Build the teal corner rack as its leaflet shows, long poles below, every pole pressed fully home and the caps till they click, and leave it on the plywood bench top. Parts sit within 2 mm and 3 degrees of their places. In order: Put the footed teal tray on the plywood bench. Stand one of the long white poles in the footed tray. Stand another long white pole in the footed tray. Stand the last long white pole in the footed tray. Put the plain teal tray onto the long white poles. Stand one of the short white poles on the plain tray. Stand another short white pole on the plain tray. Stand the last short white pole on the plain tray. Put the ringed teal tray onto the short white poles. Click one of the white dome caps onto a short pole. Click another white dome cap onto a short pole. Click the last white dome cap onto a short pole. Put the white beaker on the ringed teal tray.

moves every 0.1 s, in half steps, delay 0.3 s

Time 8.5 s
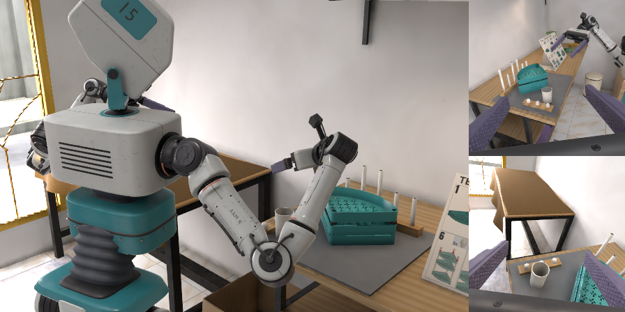C519 R540621576474545585594493532128e518642482 L442602639588529462464490407128e336639648

hold
B500500503
B500500513
B500500525
R499500502 B500500538
L497500501 B500500549
R499500502 B500500558
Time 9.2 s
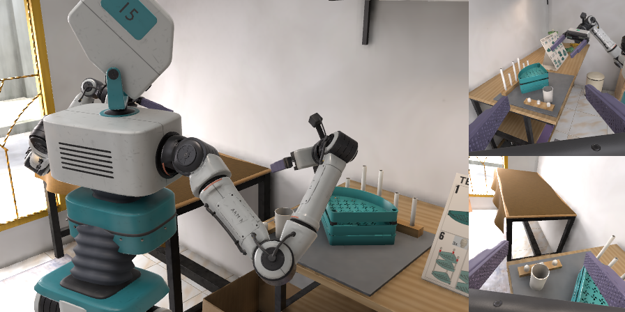C519 R540621580472545585594493535128e519642483 L439602639589529465466490406128e334639646

B500500565
R499500502 B500500571
B500500575
B500500576
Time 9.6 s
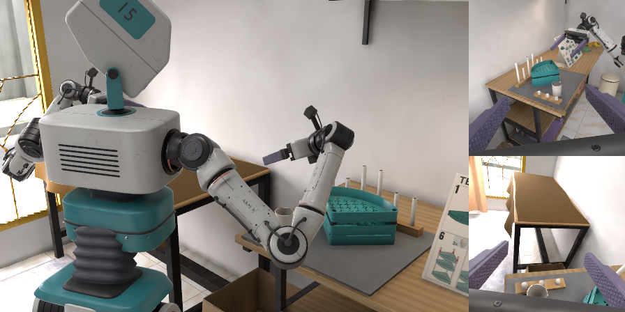C519 R533621599459545579587493549128e527642498 L425602642593529479481490402128e321639634

B500500575
B500500572
B500500567
B500500560
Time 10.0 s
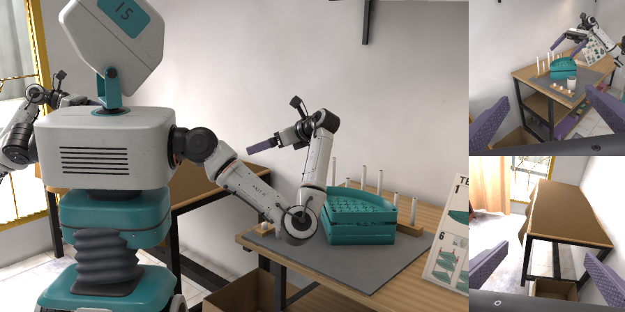C519 R519621624442545568574493567128e536642524 L404602642596529501504490401128e305639611

B500500551
B500500541
R503500499 B500500529
L502500501 B500500516
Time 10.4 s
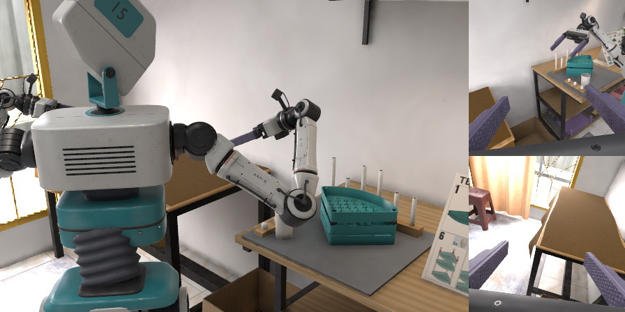C519 R502621643430545555559493581128e538642550 L386602637594529520523490403128e295639586

R504500497 B502500505
B511500500
B526500500
L500502504 B540500501
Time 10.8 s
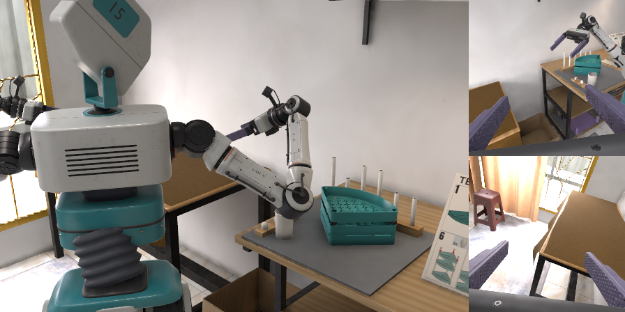C519 R495621649426545550553493585128e538642561 L379602635592529527530490405128e292639575

B550500501
B556500501
B558500501
B556500501
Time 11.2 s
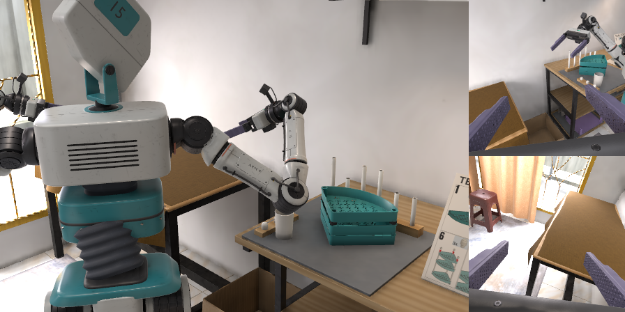C519 R493621661426545550553493585128e536642571 L377602647592529527531490405128e290639585

B549500500
B538500500
B524500500
hold
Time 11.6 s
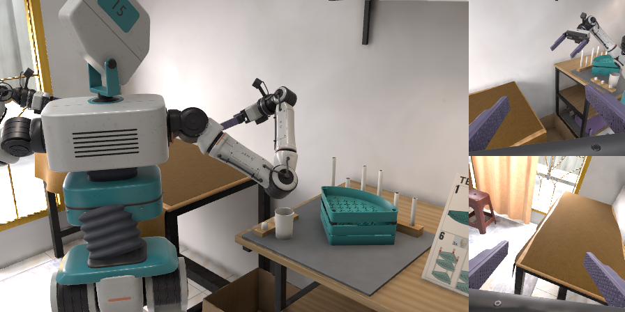C519 R489621686426545550553493585128e531642595 L372602672592529527531490405128e286639609

B500500498
B498500493
B499500487
B500500482
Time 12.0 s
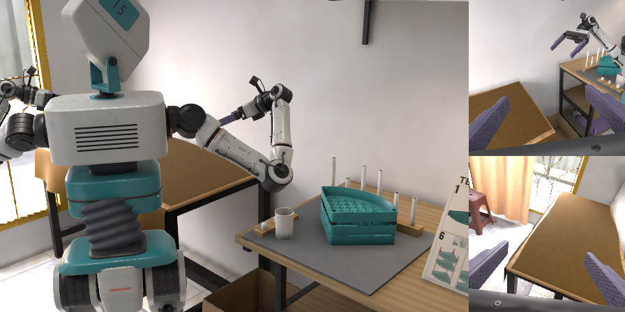C519 R487621695426545549552493585128e529642607 L371602681592529526530490405128e284639621

B501500478
B501500473
B501500467
L502500501 B500500462
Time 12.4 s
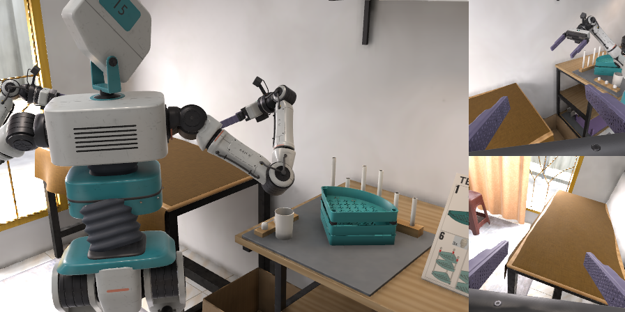C519 R491621691428545553556493582128e530642602 L375602681593529523526490404128e285639624

R501500498 B500500458
B500500454
B500500450
B500500446
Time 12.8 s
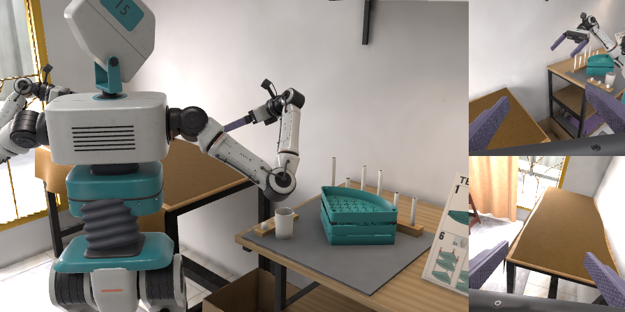C519 R501621682434545560565493576128e530642590 L384602685595529513516490402128e288639636

B500500442
B500500438
B500500434
B500500431
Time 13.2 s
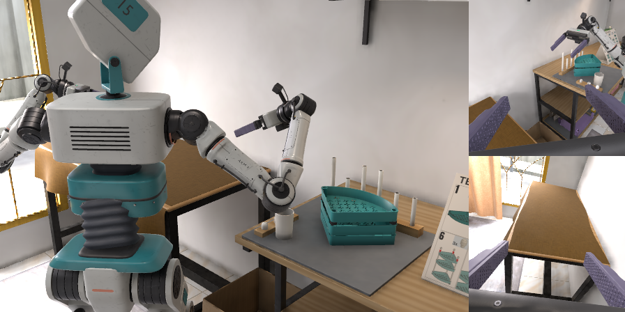C519 R513621666444545570576493565128e528642572 L399602687596529498501490401128e296639654

R501500498 B500500428
B500500425
B500500423
B500500421
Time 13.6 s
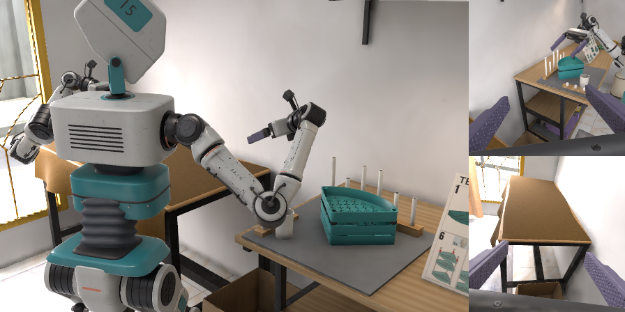C519 R526621643460545580587493548128e521642549 L418602687593529478480490402128e310639675

B500500419
B500500417
B500500416
B500500415
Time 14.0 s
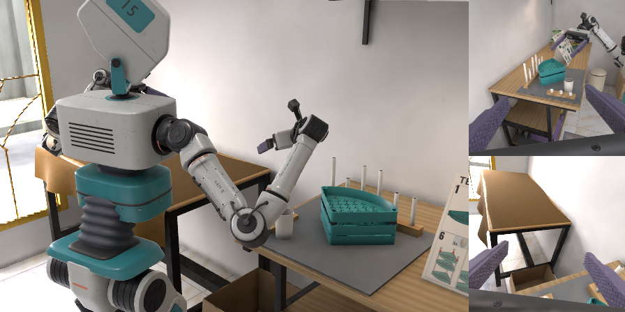C519 R534621613480545587596493526128e507642524 L439602682585529457458490410128e331639696

B500500415
L501500498 B500500415
B500500414
L500500500 B500500414
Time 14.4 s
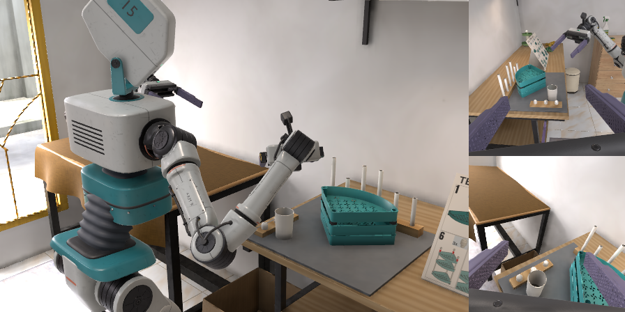C519 R534621580503545589600493501128e485642501 L461602671571529436436490424128e359639712

B500500415
B500500416
B500500417
B500500419
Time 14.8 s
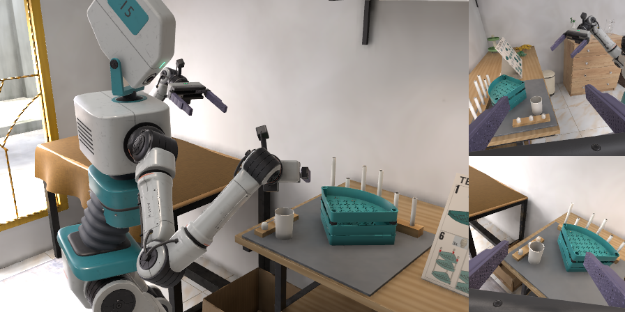C519 R526621548526545586597493475128e458642484 L479602655552529420418490443128e392639720

B500500421
B500500422
B500500425
B500500428
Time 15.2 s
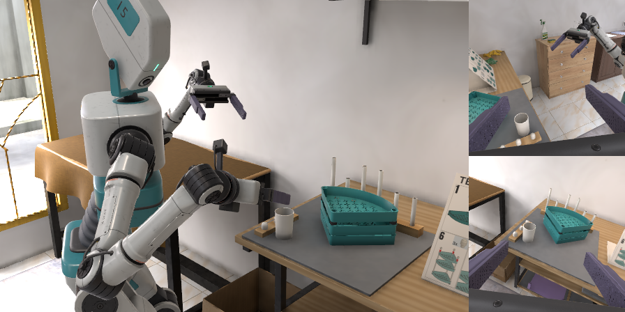C519 R511621520546545577587493451128e429642475 L491602635531529409407490465128e424639720

B500500431
B500500433
B500500437
R502500501 B500500441
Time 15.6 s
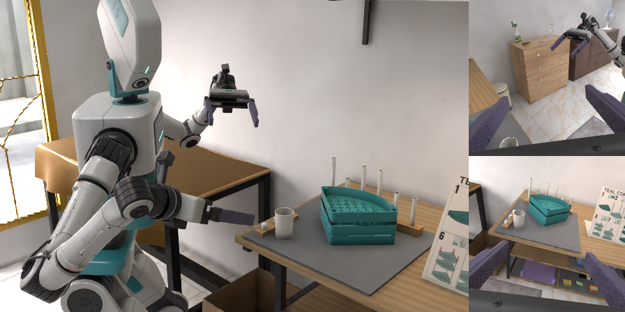C519 R491621499562545564574493433128e401642473 L498602615510529405401490487128e452639713

B500500445
B500500448
B500500453
L499500502 B500500458
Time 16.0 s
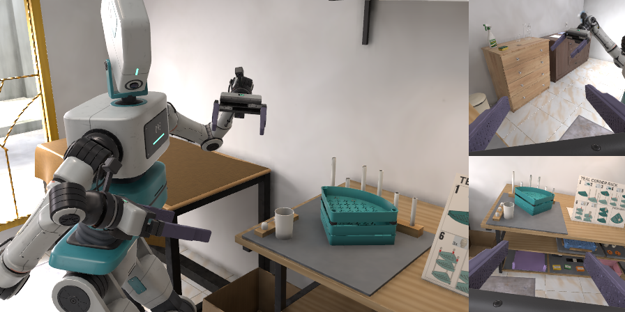C519 R472621485573545551560493420128e377642477 L501602598491529405401490506128e474639703

B500500462
B500500466
B500500471
R502500501 L502500501 B500500477
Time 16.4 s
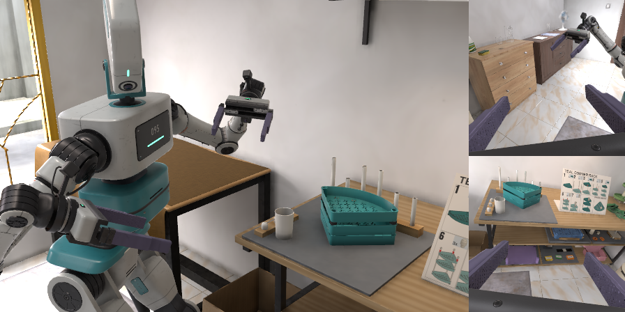C519 R456621477580545541548493413128e360642482 L500602585478529407402490520128e489639692

B500500482
R502500501 B500500487
B500500491
hold
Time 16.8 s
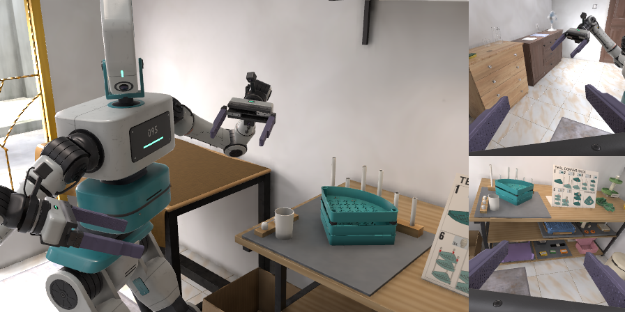C519 R446621473583545534541493409128e350642487 L499602578471529409404490528128e497639684

hold
hold
R500504500 L500504500
R500518500e500518500 L500518500e500518500
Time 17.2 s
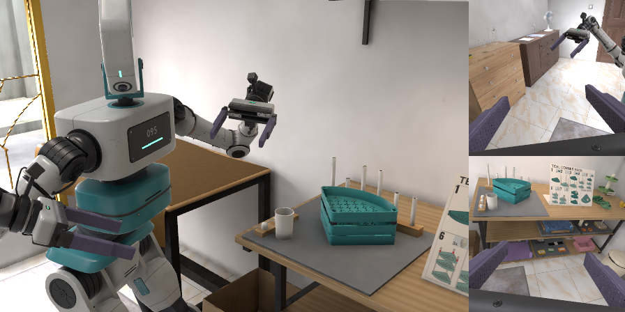C519 R444621473583545532539493408128e347642489 L499602576469529409405490530128e500639682

R500536500e500536500 L500534500e500536500
R500546500e499546502 L500546500e497546501
R500550500e500546504 L500550500e495546502
R500546500e499544502 L500546500e497544501
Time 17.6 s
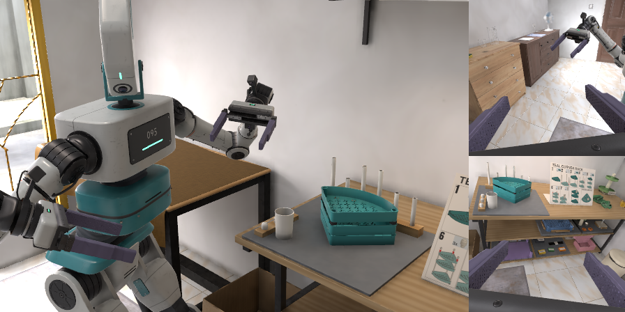C519 R444624473583545532539493408128e347643489 L499605576469529409405490529128e500641682

R500538500e501540498 L500538500e503540499
R500526500e502532492 L500528500e508532497
R500512500
hold
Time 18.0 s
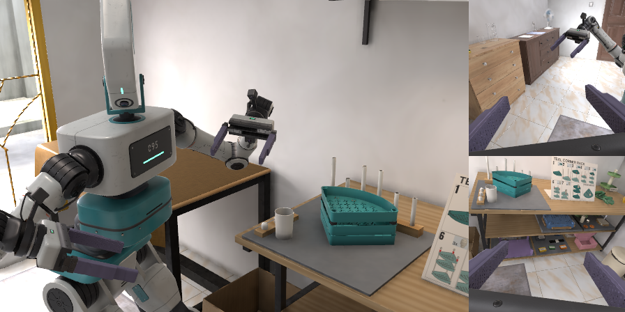C519 R444634473583545532539493408128e347653490 L499615576469529409405490530128e499651682

hold
hold
hold
L506504501503496499460
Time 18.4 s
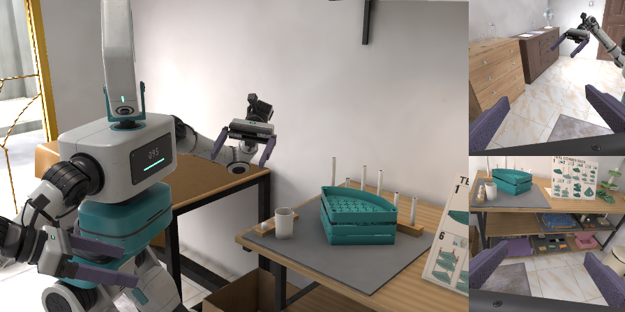C519 R444636473583545532539493408128e347657488 L499617576469529409405490530128e500655682

L513506500505492498460
L527510500508486497460
L538516500513478495500
L545520499516472494460
L549520499517470497460
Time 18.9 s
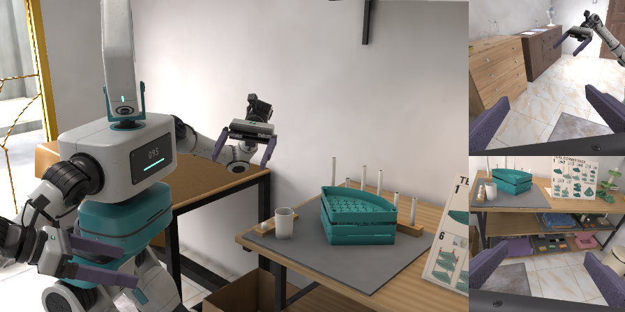C519 R444637473583545532539493408128e347657489 L500618576472531409404490526128e500654683

L551522500516470499460
L552520503517470497476
L552520503516468499500
L554520504515468501500
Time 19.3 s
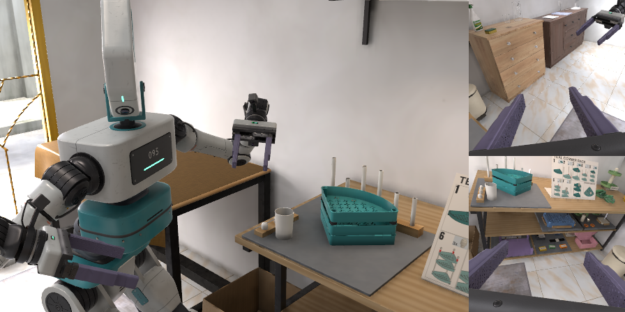C519 R444637473583545532539493408128e347658489 L509622575490542410401491507064e501648687

L554520504515468501500
L553520505515468501500
L551520504513466502500
L551520504512466503500
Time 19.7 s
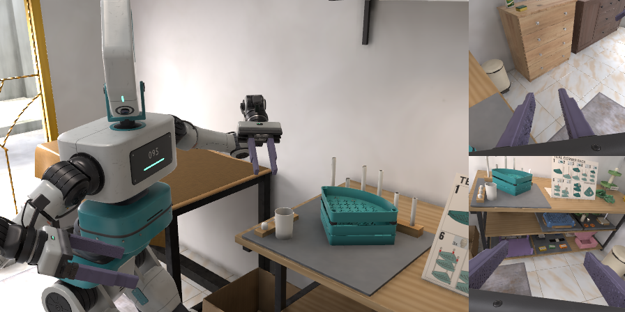C519 R444637473583545532539493408128e347658489 L521627576511552415402492483040e503642688

L551520504512466503500
L553520505512466503500
L552520507510466503500
L552520507509466504500
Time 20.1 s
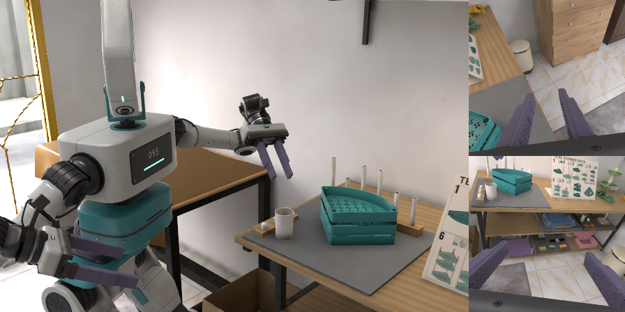C519 R444637473583545532539493408128e347658489 L532631577530561426409493458040e507638684

L553520505509464504500
L553520505507464503500
L550520506507464503500
L549520508507464503500
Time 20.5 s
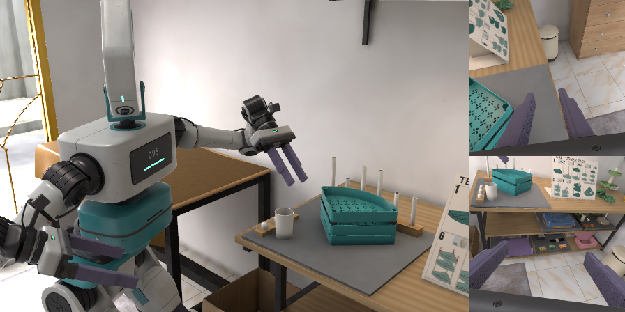C519 R444637473583545532539493408128e347658489 L544636578545567441423495436040e512637677

L550518506505464503500
L552518507504464502500
L552520507503464504500
L550520506504464502500e512490466
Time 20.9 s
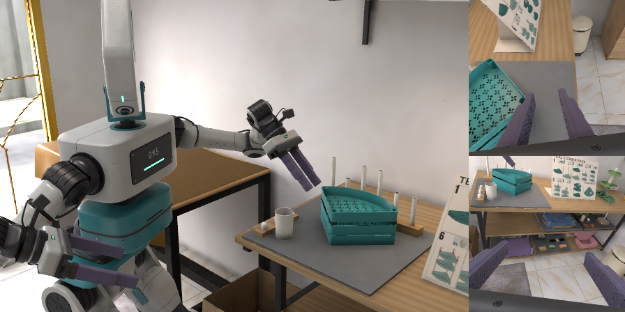C519 R444637473583545532539493408128e347658489 L555640580556572459444497417040e516636668

L548520507504464502500e512478470
L548516507502466501500e510476474
L546516506501468498500e509474471
L541516506501470498500e508474473
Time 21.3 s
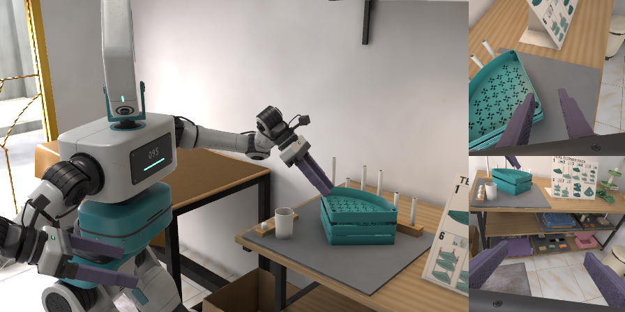C519 R444637473583545532539493408128e347658489 L567645581563574478468498405040e518634660

L530510503501478498500e506478483
L517506501500488500500e504482487
L508502502500494500500
hold
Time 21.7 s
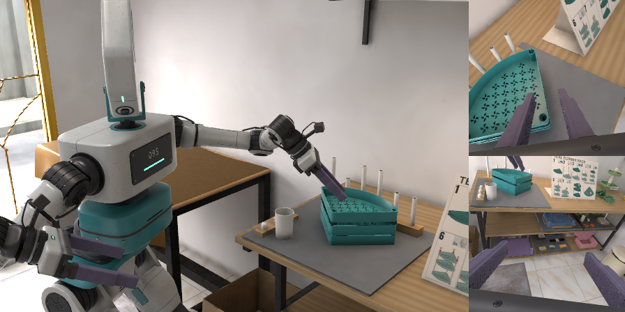C519 R444637473583545532539493408128e347658489 L577648583567575495493500400040e520629654

hold
hold
L509510500500500500490e500492509
L521520501e500486513
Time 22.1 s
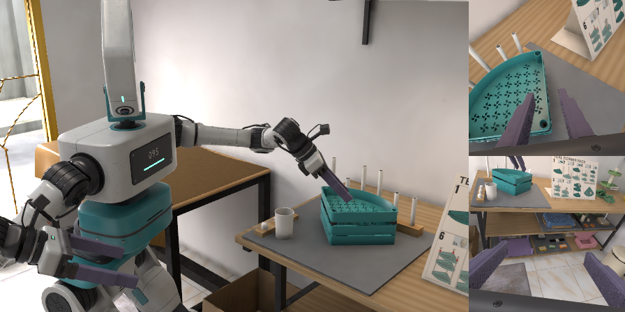C519 R444637473583545532539493408128e347658489 L579649583567574500499500400040e521626652

L538534505500502500500
L547546505
L545556504
L535556501
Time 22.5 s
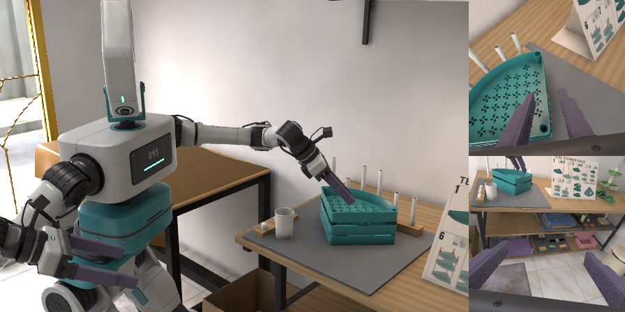C519 R444637473583545532539493408128e347658489 L582652583567574500499500400040e521625653

L521546501
L511534501
L504516500
hold
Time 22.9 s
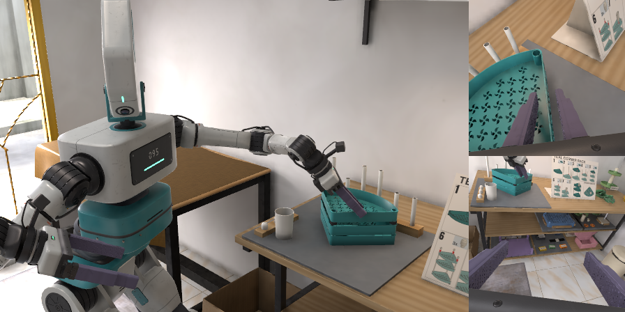C519 R444637473583545532539493408128e347658489 L591664584567575499499500400030e520629653

L500500500
L500500500500500500470
hold
hold
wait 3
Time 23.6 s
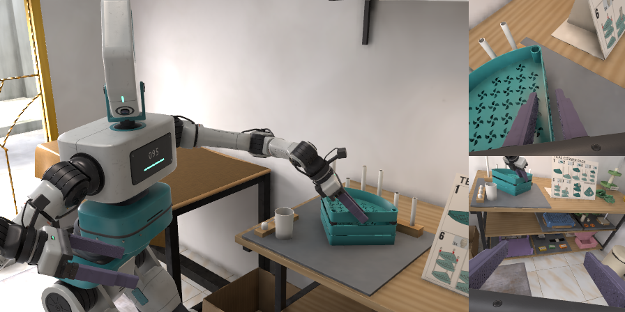C519 R444637473583545532539493408128e347658489 L592667584567574499498500400030e520631654

hold
hold
L500488500
L500470500
L499442502
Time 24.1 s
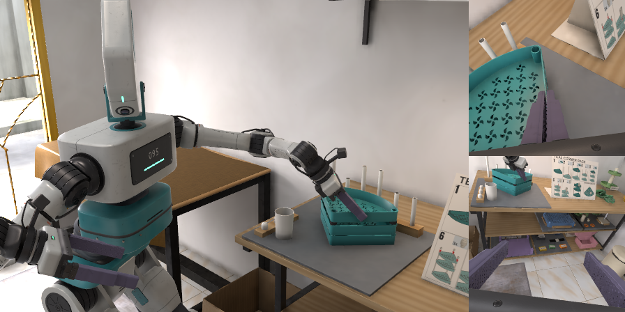C519 R444637473583545532539493408128e347658489 L592667584567574499499500400002e520631654

L499418506500502500500
L501404516500504500500
L504400529502506501500
L504408546502512501500
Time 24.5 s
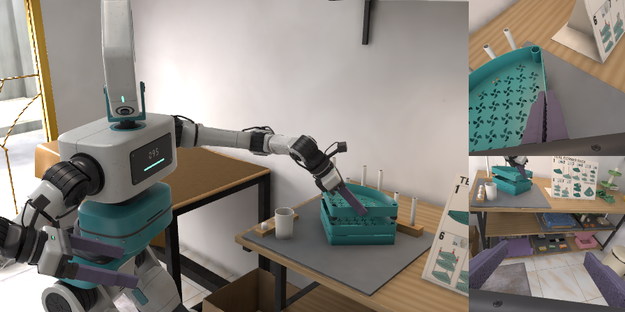C519 R444637473583545532539493408128e347658489 L592660584567574499498500400002e521628653

L506420563500518500500
L509438579501522498500
L509452588501524498500
L510470596500526500500
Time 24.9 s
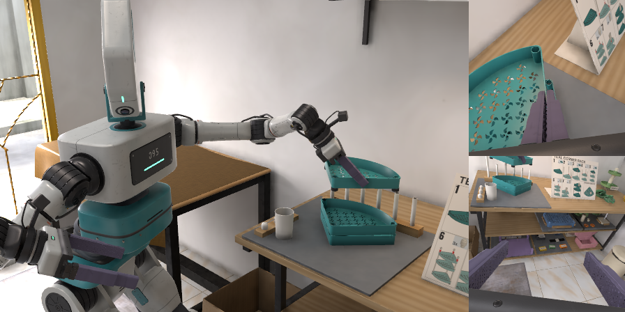C519 R444637473583545532539493408128e347658489 L592639590566575495493500400002e521619657

L510484600500526500500
L509492602500528500500
L509496602502528501500
L509506602502526501500
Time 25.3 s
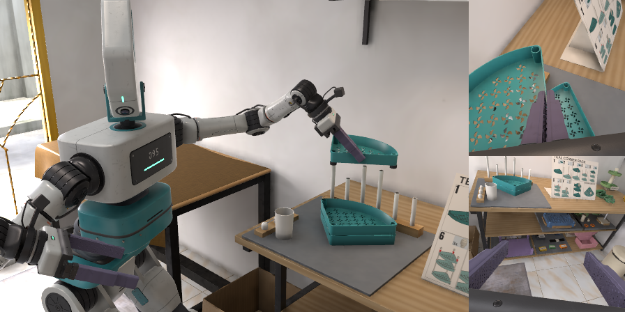C519 R444637473583545532539493408128e347658489 L594629609565574483474500403002e516616675

L508516599502526501500
L506534594502524501500
L506552585501522498500
L505570573501520498500
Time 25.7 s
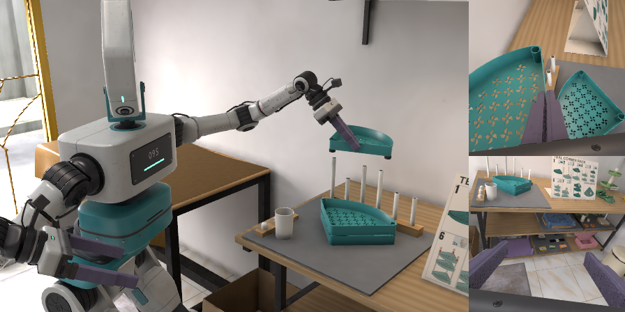C519 R444637473583545532539493408128e347658489 L596628631560574470455500411002e506618692

L505584560502516501500
L504596542502510501500
L501602529503508499500
L500604522
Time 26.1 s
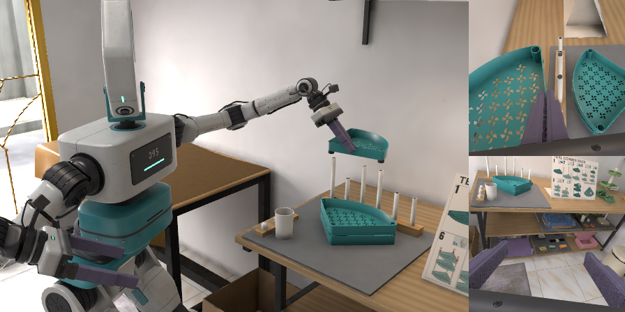C519 R444637473583545532539493408128e347658489 L597639650554574459440500420002e497620701

L500604518500504500500
L500602513500504500500
L500596513
L500578509500502500500
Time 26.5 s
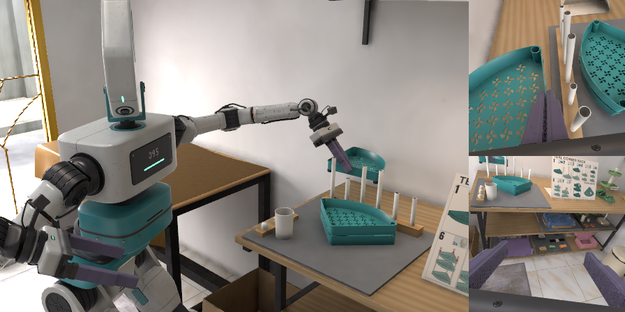C519 R444637473583545532539493408128e347658489 L598661657551574457435500424002e492622705

L500556504
L499534502
L500518500
hold
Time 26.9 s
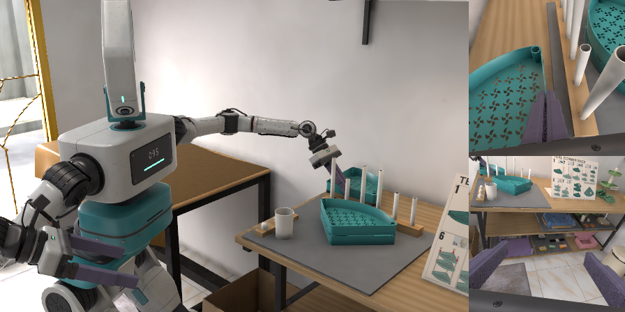C519 R444637473583545532539493408128e347658489 L598681660550574455433500426002e491626705

hold
hold
L498502499500502500514
hold
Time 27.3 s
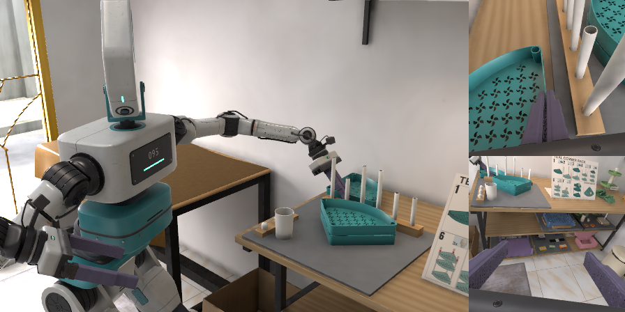C519 R444637473583545532539493408128e347658489 L598686660550574455433500426002e491627705

hold
hold
hold
hold
L498494504
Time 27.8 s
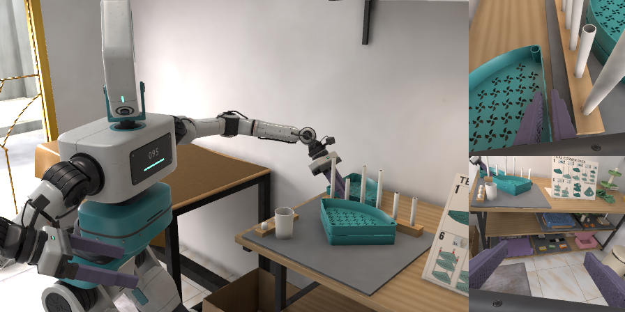C519 R444637473583545532539493408128e347658489 L598686660549574455432500426016e491628705

L494484508
L484464515
L474444523
L473434525500500500518
L481436517
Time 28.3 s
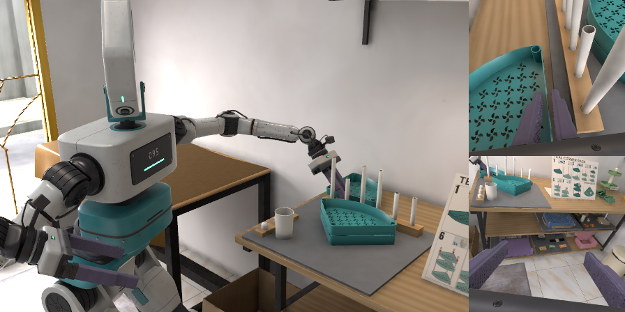C519 R444637473583545532539493408128e347658489 L597685661549574455432500426016e491627706

L489432510
L496420505499498502500
L498408499500490500500
L497404496502484501500
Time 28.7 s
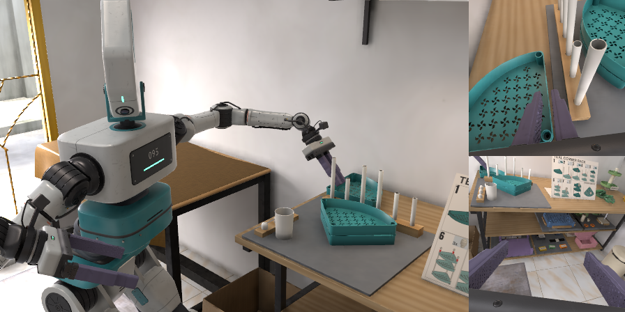C519 R444637473583545532539493408128e347658489 L592672665550574455433500426016e485620710

L494408495502476501500
L492422494499468502500
L490440493501464503500
L488454492501464503500
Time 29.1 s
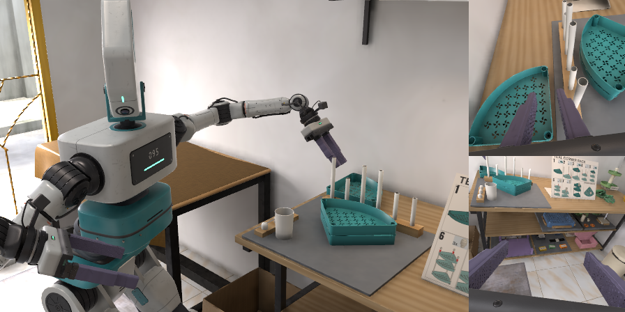C519 R444637473583545532539493408128e347658489 L591652666552574459438500422034e484617711

L488466492499464502500
L486476493499464502500
L483484490501464503500e518500491
L482488487501464503500e522502486
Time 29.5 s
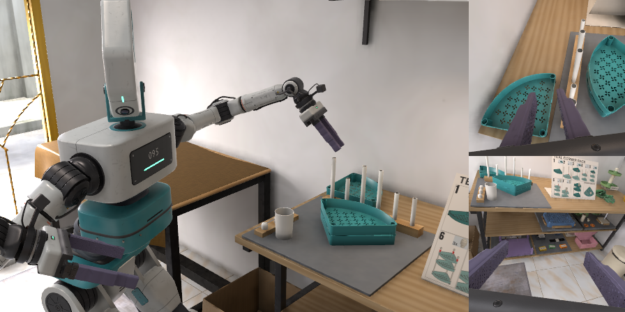C519 R444637473583545532539493408128e347658489 L589638664560576473459500409034e485617710

L478496485501464503500e525504485
L475506483501464503500
L471520482501466503500
L468542478498472504500
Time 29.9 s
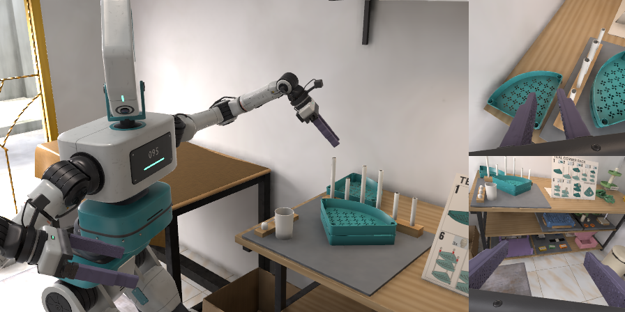C519 R444637473583545532539493408128e347657489 L585634662564576491486500401034e489617708

L469562476498480504500
L473576478500488504500
L480570482
L487550489499498502500
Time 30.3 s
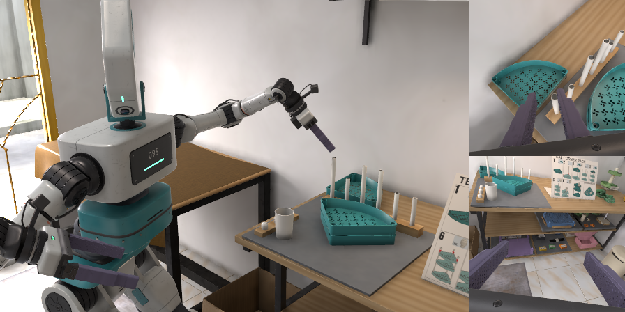C519 R444637473583545532539493408128e347658489 L579639658563578507510500401034e493619705

L494526495
L496510498
hold
L500500500
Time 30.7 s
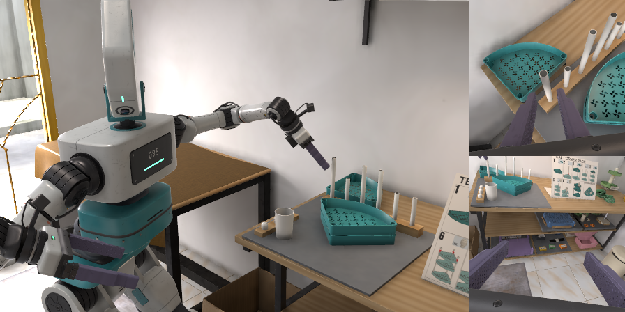C519 R444637473583545532539493408128e347658489 L575653654561579510517500401034e492621706

hold
hold
L508510502
L519522502
L532538507
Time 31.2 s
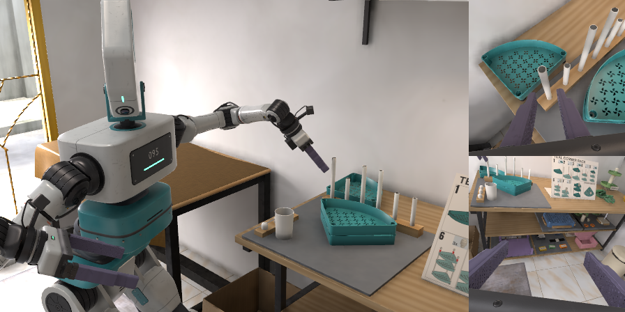C519 R444637473583545532539493408128e347658489 L574654654561579510517500401034e491621706

L541550506
L541556506
L537554507500500500500
L526544506
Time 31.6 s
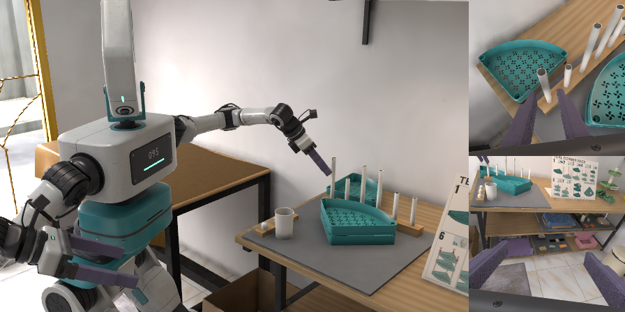C519 R444637473583545532539493408128e347658489 L578658655560579510517500401034e492622705

L516532503
L506516501
hold
hold
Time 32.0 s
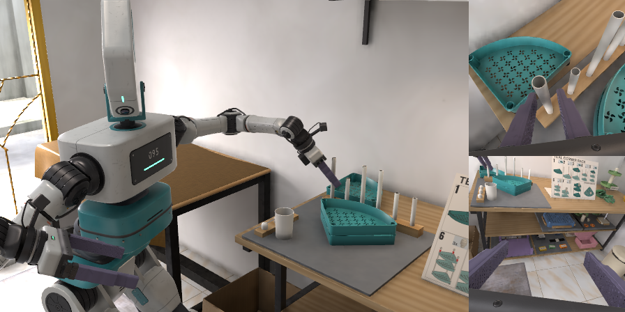C519 R444637473583545532539493408128e347658489 L586670656560579510517500401034e494625703

L500498500500500500466
hold
hold
hold
hold
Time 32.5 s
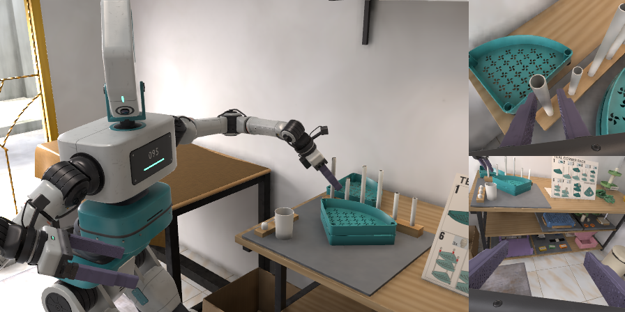C519 R444637473583545532539493408128e347658489 L587672656560579510517500401034e494626703

hold
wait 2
L500488500
L500474500
L500456500
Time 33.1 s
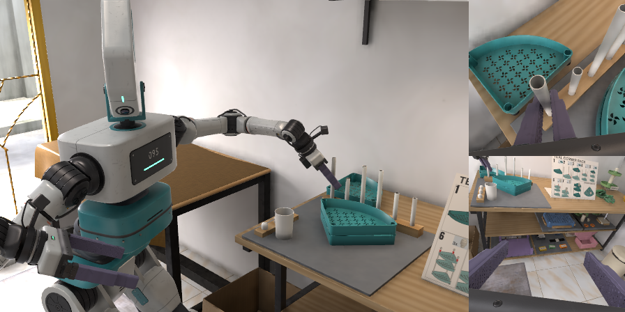C519 R444637473583545532539493408128e347658489 L587672656560579510517500401013e494626703

L502446501
L505458509
L510474520501498498500
L524480543502494492500
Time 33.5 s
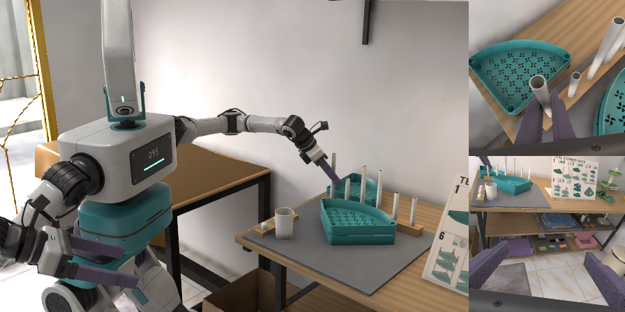C519 R444637473583545532539493408128e347658489 L587666656560579510517500401013e495625703

L536480564503492490500
L543480581502492487500
L550480590502490486500
L552486596503490484500
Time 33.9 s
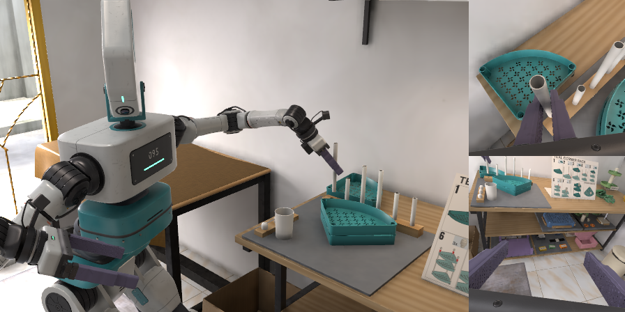C519 R444637473583545532539493408128e347658489 L590659661562578512519500402013e495624703

L552492596505490485500
L552502596505490485500
L551510593505490485500
L547520587504490487500
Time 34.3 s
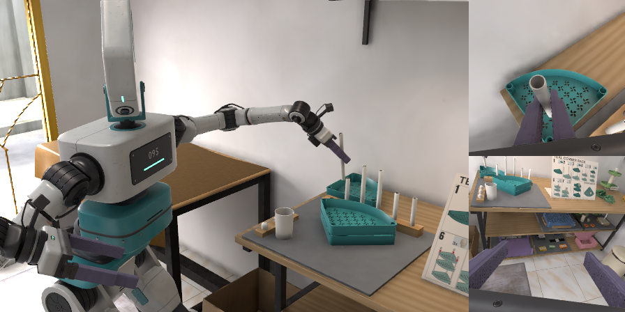C519 R444637473583545532539493408128e347658489 L600655680568571518525500403013e491622706

L540524574505492489500
L528520553504494491500
L518514533503496493500
L509508513
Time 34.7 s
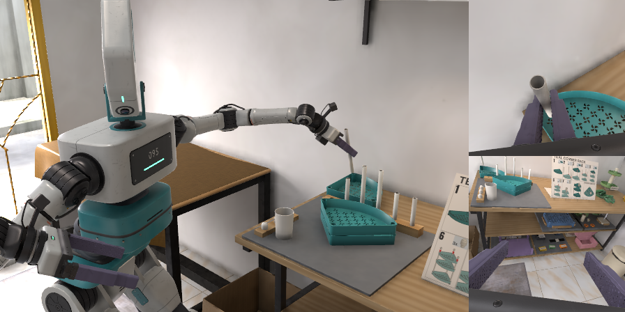C519 R444637473583545532539493408128e347658489 L611657700573564525532500405013e491623706

hold
hold
hold
hold
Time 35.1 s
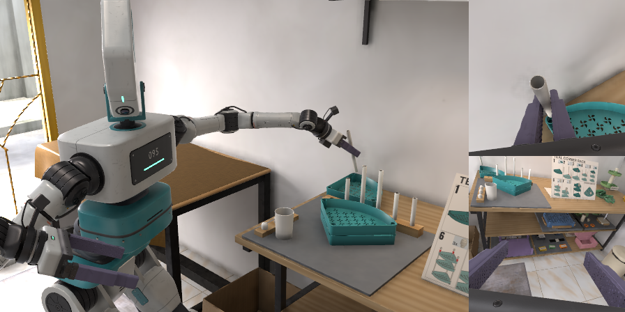C519 R444637473583545532539493408128e347658489 L616660709575559529535500406013e491624706

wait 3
L497504501
L492508503
L492508503
L494506499
L493506497
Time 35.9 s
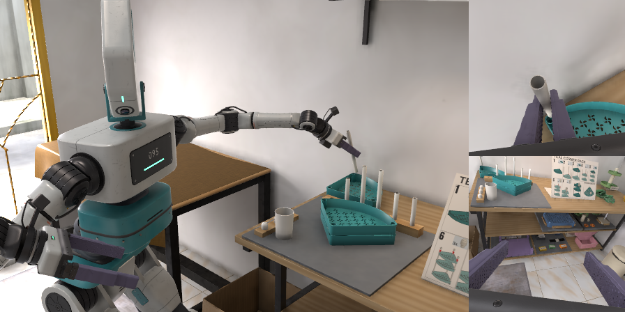C519 R444637473583545532539493408128e347658489 L615661709575559529535500406013e491624706

L492506498
L497504501498500504500
L503504499497500507500
L510504503494498513500e522504482
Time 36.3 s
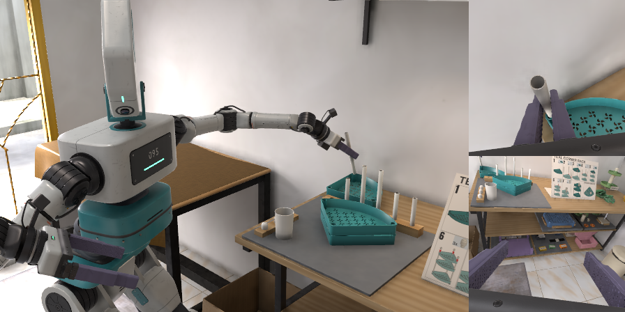C519 R444637473583545532539493408128e347658489 L614662708575559529535500406013e490623707

L513504506494498517500
L514504507492500521500
L515506505492500521500
L515506505493500519500
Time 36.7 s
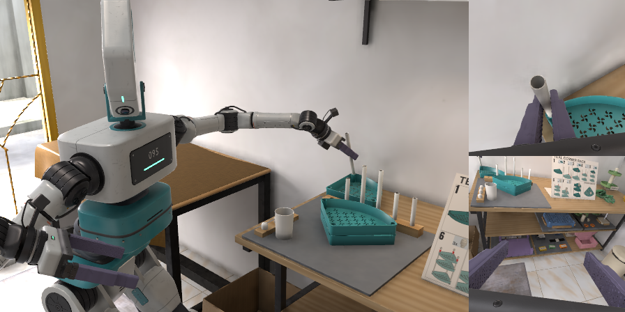C519 R444637473583545532539493408128e347658489 L614663709572564528536500407013e492624705

L512508503494500517500
L505512503497500510500
L502514501500498504500
L502512501
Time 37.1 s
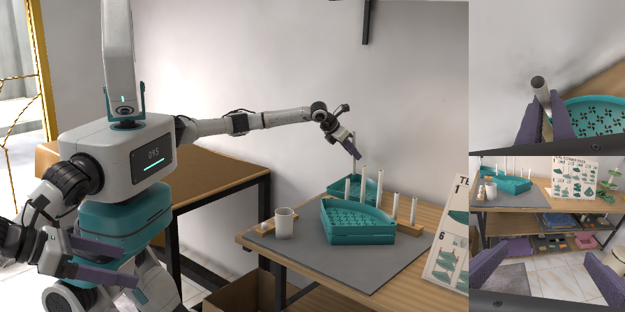C519 R444637473583545532539493408128e347658489 L617664710561576523536500407013e502625696

L502506501500500500500
hold
hold
L500502500500500500517
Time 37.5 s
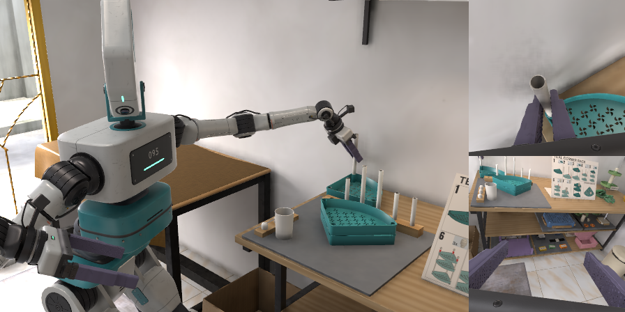C519 R444637473583545532539493408128e347658489 L618667710557579522536500407013e506625691

hold
hold
hold
L500498500
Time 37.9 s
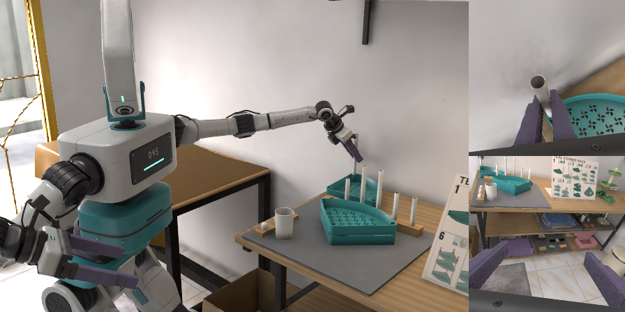C519 R444637473583545532539493408128e347658489 L618667710557579522536500407013e505625691

L495488497
L487474496
L474454490
L466438484500500500504
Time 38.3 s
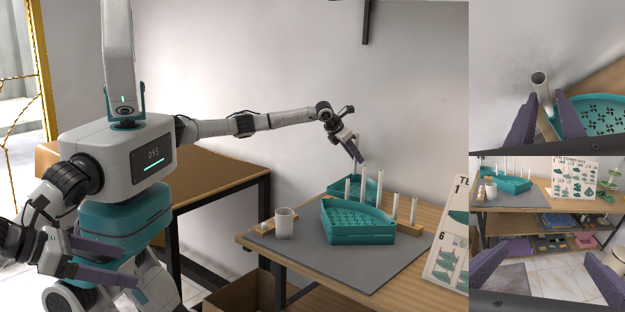C519 R444637473583545532539493408128e347658489 L618667710557579522536500407030e505625691

L469444476
L477460465
L482472445500502500500
L484474428
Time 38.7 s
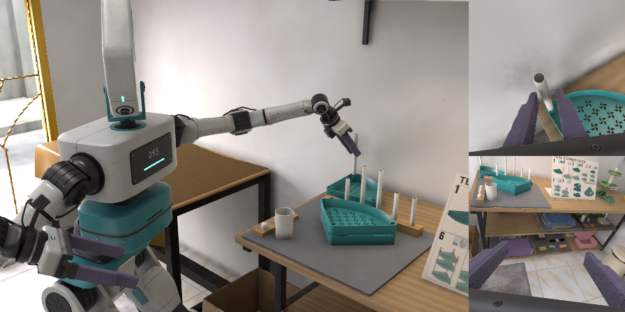C519 R444637473583545532539493408128e347658489 L613658708557579522536500407030e501623697

L482472412500504500500
L481470400
L480470397
L481470396499504502500
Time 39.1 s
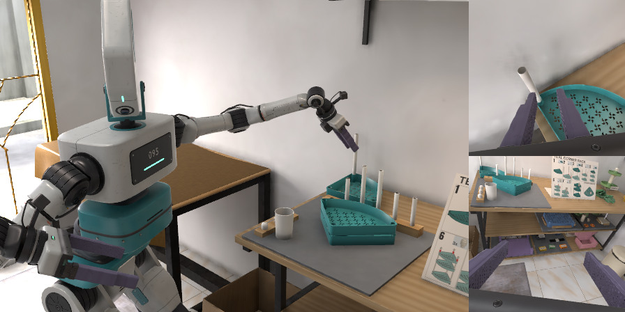C519 R444637473583545532539493408128e347658489 L609650697558579522535500406034e500621698

L482470398
L480472397498504499500
L479480395
L479490395500504500500
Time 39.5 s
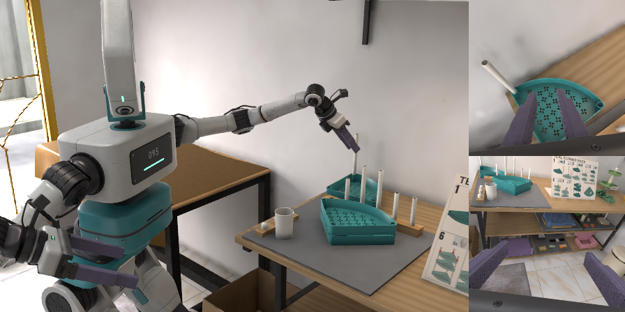C519 R444637473583545532539493408128e347657489 L604644675558579520533500405034e504621693

L480512397
L481532405500502500500e521508461
L486552422500502500500
L490560442
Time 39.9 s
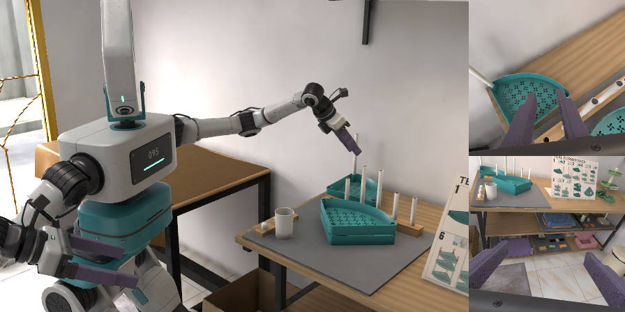C519 R444637473583545532539493408128e347657489 L600639652559578519530500405034e511622684

L491554463500502500500
L495534478
L498516490
hold
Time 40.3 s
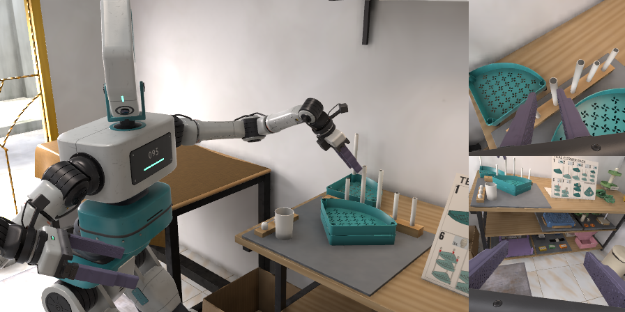C519 R444637473583545532539493408128e347658489 L597649635560578518529500404034e514625677

hold
hold
hold
L509510504
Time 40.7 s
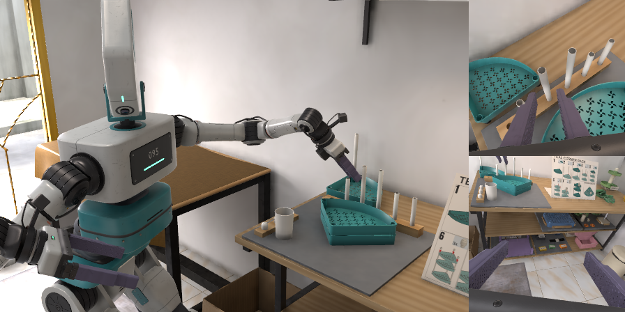C519 R444637473583545532539493408128e347658489 L596654632560578518528500404034e514627677

L519522507
L531538508
L540550510
L540556513500502500500
L534554512
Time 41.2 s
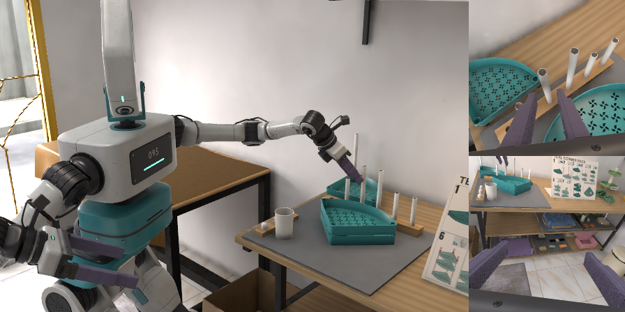C519 R444637473583545532539493408128e347658489 L599657633560578518528500404034e514628677

L525542508
L514532502
L506516501
hold
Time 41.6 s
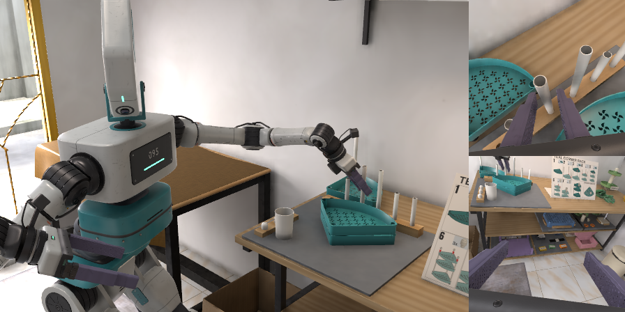C519 R444637473583545532539493408128e347658489 L607669635560578518528500404034e514631675

hold
L499500502500500500466
hold
hold
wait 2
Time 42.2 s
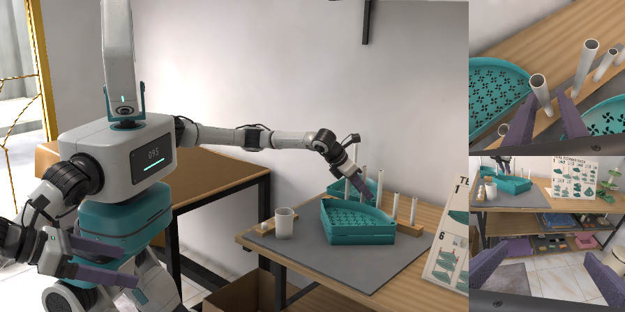C519 R444637473583545532539493408128e347658489 L608672636560578517528500404034e514633674

hold
hold
hold
L500488500
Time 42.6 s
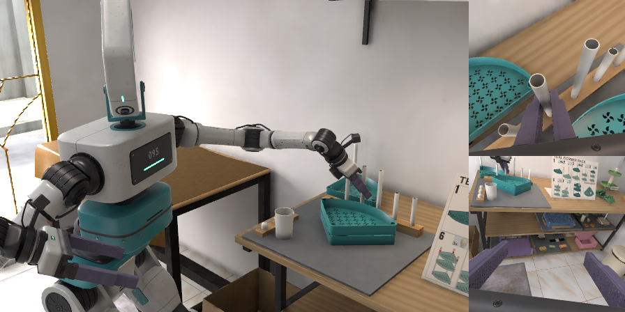C519 R444637473583545532539493408128e347658489 L608672635560578517528500404013e514633675

L500474500
L500456500
L500448500
L502458501500502500500
L505474504501504498500
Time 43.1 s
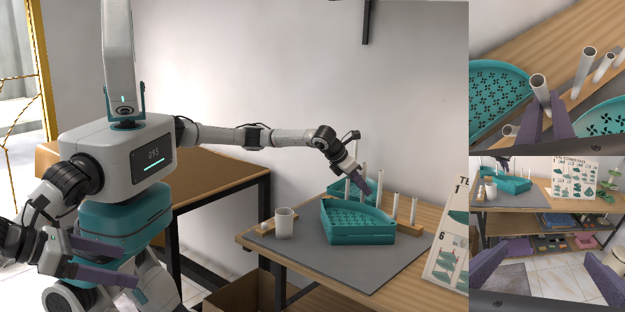C519 R444637473583545532539493408128e347658489 L608668636560578517528500404013e514632674

L511482510502510492500
L517484515502518487500
L522486519501524485500
L524486520501530483500
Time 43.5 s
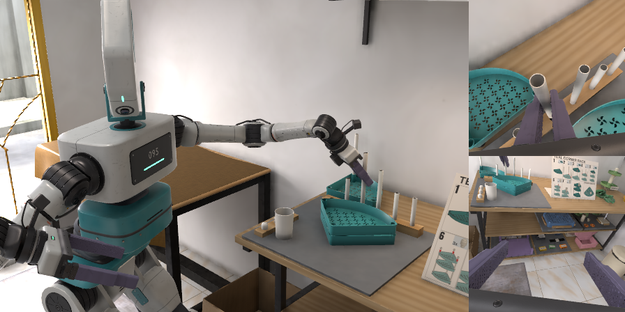C519 R444637473583545532539493408128e347658489 L609660636561577516525500403013e515628674

L524492520502530481500
L523502522500530482500
L522512519499528484500
L518516518499524484500
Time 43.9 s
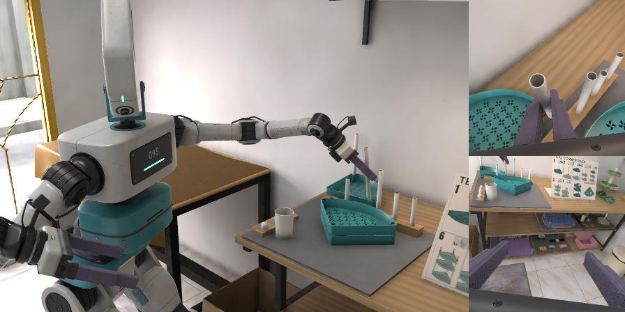C519 R444637473583545532539493408128e347658489 L614657640572569505506500400013e510629683

L514514513499518488500
L507508508499512493500
L503504504
hold
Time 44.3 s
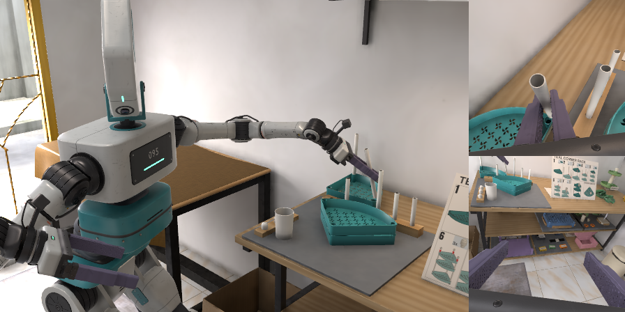C519 R444637473583545532539493408128e347658489 L618659644579560490487500401013e504630693

hold
L496504503
L493508505
L490510506
L490508506
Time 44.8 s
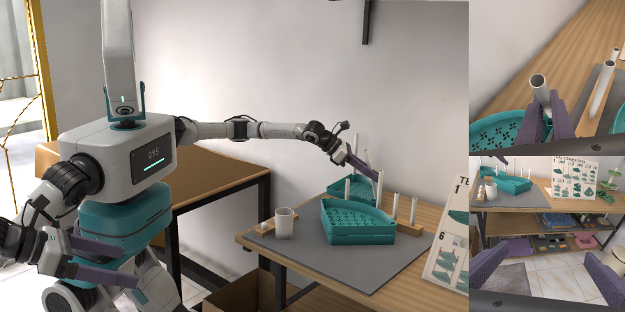C519 R444637473583545532539493408128e347658489 L619660645580558487484500401013e502630695

L492506503
L493506501
hold
L500504500500500504500
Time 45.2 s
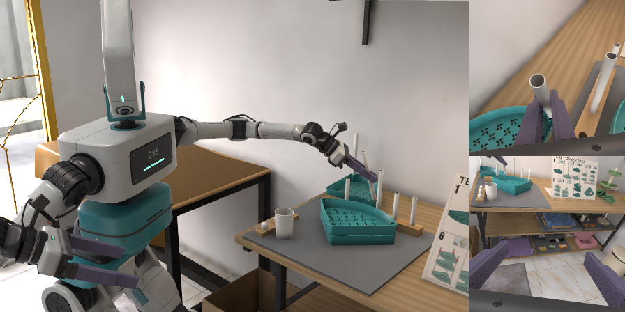C519 R444637473583545532539493408128e347658489 L617662646580558487484500401013e500629697

L509506500503500512500
L514506498504500520500
L517506497505498522500
L517504497503498521500
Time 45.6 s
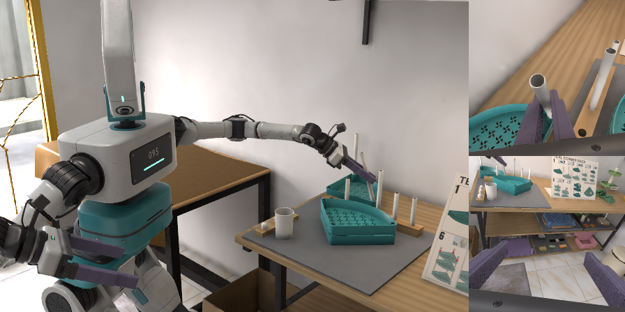C519 R444637473583545532539493408128e347658489 L616663646580559487484500401013e500629697

L514506498503500521500
L512506497504500520500
L508510497503500512500
L503514499
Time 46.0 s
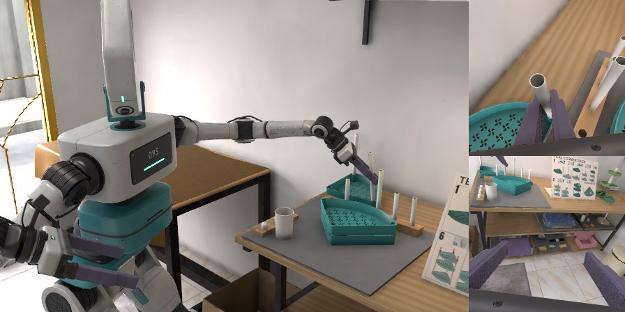C519 R444637473583545532539493408128e347658489 L619664646569571489484500401013e507629688

L502512501
L502506501
L500504500
hold
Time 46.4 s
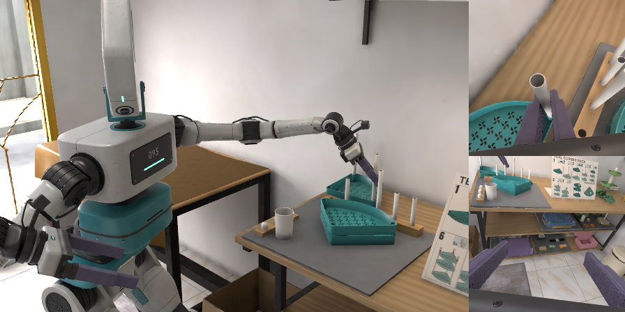C519 R444637473583545532539493408128e347658489 L621666645562578490484500401013e512628681

hold
L500504500499500502517
hold
hold
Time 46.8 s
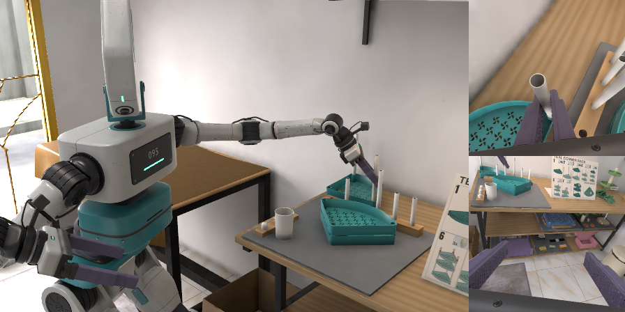C519 R444637473583545532539493408128e347658489 L621667646562578490484500401013e511628681

hold
hold
hold
L497494501
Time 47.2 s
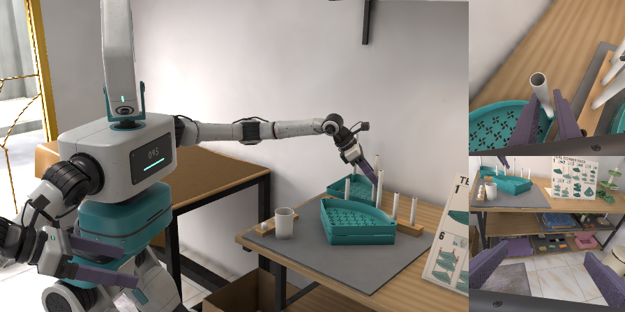C519 R444637473583545532539493408128e347658489 L621667646561578490484500401030e512628681

L490484502
L480466504
L469444505
L467432504500500500504
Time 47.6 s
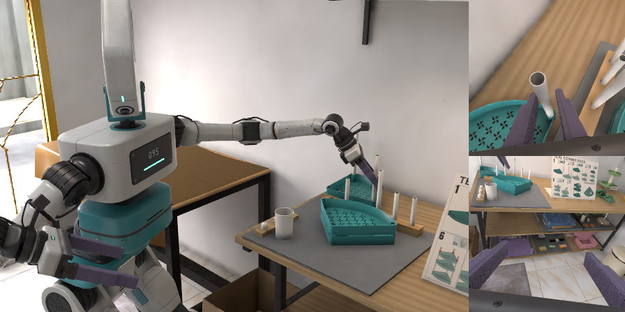C519 R444637473583545532539493408128e347658489 L621667646561578490484500401030e511628681

L471432500
L482434491
L488428483501498503500
L489436472
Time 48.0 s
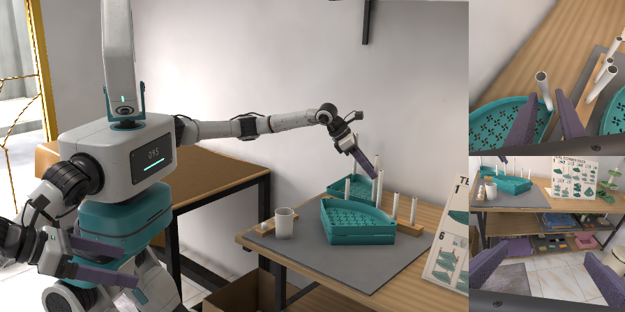C519 R444637473583545532539493408128e347658489 L615656647562578490484500401030e509625686

L489458462501498503500
L486492451500498504500
L482524440502498505500
L480546440502496505500
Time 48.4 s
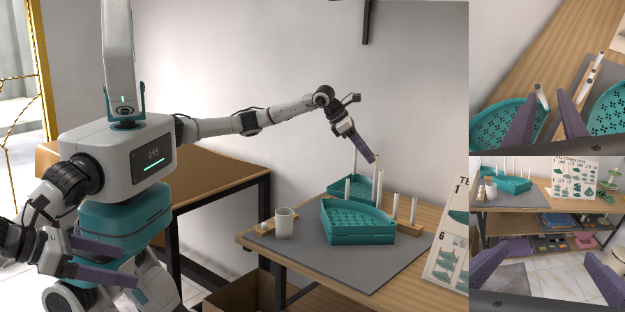C519 R444637473583545532539493408128e347658489 L612641643561579490485500401034e511620683

L483562448500496504500
L487558458
L491540473499500502500
L495522487
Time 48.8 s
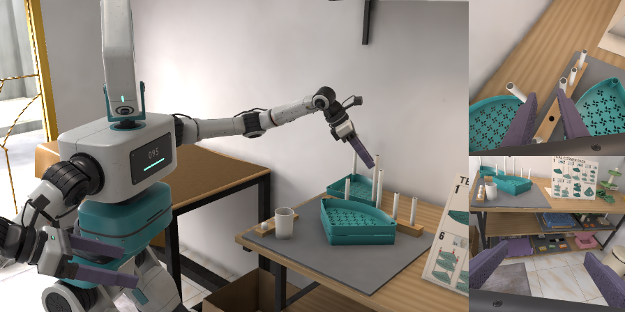C519 R444637473583545532539493408128e347658489 L608645631559581492487500401034e514621678

hold
hold
hold
L507508499
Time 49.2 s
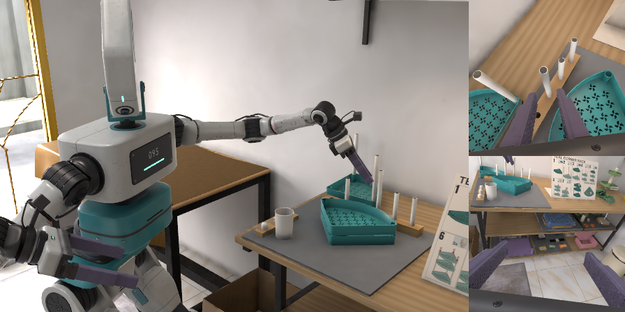C519 R444637473583545532539493408128e347658489 L606654625557582493488500401034e514625677

L519522498
L531540495
L540550495
L541556493
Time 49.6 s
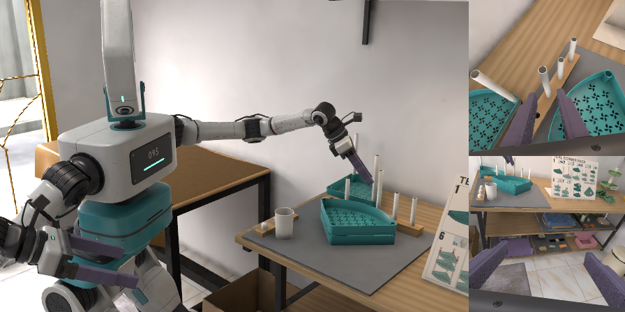C519 R444637473583545532539493408128e347658489 L606655625557582493488500401034e515625676

L538554494500500500500
L526542497
L514530498
L506516501
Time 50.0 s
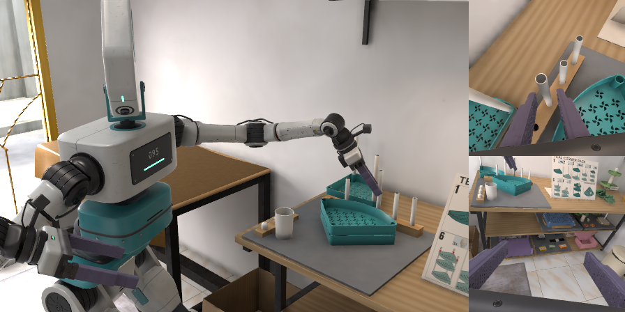C519 R444637473583545532539493408128e347658489 L614665623557582493488500401034e516628671

hold
hold
L500498500500500500466
hold
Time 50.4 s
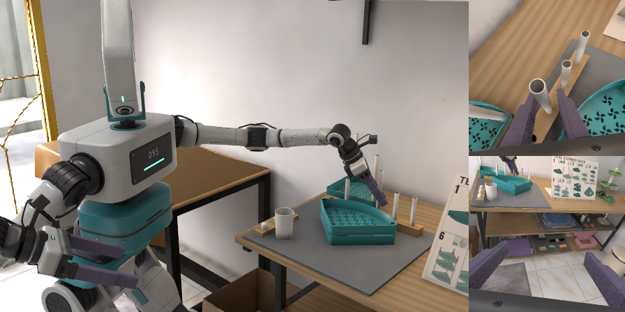C519 R444637473583545532539493408128e347658489 L618672623557582493488500401034e517630667

hold
hold
hold
hold
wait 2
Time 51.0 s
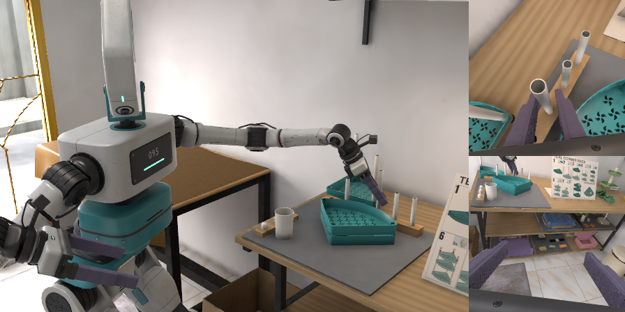C519 R444637473583545532539493408128e347658489 L618672623557582493488500401018e517630667

L500488500
L500474500
L500456500
L499448502
L497454507
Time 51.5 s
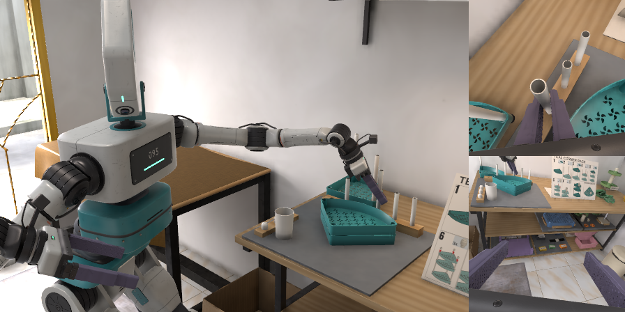C519 R444637473583545532539493408128e347658489 L618671623557582493488500401013e517629667

L490470515501498498500
L480472533501498494500
L468466549499498493500
L461454563497498492500
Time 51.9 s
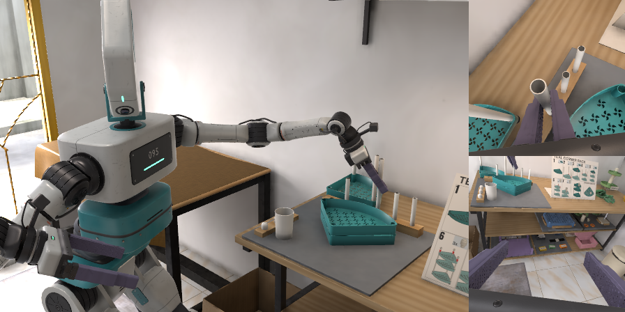C519 R444637473583545532539493408128e347658489 L618661623557582493487500401013e518625667

L456446570498496490500
L454442569498496490500
L458442564500498491500
L463458560499498493500
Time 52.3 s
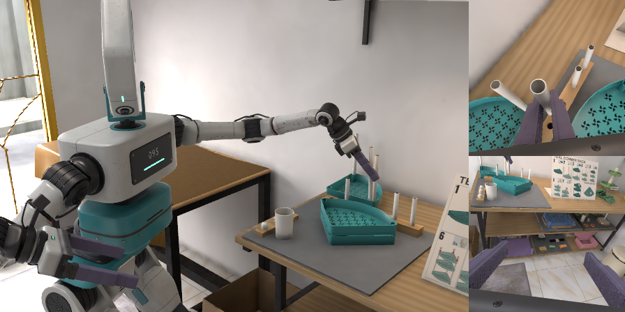C519 R444637473583545532539493408128e347658489 L612653633562578493489500401013e513625680

L463482558499498493500
L462512562500498491500
L456536568500496491500
L456552570498496490500
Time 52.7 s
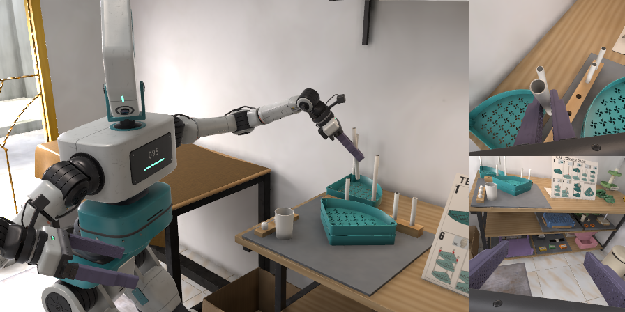C519 R444637473583545532539493408128e347658489 L603642648568573494492500400013e503622695

L457558566498498490500
L460556561500498491500
L466552552499498493500e434466531
L476538537
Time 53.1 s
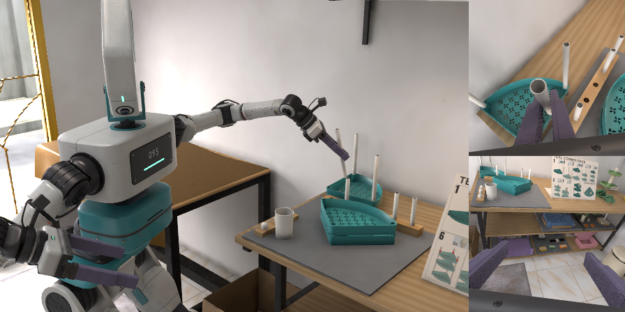C519 R444637473583545532539493408128e347658489 L593648662573568496495500400013e486618710

L484524524501500498500
L492514512
hold
hold
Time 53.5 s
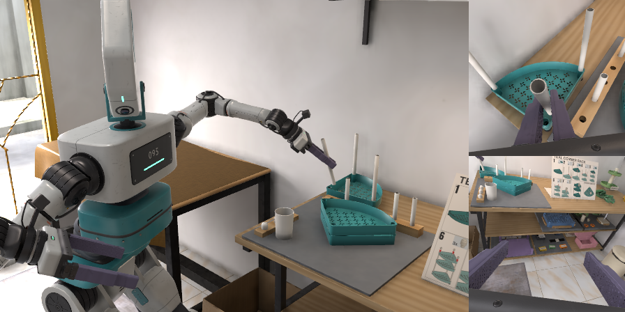C519 R444637473583545532539493408128e347658489 L586659673577563496496500400013e472610717

hold
L498502504
L494506508498498499500
L493508510
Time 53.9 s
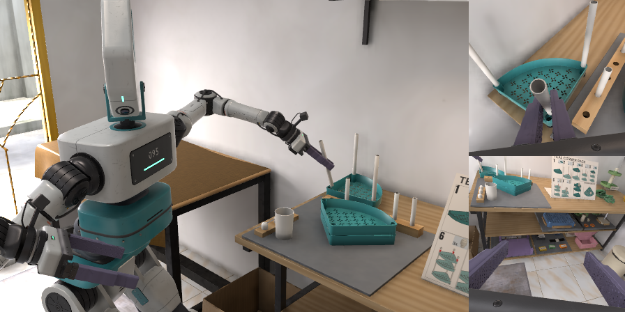C519 R444637473583545532539493408128e347658489 L585660675577563497496500400013e470609717

L493506505
L495506502
L493506501
L493504501
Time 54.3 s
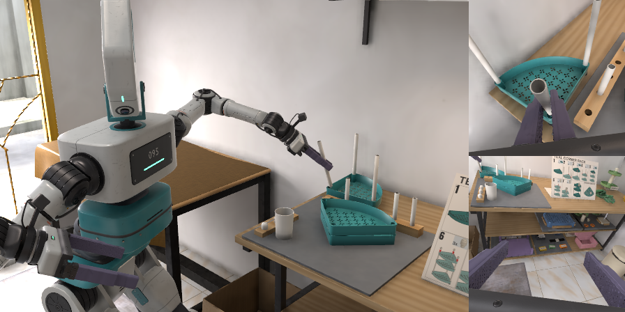C519 R444637473583545532539493408128e347658489 L584662676578563497497500400013e469608718

L496504500
L502504501502500505500
L506504501501500512500
L512504499500500518500
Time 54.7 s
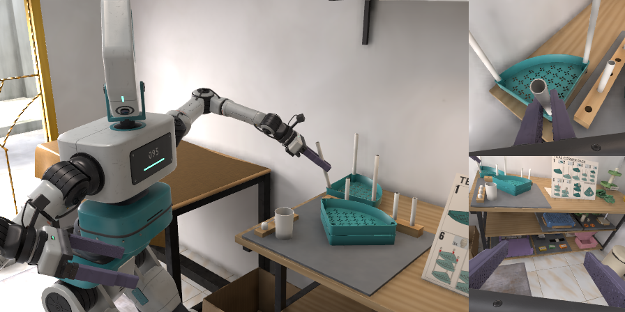C519 R444637473583545532539493408128e347658489 L583663676578563497497500400013e468608718

L514504498501500521500
L516504499501500521500
L515504501501500521500
L515504501500500518500
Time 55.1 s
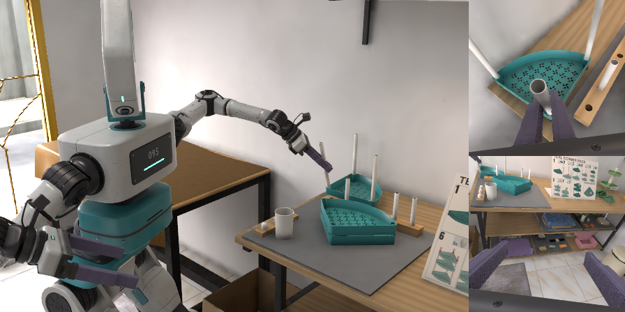C519 R444637473583545532539493408128e347658489 L584664676571570497497500400013e471610717

L512506499500500513500
L507512499501500507500
L503514499501500503500
L500512500
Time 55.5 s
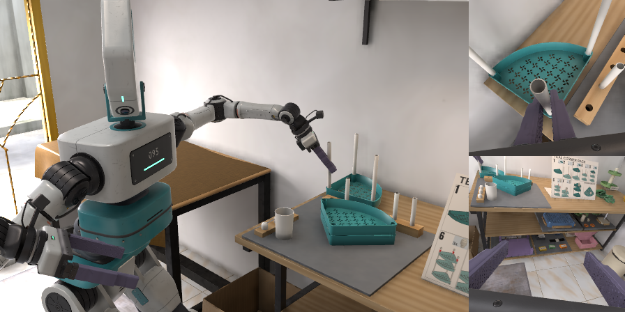C519 R444637473583545532539493408128e347658489 L588665676560580497496500400013e480615713

hold
hold
hold
L500502500499500502517
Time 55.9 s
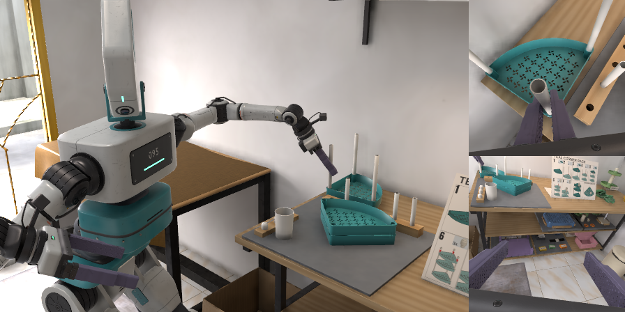C519 R444637473583545532539493408128e347658489 L588667676558582498496500400013e483616712

hold
L500500500500500500500
hold
hold
hold
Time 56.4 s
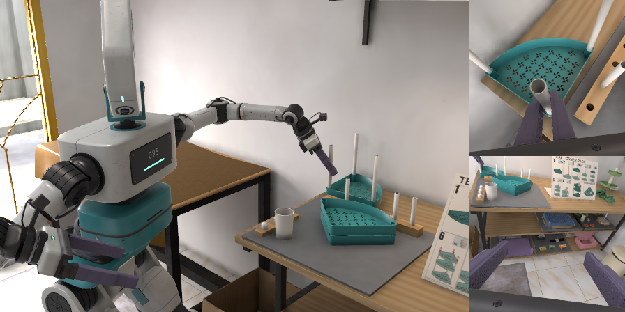C519 R444637473583545532539493408128e347658489 L588667676557582498496500400013e483616712

L500494500
L500482500
L500458500
L500434500
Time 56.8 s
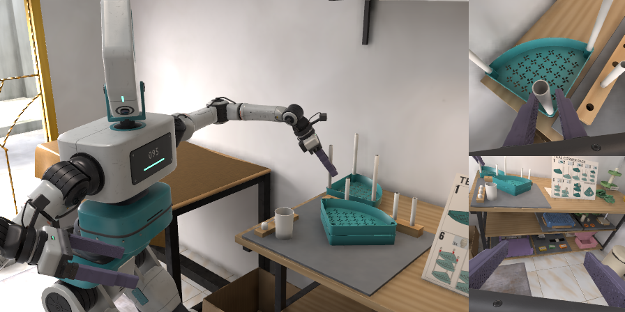C519 R444637473583545532539493408128e347658489 L588667676557582498496500400030e483616712

L500414500
L500402500
L500406500
L500422500
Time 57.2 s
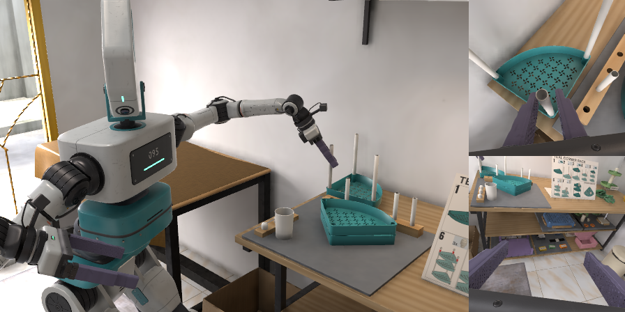C519 R444637473583545532539493408128e347658489 L588656676557582498496500400030e483616712

L501446498501504498510
L502468496499508497500
L502482496500514496500
L503488495499522493500
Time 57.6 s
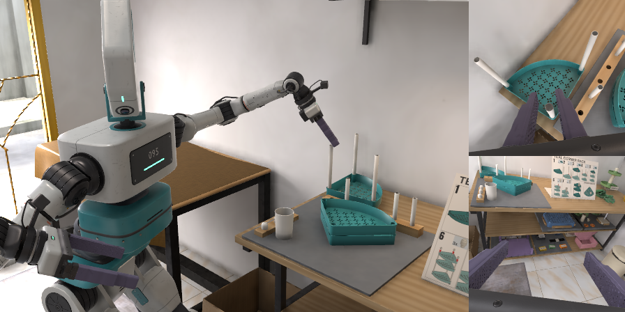C519 R444637473583545532539493408128e347658489 L588637676558582497495500400030e489617708

L502488492498528490500
L501486489498532490500
L502486487496534489500
L502486487496534489500
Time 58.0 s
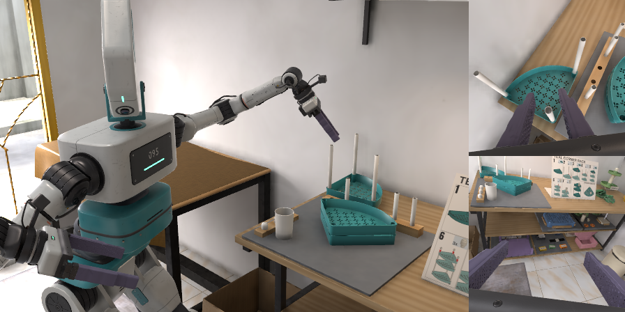C519 R444637473583545532539493408128e347658489 L588633675560579489482500402040e488616709

L501484489496534489500
L499484488494534490500
L499484488494532490500
L499486488494530490500
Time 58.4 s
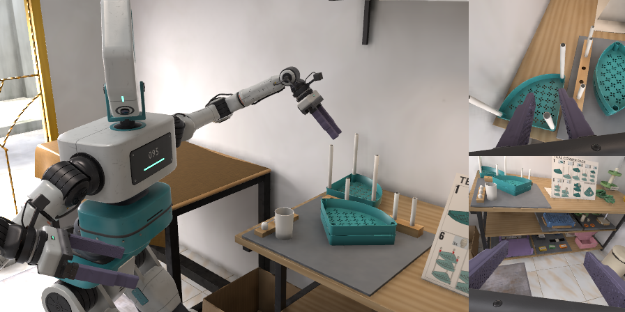C519 R444637473583545532539493408128e347658489 L588630672561574472458500409040e484615711

L498488490495526493500
L498492495497516496500
L499496497498508499500
hold
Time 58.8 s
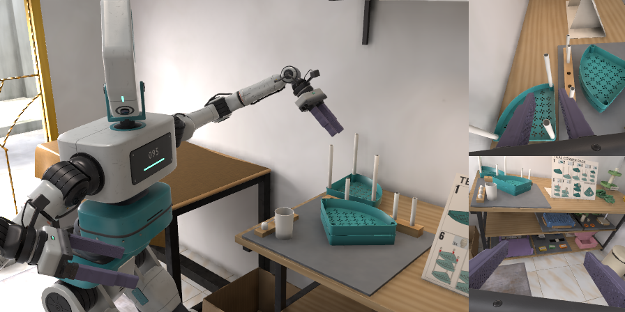C519 R444637473583545532539493408128e347658489 L588627670557568454438500422040e483614712

hold
hold
L497506488502498501500
L495512473503494504500
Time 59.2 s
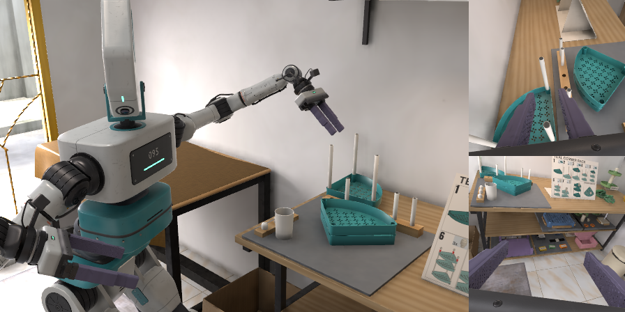C519 R444637473583545532539493408128e347658489 L588626669555567450433500425040e484615711

L494520453505488507500
L491528431507484508500
L488536414507480508500
L487538407505478507500
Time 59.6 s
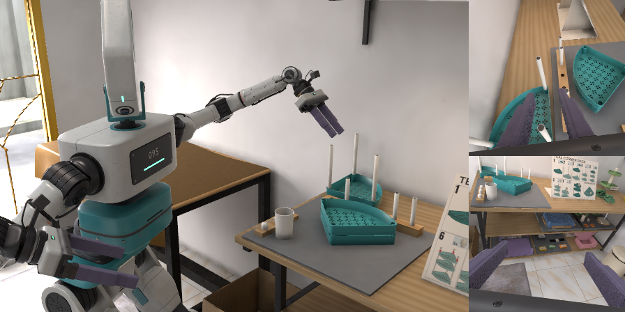C519 R444637473583545532539493408128e347658489 L587628666556569453436499423040e484615711

L487538407504476506500
L487538407504476506500
L488536405500478504500e552516456
L488536405499478502500e548516454
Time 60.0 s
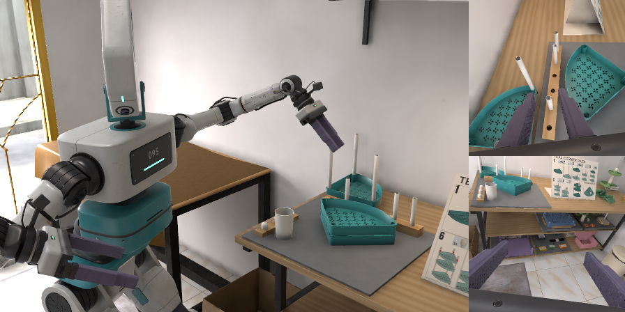C519 R444637473583545532539493408128e347658489 L585636647558574466448500414040e488617708

L488536405498476499500e554518444
L488536404497476496500e552526438
L488534404498478495500e552530428
L488534405497478492500e550528420
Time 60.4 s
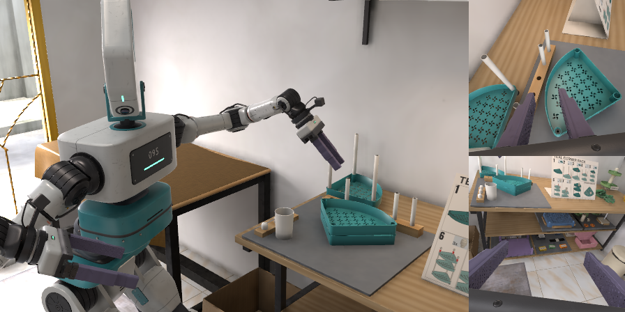C519 R444636473583545532539493408128e347657489 L582644626561576477464500407040e499621699

L489536406498478490500e546530413
L489532406497478488500e540528406
L490530413498478486500
L491528422499480484500
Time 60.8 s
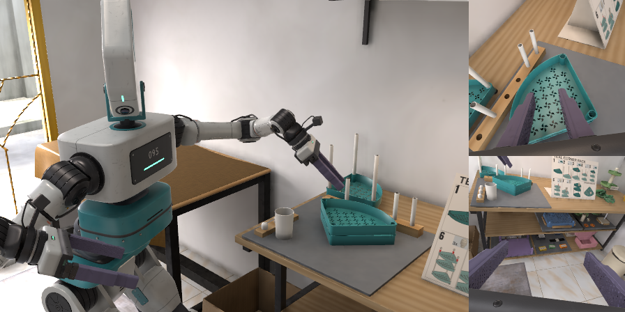C519 R444637473583545532539493408128e347657489 L580651605568572487481500402040e510627684

L494520444499486488500e516508434
L497512465499492493500e510490465
L498504486e505490485
Le501498498
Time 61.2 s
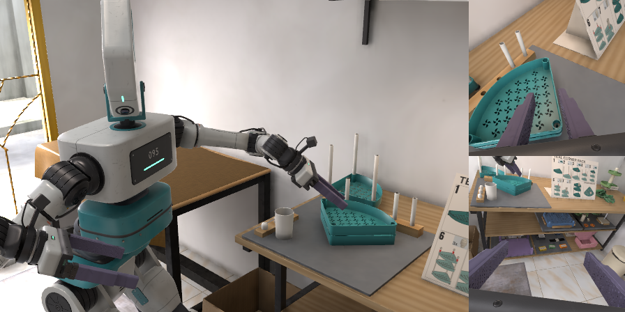C519 R444637473583545532539493408128e347657489 L577658587576565497496500400040e518633663

hold
hold
hold
hold
hold
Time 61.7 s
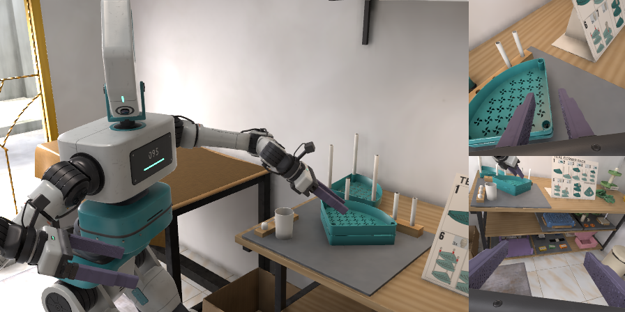C519 R444637473583545532539493408128e347658489 L577659584578563499499500400040e519632658

L500502500
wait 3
L506506501500500500490
L516512499
L531524499
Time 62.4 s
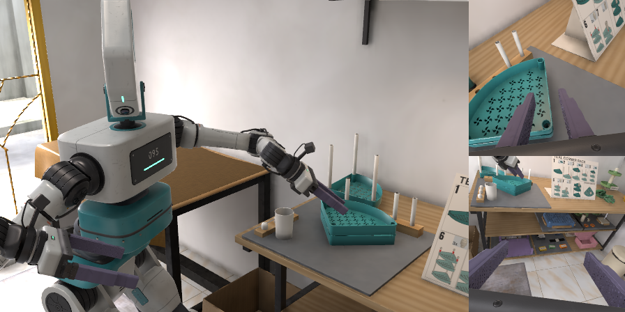C519 R444637473583545532539493408128e347658489 L577659584578563499498500400040e519632658

L543532498
L549538499
L547540498
L538544500
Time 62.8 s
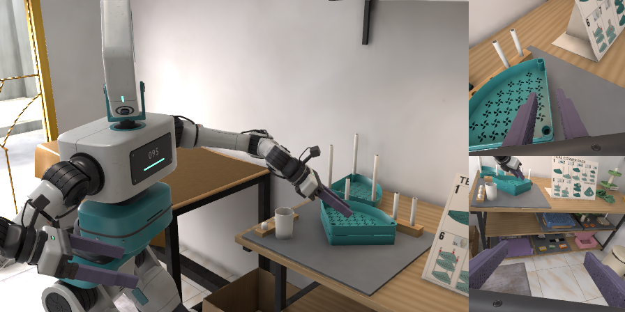C519 R444637473583545532539493408128e347658489 L582663584577563499499500400030e519633658

L525544499
L513538500
L507526499
L504510500
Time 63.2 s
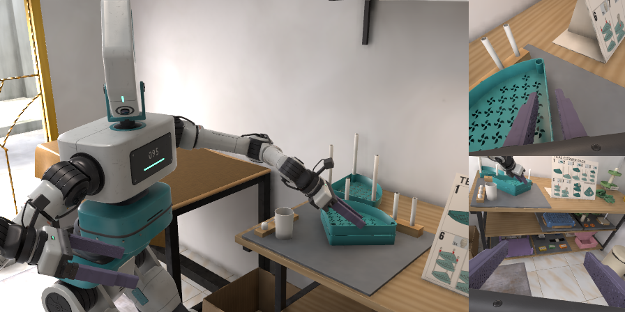C519 R444637473583545532539493408128e347658489 L591672584577563499499500400030e518636657

hold
hold
L500500500501500498470
hold
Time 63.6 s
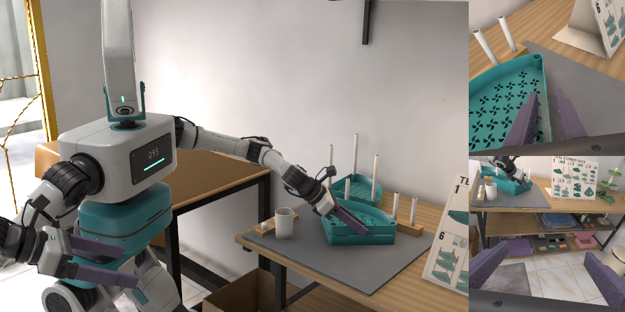C519 R444637473583545532539493408128e347658489 L593677584578563499499500400030e518638656

L498502499500500500500
hold
hold
hold
hold
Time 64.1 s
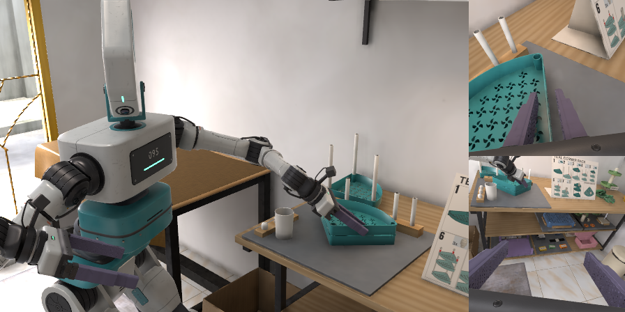C519 R444637473583545532539493408128e347658489 L593677584578563499499500400030e518638656

hold
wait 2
L499488502
L501474503
L503458508499502502500
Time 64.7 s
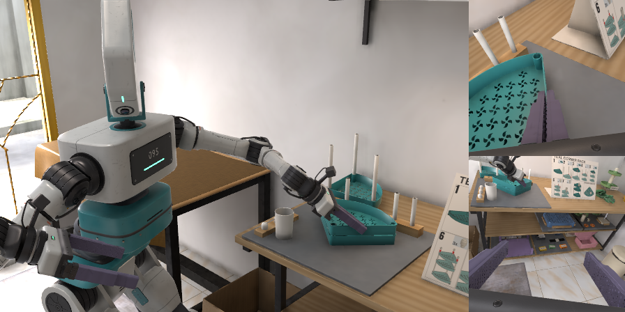C519 R444637473583545532539493408128e347658489 L593677584578563499499500400002e518638656

L502446514499504502500
L502428523499506502500
L504412529499508502500e502458532
L507404532498508504500e500452538
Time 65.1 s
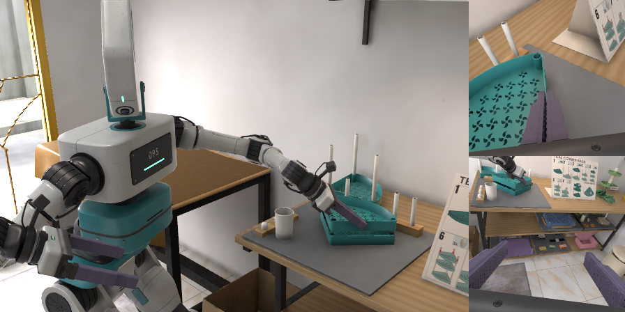C519 R444637473583545532539493408128e347658489 L593672585578563498498500400002e518636657

L507404537498510504500e497452539
L506408543498512504500
L507414550496514505500
L510422558496516505500
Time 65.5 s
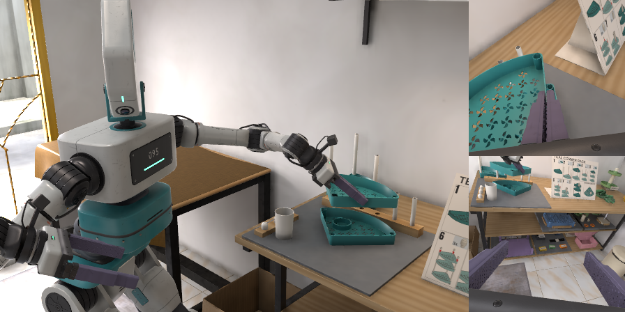C519 R444637473583545532539493408128e347658489 L594654590576564493493498400002e518628664

L512432568497518505500
L511444579497520507500
L512456586496524509500
L513472593496526509500
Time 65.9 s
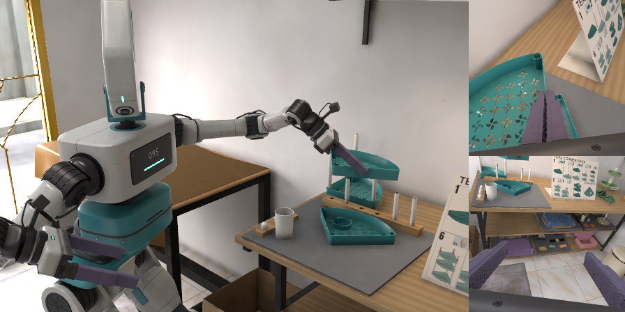C519 R444637473583545532539493408128e347658489 L595635601573566483482495402002e516620675

L512484595496526509500
L512494596497526510500
L512500596497526510500
L512506596499526511500
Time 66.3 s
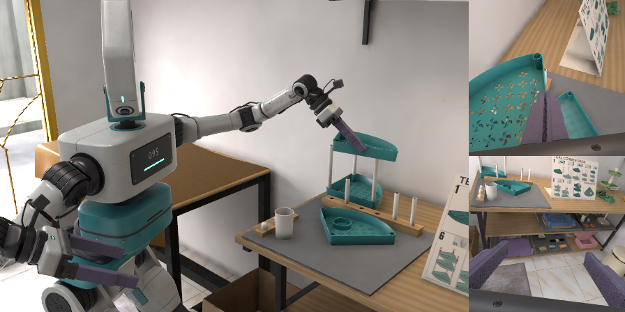C519 R444637473583545532539493408128e347658489 L598625620564570469465490407002e509617687

L512510596500524509500
L511514589500524509500
L509518579501522507500
L507516554502514505500
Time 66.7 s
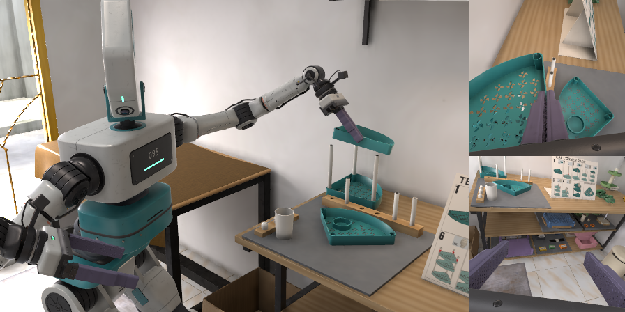C519 R444637473583545532539493408128e347658489 L601625641550573455448484416002e506615691

L504512533503508504500
L503506517
hold
hold
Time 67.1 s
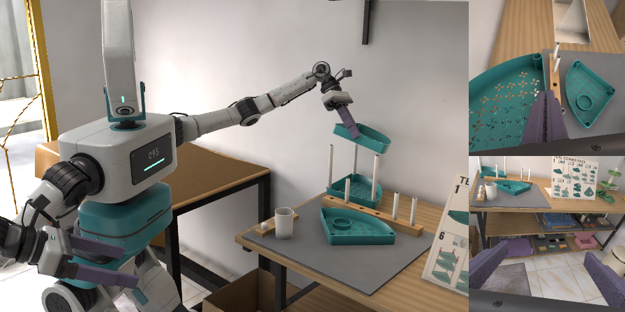C519 R444637473583545532539493408128e347658489 L602628657538575446437479425002e509611687

hold
hold
hold
L497502501500502500500
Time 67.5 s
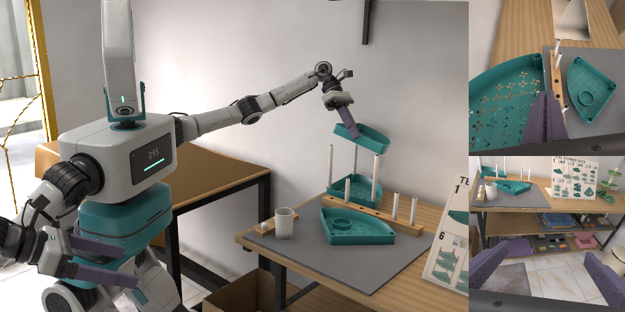C519 R444637473583545532539493408128e347658489 L603629659537576447436479426002e510609685

L496506500
L494508499
L492506498
L492504498
L493504501
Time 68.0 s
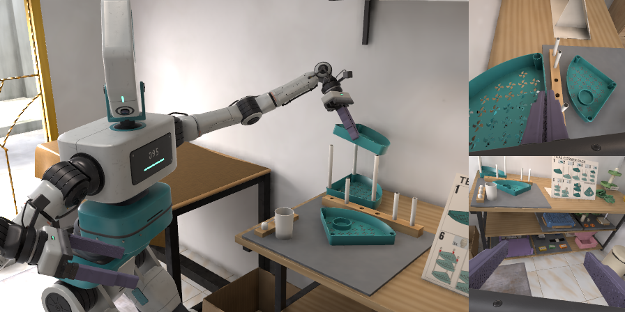C519 R444637473583545532539493408128e347658489 L602630660537576446435479427002e510610685

L496506500499500497500
L496506500499500493500
L497510501500500487500
L497514501501500483500
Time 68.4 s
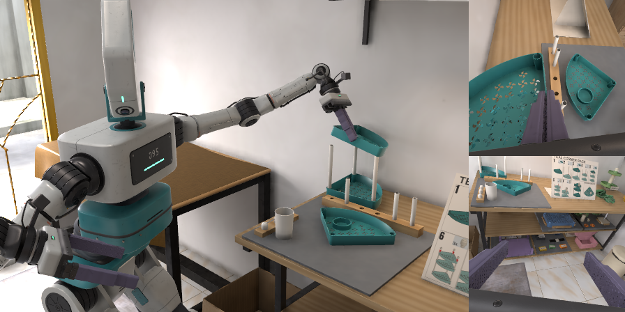C519 R444637473583545532539493408128e347658489 L600631659537576446435479427002e508612688

L500516500501500483500
L500514500501502485500
L500512500500502487500
L499510502499500488500
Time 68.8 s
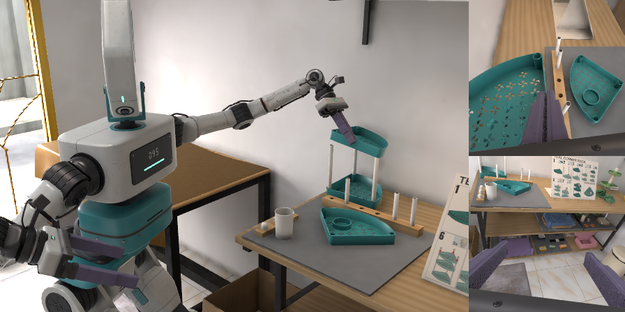C519 R444637473583545532539493408128e347658489 L600634659545572447434487426002e503617695

L500506500
L498502499501500498500
hold
L496502500
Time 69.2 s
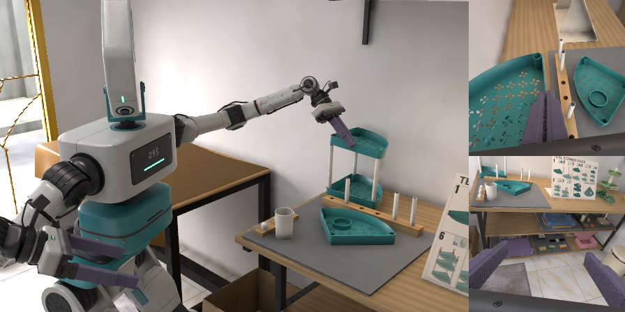C519 R444637473583545532539493408128e347658489 L600636660551567446432493427002e497619701

L493502501
L493502501501500498500
L496502500
L498502499500500496500
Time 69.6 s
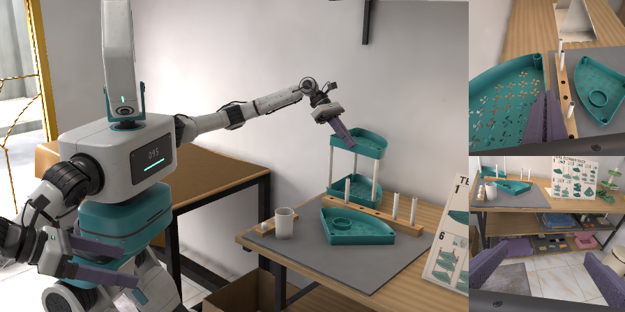C519 R444637473583545532539493408128e347658489 L599637659551568447432493427002e496620702

L500502500
L500502500500500496500
hold
hold
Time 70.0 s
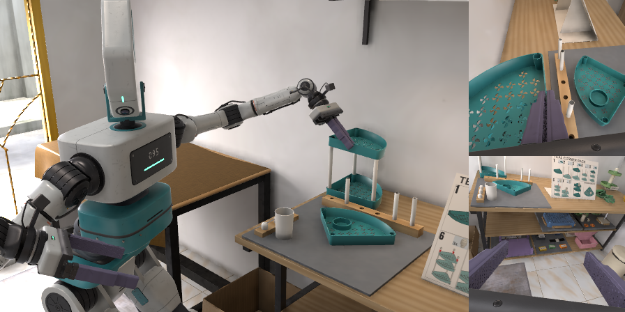C519 R444637473583545532539493408128e347658489 L599637659553567447432495426002e494619704

hold
L500500500501500498500
L500502500500500496500
L500504500501500494500
L500506500502500492500
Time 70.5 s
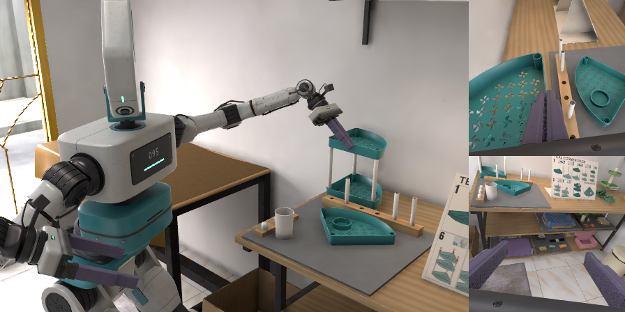C519 R444637473583545532539493408128e347658489 L599637659554566447432496427002e493619705

L499508502501500494500
L500510500
hold
hold
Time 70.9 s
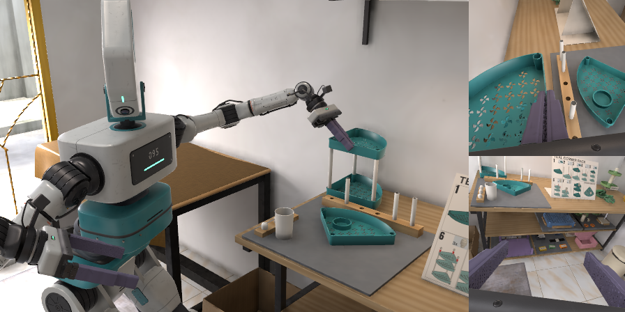C519 R444637473583545532539493408128e347658489 L599638659556564447432499426002e490619707

hold
L499502502500500500514
hold
hold
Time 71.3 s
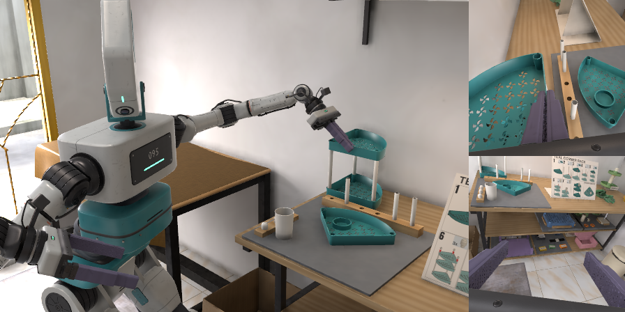C519 R444637473583545532539493408128e347658489 L599639659557562447432500426002e489619708

L501502498
hold
hold
L496496503
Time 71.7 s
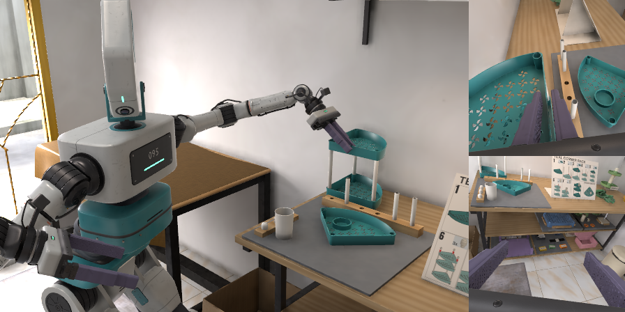C519 R444637473583545532539493408128e347658489 L599640660557563447432500426016e489619708

L492488507
L483472516
L473456525
L469452527
L474460523502498501500
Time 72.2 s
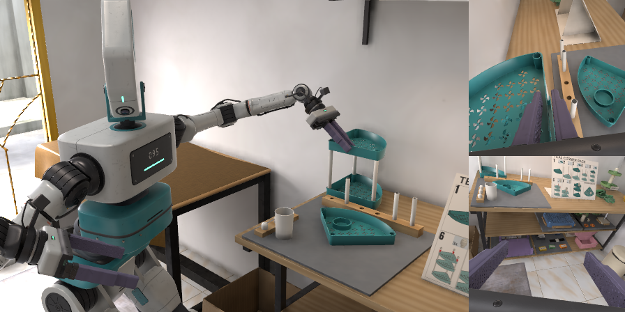C519 R444637473583545532539493408128e347658489 L598639660557563447432500426016e488618708

L482474509502494501518
L492486494500490500500
L497494483501484503500
L500500473501476503500
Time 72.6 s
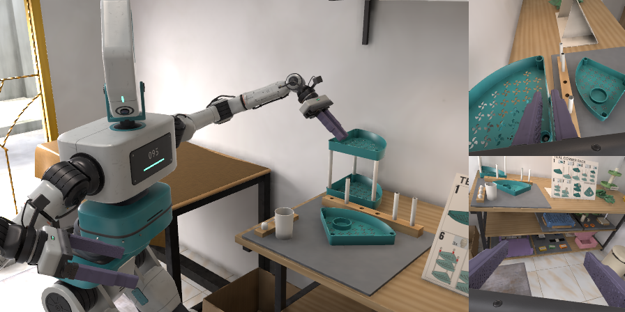C519 R444637473583545532539493408128e347658489 L592630665558563448433500426016e484616711

L499502464501470503500
L498510462501468503500
L499520460501466503500
L498534462501466503500
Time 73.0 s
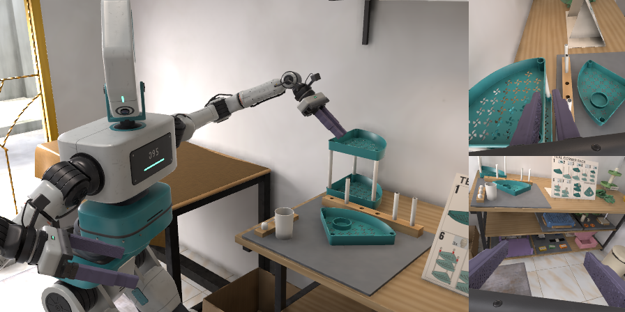C519 R444637473583545532539493408128e347658489 L591628662563564456443500418031e482615712

L498550463501466503500
L498570463501466503500
L498580468501470503500
L497580474499476502500
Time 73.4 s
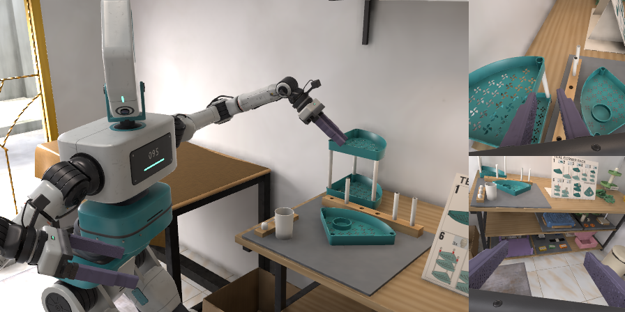C519 R444637473583545532539493408128e347658489 L590632654571566474465500406034e485616710

L497566483499484502500
L499544488499490502500
L498524495
L499508497500498500500
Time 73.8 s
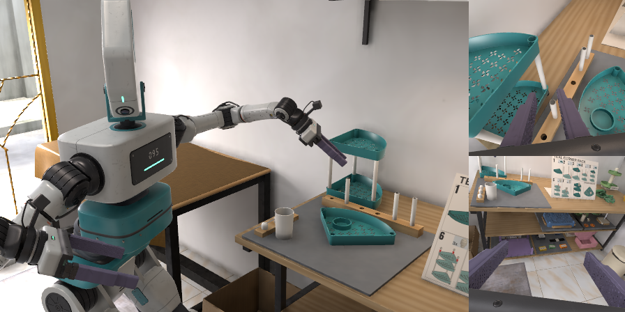C519 R444637473583545532539493408128e347658489 L590648647574567490486500401034e490621707

hold
hold
hold
hold
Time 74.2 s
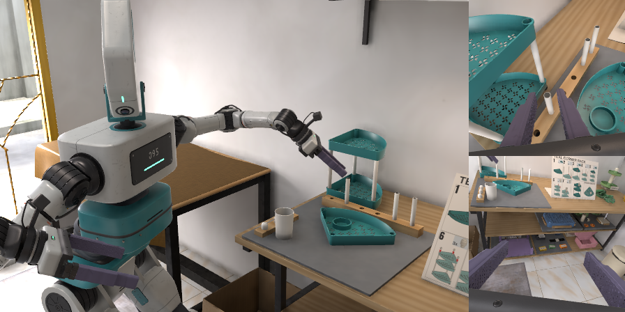C519 R444637473583545532539493408128e347658489 L590655645574567494491500400034e492623705

hold
hold
L502500501
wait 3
L504508500
L512522499
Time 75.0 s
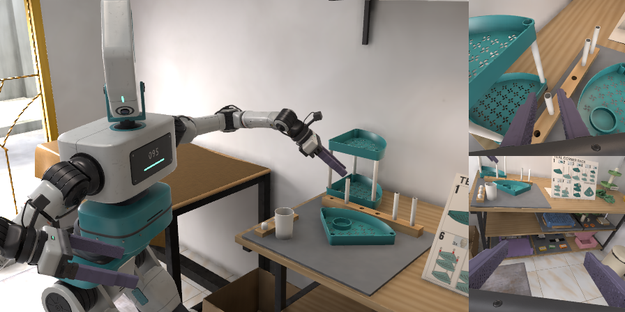C519 R444637473583545532539493408128e347658489 L590654645574567494491500400034e492623705

L521540497
L528552498e512510488
L529556496
L526552497500500500500
L518544500
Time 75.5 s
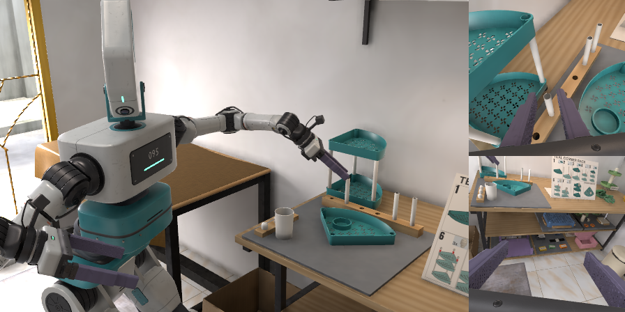C519 R444637473583545532539493408128e347658489 L592659645573568494491500400034e493625704

L512528499
L504514500
hold
hold
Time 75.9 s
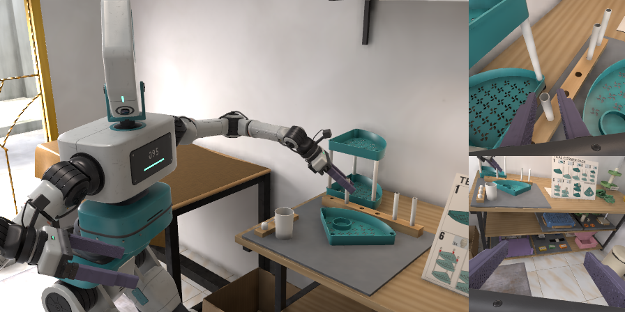C519 R444637473583545532539493408128e347658489 L598670644573568494491500400034e495628702

L500500500500500500466
hold
hold
hold
hold
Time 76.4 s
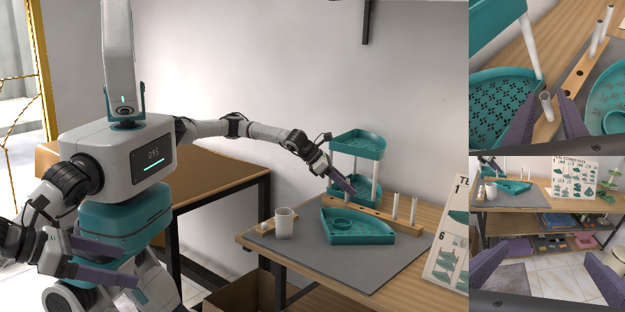C519 R444637473583545532539493408128e347658489 L599672644573568494491500400034e496628701

hold
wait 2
L500486500
L500470500
L500450500
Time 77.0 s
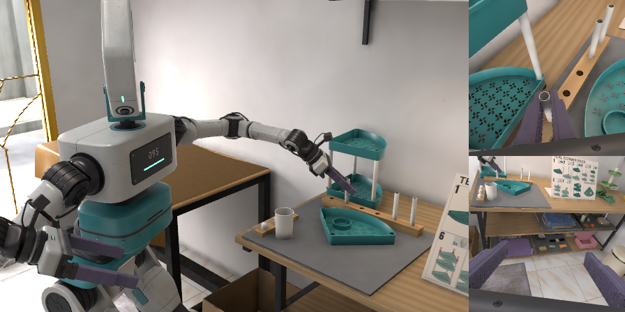C519 R444637473583545532539493408128e347658489 L599672644573568494491500400013e496628701

L500436500
L501424503
L503416508500498500500
L504406511501496498500
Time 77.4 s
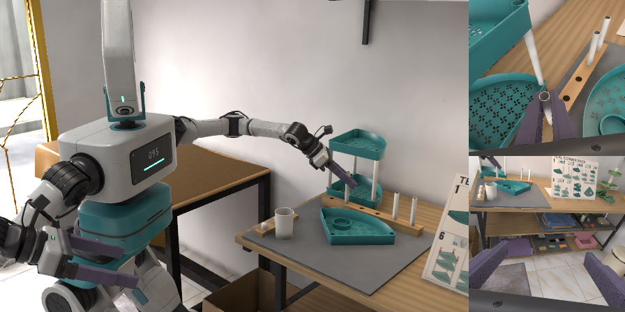C519 R444637473583545532539493408128e347658489 L599664644573568494491500400013e496627701

L506398512499496497500
L505394513
L505394518501496498500
L508396526502492496500
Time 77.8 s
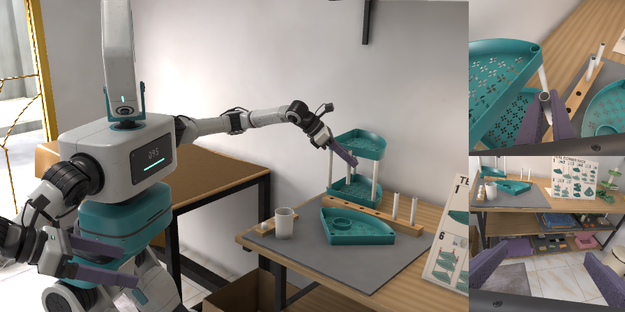C519 R444637473583545532539493408128e347658489 L599645646574567495493500400013e498624700

L512402535500490496500
L517412552499488493500e511472490
L521424572501482489500e502476496
L526448590502478487500e495486506
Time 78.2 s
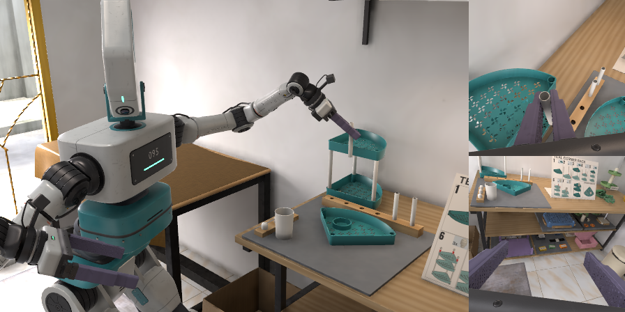C519 R444637473583545532539493408128e347658489 L601622651575566498497500400013e503620695

L530472599502476487500e486494515
L532494609502474486500
L530506610503474484500
L529516607504474487500
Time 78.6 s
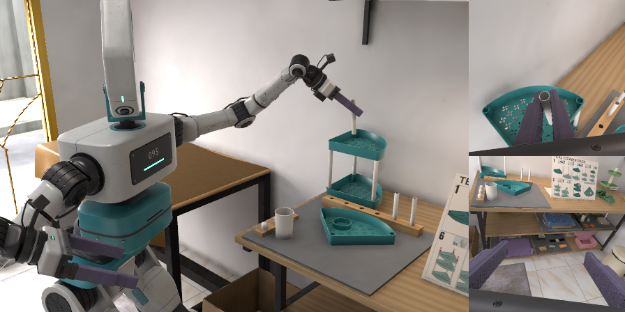C519 R444637473583545532539493408128e347658489 L605608667579561508510500401013e504615694

L530520605504474487500
L527524597504476487500
L522524584505480489500
L515520561503484493500
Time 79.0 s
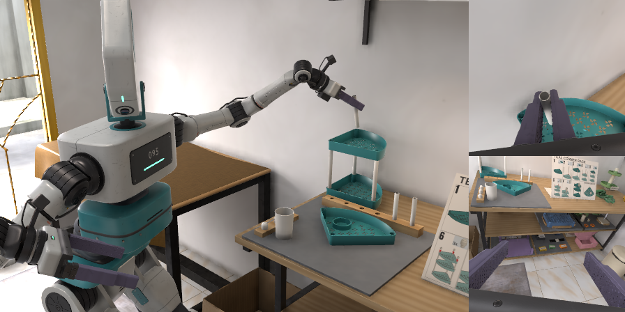C519 R444637473583545532539493408128e347658489 L612609691582552525530500404013e500616698

L511512538502490496500
L505506518
hold
hold
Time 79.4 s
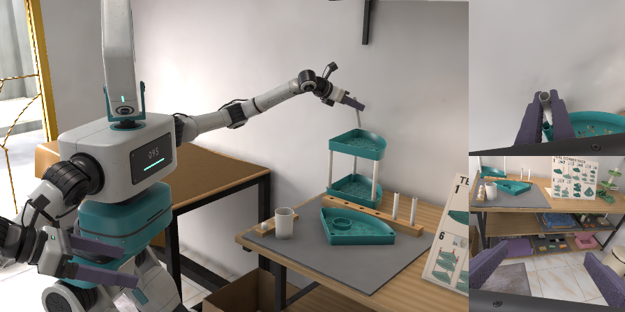C519 R444637473583545532539493408128e347658489 L616614707581546538542500409013e498618701

hold
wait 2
L495504502501500498500
L492508503
L490508502
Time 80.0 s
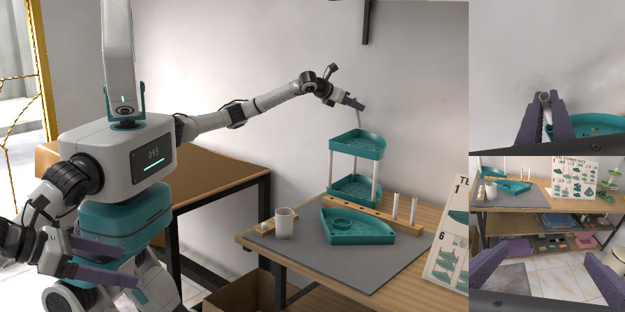C519 R444637473583545532539493408128e347658489 L617615709580545539543500410013e498618701

L491506500
L492506498
L495506497
L496504498499500502500
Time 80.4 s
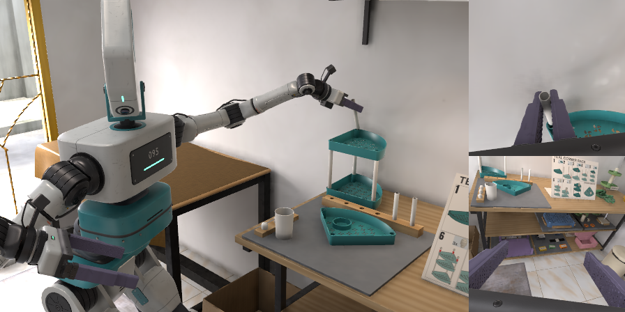C519 R444637473583545532539493408128e347658489 L615616709581545539543500410013e496618702

L500504500498500504500
L507504503495500511500
L513504506491500518500
L514506507491500520500
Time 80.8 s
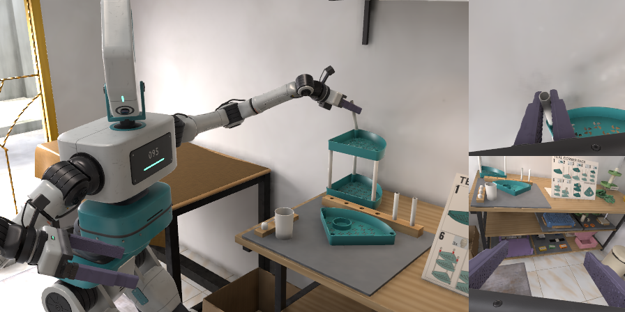C519 R444637473583545532539493408128e347658489 L614617709580545539543500410013e495618703

L514508507491498520500
L514508507491498520500
L513508504491500518500
L507510503495500511500
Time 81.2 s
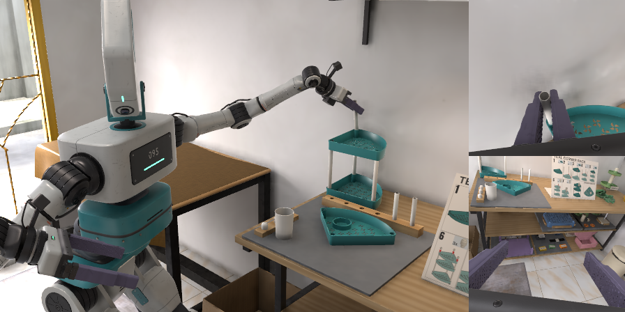C519 R444637473583545532539493408128e347658489 L617618710574558535543500410013e501617697

L502514501
L499512502
L502508501500500500500
L500502500
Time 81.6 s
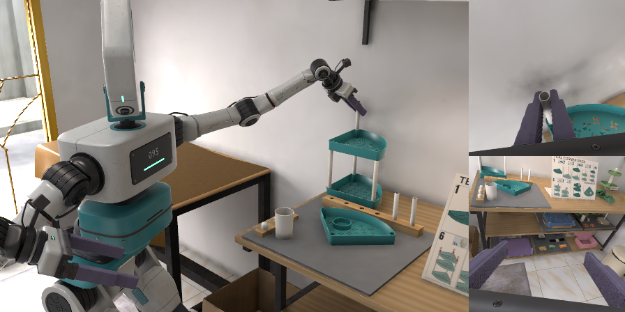C519 R444637473583545532539493408128e347658489 L619620711567567532543500410013e508612688

L500502500
hold
hold
hold
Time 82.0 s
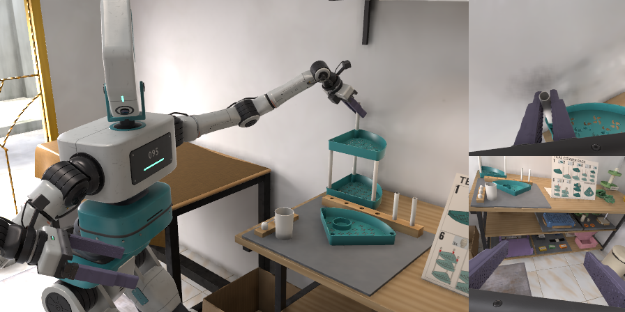C519 R444637473583545532539493408128e347658489 L619622711567567532543500410013e508613689

L500502500500500500517
hold
hold
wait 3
L496494498
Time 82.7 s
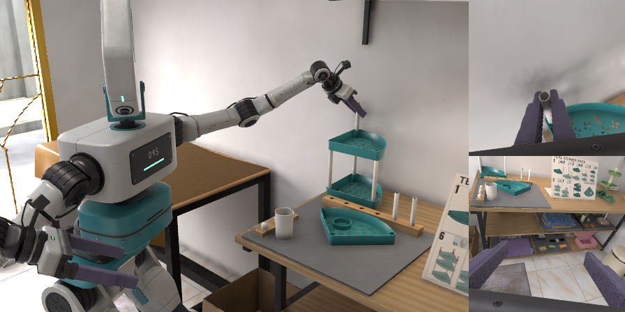C519 R444637473583545532539493408128e347658489 L619622711567567532543500410021e508613689

L489484495
L477468489
L463450480
L462448473500502500504
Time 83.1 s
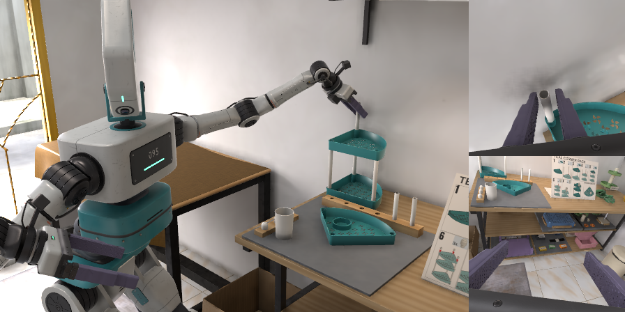C519 R444637473583545532539493408128e347658489 L618621711567567532543500410030e508613689

L473462469499504502500
L490478455499508502500
L505492434499512502500
L510504414499516502500
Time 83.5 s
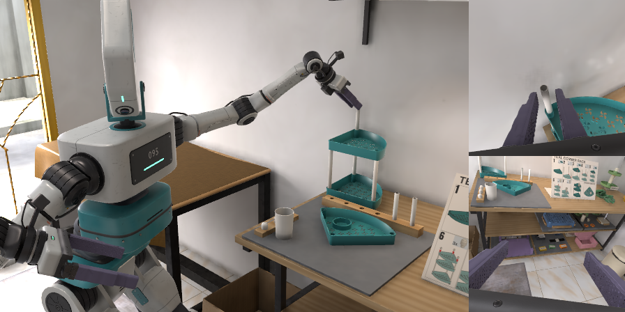C519 R444637473583545532539493408128e347657489 L611612706567567532543500409030e506611691

L513512400499518502500
L513520393498520504500
L514526392498522504500
L513530393499522502500
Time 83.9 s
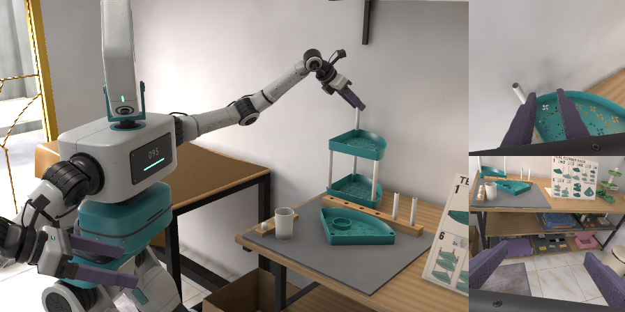C519 R444637473583545532539493408128e347657489 L612610690569568524533500406034e508611689

L512534395499520502500
L512538395501520503500
L512540395499520502500
L512542397498520504500
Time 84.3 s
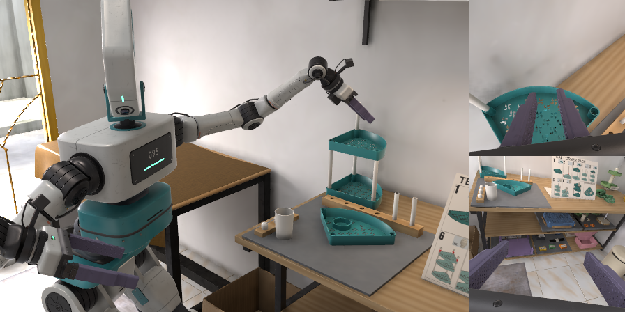C519 R444637473583545532539493408128e347657489 L615616667571569513518500402034e511614684

L512542397499520502500
L511546399499520502500
L512550401499520502500
L510560409501518503500
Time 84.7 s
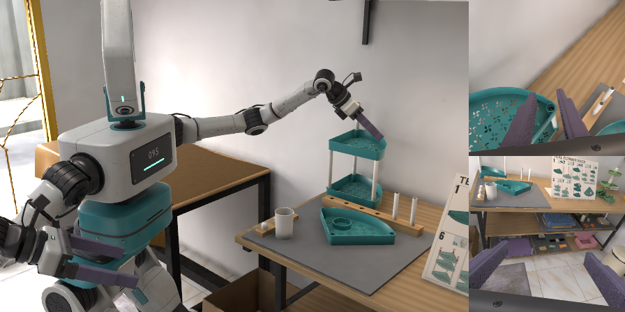C519 R444637473583545532539493408128e347657489 L618625644571571502504500400034e515617677

L508570418501516503500
L508576433499514502500
L505578452498510499500
L503568470500506500500
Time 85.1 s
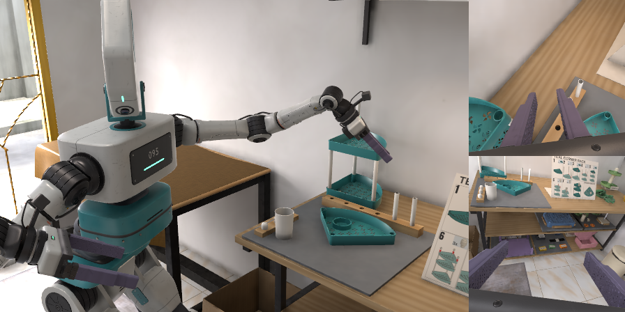C519 R444637473583545532539493408128e347657489 L620637623569572493490500401034e518621668

L501548485500504500500
L501526494
L500510500
hold
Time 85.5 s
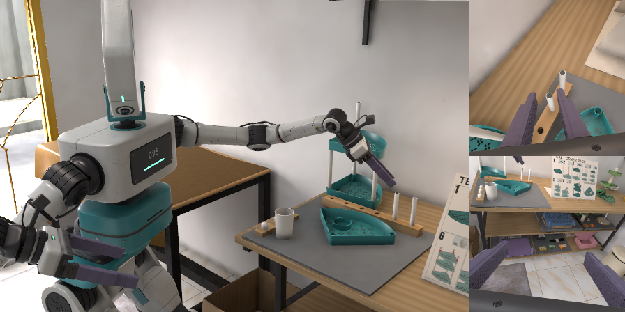C519 R444637473583545532539493408128e347658489 L621653614568573489483500401034e518628664

hold
hold
L505510498
L512522497
L522540495
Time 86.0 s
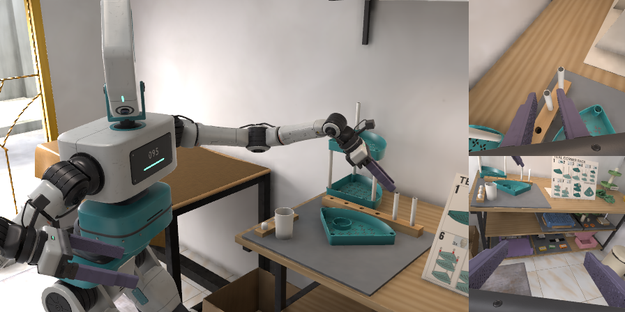C519 R444637473583545532539493408128e347658489 L621655613568572488483500402034e518629665

L529550494
L529556494
L524554496
L519542498
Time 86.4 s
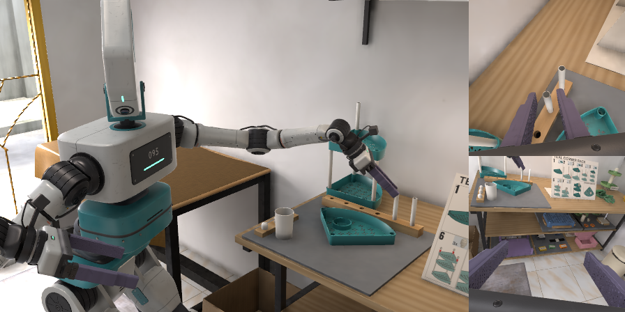C519 R444637473583545532539493408128e347658489 L624661613568573488483500402034e518631663

L512528499
L505512498
L503504499
hold
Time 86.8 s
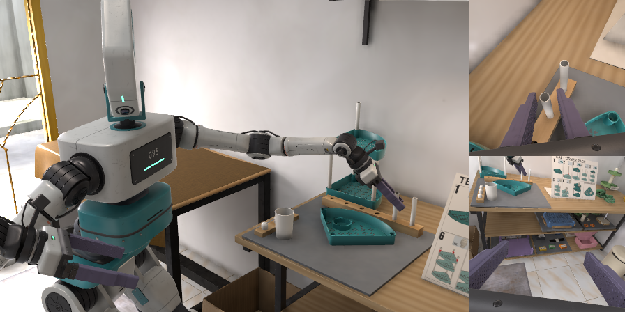C519 R444637473583545532539493408128e347658489 L630671612568572488483500402034e519633657

L500498500500500500466
hold
hold
hold
hold
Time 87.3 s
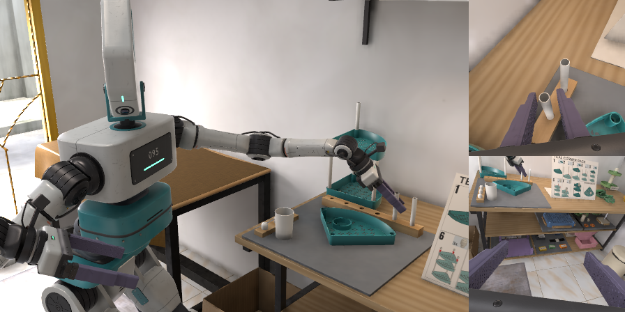C519 R444637473583545532539493408128e347658489 L630672612568572488483500402034e519634656

hold
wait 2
L500488500
L500472500
L500454500
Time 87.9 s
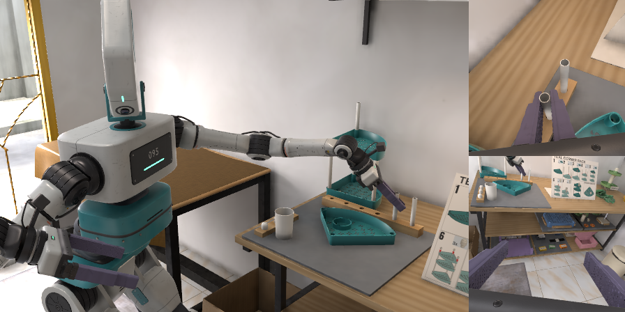C519 R444637473583545532539493408128e347658489 L630672612568572488483500402013e519634656

L499444502
L497450510501498498500
L492460521500496496500
L488452539498494490500
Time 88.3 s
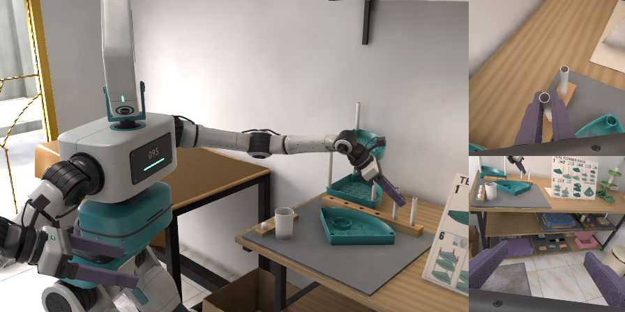C519 R444637473583545532539493408128e347658489 L630667612568572488483500402013e519631656

L484436552497492488500
L484418552497492488500
L484408548498492490500
L487402540500494491500
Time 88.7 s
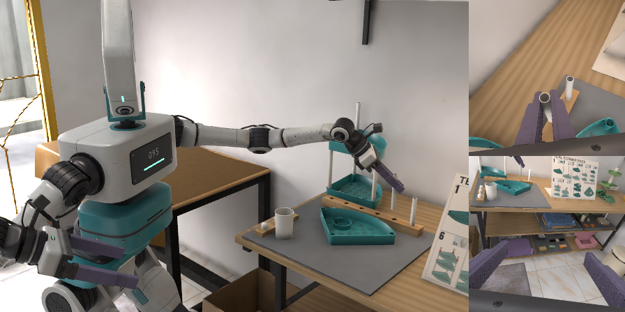C519 R444637473583545532539493408128e347658489 L628656616571569490485500401013e519629662

L489400537500494491500
L488406539500492491500
L486416544498492490500
L483438554500492487500
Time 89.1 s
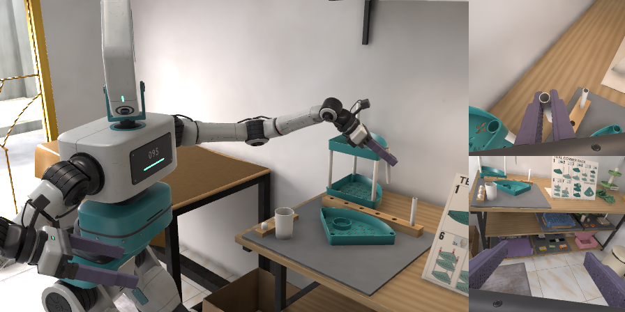C519 R444637473583545532539493408128e347658489 L625636627577563493491500400013e517625672

L481458562501490485500
L485476550499492488500
L489488532499496493500
L495496515502498496500
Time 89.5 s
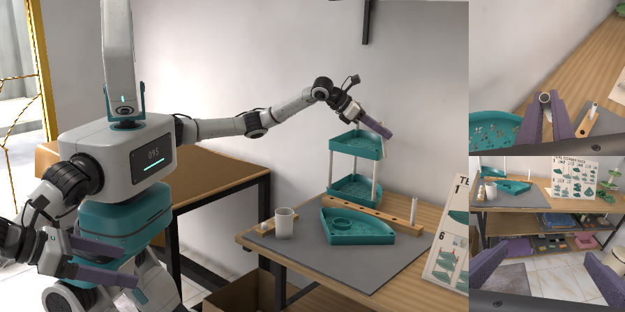C519 R444637473583545532539493408128e347658489 L622618637583556497497500400013e515620677

L499500506501498498500
L500500500
hold
hold
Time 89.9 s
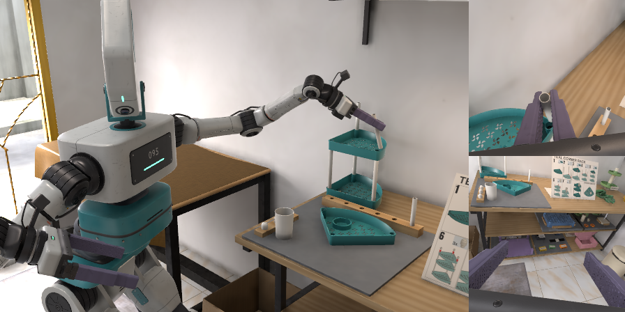C519 R444637473583545532539493408128e347658489 L619615645586551500501500400013e511621684

hold
L498504504
L495508506
L492508507
L493506505
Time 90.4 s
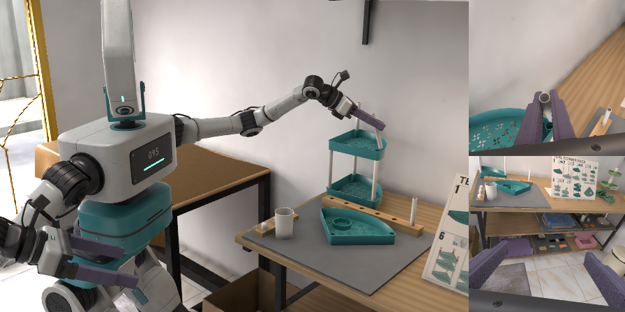C519 R444637473583545532539493408128e347658489 L619615645586550501501500400013e511621684

L492506503
L493506501
L496506500
L496504500
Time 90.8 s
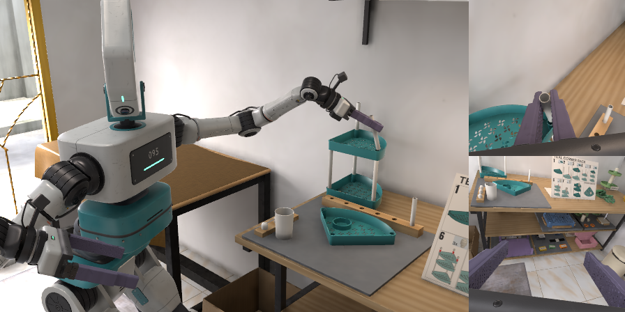C519 R444637473583545532539493408128e347658489 L617617646586550501501500400013e510621686

L502504501499500506500
L506504501500500513500
L512504499501500516500
L514504498500500518500
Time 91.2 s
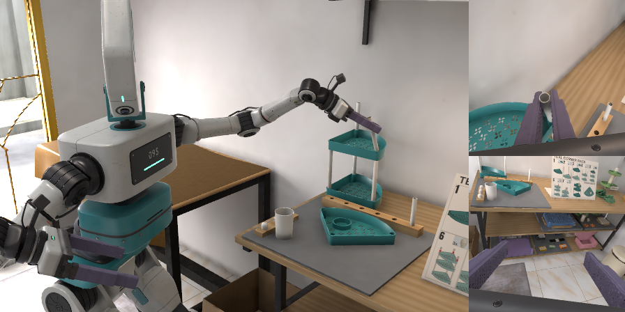C519 R444637473583545532539493408128e347658489 L616618646586551501501500400013e509622687

L515506501499500521500
L515508501500500522500
L513506500500500518500
L510506498500500513500
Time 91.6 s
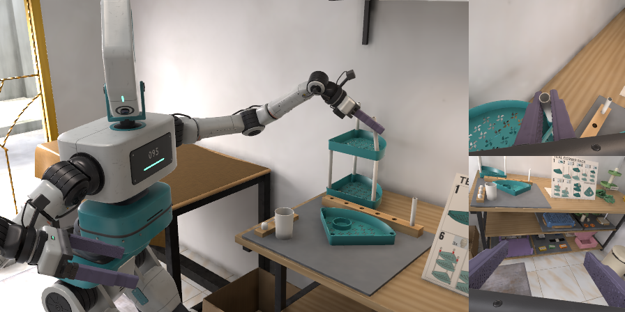C519 R444637473583545532539493408128e347658489 L619619646579562501501500400013e513619681

L504510500500500509500
L502516501
L502512501
hold
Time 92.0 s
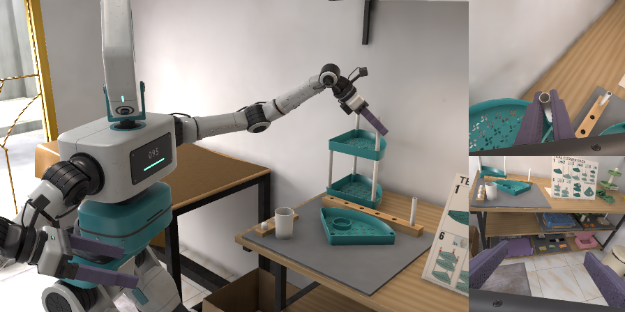C519 R444637473583545532539493408128e347658489 L622620646570572500501500400013e517613672

hold
L500502500500500500517
hold
hold
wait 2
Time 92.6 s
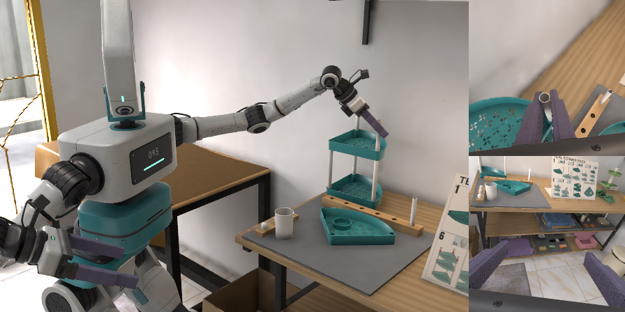C519 R444637473583545532539493408128e347658489 L622622646569572500501500400013e517614672

hold
L498498499
L493490501
L484478501
L471460500
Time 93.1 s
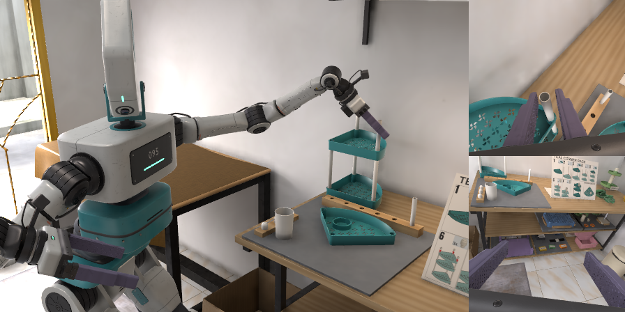C519 R444637473583545532539493408128e347658489 L622622646569572500501500400030e517614672

L461446497500500500504
L469444492
L483454485500502500500
L502466468501506498500
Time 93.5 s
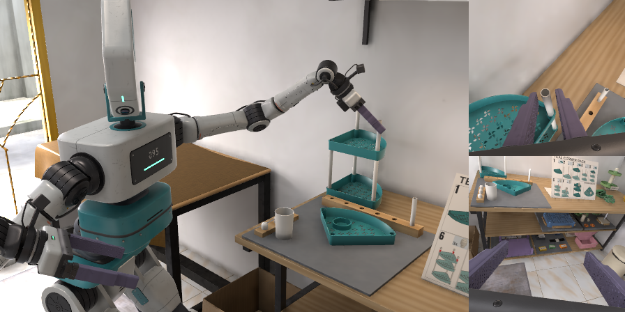C519 R444637473583545532539493408128e347658489 L617616646570572500501500400030e516612673

L516476452499508497500
L526496441500508496500
L530518437500508496500
L529546439500510496500
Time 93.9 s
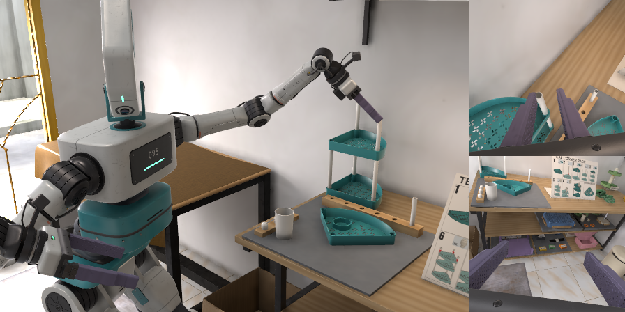C519 R444637473583545532539493408128e347658489 L615607641570571498498500400034e517608671

L528566442500510496500
L524578445500508496500
L524582445500508496500
L523584447498508495500
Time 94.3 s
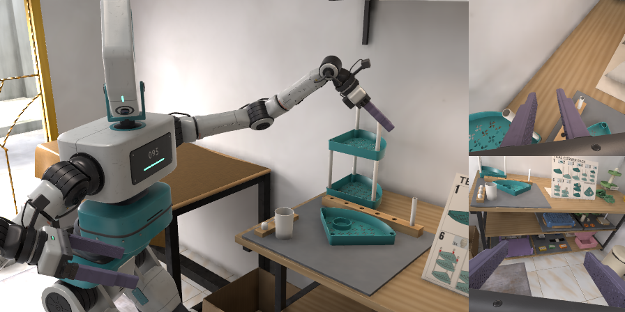C519 R444637473583545532539493408128e347657489 L621613628572569494491500400034e519608664

L523584451498508495500
L521586450500508496500
L521584452499508497500
L519578456499508497500
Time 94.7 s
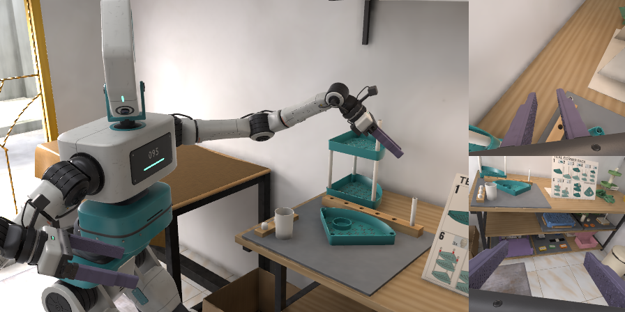C519 R444637473583545532539493408128e347658489 L626631616574567489486500401034e520618661

L516568461499506497500
L513550473499504497500
L508530484
L503512493
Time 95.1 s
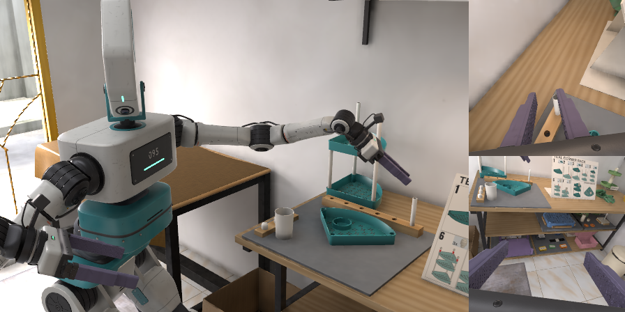C519 R444637473583545532539493408128e347658489 L631649606574565485480500402034e520626656

hold
hold
hold
L505510498
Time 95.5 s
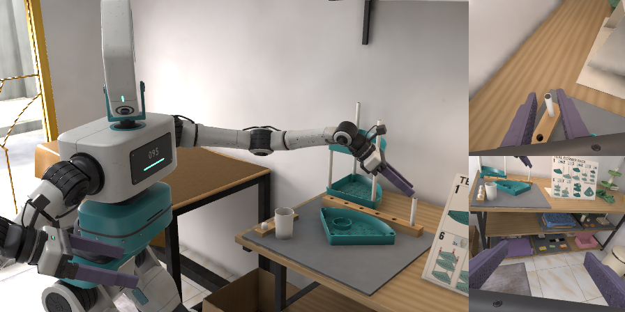C519 R444637473583545532539493408128e347658489 L632654603575565484479500402034e520629653

L512522497500502500500
L520540494
L528550493
L528556491
L525552494
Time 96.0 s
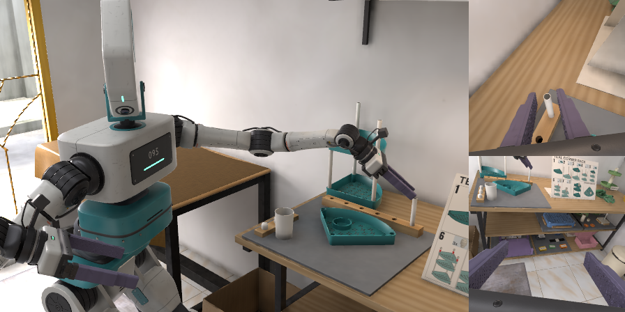C519 R444637473583545532539493408128e347658489 L634658602574565483478500402034e521629652

L520540496
L512528497
L505514498
hold
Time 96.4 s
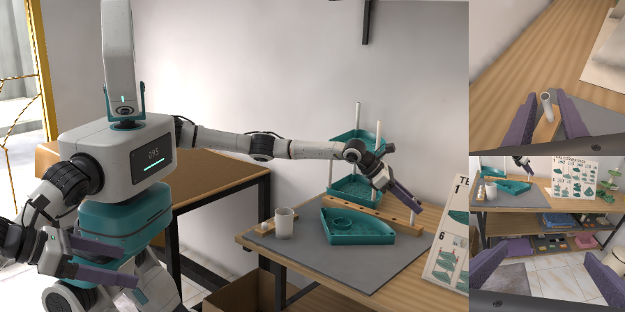C519 R444637473583545532539493408128e347658489 L640669601574565483478500403034e521630643

hold
L500498500501500498466
hold
hold
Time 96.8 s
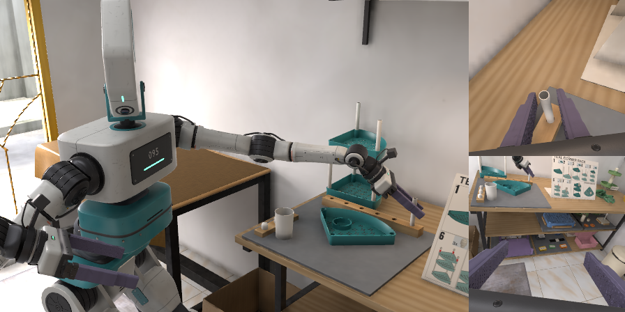C519 R444637473583545532539493408128e347658489 L641672601575564483478500402034e521630639

hold
hold
hold
hold
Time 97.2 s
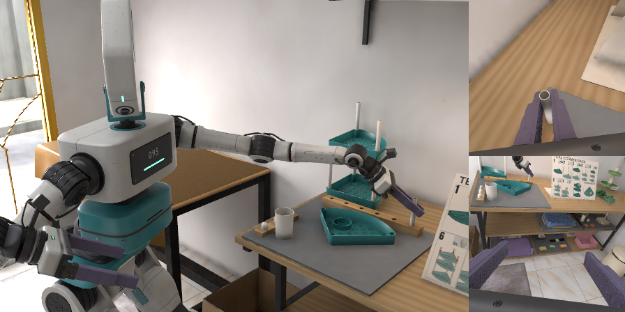C519 R444637473583545532539493408128e347658489 L641672601575564483478500402013e521630640

hold
L500488500
L500474500
L500454500
L499442502
L494448508500498500500
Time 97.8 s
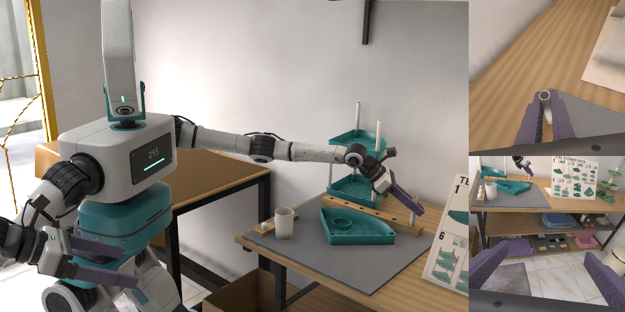C519 R444637473583545532539493408128e347658489 L641670601575564483478500402013e521630640

L490456515498496499500
L482450529499494497500
L472436540500492496500
L465424550500490496500
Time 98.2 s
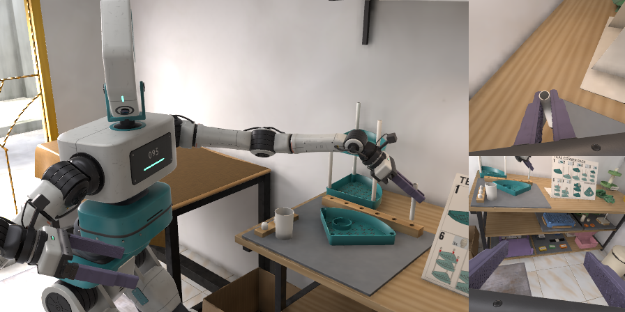C519 R444637473583545532539493408128e347658489 L640659602575564484479500402013e521626642

L464418552498490495500
L463414553498490495500
L462414553500490496500
L462414553500490496500
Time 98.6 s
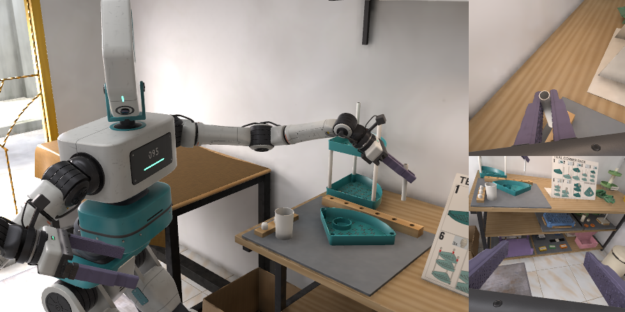C519 R444637473583545532539493408128e347658489 L634644611579561489485500401013e521625656

L463416553500488496500
L463414553500488496500
L463414553500488496500
L459422558499488493500
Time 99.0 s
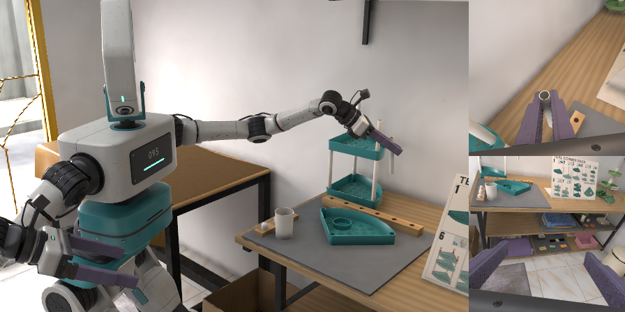C519 R444637473583545532539493408128e347658489 L625626622582557494493500400013e518622667

L454436564499488493500
L449462575501486494500
L443484582502482492500
L440506584502482492500
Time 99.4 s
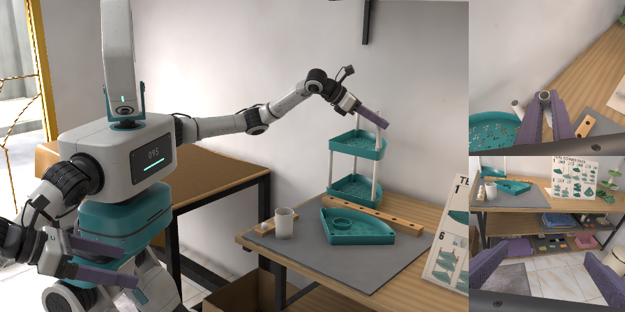C519 R444637473583545532539493408128e347658489 L617609635585553502502500400013e516616675

L439518586502482492500
L439526586502482492500
L441530582501484494500
L445530578501484494500
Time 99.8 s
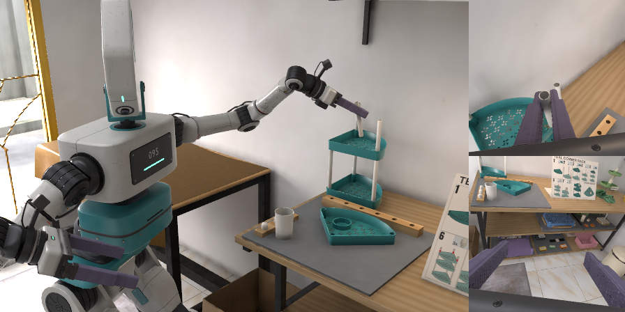C519 R444637473583545532539493408128e347658489 L604606652587547513514500401013e508617689

L450528567503486495500
L463522549502490496500
L479514530501494498500
L491508514
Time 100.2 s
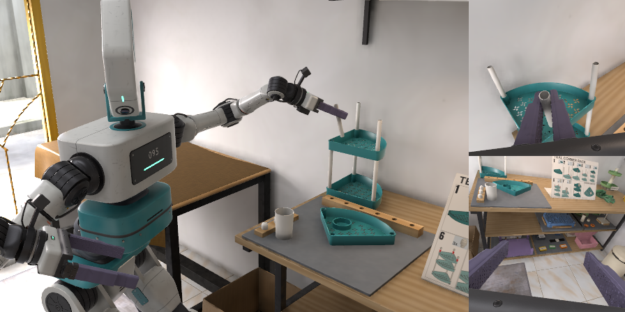C519 R444637473583545532539493408128e347658489 L591612670588541524526500404013e492618705

L498502504
hold
hold
L496502503
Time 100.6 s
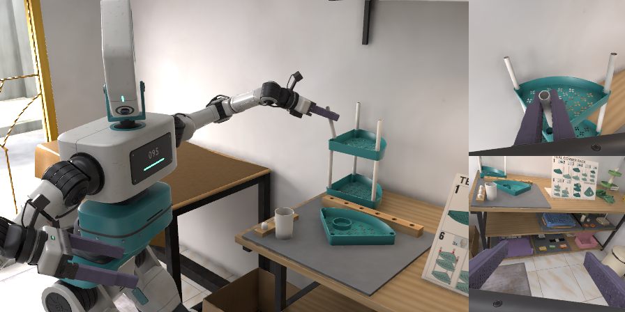C519 R444637473583545532539493408128e347658489 L587614675587540528530500405013e484615711

L493506505
L491508505
L492508503
L493508501
L492506498
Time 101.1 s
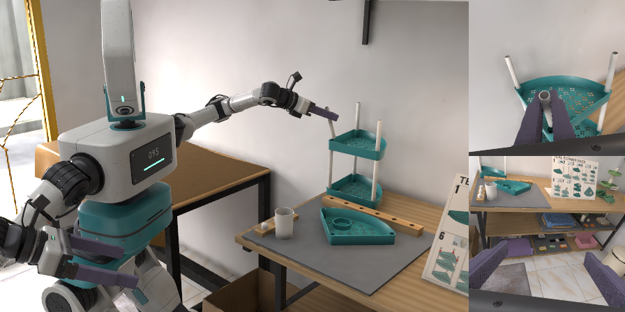C519 R444637473583545532539493408128e347658489 L586615676587540528530500405013e483615712

L495504497
L496504498499498502500
L502504501497498505500
L507506503497500512500
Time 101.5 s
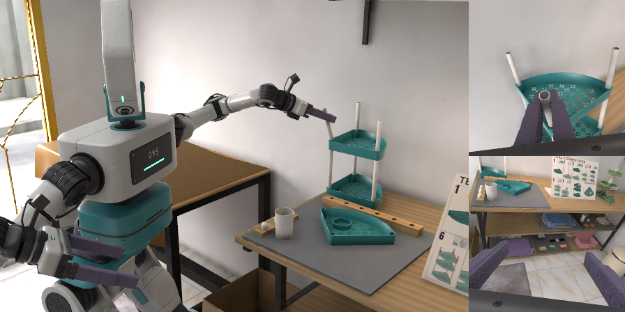C519 R444637473583545532539493408128e347658489 L584616676587540528530500405013e481614713

L513506504494500517500
L515508505493500519500
L516510503494500522500
L515512505494500522500
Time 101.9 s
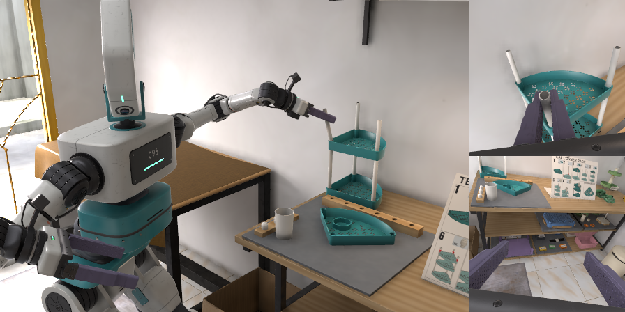C519 R444637473583545532539493408128e347657489 L585617677586544528531500405013e482614712

L515514505495500520500
L512516503495500515500
L508522502497500510500
L504526502
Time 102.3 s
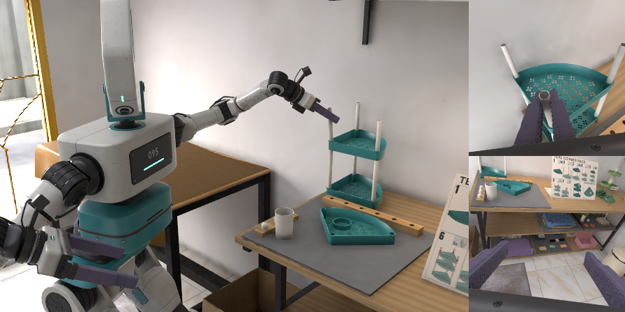C519 R444637473583545532539493408128e347658489 L588617677578557525531500405013e490616707

L502528501
L504530502
hold
hold
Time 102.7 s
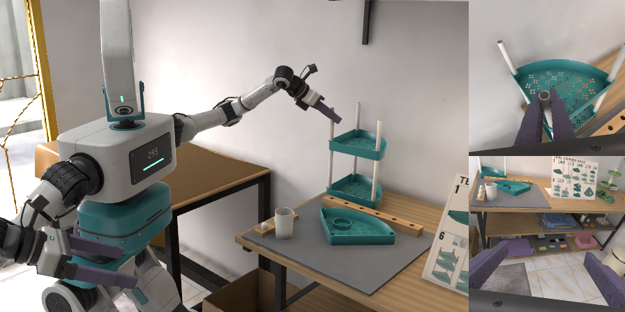C519 R443637472583545532539493408128e347657489 L589618678575562523530499405013e493617705

L504520502
L502510501500500504500
L503498499500500500500
L500488500500500496500
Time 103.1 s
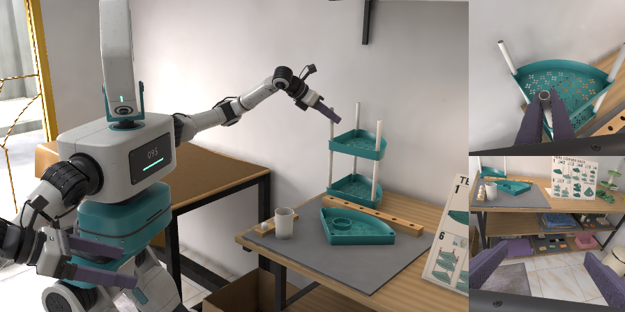C519 R443637472583545532539493408128e347658489 L589618678575562523531499405013e492617705

L498484499502500492500
L495488497504500487500
L495494496506500483500
L495494496507500481500
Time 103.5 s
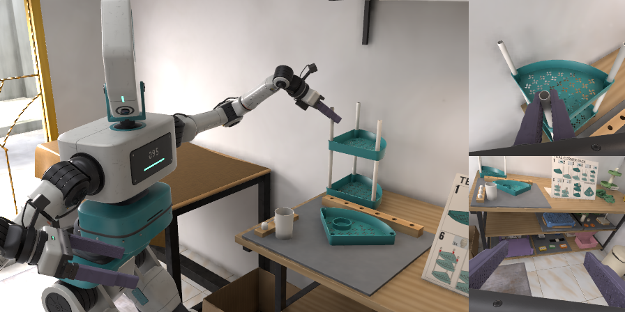C519 R444637473583545532539493408128e347658489 L589617678575562523530499405013e493617705

L496494494508500479500
L495496493507500481500
L495498496505500485500
L497498496504502491500
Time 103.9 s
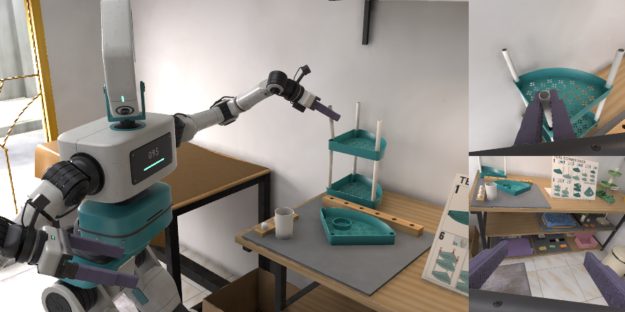C519 R444637473583545532539493408128e347657489 L588615677582551526531499405013e488616708

L499498497502502496500
hold
L500500500
hold
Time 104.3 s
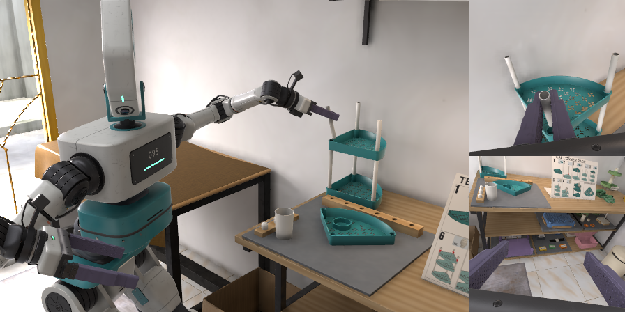C519 R444637473583545532539493408128e347657489 L587614676587541528530500405013e484615711

L499502502
L496504503
L494508504500498500500
L491508505
L492508503
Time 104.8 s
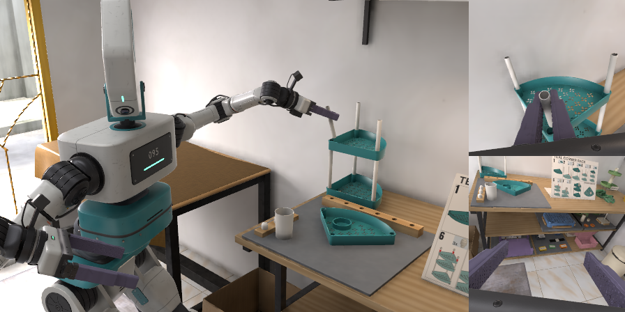C519 R444637473583545532539493408128e347658489 L587614676587540527530500405013e484615711

L492508498
L494508499
L494506499
L496504498
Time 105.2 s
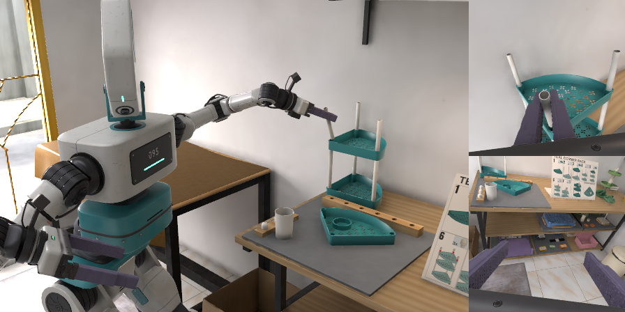C519 R444637473583545532539493408128e347658489 L585616677587540528531500405013e482614712

L502504501499500506500
L507504503497500512500
L512502503495500515500
L513504504494500517500
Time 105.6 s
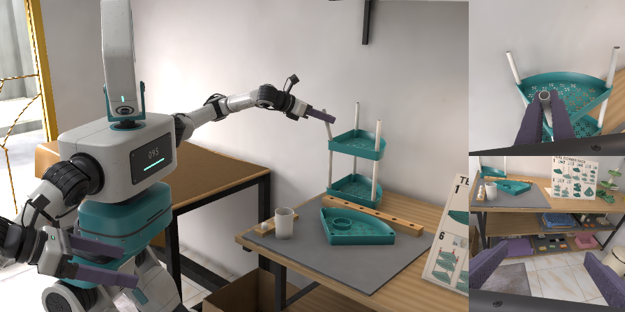C519 R444637473583545532539493408128e347658489 L584617676587540528531500405013e481614713

L515506505493500519500
L515508505494500522500
L513506504494500517500
L510506503496500513500
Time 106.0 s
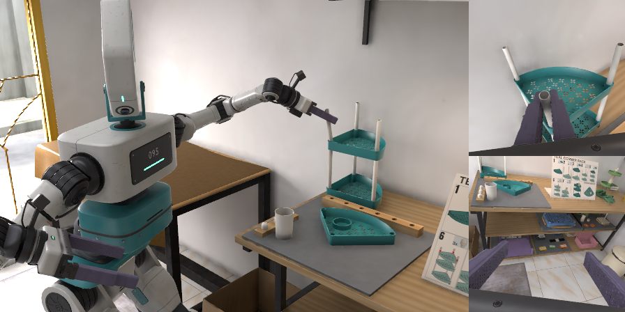C519 R444637473583545532539493408128e347658489 L586618677582550526531500405013e486616710

L504512502498500508500
L503516499
L500512500
L500506500
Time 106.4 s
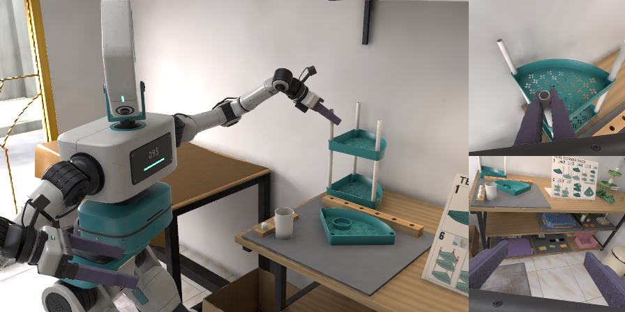C519 R444637473583545532539493408128e347658489 L589619678575562524531500405013e492617705

L500502500499500502500
hold
hold
hold
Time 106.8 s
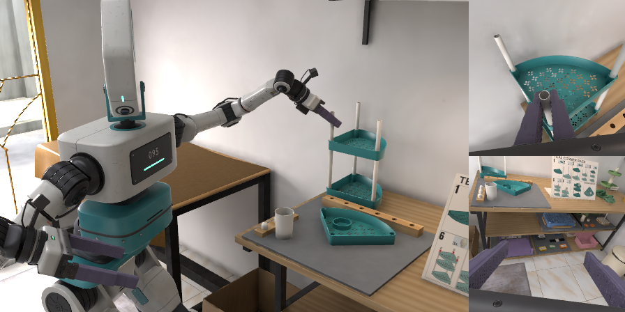C519 R444637473583545532539493408128e347658489 L589622678574563524530500405013e492617706

L500500500500500500517
hold
hold
hold
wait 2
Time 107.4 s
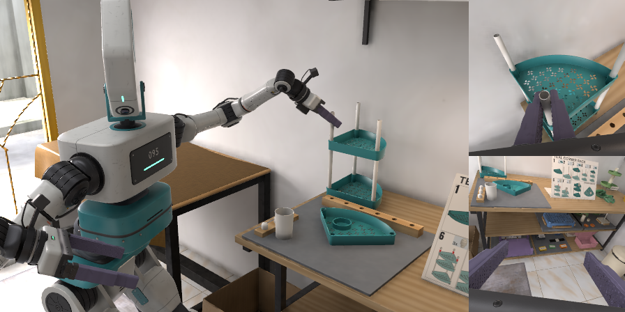C519 R444637473583545532539493408128e347658489 L589622678573564524531500405013e492618705

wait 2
R500496500 L500498500
R500488500e500488500 L500488500e499486502
R500474500e500474500 L500472500e499470502
R500460500e501462498 L500458500e500460500
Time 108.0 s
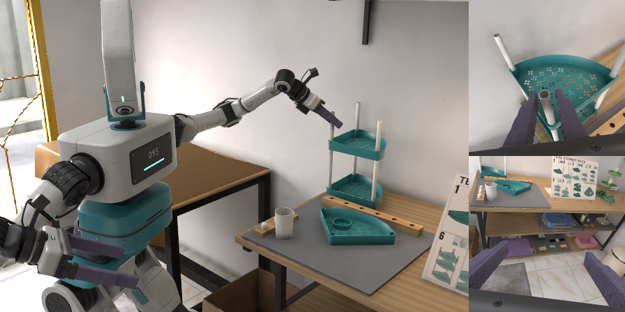C519 R444637473583545532539493408128e347658489 L589622678573564524531500405030e492618705

R500450500e501454494 L500450500e504460497
R500450500e500454496 L500452500e504460495
R500458500e500458500 L500458500e501460498
R500458500e500460500 L500458500e500458500
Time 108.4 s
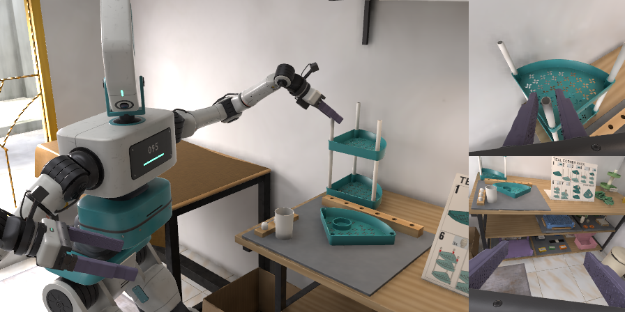C519 R444631473583545532539493408128e348652488 L589616678573564524531500405030e492612705

R500462500e499462502 L500462500e499460502
R500460500e500462500 L500462500e499462502
R500462500e499462502 L500462500e499462502
R500460500e500460500 L500460500e499460502
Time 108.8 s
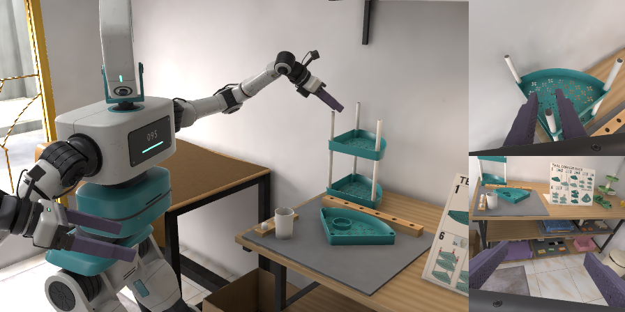C519 R444621473583545532539493408128e348643488 L589606678573564524530500405030e493603705

R500462500e499462502 L500460500e499460502
R500464500e501464503 L500464500e497460501
R500474500e498468508 L500474500e493462505
R500488500e497482507 L500488500e494478504
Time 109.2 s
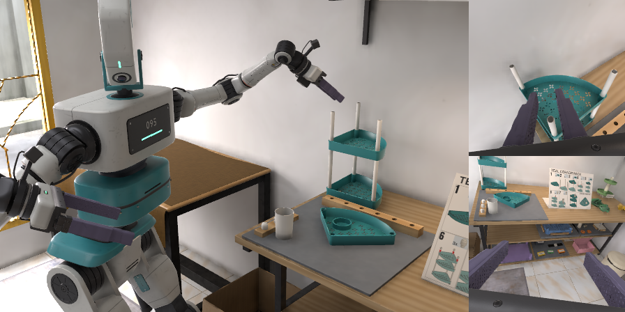C519 R444612473583545532539493408128e348634488 L589597678573564524530500405030e493595705

hold
hold
hold
hold
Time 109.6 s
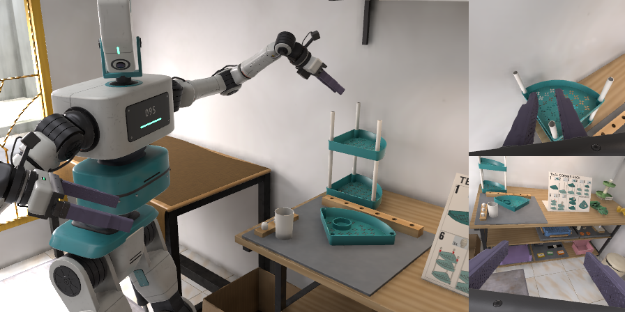C519 R444606473583545532539493408128e347627489 L589592678573564524531500405030e492587706

L500500500500504500510
L501500498500508500500
L500500496500516500500
L501502494500524500500
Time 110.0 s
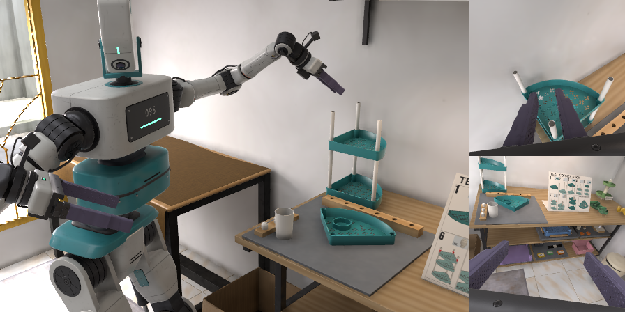C519 R444607473583545532539493408128e347628489 L589592678573564524531500405030e492587706

L500504491500530500500
L501504489499534502500
L501504489499534502500
L500504491500534500500
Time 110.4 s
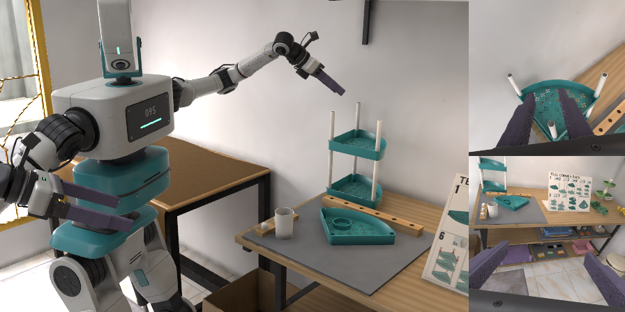C519 R444607473583545532539493408128e347627489 L589592677576564515519500402040e488586708

L498504490500534500500
L498502490499534502500
L498504490499536502500
L498506490500536500500
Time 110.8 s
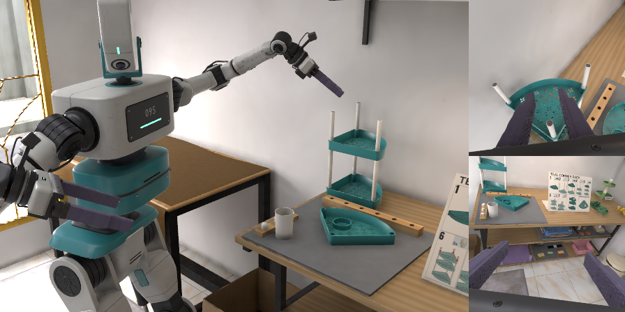C519 R444607473583545532539493408128e347627489 L590593675576564496494501400040e481584713

L497504492500534500500
L495504491500534500500
L496504489500534500500
L495504491501534503500
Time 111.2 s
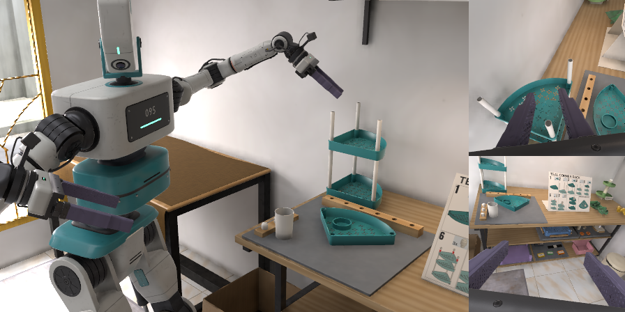C519 R444607473583545532539493408128e347627489 L589594673572565476468500405040e477582715

L497502492500532500500
L497504492500528500500
L495504496502518501500
L497500496500510500500
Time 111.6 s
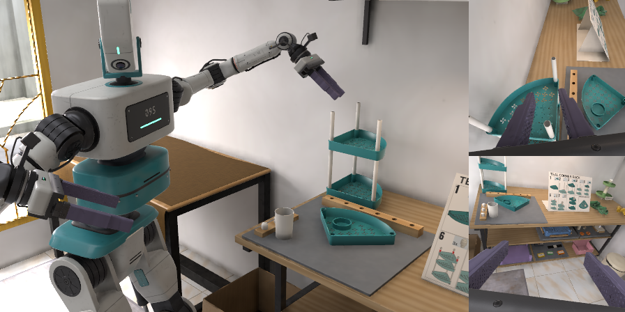C519 R444607473583545532539493408128e347627489 L588595671563565458445500416040e479583714

L498500499500506500500
L500500500
hold
hold
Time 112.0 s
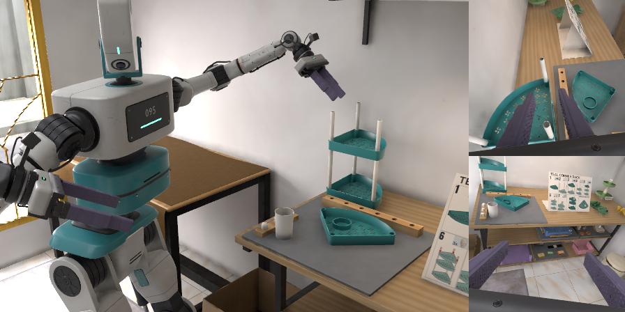C519 R444607473583545532539493408128e347627489 L587595670556565449433500426040e482584712

L500508491500496500500
L499518479500494500500
L497532461500490500500
L495546445500486500500
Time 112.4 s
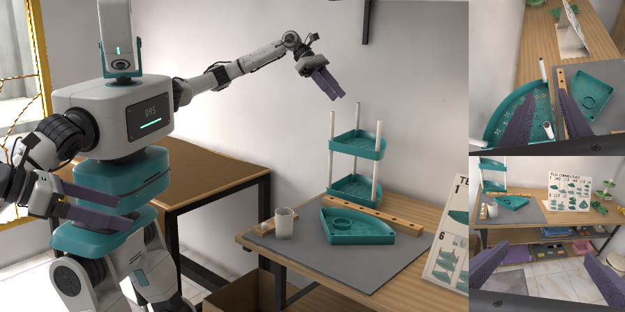C519 R444607473583545532539493408128e347627489 L587595670556565449432500427040e483585712

L493558432500484500500
L491562427500482500500
L491564422500482500500
L492564423498482499500
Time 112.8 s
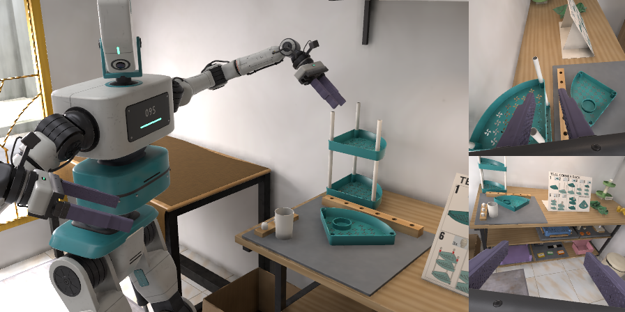C519 R444607473583545532539493408128e347627489 L587602661559565453438500422040e479583714

L492564423498482499500
L492564423500480500500
L492564423499480502500
L492564423498480499500
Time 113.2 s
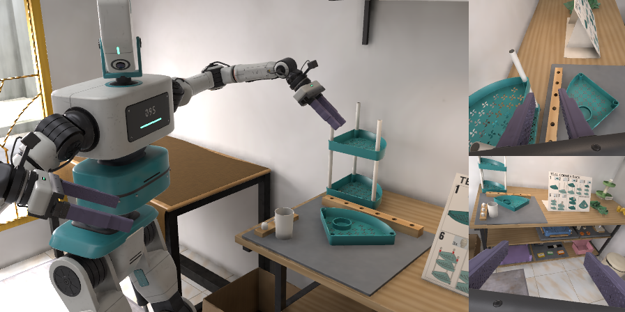C519 R444607473583545532539493408128e347627489 L585616645565565462449500414040e480584713

L492562425498480499500e552544456
L492562425500482500500e555548444
L492562425500482500500e556554434
L492566425500480500500
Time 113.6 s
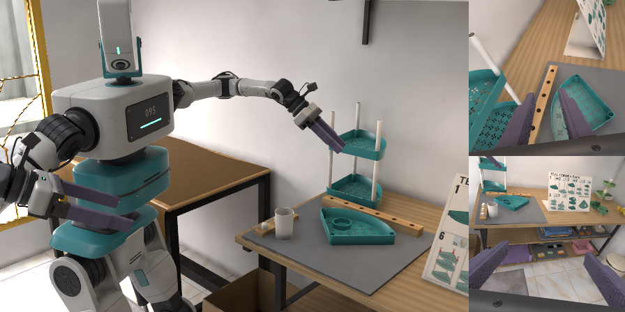C519 R444607473583545532539493408128e347627489 L583630628570565471462500407040e490593707

L492564425500480500500
L490564424500480500500
L490564424500482500500
L490562424500482500500
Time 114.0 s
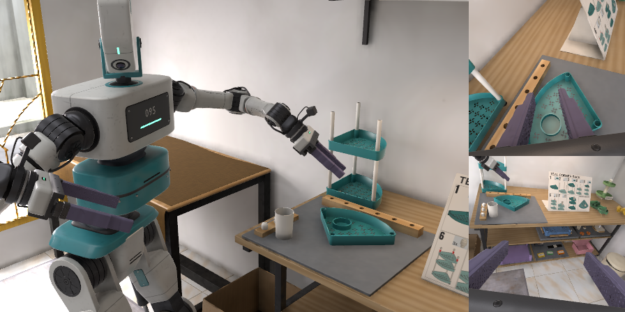C519 R444607473583545532539493408128e347628488 L581644611573565482476500403040e502605693

L489560430500482500500e522536408
L490552438500484500500e523508420
L495536455500490500500e519494442
L497522474500494500500e512494466
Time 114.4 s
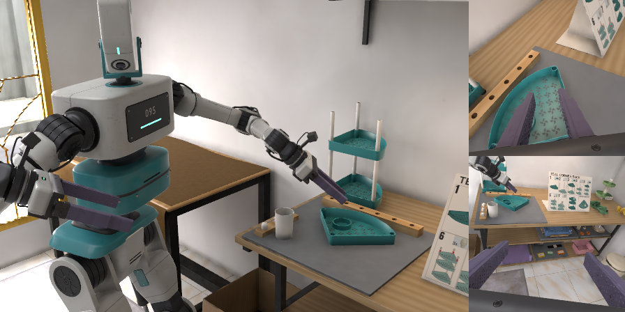C519 R444607473583545532539493408128e347627488 L579658595575566492490500401040e509618672

L499510488e505496485
L500502496
hold
hold
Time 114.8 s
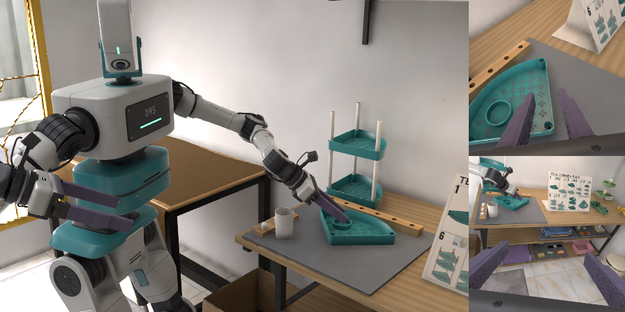C519 R444607473583545532539493408128e347627489 L578667585576566499499500400040e513619659

hold
L506506501500500500490
L515514501
L529526499
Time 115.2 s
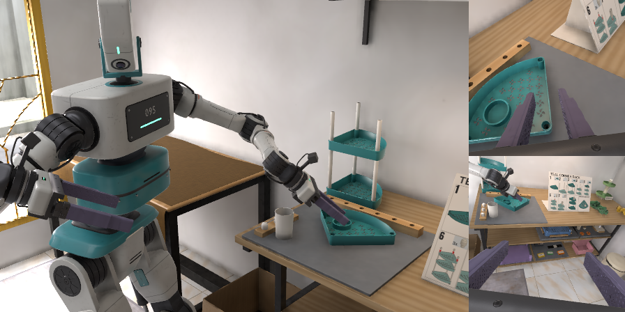C519 R444607473583545532539493408128e347627489 L578667584575566499499500400040e513618658

L540534499e503500488
L547540500e504498487
L545542499e501500483
L533546500e501500483
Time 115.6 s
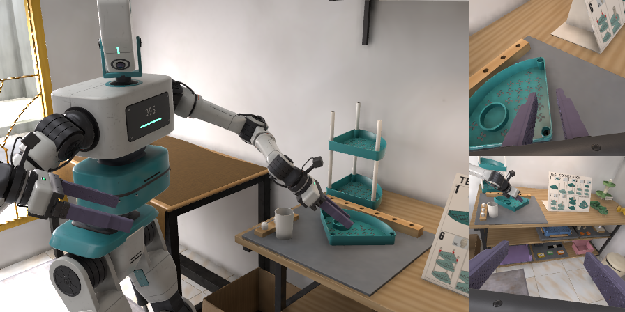C519 R444607473583545532539493408128e347627489 L583672584575566500499500400030e513619657

L522546500e501502485
L513536500e499506488
L507522499e499502493
L502512501e501498498
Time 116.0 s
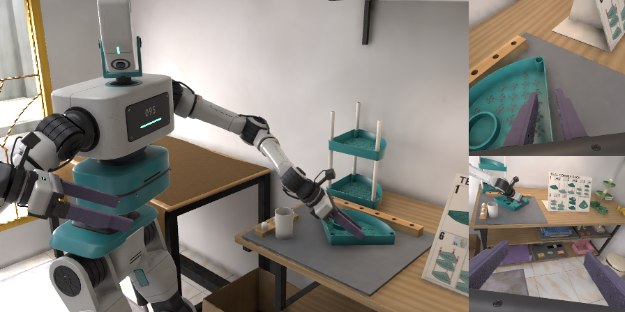C519 R444607473583545532539493408128e347627489 L591681584575566500499500400030e514619653

hold
L500500500
L501500498500500500470
hold
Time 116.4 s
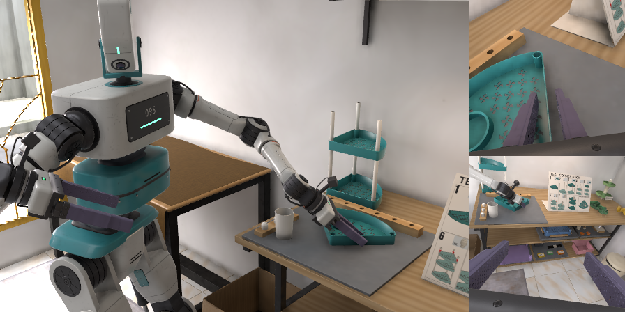C519 R444607473583545532539493408128e347627489 L593685584576566499499500400030e514619651

hold
hold
hold
hold
hold
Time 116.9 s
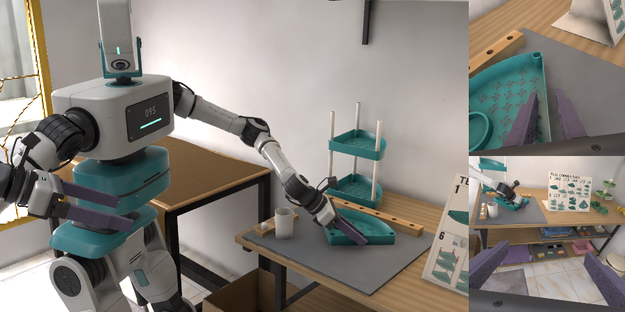C519 R444607473583545532539493408128e347627488 L593685584576566499499500400029e514619651

hold
hold
hold
L497500501
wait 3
L500488500e505484503
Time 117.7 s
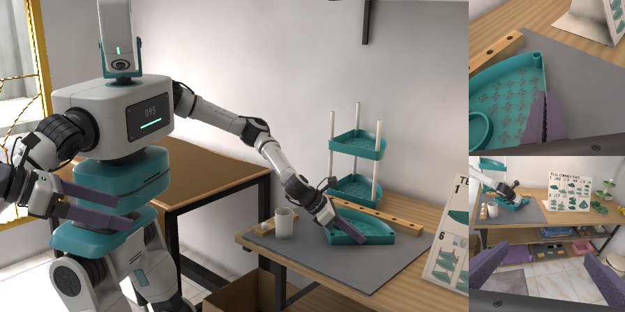C519 R444607473583545532539493408128e347627488 L593685584576565499499500400002e514619651

L500474500e511472505
L502452505500502500500e514464518
L503436512499504502500
L503416517499504502500
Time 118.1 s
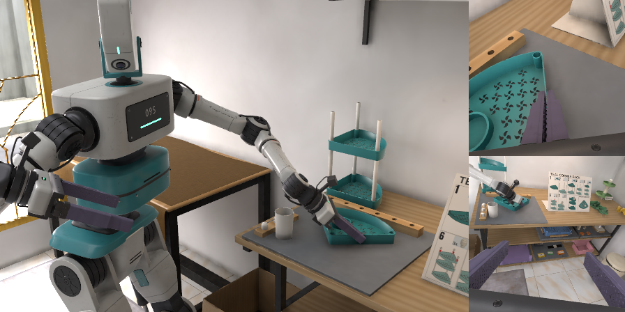C519 R444606473583545532539493408128e347627489 L593684584576565499499500400002e515618651

L504402520499506502500
L504396520499506502500
L504396520499506502500
L504398520499504502500e502448532
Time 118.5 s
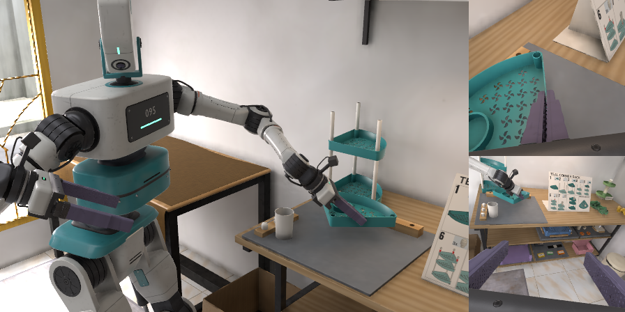C519 R444607473583545532539493408128e347628488 L593668587575566496496499400002e517610657

L504398520499504502500
L503398521499506502500
L505398522499506502500
L505398527499506502500
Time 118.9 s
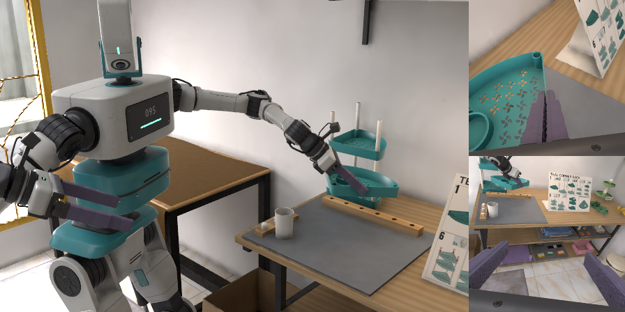C519 R444606473583545532539493408128e347627488 L594646591574567492492497400002e518600666

L505398527499508502500
L505400531498510504500
L506404538498510504500
L507408545498512504500
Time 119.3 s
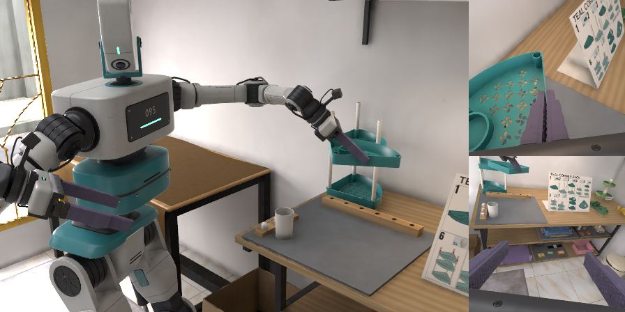C519 R444607473583545532539493408128e347627489 L594623597572568488487496401002e517591672

L508414553497514505500
L510422562497516507500e477470538
L511434574497520507500
L510454585497524507500
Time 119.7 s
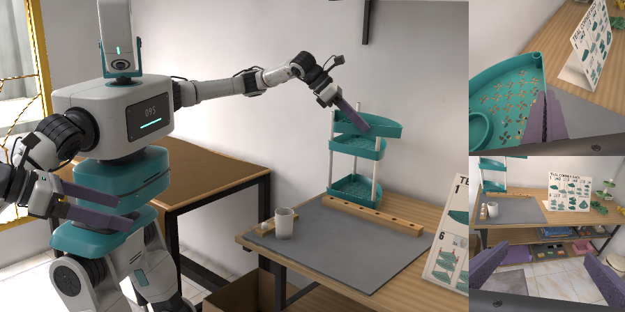C519 R444607473583545532539493408128e347627489 L596603605569570480478494403002e514583678

L511474592497524507500
L514494595497526510500
L513508597499526511500
L512520596500526509500
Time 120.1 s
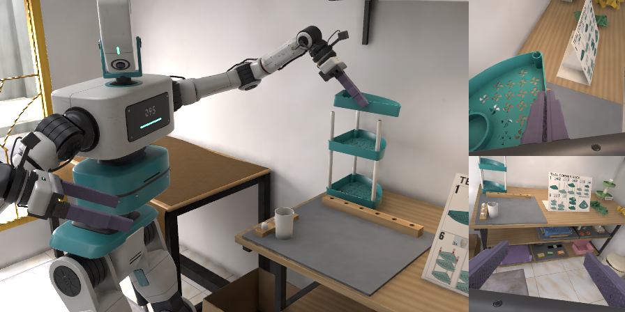C519 R444607473583545532539493408128e347627489 L598590622560573467463489408002e509579686

L510528596500526509500
L511530589500524509500
L509528578500522509500
L506522556502516505500
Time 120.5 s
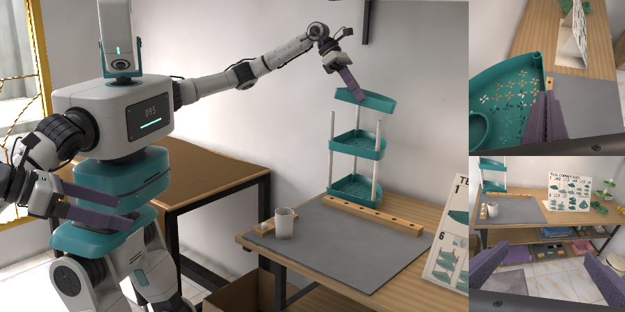C519 R444607473583545532539493408128e347627489 L600593643547576455447483417002e506579691

L503514535503508504500
L503508517
hold
hold
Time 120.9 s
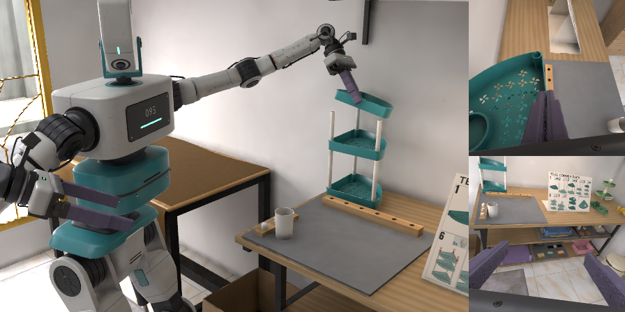C519 R444607473583545532539493408128e347627489 L602598658535578448436479426002e510576685

L500500500500502500500
hold
hold
L500498500
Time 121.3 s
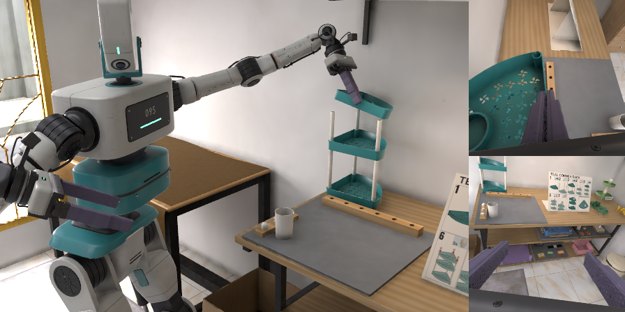C519 R444607473583545532539493408128e347627489 L602599659534578448436479426002e511575683

hold
hold
L500498500
hold
L500498500
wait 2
L499502502
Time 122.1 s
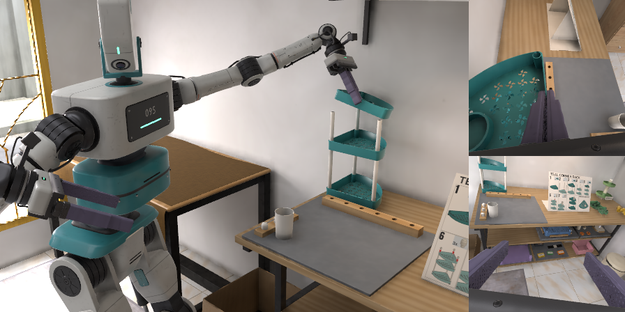C519 R444607473583545532539493408128e347627489 L602598659534578448435479427002e511574683

L497506501501500498500
L496506500
L494506499
L494504499
L494504499
L493504501
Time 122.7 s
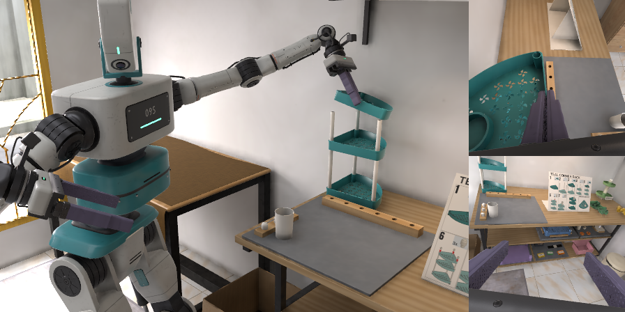C519 R444607473583545532539493408128e347627489 L602599659534578448435480426002e510576685

L495504502499500497500
L497506501499500493500
L498510499501500489500
L500510500501500485500
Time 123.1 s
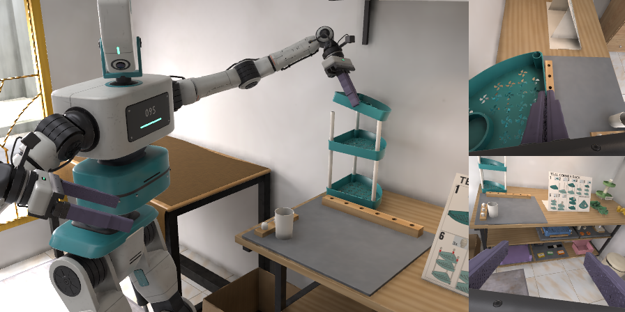C519 R444607473583545532539493408128e347627489 L600600659534578448435480426002e509578687

L499512502499500484500
L497514501501500485500
L498514499500500487500
L500510500501502489500
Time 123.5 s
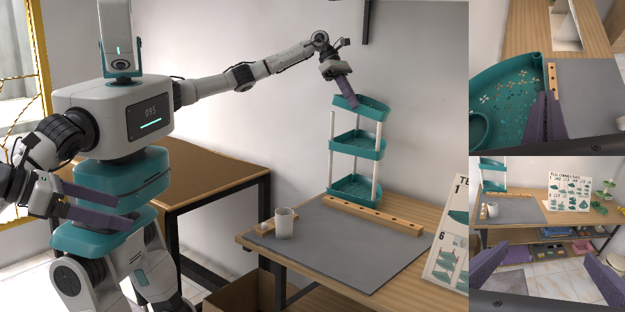C519 R444607473583545532539493408128e347627489 L600602659541575448434485426002e504582694

L500508500500502491500
L500504500
L499502502
L497500501
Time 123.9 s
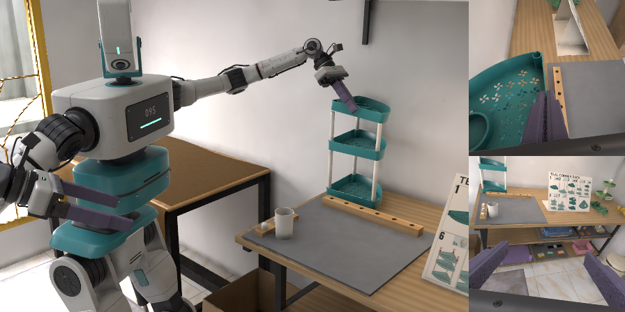C519 R444607473583545532539493408128e347627489 L600605660548571448433492426002e498585700

L496500500
L494500499501500498500
L492502498
L496504500501500498500
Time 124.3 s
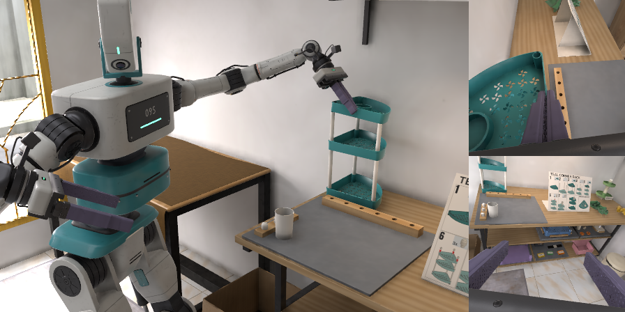C519 R444607473583545532539493408128e347627489 L600606660549570448432493427002e497586702

L499502502502500496500
L502504501500500496500
hold
L500504500499500497500
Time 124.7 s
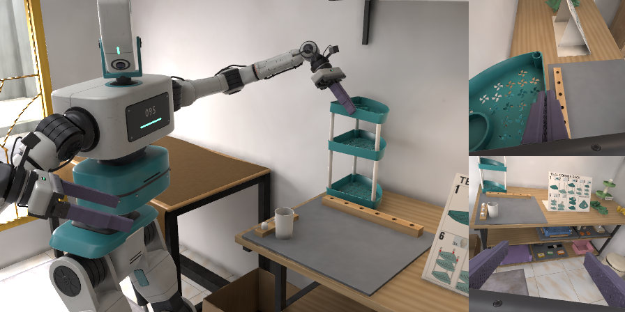C519 R444607473583545532539493408128e347627489 L598606659550570448432494427002e495586703

hold
hold
hold
L504504502
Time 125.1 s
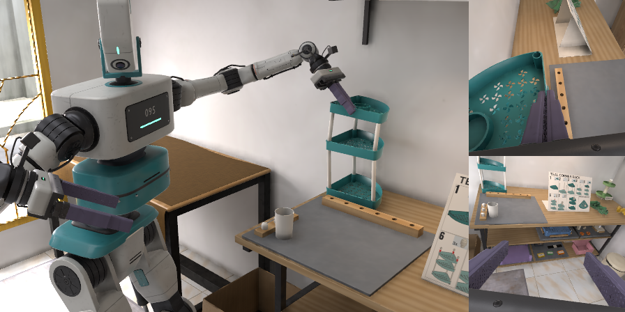C519 R444607473583545532539493408128e347627489 L598606659551569449432496427002e494586704

L504504500499500502500
L506502501498500504500
L506500501
L506500501499500502500
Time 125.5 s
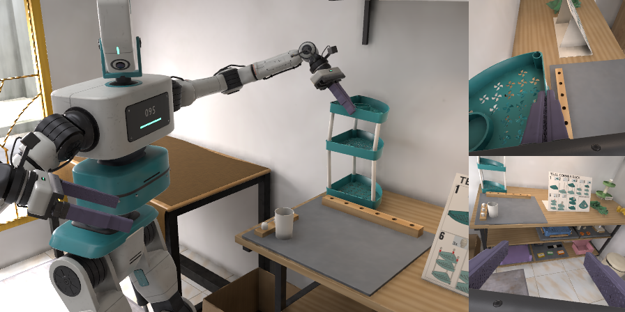C519 R444607473583545532539493408128e347627489 L598606660551569449432496427002e494586704

L504498500
hold
L500498500500500500500
L496500498
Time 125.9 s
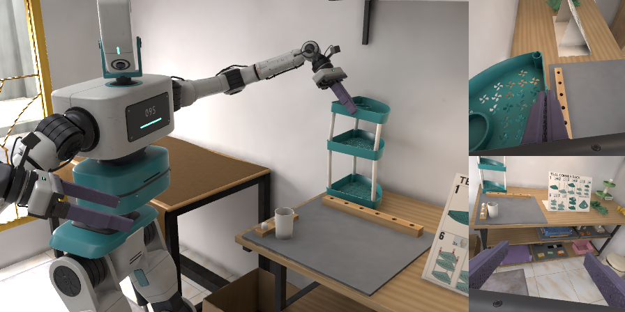C519 R444607473583545532539493408128e347627489 L600606660549570448432493427002e496586702

L494500499
L494502499
L493502501
L496502500501500498500
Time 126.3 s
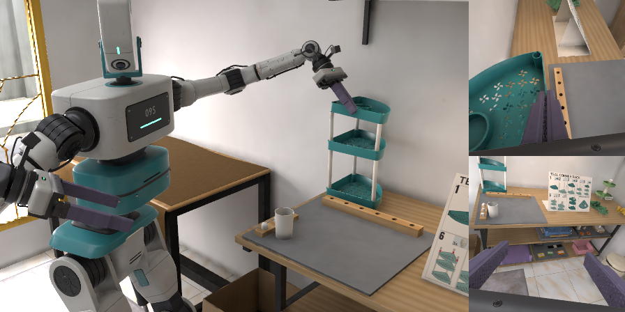C519 R444607473583545532539493408128e347627489 L599606659549570448432493427002e496586702

L499502502502500496500
L502502501500500496500
L500502500500500496500
L500500500
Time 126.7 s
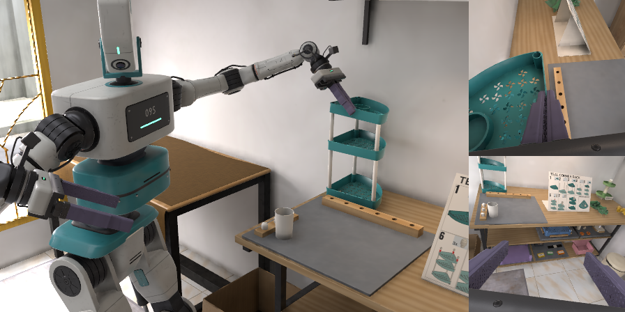C519 R444606473583545532539493408128e347627489 L598607659550569448432494427002e495586703

hold
hold
L500500500501500498500
L500502500501500494500
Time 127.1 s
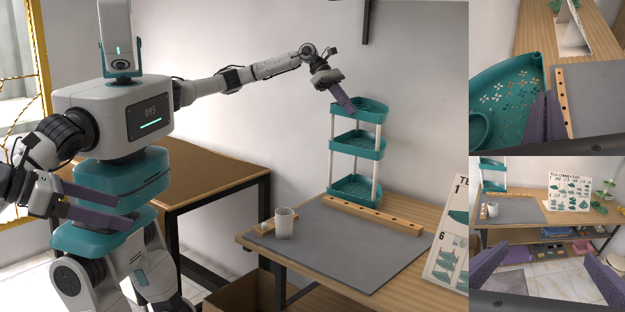C519 R444606473583545532539493408128e347627489 L598607660552568448432496427002e494586704

L500504500501500494500
L500504500499500493500
L500508500501500494500
L499510502
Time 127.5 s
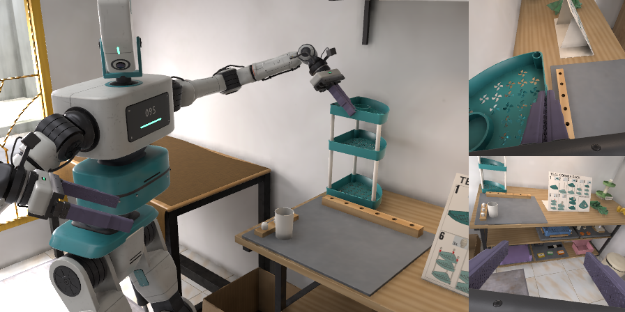C519 R444607473583545532539493408128e347627489 L599608660553567449432498427002e493586705

L500506500501500498500
hold
hold
hold
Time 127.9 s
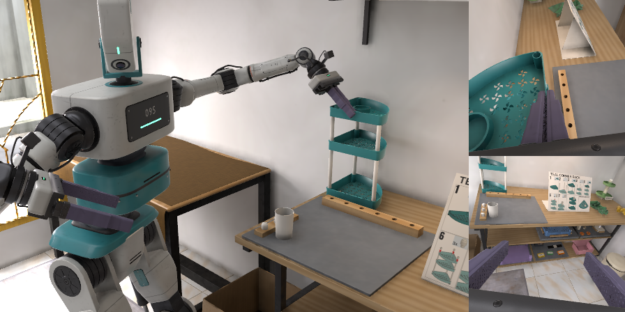C519 R444607473583545532539493408128e347627489 L599609660556565449432500427002e490587707

hold
L500502500500500500514
hold
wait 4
L500496500
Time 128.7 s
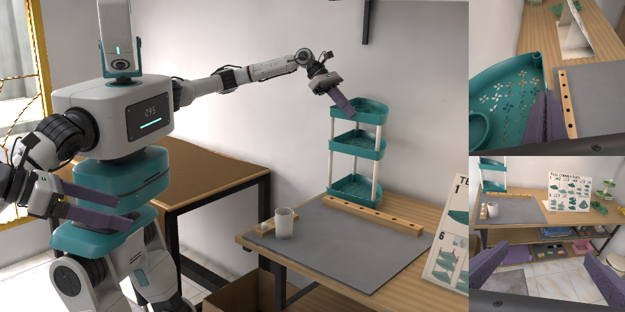C519 R444607473583545532539493408128e347627489 L598609660556565449432500426002e490587707

L493488505
L487478514
L475460524
L465446527500500500526
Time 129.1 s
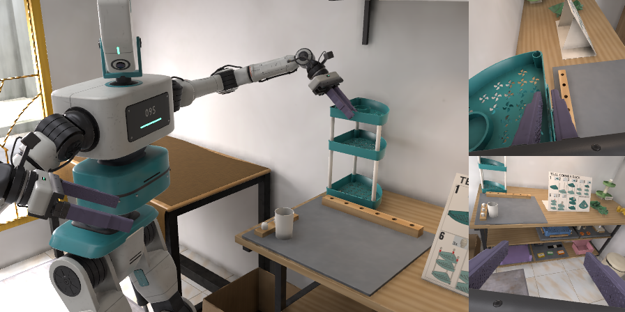C519 R444607473583545532539493408128e347627489 L599609660556565449432500427016e490587707

L462454519500502500500
L463474504501506503500
L457498484503512504500
L448518466503518504500
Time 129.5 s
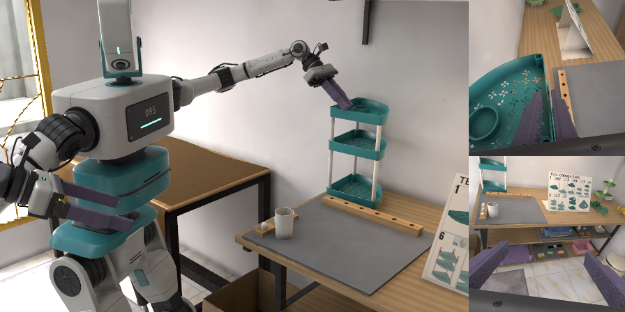C519 R444607473583545532539493408128e347627489 L593601664556565449432500426016e487585710

L439546460503520504500
L441568461503520504500
L447582463501518503500
L451592468501516503500
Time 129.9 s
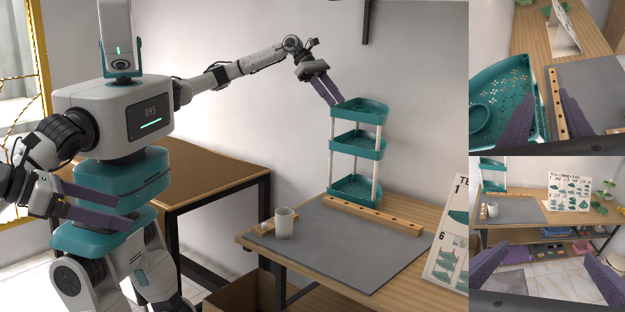C519 R444607473583545532539493408128e347627489 L584600661551567445427500432042e482584712

L453596469504516502500
L451594468504516502500
L449592467503516504500e488502506
L448592469503518504500
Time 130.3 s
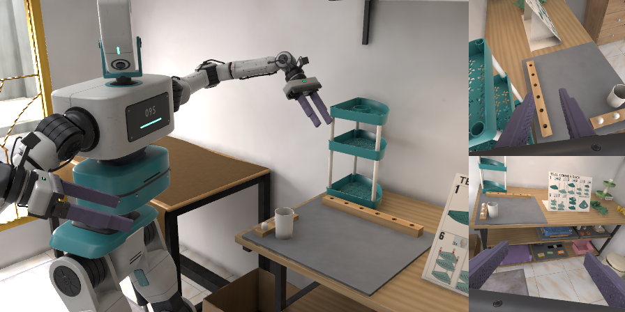C519 R444607473583545532539493408128e347627489 L572617653542569441418500442042e473582716

L448590466504518502500
L444590464504518502500
L442588463504518502500
L444586464504518502500
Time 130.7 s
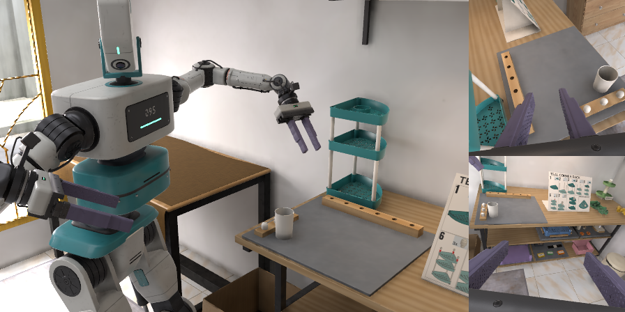C519 R444606473583545532539493408128e347627489 L561637646533571438412500453042e470582718

L448582466504516502500
L450572470504516502500
L464552478502512501500
L477532487502506501500
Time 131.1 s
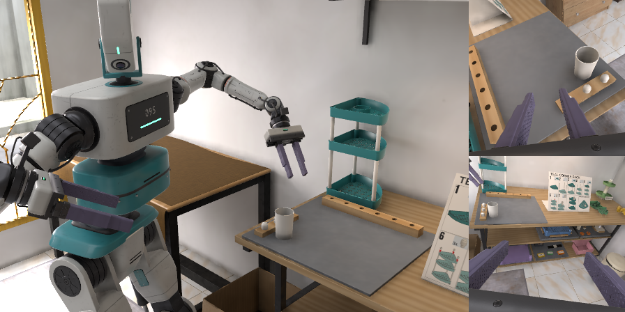C519 R444607473583545532539493408128e347627489 L549657638524573436406501465042e471582717

L489516495
hold
L500500500499502502500
hold
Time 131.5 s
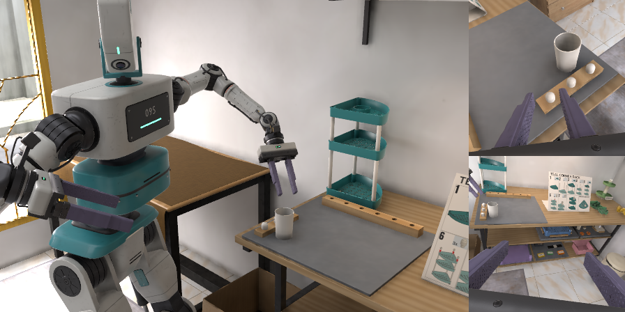C519 R444607473583545532539493408128e347627489 L541669633518574435404500473042e474584716

L502500501500500500500
L500500500
hold
L501500498500500500494
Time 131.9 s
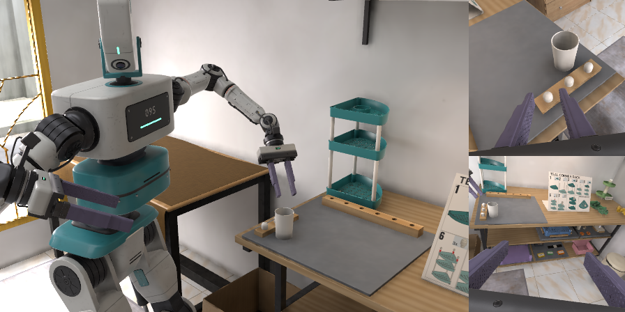C519 R444607473583545532539493408128e347627489 L540670633517574435403500474042e475585716

L503506495
L503516490
L504530482
L508540475
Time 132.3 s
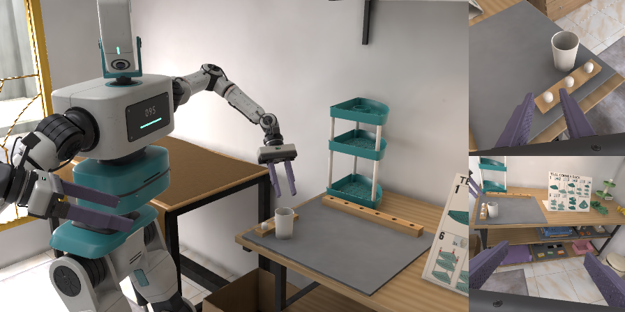C519 R444607473583545532539493408128e347627489 L540669633517574435403500474042e475585716

L508544475
L508542479
L504532487
L502522492
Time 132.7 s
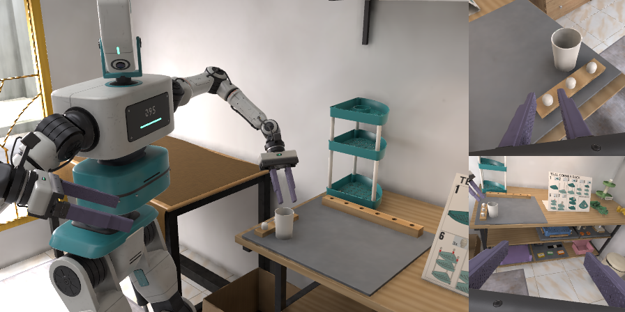C519 R444607473583545532539493408128e347627489 L541675629517574435403500474036e479588714

L499512497
hold
hold
L500500500500500500464
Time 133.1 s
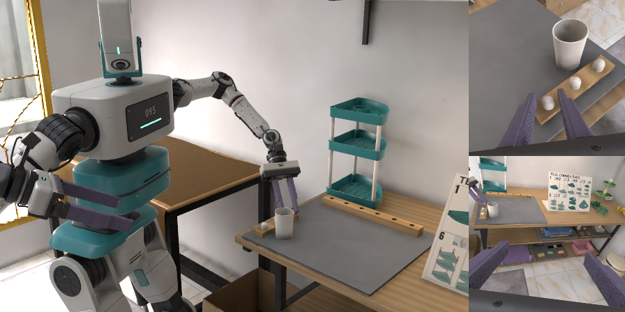C519 R444607473583545532539493408128e347627489 L543683626517574435403500474036e484591711

hold
hold
hold
hold
hold
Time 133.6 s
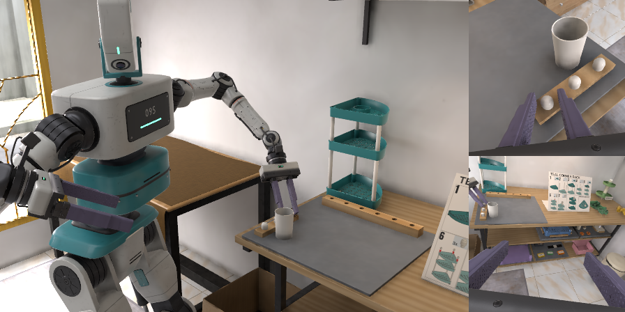C519 R444607473583545532539493408128e347627489 L542683626517574435403500474029e484592711

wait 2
L502486501
L502472501
L505464507500496500500
L512458512500492500500
L523440522498488499500
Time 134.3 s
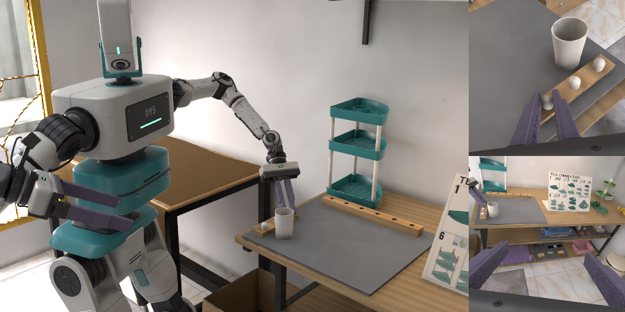C519 R444607473583545532539493408128e347627489 L543682626517574435403500474020e484591711

L533424533496482500500
L539412539494480499500
L541408540496478498500
L543408540496476498500e464486516
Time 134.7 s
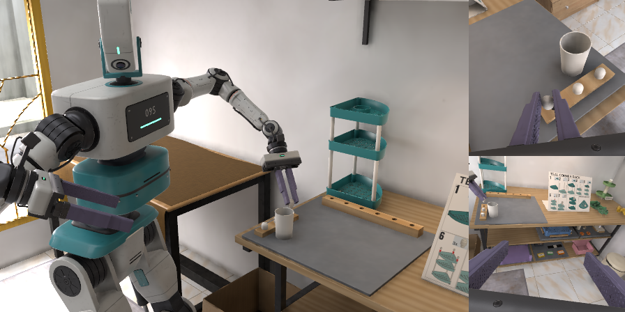C519 R444607473583545532539493408128e347627489 L545672628521574436405500469020e479587714

L543406540496476498500e465492512
L544406543495478497500
L543408545497478496500
L542406542497476496500
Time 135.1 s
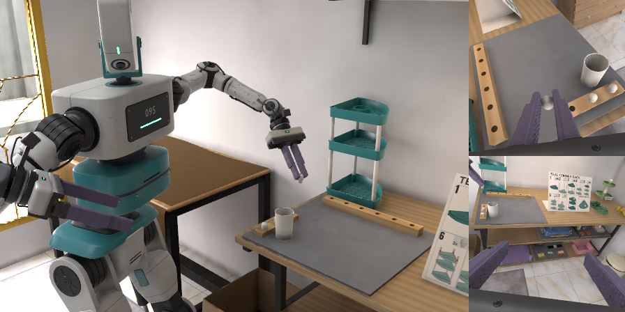C519 R444607473583545532539493408128e347627489 L554652637533572438412500453020e471582717

L542406542497476496500
L544406543497476496500
L544406543497476496500
L545408546495476496500
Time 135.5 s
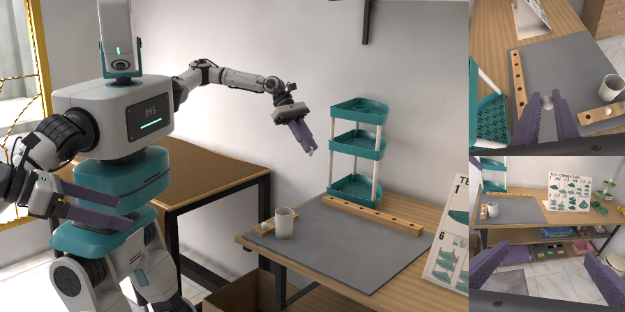C519 R444607473583545532539493408128e347628488 L563632647545569443421500438020e466580719

L547410549495474496500
L552416554495470496500
L556424560498468495500
L561436567499466493500
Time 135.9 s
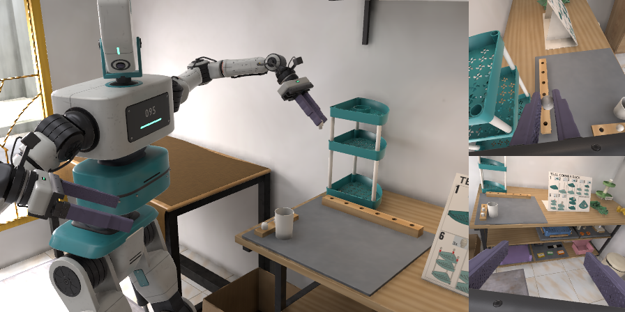C519 R444607473583545532539493408128e347628488 L573611656556567450434500425020e467580718

L564450570497464492500
L564468570497462492500
L564484570499462493500
L563498572499462493500
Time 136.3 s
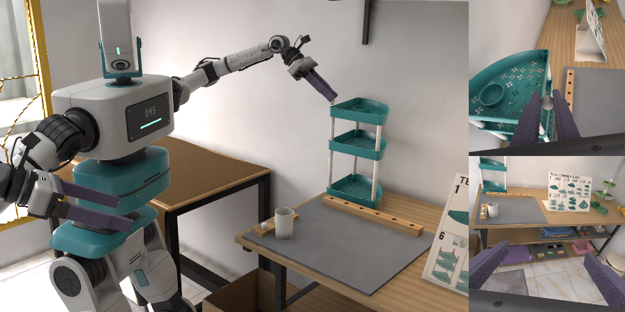C519 R444607473583545532539493408128e347628488 L585594670568563463453500412020e473582716

L563508572500462491500
L563516572500462491500
L561522571502462492500
L556524569502466492500e530508483
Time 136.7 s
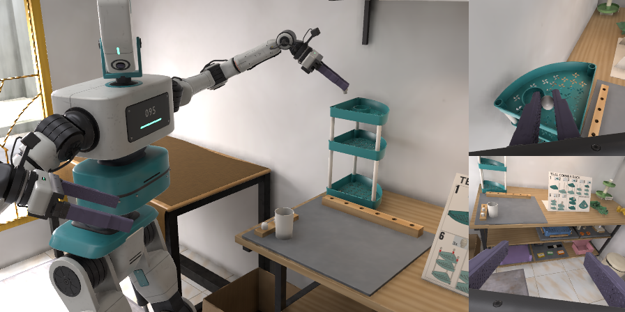C519 R444607473583545532539493408128e347628488 L598590685578560483479499402020e480584713

L550526562502470492500e527504484
L537520544503476495500e522504486
L523514526502484496500
L510506511
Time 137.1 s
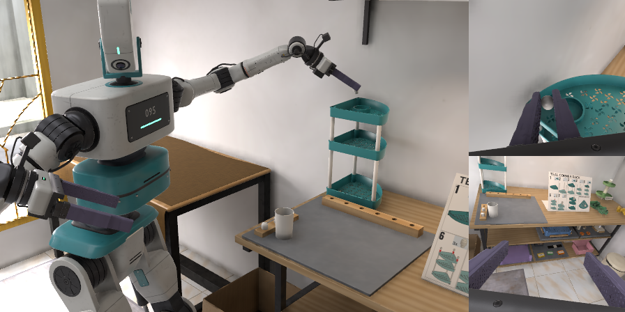C519 R444606473583545532539493408128e347627489 L611594701583555505506499400020e487586709

hold
hold
hold
hold
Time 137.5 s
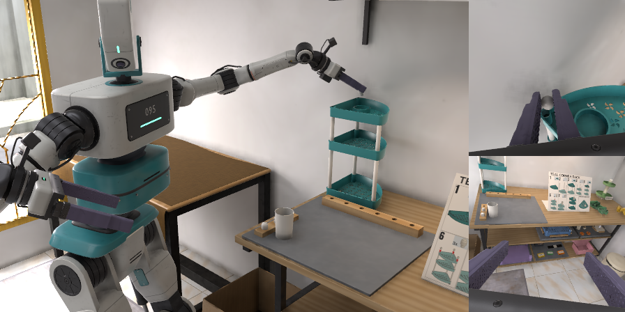C519 R444607473583545532539493408128e347627489 L617597708584553515519499402020e490587707

hold
L502502501
hold
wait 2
L496504503
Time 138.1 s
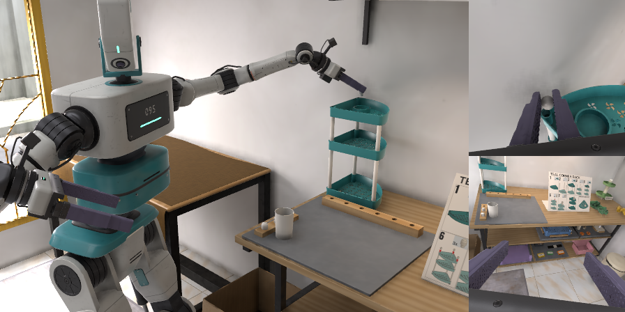C519 R444607473583545532539493408128e347627489 L617597708584553515518500402020e490587707

L493506505
L490508506
L489508504
L492506498502500501500
L494506499
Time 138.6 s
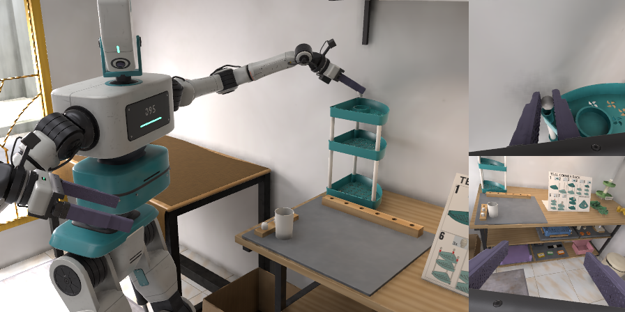C519 R444607473583545532539493408128e347627489 L616598709584553516518500402020e489587708

L496504500499500502500
L498504499497500505500
L502504501497500512500
L505504503498498519500
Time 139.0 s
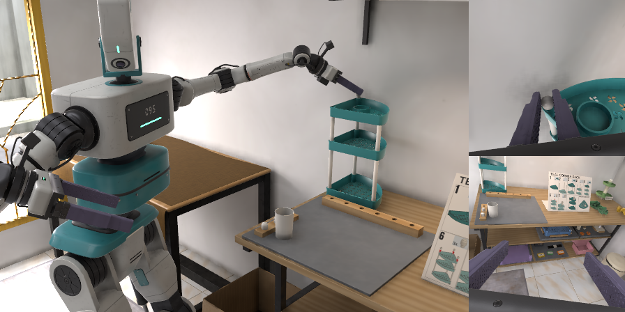C519 R444607473583545532539493408128e347627489 L614600709583553516519501402020e487586709

L506504501497498521500
L506506501496500522500
L506506501496500522500
L504506500497500521500
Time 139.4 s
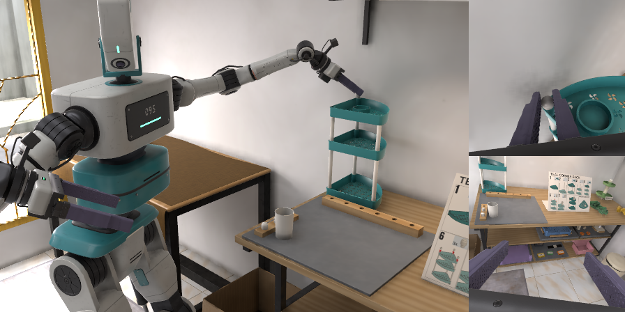C519 R444606473583545532539493408128e347627489 L615600709577562515519500402020e492587706

L503508499498500513500
L500508500
L499506502502498501500
hold
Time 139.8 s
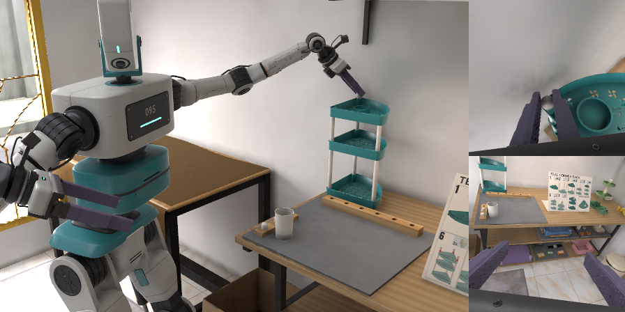C519 R444607473583545532539493408128e347627489 L616602709567573512518500402020e503585696

hold
hold
L502510501
L502516501
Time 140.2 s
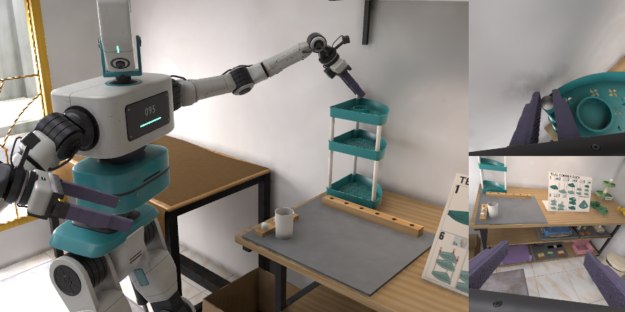C519 R444607473583545532539493408128e347627489 L616602709566574513519500402020e503584695

L499518502499500502500
hold
L502510501
L502502501
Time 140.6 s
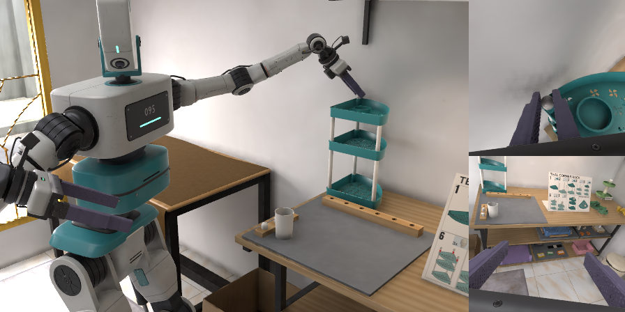C519 R443607472583545532539493408128e347627489 L616603709567573513519500402020e503585695

L502500501
hold
hold
L502500501500500500516
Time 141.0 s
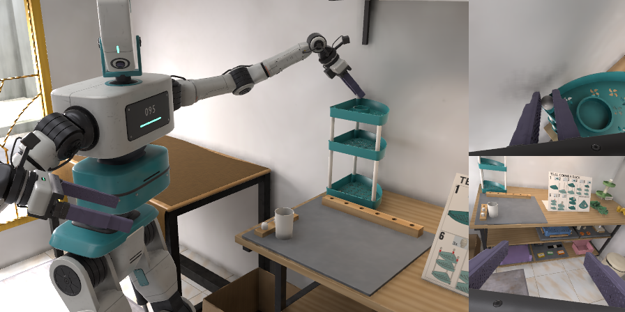C519 R444607473583545532539493408128e347627489 L616603709566574513519500402020e503584695

hold
hold
hold
hold
L500500500
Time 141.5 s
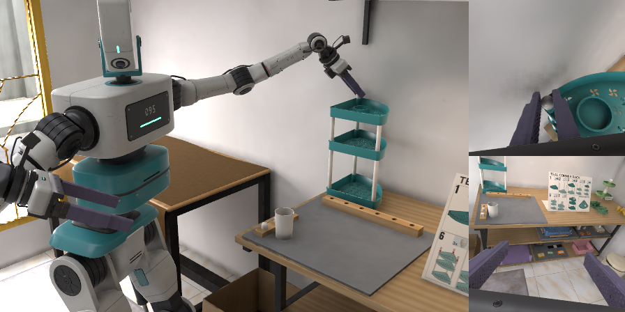C519 R444607473583545532539493408128e347627489 L616603709566574513519500402020e504584694

L498494499
L494482499
L484466497
L477454493500502500500
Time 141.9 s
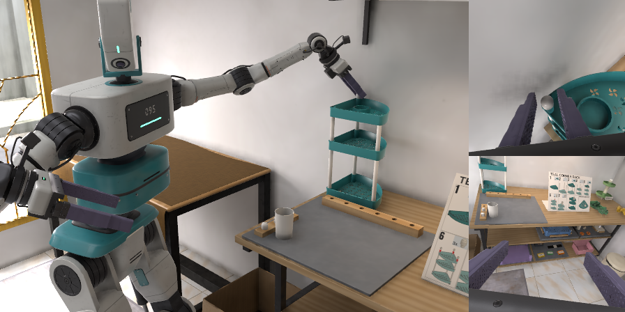C519 R444607473583545532539493408128e347627489 L616603709566574513519500402036e504584694

L470458484500504500506
L469474472499508502500
L461490457501514503500
L447496439500520504500
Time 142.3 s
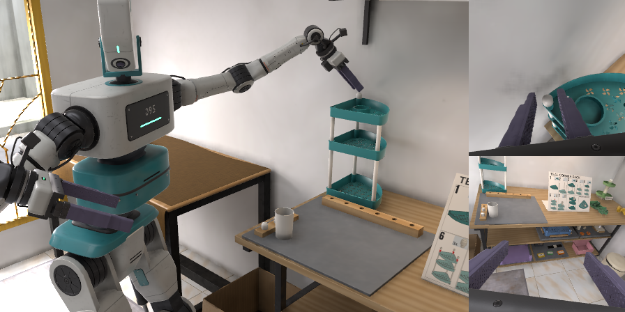C519 R444606473583545532539493408128e347627489 L612595708566574512518500402036e503583695

L435498427498526504500
L430500420498532504500
L428508419499536506500
L430516420499536506500
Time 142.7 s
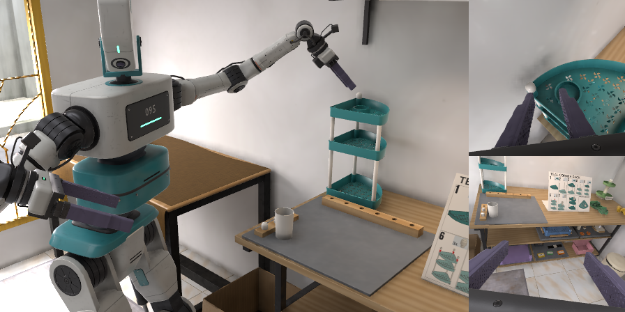C519 R444607473583545532539493408128e347627489 L602592697566575505506501400042e497584701

L433524422499538506500
L436532425500538504500
L438542430500538504500e456496523
L441550434500538504500e458496522
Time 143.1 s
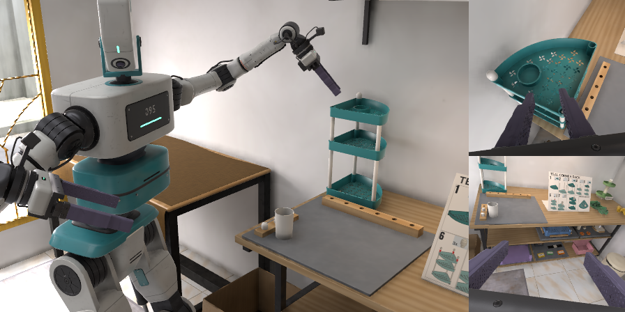C519 R444607473583545532539493408128e347627489 L587594680563577489481501402042e487584709

L444556436500538504500e462496519
L445560438498538504500e465496517
L446564441498538504500
L449566445500538504500
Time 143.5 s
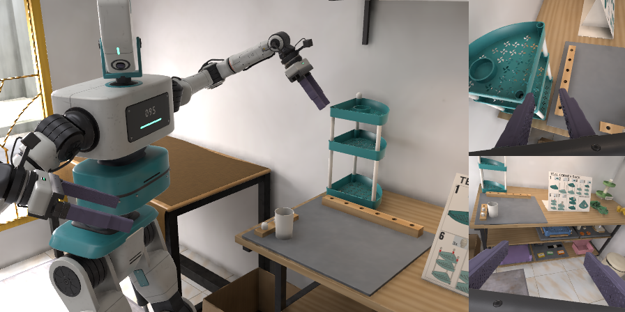C519 R444607473583545532539493408128e347628488 L574604665556579473455502411042e477583715

L450570447501536503500
L452572448501536503500
L451574450501536503500
L452576453501536503500
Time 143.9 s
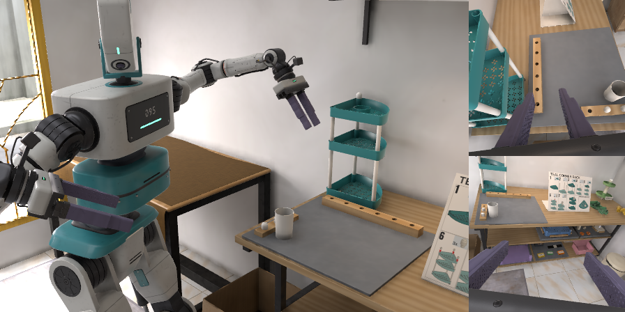C519 R444606473583545532539493408128e347628488 L562618652544580459432501427042e471582717

L454576456502536501500
L456576457502538501500
L456576457501538503500
L458576458502536501500
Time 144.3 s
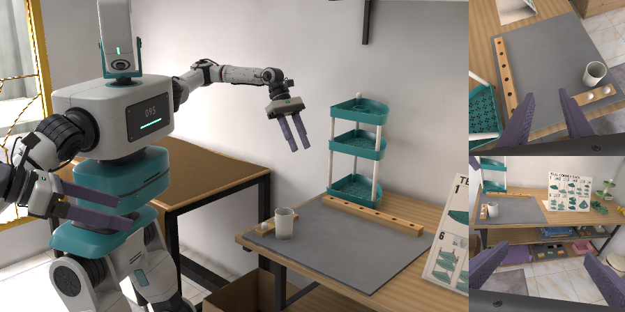C519 R444607473583545532539493408128e347628488 L552634641531581450415500448042e469581718

L457574460502536501500
L457574460502536501500
L458572462502534501500
L461566466502532501500
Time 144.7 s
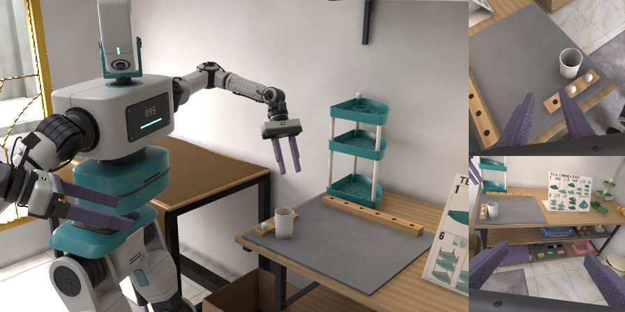C519 R444607473583545532539493408128e347628488 L542651632516582445404500474042e473583716

L470552475502526501500
L480536482502516501500
L489518490501508498500
L496506498
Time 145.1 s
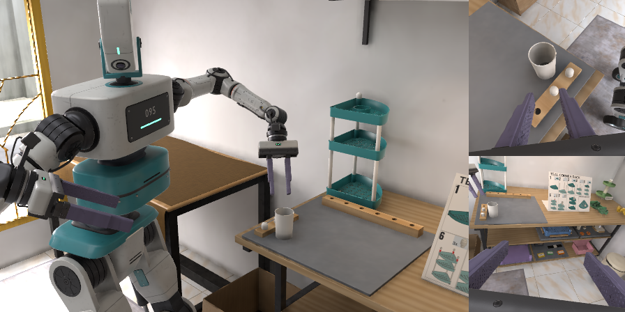C519 R444607473583545532539493408128e347628488 L534666624501583444400500499042e481588713

L499500502500500500500
L500500500
hold
L501504498500500500494
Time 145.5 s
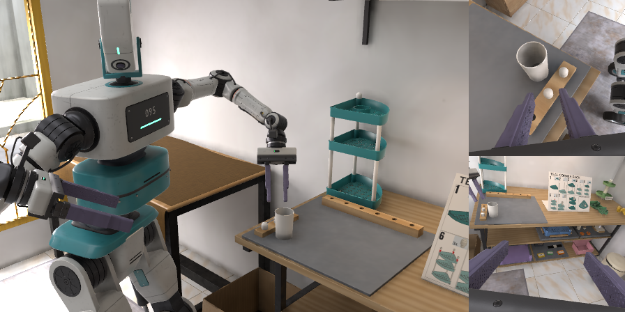C519 R444607473583545532539493408128e347628488 L532670622498583444400501504042e484590711

L501510494
L499522484
L499536475
L498544472
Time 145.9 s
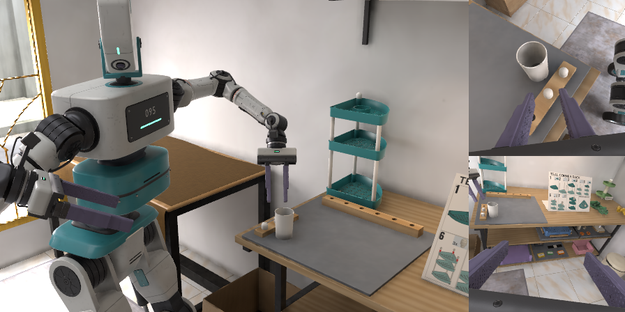C519 R444607473583545532539493408128e347628488 L532670622498583444400500504042e484590711

L499544475e525516481
L500538482500500500500
L501526489
L497516496
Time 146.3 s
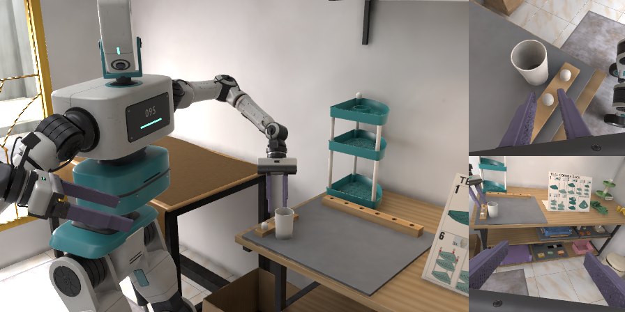C519 R444607473583545532539493408128e347628488 L531678617497583444400500505036e488593708

L500506500
hold
hold
L500500500500500500464
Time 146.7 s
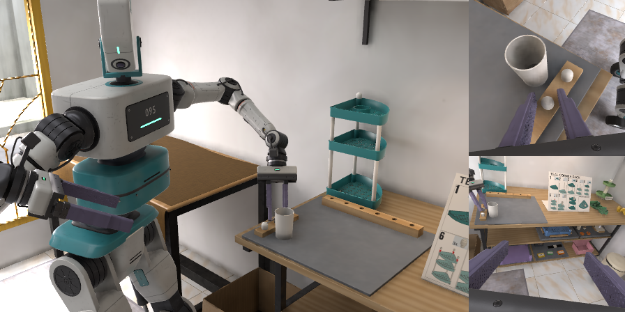C519 R444607473583545532539493408128e347627489 L531683615497583444400500505036e491596706

hold
hold
hold
hold
hold
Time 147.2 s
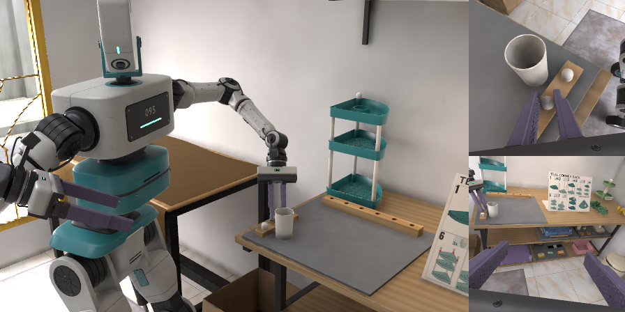C519 R444607473583545532539493408128e347627489 L531684615497583444400500505020e491596706

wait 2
L500488500
L503474499
L508468502500496500500
L517468506498492499500
L537458511496484500500
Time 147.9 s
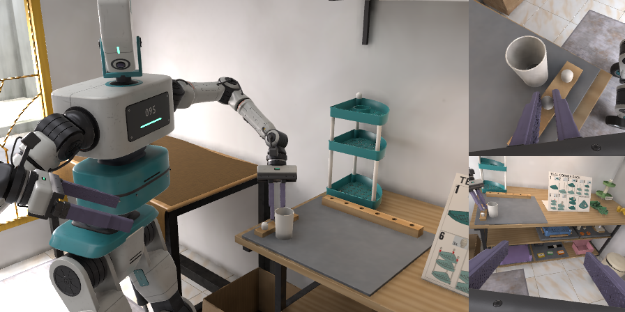C519 R444607473583545532539493408128e347627489 L531682615497583444400500504020e491595706

L556446513496474500500
L567436519494468499500
L573428519494466499500
L576426521494466499500
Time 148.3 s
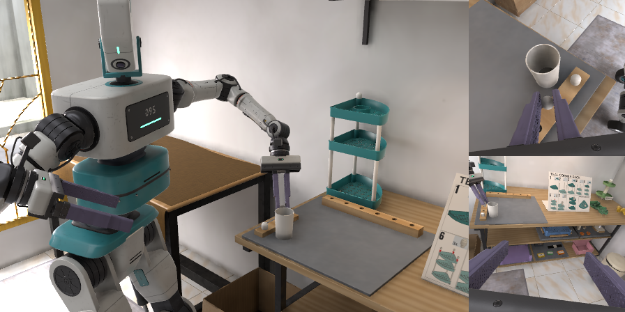C519 R444607473583545532539493408128e347627489 L537673616503582442400500495020e489593708

L578426522493464497500
L577426524493464497500
L577424524493464497500
L576424523495464496500
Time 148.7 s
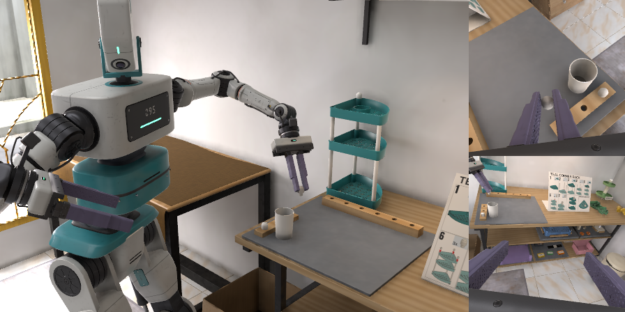C519 R444607473583545532539493408128e347627489 L553658621518579441405500470020e486590710

L576422523495464496500
L573420524495466496500
L571418523495466496500
L571418523495466496500
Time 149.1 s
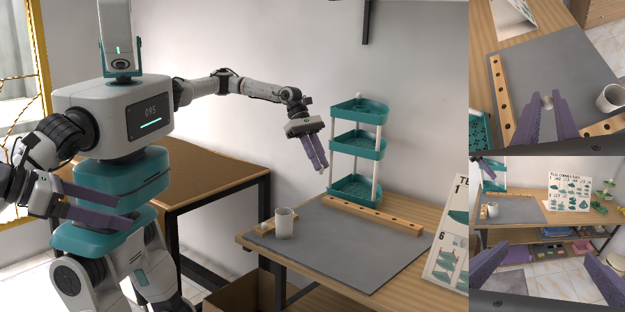C519 R444607473583545532539493408128e347627489 L570641626536576445416500445020e486588710

L568416524496468494500
L568416524496468494500e530488479
L568416524496468494500e533484473
Re497498501 L568418524496468494500e536484466
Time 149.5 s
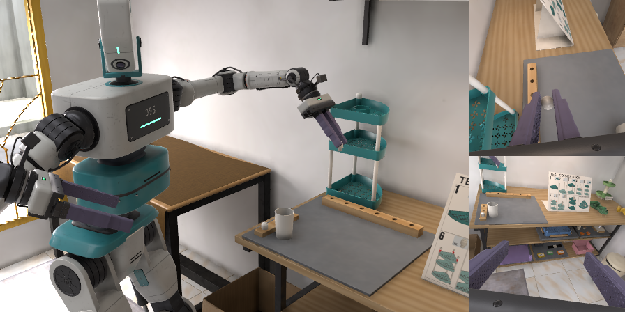C519 R444607473583545532539493408128e347627489 L585623631551573453433499426020e491588707

L569422527497466492500
L571434527499464493500
L569452527499466493500
L564476524499468493500
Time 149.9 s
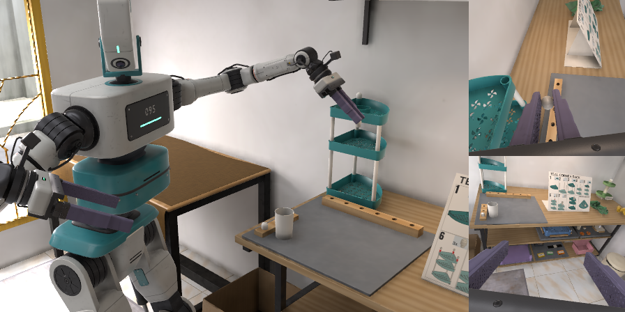C519 R444607473583545532539493408128e347627489 L600605637563569465452499412020e498585700

L556496522499472493500
L541508517501480494500
L525510512500488496500
L513506504499494497500
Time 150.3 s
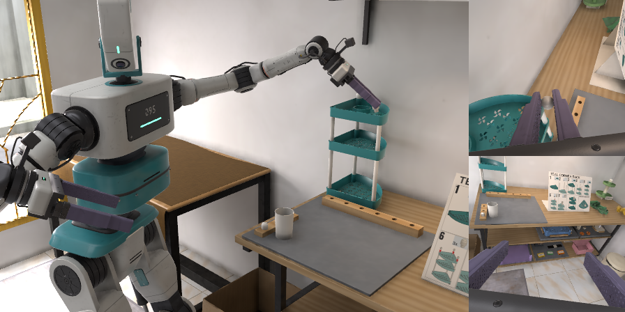C519 R444607473583545532539493408128e347627489 L615596642573566481475500403020e506582691

hold
hold
hold
L496504505
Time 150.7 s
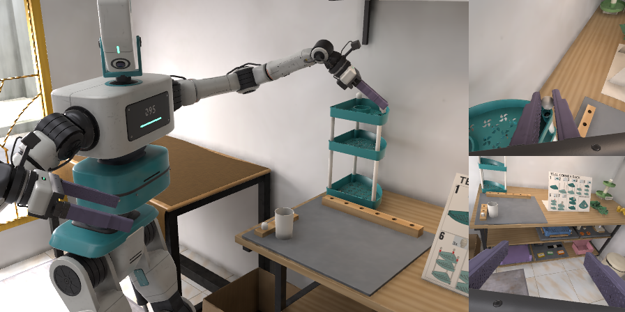C519 R444607473583545532539493408128e347627489 L620597644576564487483500401020e508582688

L493506510
L491508509
L491508505
L492506503
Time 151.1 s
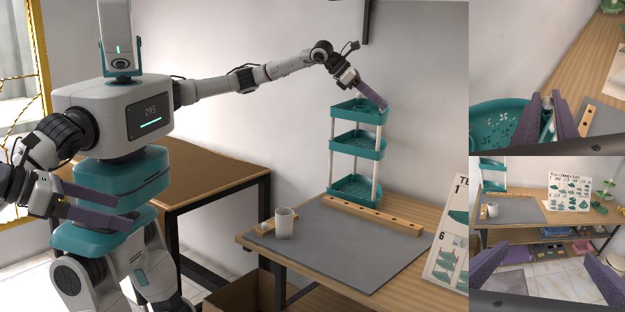C519 R444607473583545532539493408128e347627489 L619598645576564487484500401020e508583689

L493506501501500503500
L496506500
L498504499500500504500
L502506501501500512500
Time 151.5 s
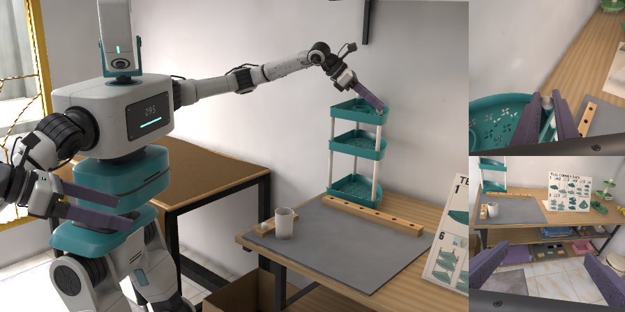C519 R444607473583545532539493408128e347627489 L617599646576564487483500401020e506583691

L504504500503500517500
L505504498505500522500
L505504498504500524500
L505506498505498522500
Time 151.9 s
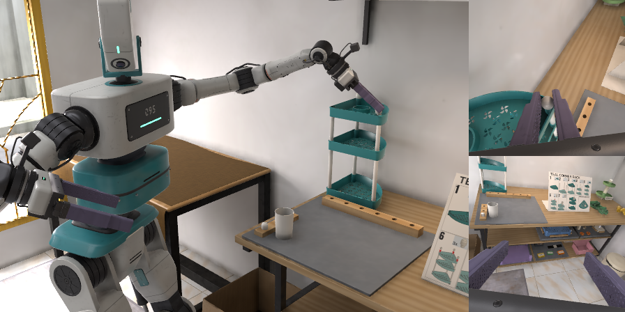C519 R444606473583545532539493408128e347627489 L617601646571569488483500401020e508583689

L504508500504498520500
L503508499503500512500
L502508501502500505500
hold
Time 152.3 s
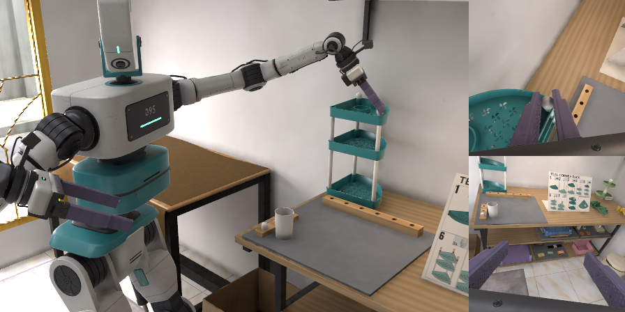C519 R444607473583545532539493408128e347627489 L618602646559580490484500401020e514578678

hold
hold
L500510500
L500518500
hold
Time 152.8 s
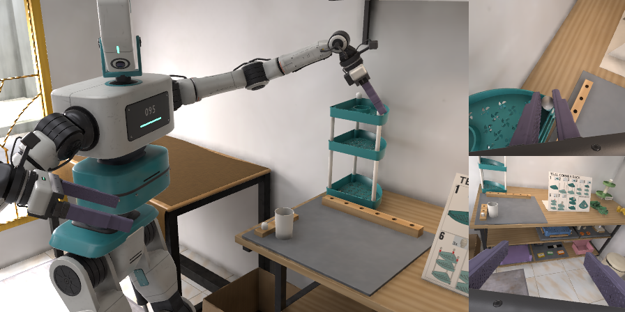C519 R444607473583545532539493408128e347627489 L619603646555583491484500401020e516576674

L502518501
L502510501
L502502501
L502500501
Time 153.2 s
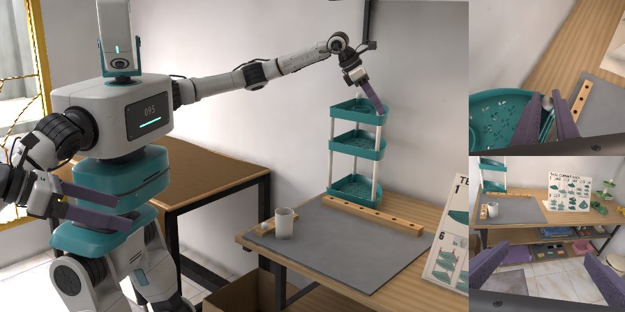C519 R443607473583545532539493408128e347627489 L618603646556582491484500401020e515577674

hold
hold
L502502501500500500516
hold
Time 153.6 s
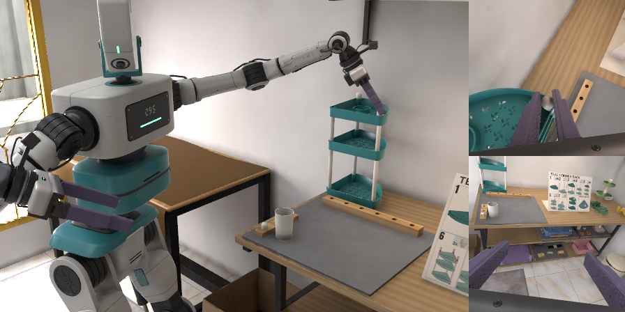C519 R444607473583545532539493408128e347627489 L619603646555583491484500401020e516576674

hold
hold
L498492499
L496482500
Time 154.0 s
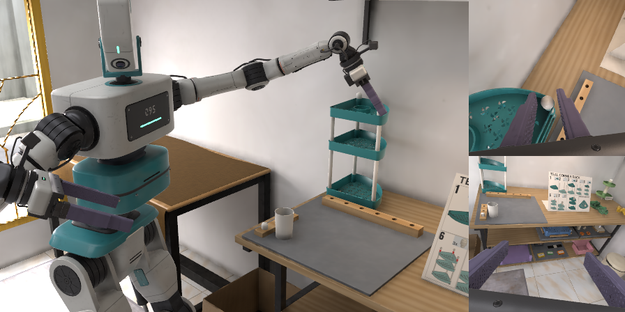C519 R444607473583545532539493408128e347627489 L619603646555583491484500401036e516576674

L490466502
L484450501
L475456497500504500495
L469476492500508500500
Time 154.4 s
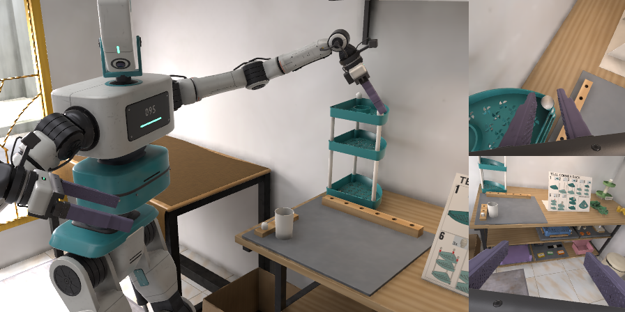C519 R444607473583545532539493408128e347627489 L618601646555583491484500401036e516576673

L456500486500512500500
L438518477500518500500
L426536474500522500500
L421550471499522502500
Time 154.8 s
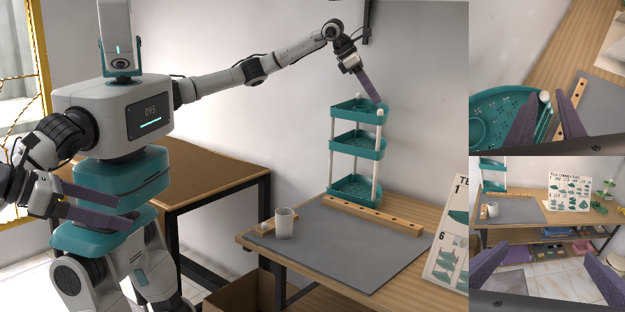C519 R444607473583545532539493408128e347627489 L612593645555583489480500402031e514573676

L421562471499522502500
L423568472499522502500
L423570472498522504500
L425572471498522504500
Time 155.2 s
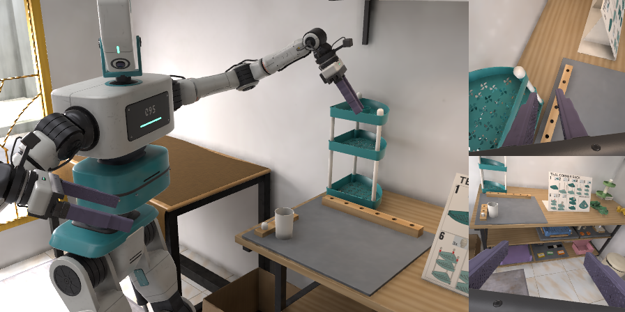C519 R444606473583545532539493408128e347627489 L596602639553583481465501406031e507580689

L427572472499522502500
L426570474499522502500
L424570473499522502500
L424570473499522502500
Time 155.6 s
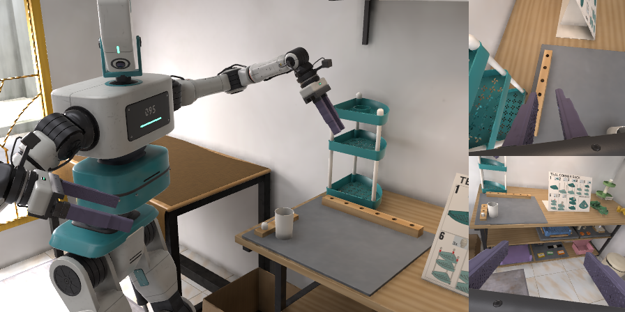C519 R444607473583545532539493408128e347627489 L580617633549583473451500413031e498585701

L424568473499522502500
L424566473499522502500
L422568474500522500500
L422566474500522500500
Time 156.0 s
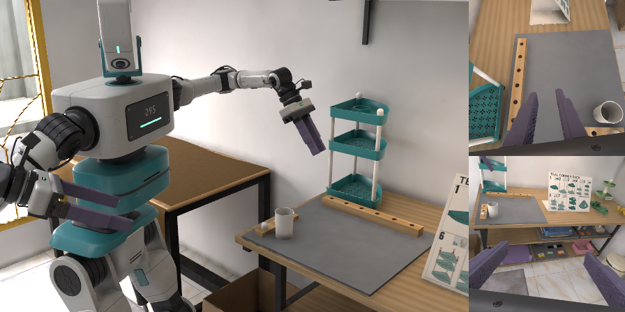C519 R444607473583545532539493408128e347627489 L563632627544583465437500422031e489587708

L422564474499522502500
L422564474501522503500
L421566471500524500500
L420564473500524500500
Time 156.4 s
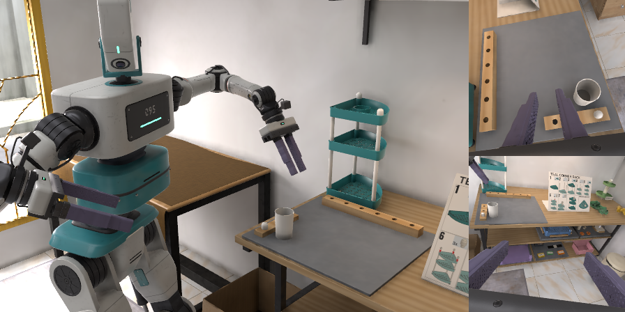C519 R444607473583545532539493408128e347627489 L546647621538583458426500433031e482586712

L424560475499522502500
L432556476499518502500
L445546480500514500500
L461530488500510500500
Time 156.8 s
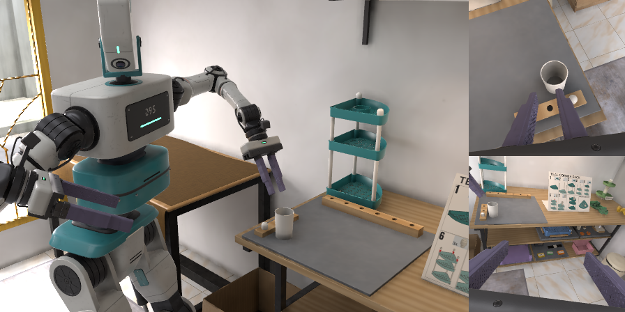C519 R444607473583545532539493408128e347627489 L529661615530583453415501447031e480586714

L478516494499506502500
L493506497
hold
L500500500
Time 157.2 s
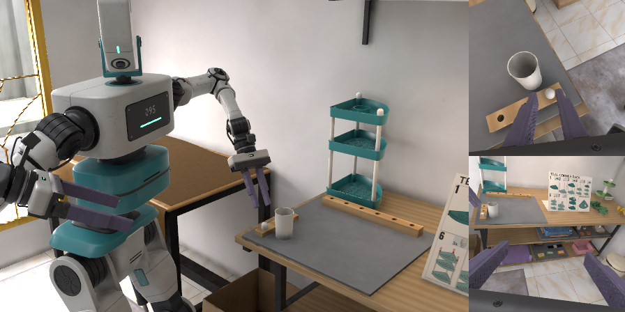C519 R444607473583545532539493408128e347627489 L518669611525583450410500455031e481588713

hold
L501504498
L505510494
L509522486
L510536478
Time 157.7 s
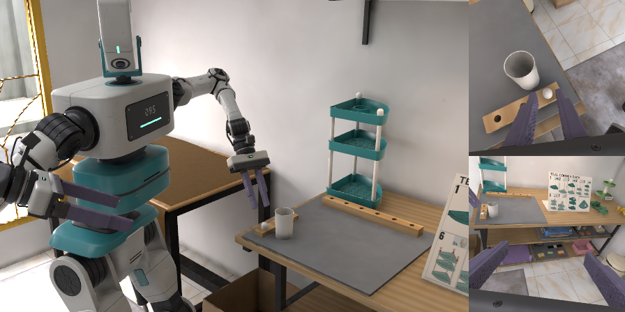C519 R444607473583545532539493408128e347627489 L518670611524583449410500456031e481588713

L511544477
L510544478
L508538484501500498500
L504528491
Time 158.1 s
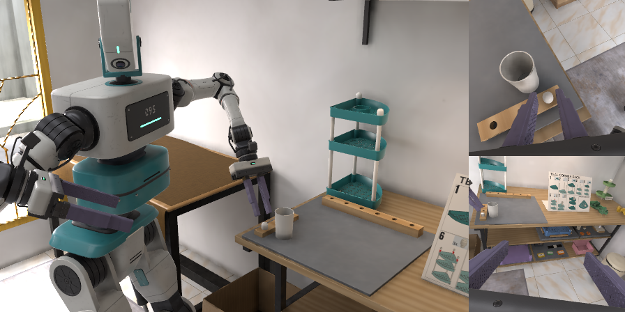C519 R444607473583545532539493408128e347627489 L520676607524583449410499456031e485592710

L504516497
hold
hold
L500500500500500500469
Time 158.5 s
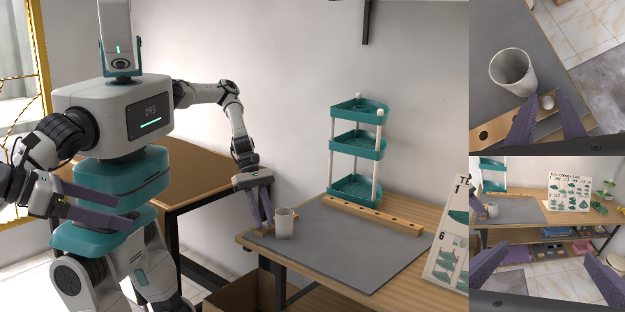C519 R444607473583545532539493408128e347627489 L521683605525583450410500456031e490598706

hold
hold
hold
hold
hold
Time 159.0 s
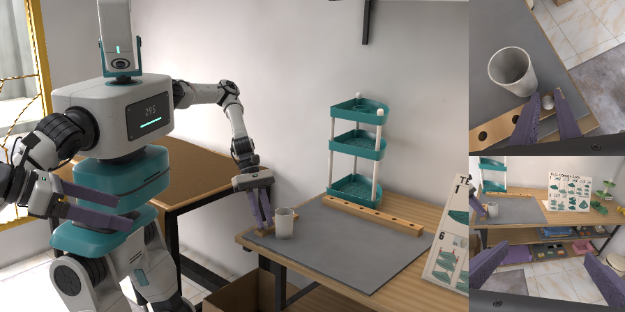C519 R444607473583545532539493408128e347627489 L522684605525583450410500456020e490598706

L500488500
L499470502
L496446509
L494430517
L499432520500498500500
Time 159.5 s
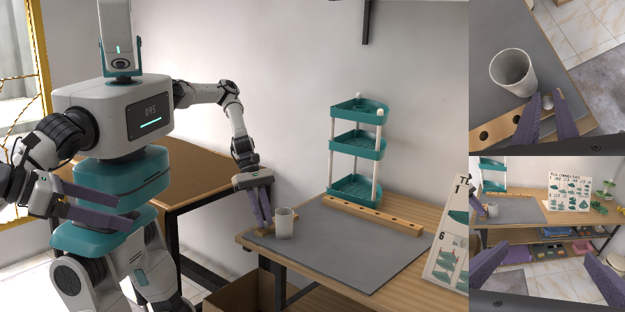C519 R444607473583545532539493408128e347627489 L522682605525583450410500456020e490598706

L509440522498494499500
L526440530498486499500
L539434539496478498500
L551428547495474497500
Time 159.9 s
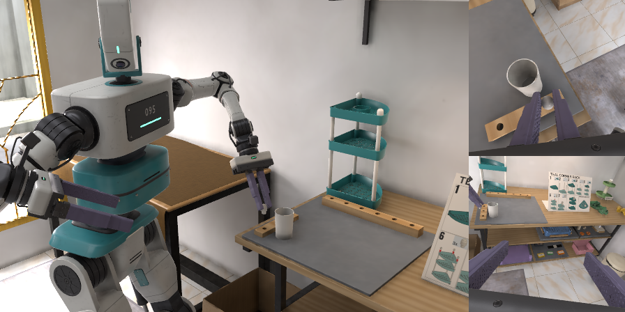C519 R444607473583545532539493408128e347627489 L521668608526583450411500455020e485591710

L555424551495470497500
L560424555495468496500
L562428556496468494500
L563428559495468493500e469494509
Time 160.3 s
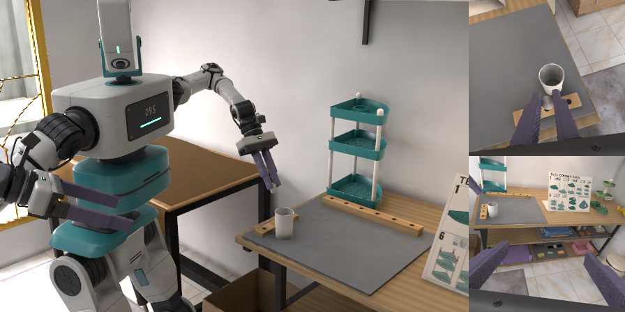C519 R444607473583545532539493408128e347627489 L530653617535581453420500440020e476584715

L563430559495468493500
L562430561496466494500
L562430561496466494500
L562428561496466494500
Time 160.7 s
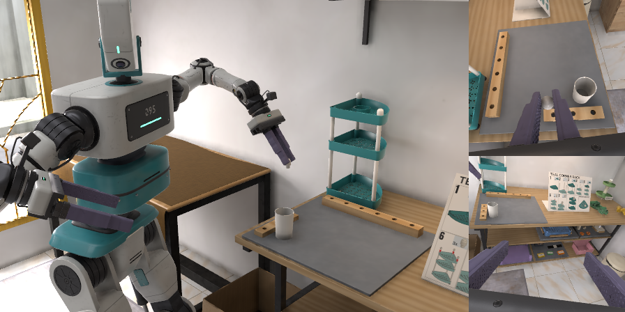C519 R444606473583545532539493408128e347627489 L544636630549577460437500423020e468580718

L562430561497468492500
L562430561499468493500
L561430562499466493500
L563432563499464493500
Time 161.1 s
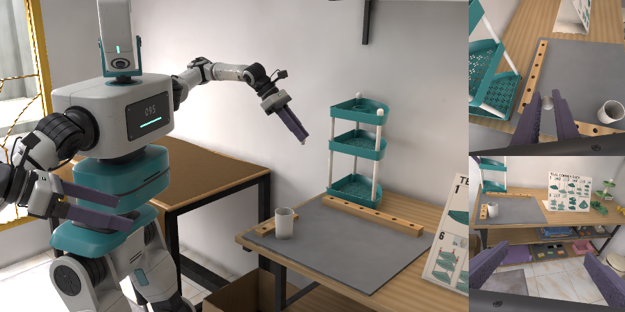C519 R444607473583545532539493408128e347627489 L557621643561574471458500409020e466580719

L564434566500464491500
L562442565500466491500
L561454567500466491500
L557472563500466491500
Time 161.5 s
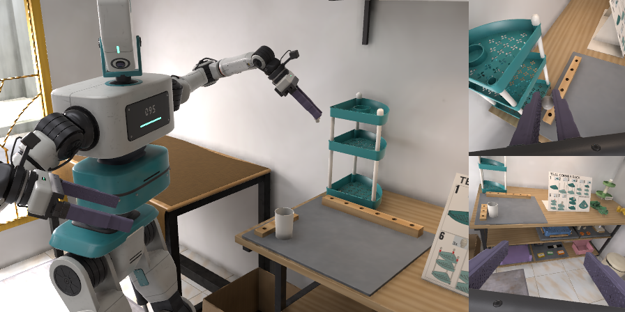C519 R444607473583545532539493408128e347627489 L570606657570570487482500402020e472581717

L549488555502470492500
L535498539503480495500
L522500524502488496500
L510502511
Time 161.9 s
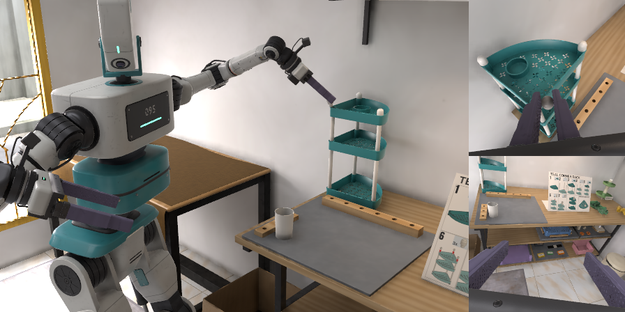C519 R444607473583545532539493408128e347627489 L583597671575566505507499400020e480583713

L503502504501498498500
L500500500
hold
hold
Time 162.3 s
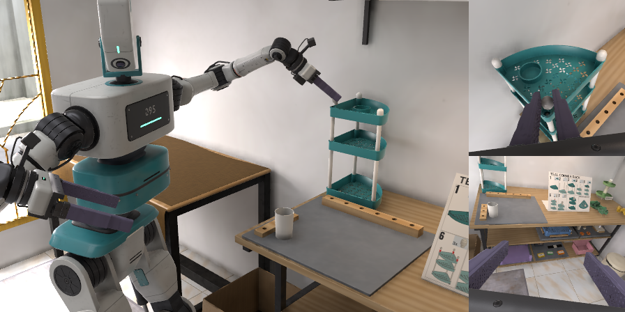C519 R444607473583545532539493408128e347627489 L587598675575565512515500401020e483584711

L496504503
L493506505
L491508505
L490508502
L491506500
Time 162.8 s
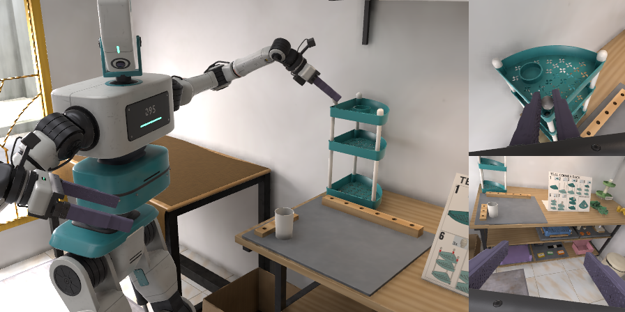C519 R444607473583545532539493408128e347627489 L587598676576564512515500401020e483584712

L494506499
L496506500499500502500
L497504501497500505500
L502502501498500513500
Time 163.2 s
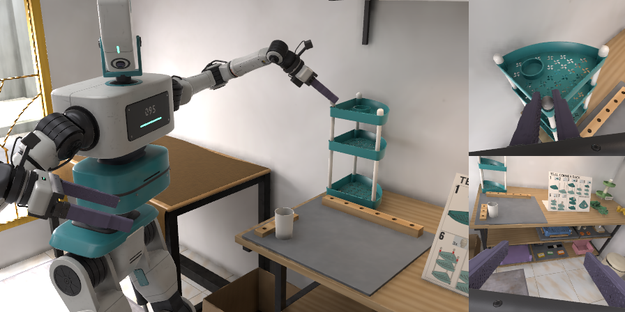C519 R444607473583545532539493408128e347627489 L585599676576564512515500401020e480583713

L504504500498500519500
L506506501497498521500
L506506501498498523500
L506506501498500523500
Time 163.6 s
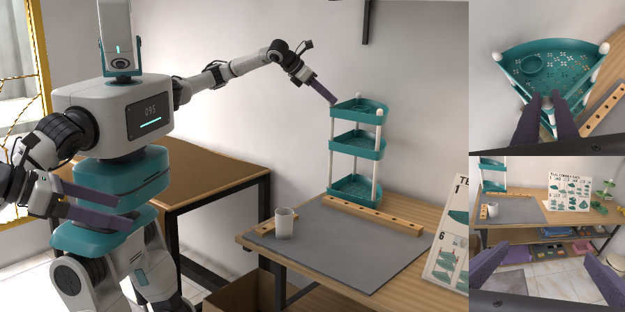C519 R444606473583545532539493408128e347627489 L585600676573568511515500401020e482584712

L504506500498500519500
L502508501498500513500
L502508501
hold
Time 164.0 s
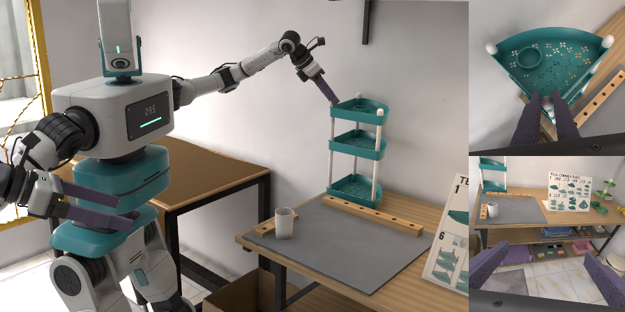C519 R444607473583545532539493408128e347627489 L586601676560580509516500401020e491585706

hold
L500510500
L500516500
L500518500
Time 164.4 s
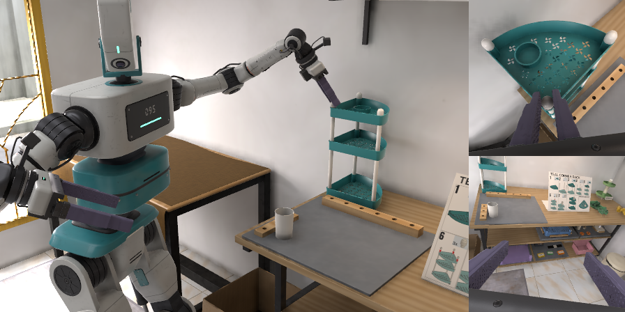C519 R444607473583545532539493408128e347627489 L586603676555583509515500401020e494586704

hold
L502508501
L501500503
L502500501
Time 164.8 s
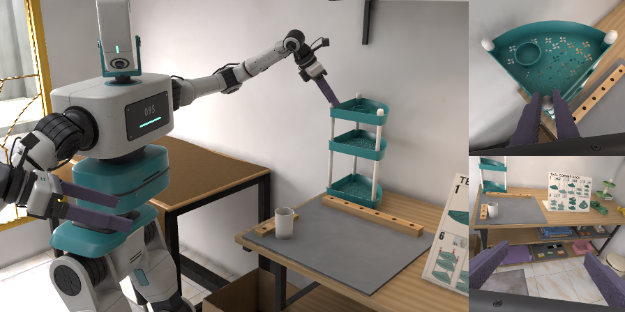C519 R443607472583545532539493408128e347627489 L586603676557582509516500401019e493586705

hold
L500500500
hold
L500500500499500502516
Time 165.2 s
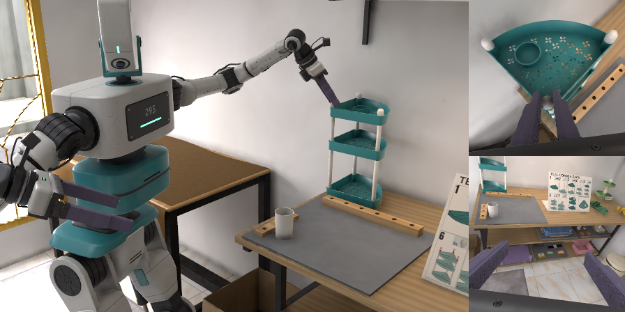C519 R444607473583545532539493408128e347627489 L586603676556583509515500401019e494586704

hold
L500500500500500500500
hold
L500498500
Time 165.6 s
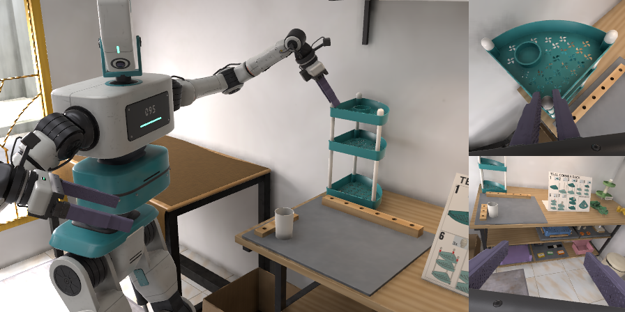C519 R444607473583545532539493408128e347627489 L586603676555583508516500401019e494586704

L497488501
L494476499
Re500502500 L490460497e508486493
L487450494500502500540
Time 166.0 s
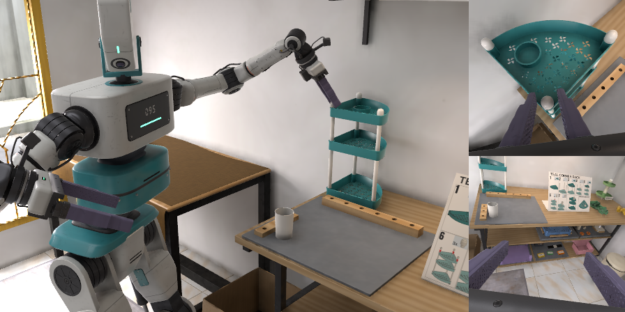C519 R444606473583545532539493408128e347627489 L586603676555583509516500401035e494586704

L492460489500506500540
L500480482500512500540
L505492471501520498540
L504496460500526496534
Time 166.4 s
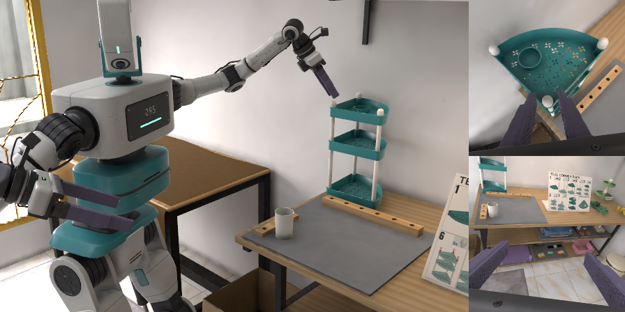C519 R444607473583545532539493408128e347627489 L584594675556583508514500401035e496583703

L501502452499532497500
L500508449499536497500
L496518447499536497500
L491528449499536497500
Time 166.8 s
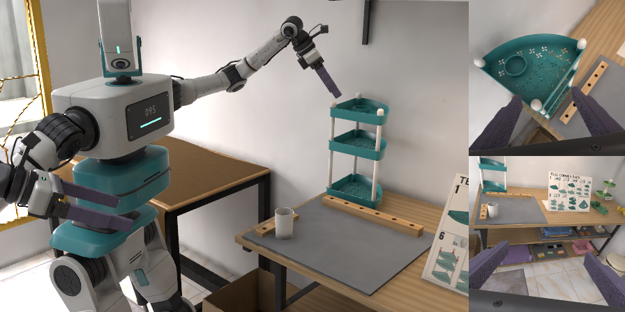C519 R444607473583545532539493408128e347627489 L584592668557582499498500400084e497583702

L485538448499536497500
L480548448499536497500
L477556447499536497500
L470562448497536496500
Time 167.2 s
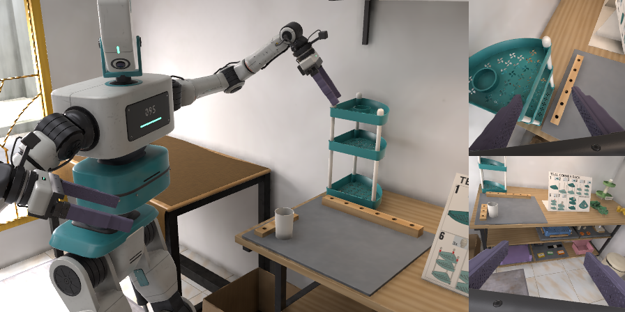C519 R444607473583545532539493408128e347627489 L583597657556581483471500404084e495584703

L462566449496536498500
L458566449496536498500
L459568447498536499500
L458568449498536499500
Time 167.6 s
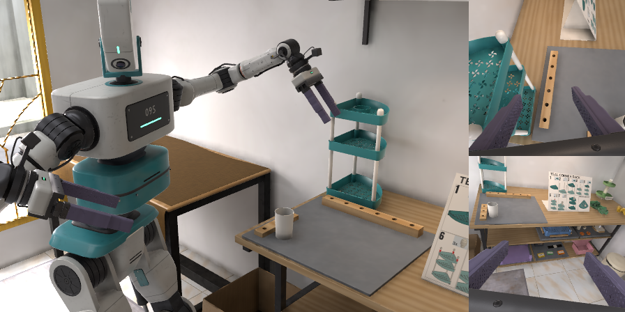C519 R444607473583545532539493408128e347627489 L577609645552579468446501416084e489586708

L456568448496536498500
L455568450496536498500
L451568450496536498500
L446568450498536499500
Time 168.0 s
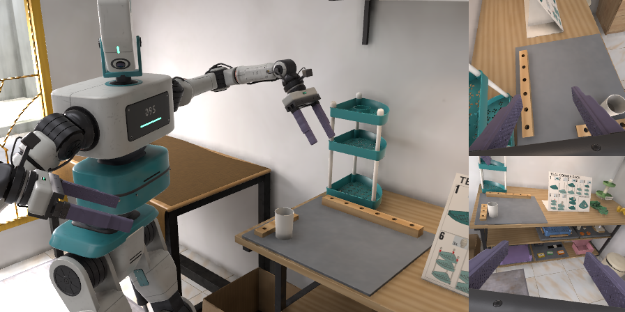C519 R444607473583545532539493408128e347627489 L568624634542578454426500433084e483585712

L441570452498536499500
L435570451496536500500
L431570454496534500500
L433570455498532499500
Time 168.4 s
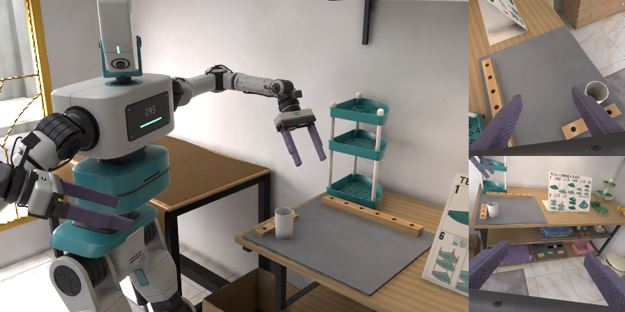C519 R444607473583545532539493408128e347627489 L557639623529577443410500456084e482586712

L438566459498528499500
L443560466497524501500
L458544477497518501500
L476526486500512500500
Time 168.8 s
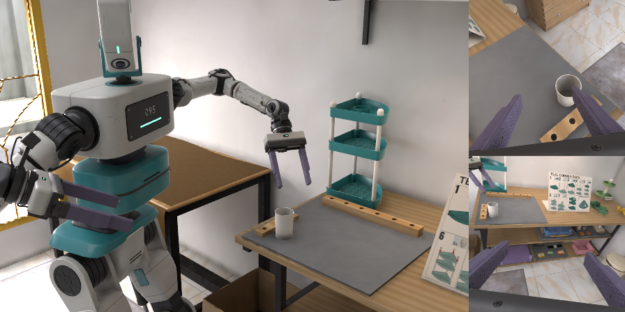C519 R444607473583545532539493408128e347627489 L543655613514575436402500479084e484589711

L489512495
hold
hold
L500498500
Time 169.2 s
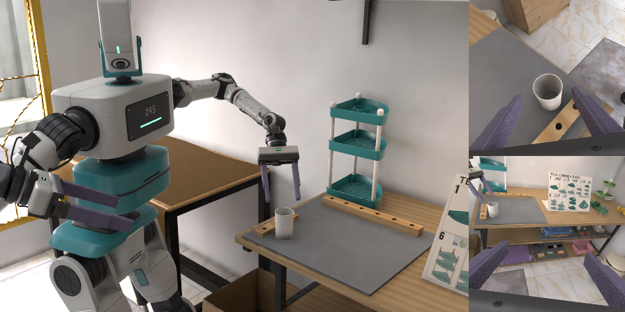C519 R444607473583545532539493408128e347627489 L535663608506575434400500491084e486592710

L501500498
L501508494
L501518485
L502534472
L505546462e530528474
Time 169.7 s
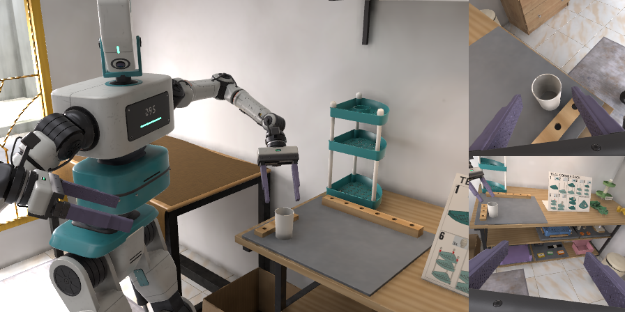C519 R444607473583545532539493408128e347627489 L535663608506575434400500491084e486592710

L503550461
L504544464498500499490
L501536474
L501526483
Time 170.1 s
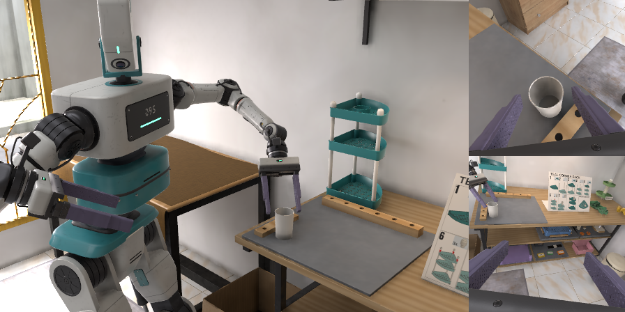C519 R444607473583545532539493408128e347627489 L535671601506575434400500491084e490597706

L502514492
hold
hold
L500498500500500500460
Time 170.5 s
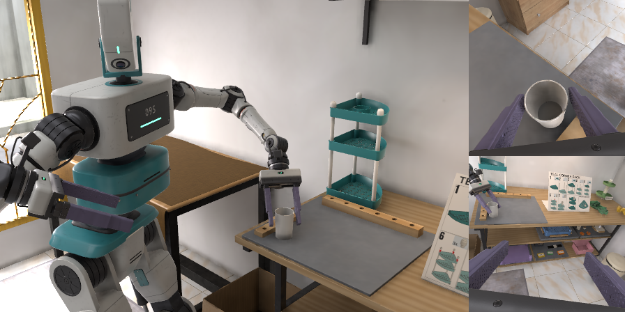C519 R444607473583545532539493408128e347627489 L536679596506574433400500491074e494602701

L500500500500500500460
L500500500500500500460
L500500500500500500490
L500500500500500500490
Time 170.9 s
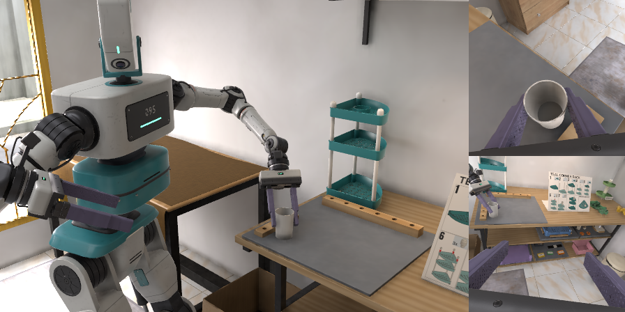C519 R444607473583545532539493408128e347627489 L536679596506574433400500491057e494603701

L500500500500500500490
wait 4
L500488500
L501476503
L510468507500496500500
L522462515500492500500
L535446524498488499500
L546432533497484501500
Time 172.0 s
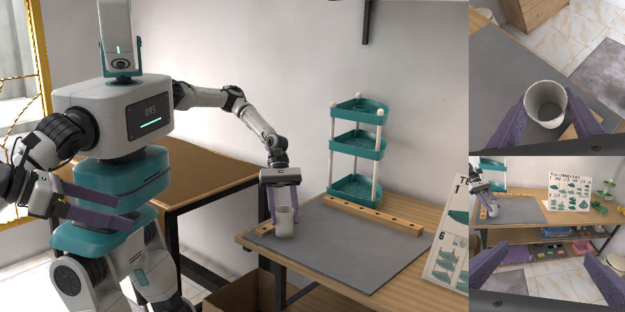C519 R444607473583545532539493408128e347627489 L536676596506574433400500491057e494602702

L551422538497482501500
L555418537496480498500
L555418537496480498500
L554418539498480499500
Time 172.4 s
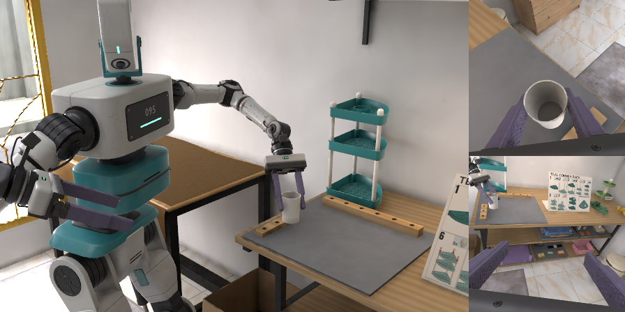C519 R444607473583545532539493408128e347627489 L543665601512574433402500482057e492597705

L556418540498480499500
L556418540496480498500
L556418540496480498500
L556418540498480499500
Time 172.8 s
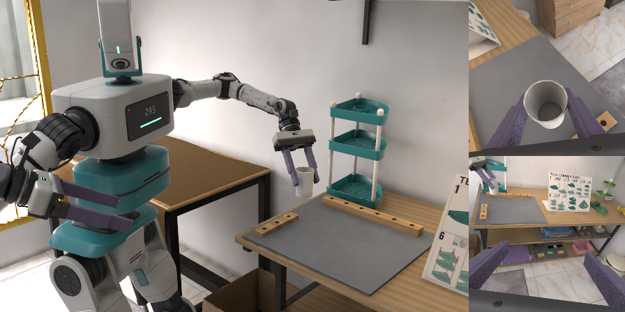C519 R444607473583545532539493408128e347627489 L555647610522572434405500468057e488591708

L554418539498480499500
L554418539498478499500
L556418540499478497500
L555418542497480496500
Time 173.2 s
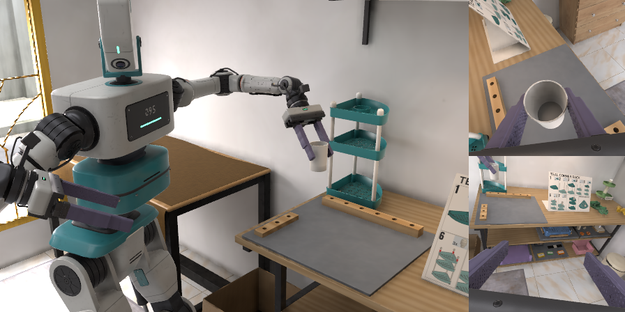C519 R444607473583545532539493408128e347627489 L567628619532571437411499454057e487588709

L554420546497478496500
L555420548497476496500
L556424554497472496500e520486485
L557432561497470496500
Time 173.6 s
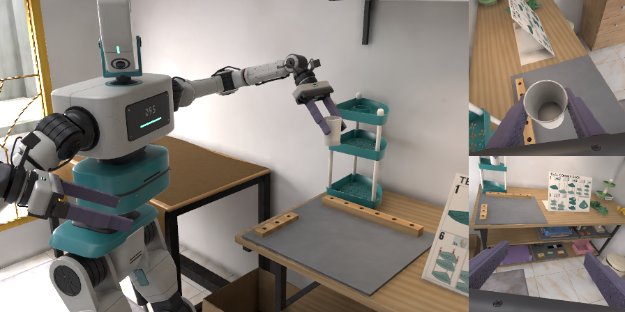C519 R444607473583545532539493408128e347627489 L579610628543569442419500441057e491588707

L558440568497466496500
L559452572497464496500
L558462574498464495500
L554472577499464493500
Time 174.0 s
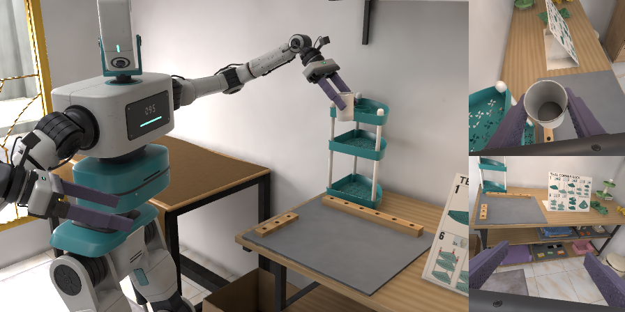C519 R444606473583545532539493408128e347627489 L591594640555567450433499426057e495585703

L548482576499464493500
L543492576498464495500
L538498578500464496500
L534502578500464496500
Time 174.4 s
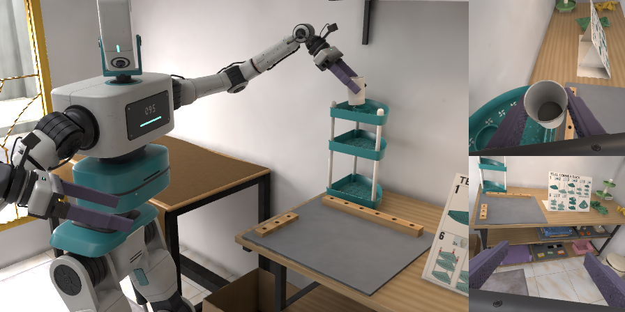C519 R444607473583545532539493408128e347627489 L603585656568564465455499411057e498584700

L526506575501466494500
L520514569500468496500
L516528559500472496500
L512540548500478496500
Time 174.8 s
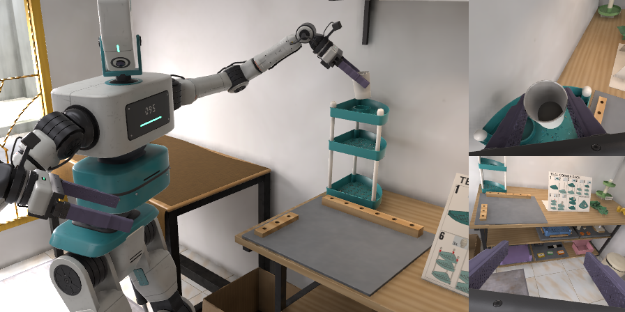C519 R444607473583545532539493408128e347627489 L612584673577562484480499402057e499583700

L507536532501486498500
L502526519500492500500
L501516507500496500500
hold
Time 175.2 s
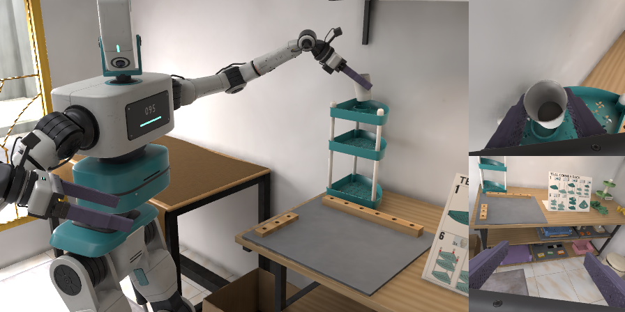C519 R444607473583545532539493408128e347627489 L616590686581559501501500400057e496585702

hold
hold
L497506501
L493514501
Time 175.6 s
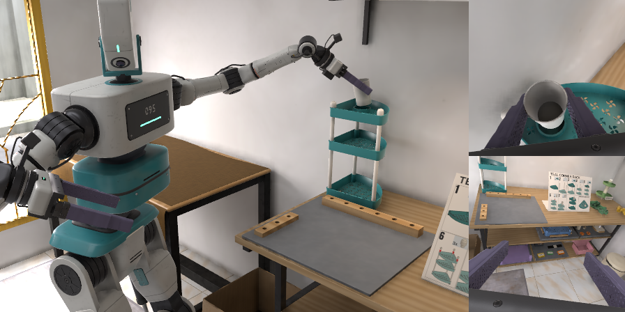C519 R444607473583545532539493408128e347627489 L616594689581559504505500400057e495586703

L493516501
L496512500
L494510499
L494508499500498504500
L500506500500498509500
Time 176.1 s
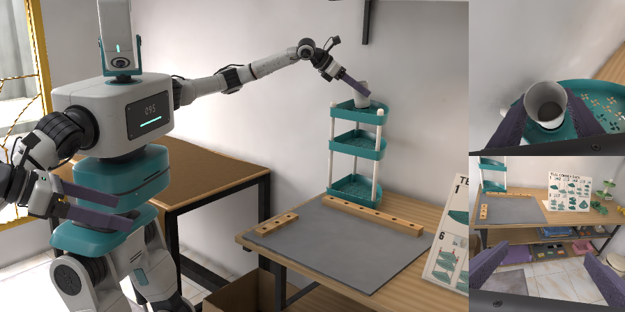C519 R444607473583545532539493408128e347627489 L615596689581559504505500400057e494586704

L504506500500500513500
L506508501499500517500
L509508500499500520500
Re498500499 L509508500500500518500e534484465
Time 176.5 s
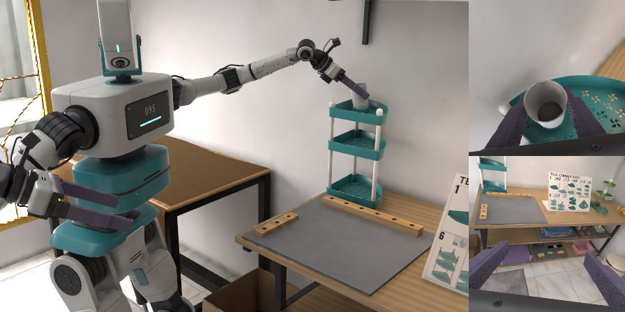C519 R444606473583545532539493408128e347627489 L614598689579561504506500400057e494586704

L507508499500500513500
L504508502
L502510501501498503500
L502508501
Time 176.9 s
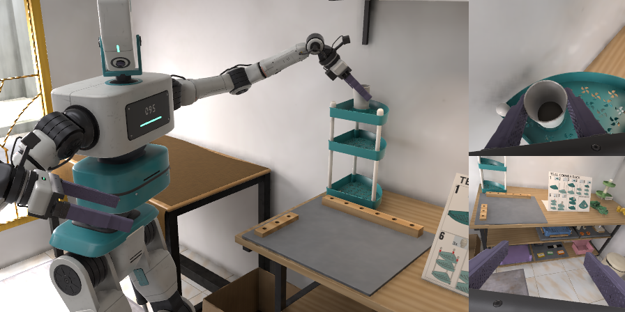C519 R444607473583545532539493408128e347627489 L616600689570572504505500400057e502584697

L501502498499500502500
hold
hold
hold
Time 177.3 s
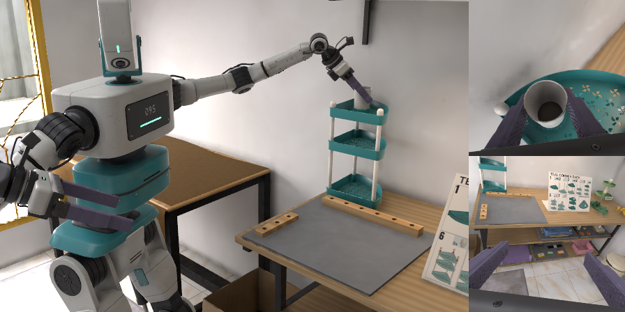C519 R444606473583545532539493408128e347627489 L617602689567574504506501400057e504583695

L500500500500500500521
hold
hold
hold
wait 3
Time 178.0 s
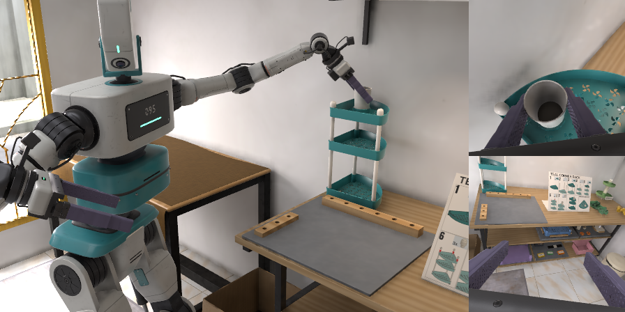C519 R444607473583545532539493408128e347627489 L617602689567574504506500400057e504583694

hold
L497494501
L491486500
L478466500
L465446499501500498500
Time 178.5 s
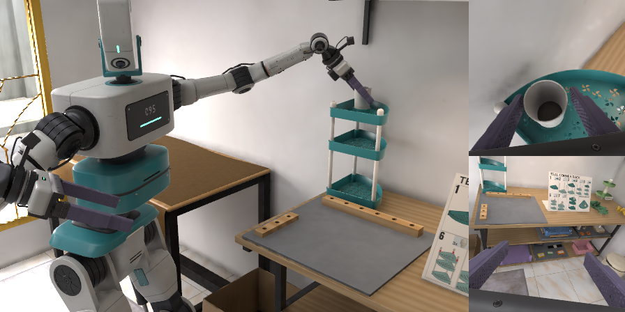C519 R444607473583545532539493408128e347627489 L617602689567574504506500400078e504583694

L448434497500500496500
L431438496499500493500
L421450498499500488500
L419466497501500485500
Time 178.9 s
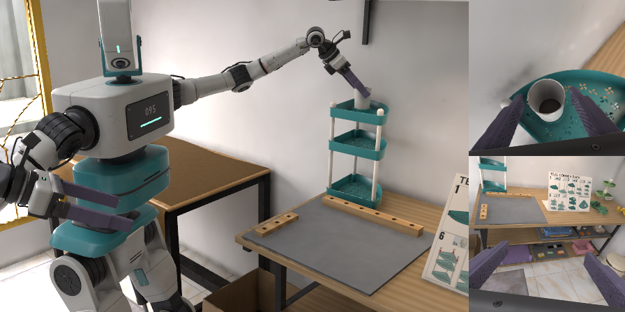C519 R444607473583545532539493408128e347627489 L612595689567574504505500400078e502582696

L431482496502502487500
L453492495500502491500
L475496497
L492500498
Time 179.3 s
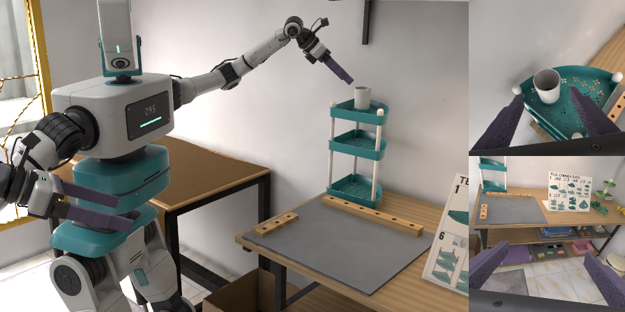C519 R444607473583545532539493408128e347627489 L596583688574567504506500400078e490582707

L498500499500500500500
hold
hold
hold
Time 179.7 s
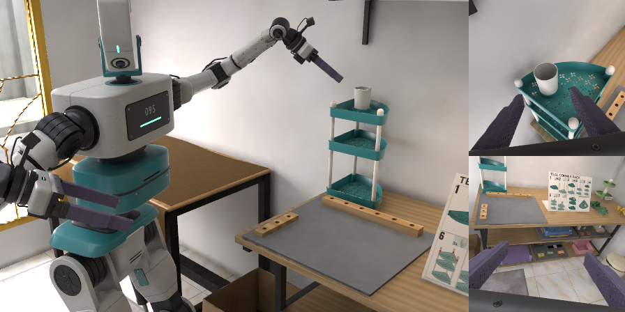C519 R444607473583545532539493408128e347627489 L589582688577564504505500400078e482582712

hold
hold
hold
hold
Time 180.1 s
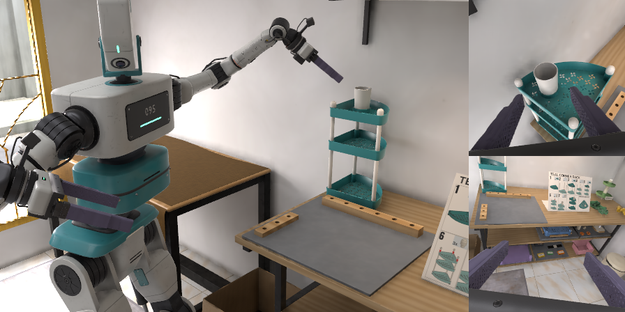C519 R444607473583545532539493408128e347627489 L589582687577564504505500400078e482582712

hold
hold
hold
hold
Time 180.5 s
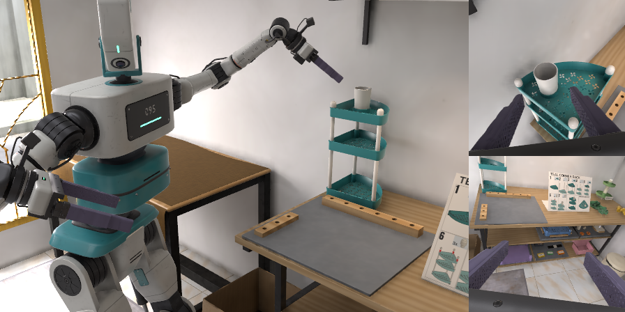C519 R444607473583545532539493408128e347627489 L589582687577564504505500400078e482582712

done
